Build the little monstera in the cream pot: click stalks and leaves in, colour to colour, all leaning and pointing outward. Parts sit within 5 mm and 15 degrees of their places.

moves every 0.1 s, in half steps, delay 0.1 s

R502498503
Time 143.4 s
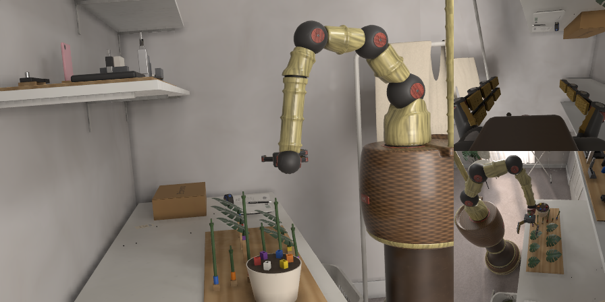C507 R547568690505507600400501505132e570462629

R502494503
R504484502e497490499
R503468501e496476498
R501454502e497462499
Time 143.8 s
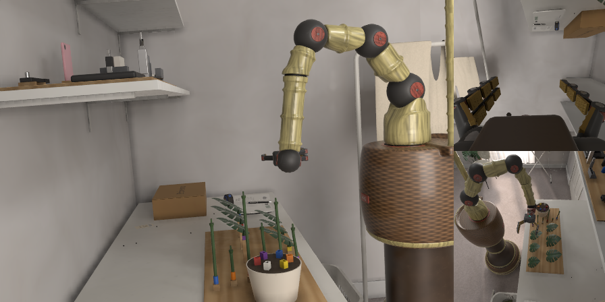C507 R547565690505507600400501505132e571461630

R502446503e501456502
R502450503e498458501
R502454503e497462499
R501458502e494466499
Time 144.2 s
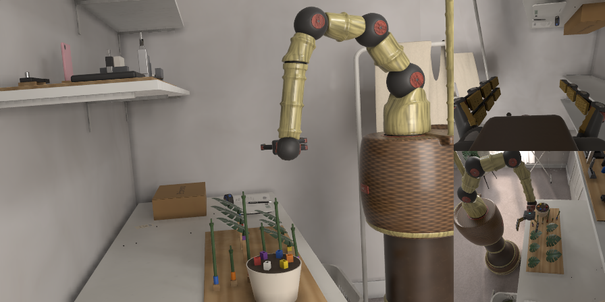C507 R547554690505507600400501505132e571448630

R501460502e494466499
R501458502e494466499
R502458503e496466500
R504458502e497466499
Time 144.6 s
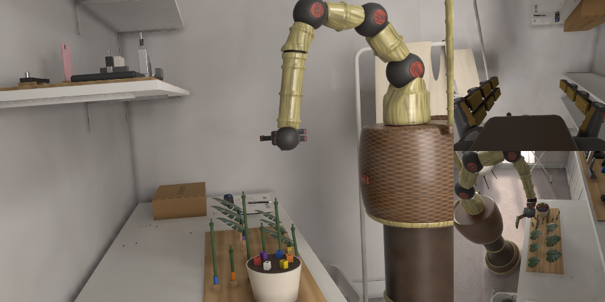C507 R547546690505507600400501505132e571440630

R504462502e496468500
R502460503e496468500
R502460503e496468500
R502464503e494472499
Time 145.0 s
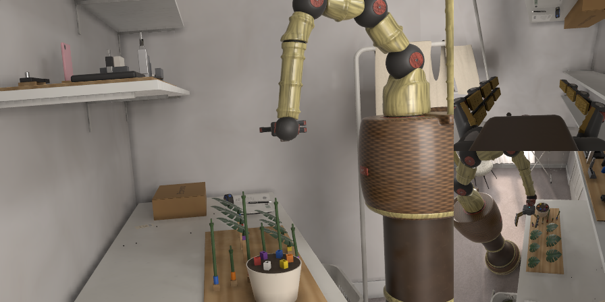C507 R547539690505507600400501505132e571434630

R502474503e489480498
hold
R501496502
hold
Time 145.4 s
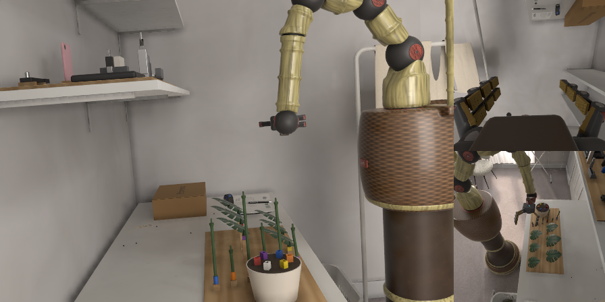C507 R547535690505507600400501505132e570429629

hold
hold
B501499500
B505492500
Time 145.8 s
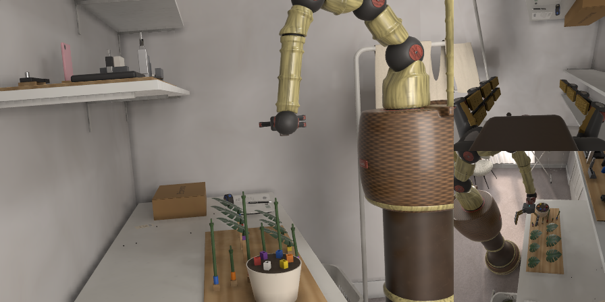C507 R547535690505507600400501505132e570429629

B511482500
B516474500
B516475499
R500498507 B510484499
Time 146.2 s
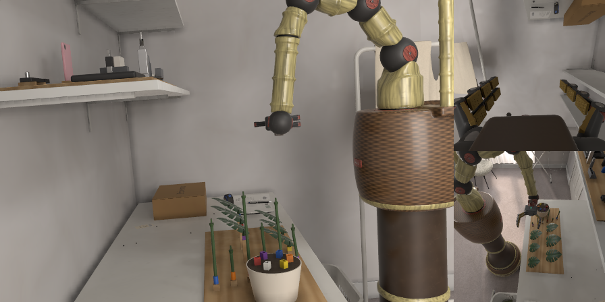C507 R541535698505507600400501505132e565429636

hold
hold
hold
hold
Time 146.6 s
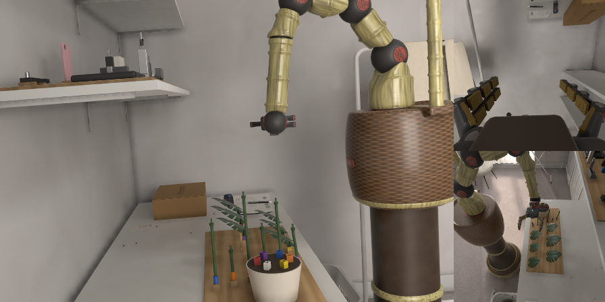C507 R540534700505507600400501505132e563428639

hold
hold
hold
hold
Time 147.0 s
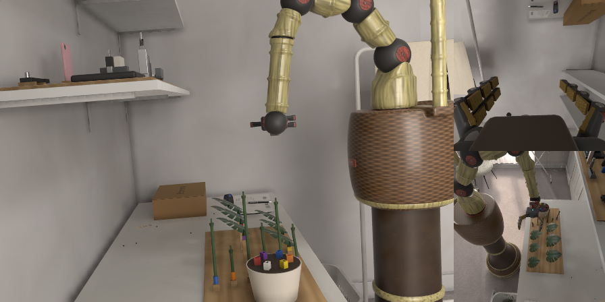C507 R539535700505507600400501505132e562429639

hold
hold
R509504504496504505500
R516514506491508508500
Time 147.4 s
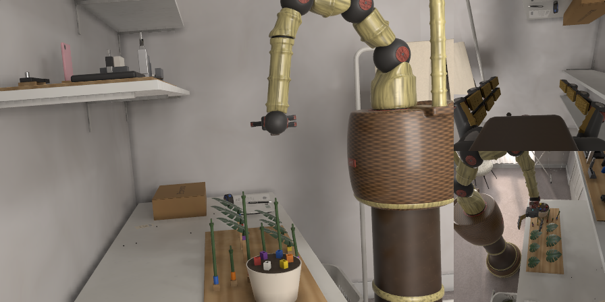C507 R540535700505507600400501505132e563429639

R521522508486512511500
R528526506484516515500
R535528504481520519500
R539532499480522520500
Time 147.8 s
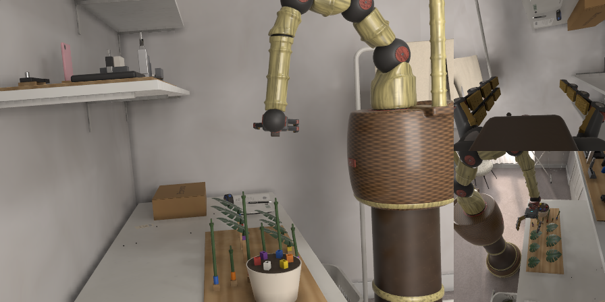C507 R544540701514518597402492516132e563427641

R539534494478524521500
R537536491478526521500
R532534487478526521500
R530534483478524521500
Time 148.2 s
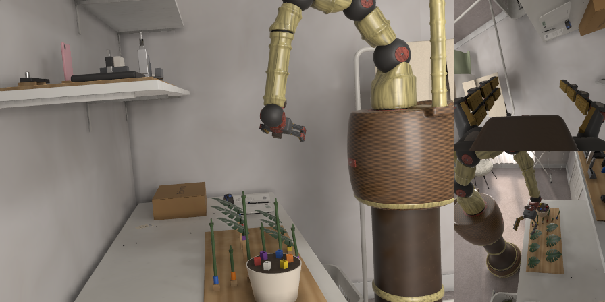C507 R553549698528538589409480537132e565423645

R527534478479524523500
R526534474481526522500
R524532471480526520500
R520530468480526520500
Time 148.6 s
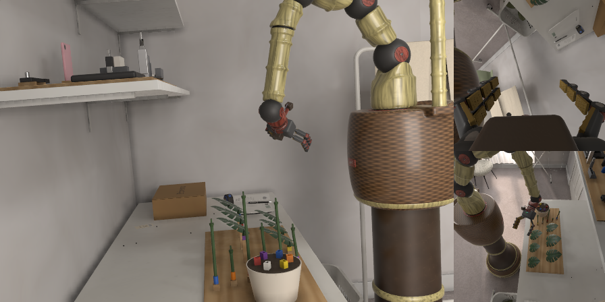C507 R558557692535554576422472556132e567420647

R515530464481528522500
R514530463481528522500
R512528459480528520500
R510526456480528520500
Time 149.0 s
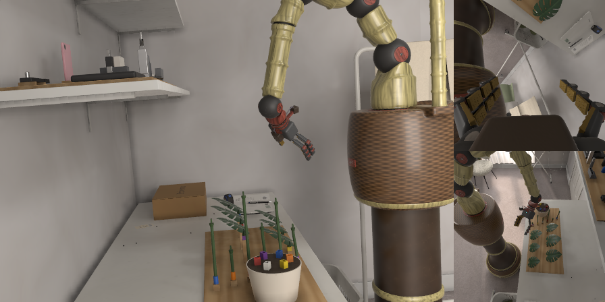C507 R560563685539568563437470572132e569418649

R506524454482528521500
R502524451482526521460
R498522449481526519460
R497520447481528519460
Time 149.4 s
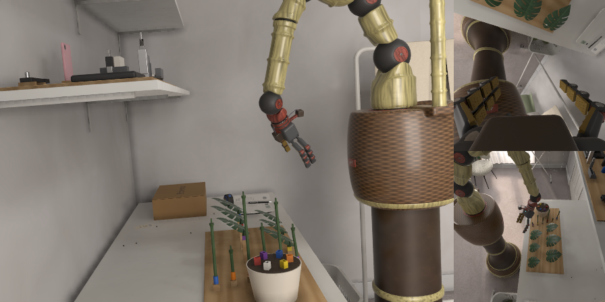C507 R561569674538580546457472586132e571415650

R493518445481528522500
R491516444481528522500
R490514443481528519460
R488514439481528519460
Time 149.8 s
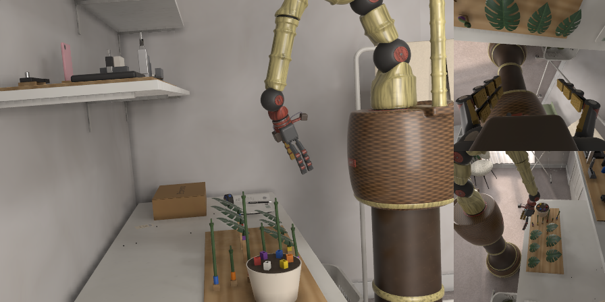C507 R559573662533590527480479596119e573413651

R484512437482528521460
R483510435481528522460
R483510435481528522460
R482508434482528521460
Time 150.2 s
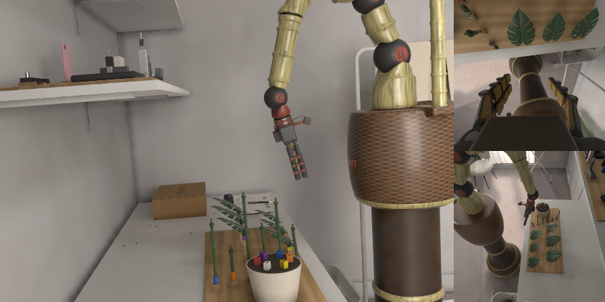C507 R554576646521597508505491599078e576411649

R482508431482528521462
R483510428482526521500
R483510428484526524500
R482510426488528526500
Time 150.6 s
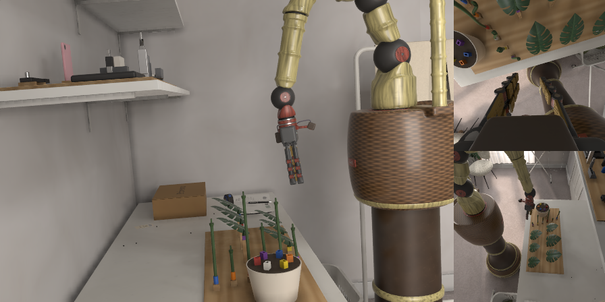C507 R551579633508600495523503597046e578411646

R486516429493526526500
R486522433498524527500
R486524440504522526500
R487526449509520525500
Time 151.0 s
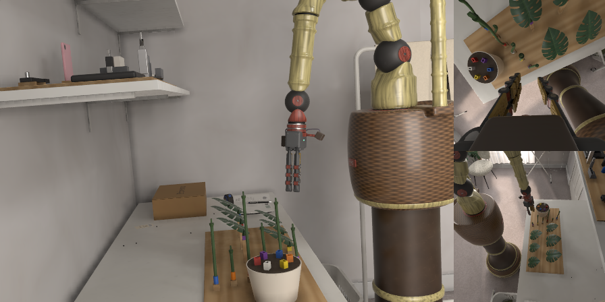C507 R547583618487599493540512591040e582413637

R483528454513518525500e478532402
R480530461518516524500
R481526470522518524500
R483526477525522520500
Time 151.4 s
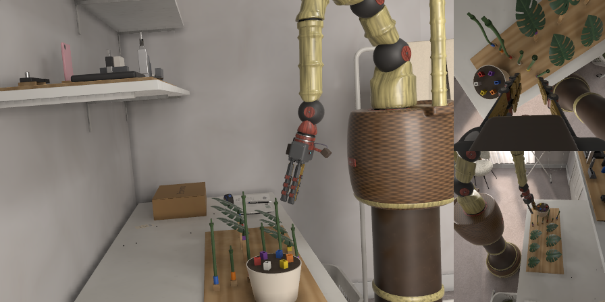C507 R542589608470595507550509586040e578419617

R477524479523524518500
R472524482521526518500
R470522483520528516500
R470520483516530514500
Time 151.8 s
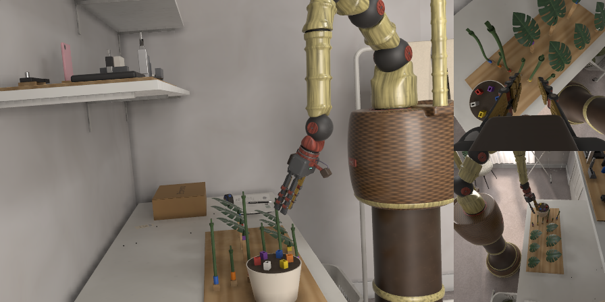C507 R536595604462588529565503576040e577430599

R474520481515532512500
R477522482513534513500
R477528479510536512500
R477532479508536509500
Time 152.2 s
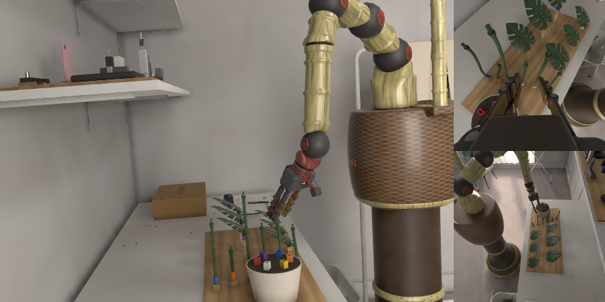C507 R531600599464580548581502558040e576442589

R477538479505534508500
R474544478504534510500
R477552482501532509500
R475556487498528508500
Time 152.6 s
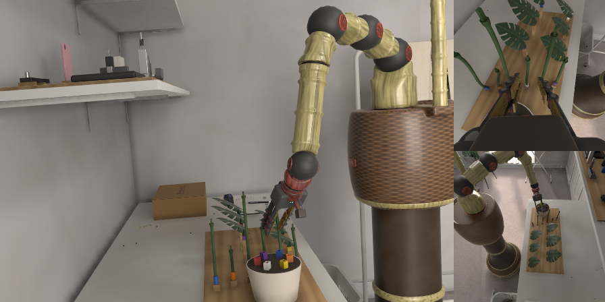C507 R525610594474576560594505535040e574459585

R477554498497522507500
R480548510498514504500
R486536516498508504500
R492522517
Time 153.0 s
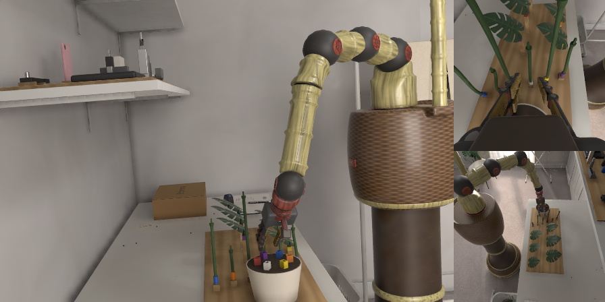C507 R520621594480575563598508521040e570475586

R498510511
R500502507
hold
R501496502
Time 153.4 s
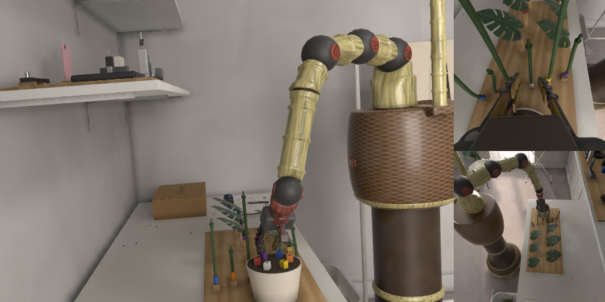C507 R519624595480575562598509520040e569479587

hold
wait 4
R503492505
hold
hold
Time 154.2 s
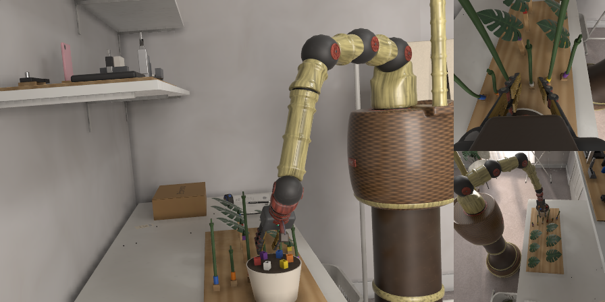C507 R519624596480576562598509520040e568478587

hold
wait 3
R504504510
R505512518
R502522525
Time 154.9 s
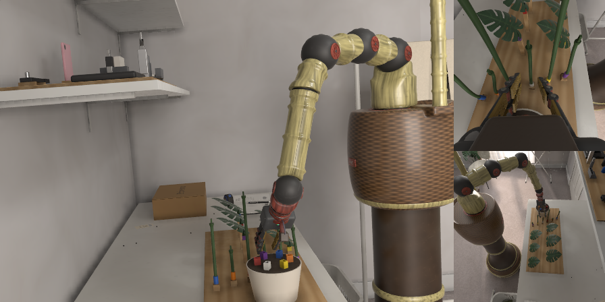C507 R519624596480576562598509520040e568478587

R496526527
R494528528
R496526527
R495520522
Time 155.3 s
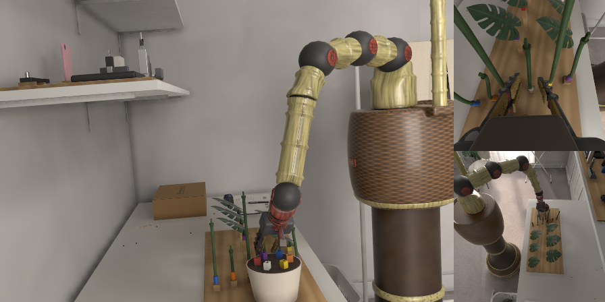C507 R518630601480576562598509520040e566483589

R497514518
hold
hold
hold
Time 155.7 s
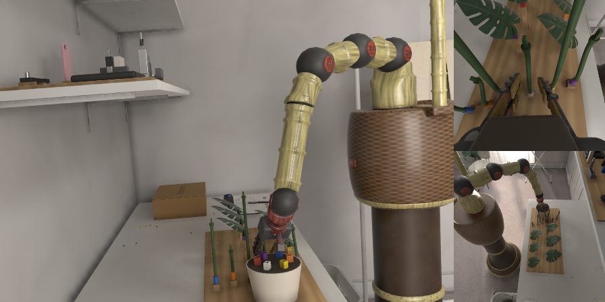C507 R517634605480576562598509520040e565486591

R501498502500498500468
R501498502
R502496503500500500500
hold
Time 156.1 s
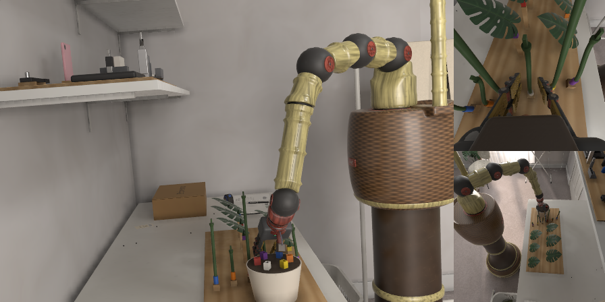C507 R517634604480575562597509521040e565486591

hold
hold
hold
hold
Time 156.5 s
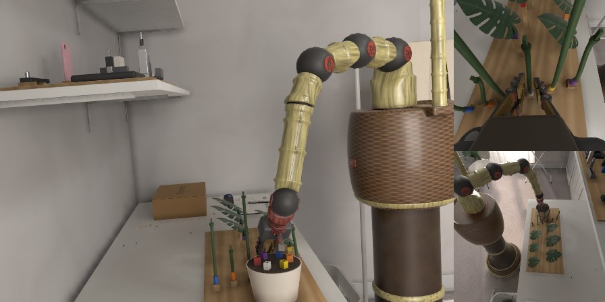C507 R517634605480575562597509520017e565486591

hold
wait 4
R502496499502500499500
R502492499
R501486502
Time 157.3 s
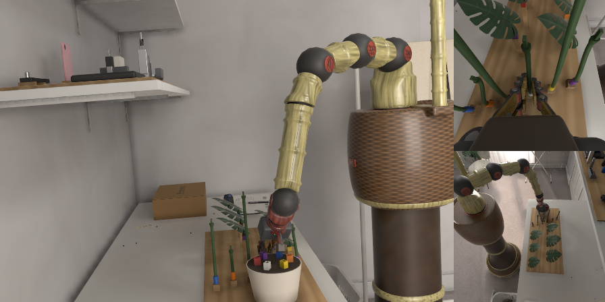C507 R517634604480575563597509520009e565487591

R502480503
R502476503
R502472503
R502472503
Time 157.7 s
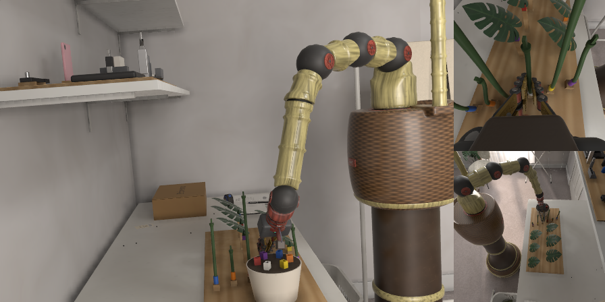C507 R517631604480575563597509521009e565484591

R502480503
hold
hold
hold
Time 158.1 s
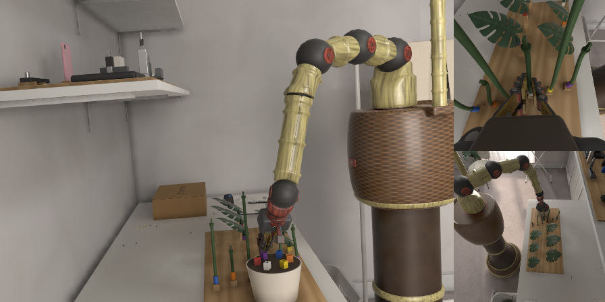C507 R517628604480575563598509521009e565480591

hold
R503486498500494500500
R503476493500486500500
R502466489501478502500
R502462489501472502500
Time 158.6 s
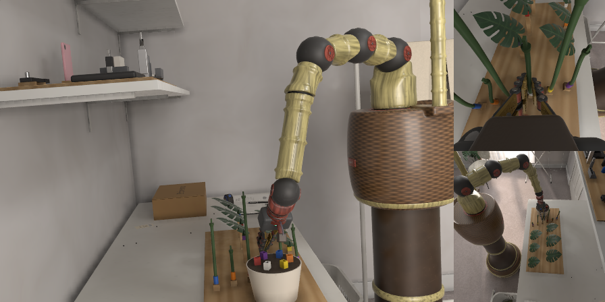C507 R517626603477575562596508525009e566478590

R503458486500468500500
R502454485500464500500
R501454483501462502500
R502454480501462502500
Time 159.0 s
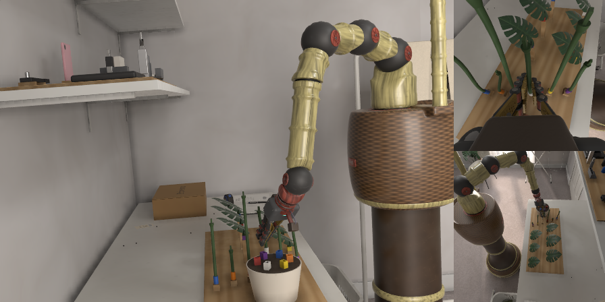C507 R518618600463575555588509547009e570467588

R502456480503462501500
R500456478503462501500
R502458480500462500500
R500458478500462500500
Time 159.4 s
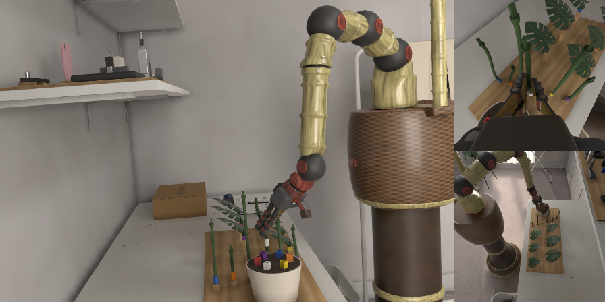C507 R518609595448574543571509570009e574457587

R500460478500462500500
R498460475501462502500
R497462473501462502500
R498466471501462502500
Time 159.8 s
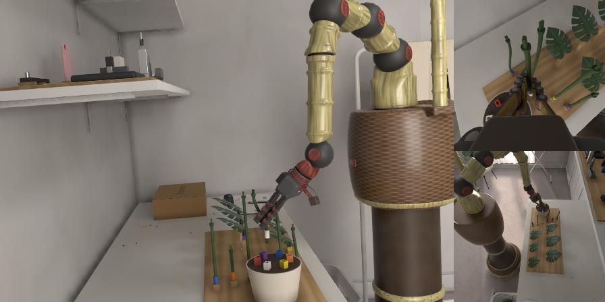C507 R517600589437573525545509589009e577446589

R498468471500462500500
R495470470498462501500
R493474467498462501500
R492480465498462501500
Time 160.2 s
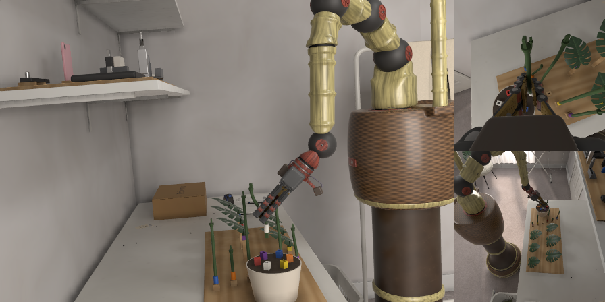C507 R516594582432573509522509597009e578441592

R491484460500460500500
R490488459500460500500
R489490457498462501500
R490496461498462501500
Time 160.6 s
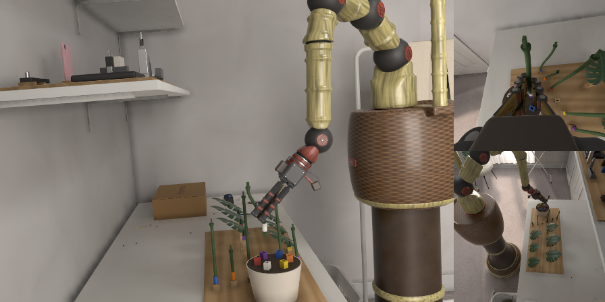C507 R514592573432573489493509599009e576438596

R491498460500460500500
R493498462499460498500
R494498464499462498500
R495498470499462498500
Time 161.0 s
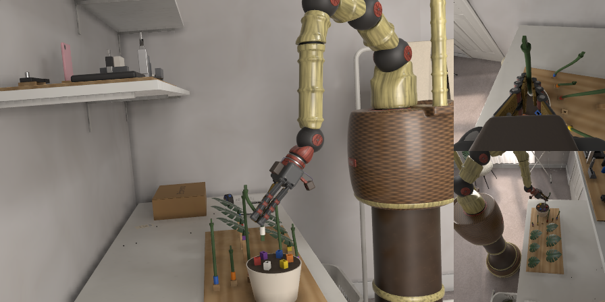C507 R512592564438573471466509594009e573439600

R500496474499460498500
R500496478499460498500
R503494479500460500500
R504494481500462500500
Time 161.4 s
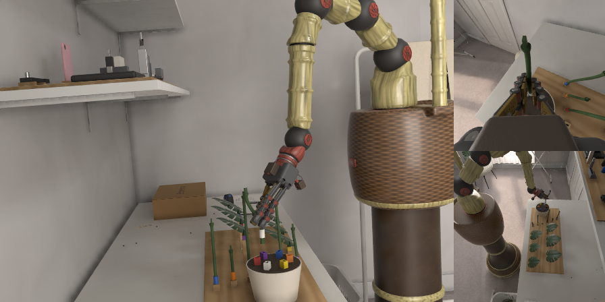C507 R512592558449573455441509580009e568439606

R505496482499462498500
R504496483499460498500
R505498485499460498500
R506502487500464500500
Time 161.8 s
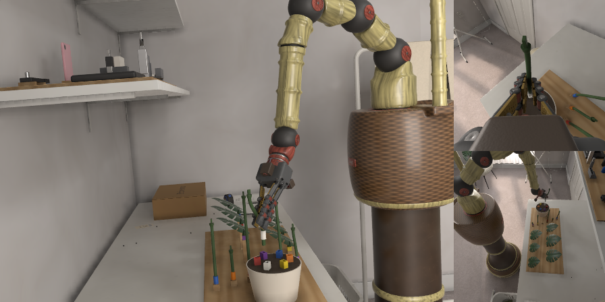C507 R513592553465574442421509560009e564440611

R508508490502468499500
R507512493502472499500
R507518496500476500500
R506524498500482500500
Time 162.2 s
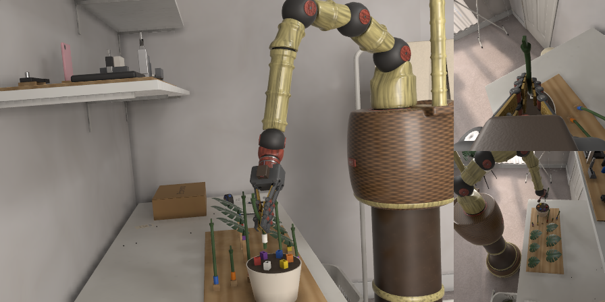C507 R514594550481575436408509538009e558445613

R504524500500488500500
R503518501
R504508502
R504500502
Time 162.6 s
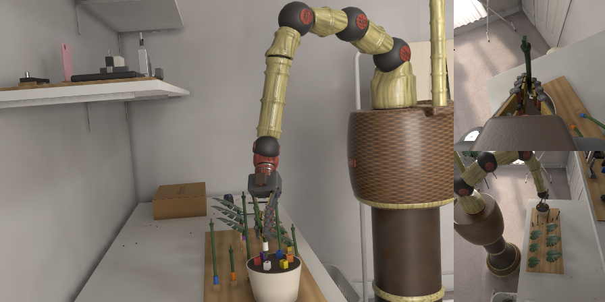C507 R514599550486575435405509531009e557449613

R503494501498500501500
hold
hold
hold
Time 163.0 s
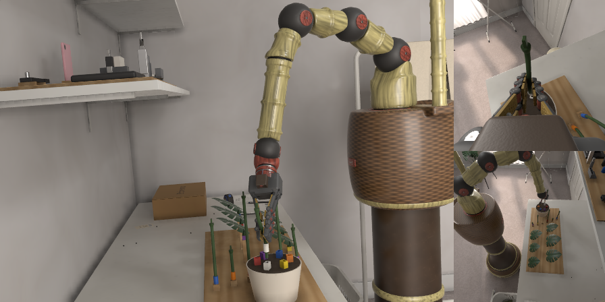C507 R514600550486574435405509531009e557450613

R502502503
R502508503
R502510503500502500500
R502506503
R504506502
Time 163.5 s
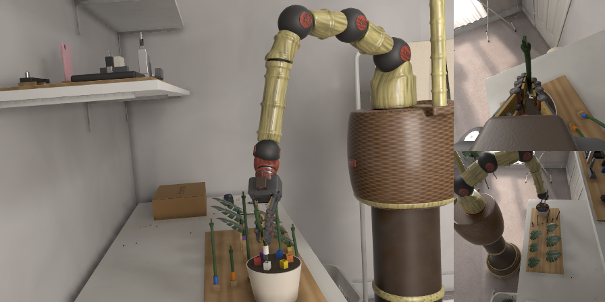C507 R514602550486575435405509531009e556451613

R504508502
R504510502
R502506503
R501502502
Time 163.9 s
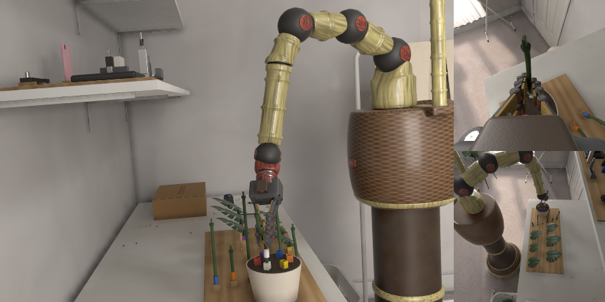C507 R514604550486575435405509531009e556454613

hold
hold
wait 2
R502500503
R502506503
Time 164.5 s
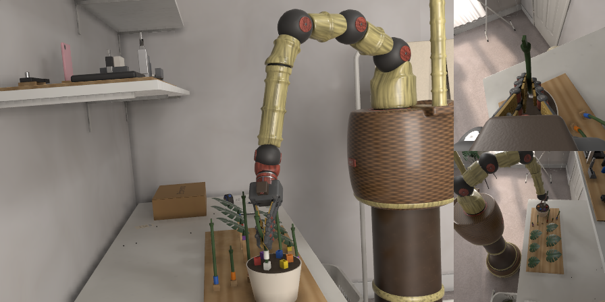C507 R514605550485575435405509531009e556454613

R502510503
R504510502
R503508501
R503506501
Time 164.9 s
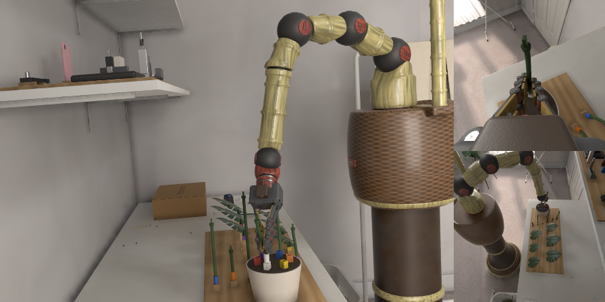C507 R514607550485575435405509531009e555457613

R503512501
R502516499
R503520501500500500495
R504520500500500500495
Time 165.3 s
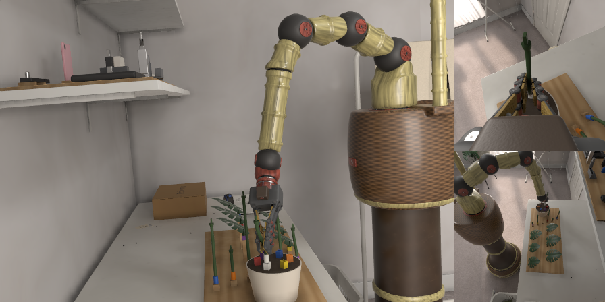C507 R514609549485574435405509531009e555458612

R503516501500500500495
hold
hold
hold
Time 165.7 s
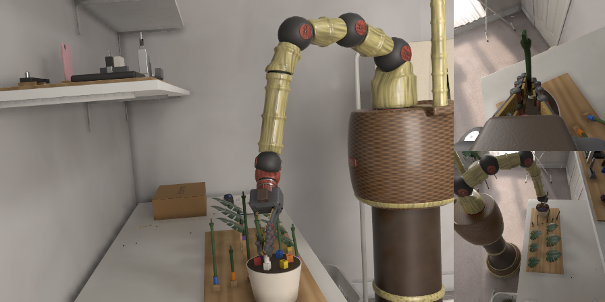C507 R514610549485574434405509531008e555460612

hold
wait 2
R502512503502502499500
R502516503502504499500
R502520503
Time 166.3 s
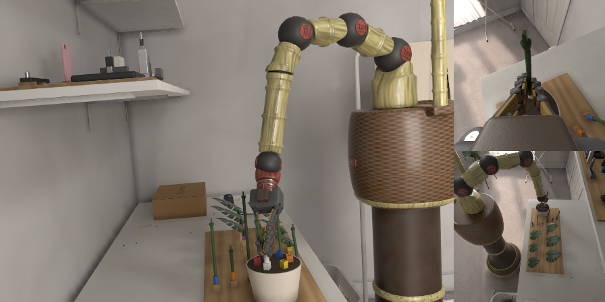C507 R514610549485574434405508531008e555460612

R502524503
R502526503
hold
hold
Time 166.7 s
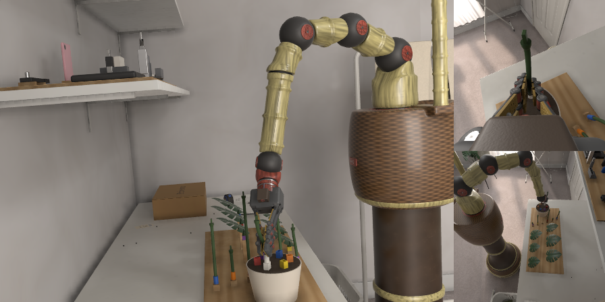C507 R514610549484574435406508532008e555461612

R503516505
R504506507
R504500507502502499500
R504494510
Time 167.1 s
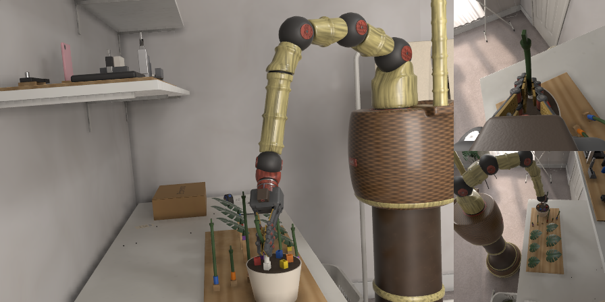C507 R514610549485574435406509532008e555460612

R504492510
hold
hold
hold
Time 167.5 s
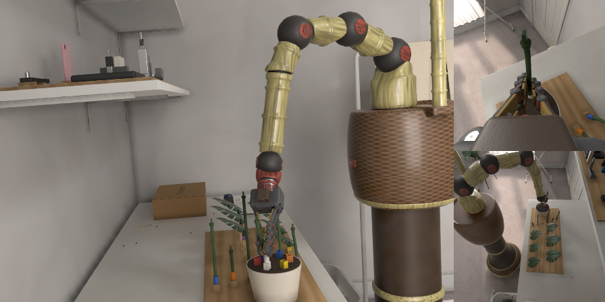C507 R514610549484574435406508532008e555459612

R503492508
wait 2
R502494503500500500532
R501496502
hold
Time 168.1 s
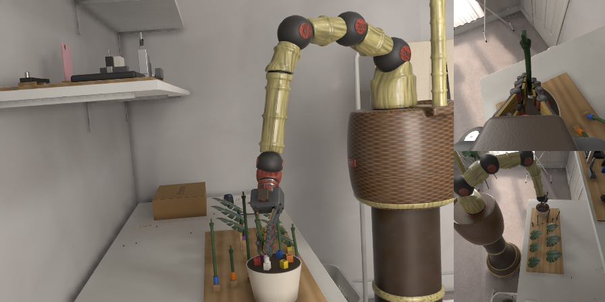C507 R514610549484574434406508532008e555459612

hold
hold
hold
R504498502
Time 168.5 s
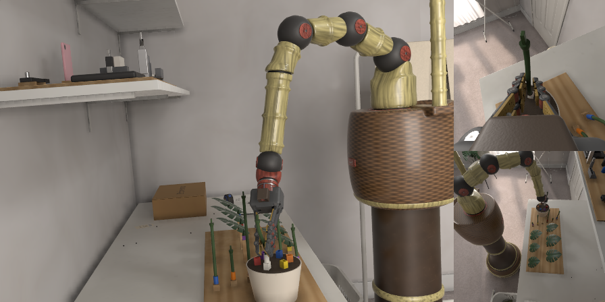C507 R514610550484574435406508532020e555459612

hold
hold
hold
R505484511
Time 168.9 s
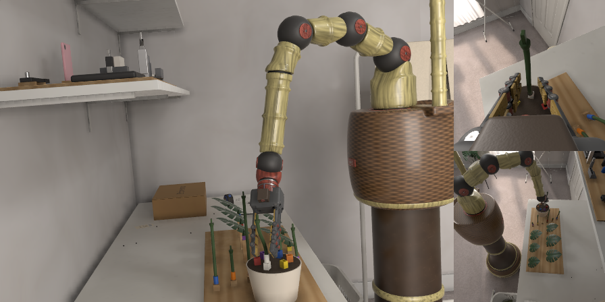C507 R514610549484574435406508532040e555459612

R508472523
R510456539
R513448551498496501500
R516442570497492502500
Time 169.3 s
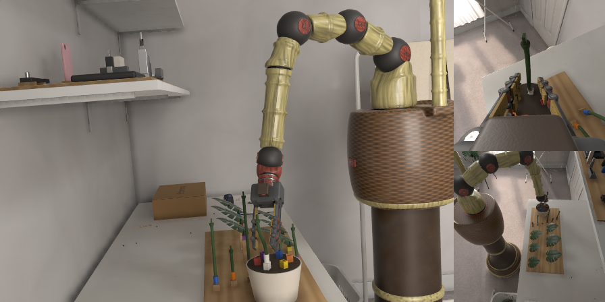C507 R515605554484574435406508533040e555454615

R520442587496486505500
R520450599493478507500
R524458605493472507500
R532464607494470506500
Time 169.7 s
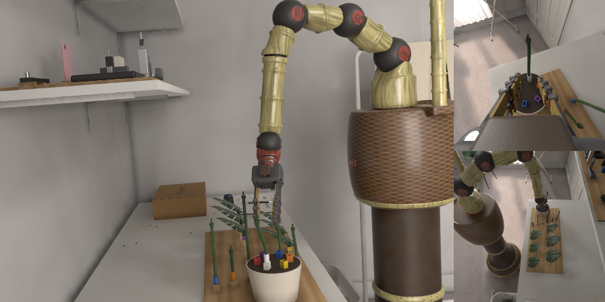C507 R519594571487571431403505523040e553443629

R536462605497472507500
R541460602500474507500
R543458601502474506500
R541460602503474505500
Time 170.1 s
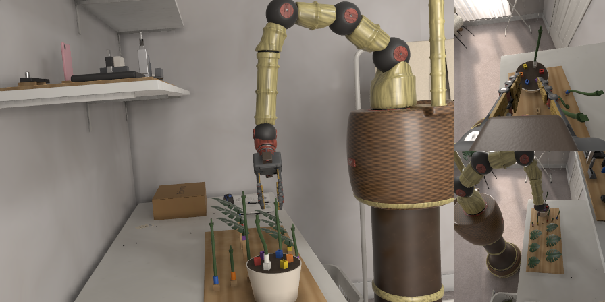C507 R526585595499569428400499501040e551434652

R534466606504476507500
R521482612504474507500
R509500611503472505500
R487530603502472506500
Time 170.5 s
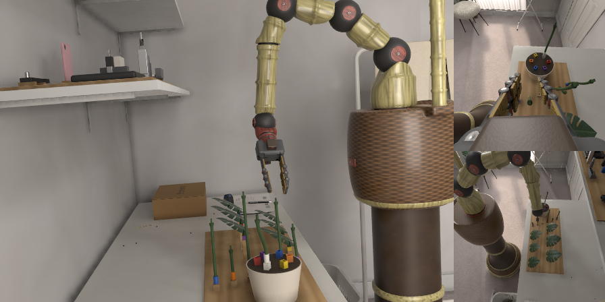C507 R532580615506571430401495486040e553429664

R475556587499474506500
R470584557496478505500
R473598524496482505500
R485602491498486504500
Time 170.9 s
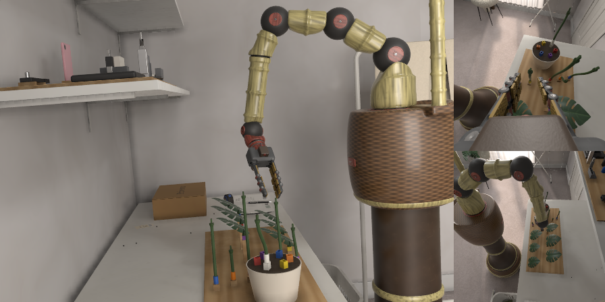C507 R527594633517570431406491467040e545448678

R496598464499490503500
R508586452
R512570452
R513552456499500503500
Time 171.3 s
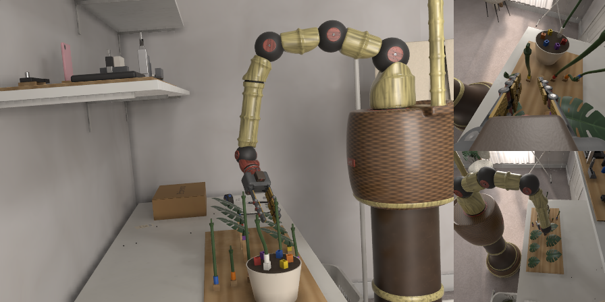C507 R525612628522569431409490461040e541463674

R512540464
R509526473501500502500
R505516482
R502506492
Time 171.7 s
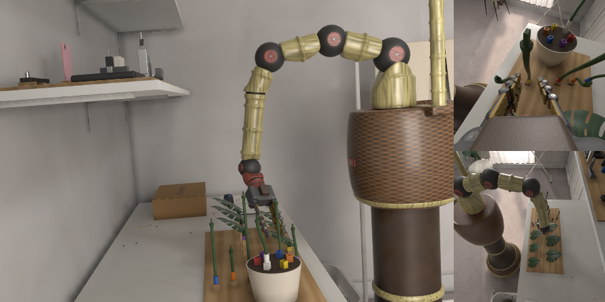C507 R528621620522569431409489460040e540472668

hold
hold
R504496502
hold
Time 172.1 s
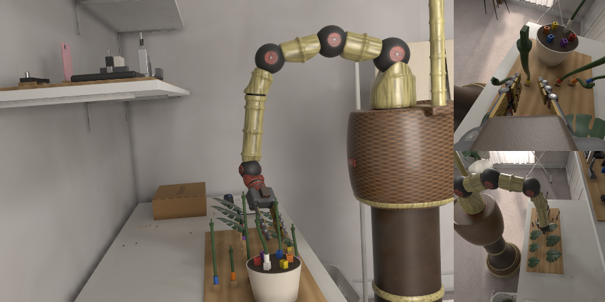C507 R528623619521570431409489460040e540473666

hold
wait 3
R502498499
hold
hold
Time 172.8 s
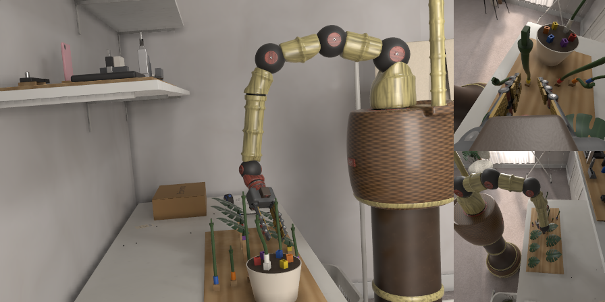C507 R528623619521570431409489460040e540473666

hold
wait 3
R506504494
R510512486
R514522477
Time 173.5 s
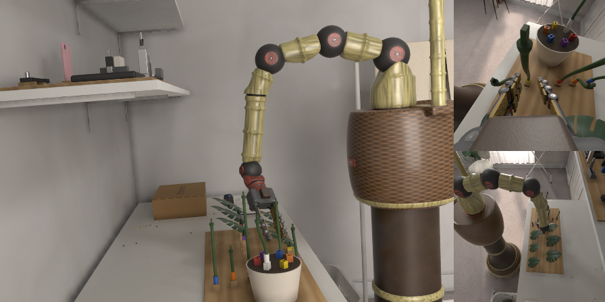C507 R528624617521570431409489461040e540474665

R513526473
R512526471e491534478
R510522475e489530479
R509518477
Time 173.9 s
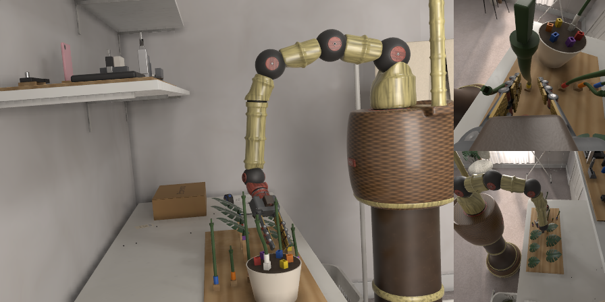C507 R531630611521570431409489460040e539480660

R506512484
hold
hold
hold
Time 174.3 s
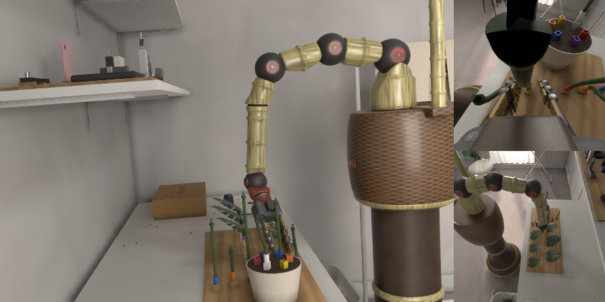C507 R531632609521570431409489460040e539482658

R501498502497500499469
hold
R501496502500500500500
hold
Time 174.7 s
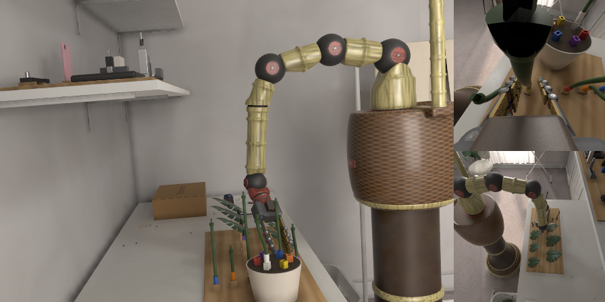C507 R531633609521569431409489461040e539483659

R503496501
hold
hold
hold
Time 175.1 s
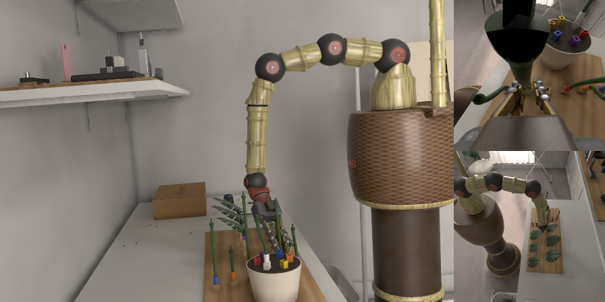C507 R531632609521569431409489461013e539482659

hold
hold
R501496502500500500497
hold
hold
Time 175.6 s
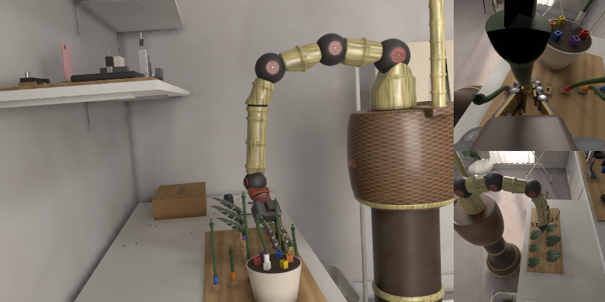C507 R531632609522569431409489460010e539482658

hold
hold
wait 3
R500496500501502502500
R500492500
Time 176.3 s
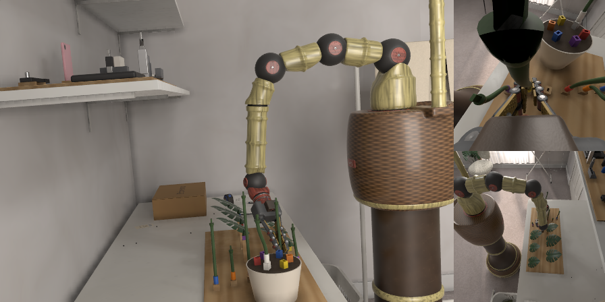C507 R531632609522569432409490460009e539482658

R501486502
R499480503
R499476503
R501472502
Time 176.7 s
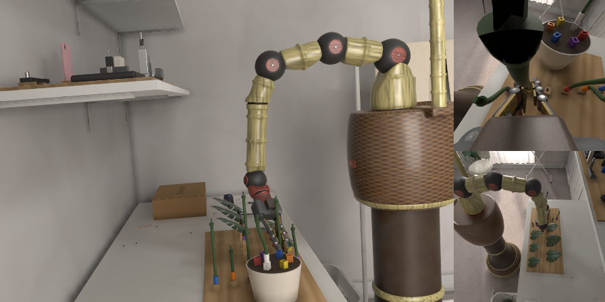C507 R531631609522570432408490461009e539480658

R501472502
R501480502
hold
hold
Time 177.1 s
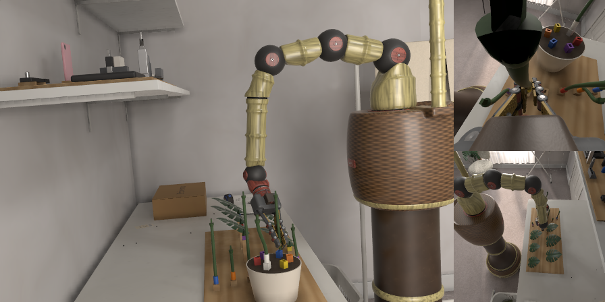C507 R531626609521570432408490461009e539475658

hold
hold
R503488498500506500495
R503480493500514500500
R501474490500520500500
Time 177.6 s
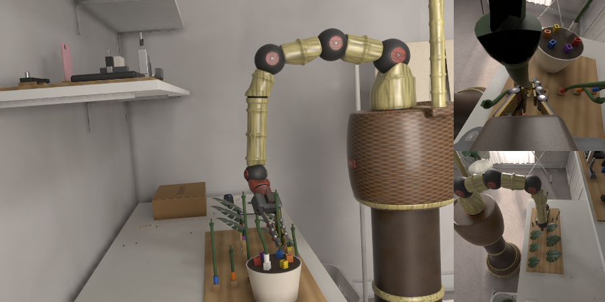C507 R531624608518570431407490465009e540473658

R501470487500526500500
R501466483500532500500
R502464480500536500500
R502464480500538500500
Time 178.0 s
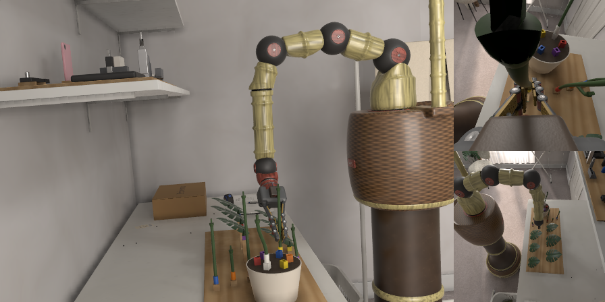C507 R531619605504570429402490484009e541468656

R502464480500538500500
R500464478500538500500
R499464477500538500500
R498466478500538500500
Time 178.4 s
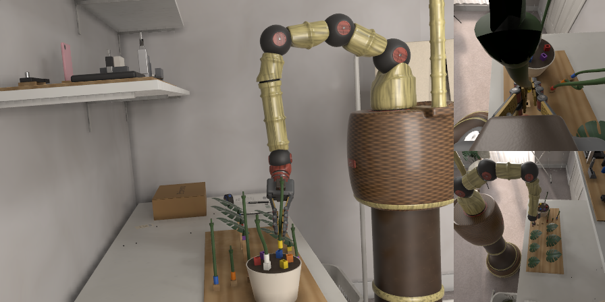C507 R531612600485571431401490512009e544460650

R499466479500538500500
R500466478500538500500
R499468477500538500500
R499468477500540500500
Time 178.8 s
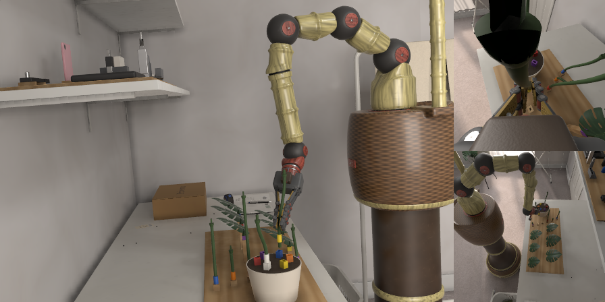C507 R530606595466571438408490539009e550453639

R498468475500540500500
R497470473500538500500
R496472472500538500500
R498474471500540500500
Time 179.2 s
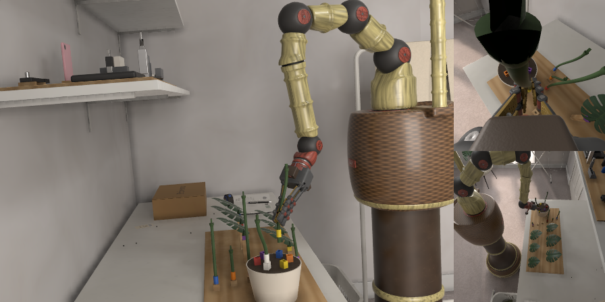C507 R529600589451571450423491563009e558447624

R497474469498540501500
R495476465499538503500
R492478465501538502500
R491478463500540500500
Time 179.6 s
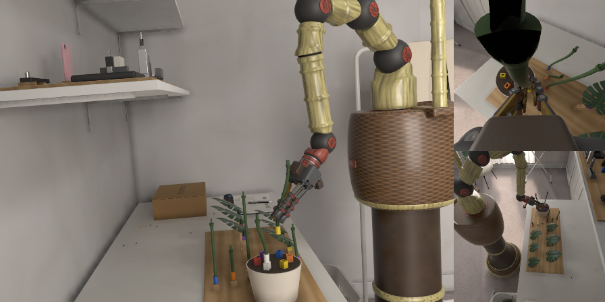C507 R528595582438571465443490582009e569443607

R493480462498540501500
R494484461498540501500
R495486458501538502500
R494488457501538502500
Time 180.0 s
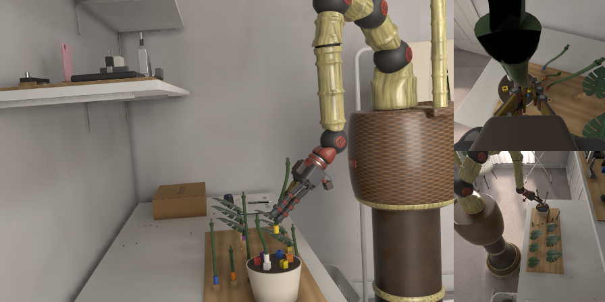C507 R527592574431570484469491595009e580440594

R494490457498538501500
R496492460498540501500
R498494463498540501500
R499494465500538500500
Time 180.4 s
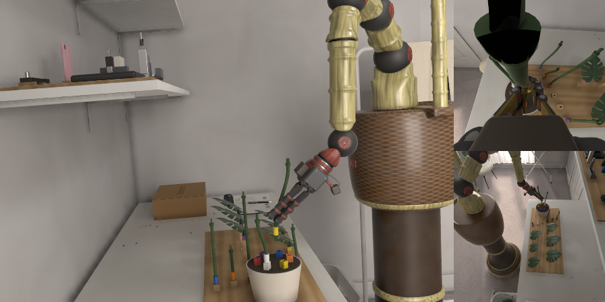C507 R525591563429570507501491600009e590441581

R501494468500538500500
R504494473498538501500
R507496477498538501500
R508498479499538498500
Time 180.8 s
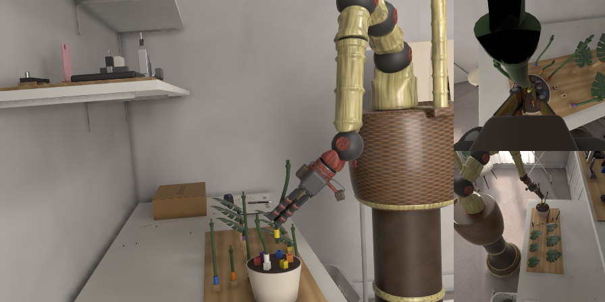C507 R526591557433569526528491595009e594446575

R507502481499536498500
R509506485498532501500
R510510489498528501500
R509516492499522498500
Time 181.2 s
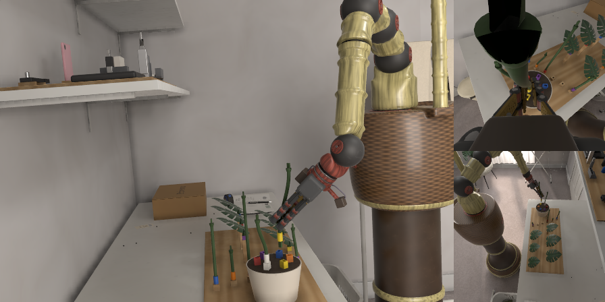C507 R527592553441570540549492587009e595451572

R507520496499518498500
R504522500498512501500
R503518501
R501508502
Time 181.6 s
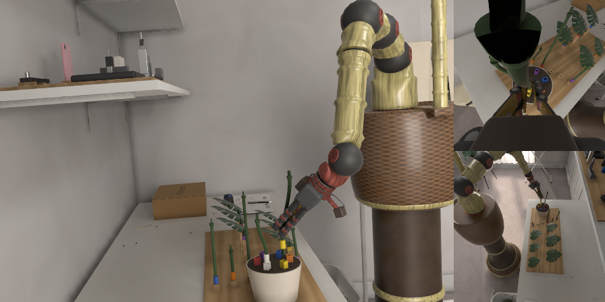C507 R528597552446570546558492581009e594459570

R502500503
R502496503500500500500
hold
hold
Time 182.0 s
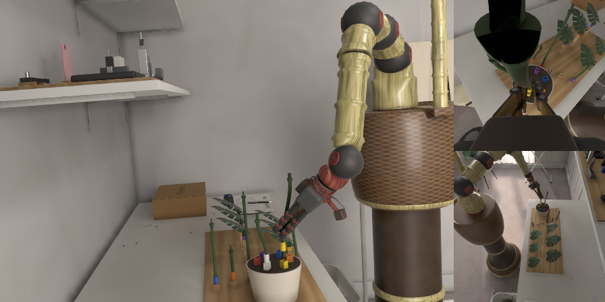C507 R528598552446570546558492581009e594460569

hold
hold
hold
R502494503
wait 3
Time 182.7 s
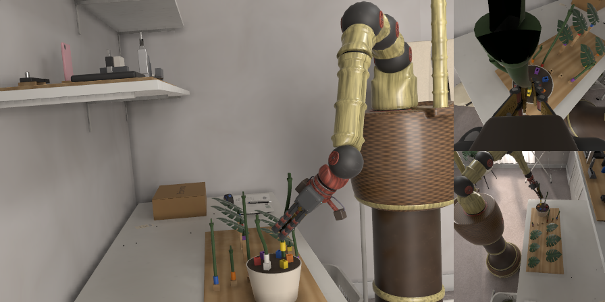C507 R528598552446570546558492581009e594460569

R502496503
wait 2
R502502506500502500500
R500508507
R502508506
R502506503
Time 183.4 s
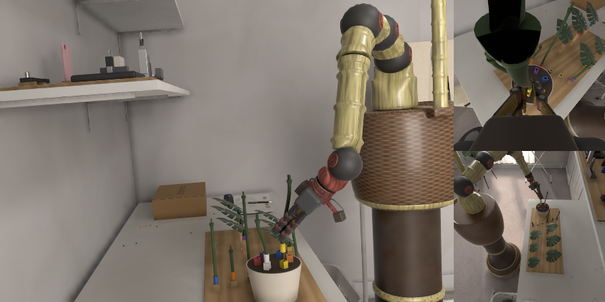C507 R528600552447570547559491580009e593462569

R502508503
R502510503
R502508503
R502506503
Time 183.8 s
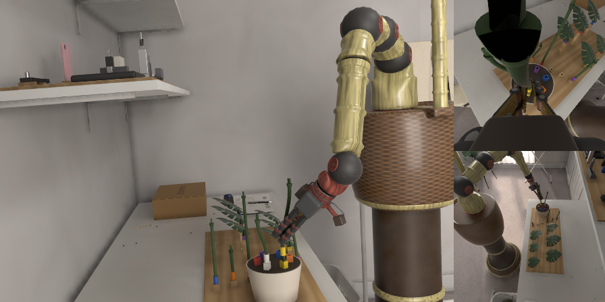C507 R528603552447570547559491580009e593464569

hold
hold
hold
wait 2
R502500503
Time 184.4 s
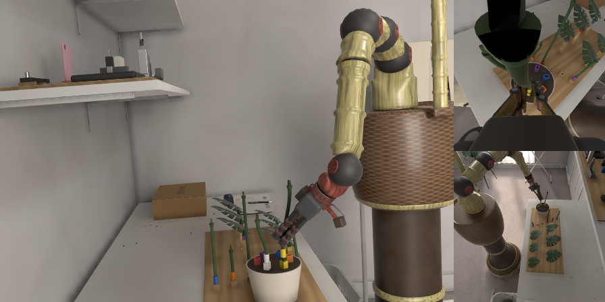C507 R528603552447571547559492580009e593465569

R501506502
R501508502
R502508503
R502508503
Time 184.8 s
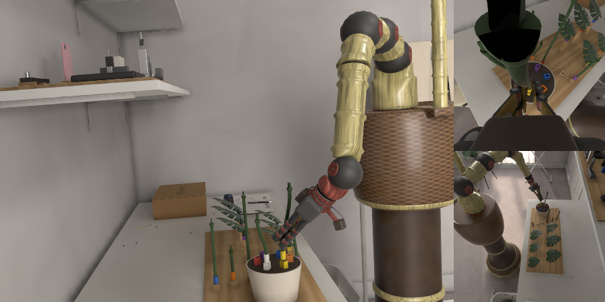C507 R528605552447570547559491580009e593467569

R500508504
R499510506
R498516508
R498520508
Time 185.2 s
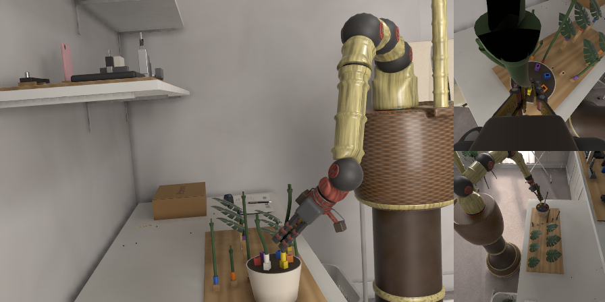C507 R528606552446570547559491580009e593469569

R496524509
R496526509
hold
hold
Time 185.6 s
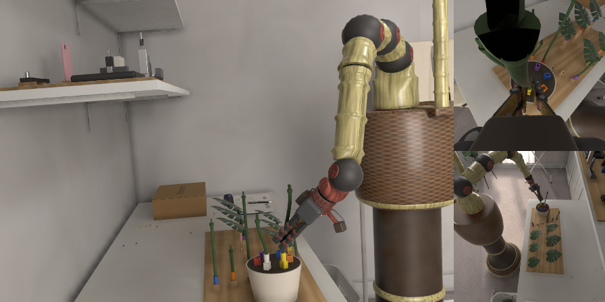C507 R528606552447570547559491580009e593470569

R498514508
R500506507
R500498504
R502492503
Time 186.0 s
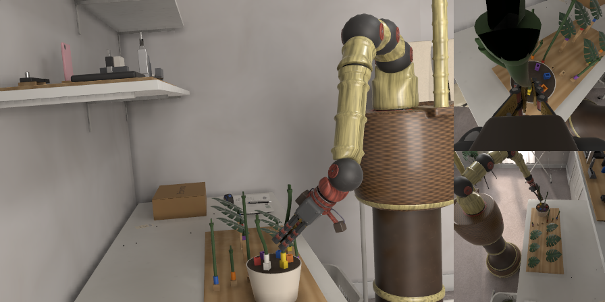C507 R528606552447570547559492580009e593469569

R502490503
hold
hold
hold
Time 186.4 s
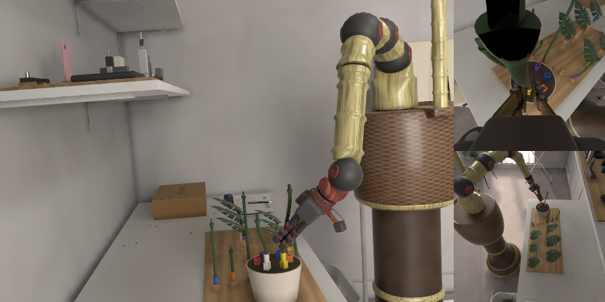C507 R528606552447570547559492580009e593468569

hold
R502492503500500500531
R501496502
hold
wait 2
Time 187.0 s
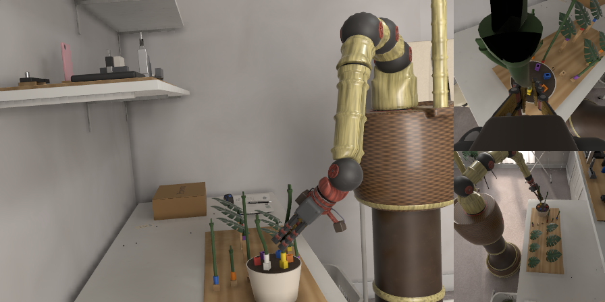C507 R528606552446570547559492580014e593467569

hold
hold
hold
hold
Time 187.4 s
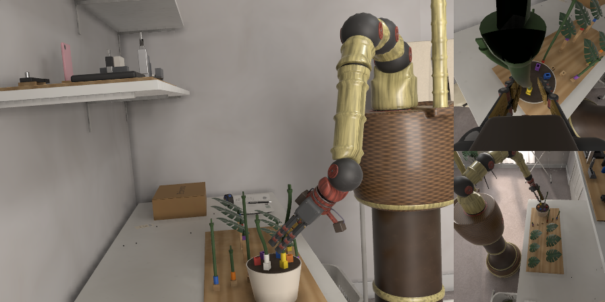C507 R528606552447570547559492580040e593468569

R510486496
R519476488
R530476481499492503500
R539486480502484506500
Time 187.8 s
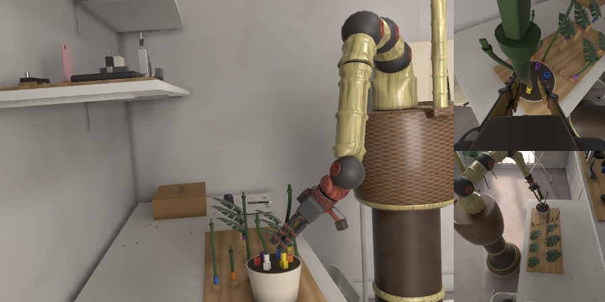C507 R529604550446570547559492580040e594466568

R547496480501474509500
R549504483498468511500
R549510499495464510500
R543510520494464509500
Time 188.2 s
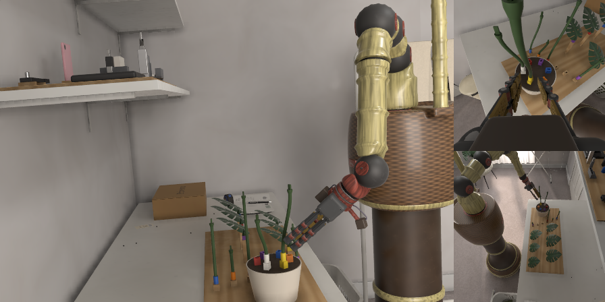C507 R538603546435567536545495589040e603463565

R528508556493470507500
R511508588490476504500
R495506608490482499500
R484504612489490498500
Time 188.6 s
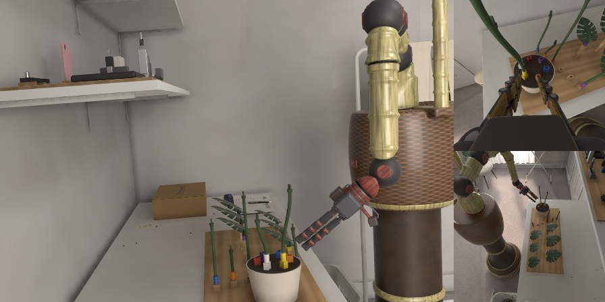C507 R544606556426565517524502597040e605459567

R475500610491496496500
R471500608492498498500
R467500604492498498500
R461506603492498498500
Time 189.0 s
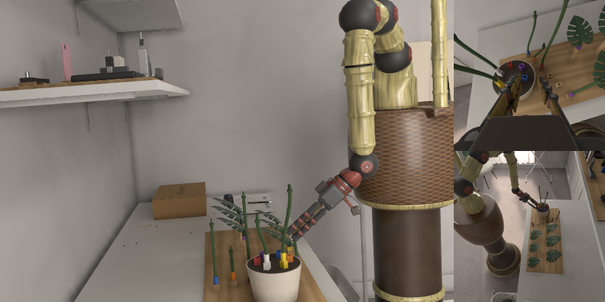C507 R539607579426567508518509598040e593456578

R448516585488496500500
R437530566488492503500
R437542535490492504500
R441544511495494503500
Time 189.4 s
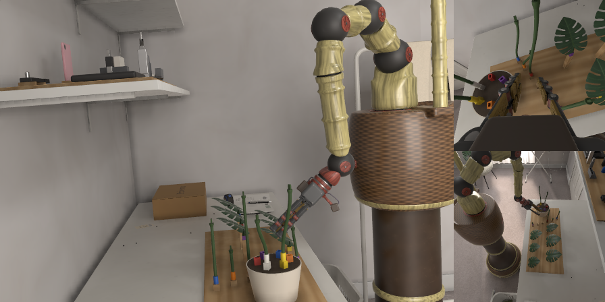C507 R528611597427568499515517598040e575460594

R451538498498496504500
R463530497
R476522499
R484512501
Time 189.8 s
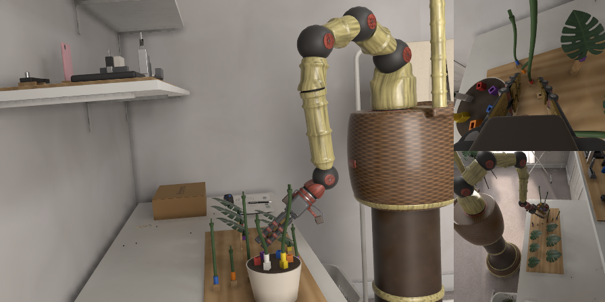C507 R517621598425566496511519597040e568470600

R492504503
R498498501
hold
Re484502489
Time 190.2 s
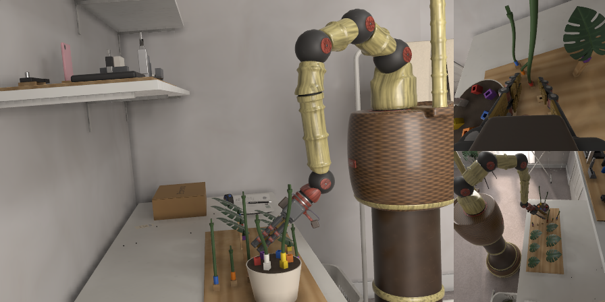C507 R514623598425566496511519597040e566472601

Re481502488
Re487504494
hold
hold
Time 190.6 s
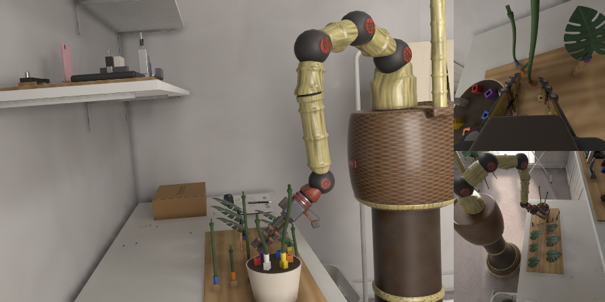C507 R514623597425566495511519597040e565472600

hold
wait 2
R503498501
hold
hold
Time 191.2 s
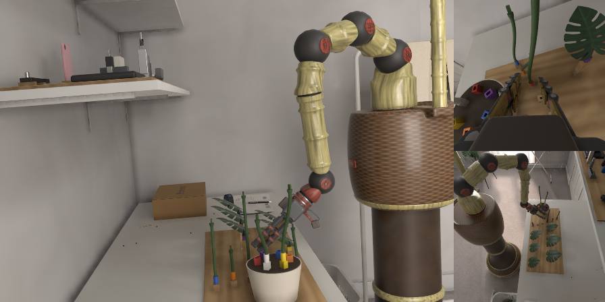C507 R515623597425566496511519597040e565472600

R502496503
hold
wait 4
R494504502
R484512501497500499500
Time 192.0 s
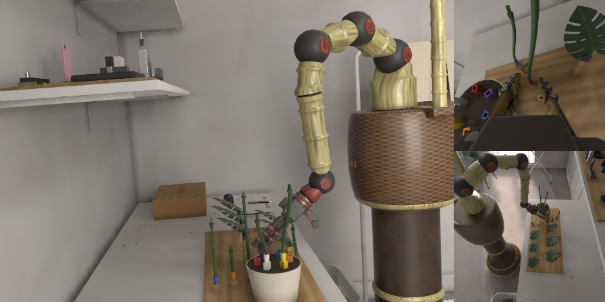C507 R515623597425566496511519597040e565472600

R475520502
R468522501
R469524500
R474522500500500500500
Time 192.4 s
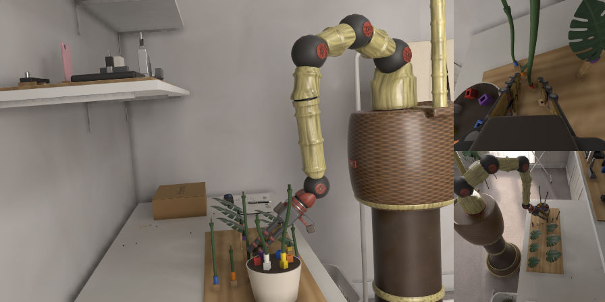C507 R509627597426567495512520597040e563477603

R479516501
R485510502
R494504502
hold
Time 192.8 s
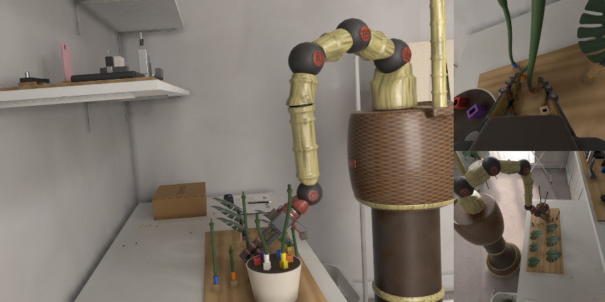C507 R504632597426567495512520597040e561481604

hold
R501496502500500500468
hold
hold
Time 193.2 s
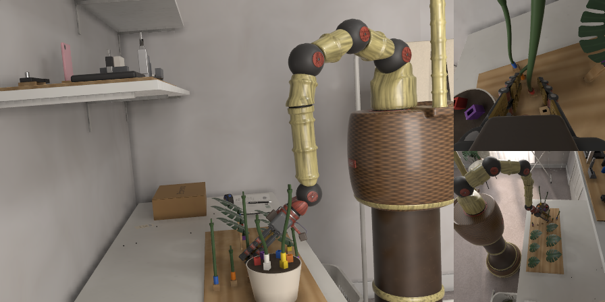C507 R504632597426567495512520597040e561482604

hold
hold
hold
hold
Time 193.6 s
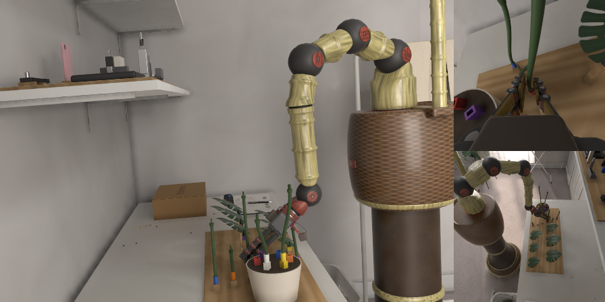C507 R504632597426567495512520597010e561482604

hold
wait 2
R500496500500500500500
R502494499503500501500
R502490499
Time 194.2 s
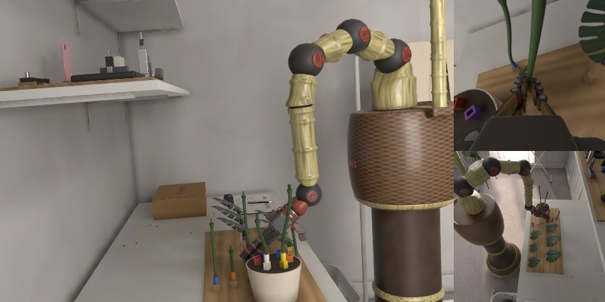C507 R504632597426567496512519597009e561482604

R502486499
R500480500
R501476502
R501472502
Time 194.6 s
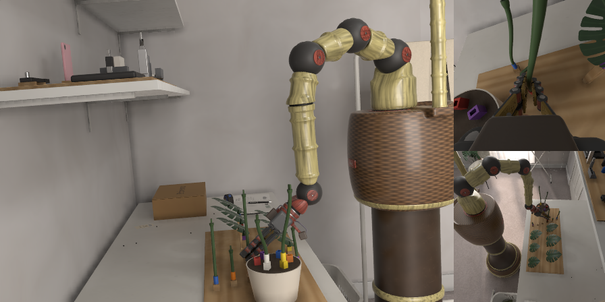C507 R504630597426567497512518598009e562480603

R501470502
R501480502
hold
hold
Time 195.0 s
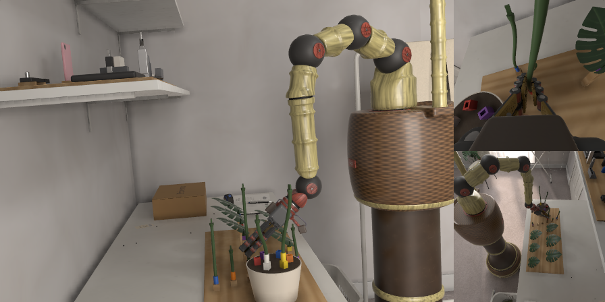C507 R504626596426567496511518598009e562475604

R501496502
Re494504494
hold
hold
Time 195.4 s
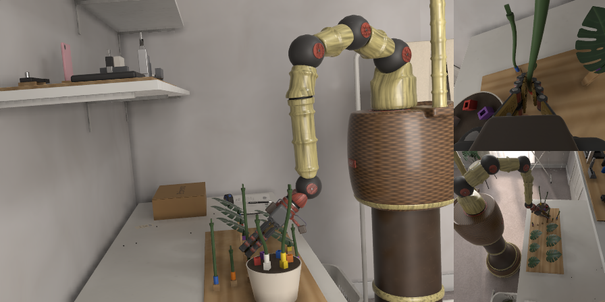C507 R504626596426567496512518598009e561475603

hold
R502476499500496500500
R502456496500490500500
R502442489500482500500
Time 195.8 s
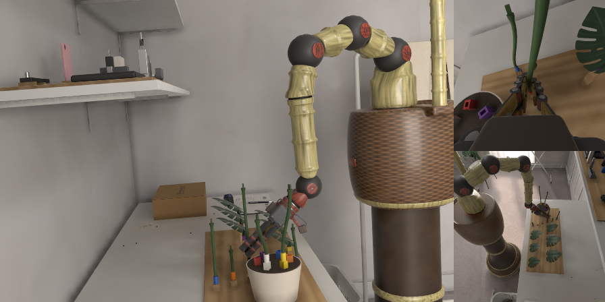C507 R504625596426567496511518598009e561474603

R504442483500476500500
R502440477500468500500
R503442475500464500500
R504446473500462500500
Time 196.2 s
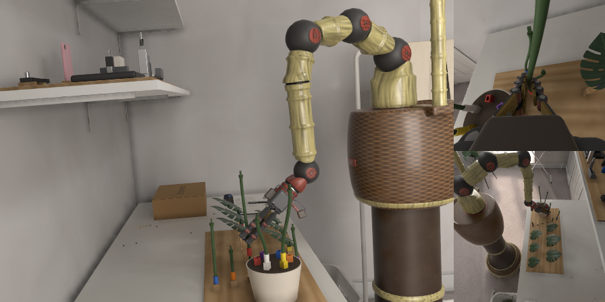C507 R504613592428567483494518598009e560462608

R503448472500462500500
R503452472500460500500
R503456472500460500500
R504460473500460500500
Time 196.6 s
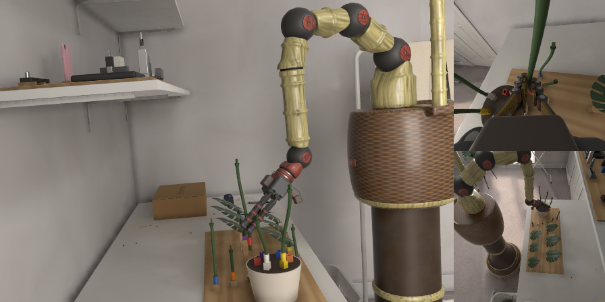C507 R505603586435567465467517593009e558452615

R504464473500460500500
R506468472500460500500
R504472473500460500500
R504474473498460501500
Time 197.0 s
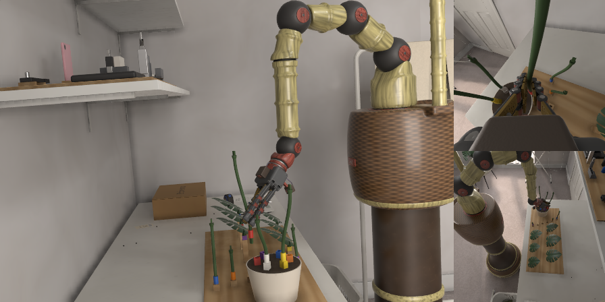C507 R506596580447567448442516580009e556445623

R504480473498460501500
R506484472499460498500
R504486473500462500500
R504490473500462500500
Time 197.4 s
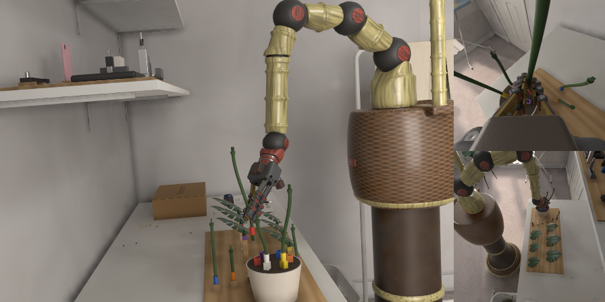C507 R507591573466567434420516558009e553443628

R506494472498460501500
R506498475498462501500
R505502478500464500500
R506506480500468500500
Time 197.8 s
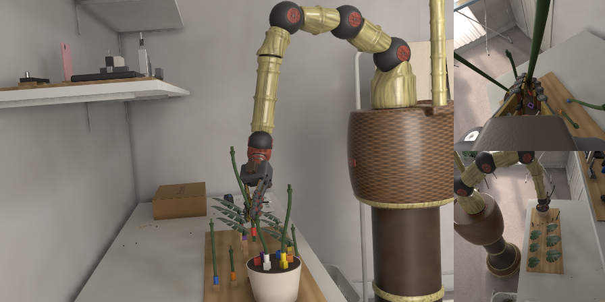C507 R508591568483567428408516537009e551445630

R505510482500472500500
R505516485500476500500
R502516489498482501500
R506518494498488501500
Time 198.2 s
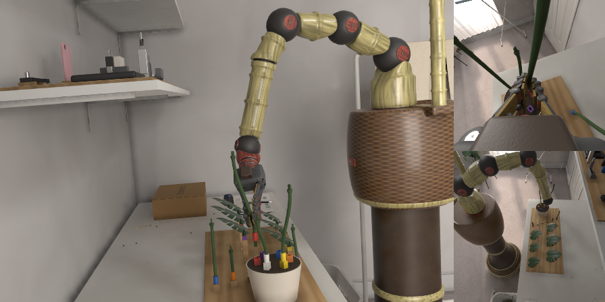C507 R508595563500568426402516515009e548452629

R504516500
R503508501500498500500
hold
hold
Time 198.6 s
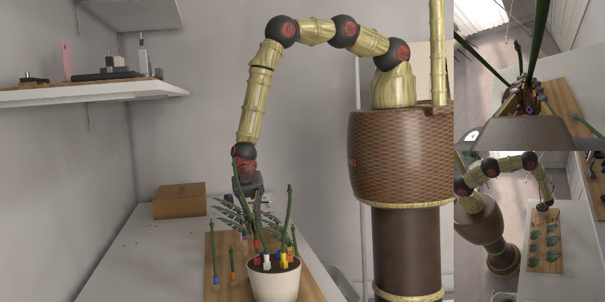C507 R509598563503567426402516511009e547456629

hold
hold
R501502502
R501506502499500503500
R502508503
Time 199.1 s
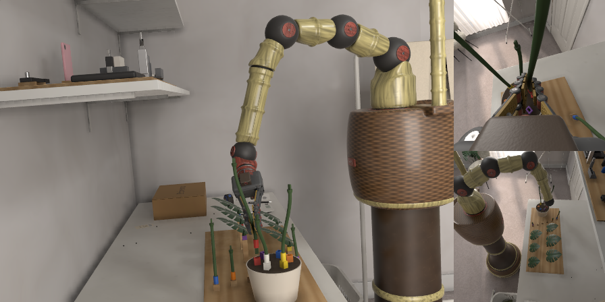C507 R508599562503567426402516511009e547456629

R502506503
R502506503
R504508502
R504508502
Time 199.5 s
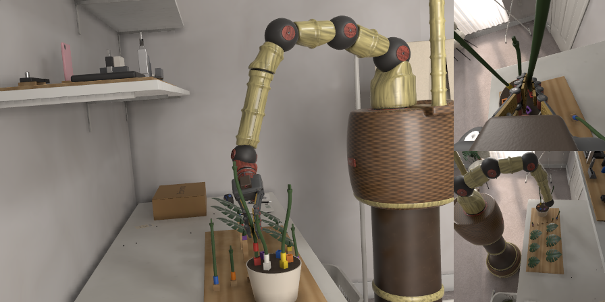C507 R508601563502567426402515511009e547458629

R504506502
R501502502
hold
hold
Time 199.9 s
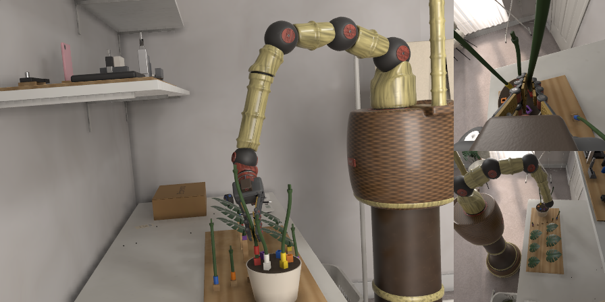C507 R508603563502567426402515511009e547460628

hold
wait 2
R502500503
R502506503
R502510503
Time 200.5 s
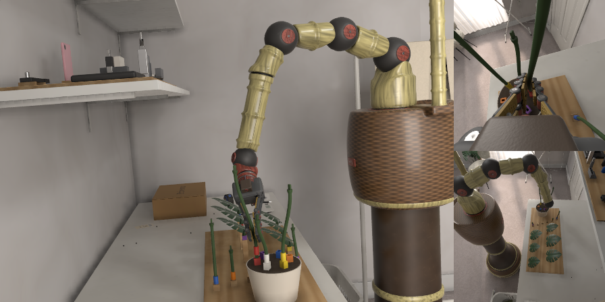C507 R508604563502567426402515511009e546460628

R503508501
R503508501
R503508501
R503510501
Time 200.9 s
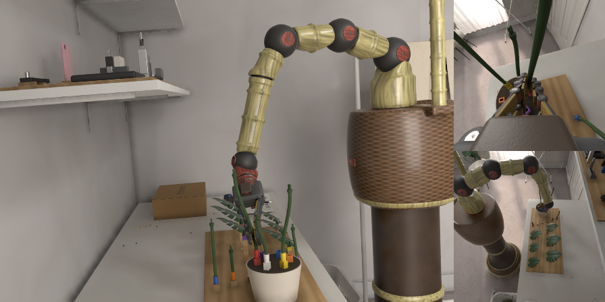C507 R508606562502567426402515511009e546463628

R503516498
R503520498
R505522497500500500495
R502520496502502499495
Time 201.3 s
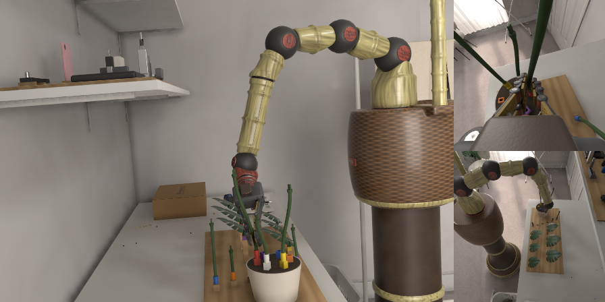C507 R508607562502566425402515510009e546465628

R503518498502502499495
hold
hold
R502514499502500499500
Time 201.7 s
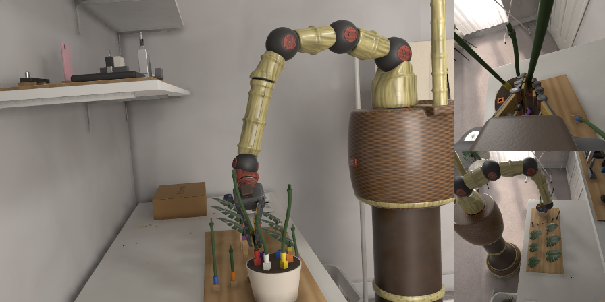C507 R508607562501567425402514511008e546465628

hold
hold
R503516501502502499500
R503520501502504499500
R503524501
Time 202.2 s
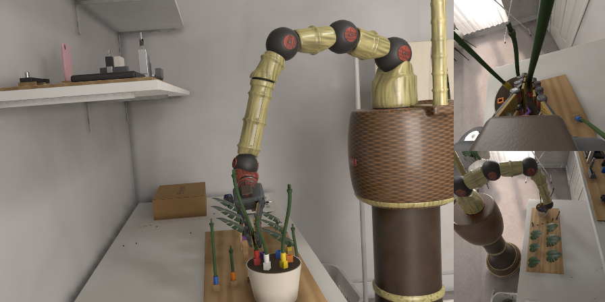C507 R508607562501567425402514511008e546466628

R503528501
hold
hold
hold
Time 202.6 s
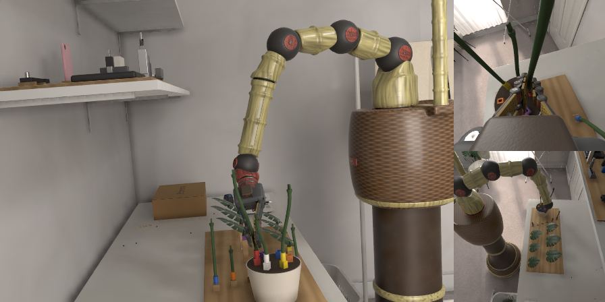C507 R508607562501566425402514512008e546466628

R504518502
R503506505
R503498505
R503492508
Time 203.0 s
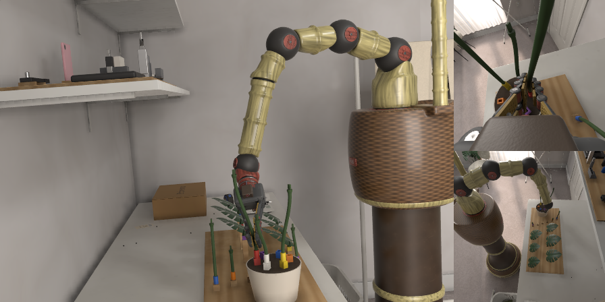C507 R508607562500566425402514512008e546465628

hold
hold
hold
hold
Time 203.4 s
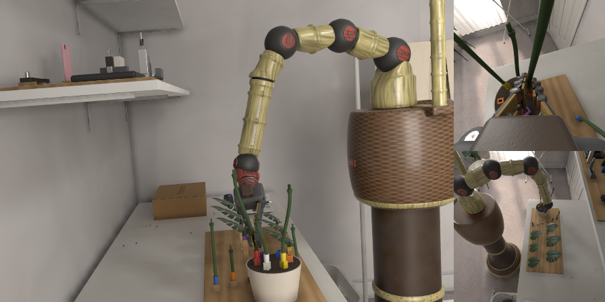C507 R508607562500567425402514512008e546464628

hold
R502494503502500499532
R502496503500500500500
hold
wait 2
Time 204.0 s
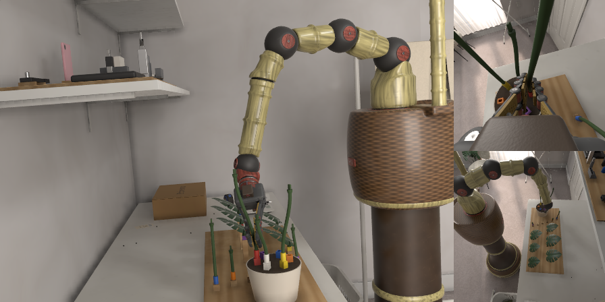C507 R508607562500566425402514512010e546464628

hold
hold
R503496501
hold
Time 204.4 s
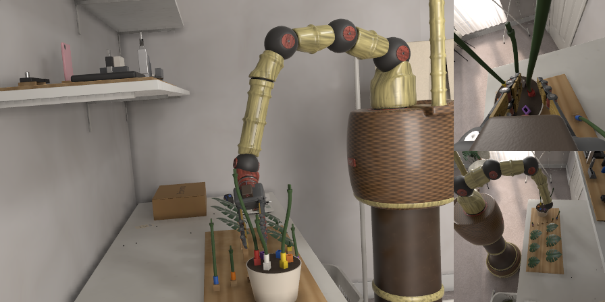C507 R508607562500567425402514512041e546464628

hold
hold
R503488512
R503478527
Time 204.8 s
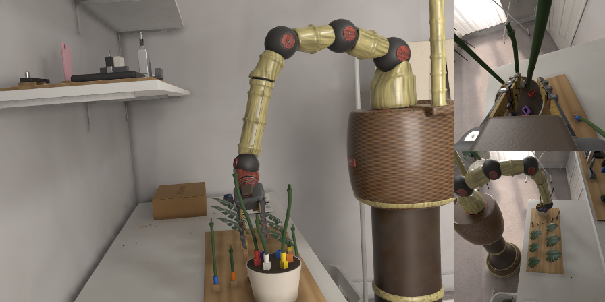C507 R508607563500567426402514512040e546463628

R505466542499504498500
R508466554500510496500
R511474559499520491500
R516486559499528487500
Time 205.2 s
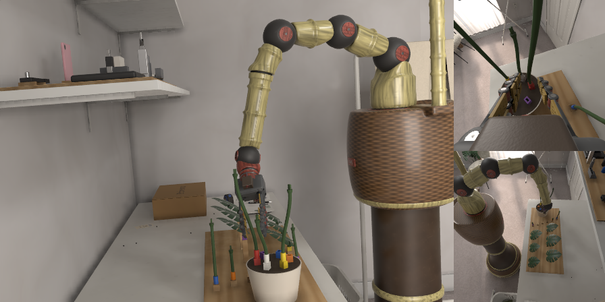C507 R509601571498567425403516517040e546458633

R518498555498532485500
R514502548499534487500
R516508544498534485500
R515506543496534486500
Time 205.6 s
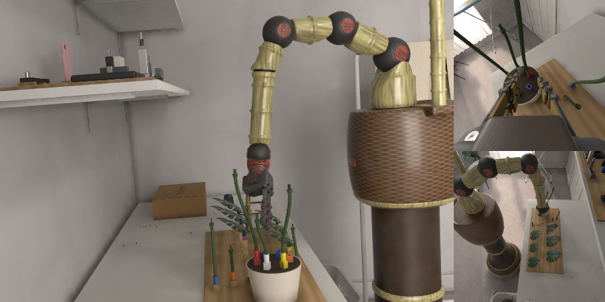C507 R512602582487566426412526540040e546454639

R514508541496534486500
R509506537494534487500
R508506528493534488500
R506504520493534488500
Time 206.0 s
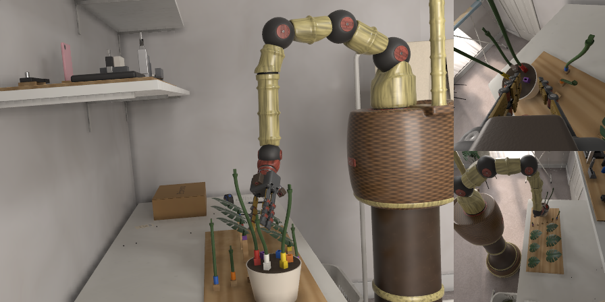C507 R514604590475565429428537559040e546455643

R502504515490534488500
R498506511490534488500
R496508509489532486500
R494508509487532487500
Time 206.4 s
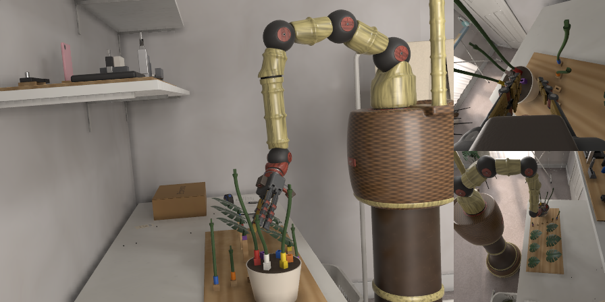C507 R514606593464563432448547571040e546457642

R492510510487532487500
R492512510488532489500
R490514511488534489500
R492518514489534486500
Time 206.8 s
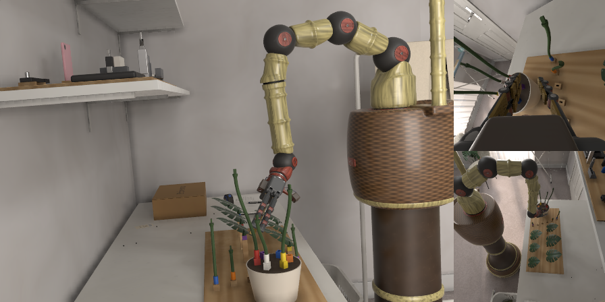C507 R512609594454561436471558576040e546461640

R491520515489532486500
R491520515488532489500
R492522517488532489500
R490524518487534487500
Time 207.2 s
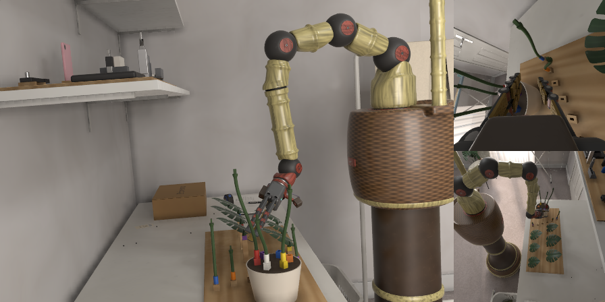C507 R509614597445561442496567574040e547466638

R487524517488534489500
R487528517489532490500
R488526515489528490500
R487526513492524491500
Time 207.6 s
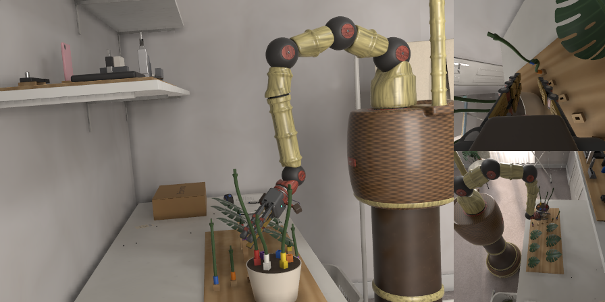C507 R506620600438561451519572566040e547472635

R484524508493520493500e494528483
R483524503495516496500e491530482
R487520499496510498500
R488512496
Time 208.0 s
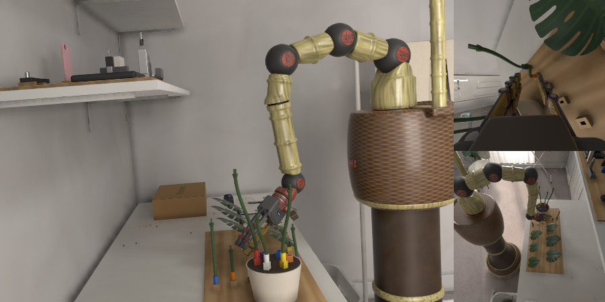C507 R502627601435562456531574559040e546479631

R492502498500502500500
hold
hold
R503496501
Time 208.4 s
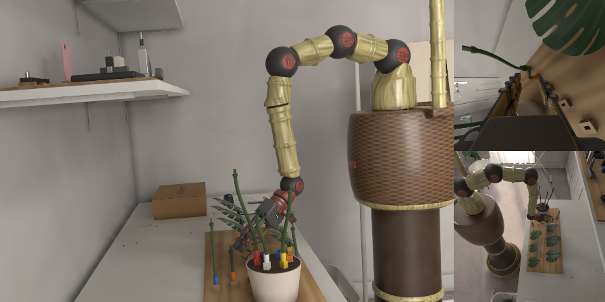C507 R501628601434562457532574559040e546480631

hold
hold
hold
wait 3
R493504497498500501500
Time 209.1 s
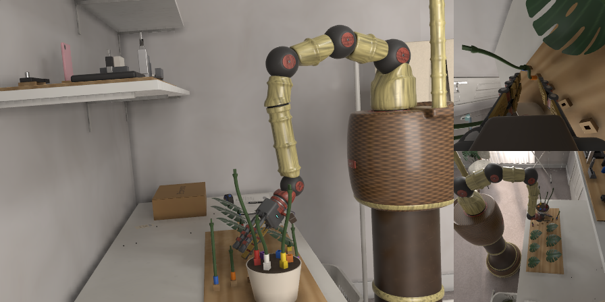C507 R501628600434562457532574559040e546480631

R483514492
R474522486497500499500
R472526482
R472524482
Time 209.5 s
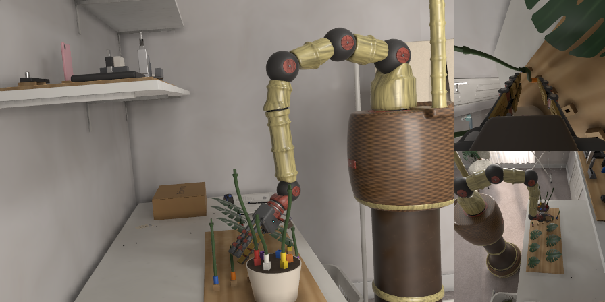C507 R497632598434561456532575558040e546484630

R473522484
R478516488
R486512492
R495504496
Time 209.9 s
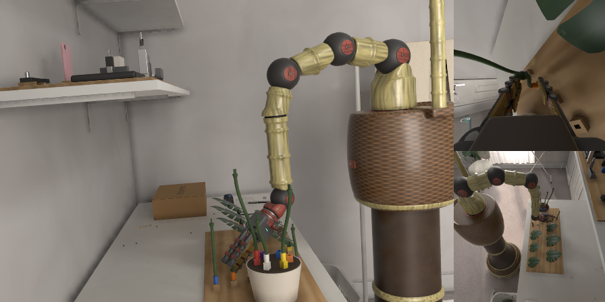C507 R491637594434562456532575558040e546490629

R499498498
hold
R501496502500500500468
hold
hold
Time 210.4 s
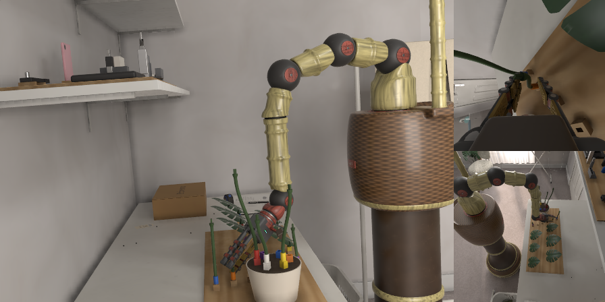C507 R490637594434562456532575558040e547491628

hold
hold
hold
hold
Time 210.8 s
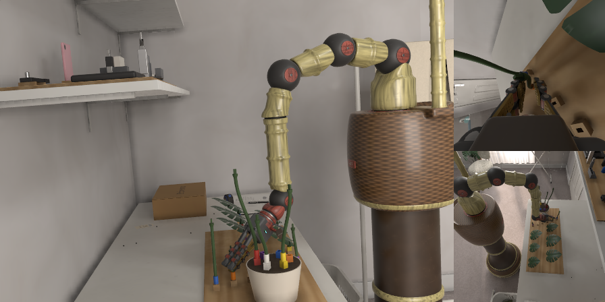C507 R490638594434562456532575558013e547491628

hold
R504498502500500500500
hold
hold
R503498501502500499500
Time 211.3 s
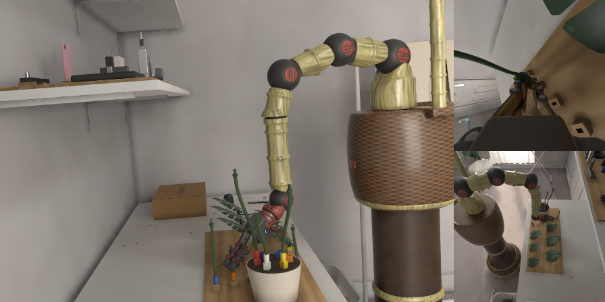C507 R490637594434562457532575558009e547491628

R502496499
R502492499502500499500
R503488501
R503480501
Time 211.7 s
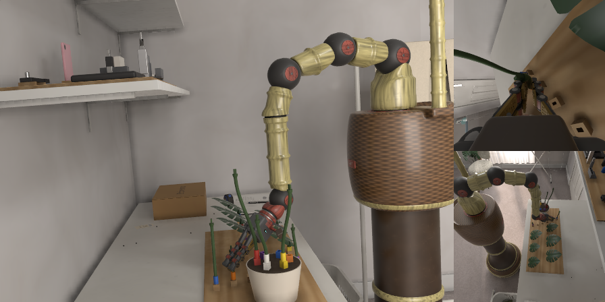C507 R490637594435563458532574559009e547490627

R503474501
R503470501
R500468500
R500478500
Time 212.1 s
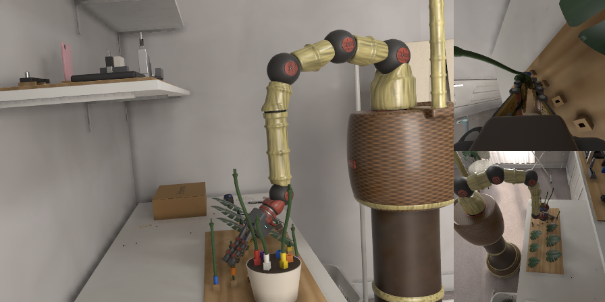C507 R491633593434563458532574560009e547486627

hold
hold
hold
hold
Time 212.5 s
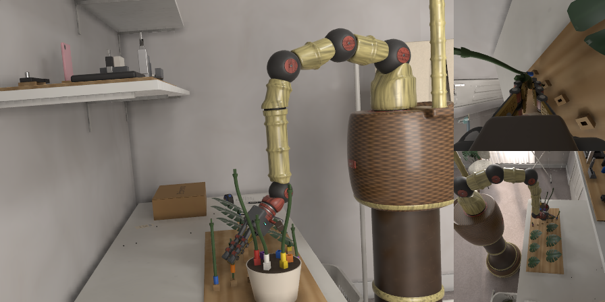C507 R490631593435563458532574559009e547484627

hold
R507486500499506498495
R513474499501514497495
R520464494501522497495
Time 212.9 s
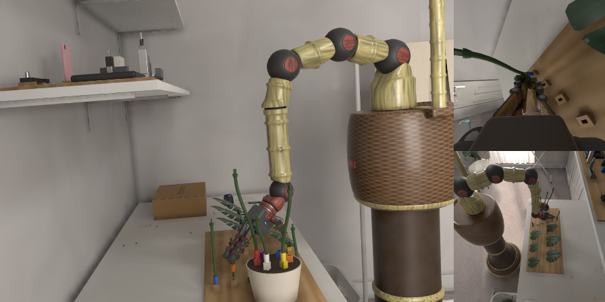C507 R491630593434563459535574558009e547483627

R526458493501526494500
R531448492501532494500
R535438492502536496500
R540430491502538499500
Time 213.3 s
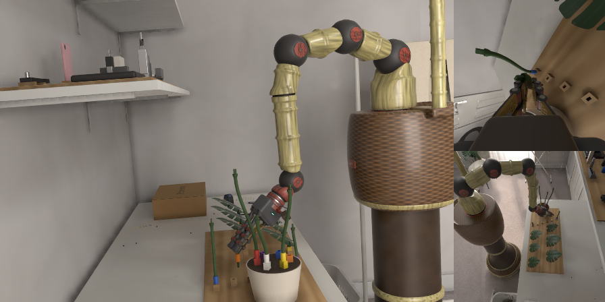C507 R496621592429566474548572550009e552473616

R544424491502538499500
R547416492500540500500
R548408493498540501500
R548402493498538504500
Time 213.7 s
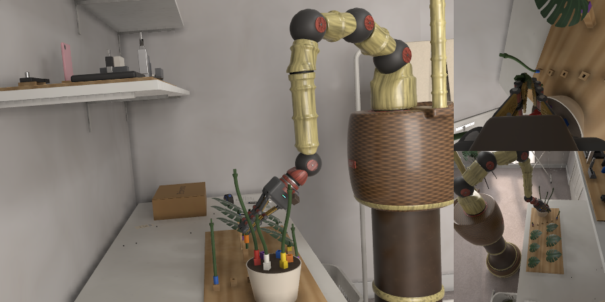C507 R505605589425566494561572534008e564457602

R548400493498536504500
R547398496500534504500e561420459
R544396495500532504500
R543396494500534504500
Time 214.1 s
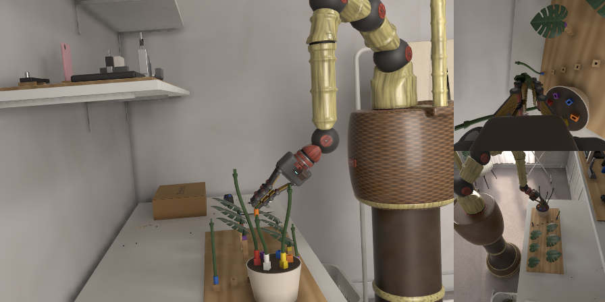C507 R516581588424564514565574516008e581433592

R547406496499536503500
R544422491503536501500
R541452486506538498500
R535498478508538497500
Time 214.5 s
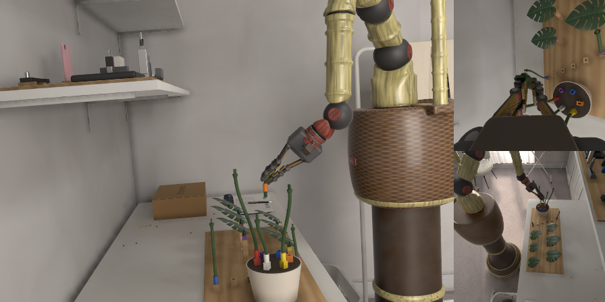C507 R525566586430563534567574500008e592422588

R530536469508538497500
R530566462506536498500
R529582456503536498500
R527586457502532499500
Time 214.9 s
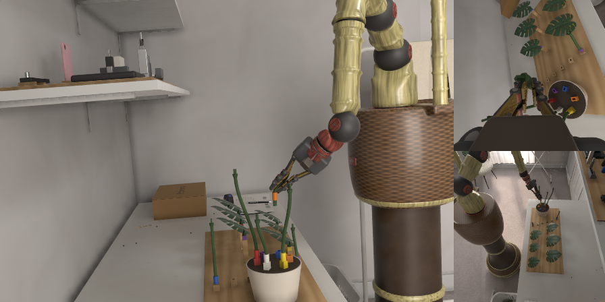C507 R531576579441562552566574487008e594433579

R524582456499528498500
R520574461497522499500
R515564464496518500500
R512554471494514502500
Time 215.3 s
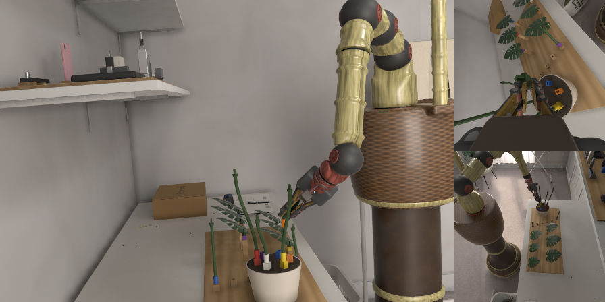C507 R535595568455562564562573473008e593460569

R508542476494510502500
R505528485496506500500
R504518491497504499500
R502508496
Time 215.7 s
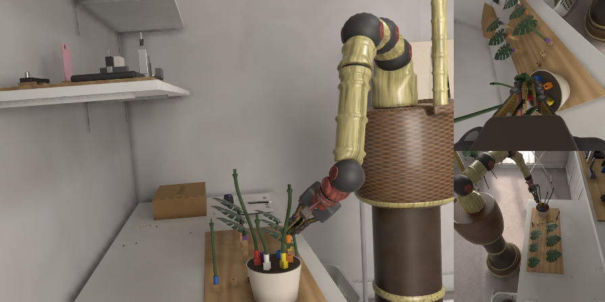C507 R537602564458563565560573468008e593468568

hold
hold
hold
hold
R500502504
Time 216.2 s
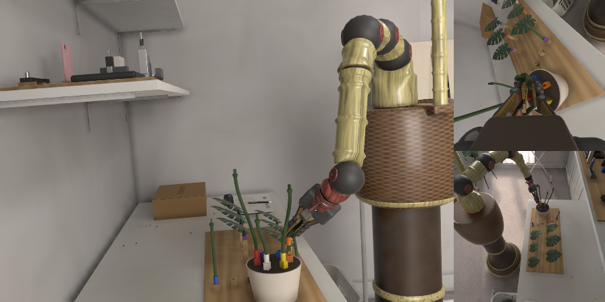C507 R537603564458564565560573467008e593470568

R502508506498502501500
R502508506
R501504502
R501506502
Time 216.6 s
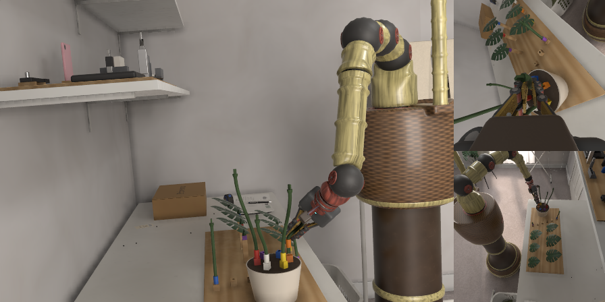C507 R536605564459564565560573466008e593471568

R504508502
R502508503
R502508503
hold
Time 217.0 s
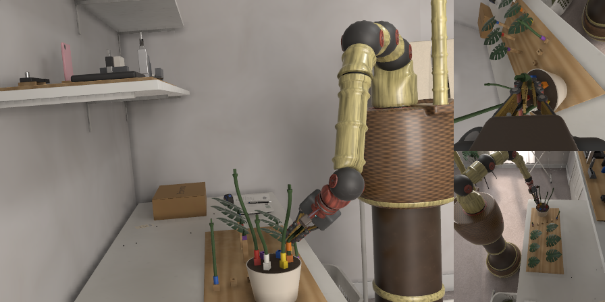C507 R536608564459564565560573466008e593474568

hold
R502496503
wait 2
R502500503
R502506503
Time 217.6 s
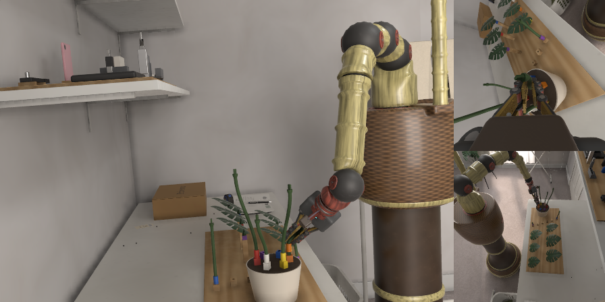C507 R536608564459564565560573466008e593474568

R502508503
R500508504
R500508504
R500508504
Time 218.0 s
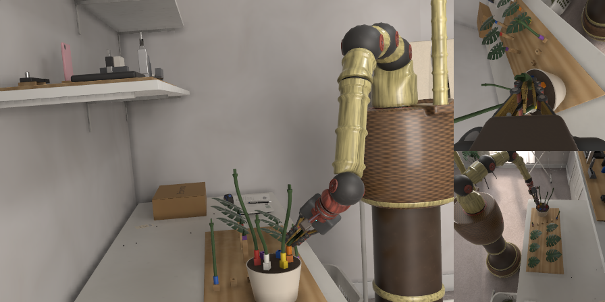C507 R536610564459564565560573466008e593476568

R500512507
R498516508
R498520508
R496524509
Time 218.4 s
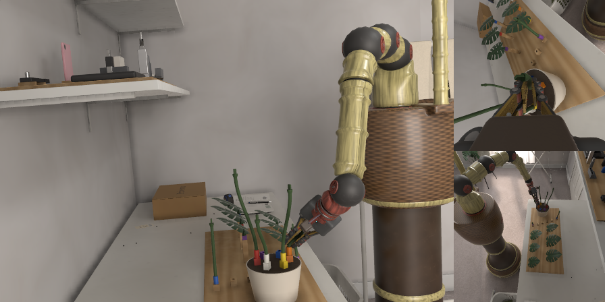C507 R537611564458564565559573466008e593478568

R496526509
hold
hold
R498514508
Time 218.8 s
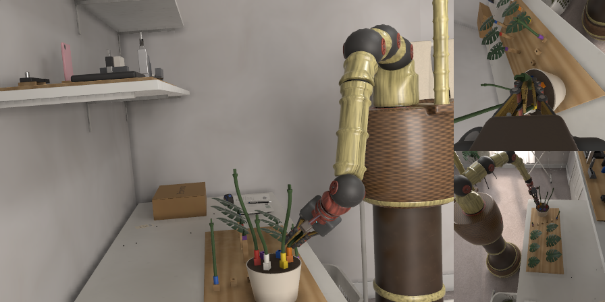C507 R537611564458564565559573466008e593479568

R499506506
R500498504
R502492503
hold
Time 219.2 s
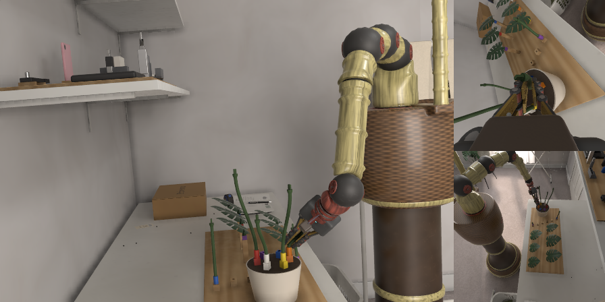C507 R536611564459564565560572466008e593478568

hold
hold
hold
hold
R501494502500500500532
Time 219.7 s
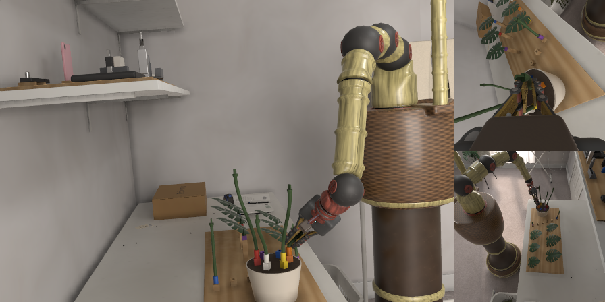C507 R536611564459564565560572466008e593476568

R499496503
hold
hold
hold
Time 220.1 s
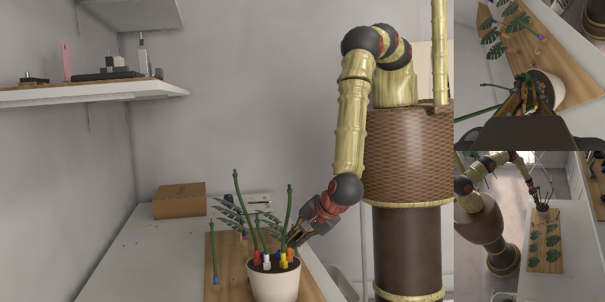C507 R536611564459564565560572466012e593477568

hold
hold
hold
hold
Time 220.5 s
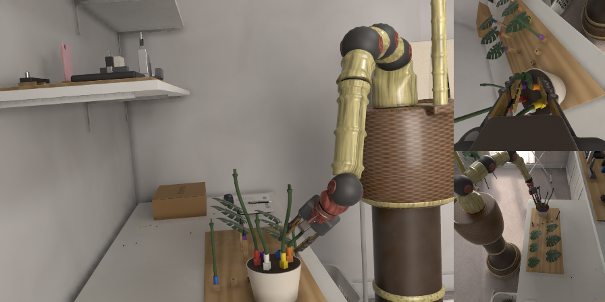C507 R536611564459564565560572466041e592477568

R509486492
R514476481
R523462469
R531454459
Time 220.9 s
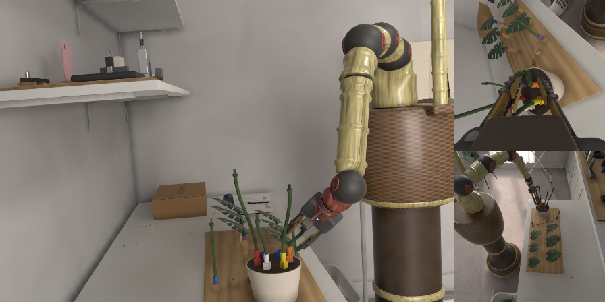C507 R538608561459564565560572466041e594475567

R538440448499496498500
R544430442498494497500
R546422442498488494500
R545422452500480488500
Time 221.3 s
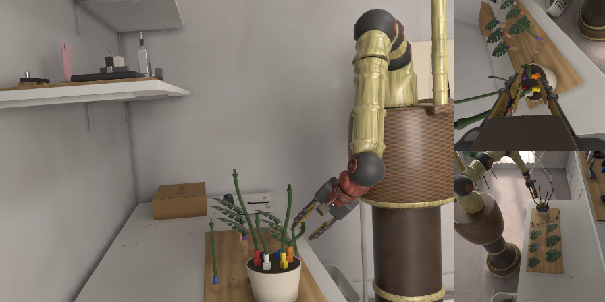C507 R546596549458566563562571468041e601467564

R535434478501472487500
R523448502501468487500
R513468527503466486500
R506480543505466485500
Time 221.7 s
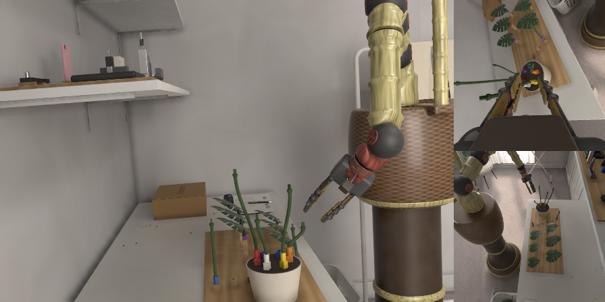C507 R553584546451569553574565483041e608450564

R506492558506466487500
R508502568504466488500
R516512585505468490500
R522516598506470491500
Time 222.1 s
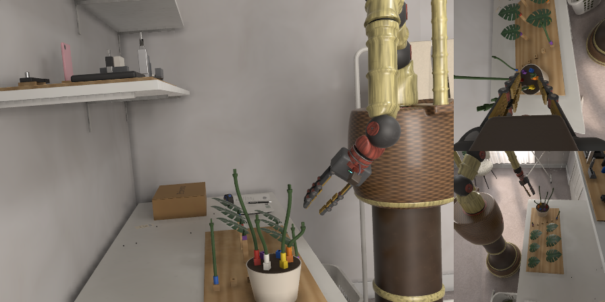C507 R554584558446573542582558505041e609439569

R524518605508476497500
R524520605508482505500
R523522606507484515500
R518524602506482520500
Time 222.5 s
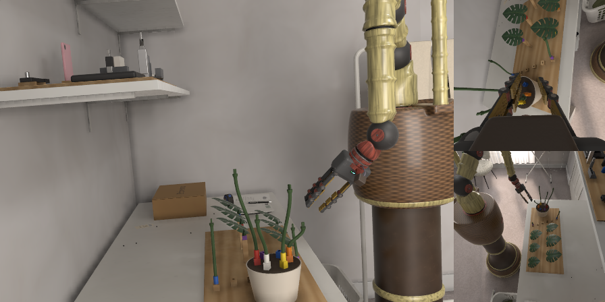C507 R558588580439570536579557522041e608436572

R511528592503476519500
R507534578502470515500
R508544568506466506500
R509554563508466495500
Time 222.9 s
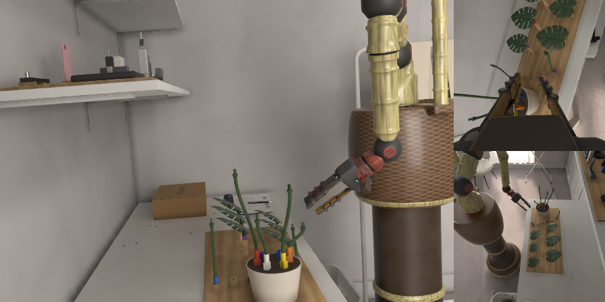C507 R560596598425562525566565538041e608447572

R505562563510470486500
R500568564513474483500
R491568558511480484500
R484562546509488487500
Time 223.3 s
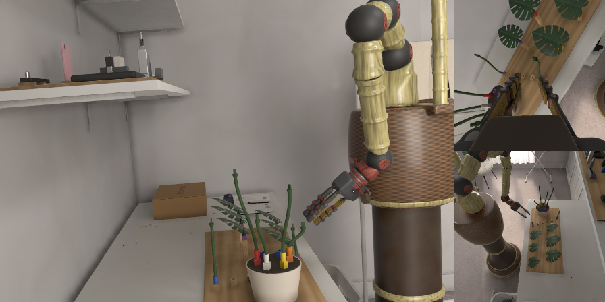C507 R561610611427567515562555557041e598462576

R479550530505494492500
R477538519501496494500
R481524512501498497500
R486514509
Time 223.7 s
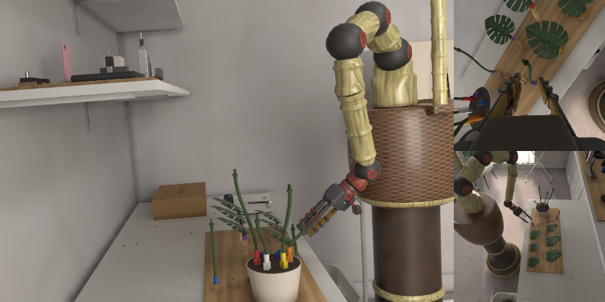C507 R555621616430571513562549561041e585473585

R494506506
hold
hold
hold
hold
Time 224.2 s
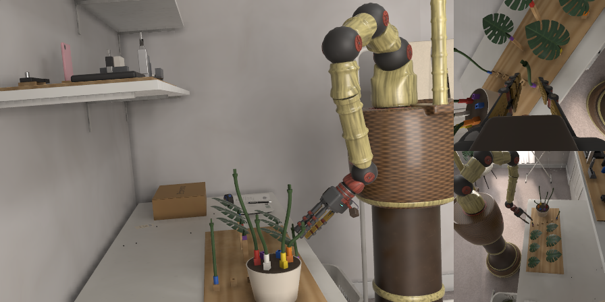C507 R554622617430571514562549561041e584474586

hold
hold
R500498500
Re481506481
R501496502
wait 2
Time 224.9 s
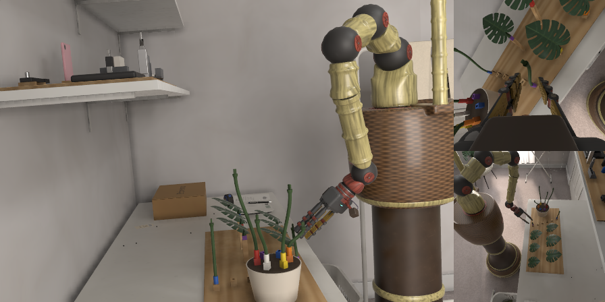C507 R554622617430571514562549561041e583474585

hold
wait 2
R496506505499500498500
R488516507
R478524509e465528505
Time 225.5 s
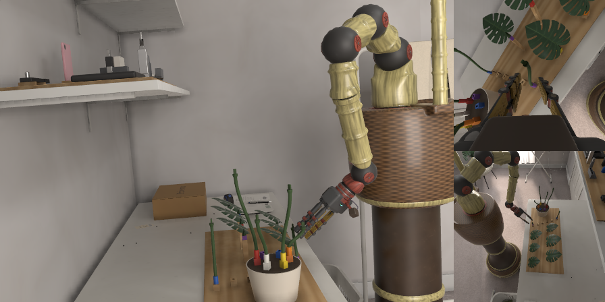C507 R553623617431571513562549561041e582474586

R472526508e460530504
R474526507
R475522506
R480516506
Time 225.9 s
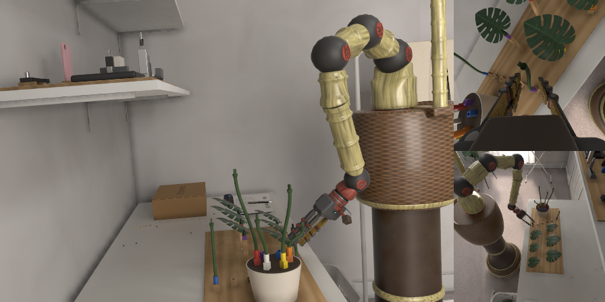C507 R548629618431571514562549561041e575480588

R487514506
hold
R499498503
hold
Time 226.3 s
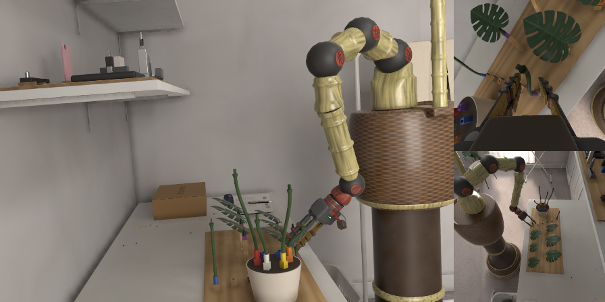C507 R544632619431571513562549561041e572483591

R501498502500500500468
R501498502
hold
hold
hold
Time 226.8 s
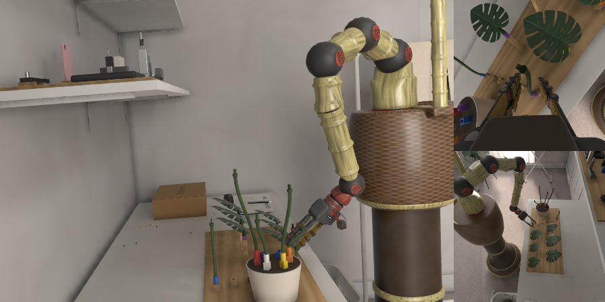C507 R544632619431571513562549561039e572483591

hold
hold
hold
hold
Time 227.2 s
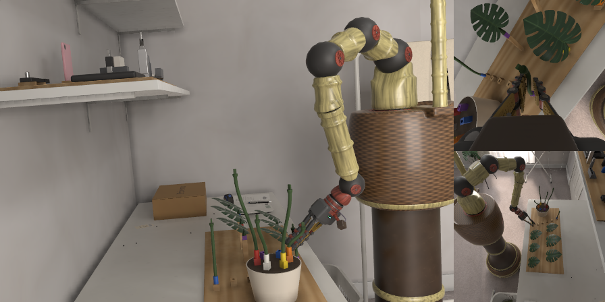C507 R544632619431571513562549561012e572483591

hold
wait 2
R501496502502500499500
R500496500503500498500
R500492500
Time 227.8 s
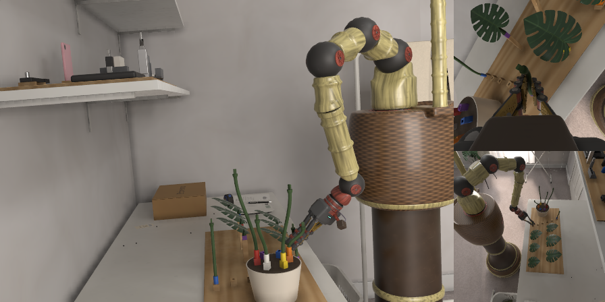C507 R544632619431571513562549561009e572483591

R501486502
R501480502
R501478502
R501474502
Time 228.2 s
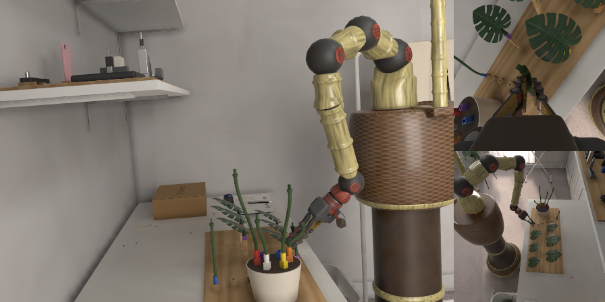C507 R544630618432572514563548562009e572480591

R501472502
R501480502
hold
hold
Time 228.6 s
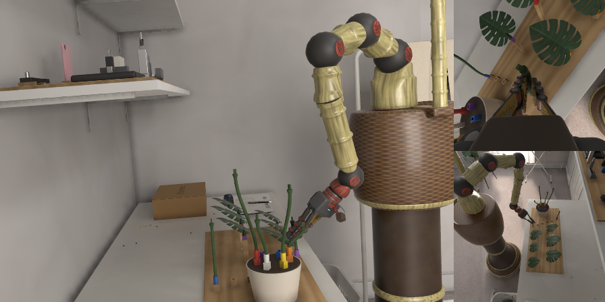C507 R544626619432572514563547562009e572476591

R501496502
hold
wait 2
R499480498501498502495
R495462492501496502495
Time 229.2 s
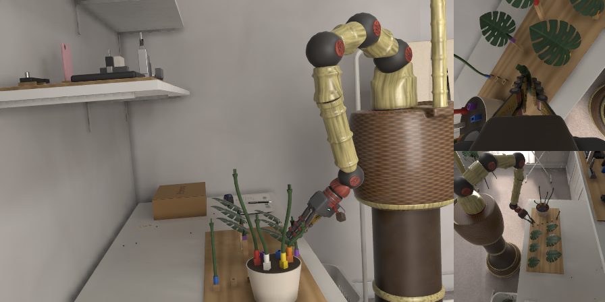C507 R544626619432572514563547562009e573475591

R484448479501494502495
R476442470499490503500
R464434459499484503500
R456430450501480502500
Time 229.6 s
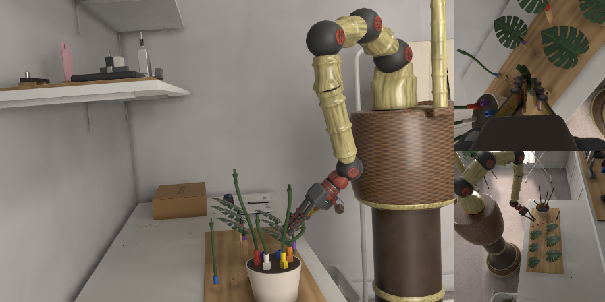C507 R541617614430570511559548565009e573466591

R452428443500478500500
R450430439500476500500
R449434438499476498500
R445440435499476498500
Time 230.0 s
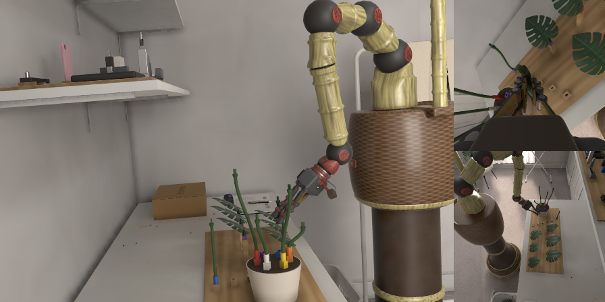C507 R531602602429570500548548574008e573450595

R445452435500476496500
R447464434500476496500
R453482440499478498500
R461500446498480501500
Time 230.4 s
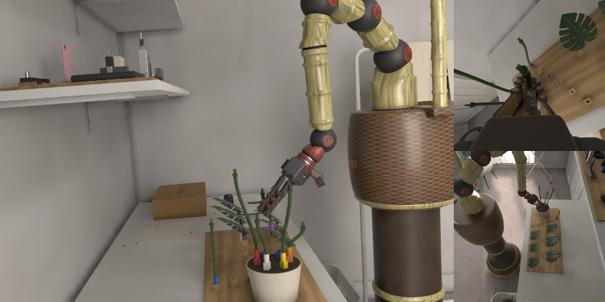C507 R519593588432572488535547581008e572438601

R473516461498484504500
R483522473498488504500
R493522488498492501500
R498516497
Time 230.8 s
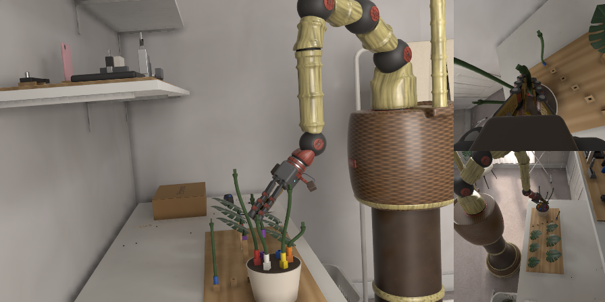C507 R512595578432571480525547584008e569442601

hold
hold
hold
hold
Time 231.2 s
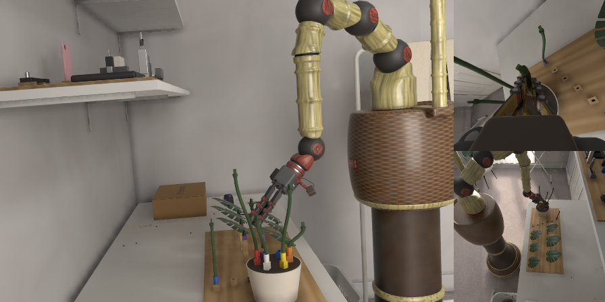C507 R512598577433571479524548585008e568445601

hold
R502504503
R502510503498500501500
R502510503
R502508503
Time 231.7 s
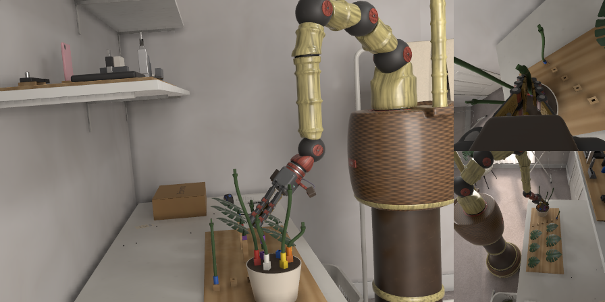C507 R512600577433571478523548584008e568447601

R503508505
R503510505
R502508503
R501506502
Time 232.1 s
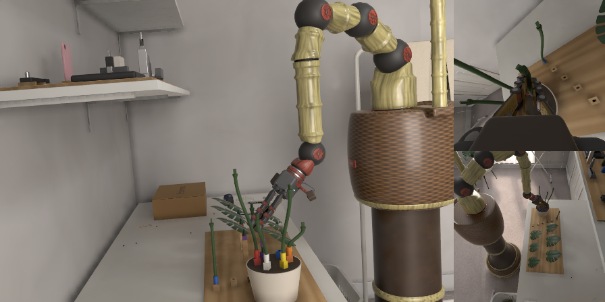C507 R512602578433571478523548584008e567450600

hold
hold
hold
hold
hold
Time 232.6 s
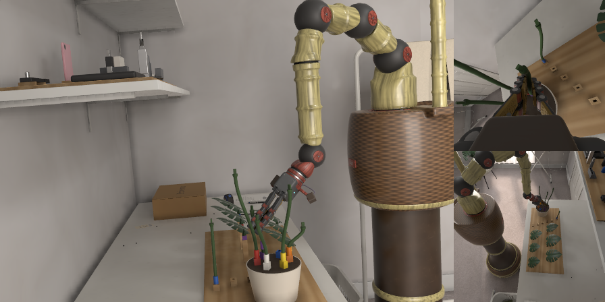C507 R512603578433571478523548584008e567450600

R501502502
R501506502
R502508503
R502508503
R501508502
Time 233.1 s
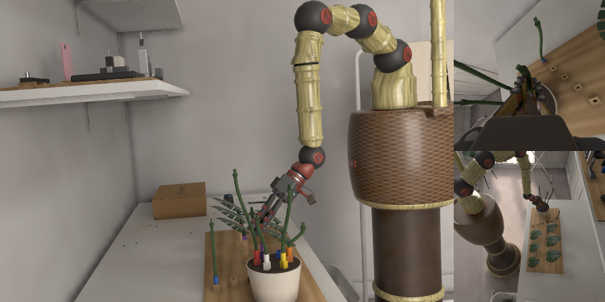C507 R512605578433571478523548584008e567452600

R500508500
R500512500
R498516501
R498522501
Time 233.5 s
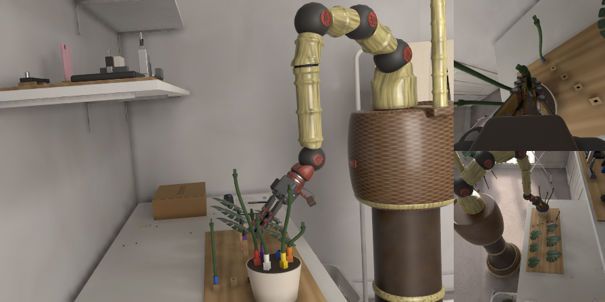C507 R511606578433571478523549584008e566453600

R498526501
R498524501
R497524499
hold
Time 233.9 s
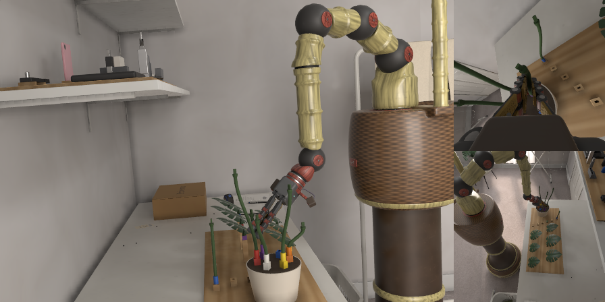C507 R511606578432570477523549584008e566454600

hold
R501514502
R503506501
R504498502
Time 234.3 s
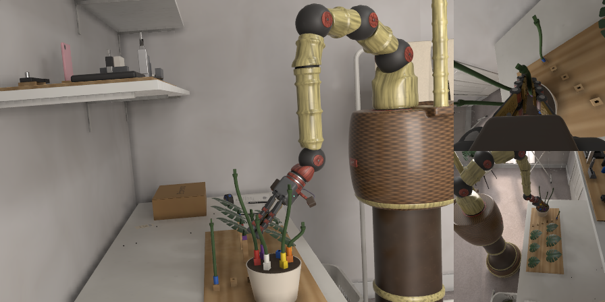C507 R511606578432570478523549584008e566454600

R504494502
R504492502
hold
R504492502
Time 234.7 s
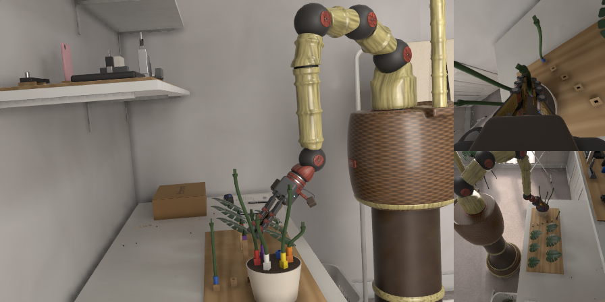C507 R511606578432570478523549584008e567453600

hold
hold
R503494501500500500532
R503496501
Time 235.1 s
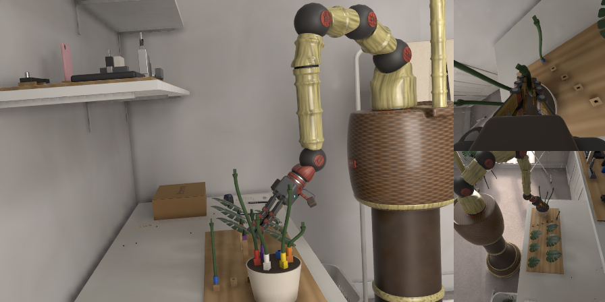C507 R511606578432570479523548584008e567453599

hold
hold
hold
hold
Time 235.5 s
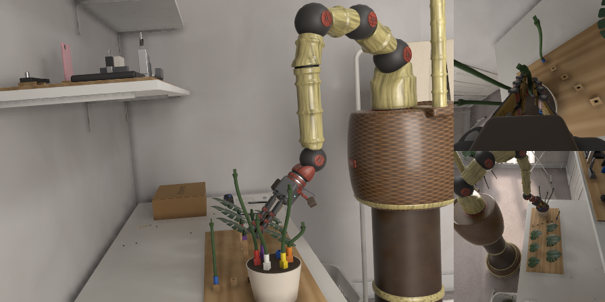C507 R512606577432570479523548584021e567453599

hold
hold
hold
hold
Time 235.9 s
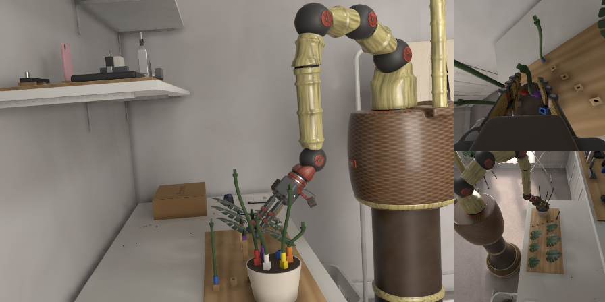C507 R512606577432570479523548584040e567453599

R510488505
R523476509
R536464512501496502500
R548460519501492502500
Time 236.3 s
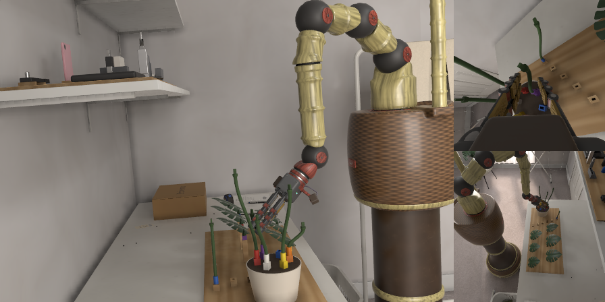C507 R514603578432570478523548584040e568451599

R549466528500482504500
R546476535503472508500
R534490542505466508500
R517496546505464508500
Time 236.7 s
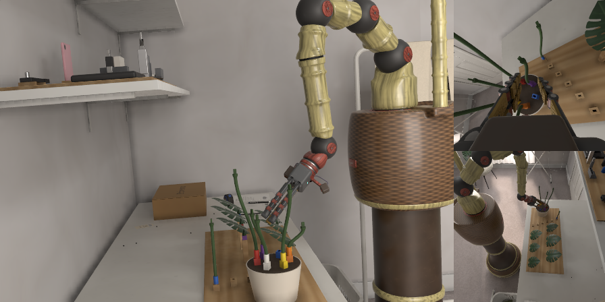C507 R524597584433568469508547588040e568446603

R491502560505466508500
R464504570506470510500
R437510568508476509500
R419520556508480509500
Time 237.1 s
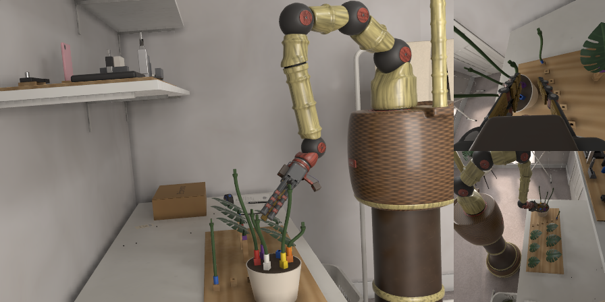C507 R520598596437565458484542589040e558448620

R412532532507480507500
R415546511508480505500
R419552492508478505500e462560526
R427556482508478505500e463566516
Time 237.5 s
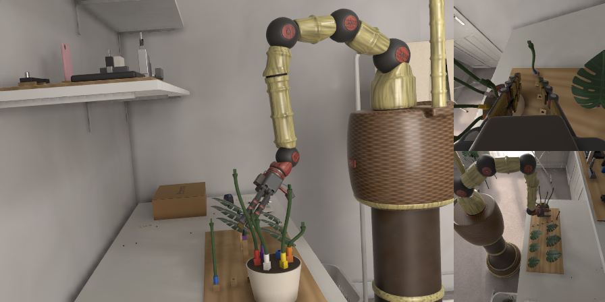C507 R501607602441565452469536588040e549456636

R438552480505480504500
R452548481504482502500
R464532480502484503500
R473526484502488503500
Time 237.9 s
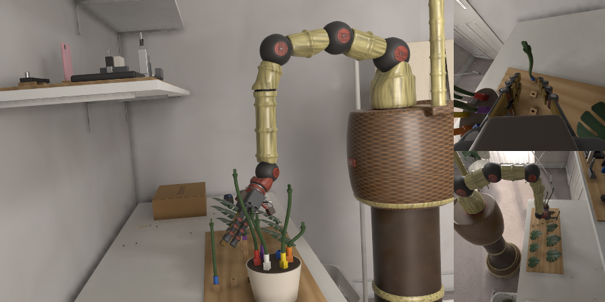C507 R488618597447565446455532583040e543469639

R481518488501492502500
R489512493
R495504496500498500500
hold
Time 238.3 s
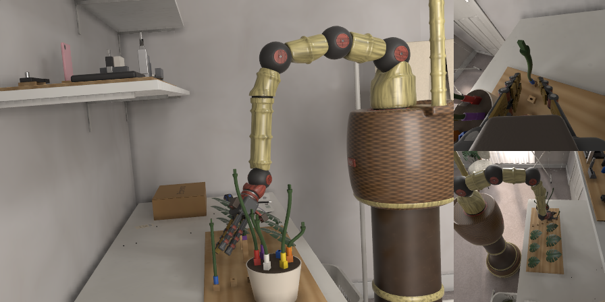C507 R484623594449565444450531581040e542475639

hold
hold
hold
R495504496
R490512488500502500500
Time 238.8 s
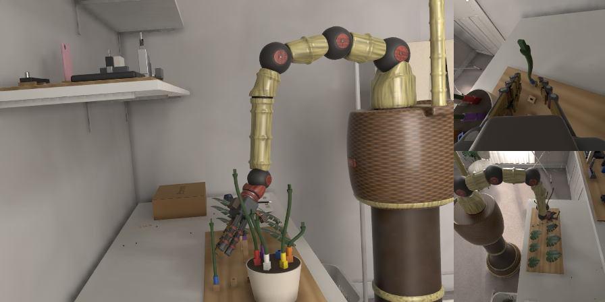C507 R484623594450565444450531581040e542475639

R484520482
R483524480
R482522478
R484520482
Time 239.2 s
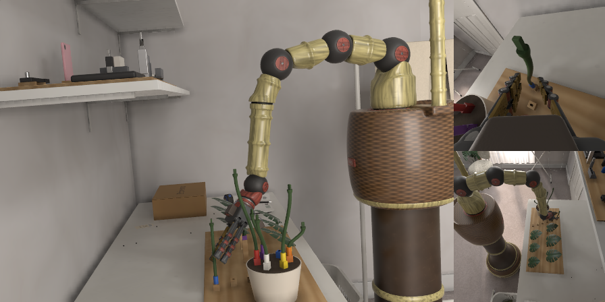C507 R480628590449566444450531581040e542481637

R486514485
R491510489
hold
hold
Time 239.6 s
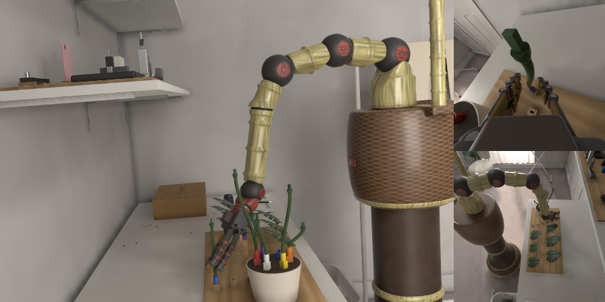C507 R477632586449566444450531581040e543486634

hold
R503496501500500500468
hold
hold
hold
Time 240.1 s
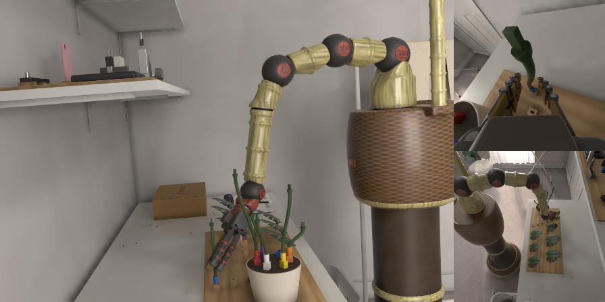C507 R477632586449566444450531581040e543486634

R502496503
hold
hold
hold
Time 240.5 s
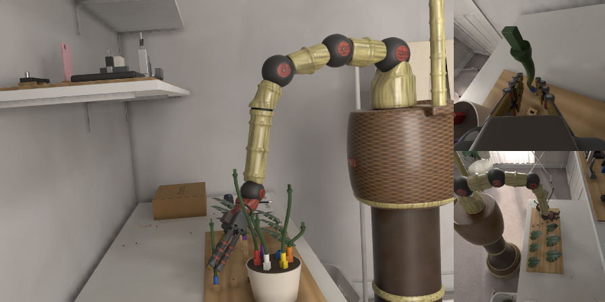C507 R477632586449566444450531581025e543486634

hold
hold
hold
hold
R503496501501500502500
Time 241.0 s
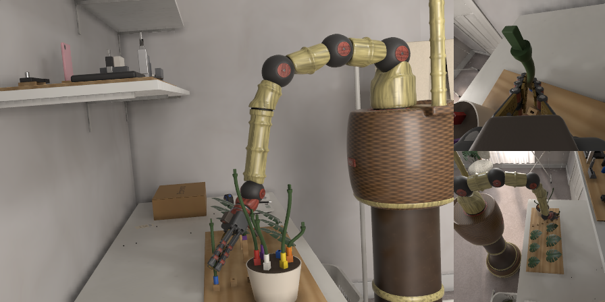C507 R477632586449566444450531581009e543486634

R502496499503500501500
R502492499
R503486501
R503480501
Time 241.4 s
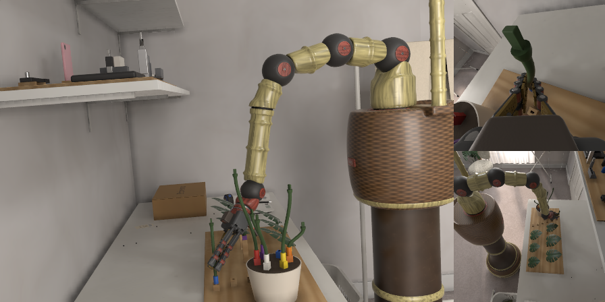C507 R477631586449566445450529582009e543486634

R503476501
R503472501
R501470502
R501480502
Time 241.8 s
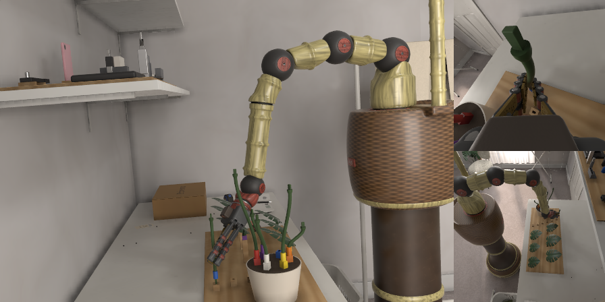C507 R477626586449566445450529582009e543480633

R502490503
hold
hold
hold
R506478501499500503495
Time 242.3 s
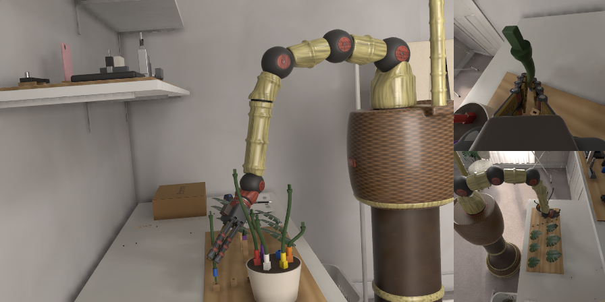C507 R477625586449566445450530582009e543479634

R509458499499500503495
R513438494498500501495
R519426493498500501500
R525412491497500502500
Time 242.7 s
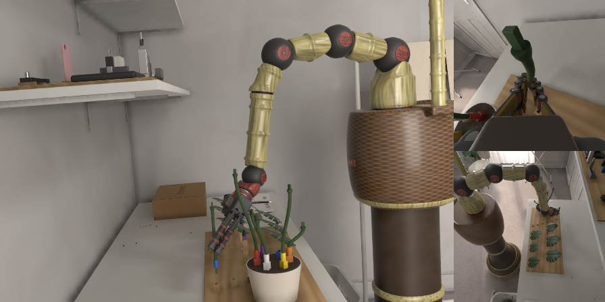C507 R479614585448565445450529582009e544468632

R530402488497500502500
R535398487497500502500
R541400486497502502500
R549404483497502502500
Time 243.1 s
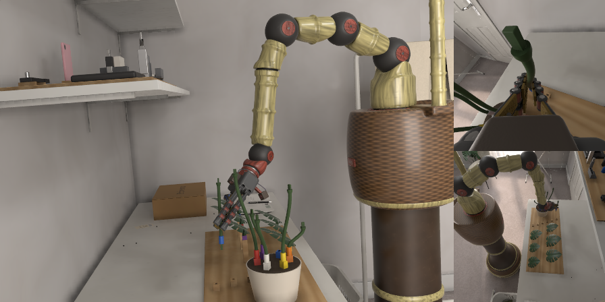C507 R485597583446563444450530581008e548454631

R556410481498504501500
R569422478498506501500
R580436477500508500500
R594460476501510497500
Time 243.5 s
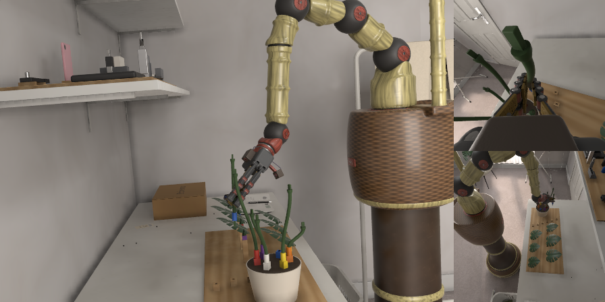C507 R498579578444562446453530583008e557436626

R599482477502514496500
R601512481504520495500
R594532483504524495500
R573552492502528496500
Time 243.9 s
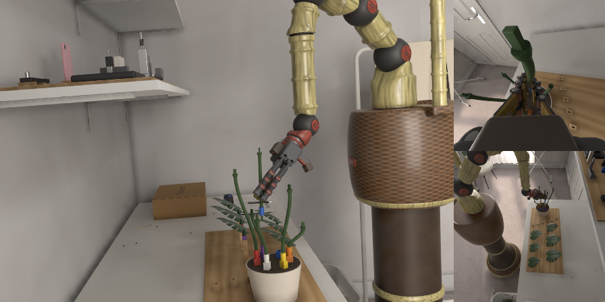C507 R518578574440565454465530589008e568428614

R552558500502532496500
R531556508501530497500
R515548512500526500500
R504538514500522500500
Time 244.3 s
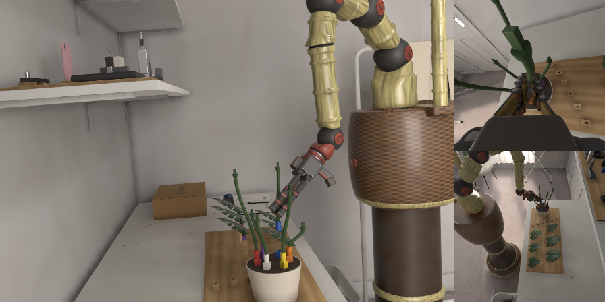C507 R528590573433567469485529594008e576438598

R500530512500518500500
R500522507500512500500
R500514504500508500500
R500506504
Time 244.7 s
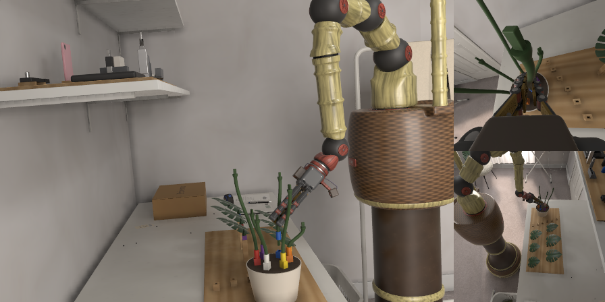C507 R527597575429567477496529596008e577446593

Re494508490
hold
hold
hold
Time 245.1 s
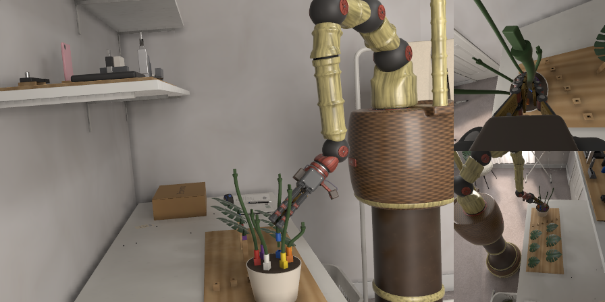C507 R527598575429567478497529596008e577447592

R502502503
R502508503501498502500
R500510504
R501506502
R501506502
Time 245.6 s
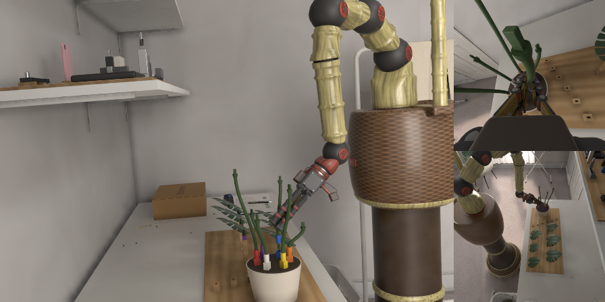C507 R527600575429567477496529596008e576450591

R502508503
R502510503
R501508502
hold
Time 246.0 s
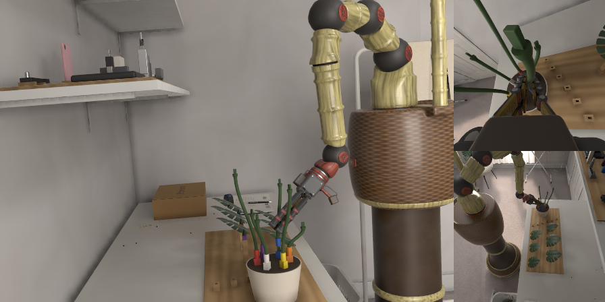C507 R527602575429567477496529596008e576452591

hold
hold
hold
hold
R504502502
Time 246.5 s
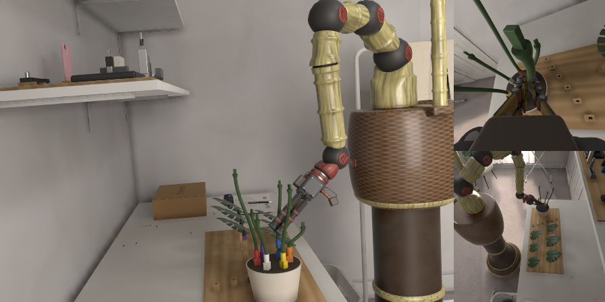C507 R527603575429567477496529596008e576452591

R504506502
R502508503
R501508502
R501508502
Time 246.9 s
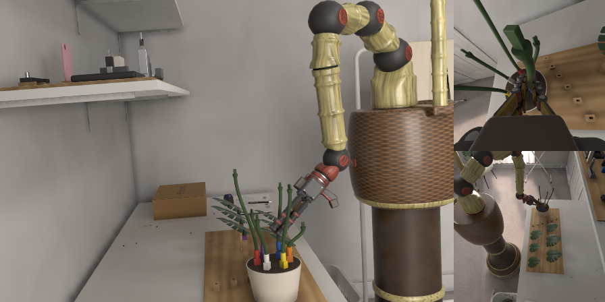C507 R527605575429567477496529596008e575454591

R499508503
R498512501
R497516502
R496522500
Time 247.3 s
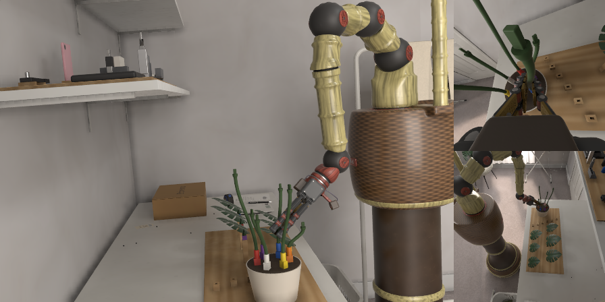C507 R527605575429566477496529596008e575456590

R496526500
R496526500
hold
hold
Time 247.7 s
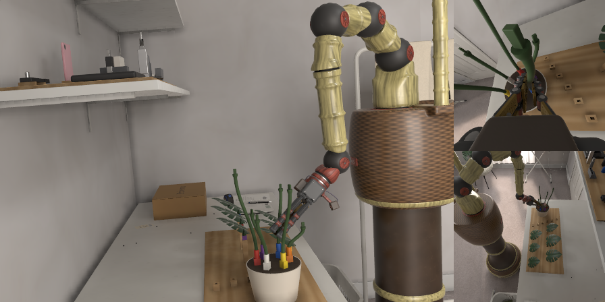C507 R527606575428566477496529596008e575456590

R496516500
R498506501
R499498503
R501494502
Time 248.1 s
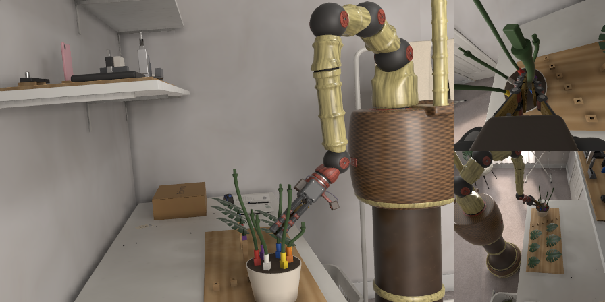C507 R527606575428566477496529596008e575456590

R501492502
hold
hold
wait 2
R501494502500500500532
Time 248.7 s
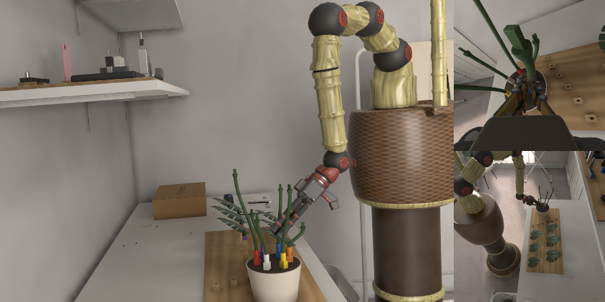C507 R527606575429566477496529596008e575455590

R503496501
hold
hold
hold
hold
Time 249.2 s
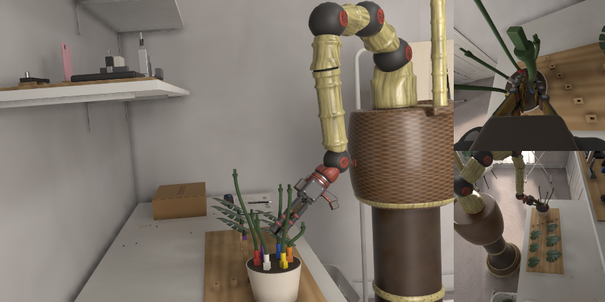C507 R527605575429566477496529596019e576455590

hold
hold
hold
hold
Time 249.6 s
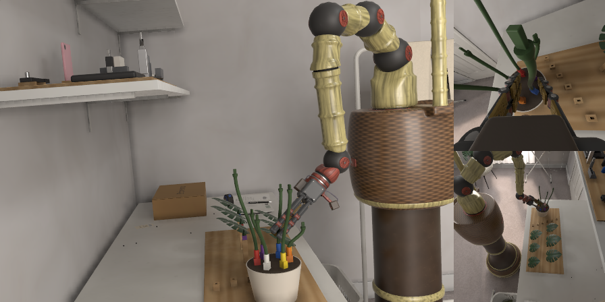C507 R527606575429566477496529596041e576455590

R513488506
R525476510
R540462515
R552454519
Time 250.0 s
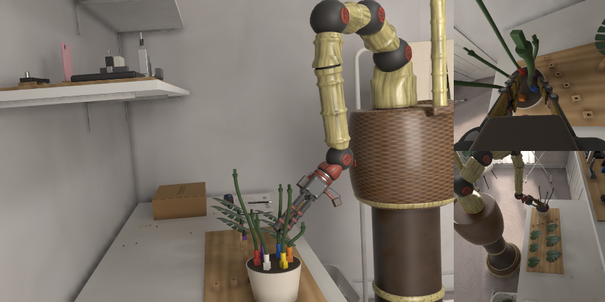C507 R531603576429566477496529596041e577453590

R567446527502504499500
R576448537504508495540
R572472554507516489540
R554504570513522483540
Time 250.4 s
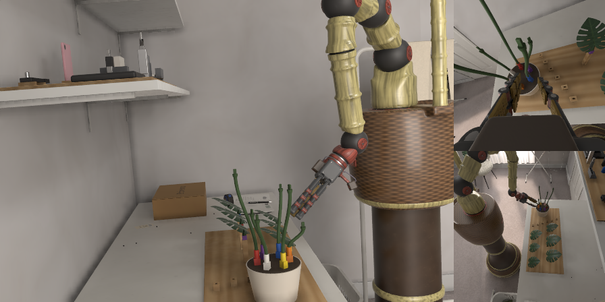C507 R545593582430569481501527596041e585443588

R514532581515522479540
R475544584515518479540
R445536589511506484540
R437518592509496487540
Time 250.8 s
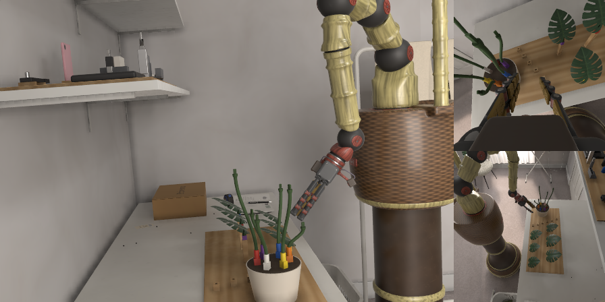C507 R545600599439579498517516597052e582441591

R443506597507490493540
R452502599509486499540
R467508604508484502540
R478516607507486503532
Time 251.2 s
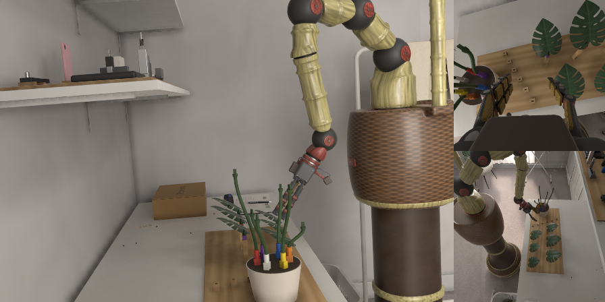C507 R533602619442582497509509599087e564442613

R491526610505490504500
R499534607505492504500
R508540606505494504500
R514540605505494504500
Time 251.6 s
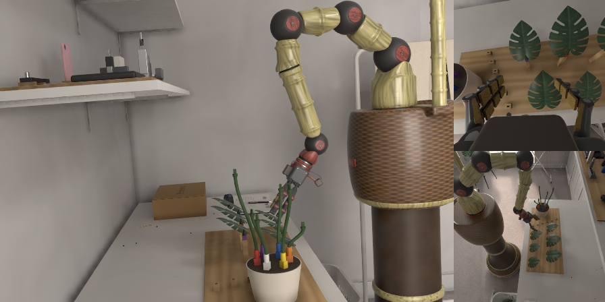C507 R531609642441581496501506600115e552450637

R520542603
R521544600503498505500
R523546599503498505500
R524546594504498502500
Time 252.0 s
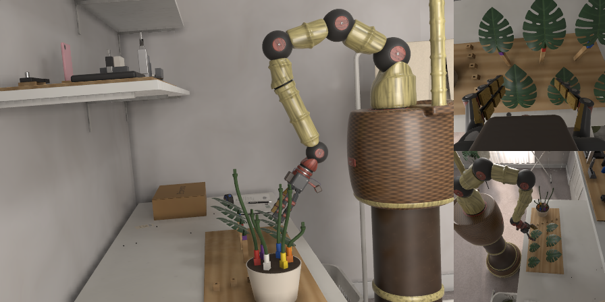C507 R534619663439579496497503600115e547463664

R522542583504498502500
R519536571e500554604
R518528558502500503500e497544585
R514524545
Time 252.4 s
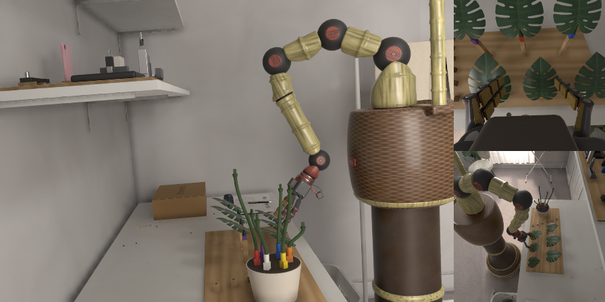C507 R538628681438578496496501600115e548475691

R510518531503500501500
R506508520
R504504507
R503500501
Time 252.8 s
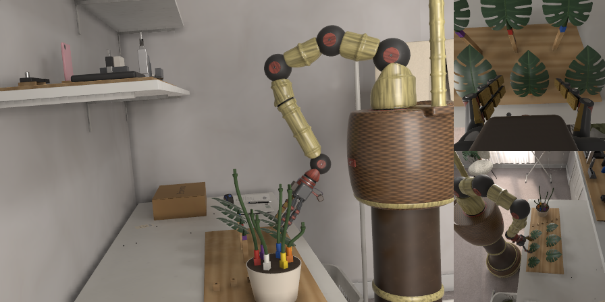C507 R540632687437578497495500600115e551480702

hold
hold
hold
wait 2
R502496496
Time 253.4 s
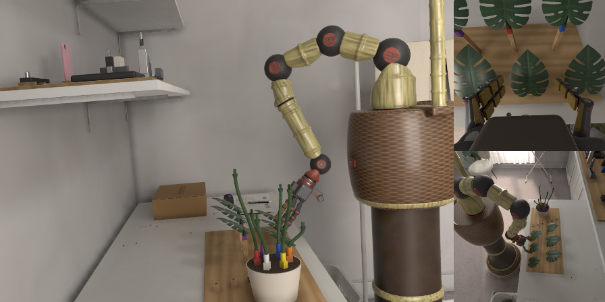C507 R540632687437578497496500600115e551480702

hold
hold
hold
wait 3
R494506499
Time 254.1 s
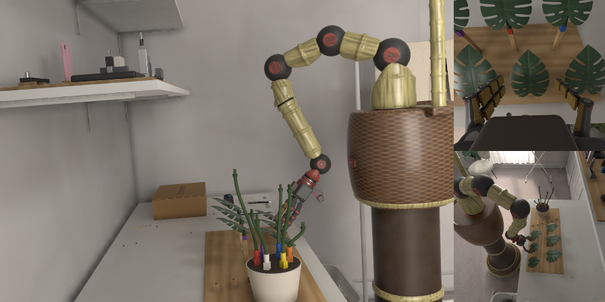C507 R540632687437578497496500600115e551480702

R487518499
R479526497
R475528497
R475530497
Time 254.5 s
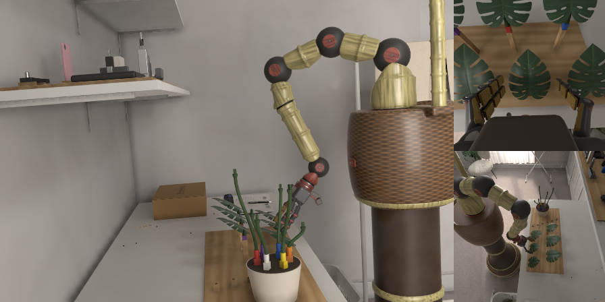C507 R537636687437578497496500600115e550483700

R477528498
R485522498
R487514499
R494506499
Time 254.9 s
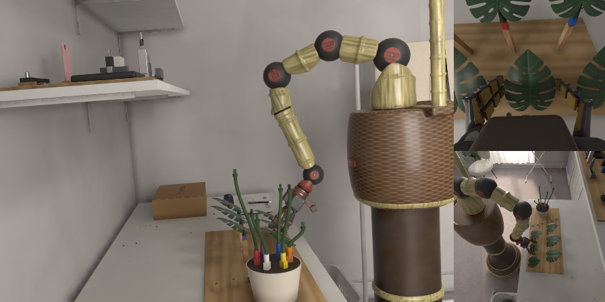C507 R531642686437578497496500600115e549489697

hold
R502496499
R503496498501500502479
hold
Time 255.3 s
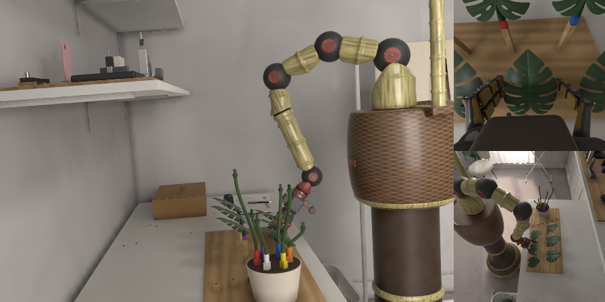C507 R531643686437578497496500600115e549489697

hold
hold
hold
hold
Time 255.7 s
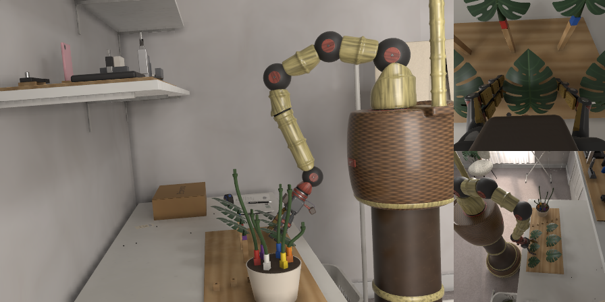C507 R531643686437577497496500600108e549489697

hold
hold
hold
R502498499500500500494
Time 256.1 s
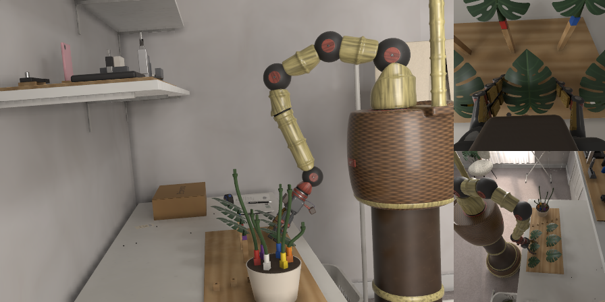C507 R531643686437577497496500600099e549489697

hold
hold
hold
hold
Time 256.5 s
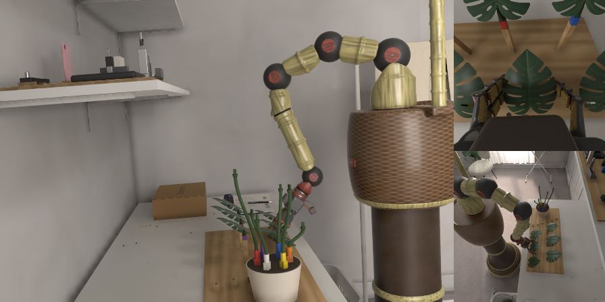C507 R531643686437577497496500600098e549489697

hold
R501498502500502500500
R501496502
R501492502500502500500
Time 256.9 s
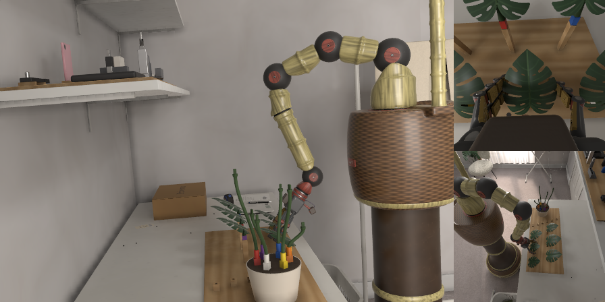C507 R531643686437578498496500600098e549489697

R501486502
R502480499
R502478499
R502478499
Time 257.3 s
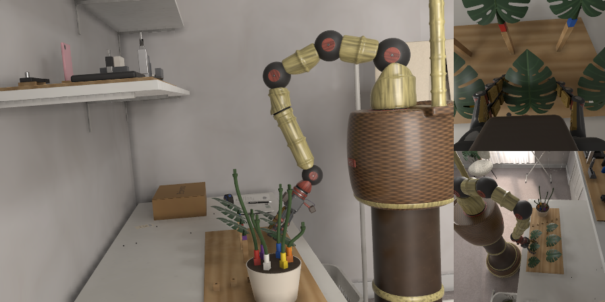C507 R531641686437578498497500600097e549487697

R503480501
hold
R502494499
hold
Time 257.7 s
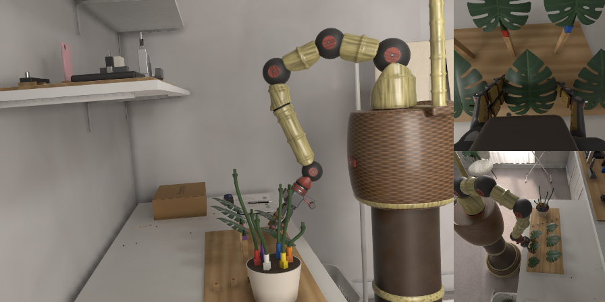C507 R531638687437578498497500600097e549484697

hold
hold
R501478497500498500500
R500458493500496500500
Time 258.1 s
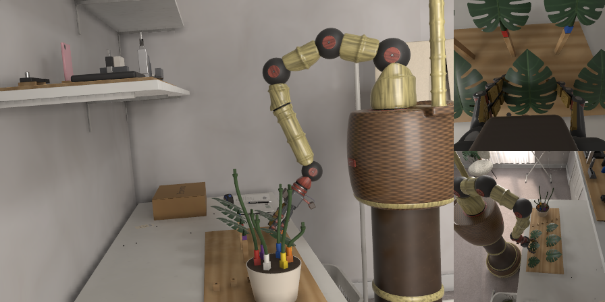C507 R531638686437578498497500600097e549483697

R499440479500488500500
R496434464500478500500
R494436449500470500500
R494444442500464500500
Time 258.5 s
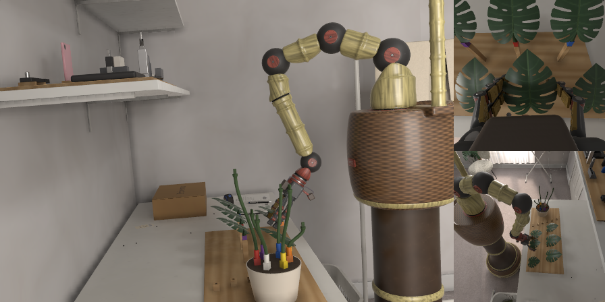C507 R530626681438578491486500599097e549469695

R498456437499462498500
R500462436499460498500
R504468436500460500500
R505468437500460500500
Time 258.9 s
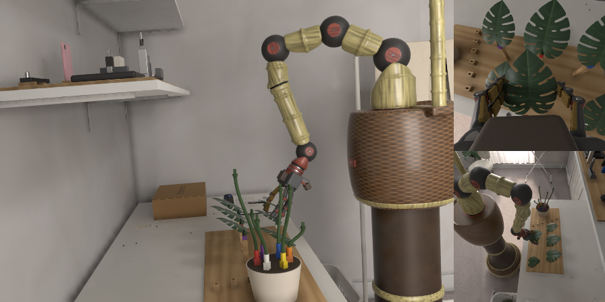C507 R529617668443579475459500591097e548460691

R511470436498460501500
R516468435497460499500
R523468436497460499500
R526466436500460500500
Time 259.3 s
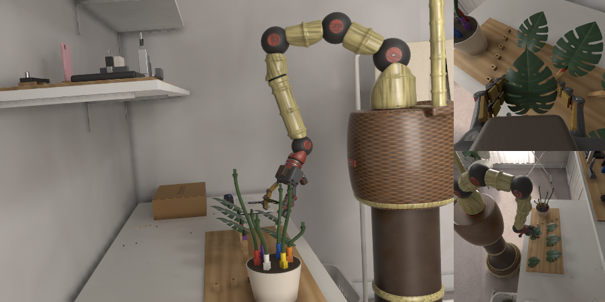C507 R532611655453579460435500576097e549453686

R535466435498460501500
R538462436498460501500
R543460437498462501500
R545458436498462501500
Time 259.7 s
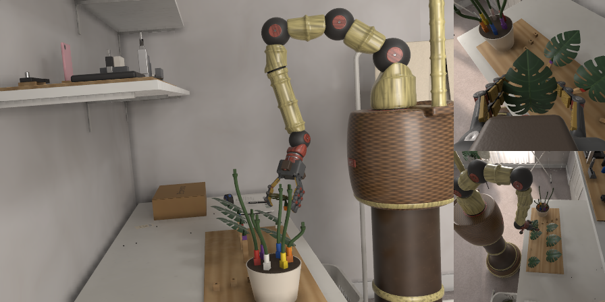C507 R538605643464579450418500557096e549447681

R546460438496460500500
R547462439496460500500
R545464443497460499500
R543468444497460499500
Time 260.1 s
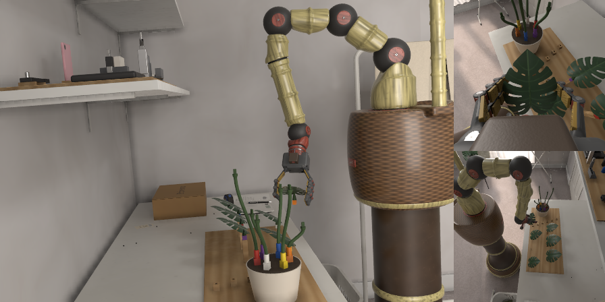C507 R547597630479578441405500532096e550439673

R538470445497460499500
R536472444497462499500
R531474447497462499500
R527478450497460499500
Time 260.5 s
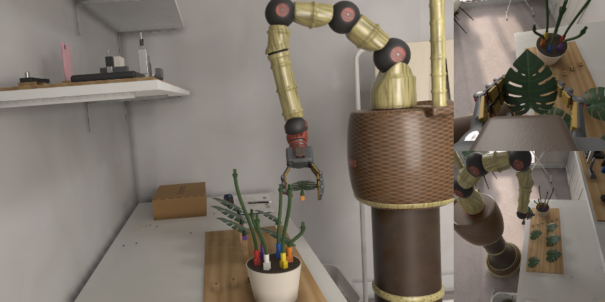C507 R555591618497577437400500504096e552433663

R524480452497460499500
R520484454497462499500
R514486455498462501500
R512488455498462501500
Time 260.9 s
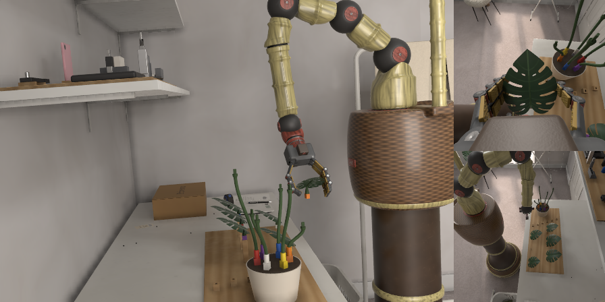C507 R561587606518577438404500472096e553429649

R508488457500462500500
R507490458499462498500
R502492458499462498500
R502494458498462501500
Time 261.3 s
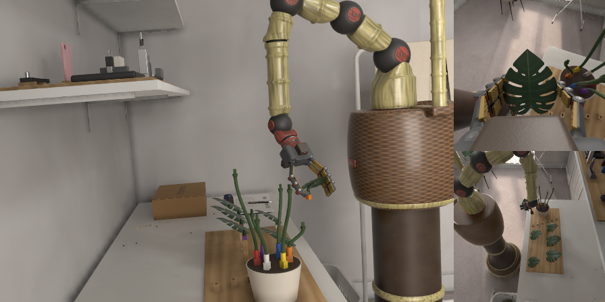C507 R562585598533577445414500449096e554429640

R500496460498462501500
R499496461500462500500
R497496462500462500500
R496496460498462501500
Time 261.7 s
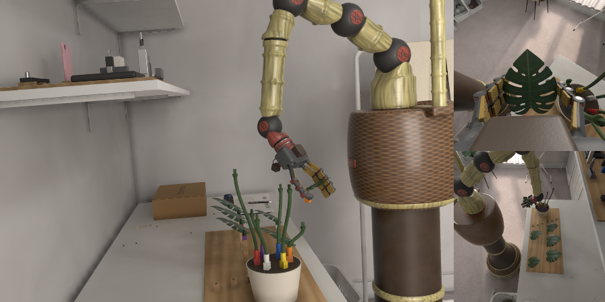C507 R561585589547577457432501427096e555431629

R494498461498462501500
R493500462500462500500
R491500460500462500500
R491500460498462501500
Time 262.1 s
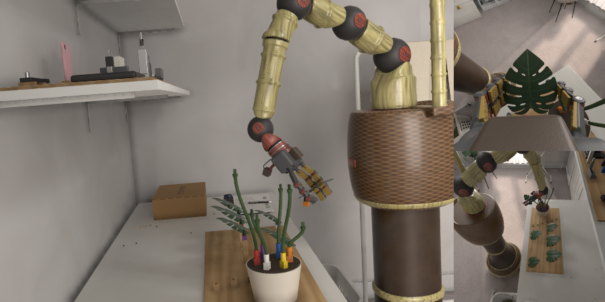C507 R559585579559577474459501409096e558437616

R491502463499464503500
R490502466499466503500
R491502470498468501500
R491502475500472500500
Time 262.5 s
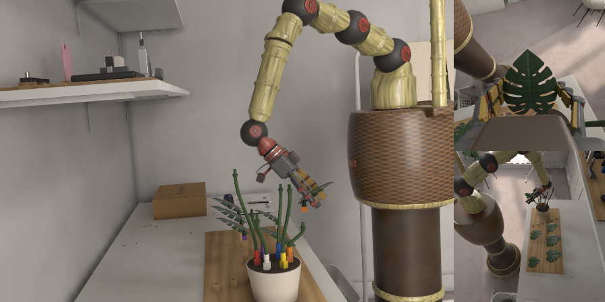C507 R557586570563577491485501401096e560444606

R492502479500478500500
R495502482498482501500
R497500488498486501500
R498500494498490501500
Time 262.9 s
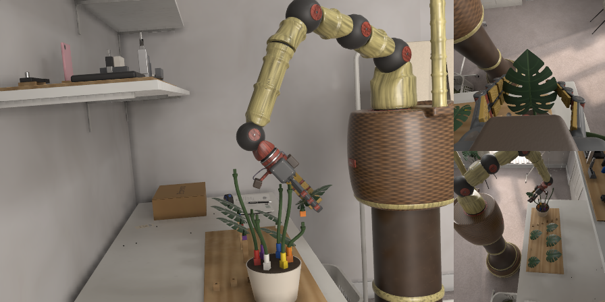C507 R555588566563577500500501400096e561448602

hold
R502498503500500500500
R502496503
hold
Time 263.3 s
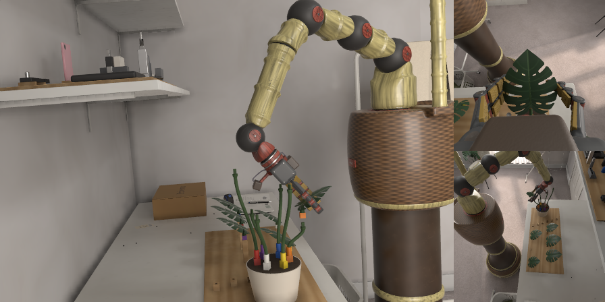C507 R554588565563577503504500400096e562449601

hold
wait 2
R503496505
hold
hold
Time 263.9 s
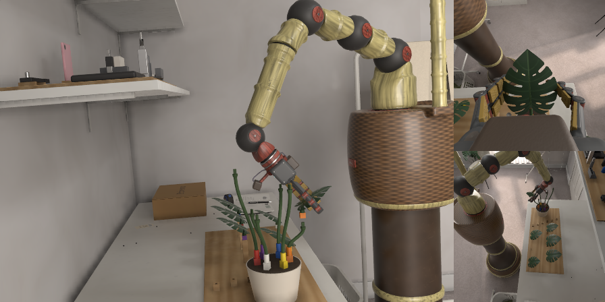C507 R554588565563577503504500400096e562449601

hold
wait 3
R500502504500498500500
R500508504502498499500
R502510503
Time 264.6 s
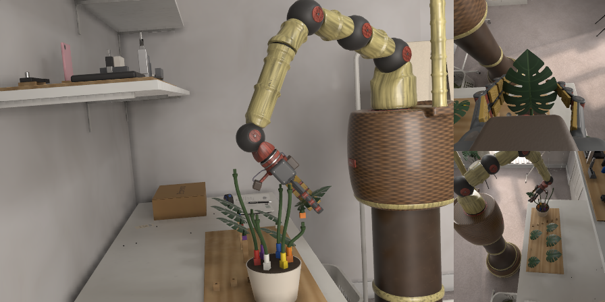C507 R554589565563577503505501400096e561451601

R501508502
R502508503
R502508503
R502506503
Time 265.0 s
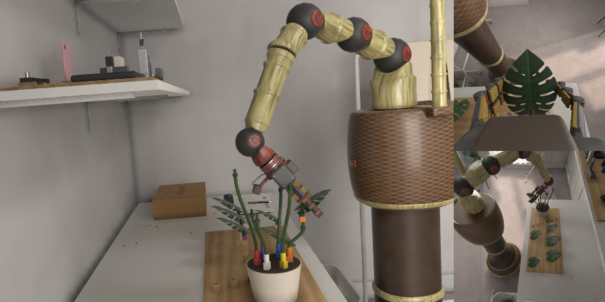C507 R554591565564577504505501400096e561453600

R502504503
hold
hold
hold
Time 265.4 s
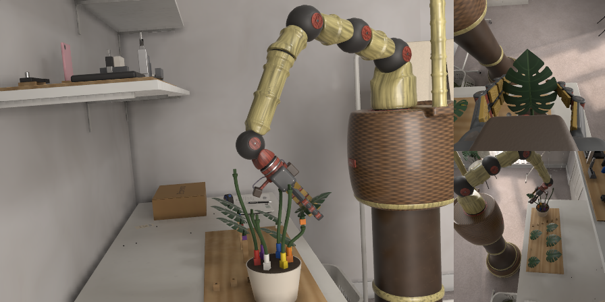C507 R554593565564577504505501400096e561454600

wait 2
R503500501
R503506501
R502508503
R502508503
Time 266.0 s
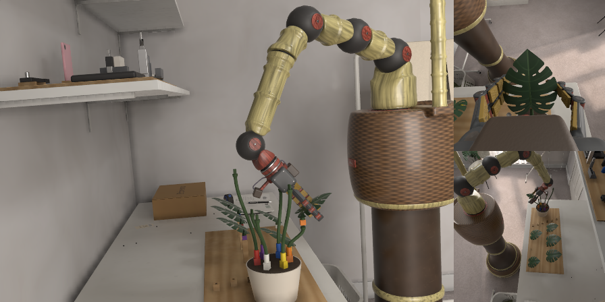C507 R554594565564577504505501400096e561455600

R502506503
R502508503
hold
hold
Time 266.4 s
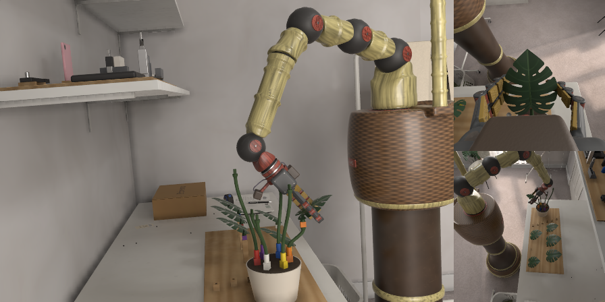C507 R554595565563577504505501400096e560456600

hold
R501504502
R501500502
R502496503
R502492503
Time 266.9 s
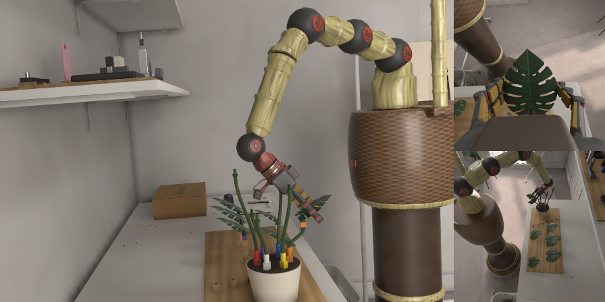C507 R554595565563577504505501400096e560456600

hold
hold
hold
hold
hold
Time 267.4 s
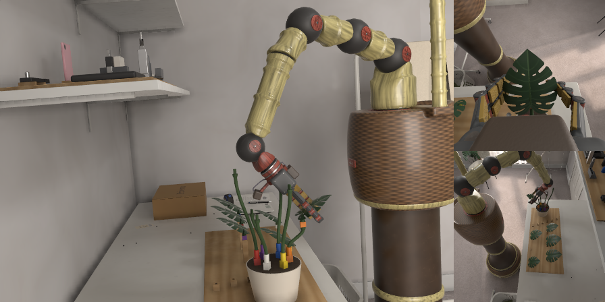C507 R554595565564577504505501400096e560456600

R501494502500500500516
R499496503
hold
hold
hold
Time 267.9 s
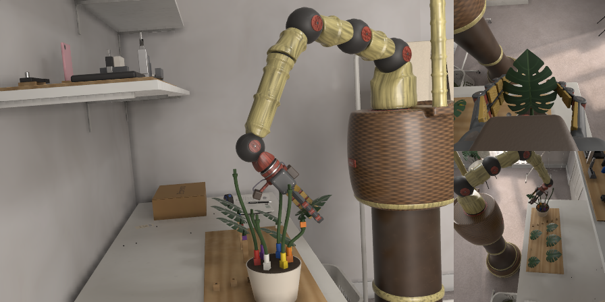C507 R554594565564577504505501400102e560456600

hold
hold
hold
R504482502
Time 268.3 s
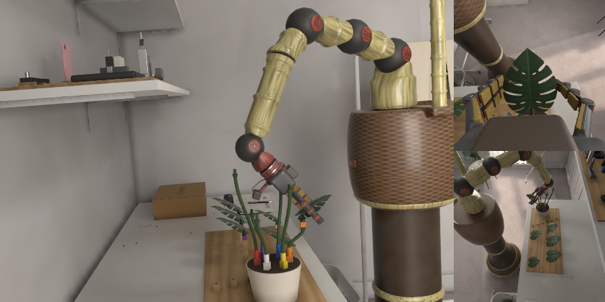C507 R554595565564577504505501400115e560456600

R504464502
R504442502498504501500
R505428504500510500500
R506420510500520500500
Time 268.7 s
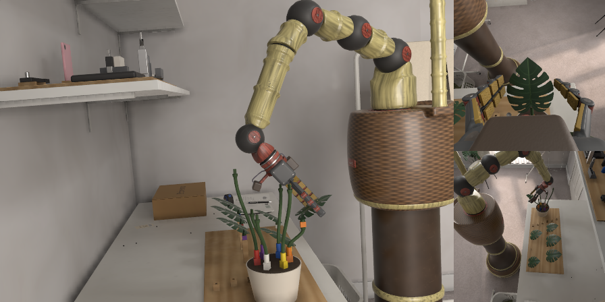C507 R554587565563577502502501400115e561450601

R510420515500530500506
R509432525499536498500
R507448533501538497500
R503464543501540497500
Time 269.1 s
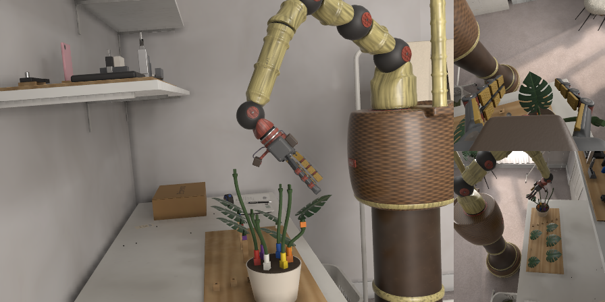C507 R556572569562577488480500402117e564433609

R501470547499540498500
R501478554499538498500
R499484558500538500500
R497490563500538500500
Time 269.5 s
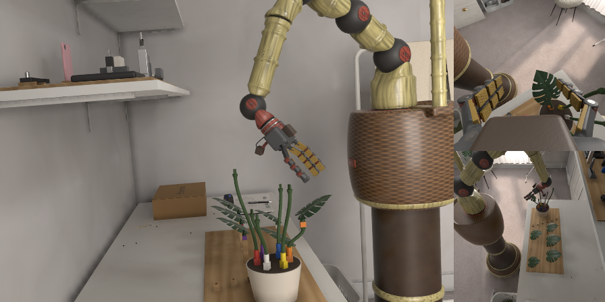C507 R555567581555577467449500414121e563421625

R495494567500538500500
R496500571500538500500
R494504573500538500500
R492506576500538500500
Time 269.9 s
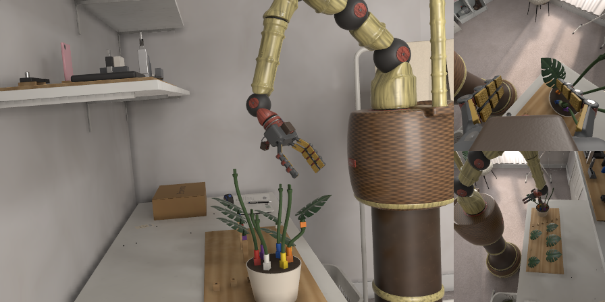C507 R554567595544576453426500432121e561417639

R491508579502538499500
R492510581503540501500
R492514581501540502500
R493516583501538502500
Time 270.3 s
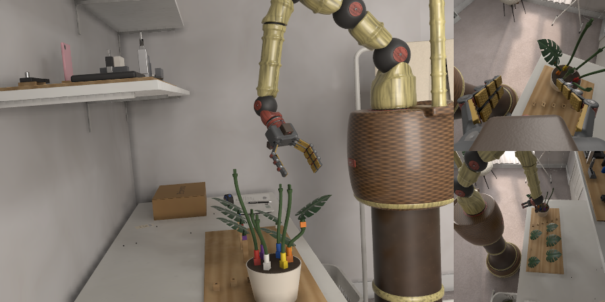C507 R552569610530577443411500454121e560416651

R491518584502538499500
R489520583502538499500
R489522583500538500500
R490524585501538502500
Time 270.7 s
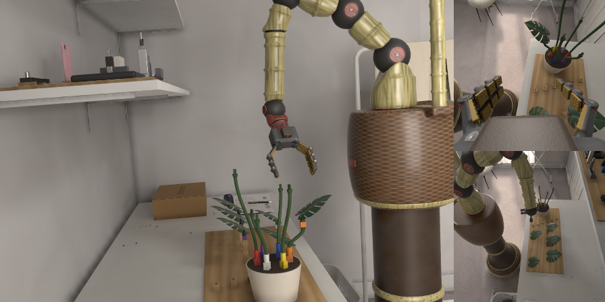C507 R549574627513577437402500480121e559418668

R492526585503540501500
R491526584503540501500
R490528582503540501500
R490530582502538499500
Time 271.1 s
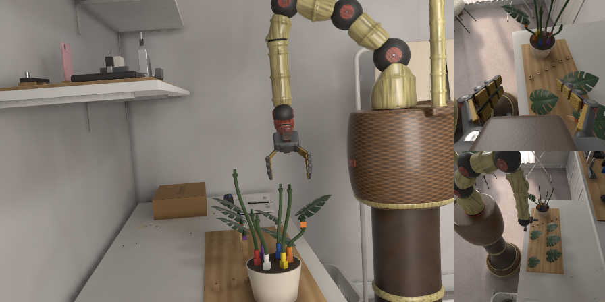C507 R547580645494577436400500510121e560422686

R490532582502538499500
R490534582503540501500
R489534580503540501500
R491536579503540501500
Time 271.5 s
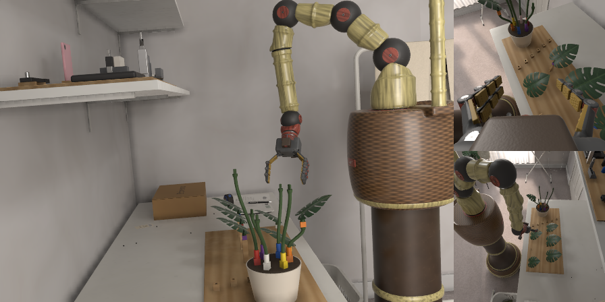C507 R544587663476577441407500538121e563429702

R493540578503540501500
R492540576503540501500
R492542574502540499500
R492544574502540499500
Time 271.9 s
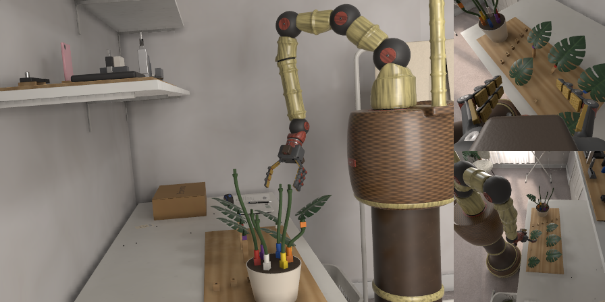C507 R541598682459577452425501566121e567440718

R494546573503538501500
R496548571503540501500
R495550570503540501500
R495550570503540501500
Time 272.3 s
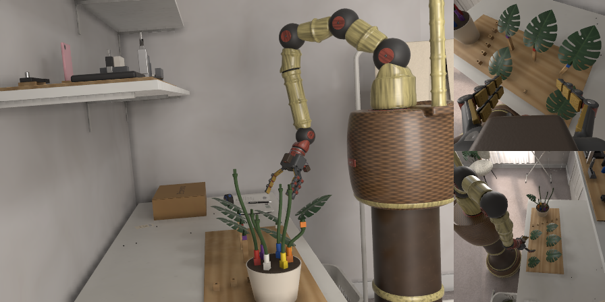C507 R540607696448577464444501583121e570448725

R495552567502540499500
R497554566502540499500
R496554562503538501500
R497550554503534501500
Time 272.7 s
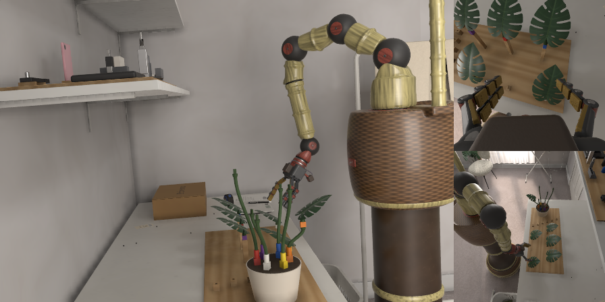C507 R539621713439577482472501596121e573464733

R497544547503530501500
R497536537500526500500
R497530528500520500500
R497522521502514499500
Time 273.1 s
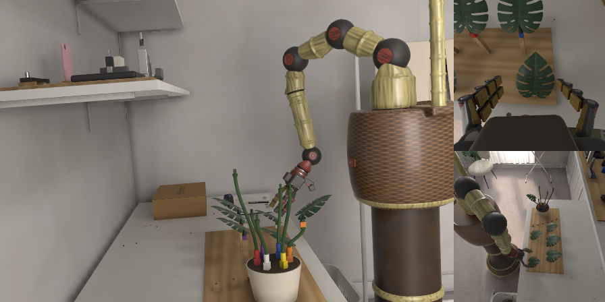C507 R538629721437577493490501599121e574471734

R499514513502510499500
R500506504
hold
R502496499
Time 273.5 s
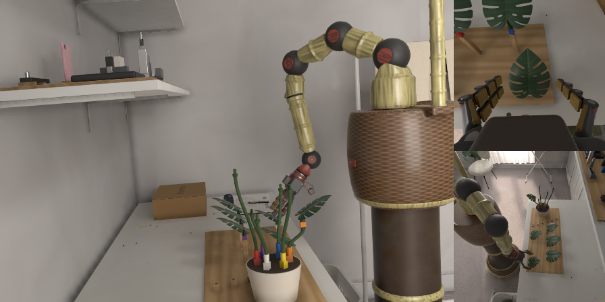C507 R538632723437578497495500600121e573475734

Re472508520
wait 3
Re472510520
R501496494
Re470510517
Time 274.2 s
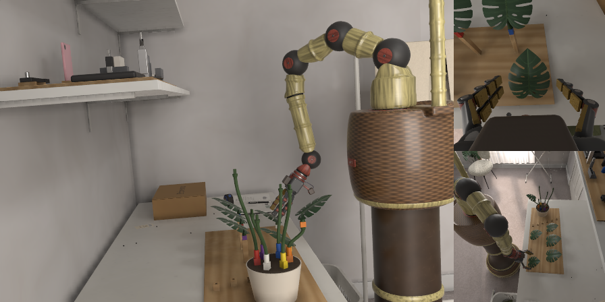C507 R537632723437578497495500600121e573475733

Re471510518
Re472510520
Re472510520
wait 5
R496506498501500502500
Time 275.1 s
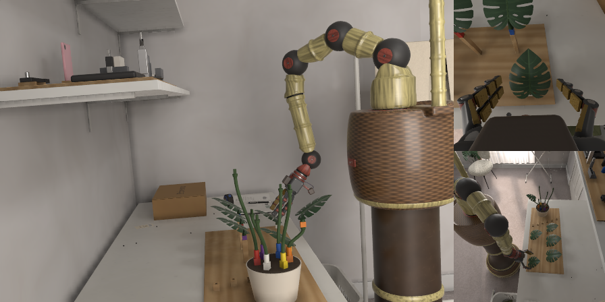C507 R537632723437578497495500600121e573475733

R489518498
R482526497
R476528499
R475530497
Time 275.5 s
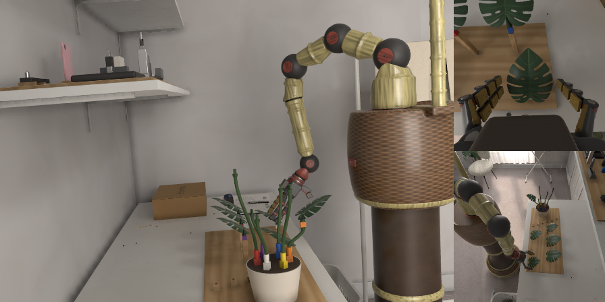C507 R534637723437577497495500600121e571479732

R477528498
R482520497
R487512499
R496506498
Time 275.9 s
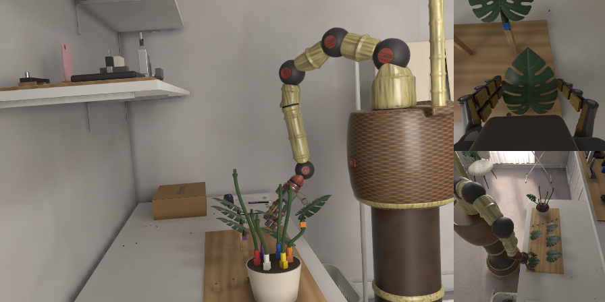C507 R529643723437577497495500600121e569485729

hold
hold
R502496499502500499478
hold
hold
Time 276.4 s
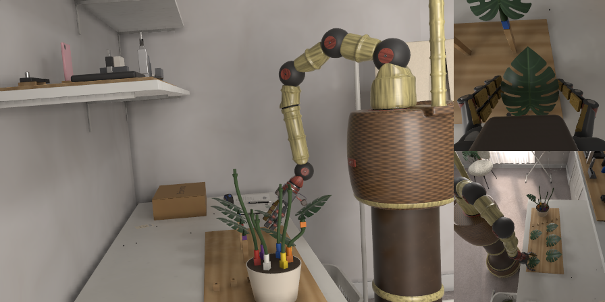C507 R529643723437577497495500600121e568486729

hold
hold
hold
hold
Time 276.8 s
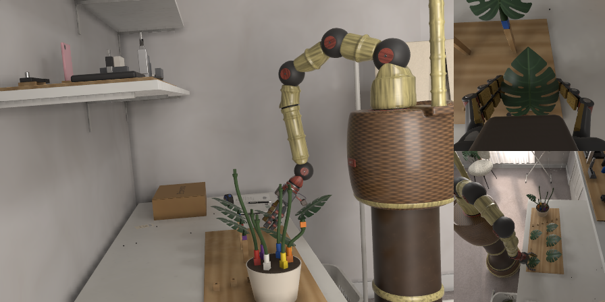C507 R529644723437578498495499600111e568486728

hold
hold
hold
hold
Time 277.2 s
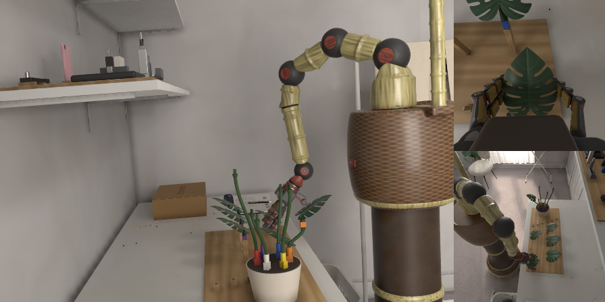C507 R529643723437578498495499600101e568485729

hold
hold
hold
hold
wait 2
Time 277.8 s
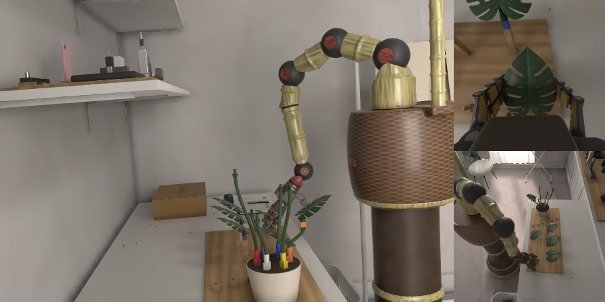C507 R529643723437578498495499600099e568486729

R502496499498500501497
hold
hold
R501496497501500502496
hold
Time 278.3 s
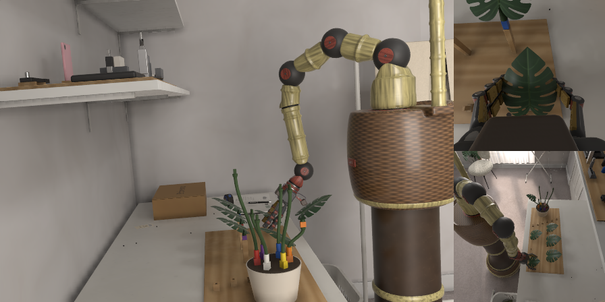C507 R529643723437578497495500600100e568486729

hold
hold
hold
hold
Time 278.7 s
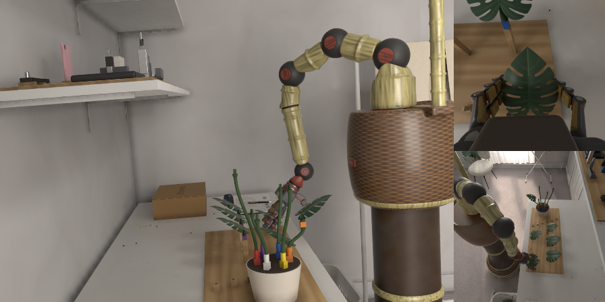C507 R528643723436577497495500600102e568486729

R503496498500502500500
hold
R503492498
R503486498
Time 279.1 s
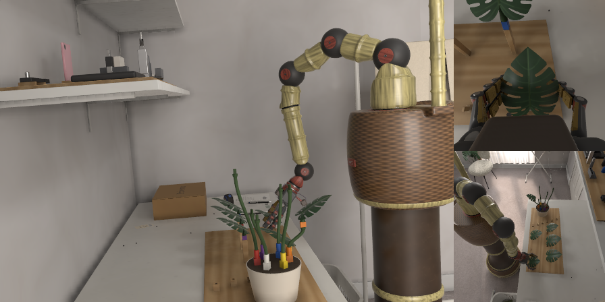C507 R528643723436577498496500600102e568486729

R502480499
R502478499
R502478499
R502480499
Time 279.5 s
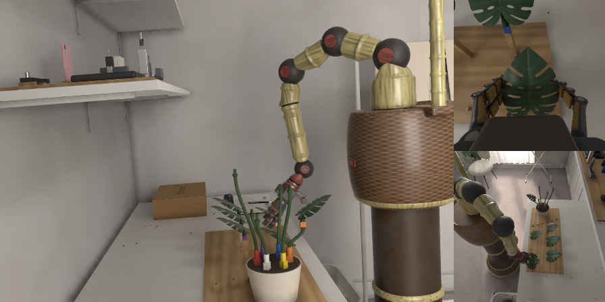C507 R529640723436577498496500600101e568483729

R500486500
hold
hold
hold
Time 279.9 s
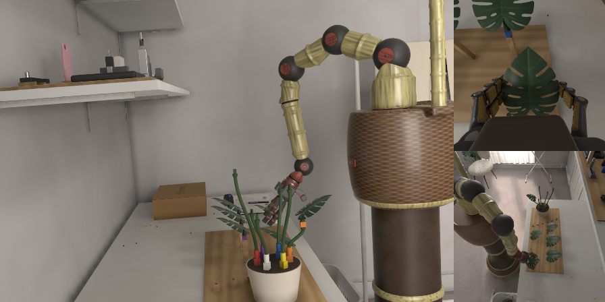C507 R528638723437577498496500600100e568481729

hold
R505482485500498500500
R505468471500496500500
R505456452501494502500
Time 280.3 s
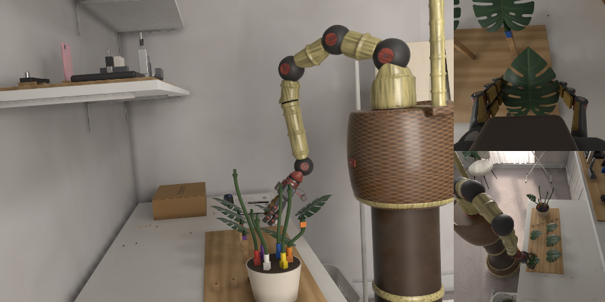C507 R529636721437577497495500600100e567478727

R508454434499492503500
R509450416499490503500
R508446405498488504500
R510446399498486504500
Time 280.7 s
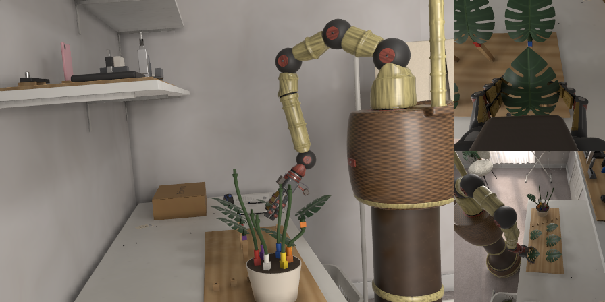C507 R530627706436577494489499599099e562469717

R510448399498484504500
R508448398498484504500
R508448398498486504500
R510450396499486503500
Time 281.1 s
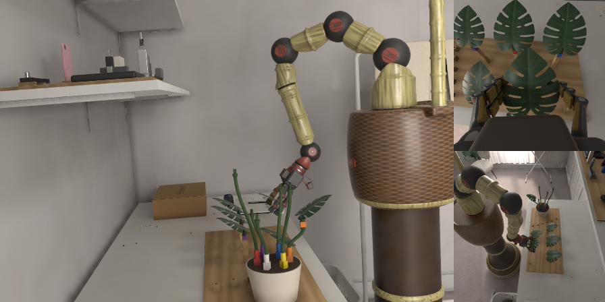C507 R531617688435575487480500598099e558463705

R508450398499484503500
R508448398499484503500
R507448399498486504500
R507448399497486502500
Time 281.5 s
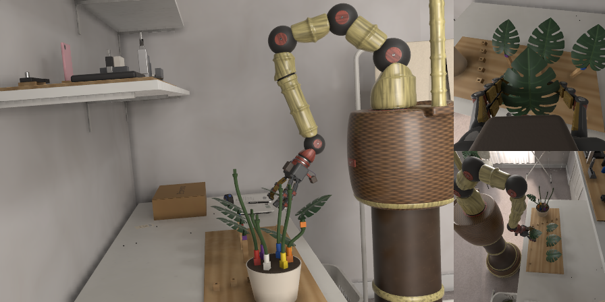C507 R533606663436574480469500595099e555452679

R507448399498484501500
R505446400498484501500
R505444400498484501500
R504444402500484500500
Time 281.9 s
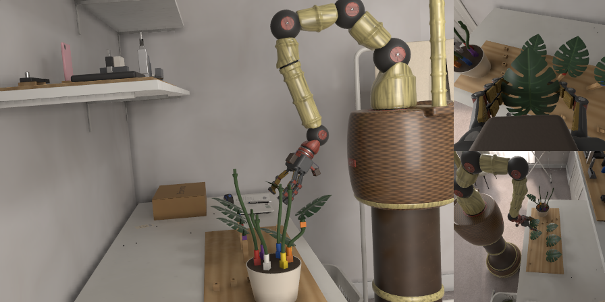C507 R534596644438574473461500592099e556444663

R504444405500484500500
R501442405499484498500
R501440405499484498500
R499440406499484498500
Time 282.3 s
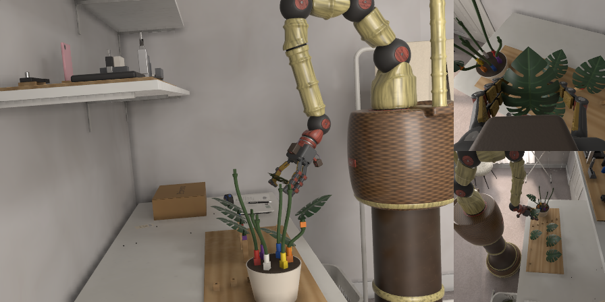C507 R535583620442574466449500586099e566427640

R500440407499482498500
R496438408501482497500
R493438407501484497500
R493440407502484496500
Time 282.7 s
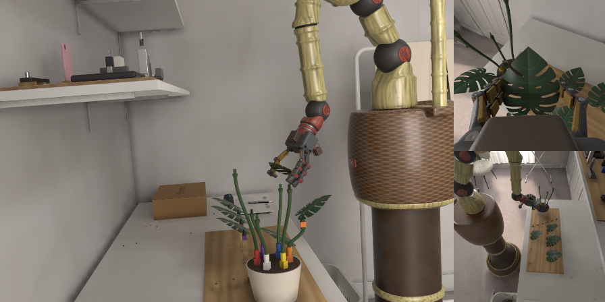C507 R534573602447575461441500580099e575417632

R490440407502482496500
R486442407502480496500
R482444407501482497500
R479448407502482496500
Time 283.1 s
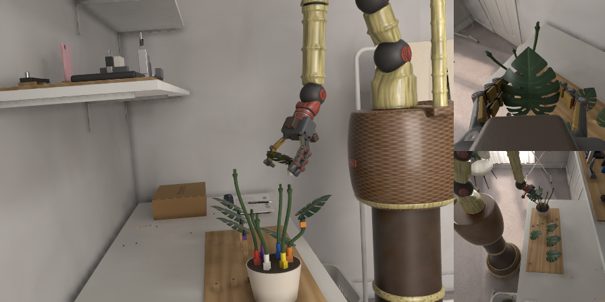C507 R532561582454577456431500572099e585406625

R474454403502480496500
R467466403501480497500
R459480405499480498500
R451500408499480498500
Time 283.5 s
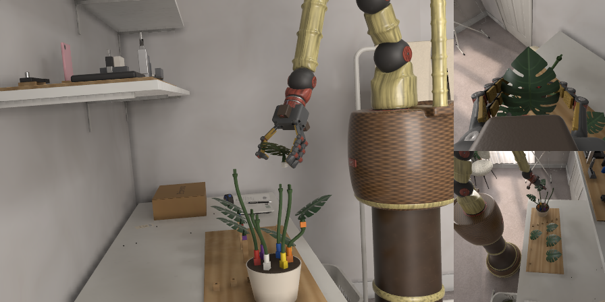C507 R526552561462579452422500562099e589402620

R445518414498480501500
R446538423497482502500
R450550437495486503500
R458556453494490502500
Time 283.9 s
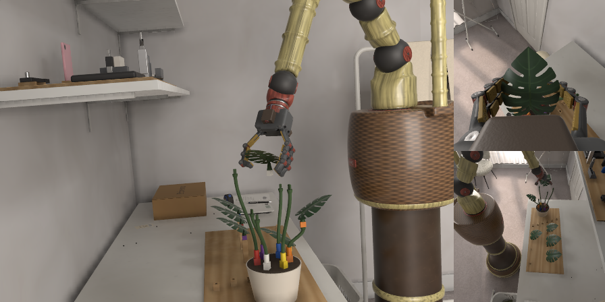C507 R513558540470579447413500549099e577415610

R468556468494492502500
R479552482
R490546492497498502500
R496534498
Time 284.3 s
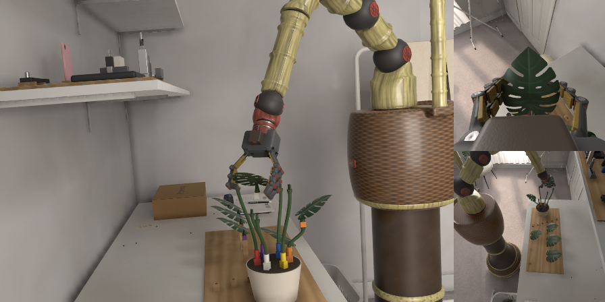C507 R506570532473578444411501545099e571428606

R501524502
R502510503
hold
hold
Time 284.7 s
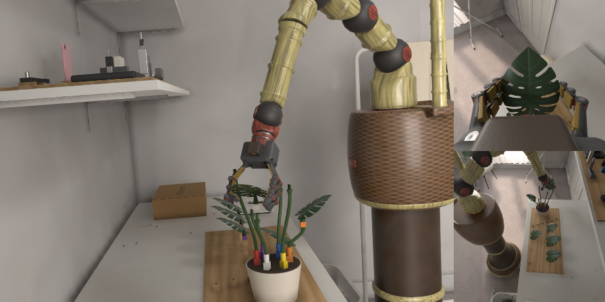C507 R506574532472577443410501545099e569431605

hold
hold
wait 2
R504498507
hold
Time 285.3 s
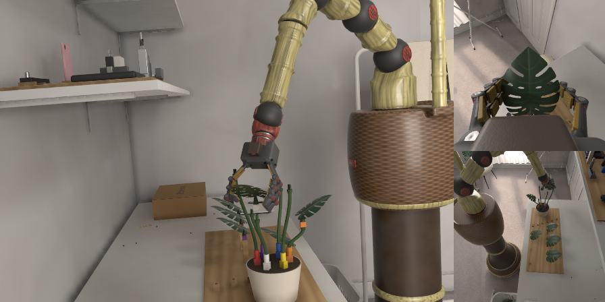C507 R506574532472577443411501545099e569431605

R506496506
hold
hold
hold
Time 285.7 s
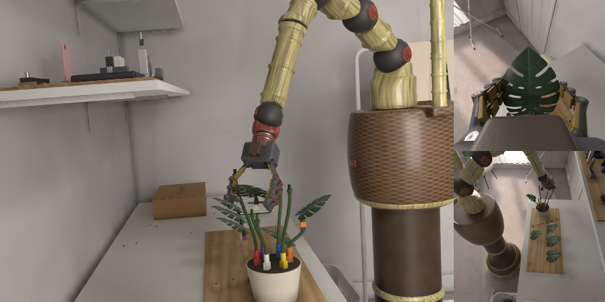C507 R506575532472577443411501545099e569431605

hold
R502496503
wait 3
R502504503
R501510502500498500500
R501510502
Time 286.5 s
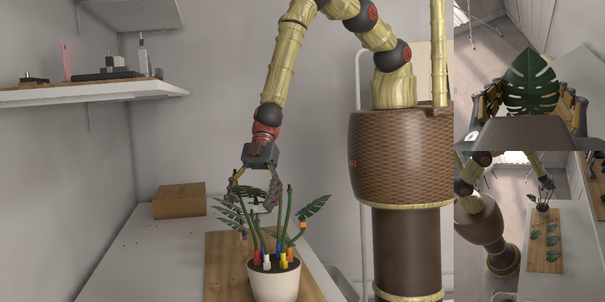C507 R506576532473577443410501544099e569432605

R501506502
R504506502
R505508504
R504506502
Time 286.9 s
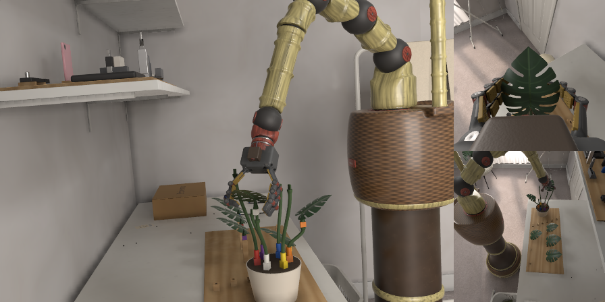C507 R505578532473577443410501544099e568434605

R502504503
hold
hold
hold
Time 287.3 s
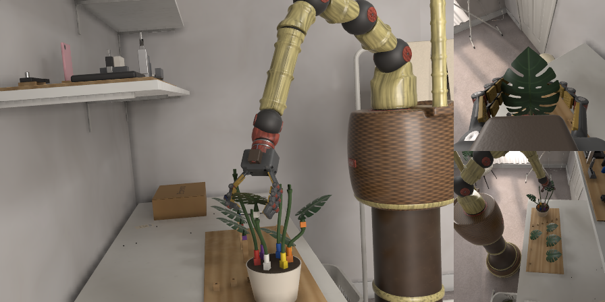C507 R506579532473577443410501544099e568435605

hold
hold
R504500502
R504506502
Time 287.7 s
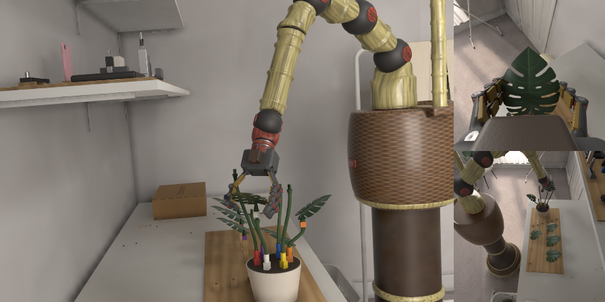C507 R506579532473577443410501544099e568435605

R502510503
R502508503
R502506503
R502510503
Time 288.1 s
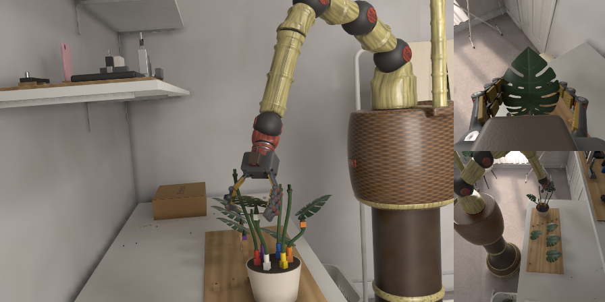C507 R505581532473577443410501544099e567437604

hold
R503508505
hold
hold
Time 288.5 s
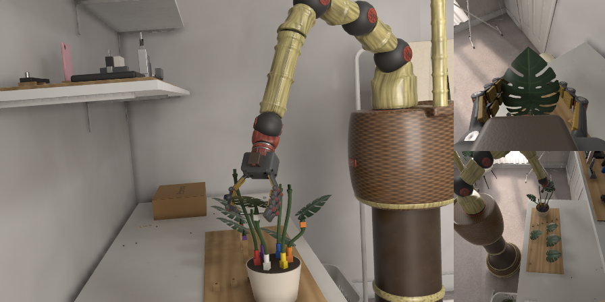C507 R505582532473577443410501544099e567437604

R503504505
R503500505
R503496505
R503494505
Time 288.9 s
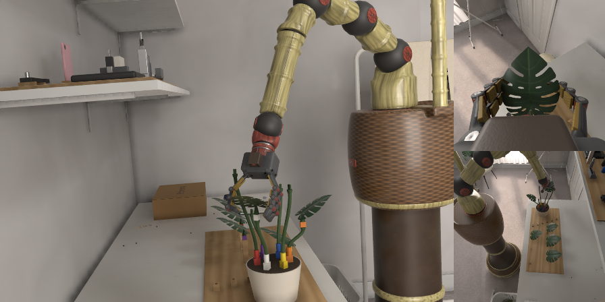C507 R505581532473577443410501544099e567437604

R503492505
hold
hold
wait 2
R502494503500500500517
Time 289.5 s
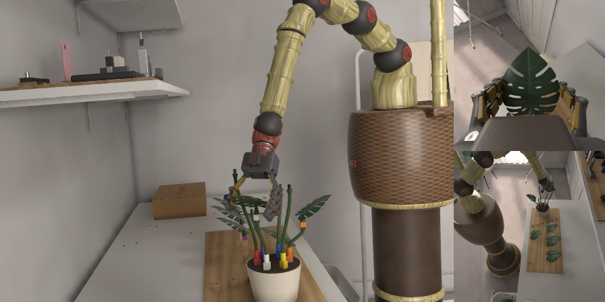C507 R506581532473577442410501544099e567437604

R504496502
hold
hold
hold
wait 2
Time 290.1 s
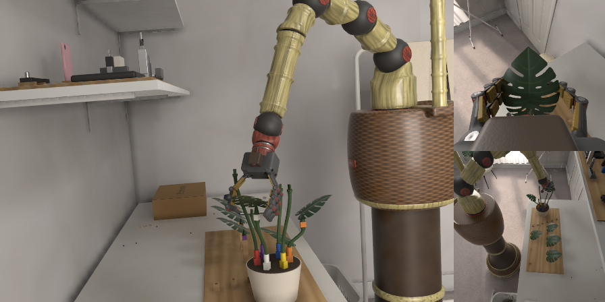C507 R506581532473577442410501544099e567437604

hold
hold
hold
hold
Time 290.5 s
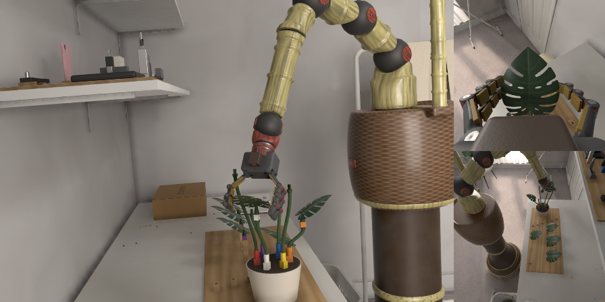C507 R506581532473577443410501544119e567437604

hold
R502482503
R502466503
R503444505
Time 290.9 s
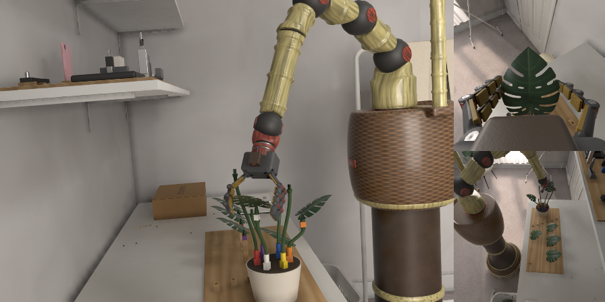C507 R506581532473577443410501544120e567436604

R504430510
R497410518
R495408536500498500500
R486424563
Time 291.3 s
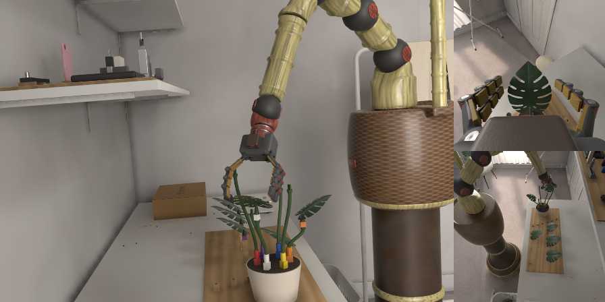C507 R505564535473577442410501544121e572421611

R481454590502498499500
R478486604502500499500
R479510608502504499500
R484528609502506499500
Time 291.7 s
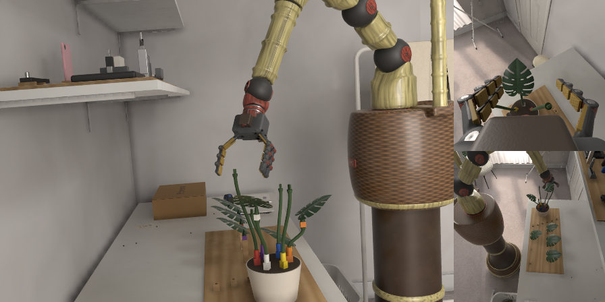C507 R501556550473577443410501543121e570415620

R486530606502510499500
R494534606503512501500
R497534608503516501500
R501534610502520499500
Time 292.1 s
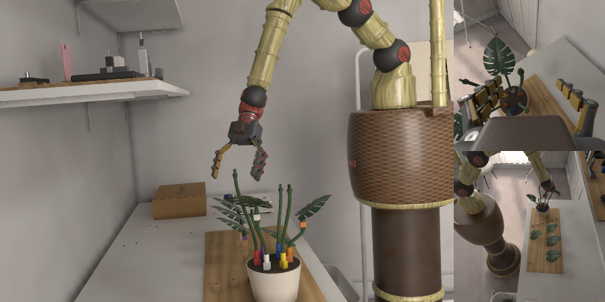C507 R497564576469578446414501550121e564417633

R502532608502524499500
R506534607502528499500
R509532608503530501500
R512530608503532501500
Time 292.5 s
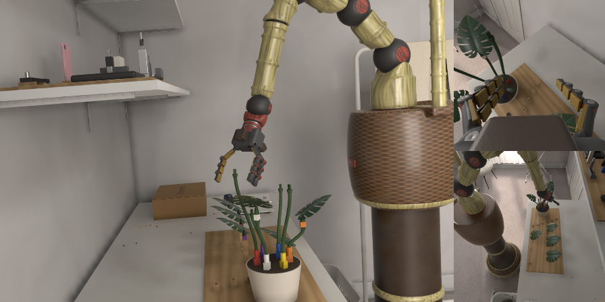C507 R497571596462579452422501563121e562419640

R512532608502532499500
R512532608502534499500
R512534608503534501500
R511536607503534501500
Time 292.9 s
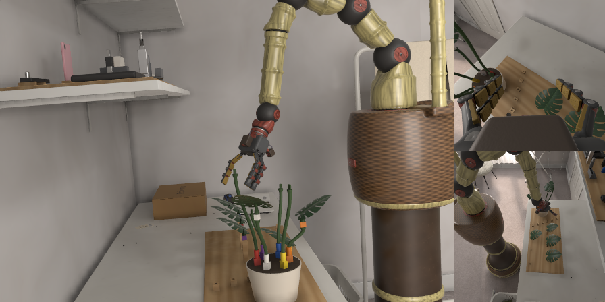C507 R499578619452579462439501579121e560422650

R508536606501534502500
R505538606501532502500
R504542604501530502500
R500540597499526503500
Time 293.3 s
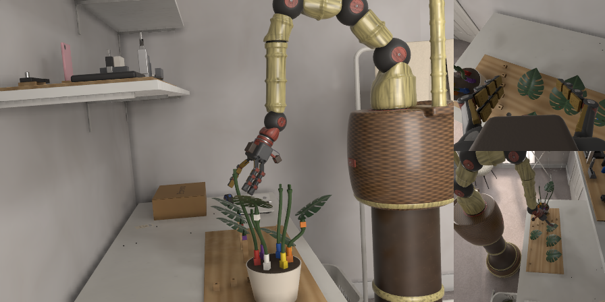C507 R500587641444579475460501591121e558429660

R499536588499524503500
R499532577501520502500
R499528562502516503500
R498520549502512503500
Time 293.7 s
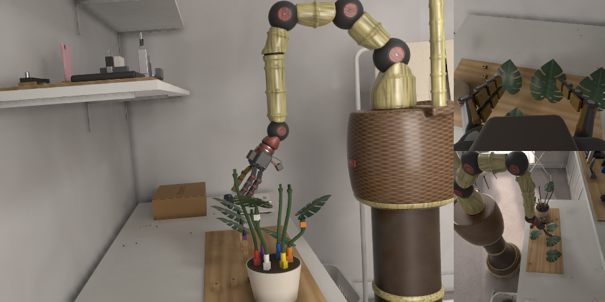C507 R500595660440578484476501597121e555437670

R499514536501508502500
R500506519
R503500505500502500500
hold
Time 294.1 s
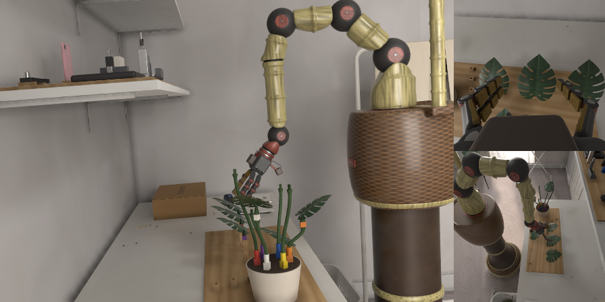C507 R500599668438578488482500598121e554442675

hold
hold
hold
R501498497
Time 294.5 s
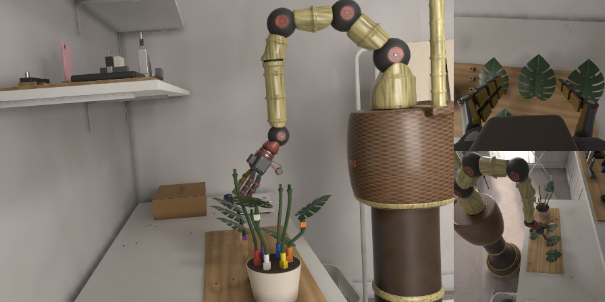C507 R500599668438578489482500598121e554441675

hold
hold
R502496499
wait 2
B500503500
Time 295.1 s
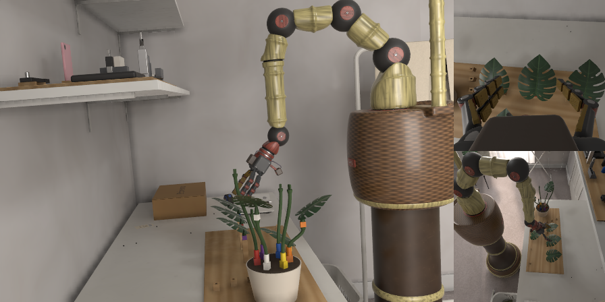C507 R499599668438578489482500598121e554441675

B501513500
B502526500
B503539500
B504550500
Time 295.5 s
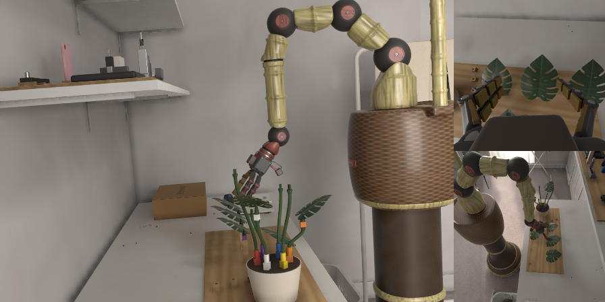C507 R499599664438578488482501598121e554441669

B505558499
B505561499
B505560500
B504555500
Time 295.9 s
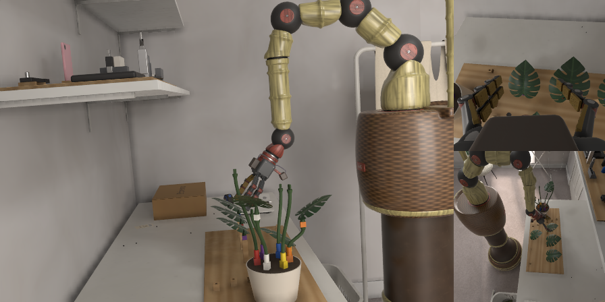C507 R500599638438578489482500598121e555441646

B504548500
B503537500
B502524500
B500510500
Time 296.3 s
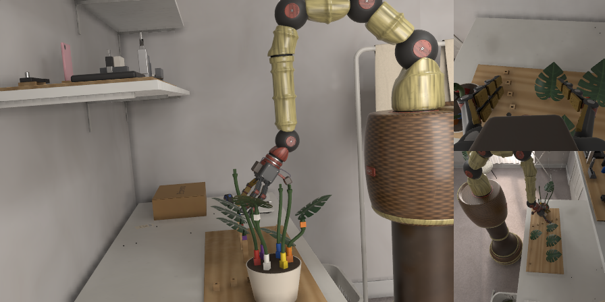C507 R501599617438578489483500598121e556441624

hold
hold
hold
hold
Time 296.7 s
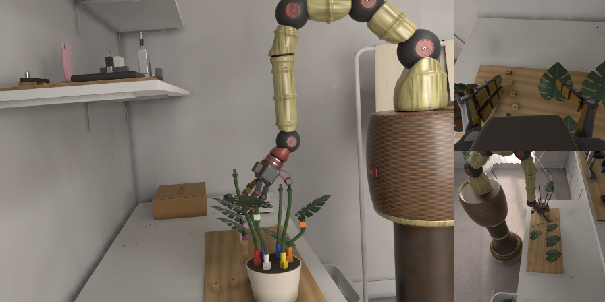C507 R502599617438578489483500598121e556441624

hold
hold
hold
hold
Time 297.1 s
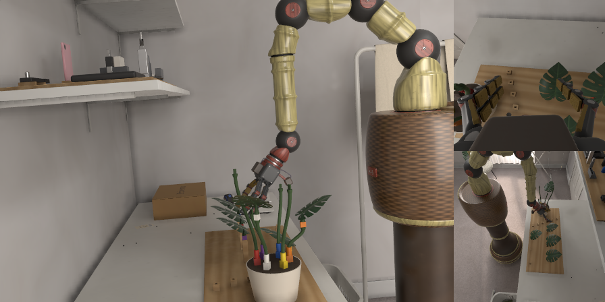C507 R501599616438578489482500598121e556441623

hold
R501506516500502500500
R500516531500504500494
R504526547501508497500
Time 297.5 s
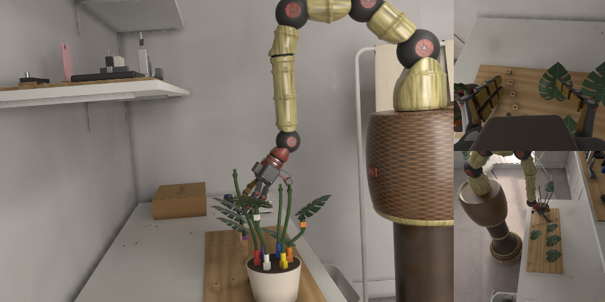C507 R501600617438578489483500599121e556442624

R507530560501512497500
R508532561500512500500
R508532557501512502500
R502530544501510502500
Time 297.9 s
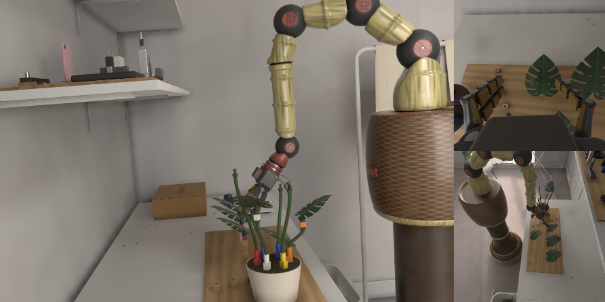C507 R502606629438578493490500599115e555448632

R495526529501508502500
R489518516
R492512505
R496504500
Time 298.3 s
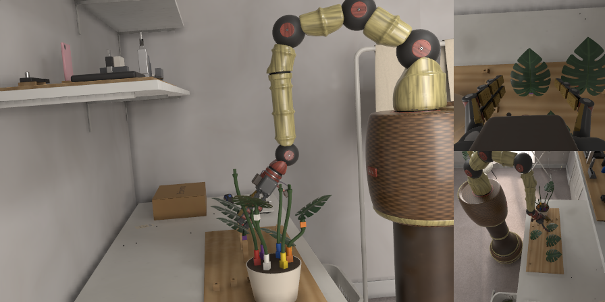C507 R501613636437578497495500600115e554455636

hold
hold
hold
hold
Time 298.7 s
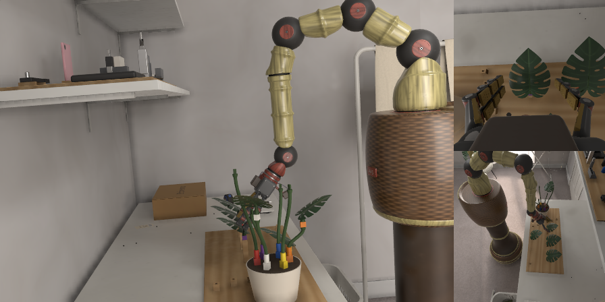C507 R500614636437578497495500600115e554456636

hold
hold
hold
hold
R503496498
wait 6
R494506499
R486516500
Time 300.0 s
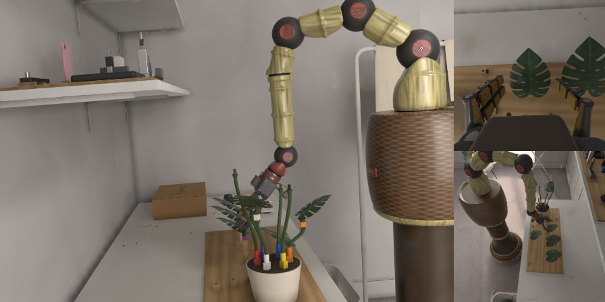C507 R500614636437578497495500600115e554456636

R478526500
R476528499
R475530497
R476526499
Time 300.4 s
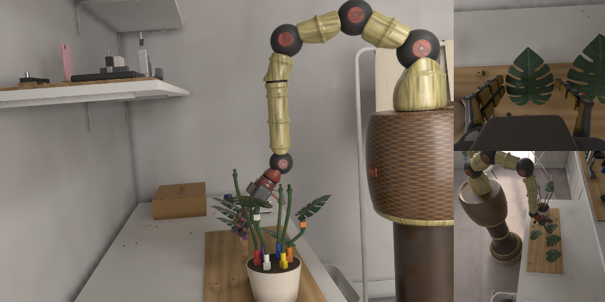C507 R495620636437578497495500600115e552462636

R483520499
R489514498
hold
R502500499
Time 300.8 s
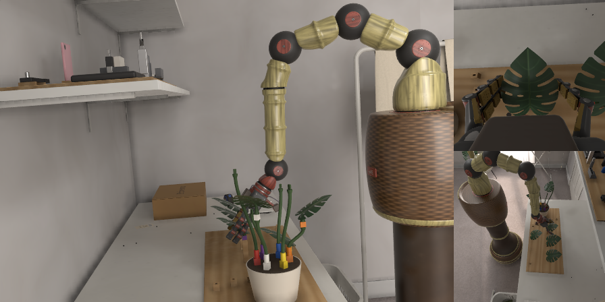C507 R491625636437578497495500600115e550467635

hold
R502496499498502501485
hold
R502496499500500500500
hold
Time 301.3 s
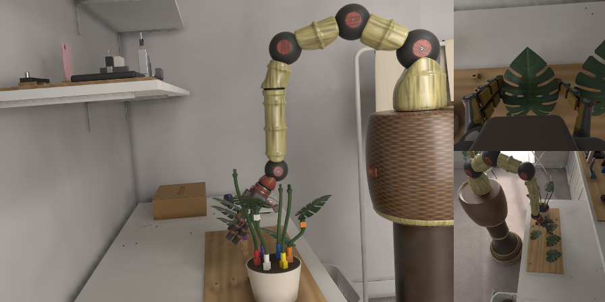C507 R491625636437578497496501600115e550468635

hold
hold
hold
hold
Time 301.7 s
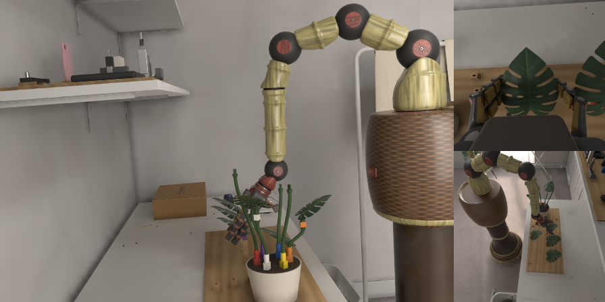C507 R491625636437578497496501600105e550468635

R502496499501500502494
hold
hold
hold
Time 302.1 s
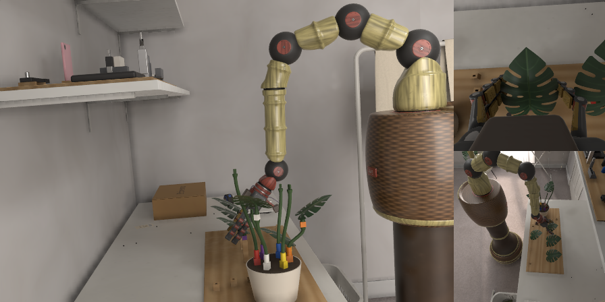C507 R491625636437577497496500600104e550468635

hold
hold
hold
R501498502500500500500
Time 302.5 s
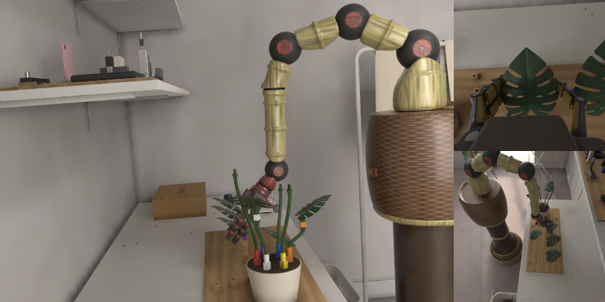C507 R491625636437577497496500600103e550468635

R501496502500502500500
R501492502500502500500
R503486501
R503480501
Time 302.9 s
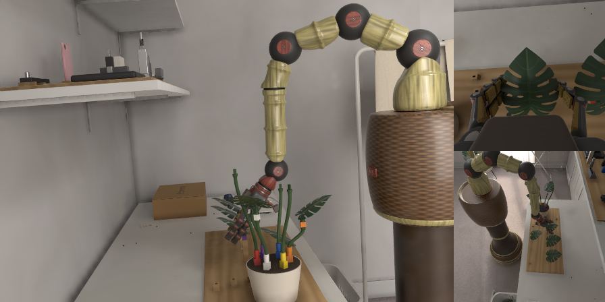C507 R491625636437577498497501600103e550468635

R503478501
R503478501
R500478500
R502486499
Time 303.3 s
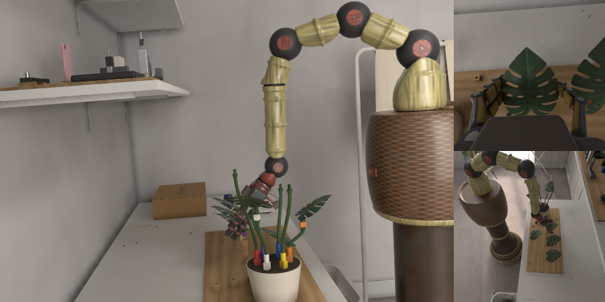C507 R491621636437577498497501600102e551464635

hold
hold
hold
hold
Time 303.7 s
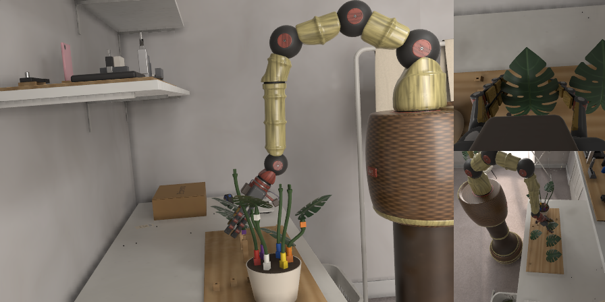C507 R491620636437577498497501600102e551463635

R506478491500506500500
R508458483500514500500
R511438472500520500500
R516426461500526500500
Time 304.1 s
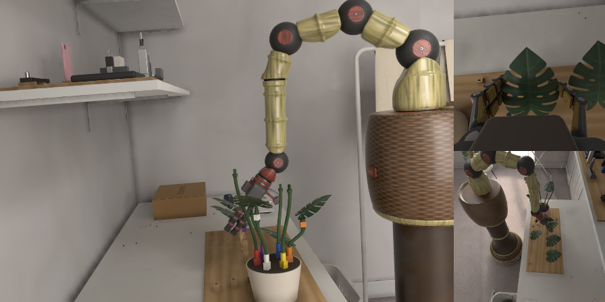C507 R491616635437577500502501600102e552459632

R515412453500532500500
R515404445502536499500
R513400439502536499500
R511402436500538500500
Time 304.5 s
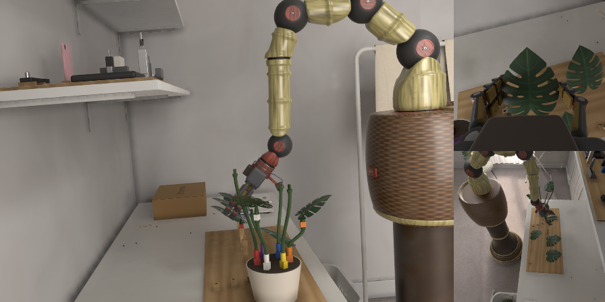C507 R494599626438577514524501597102e555442616

R508406431500538500500
R508414426500538500500
R507430425500540500500
R509448428500540500500
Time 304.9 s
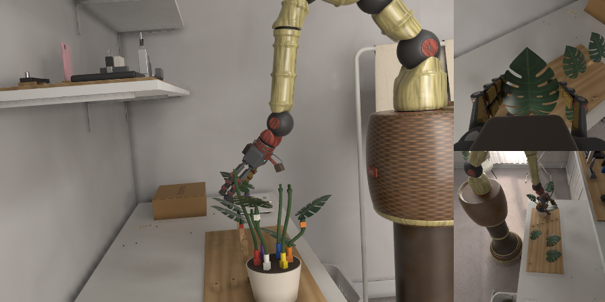C507 R496580611444577530549501587102e563425596

R511470436500540500500
R514490448500538500500
R519506462499534498500
R518514472499528498500
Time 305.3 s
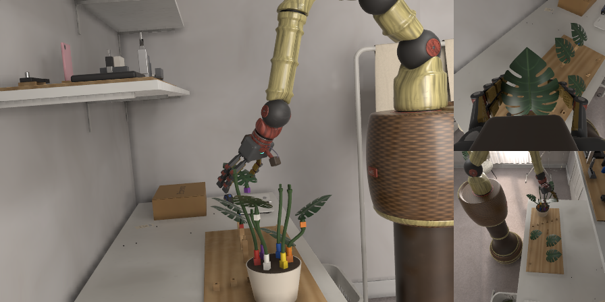C507 R498573597455577545572501569102e566422580

R516520480498524501500
R516524488498518501500
R510522494500512500500
R506518498500506500500
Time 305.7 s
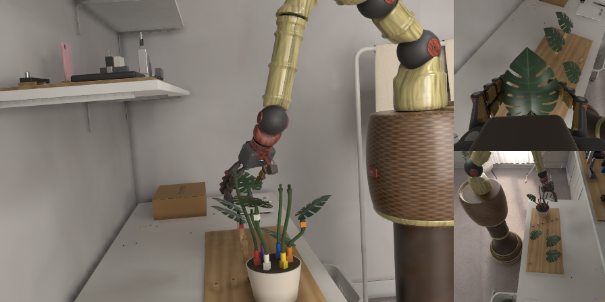C507 R502578592464578552584502555102e564427573

R504510500
hold
hold
hold
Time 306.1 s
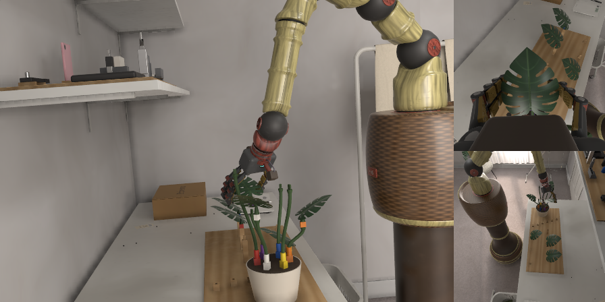C507 R502580591466578553585501552102e563430572

hold
hold
hold
R500498504
R502498506
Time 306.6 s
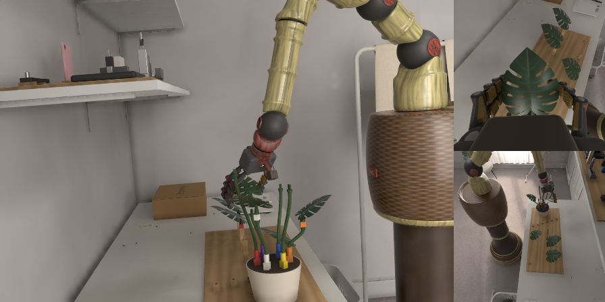C507 R502580591466578553585501553102e563430572

hold
hold
R502496503
hold
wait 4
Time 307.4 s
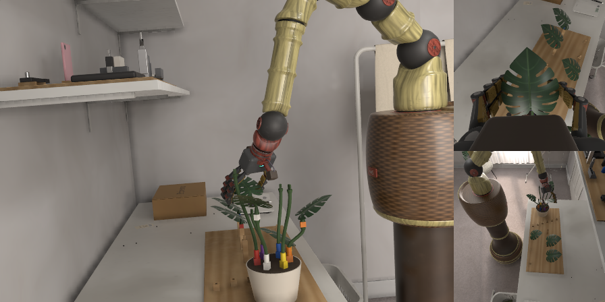C507 R502581592466578553585501553102e563430572

R502502503
R503508505
R503510505
R502508503
R502508503
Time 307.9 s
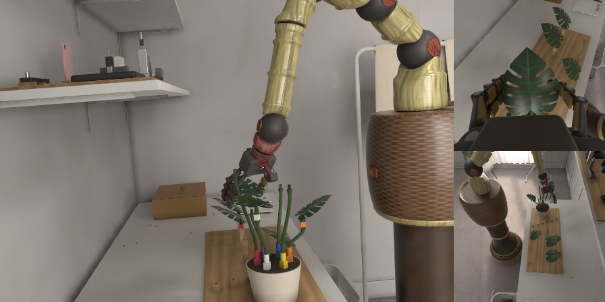C507 R502582592466578553585501552102e562431572

R504508502
R504508502
R501504502
hold
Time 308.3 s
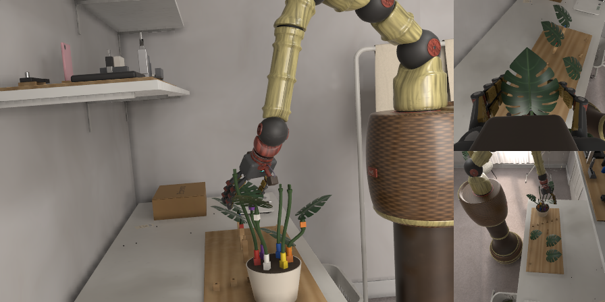C507 R502585592466578553585501552102e561433572

R502498503
hold
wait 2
R504502502
R504506502
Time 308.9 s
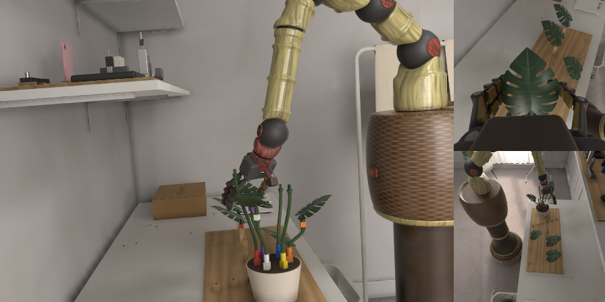C507 R502585592466578553585501553102e561434572

R502508503
R501508502
R502508503
R504508502
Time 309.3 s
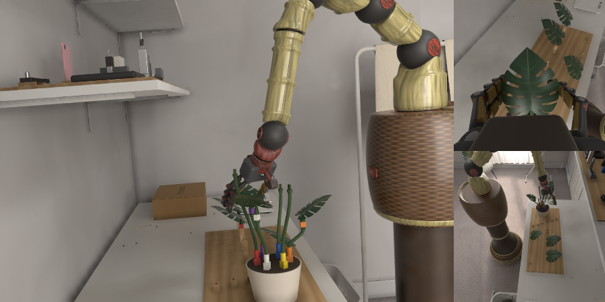C507 R502587592466578553585501553102e560436572

R504508502
hold
hold
R504504502
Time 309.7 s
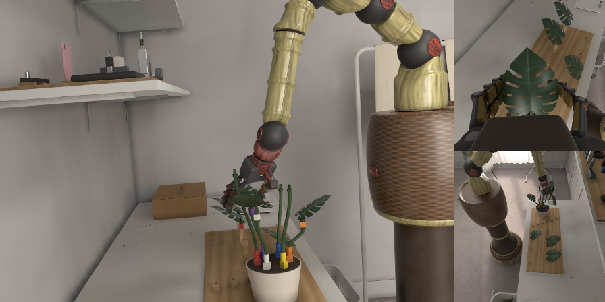C507 R502587592466578553585501552102e560436572

R504500502
R504496502
R502492503
hold
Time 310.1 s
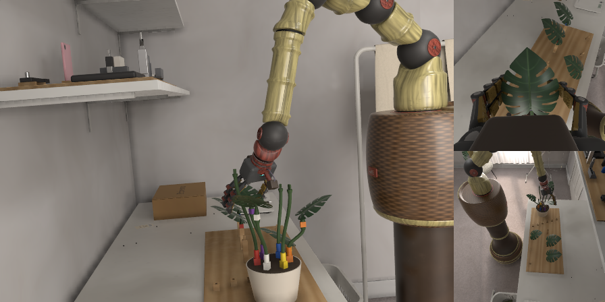C507 R502587592466578553585501553102e560436572

hold
hold
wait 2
R501494502500500500517
R503496501
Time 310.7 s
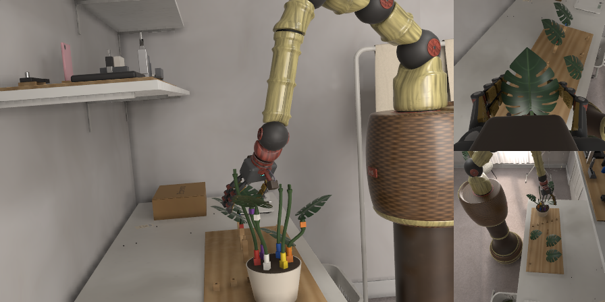C507 R502587592466577553585501553102e561436572

hold
hold
hold
hold
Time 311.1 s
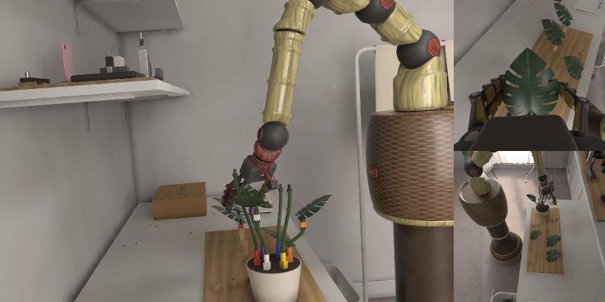C507 R502587592466577553585501552108e561436571

hold
hold
R502484503
R502466503
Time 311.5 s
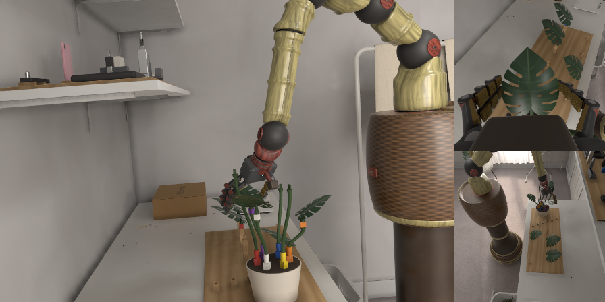C507 R502587592466577553585501553121e561436571

R499446506500498500500
R497434514500496500500
R485428536500488500500
R475432561500478500511
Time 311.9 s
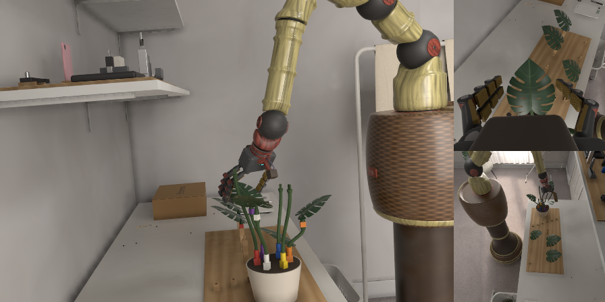C507 R502578593465577553584501554121e564427574

R467450585501470502500
R464474599501466502500
R468498603500464500500
R476512603500462500500
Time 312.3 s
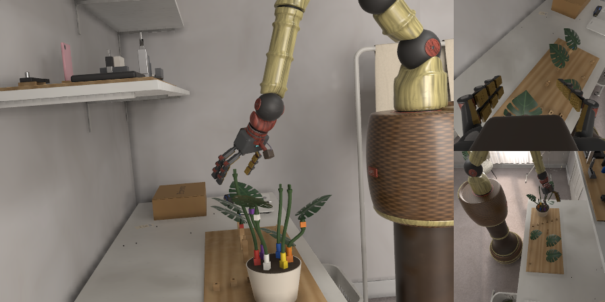C507 R495568609454577545571502570122e566418589

R489528602500462500500
R500540600500464500500e481534600
R514552596500468500500e475542599
R522558590500470500500
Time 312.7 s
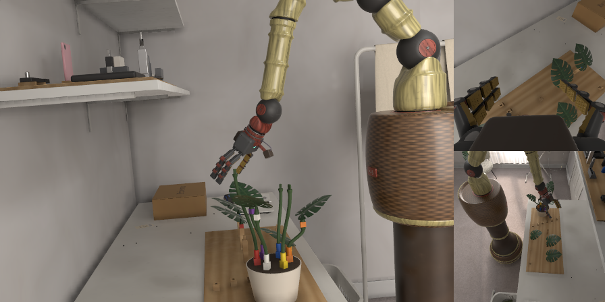C507 R491573630445577531550501587132e564420610

R530566585500470500500
R533566581501472502500
R535568577500472504500
R532568577502470506500
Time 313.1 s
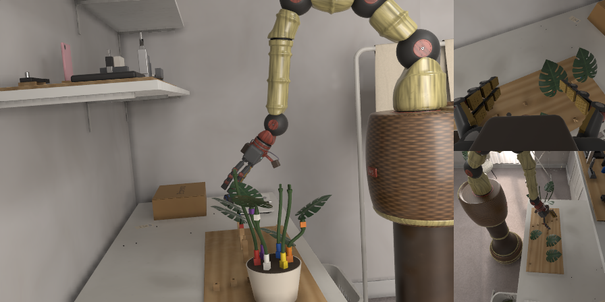C507 R496587649440578518529500596132e561431632

R528568574503470508500
R519566571502472511500
R507560560502474511500
R497554547501478509500
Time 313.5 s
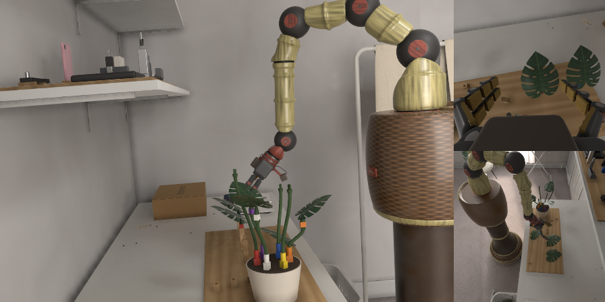C507 R501602665433574505508500600132e562447655

R488546529500486507500
R484538515500492504500
R484526505
R487514501
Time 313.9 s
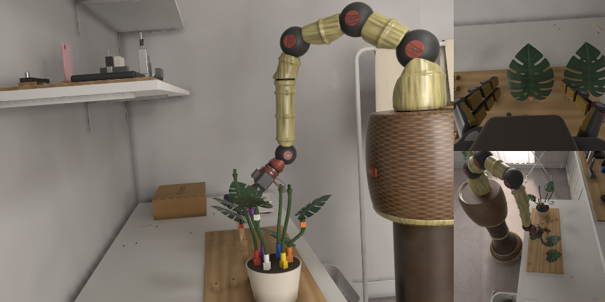C507 R499613672429571497496500600132e563461665

R494504499500500500500
R499498498
hold
hold
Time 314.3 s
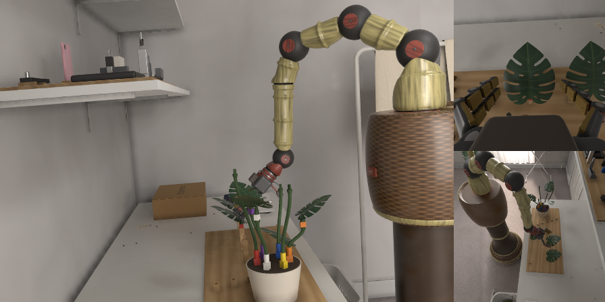C507 R496616673429571497495500600132e563464666

hold
hold
hold
R504496495
R503496493
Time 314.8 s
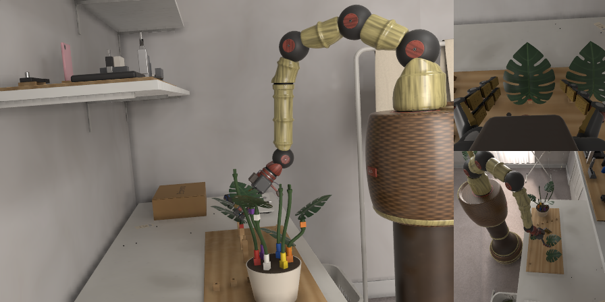C507 R496616673429571497495500600132e563464665

hold
hold
hold
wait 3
R494504499
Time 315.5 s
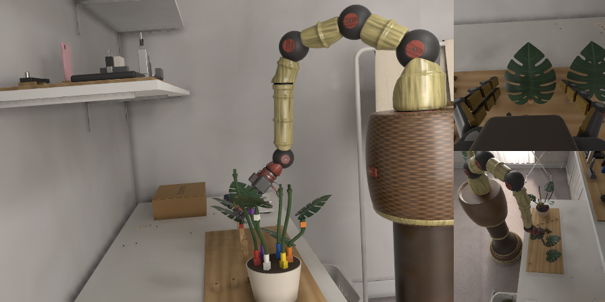C507 R496616672429571497495500600132e563464665

R486514500
R476522499
R471526499
R472526497
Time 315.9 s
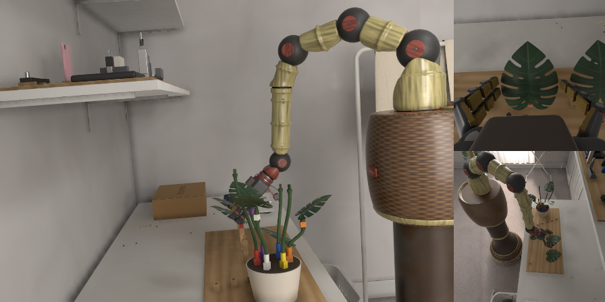C507 R492620672429571497495500600132e561468665

R476524496
R481518496
R486512497
R494504499
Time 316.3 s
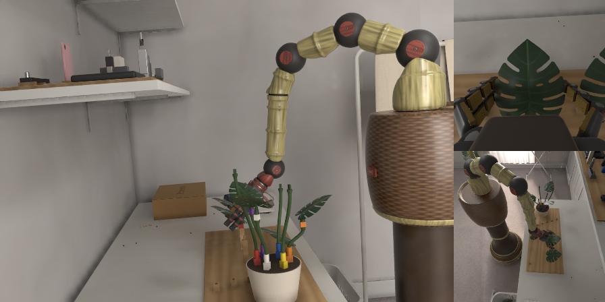C507 R487625672429571497495500600132e559474663

hold
hold
R502496499502500499488
hold
hold
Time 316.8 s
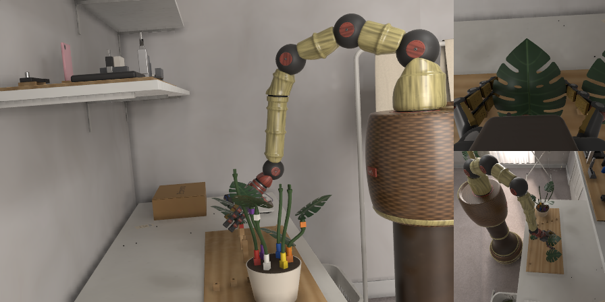C507 R486626672430571497495500600132e558475663

hold
hold
hold
hold
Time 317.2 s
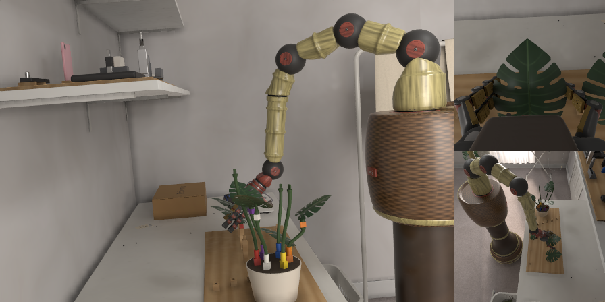C507 R486626672430571497495500600125e558475662

hold
hold
hold
hold
hold
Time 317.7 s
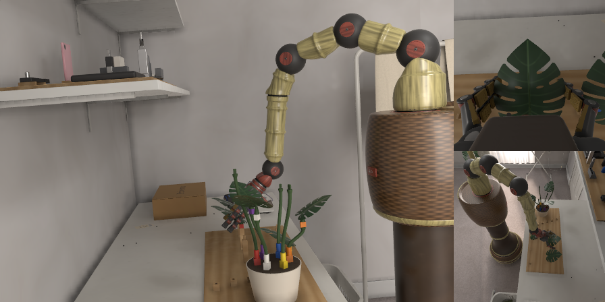C507 R486626672430571497495500600122e558475662

R503496498498500501497
R503496498
hold
hold
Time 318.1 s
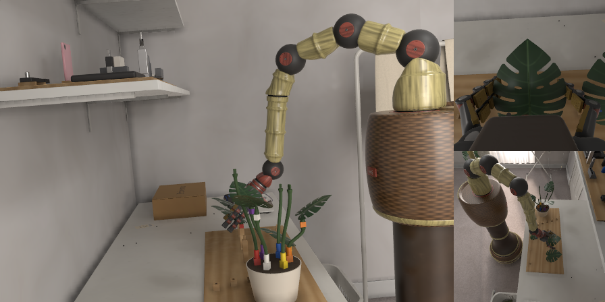C507 R486626672429571496495500600124e559475663

hold
hold
hold
R503496498503500501500
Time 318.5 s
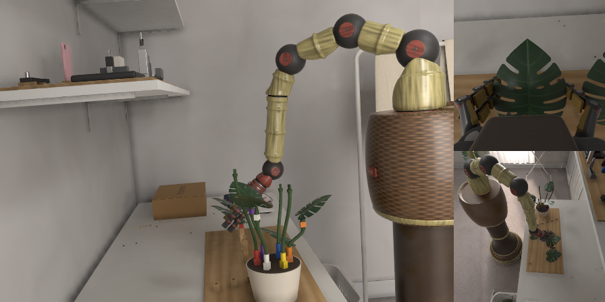C507 R486626672429571496495500600124e559475663

hold
R503492498
R503486498
R503478498
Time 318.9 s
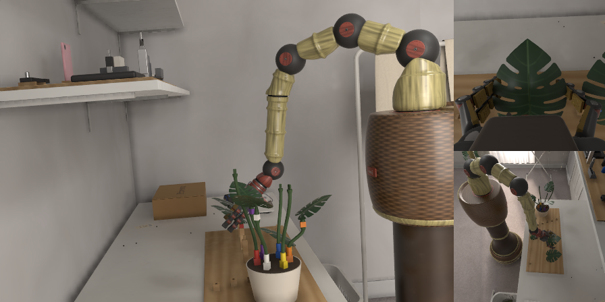C507 R486625672429570497495499600124e558475662

R502474499
R502476499
R502480499
hold
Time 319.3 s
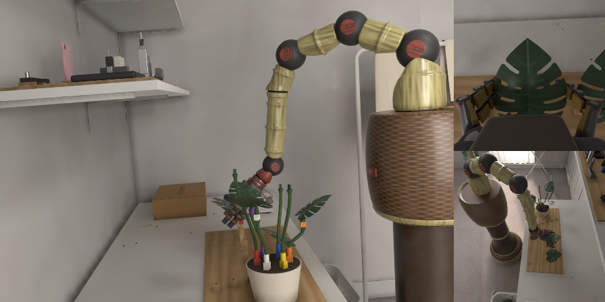C507 R486621672429571497495499600124e559471662

hold
hold
hold
hold
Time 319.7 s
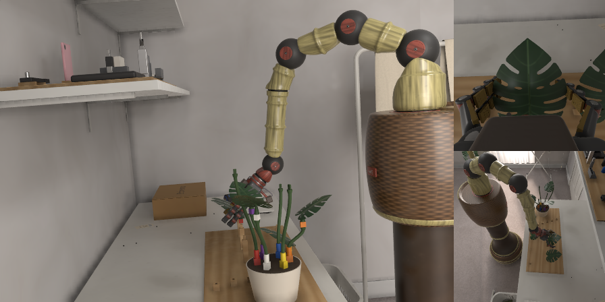C507 R486621672429571497495499600123e559470662

R503480486
R503462475
R501444461
R502434451501498497500
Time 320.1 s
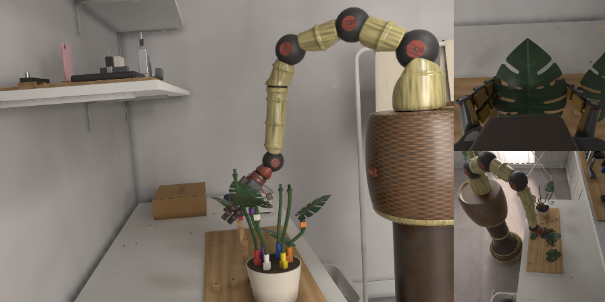C507 R486616669429571497495499600123e559467660

R500422441
R502414432
R502412428
R500410429
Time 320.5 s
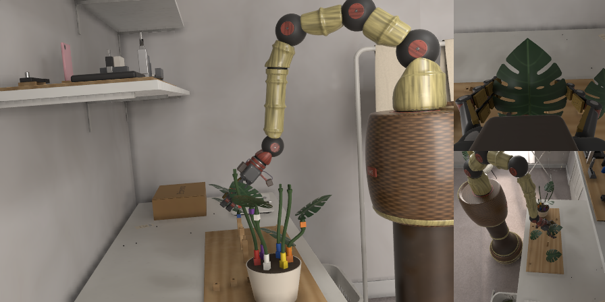C507 R486600656430571497495499600123e559451651

R500410429499498498500
R502412428499496498500
R500414426
R499414425498498501500
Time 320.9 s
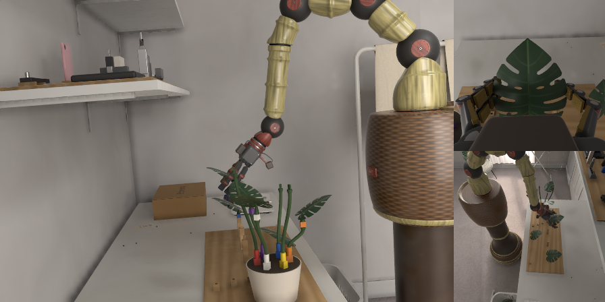C507 R486582641431572496494499600123e562433638

R498414423
R498414423
R497416421
R498420418
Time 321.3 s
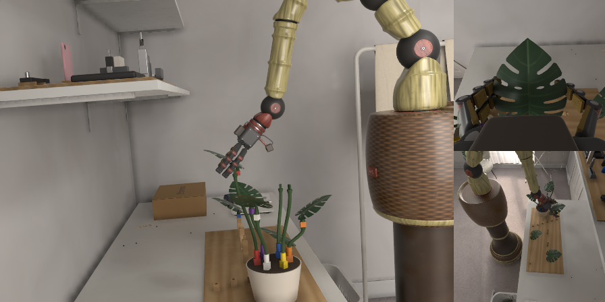C507 R486564625430572496494499600123e569418625

R497426414500498500500
R496430412
R498438407498500501500
R497446402
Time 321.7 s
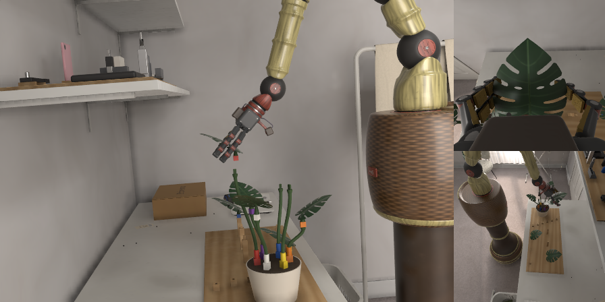C507 R485549607430572496493499600123e577406613

R498454400
R497462398500500500500
R498474397500502500500
R498484400
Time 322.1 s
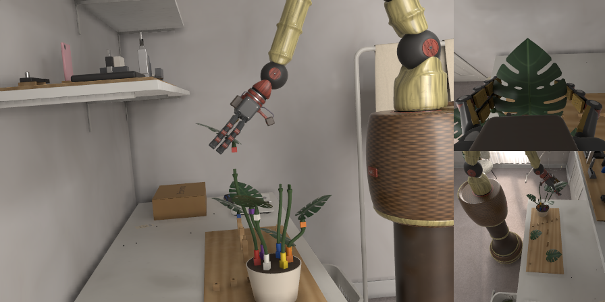C507 R484541585430571497494499600123e583400600

R498496411
R498504426497500499500
R501516445497502499500
R501520461
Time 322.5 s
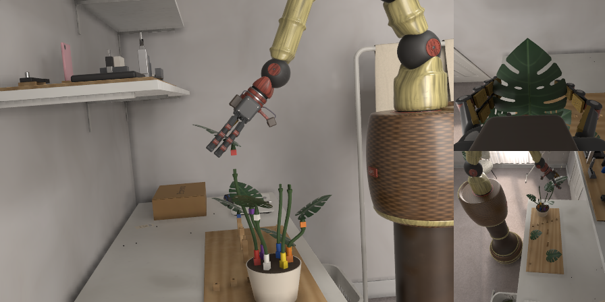C507 R483541566430572497496499600123e583401588

R503522479
R503518493
R503508501
hold
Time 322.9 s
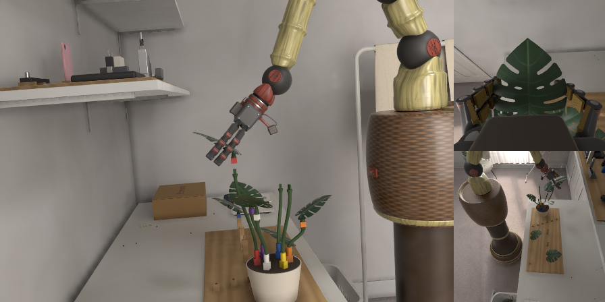C507 R483546561430572497496500600123e580405584

R502496503
hold
hold
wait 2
R503496505
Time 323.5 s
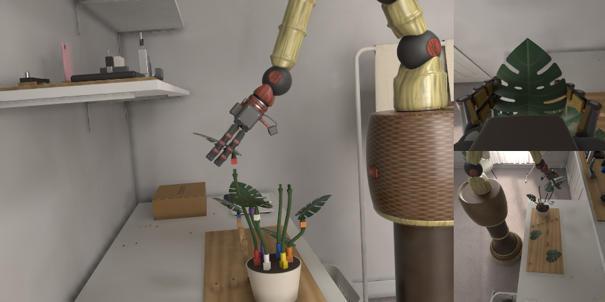C507 R483546561430572497496500600123e580405584

R503496508
R503496508
hold
hold
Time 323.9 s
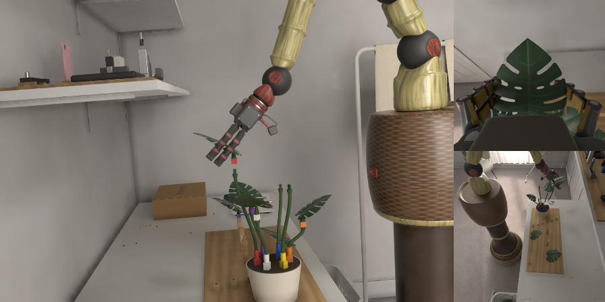C507 R483546562430572497496500600123e580405584

hold
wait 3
R504504502
R504510502
R502512503
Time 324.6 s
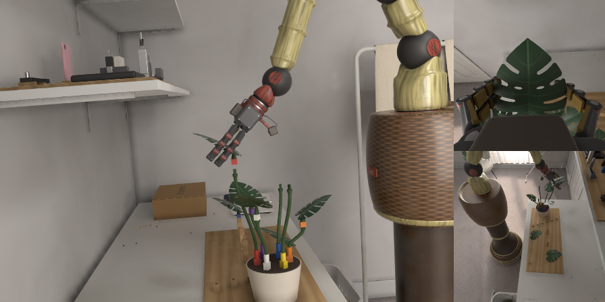C507 R483547562430572497496500600123e580406584

R501510502
R502508503
R504508502
R502506503
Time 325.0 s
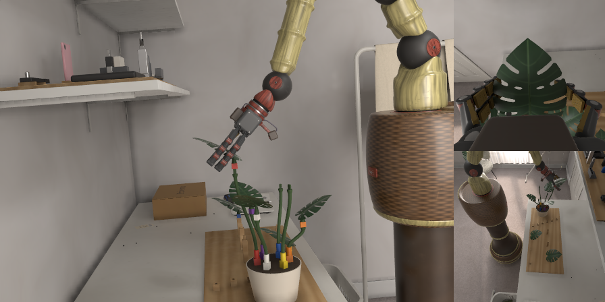C507 R483550562430572497496500600123e578408583

R502504503
hold
hold
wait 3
R502502503
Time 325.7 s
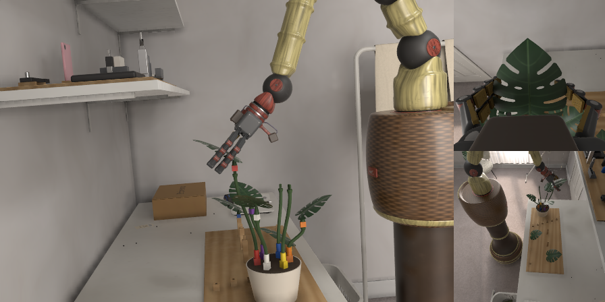C507 R483551562430572497496500600123e578409583

R502506503
R504508502
R504508502
R502508503
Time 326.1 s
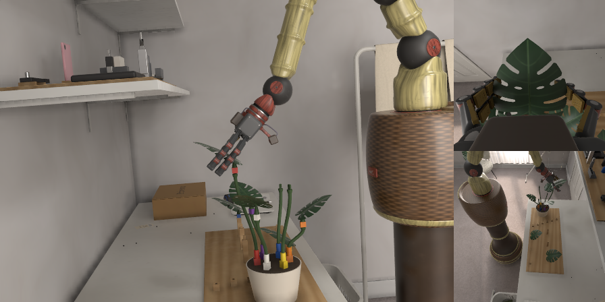C507 R483553562430572497496500600123e577410583

R505508504
R505508504
hold
hold
R505504504
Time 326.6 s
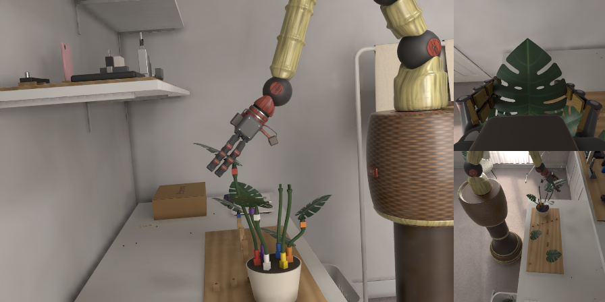C507 R483553562430572497496500600123e576411582

R505500504
R505496504
R504494502
R504492502
hold
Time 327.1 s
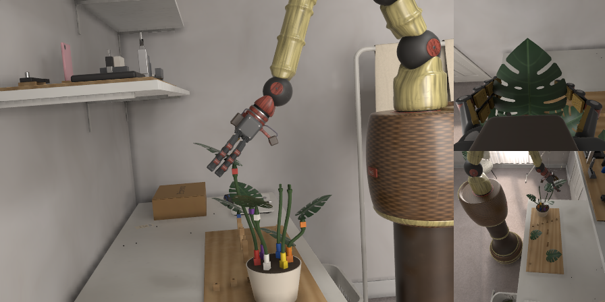C507 R483553562430571497496500600123e577411583

hold
hold
hold
R504496502500500500510
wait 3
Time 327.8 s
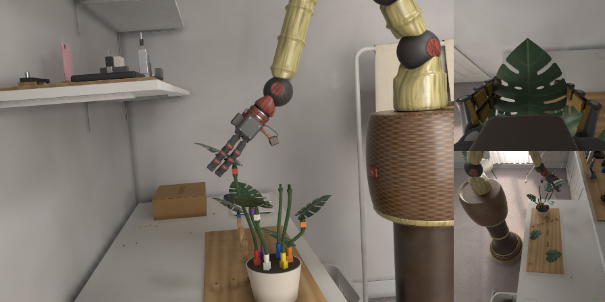C507 R483553562430571497496500600124e577410582

hold
hold
hold
hold
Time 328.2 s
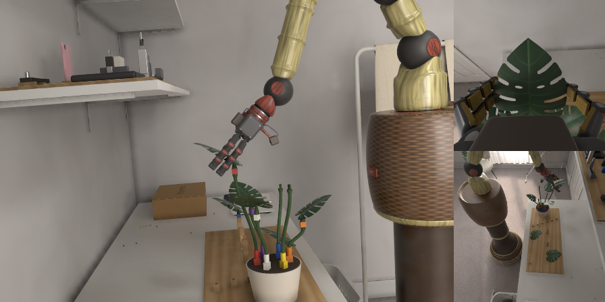C507 R484553562430571497496500600132e577410582

hold
hold
R502482503
R502466503
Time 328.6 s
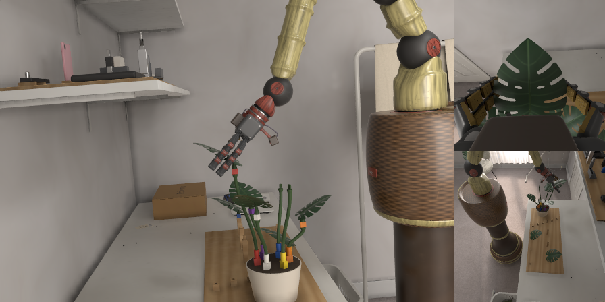C507 R484553562430571497496500600132e577410583

R503444505
R506430510
R510414522
R514412541500498500500
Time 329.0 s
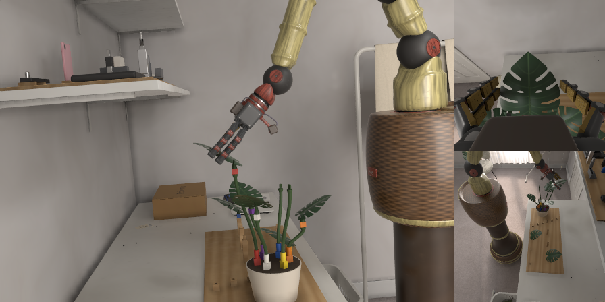C507 R484543562430571497496500600132e582403585

R521434570500496500500
R525466595500494500500e522474557
R527502606500494500500e501492554
R526524607500496500500
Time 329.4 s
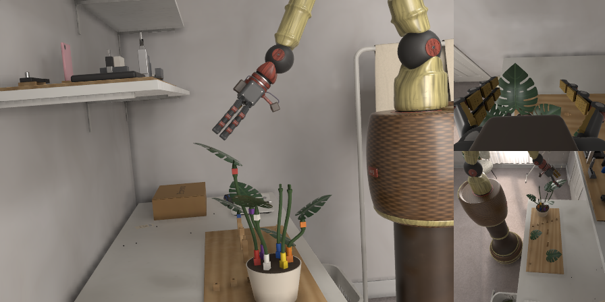C507 R488530575430571495493500600132e592393595

R522542602500496500500
R520548599
R519554597500498500500
R515554597
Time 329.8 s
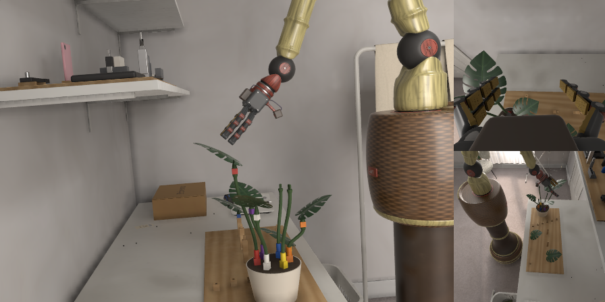C507 R492538597430571492489500599132e588396607

R510554598
R505556597
R497558596502502499500
R495558596
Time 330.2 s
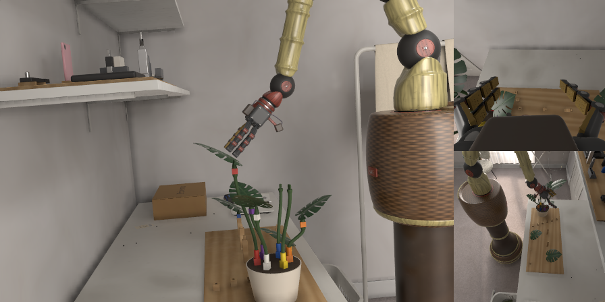C507 R494552620430571491488501599132e578406623

R494558594501504497500
R493558592501506497500
R493556592502506499500
R494558591502504499500
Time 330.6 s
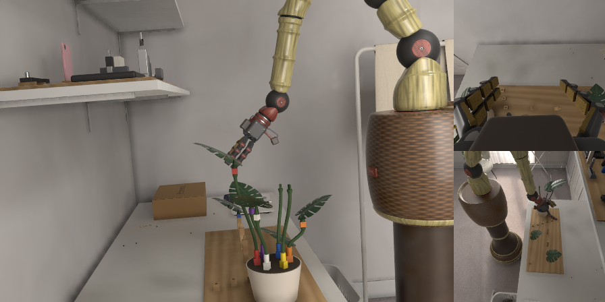C507 R491566640432573493491501600132e571418637

R497558592502504499500
R499558591502504499500
R503560591502504499500
R506560588502504499500
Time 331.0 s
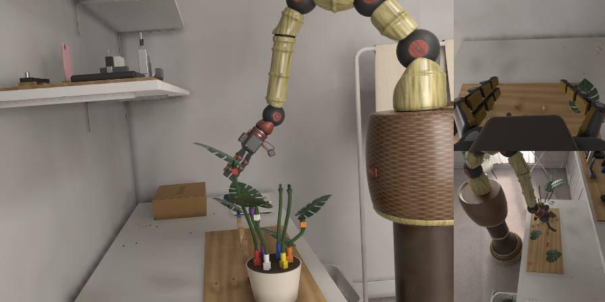C507 R490577657432573494492501600132e568427648

R509560589502504499500
R509558589
R512558590502502499500
R514560589
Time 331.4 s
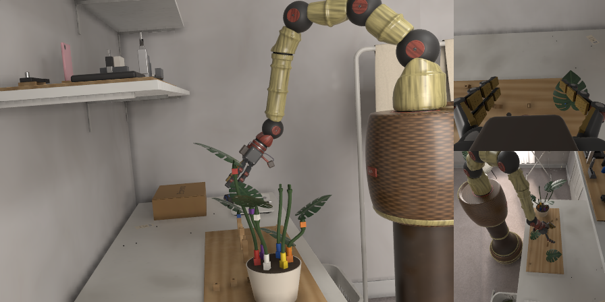C507 R491591677433574496494500600132e568441663

R515558587
R515556583
R514548574
R514542562
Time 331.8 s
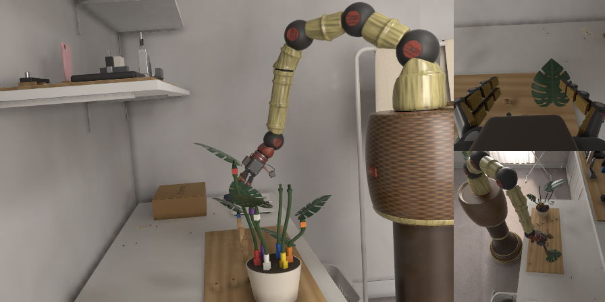C507 R494606698433574496494500600132e571458679

R511534550
R509528540
R507518529
R505512518500502500500
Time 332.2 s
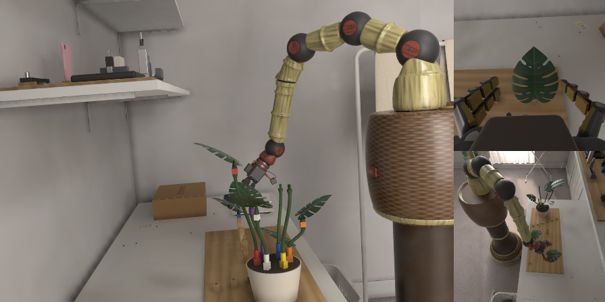C507 R495613708433574496494500600132e572465684

R503504508
hold
hold
hold
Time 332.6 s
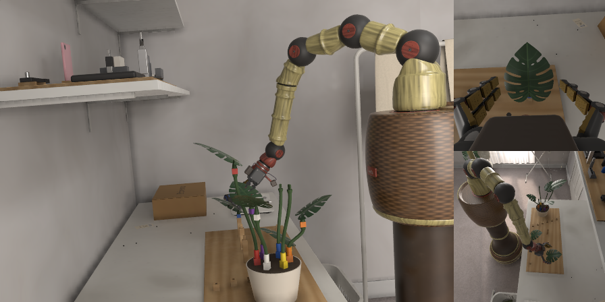C507 R496615711433574496495500600132e573467685

hold
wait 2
R503496493
hold
R501494494
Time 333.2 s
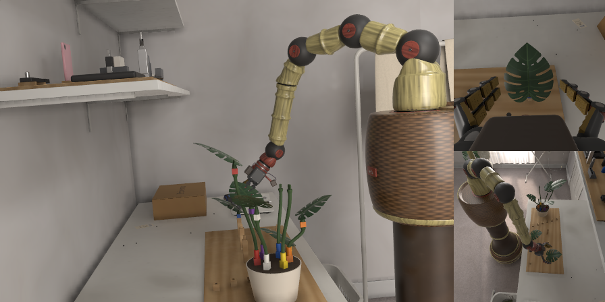C507 R496615710433574497495500600132e573467685

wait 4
R503496498
hold
hold
hold
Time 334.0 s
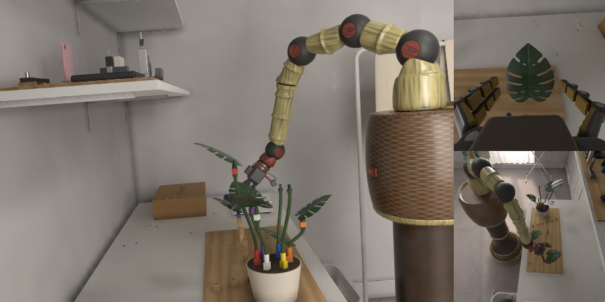C507 R495615710433574497495500600132e573467685

R495504496
R486514497
R478524495503500501500
R472526497
R473528496
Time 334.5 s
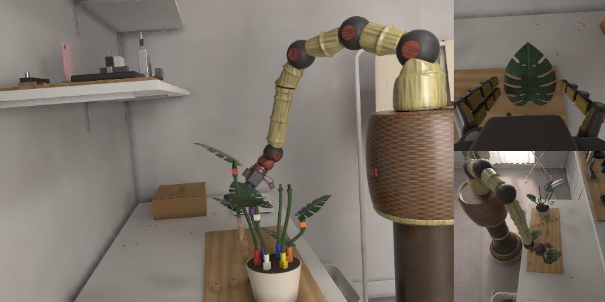C507 R492618710433574497495500600132e571471684

R477524498
R482520497
R487512499
R495504496
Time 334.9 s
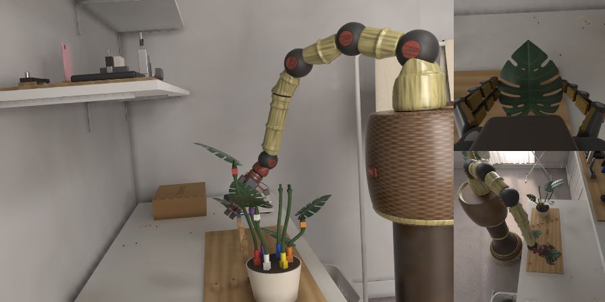C507 R487625710433574497495499600132e569478683

hold
hold
R503496498500500500482
hold
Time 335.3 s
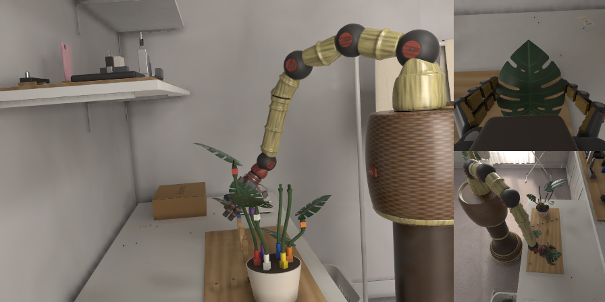C507 R486626709433574497495499600132e568480682

hold
hold
hold
hold
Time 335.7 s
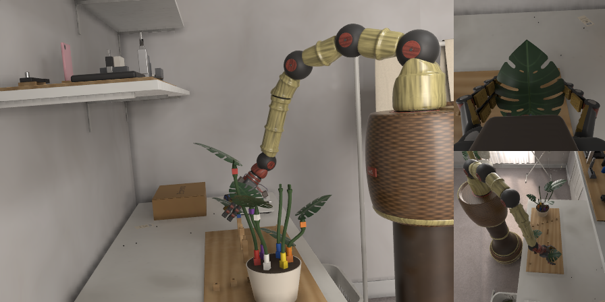C507 R486626710433574497495499600120e568480682

hold
hold
hold
hold
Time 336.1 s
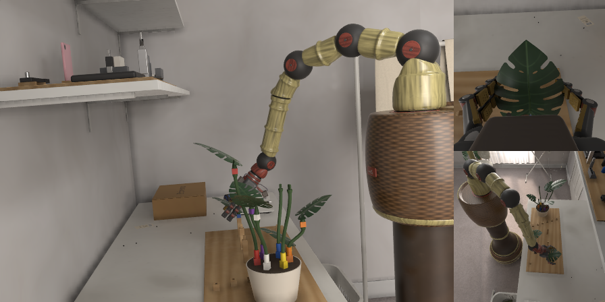C507 R486626710433574497495499600119e568480682

R503496498500504500500
R503496501500506500500
R503492501
R503486498
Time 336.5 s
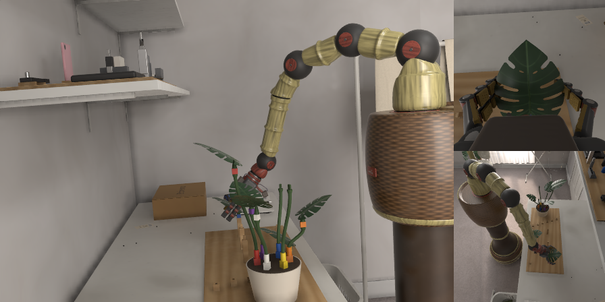C507 R486626710433574499497500600119e568480682

R503478498500502500500
R502474499
R502474499
R502478499
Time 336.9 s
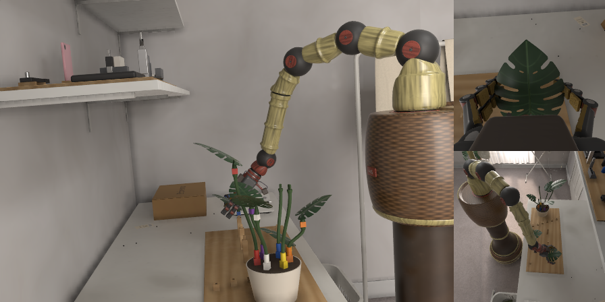C507 R486622710433574499498500600119e568477682

R502486499
hold
hold
hold
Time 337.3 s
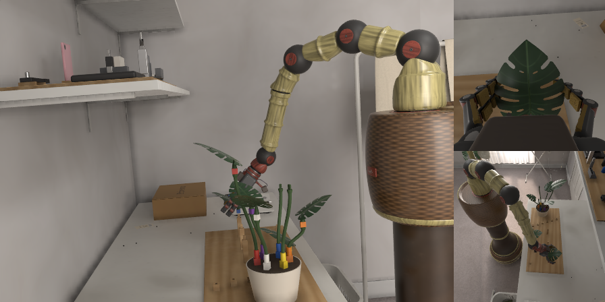C507 R486621710433575499498500600118e568474682

hold
R508486486500506500500
R515474471500514500500
R521464456501522497500
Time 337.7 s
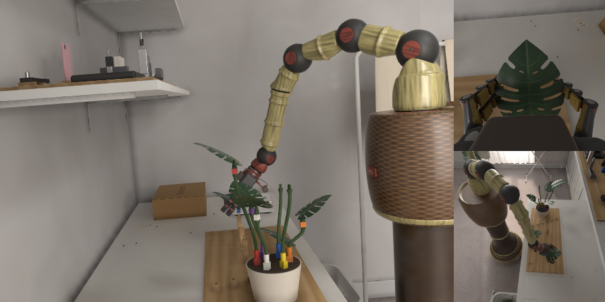C507 R486619709433574501501500600118e568473681

R527460445501526497500
R533456436501532497500
R536452430498536497500
R536450430498538497500
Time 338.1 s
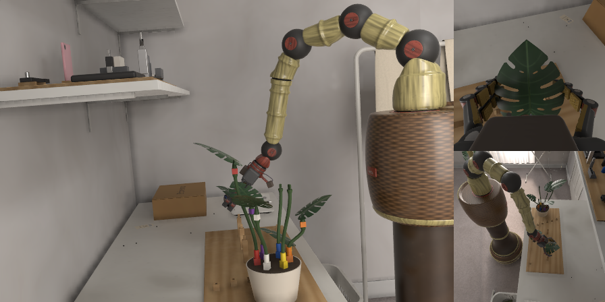C507 R492611697436575515523500597118e566461670

R536448430500538496500
R538450429500538496500
R535448428498540497500
R535448428498540497500
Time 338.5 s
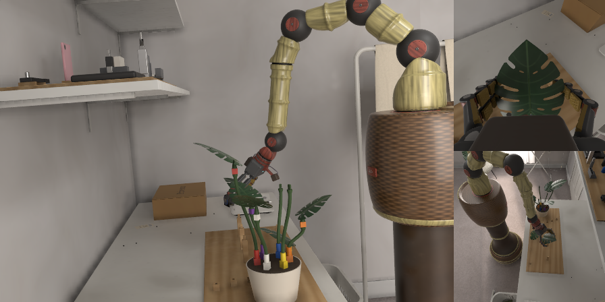C507 R500601682445577531549500587118e564448653

R533448429499540498500
R531446430499538498500
R530444431500538500500
R524442433502540499500
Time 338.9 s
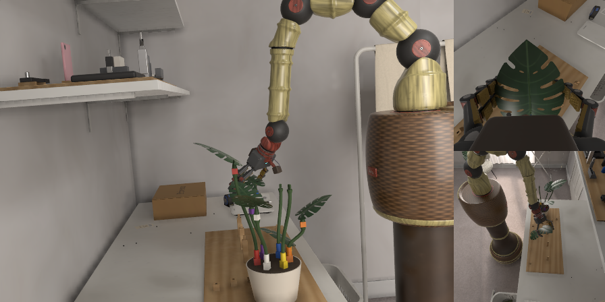C507 R507590667456578544571500570118e562436634

R521444432503540501500
R518448432504540502500
R520456431505538504500
R524464426506538501500
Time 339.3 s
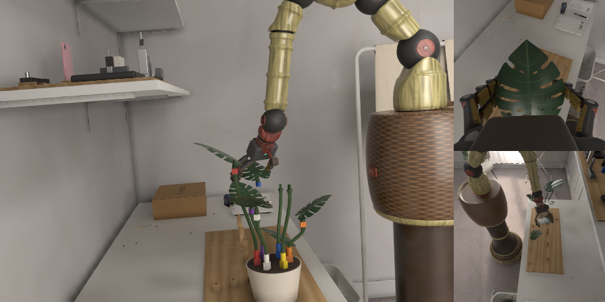C507 R512580653470577556589500547118e562426616

R529470422503540501500
R532474420503540501500
R535476421500540500500
R535476421500540500500
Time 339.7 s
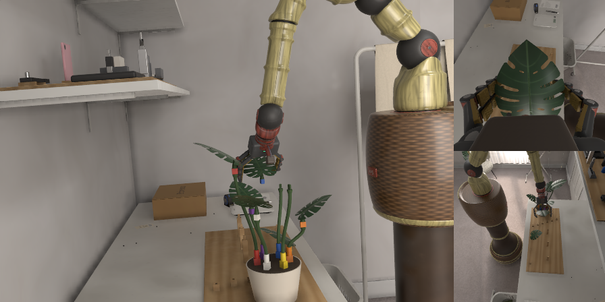C507 R519573634489575565599500516118e562423596

R535474421500540500500
R537476420500540500500
R537476420500540500500
R536478423499538498500
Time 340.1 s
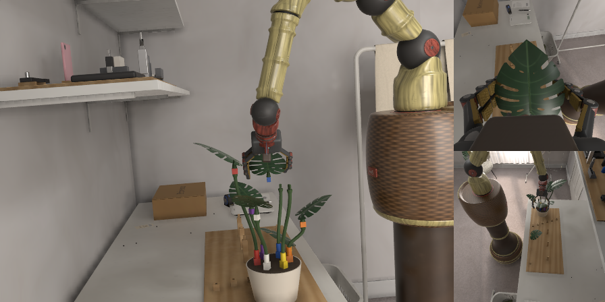C507 R526569619506575566600501491118e564421588

R535478425497538499500
R532482435498534501500
R527484442498530501500
R522488453500524500500
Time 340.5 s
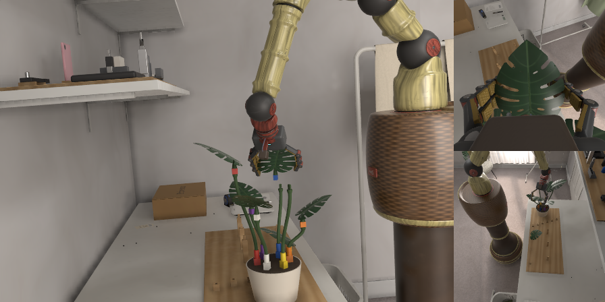C507 R534566603522575562594500466118e566421580

R516488461500520500500
R512492474500516500500
R509494485498510501500
R506496494
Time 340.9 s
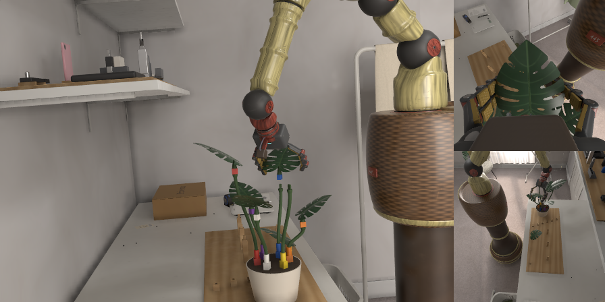C507 R537564595530575558589500454118e566421577

hold
hold
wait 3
R502498503
R503498508
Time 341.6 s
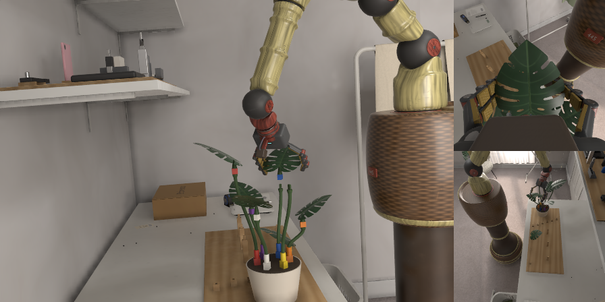C507 R537564595530576558588501453118e566421576

hold
R502498506
hold
hold
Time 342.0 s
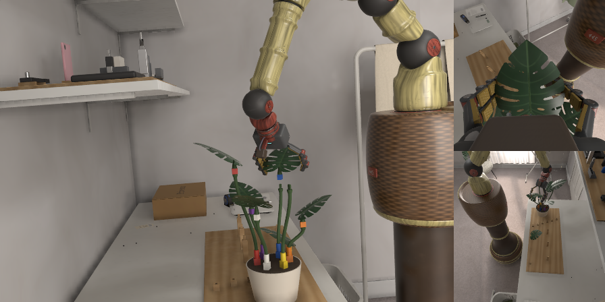C507 R537564596530576558588501453118e566421577

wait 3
R502502503500502500500
R503508505
R503510505502500499500
R502510503
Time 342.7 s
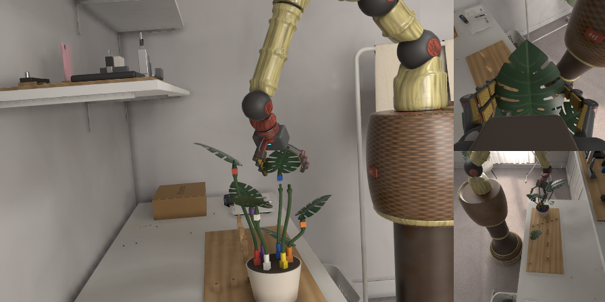C507 R538565596531576558588500452118e565422577

R503508501
R503508501
R504506502
R502506503
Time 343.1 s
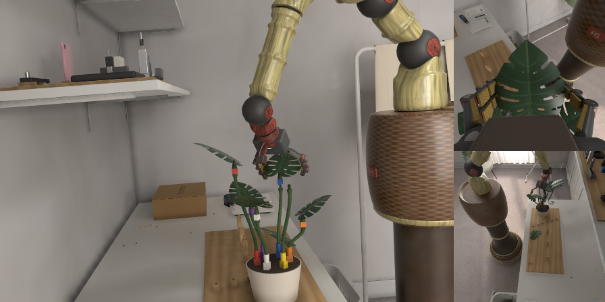C507 R537568596531575558588501453118e564424576

R502502503
hold
hold
hold
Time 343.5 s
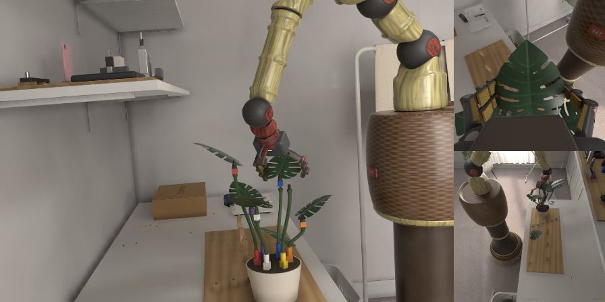C507 R538569596531575558588500453118e564425576

hold
R502500503
R502506503
R502508503
R501508502
R501508502
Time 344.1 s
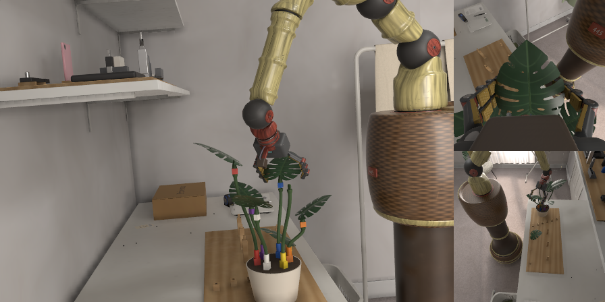C507 R538570596531575558588500453118e563426576

R503508501
hold
R501506502
hold
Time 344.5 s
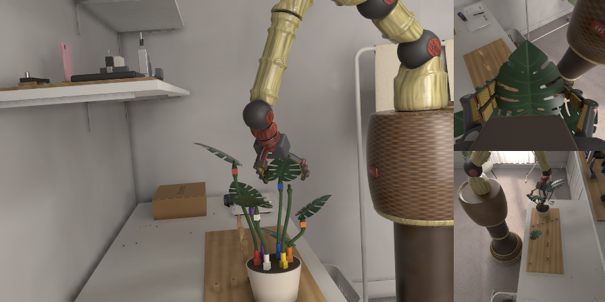C507 R538571596531576558588501453118e563427576

hold
R503502501
R501500502
R502496503
R504494502
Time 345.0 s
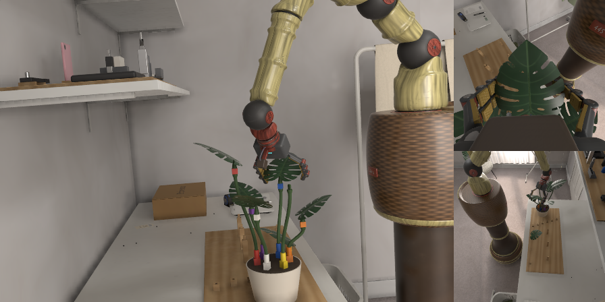C507 R537571596531575558588500453118e563427576

R504492502500500500500
hold
hold
hold
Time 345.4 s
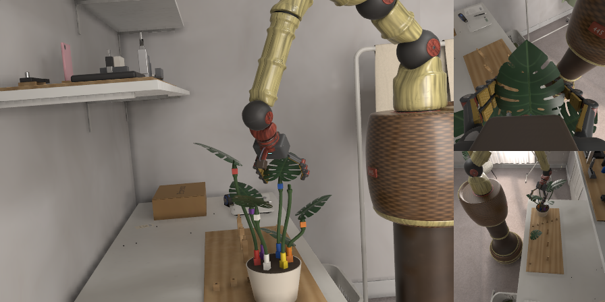C507 R537571596531575559588500453118e563427576

hold
R501494502498500501513
R501496502500500500500
hold
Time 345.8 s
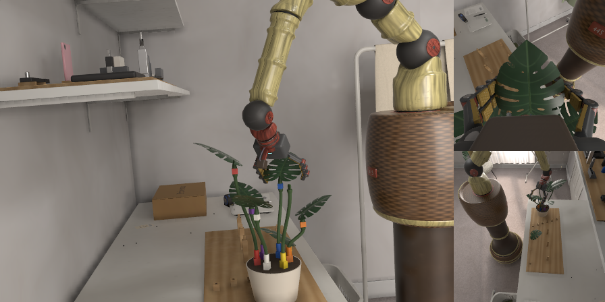C507 R537571596531575559588501453118e563427576

hold
hold
hold
R501498502
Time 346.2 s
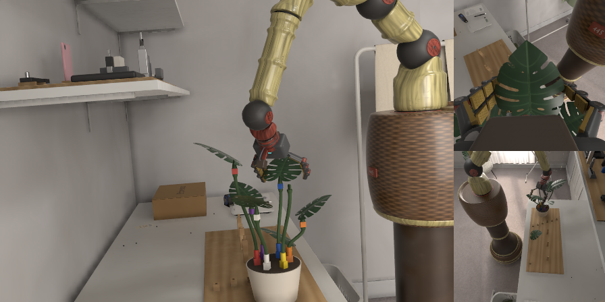C507 R537571596531575559588501453132e563427575

hold
hold
hold
R502484503
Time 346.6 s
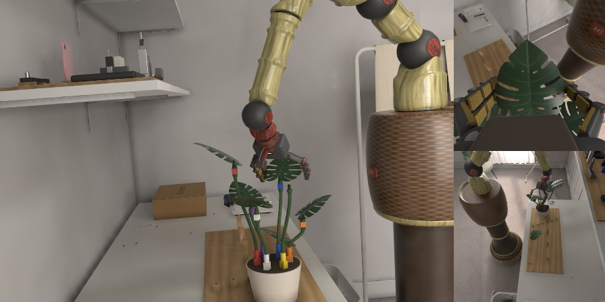C507 R537571596531575559588500453132e563427575

R502466503
R502446503498498501500
R503434508498494501500
R501426521497484502500
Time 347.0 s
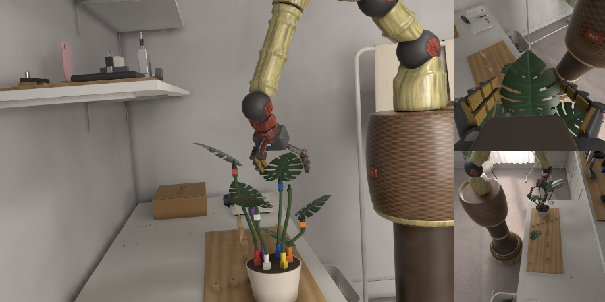C507 R537563596530575559589501454132e566422577

R499428532496474500500
R496444543494468502500
R494462546494464502500
R493476549494464502500
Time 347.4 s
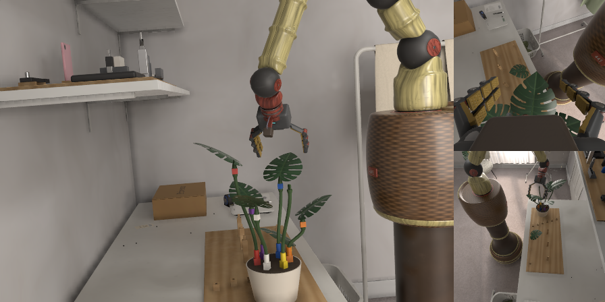C507 R536550604515579560597500476132e577406583

R492482548494464502500
R492488550494464502500
R491492553496462500500
R490496559496462500500
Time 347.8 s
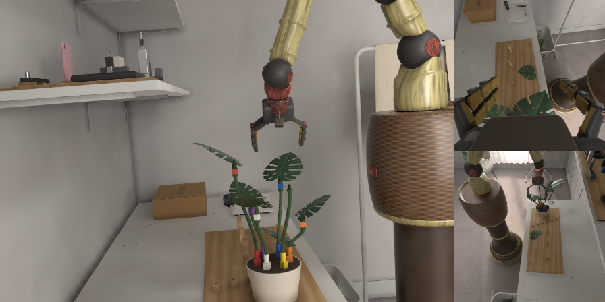C507 R534548613500581559600500499132e581400588

R488500562496462500500
R482502573498464501500
R478506581501464502500e492498548
R474516590504464502500e481510552
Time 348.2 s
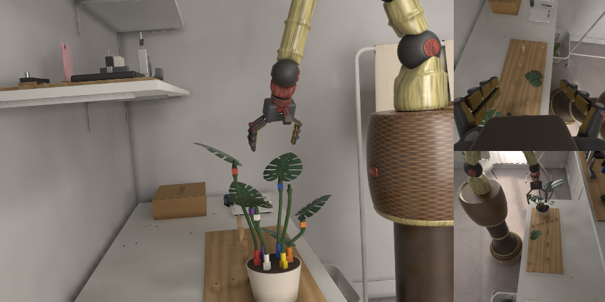C507 R531548627485582555596500527132e585396597

R472530594507464503500e469528555
R478550588510464505500
R485566576512464507500
R495578555507464507500
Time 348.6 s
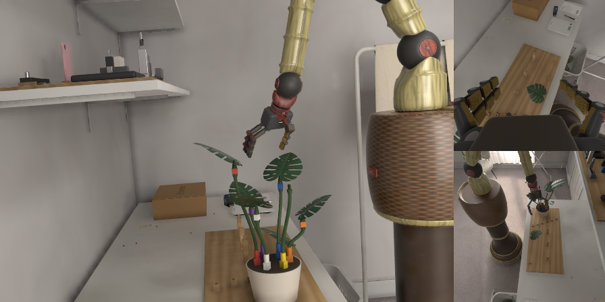C507 R525557645469579552586499551132e580401609

R505586537504462507500
R512590523503462505500
R517592515502462503500
R517592508502462503500
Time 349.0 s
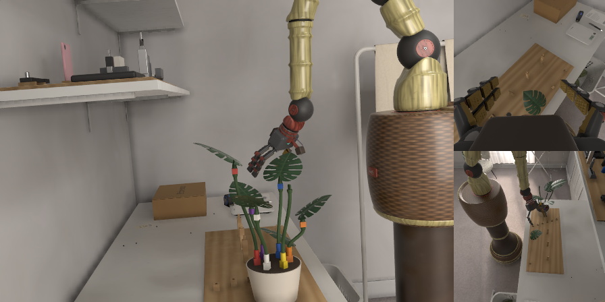C507 R526578653452577543566499575132e572421622

R519592504499462503500
R523592499498462501500
R525592498498460501500
R525592498498460501500
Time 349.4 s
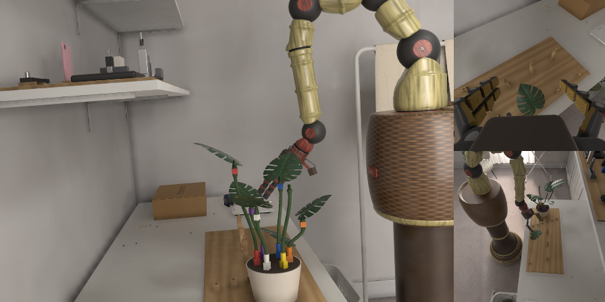C507 R530596653443577530546499589132e568436631

R524590497498462501500
R525588494498464501500
R525584494498466501500
R525576494500468500500
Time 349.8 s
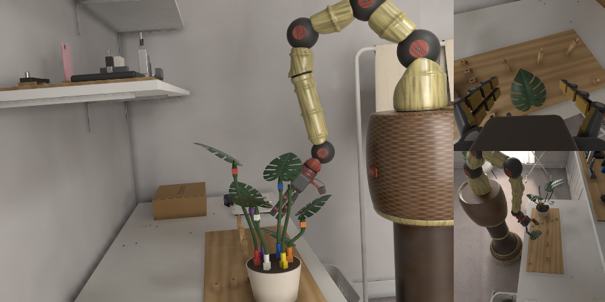C507 R534615652438577513520500598132e567456646

R520566494500472500500
R515554493500478500500
R513542494499482498500
R510530496499488498500
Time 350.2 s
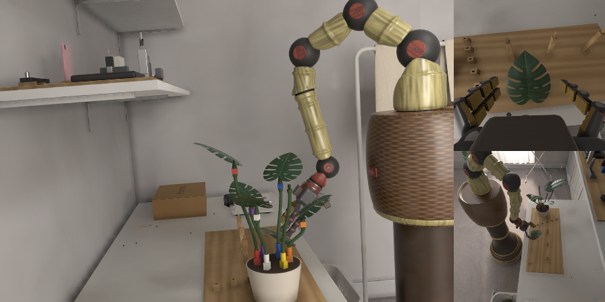C507 R538629651436577501501500600132e570471657

R505520497500492500500
R505508497
hold
R502496499
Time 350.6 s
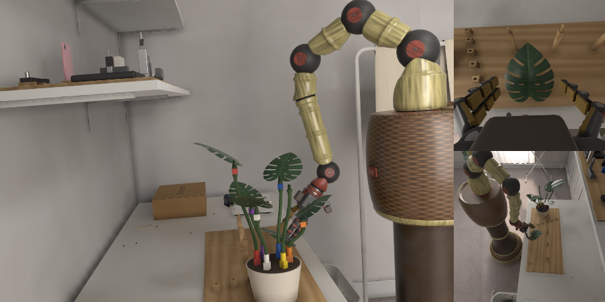C507 R539633651437577497496500600132e571477660

hold
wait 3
R502496496
R501496494
hold
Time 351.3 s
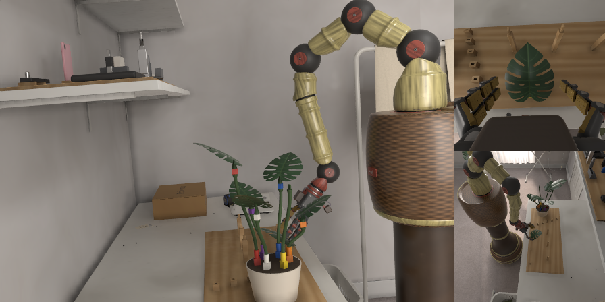C507 R539633650437578497496500600132e570476660

hold
hold
hold
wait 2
R494506499
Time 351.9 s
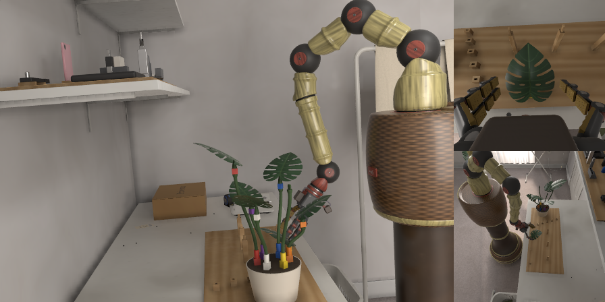C507 R539633650437578497496500600132e570476660

R488516500
R481524500
R477528498
R475530497
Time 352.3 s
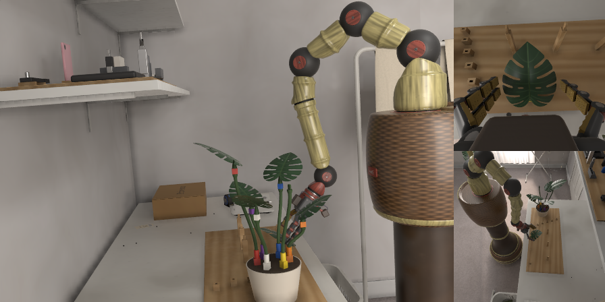C507 R535637651437577497496500600132e569480659

R477528498
R482522497
R489514498
R496506498
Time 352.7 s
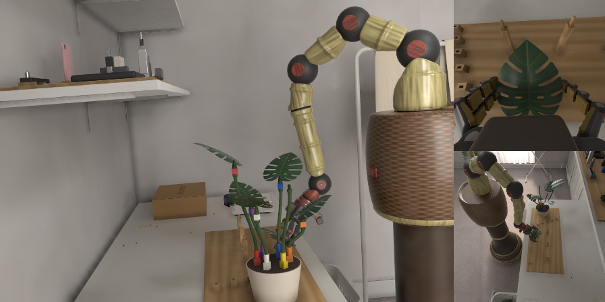C507 R530644650437577497496500600132e567486657

R499498498
hold
R502496499500500500482
hold
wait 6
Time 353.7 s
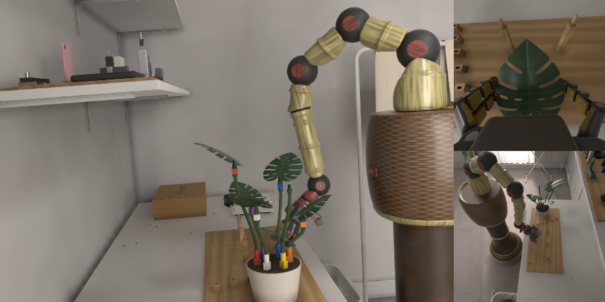C507 R530644650437578497496500600132e567487656

hold
hold
hold
hold
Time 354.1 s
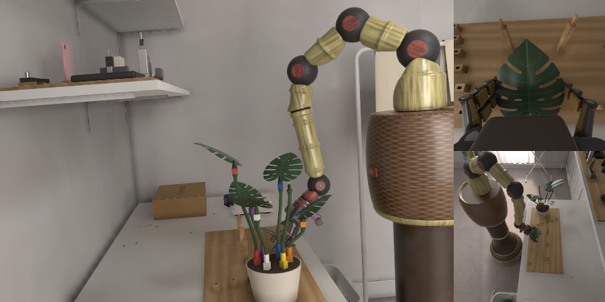C507 R530644650437578497496500600120e567487656

hold
hold
hold
hold
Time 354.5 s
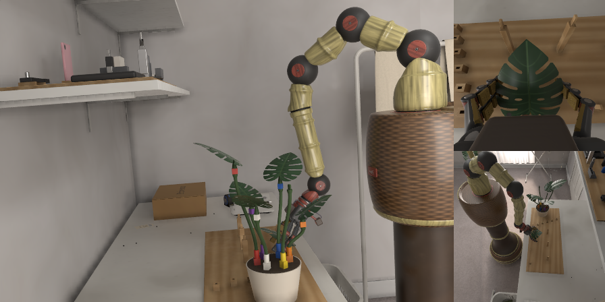C507 R530644650437578497496500600117e567487656

hold
hold
hold
hold
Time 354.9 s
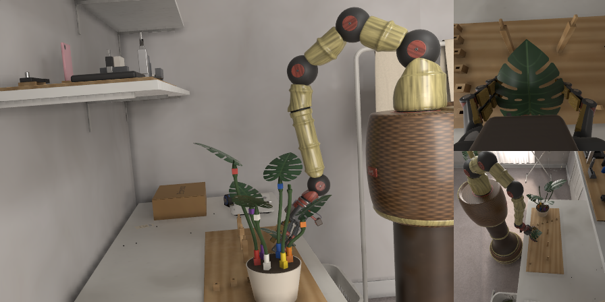C507 R530644650437578497496500600118e567487656

hold
R502492499
R502486499
R502480499
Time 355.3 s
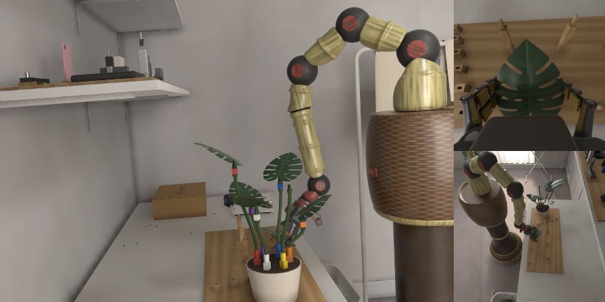C507 R530644650437578497496500600119e567487656

R502476499
R502476499
R502480499
hold
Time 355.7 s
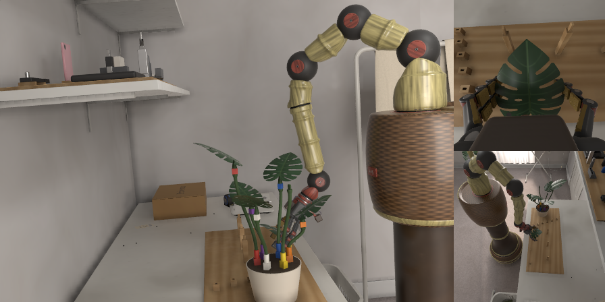C507 R530640650437578497496500600118e567483656

hold
hold
R502496499
hold
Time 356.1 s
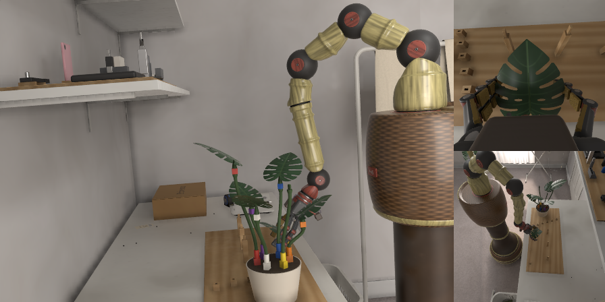C507 R530639650437578497496500600118e567482656

hold
hold
R501480494500494500500
R501462490501486502500
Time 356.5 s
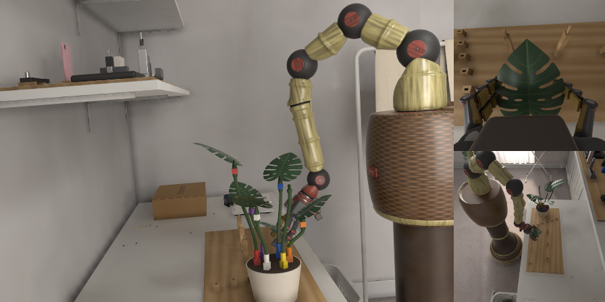C507 R530639650437578497496500600118e567482656

R498444489499480503500
R499434484498474504500
R498420482497468507500
R498412478497464507500
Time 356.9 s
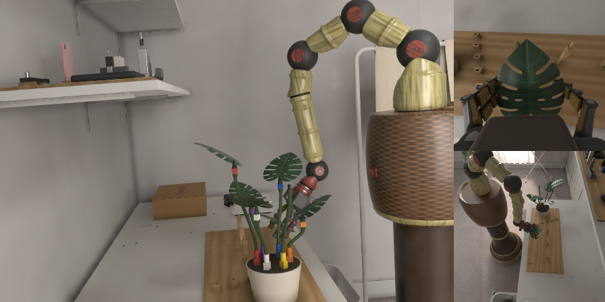C507 R529629648437577489482500598118e569472659

R497408476497462507500
R498408475497462507500
R500406474496462505500
R502404473496460505500
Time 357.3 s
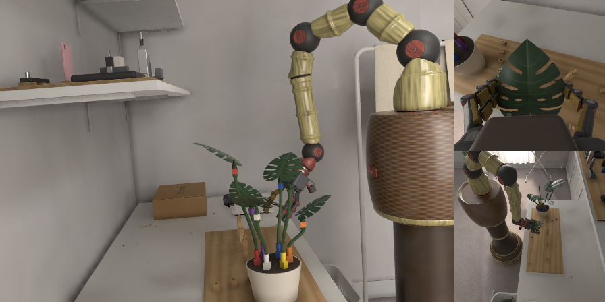C507 R529611643439574471457500590118e572455663

R503404472498460504500
R505404471498462504500
R506402468497462502500
R507402467497460502500
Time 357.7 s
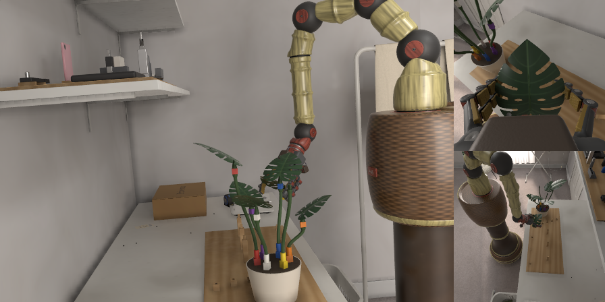C507 R530589637449572453431499573118e577433662

R511400465496460500500
R514398463497460499500
R518396458500460500500
R522398453502462499500
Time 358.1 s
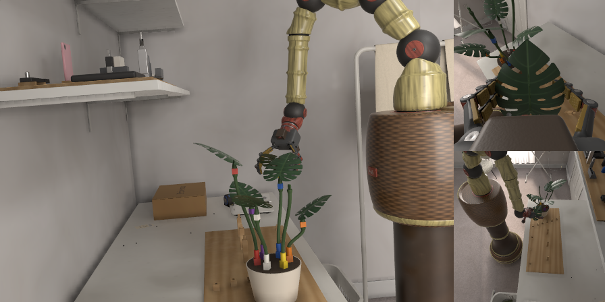C507 R532571631462571441416500554118e580420658

R527402445503464498500
R532406439507466496500
R534414431508468495500
R536424423510470496500
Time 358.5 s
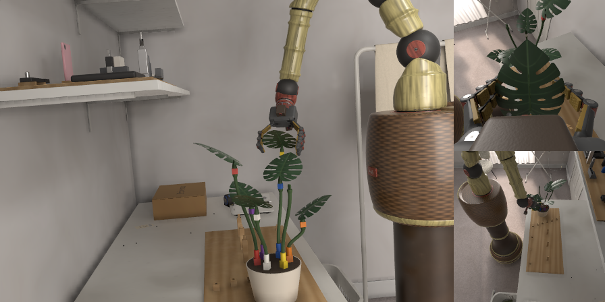C507 R537551620479574436405499530118e587403646

R537440413511472498500
R533454403511472498500
R526470396508472497500
R518482391506472498500
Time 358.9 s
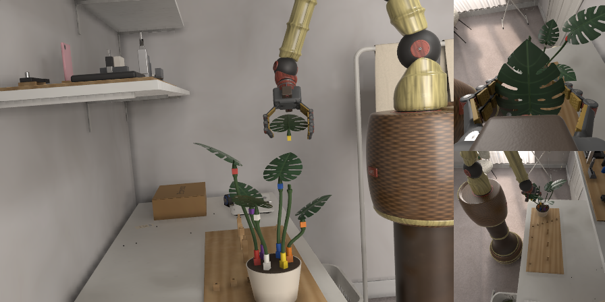C507 R545538600495581441400500508118e596389626

R512496388502470499500
R505504388500470500500
R498512390497470499500
R495516392496470500500
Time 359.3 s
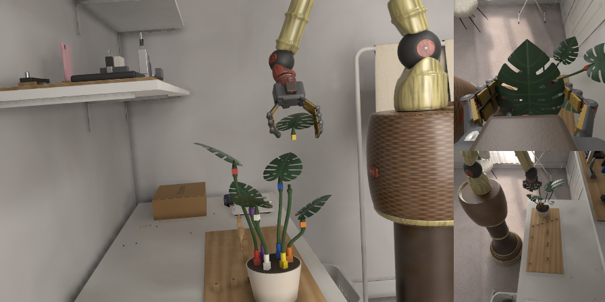C507 R547537579507582444401501489118e593389616

R492522394493470500500
R490526395493472500500
R489530400493472500500
R488532406493474500500
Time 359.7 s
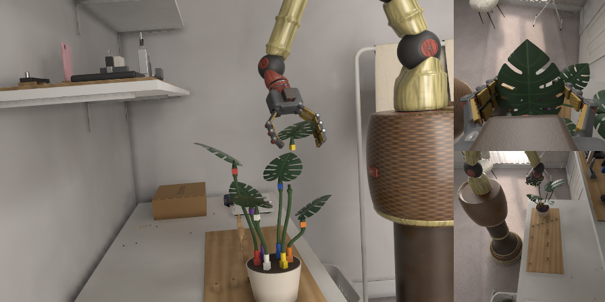C507 R545542557520581445406501467118e584396603

R489534419494478499500
R490534433494480499500
R491532449494484499500
R494530464494490499500
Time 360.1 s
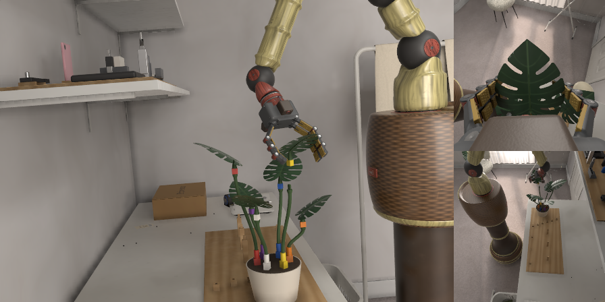C507 R542550539531579447413501450118e574407591

R497524481496496500500
R499518491498498501500
R502508499
R503500501
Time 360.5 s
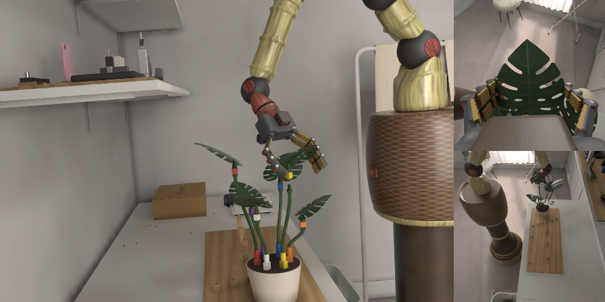C507 R541556533535577447416501446118e570413587

hold
hold
hold
hold
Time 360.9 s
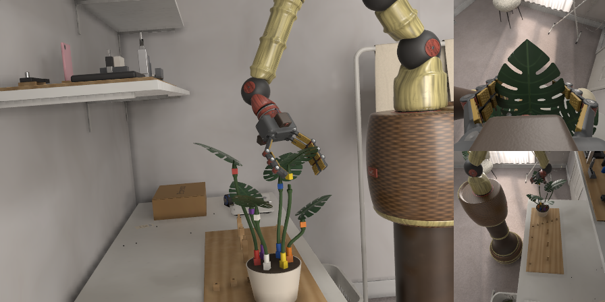C507 R541557533535578447416501446118e570413587

hold
R503496505
R502496506
hold
R502496503
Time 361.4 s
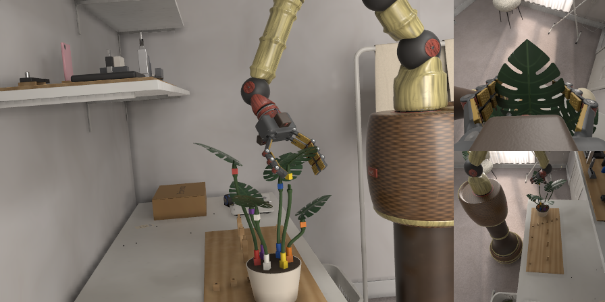C507 R540557533535578447416501446118e570413587

hold
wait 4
R504504502
R504510502499500498500
R504512502
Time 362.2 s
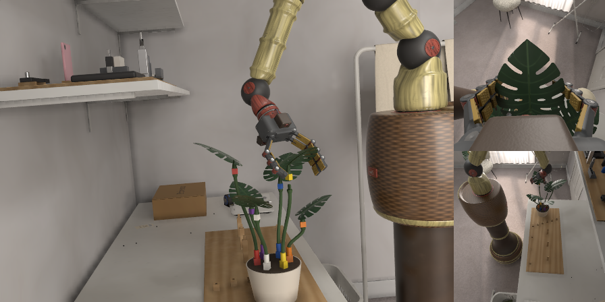C507 R541558533535578447416501446118e569414587

R501510502
R501508502
R501506502
R502506503
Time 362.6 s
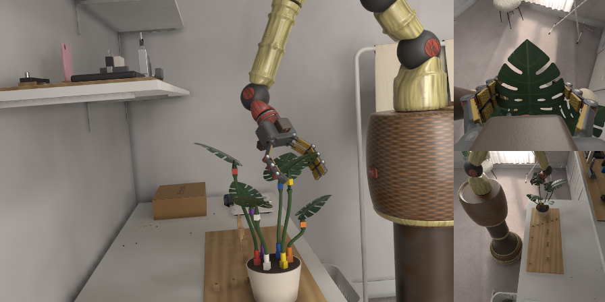C507 R541560533535577447416501446118e568416586

R504504502
hold
R502498503
hold
hold
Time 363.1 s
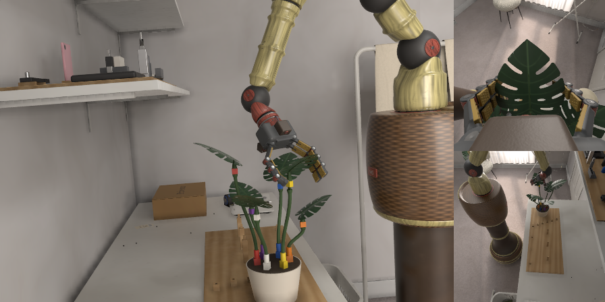C507 R541562533535577447416501446118e567417586

hold
R504502502
R504506502
R503508501
R502508503
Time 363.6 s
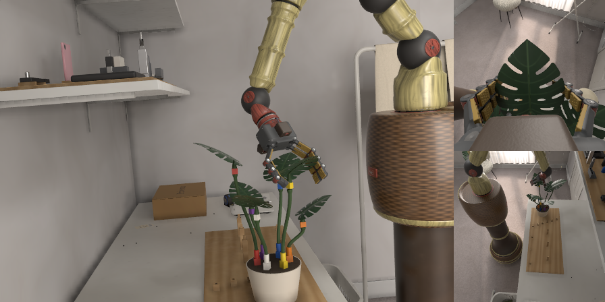C507 R541563533535577447416501446118e567418586

R502508503
R502510503
hold
hold
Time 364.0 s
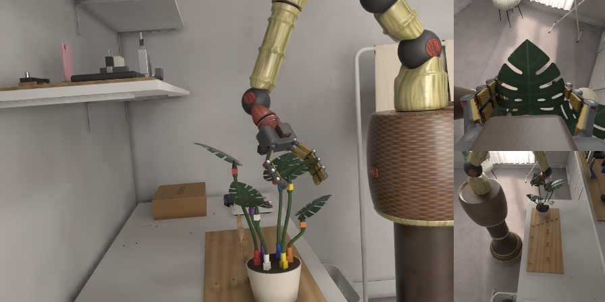C507 R541564533535578448416501446118e566419586

R504510502
hold
hold
R504506502
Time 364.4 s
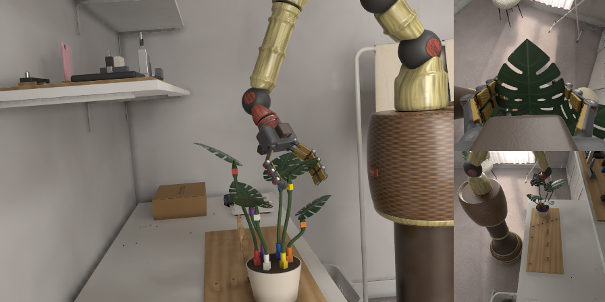C507 R541564533534578448416501446118e566419586

R504500502
R504498502
R504494502
hold
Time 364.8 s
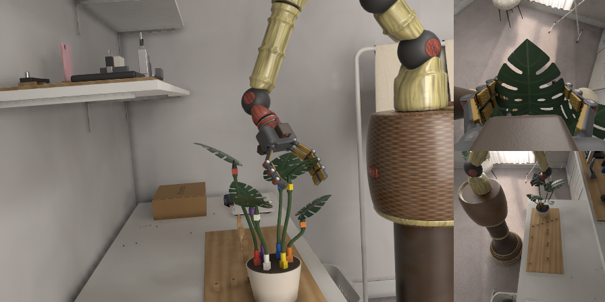C507 R540564533535578447416501446118e566419586

R504494502
hold
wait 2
R502496503500500500512
R502498503
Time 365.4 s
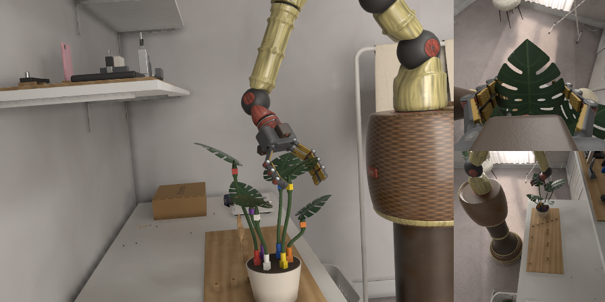C507 R541564533535577447416501446118e566419586

hold
hold
hold
hold
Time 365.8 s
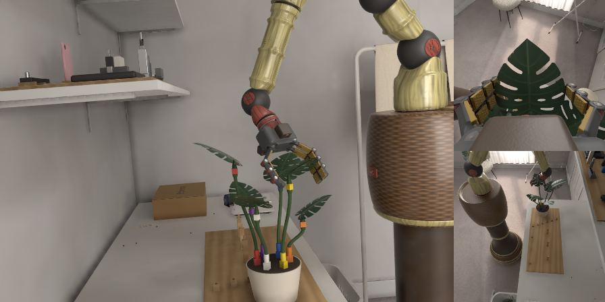C507 R541564533535577447416501446131e566419586

hold
hold
R502482503
R502466503
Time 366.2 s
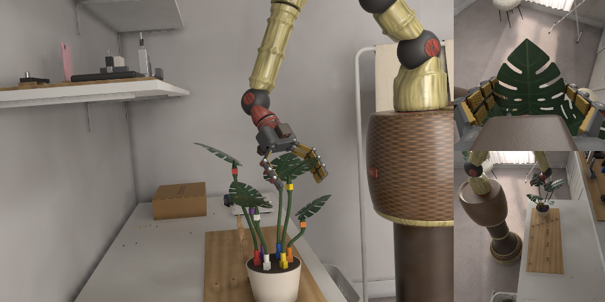C507 R541564533535577447416501446131e566419586

R502448506
R503436508
R496418512
R494408520
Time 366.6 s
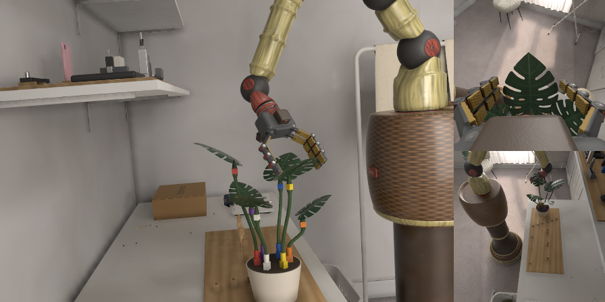C507 R540552534535577447416501446132e571412588

R489406524
R486412523
R489424519499498498500
R490436514
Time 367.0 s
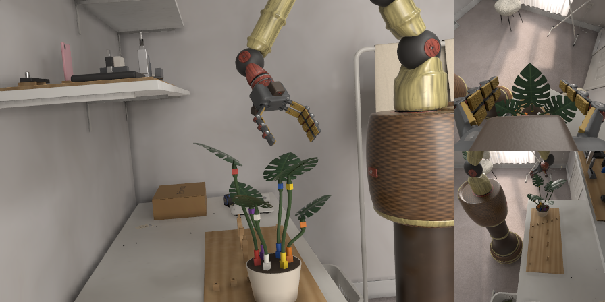C507 R537532539535577447416501446132e580399594

R495448510
R497460507500500500500
R500476504
hold
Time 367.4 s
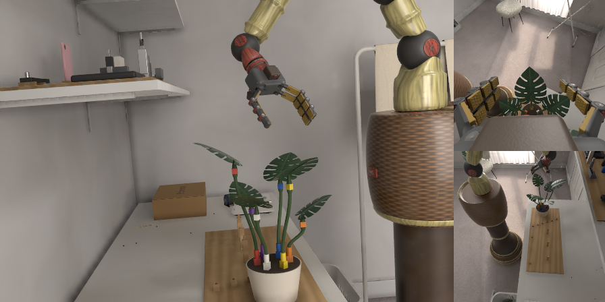C507 R536524540535577447416501446132e583396595

hold
R502498503
hold
hold
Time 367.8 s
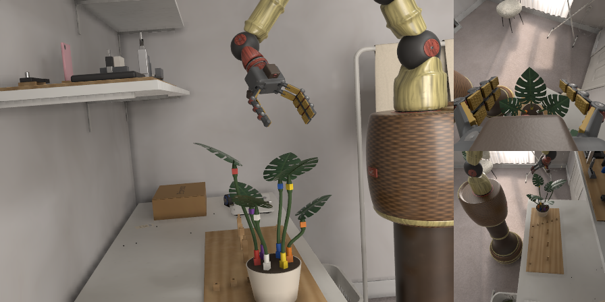C507 R536524540535577447416501446132e583395595

hold
hold
hold
hold
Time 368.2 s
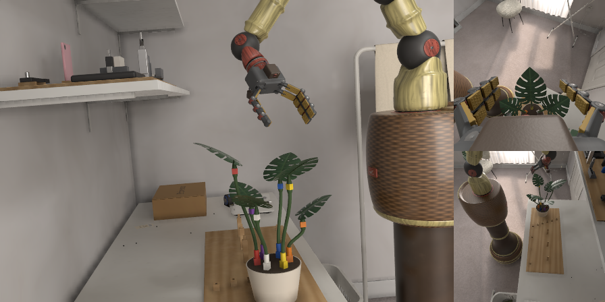C507 R536524540535577447416501446132e584395595

hold
hold
hold
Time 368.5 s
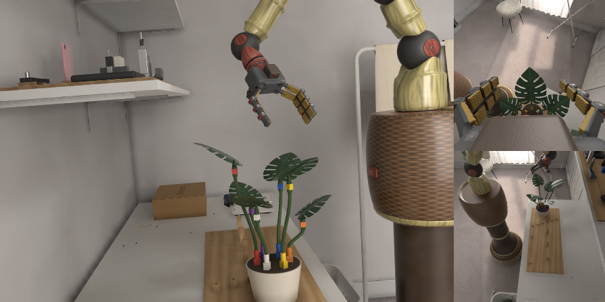C507 R536524540535577447416501446132e583395595

R502496503
done
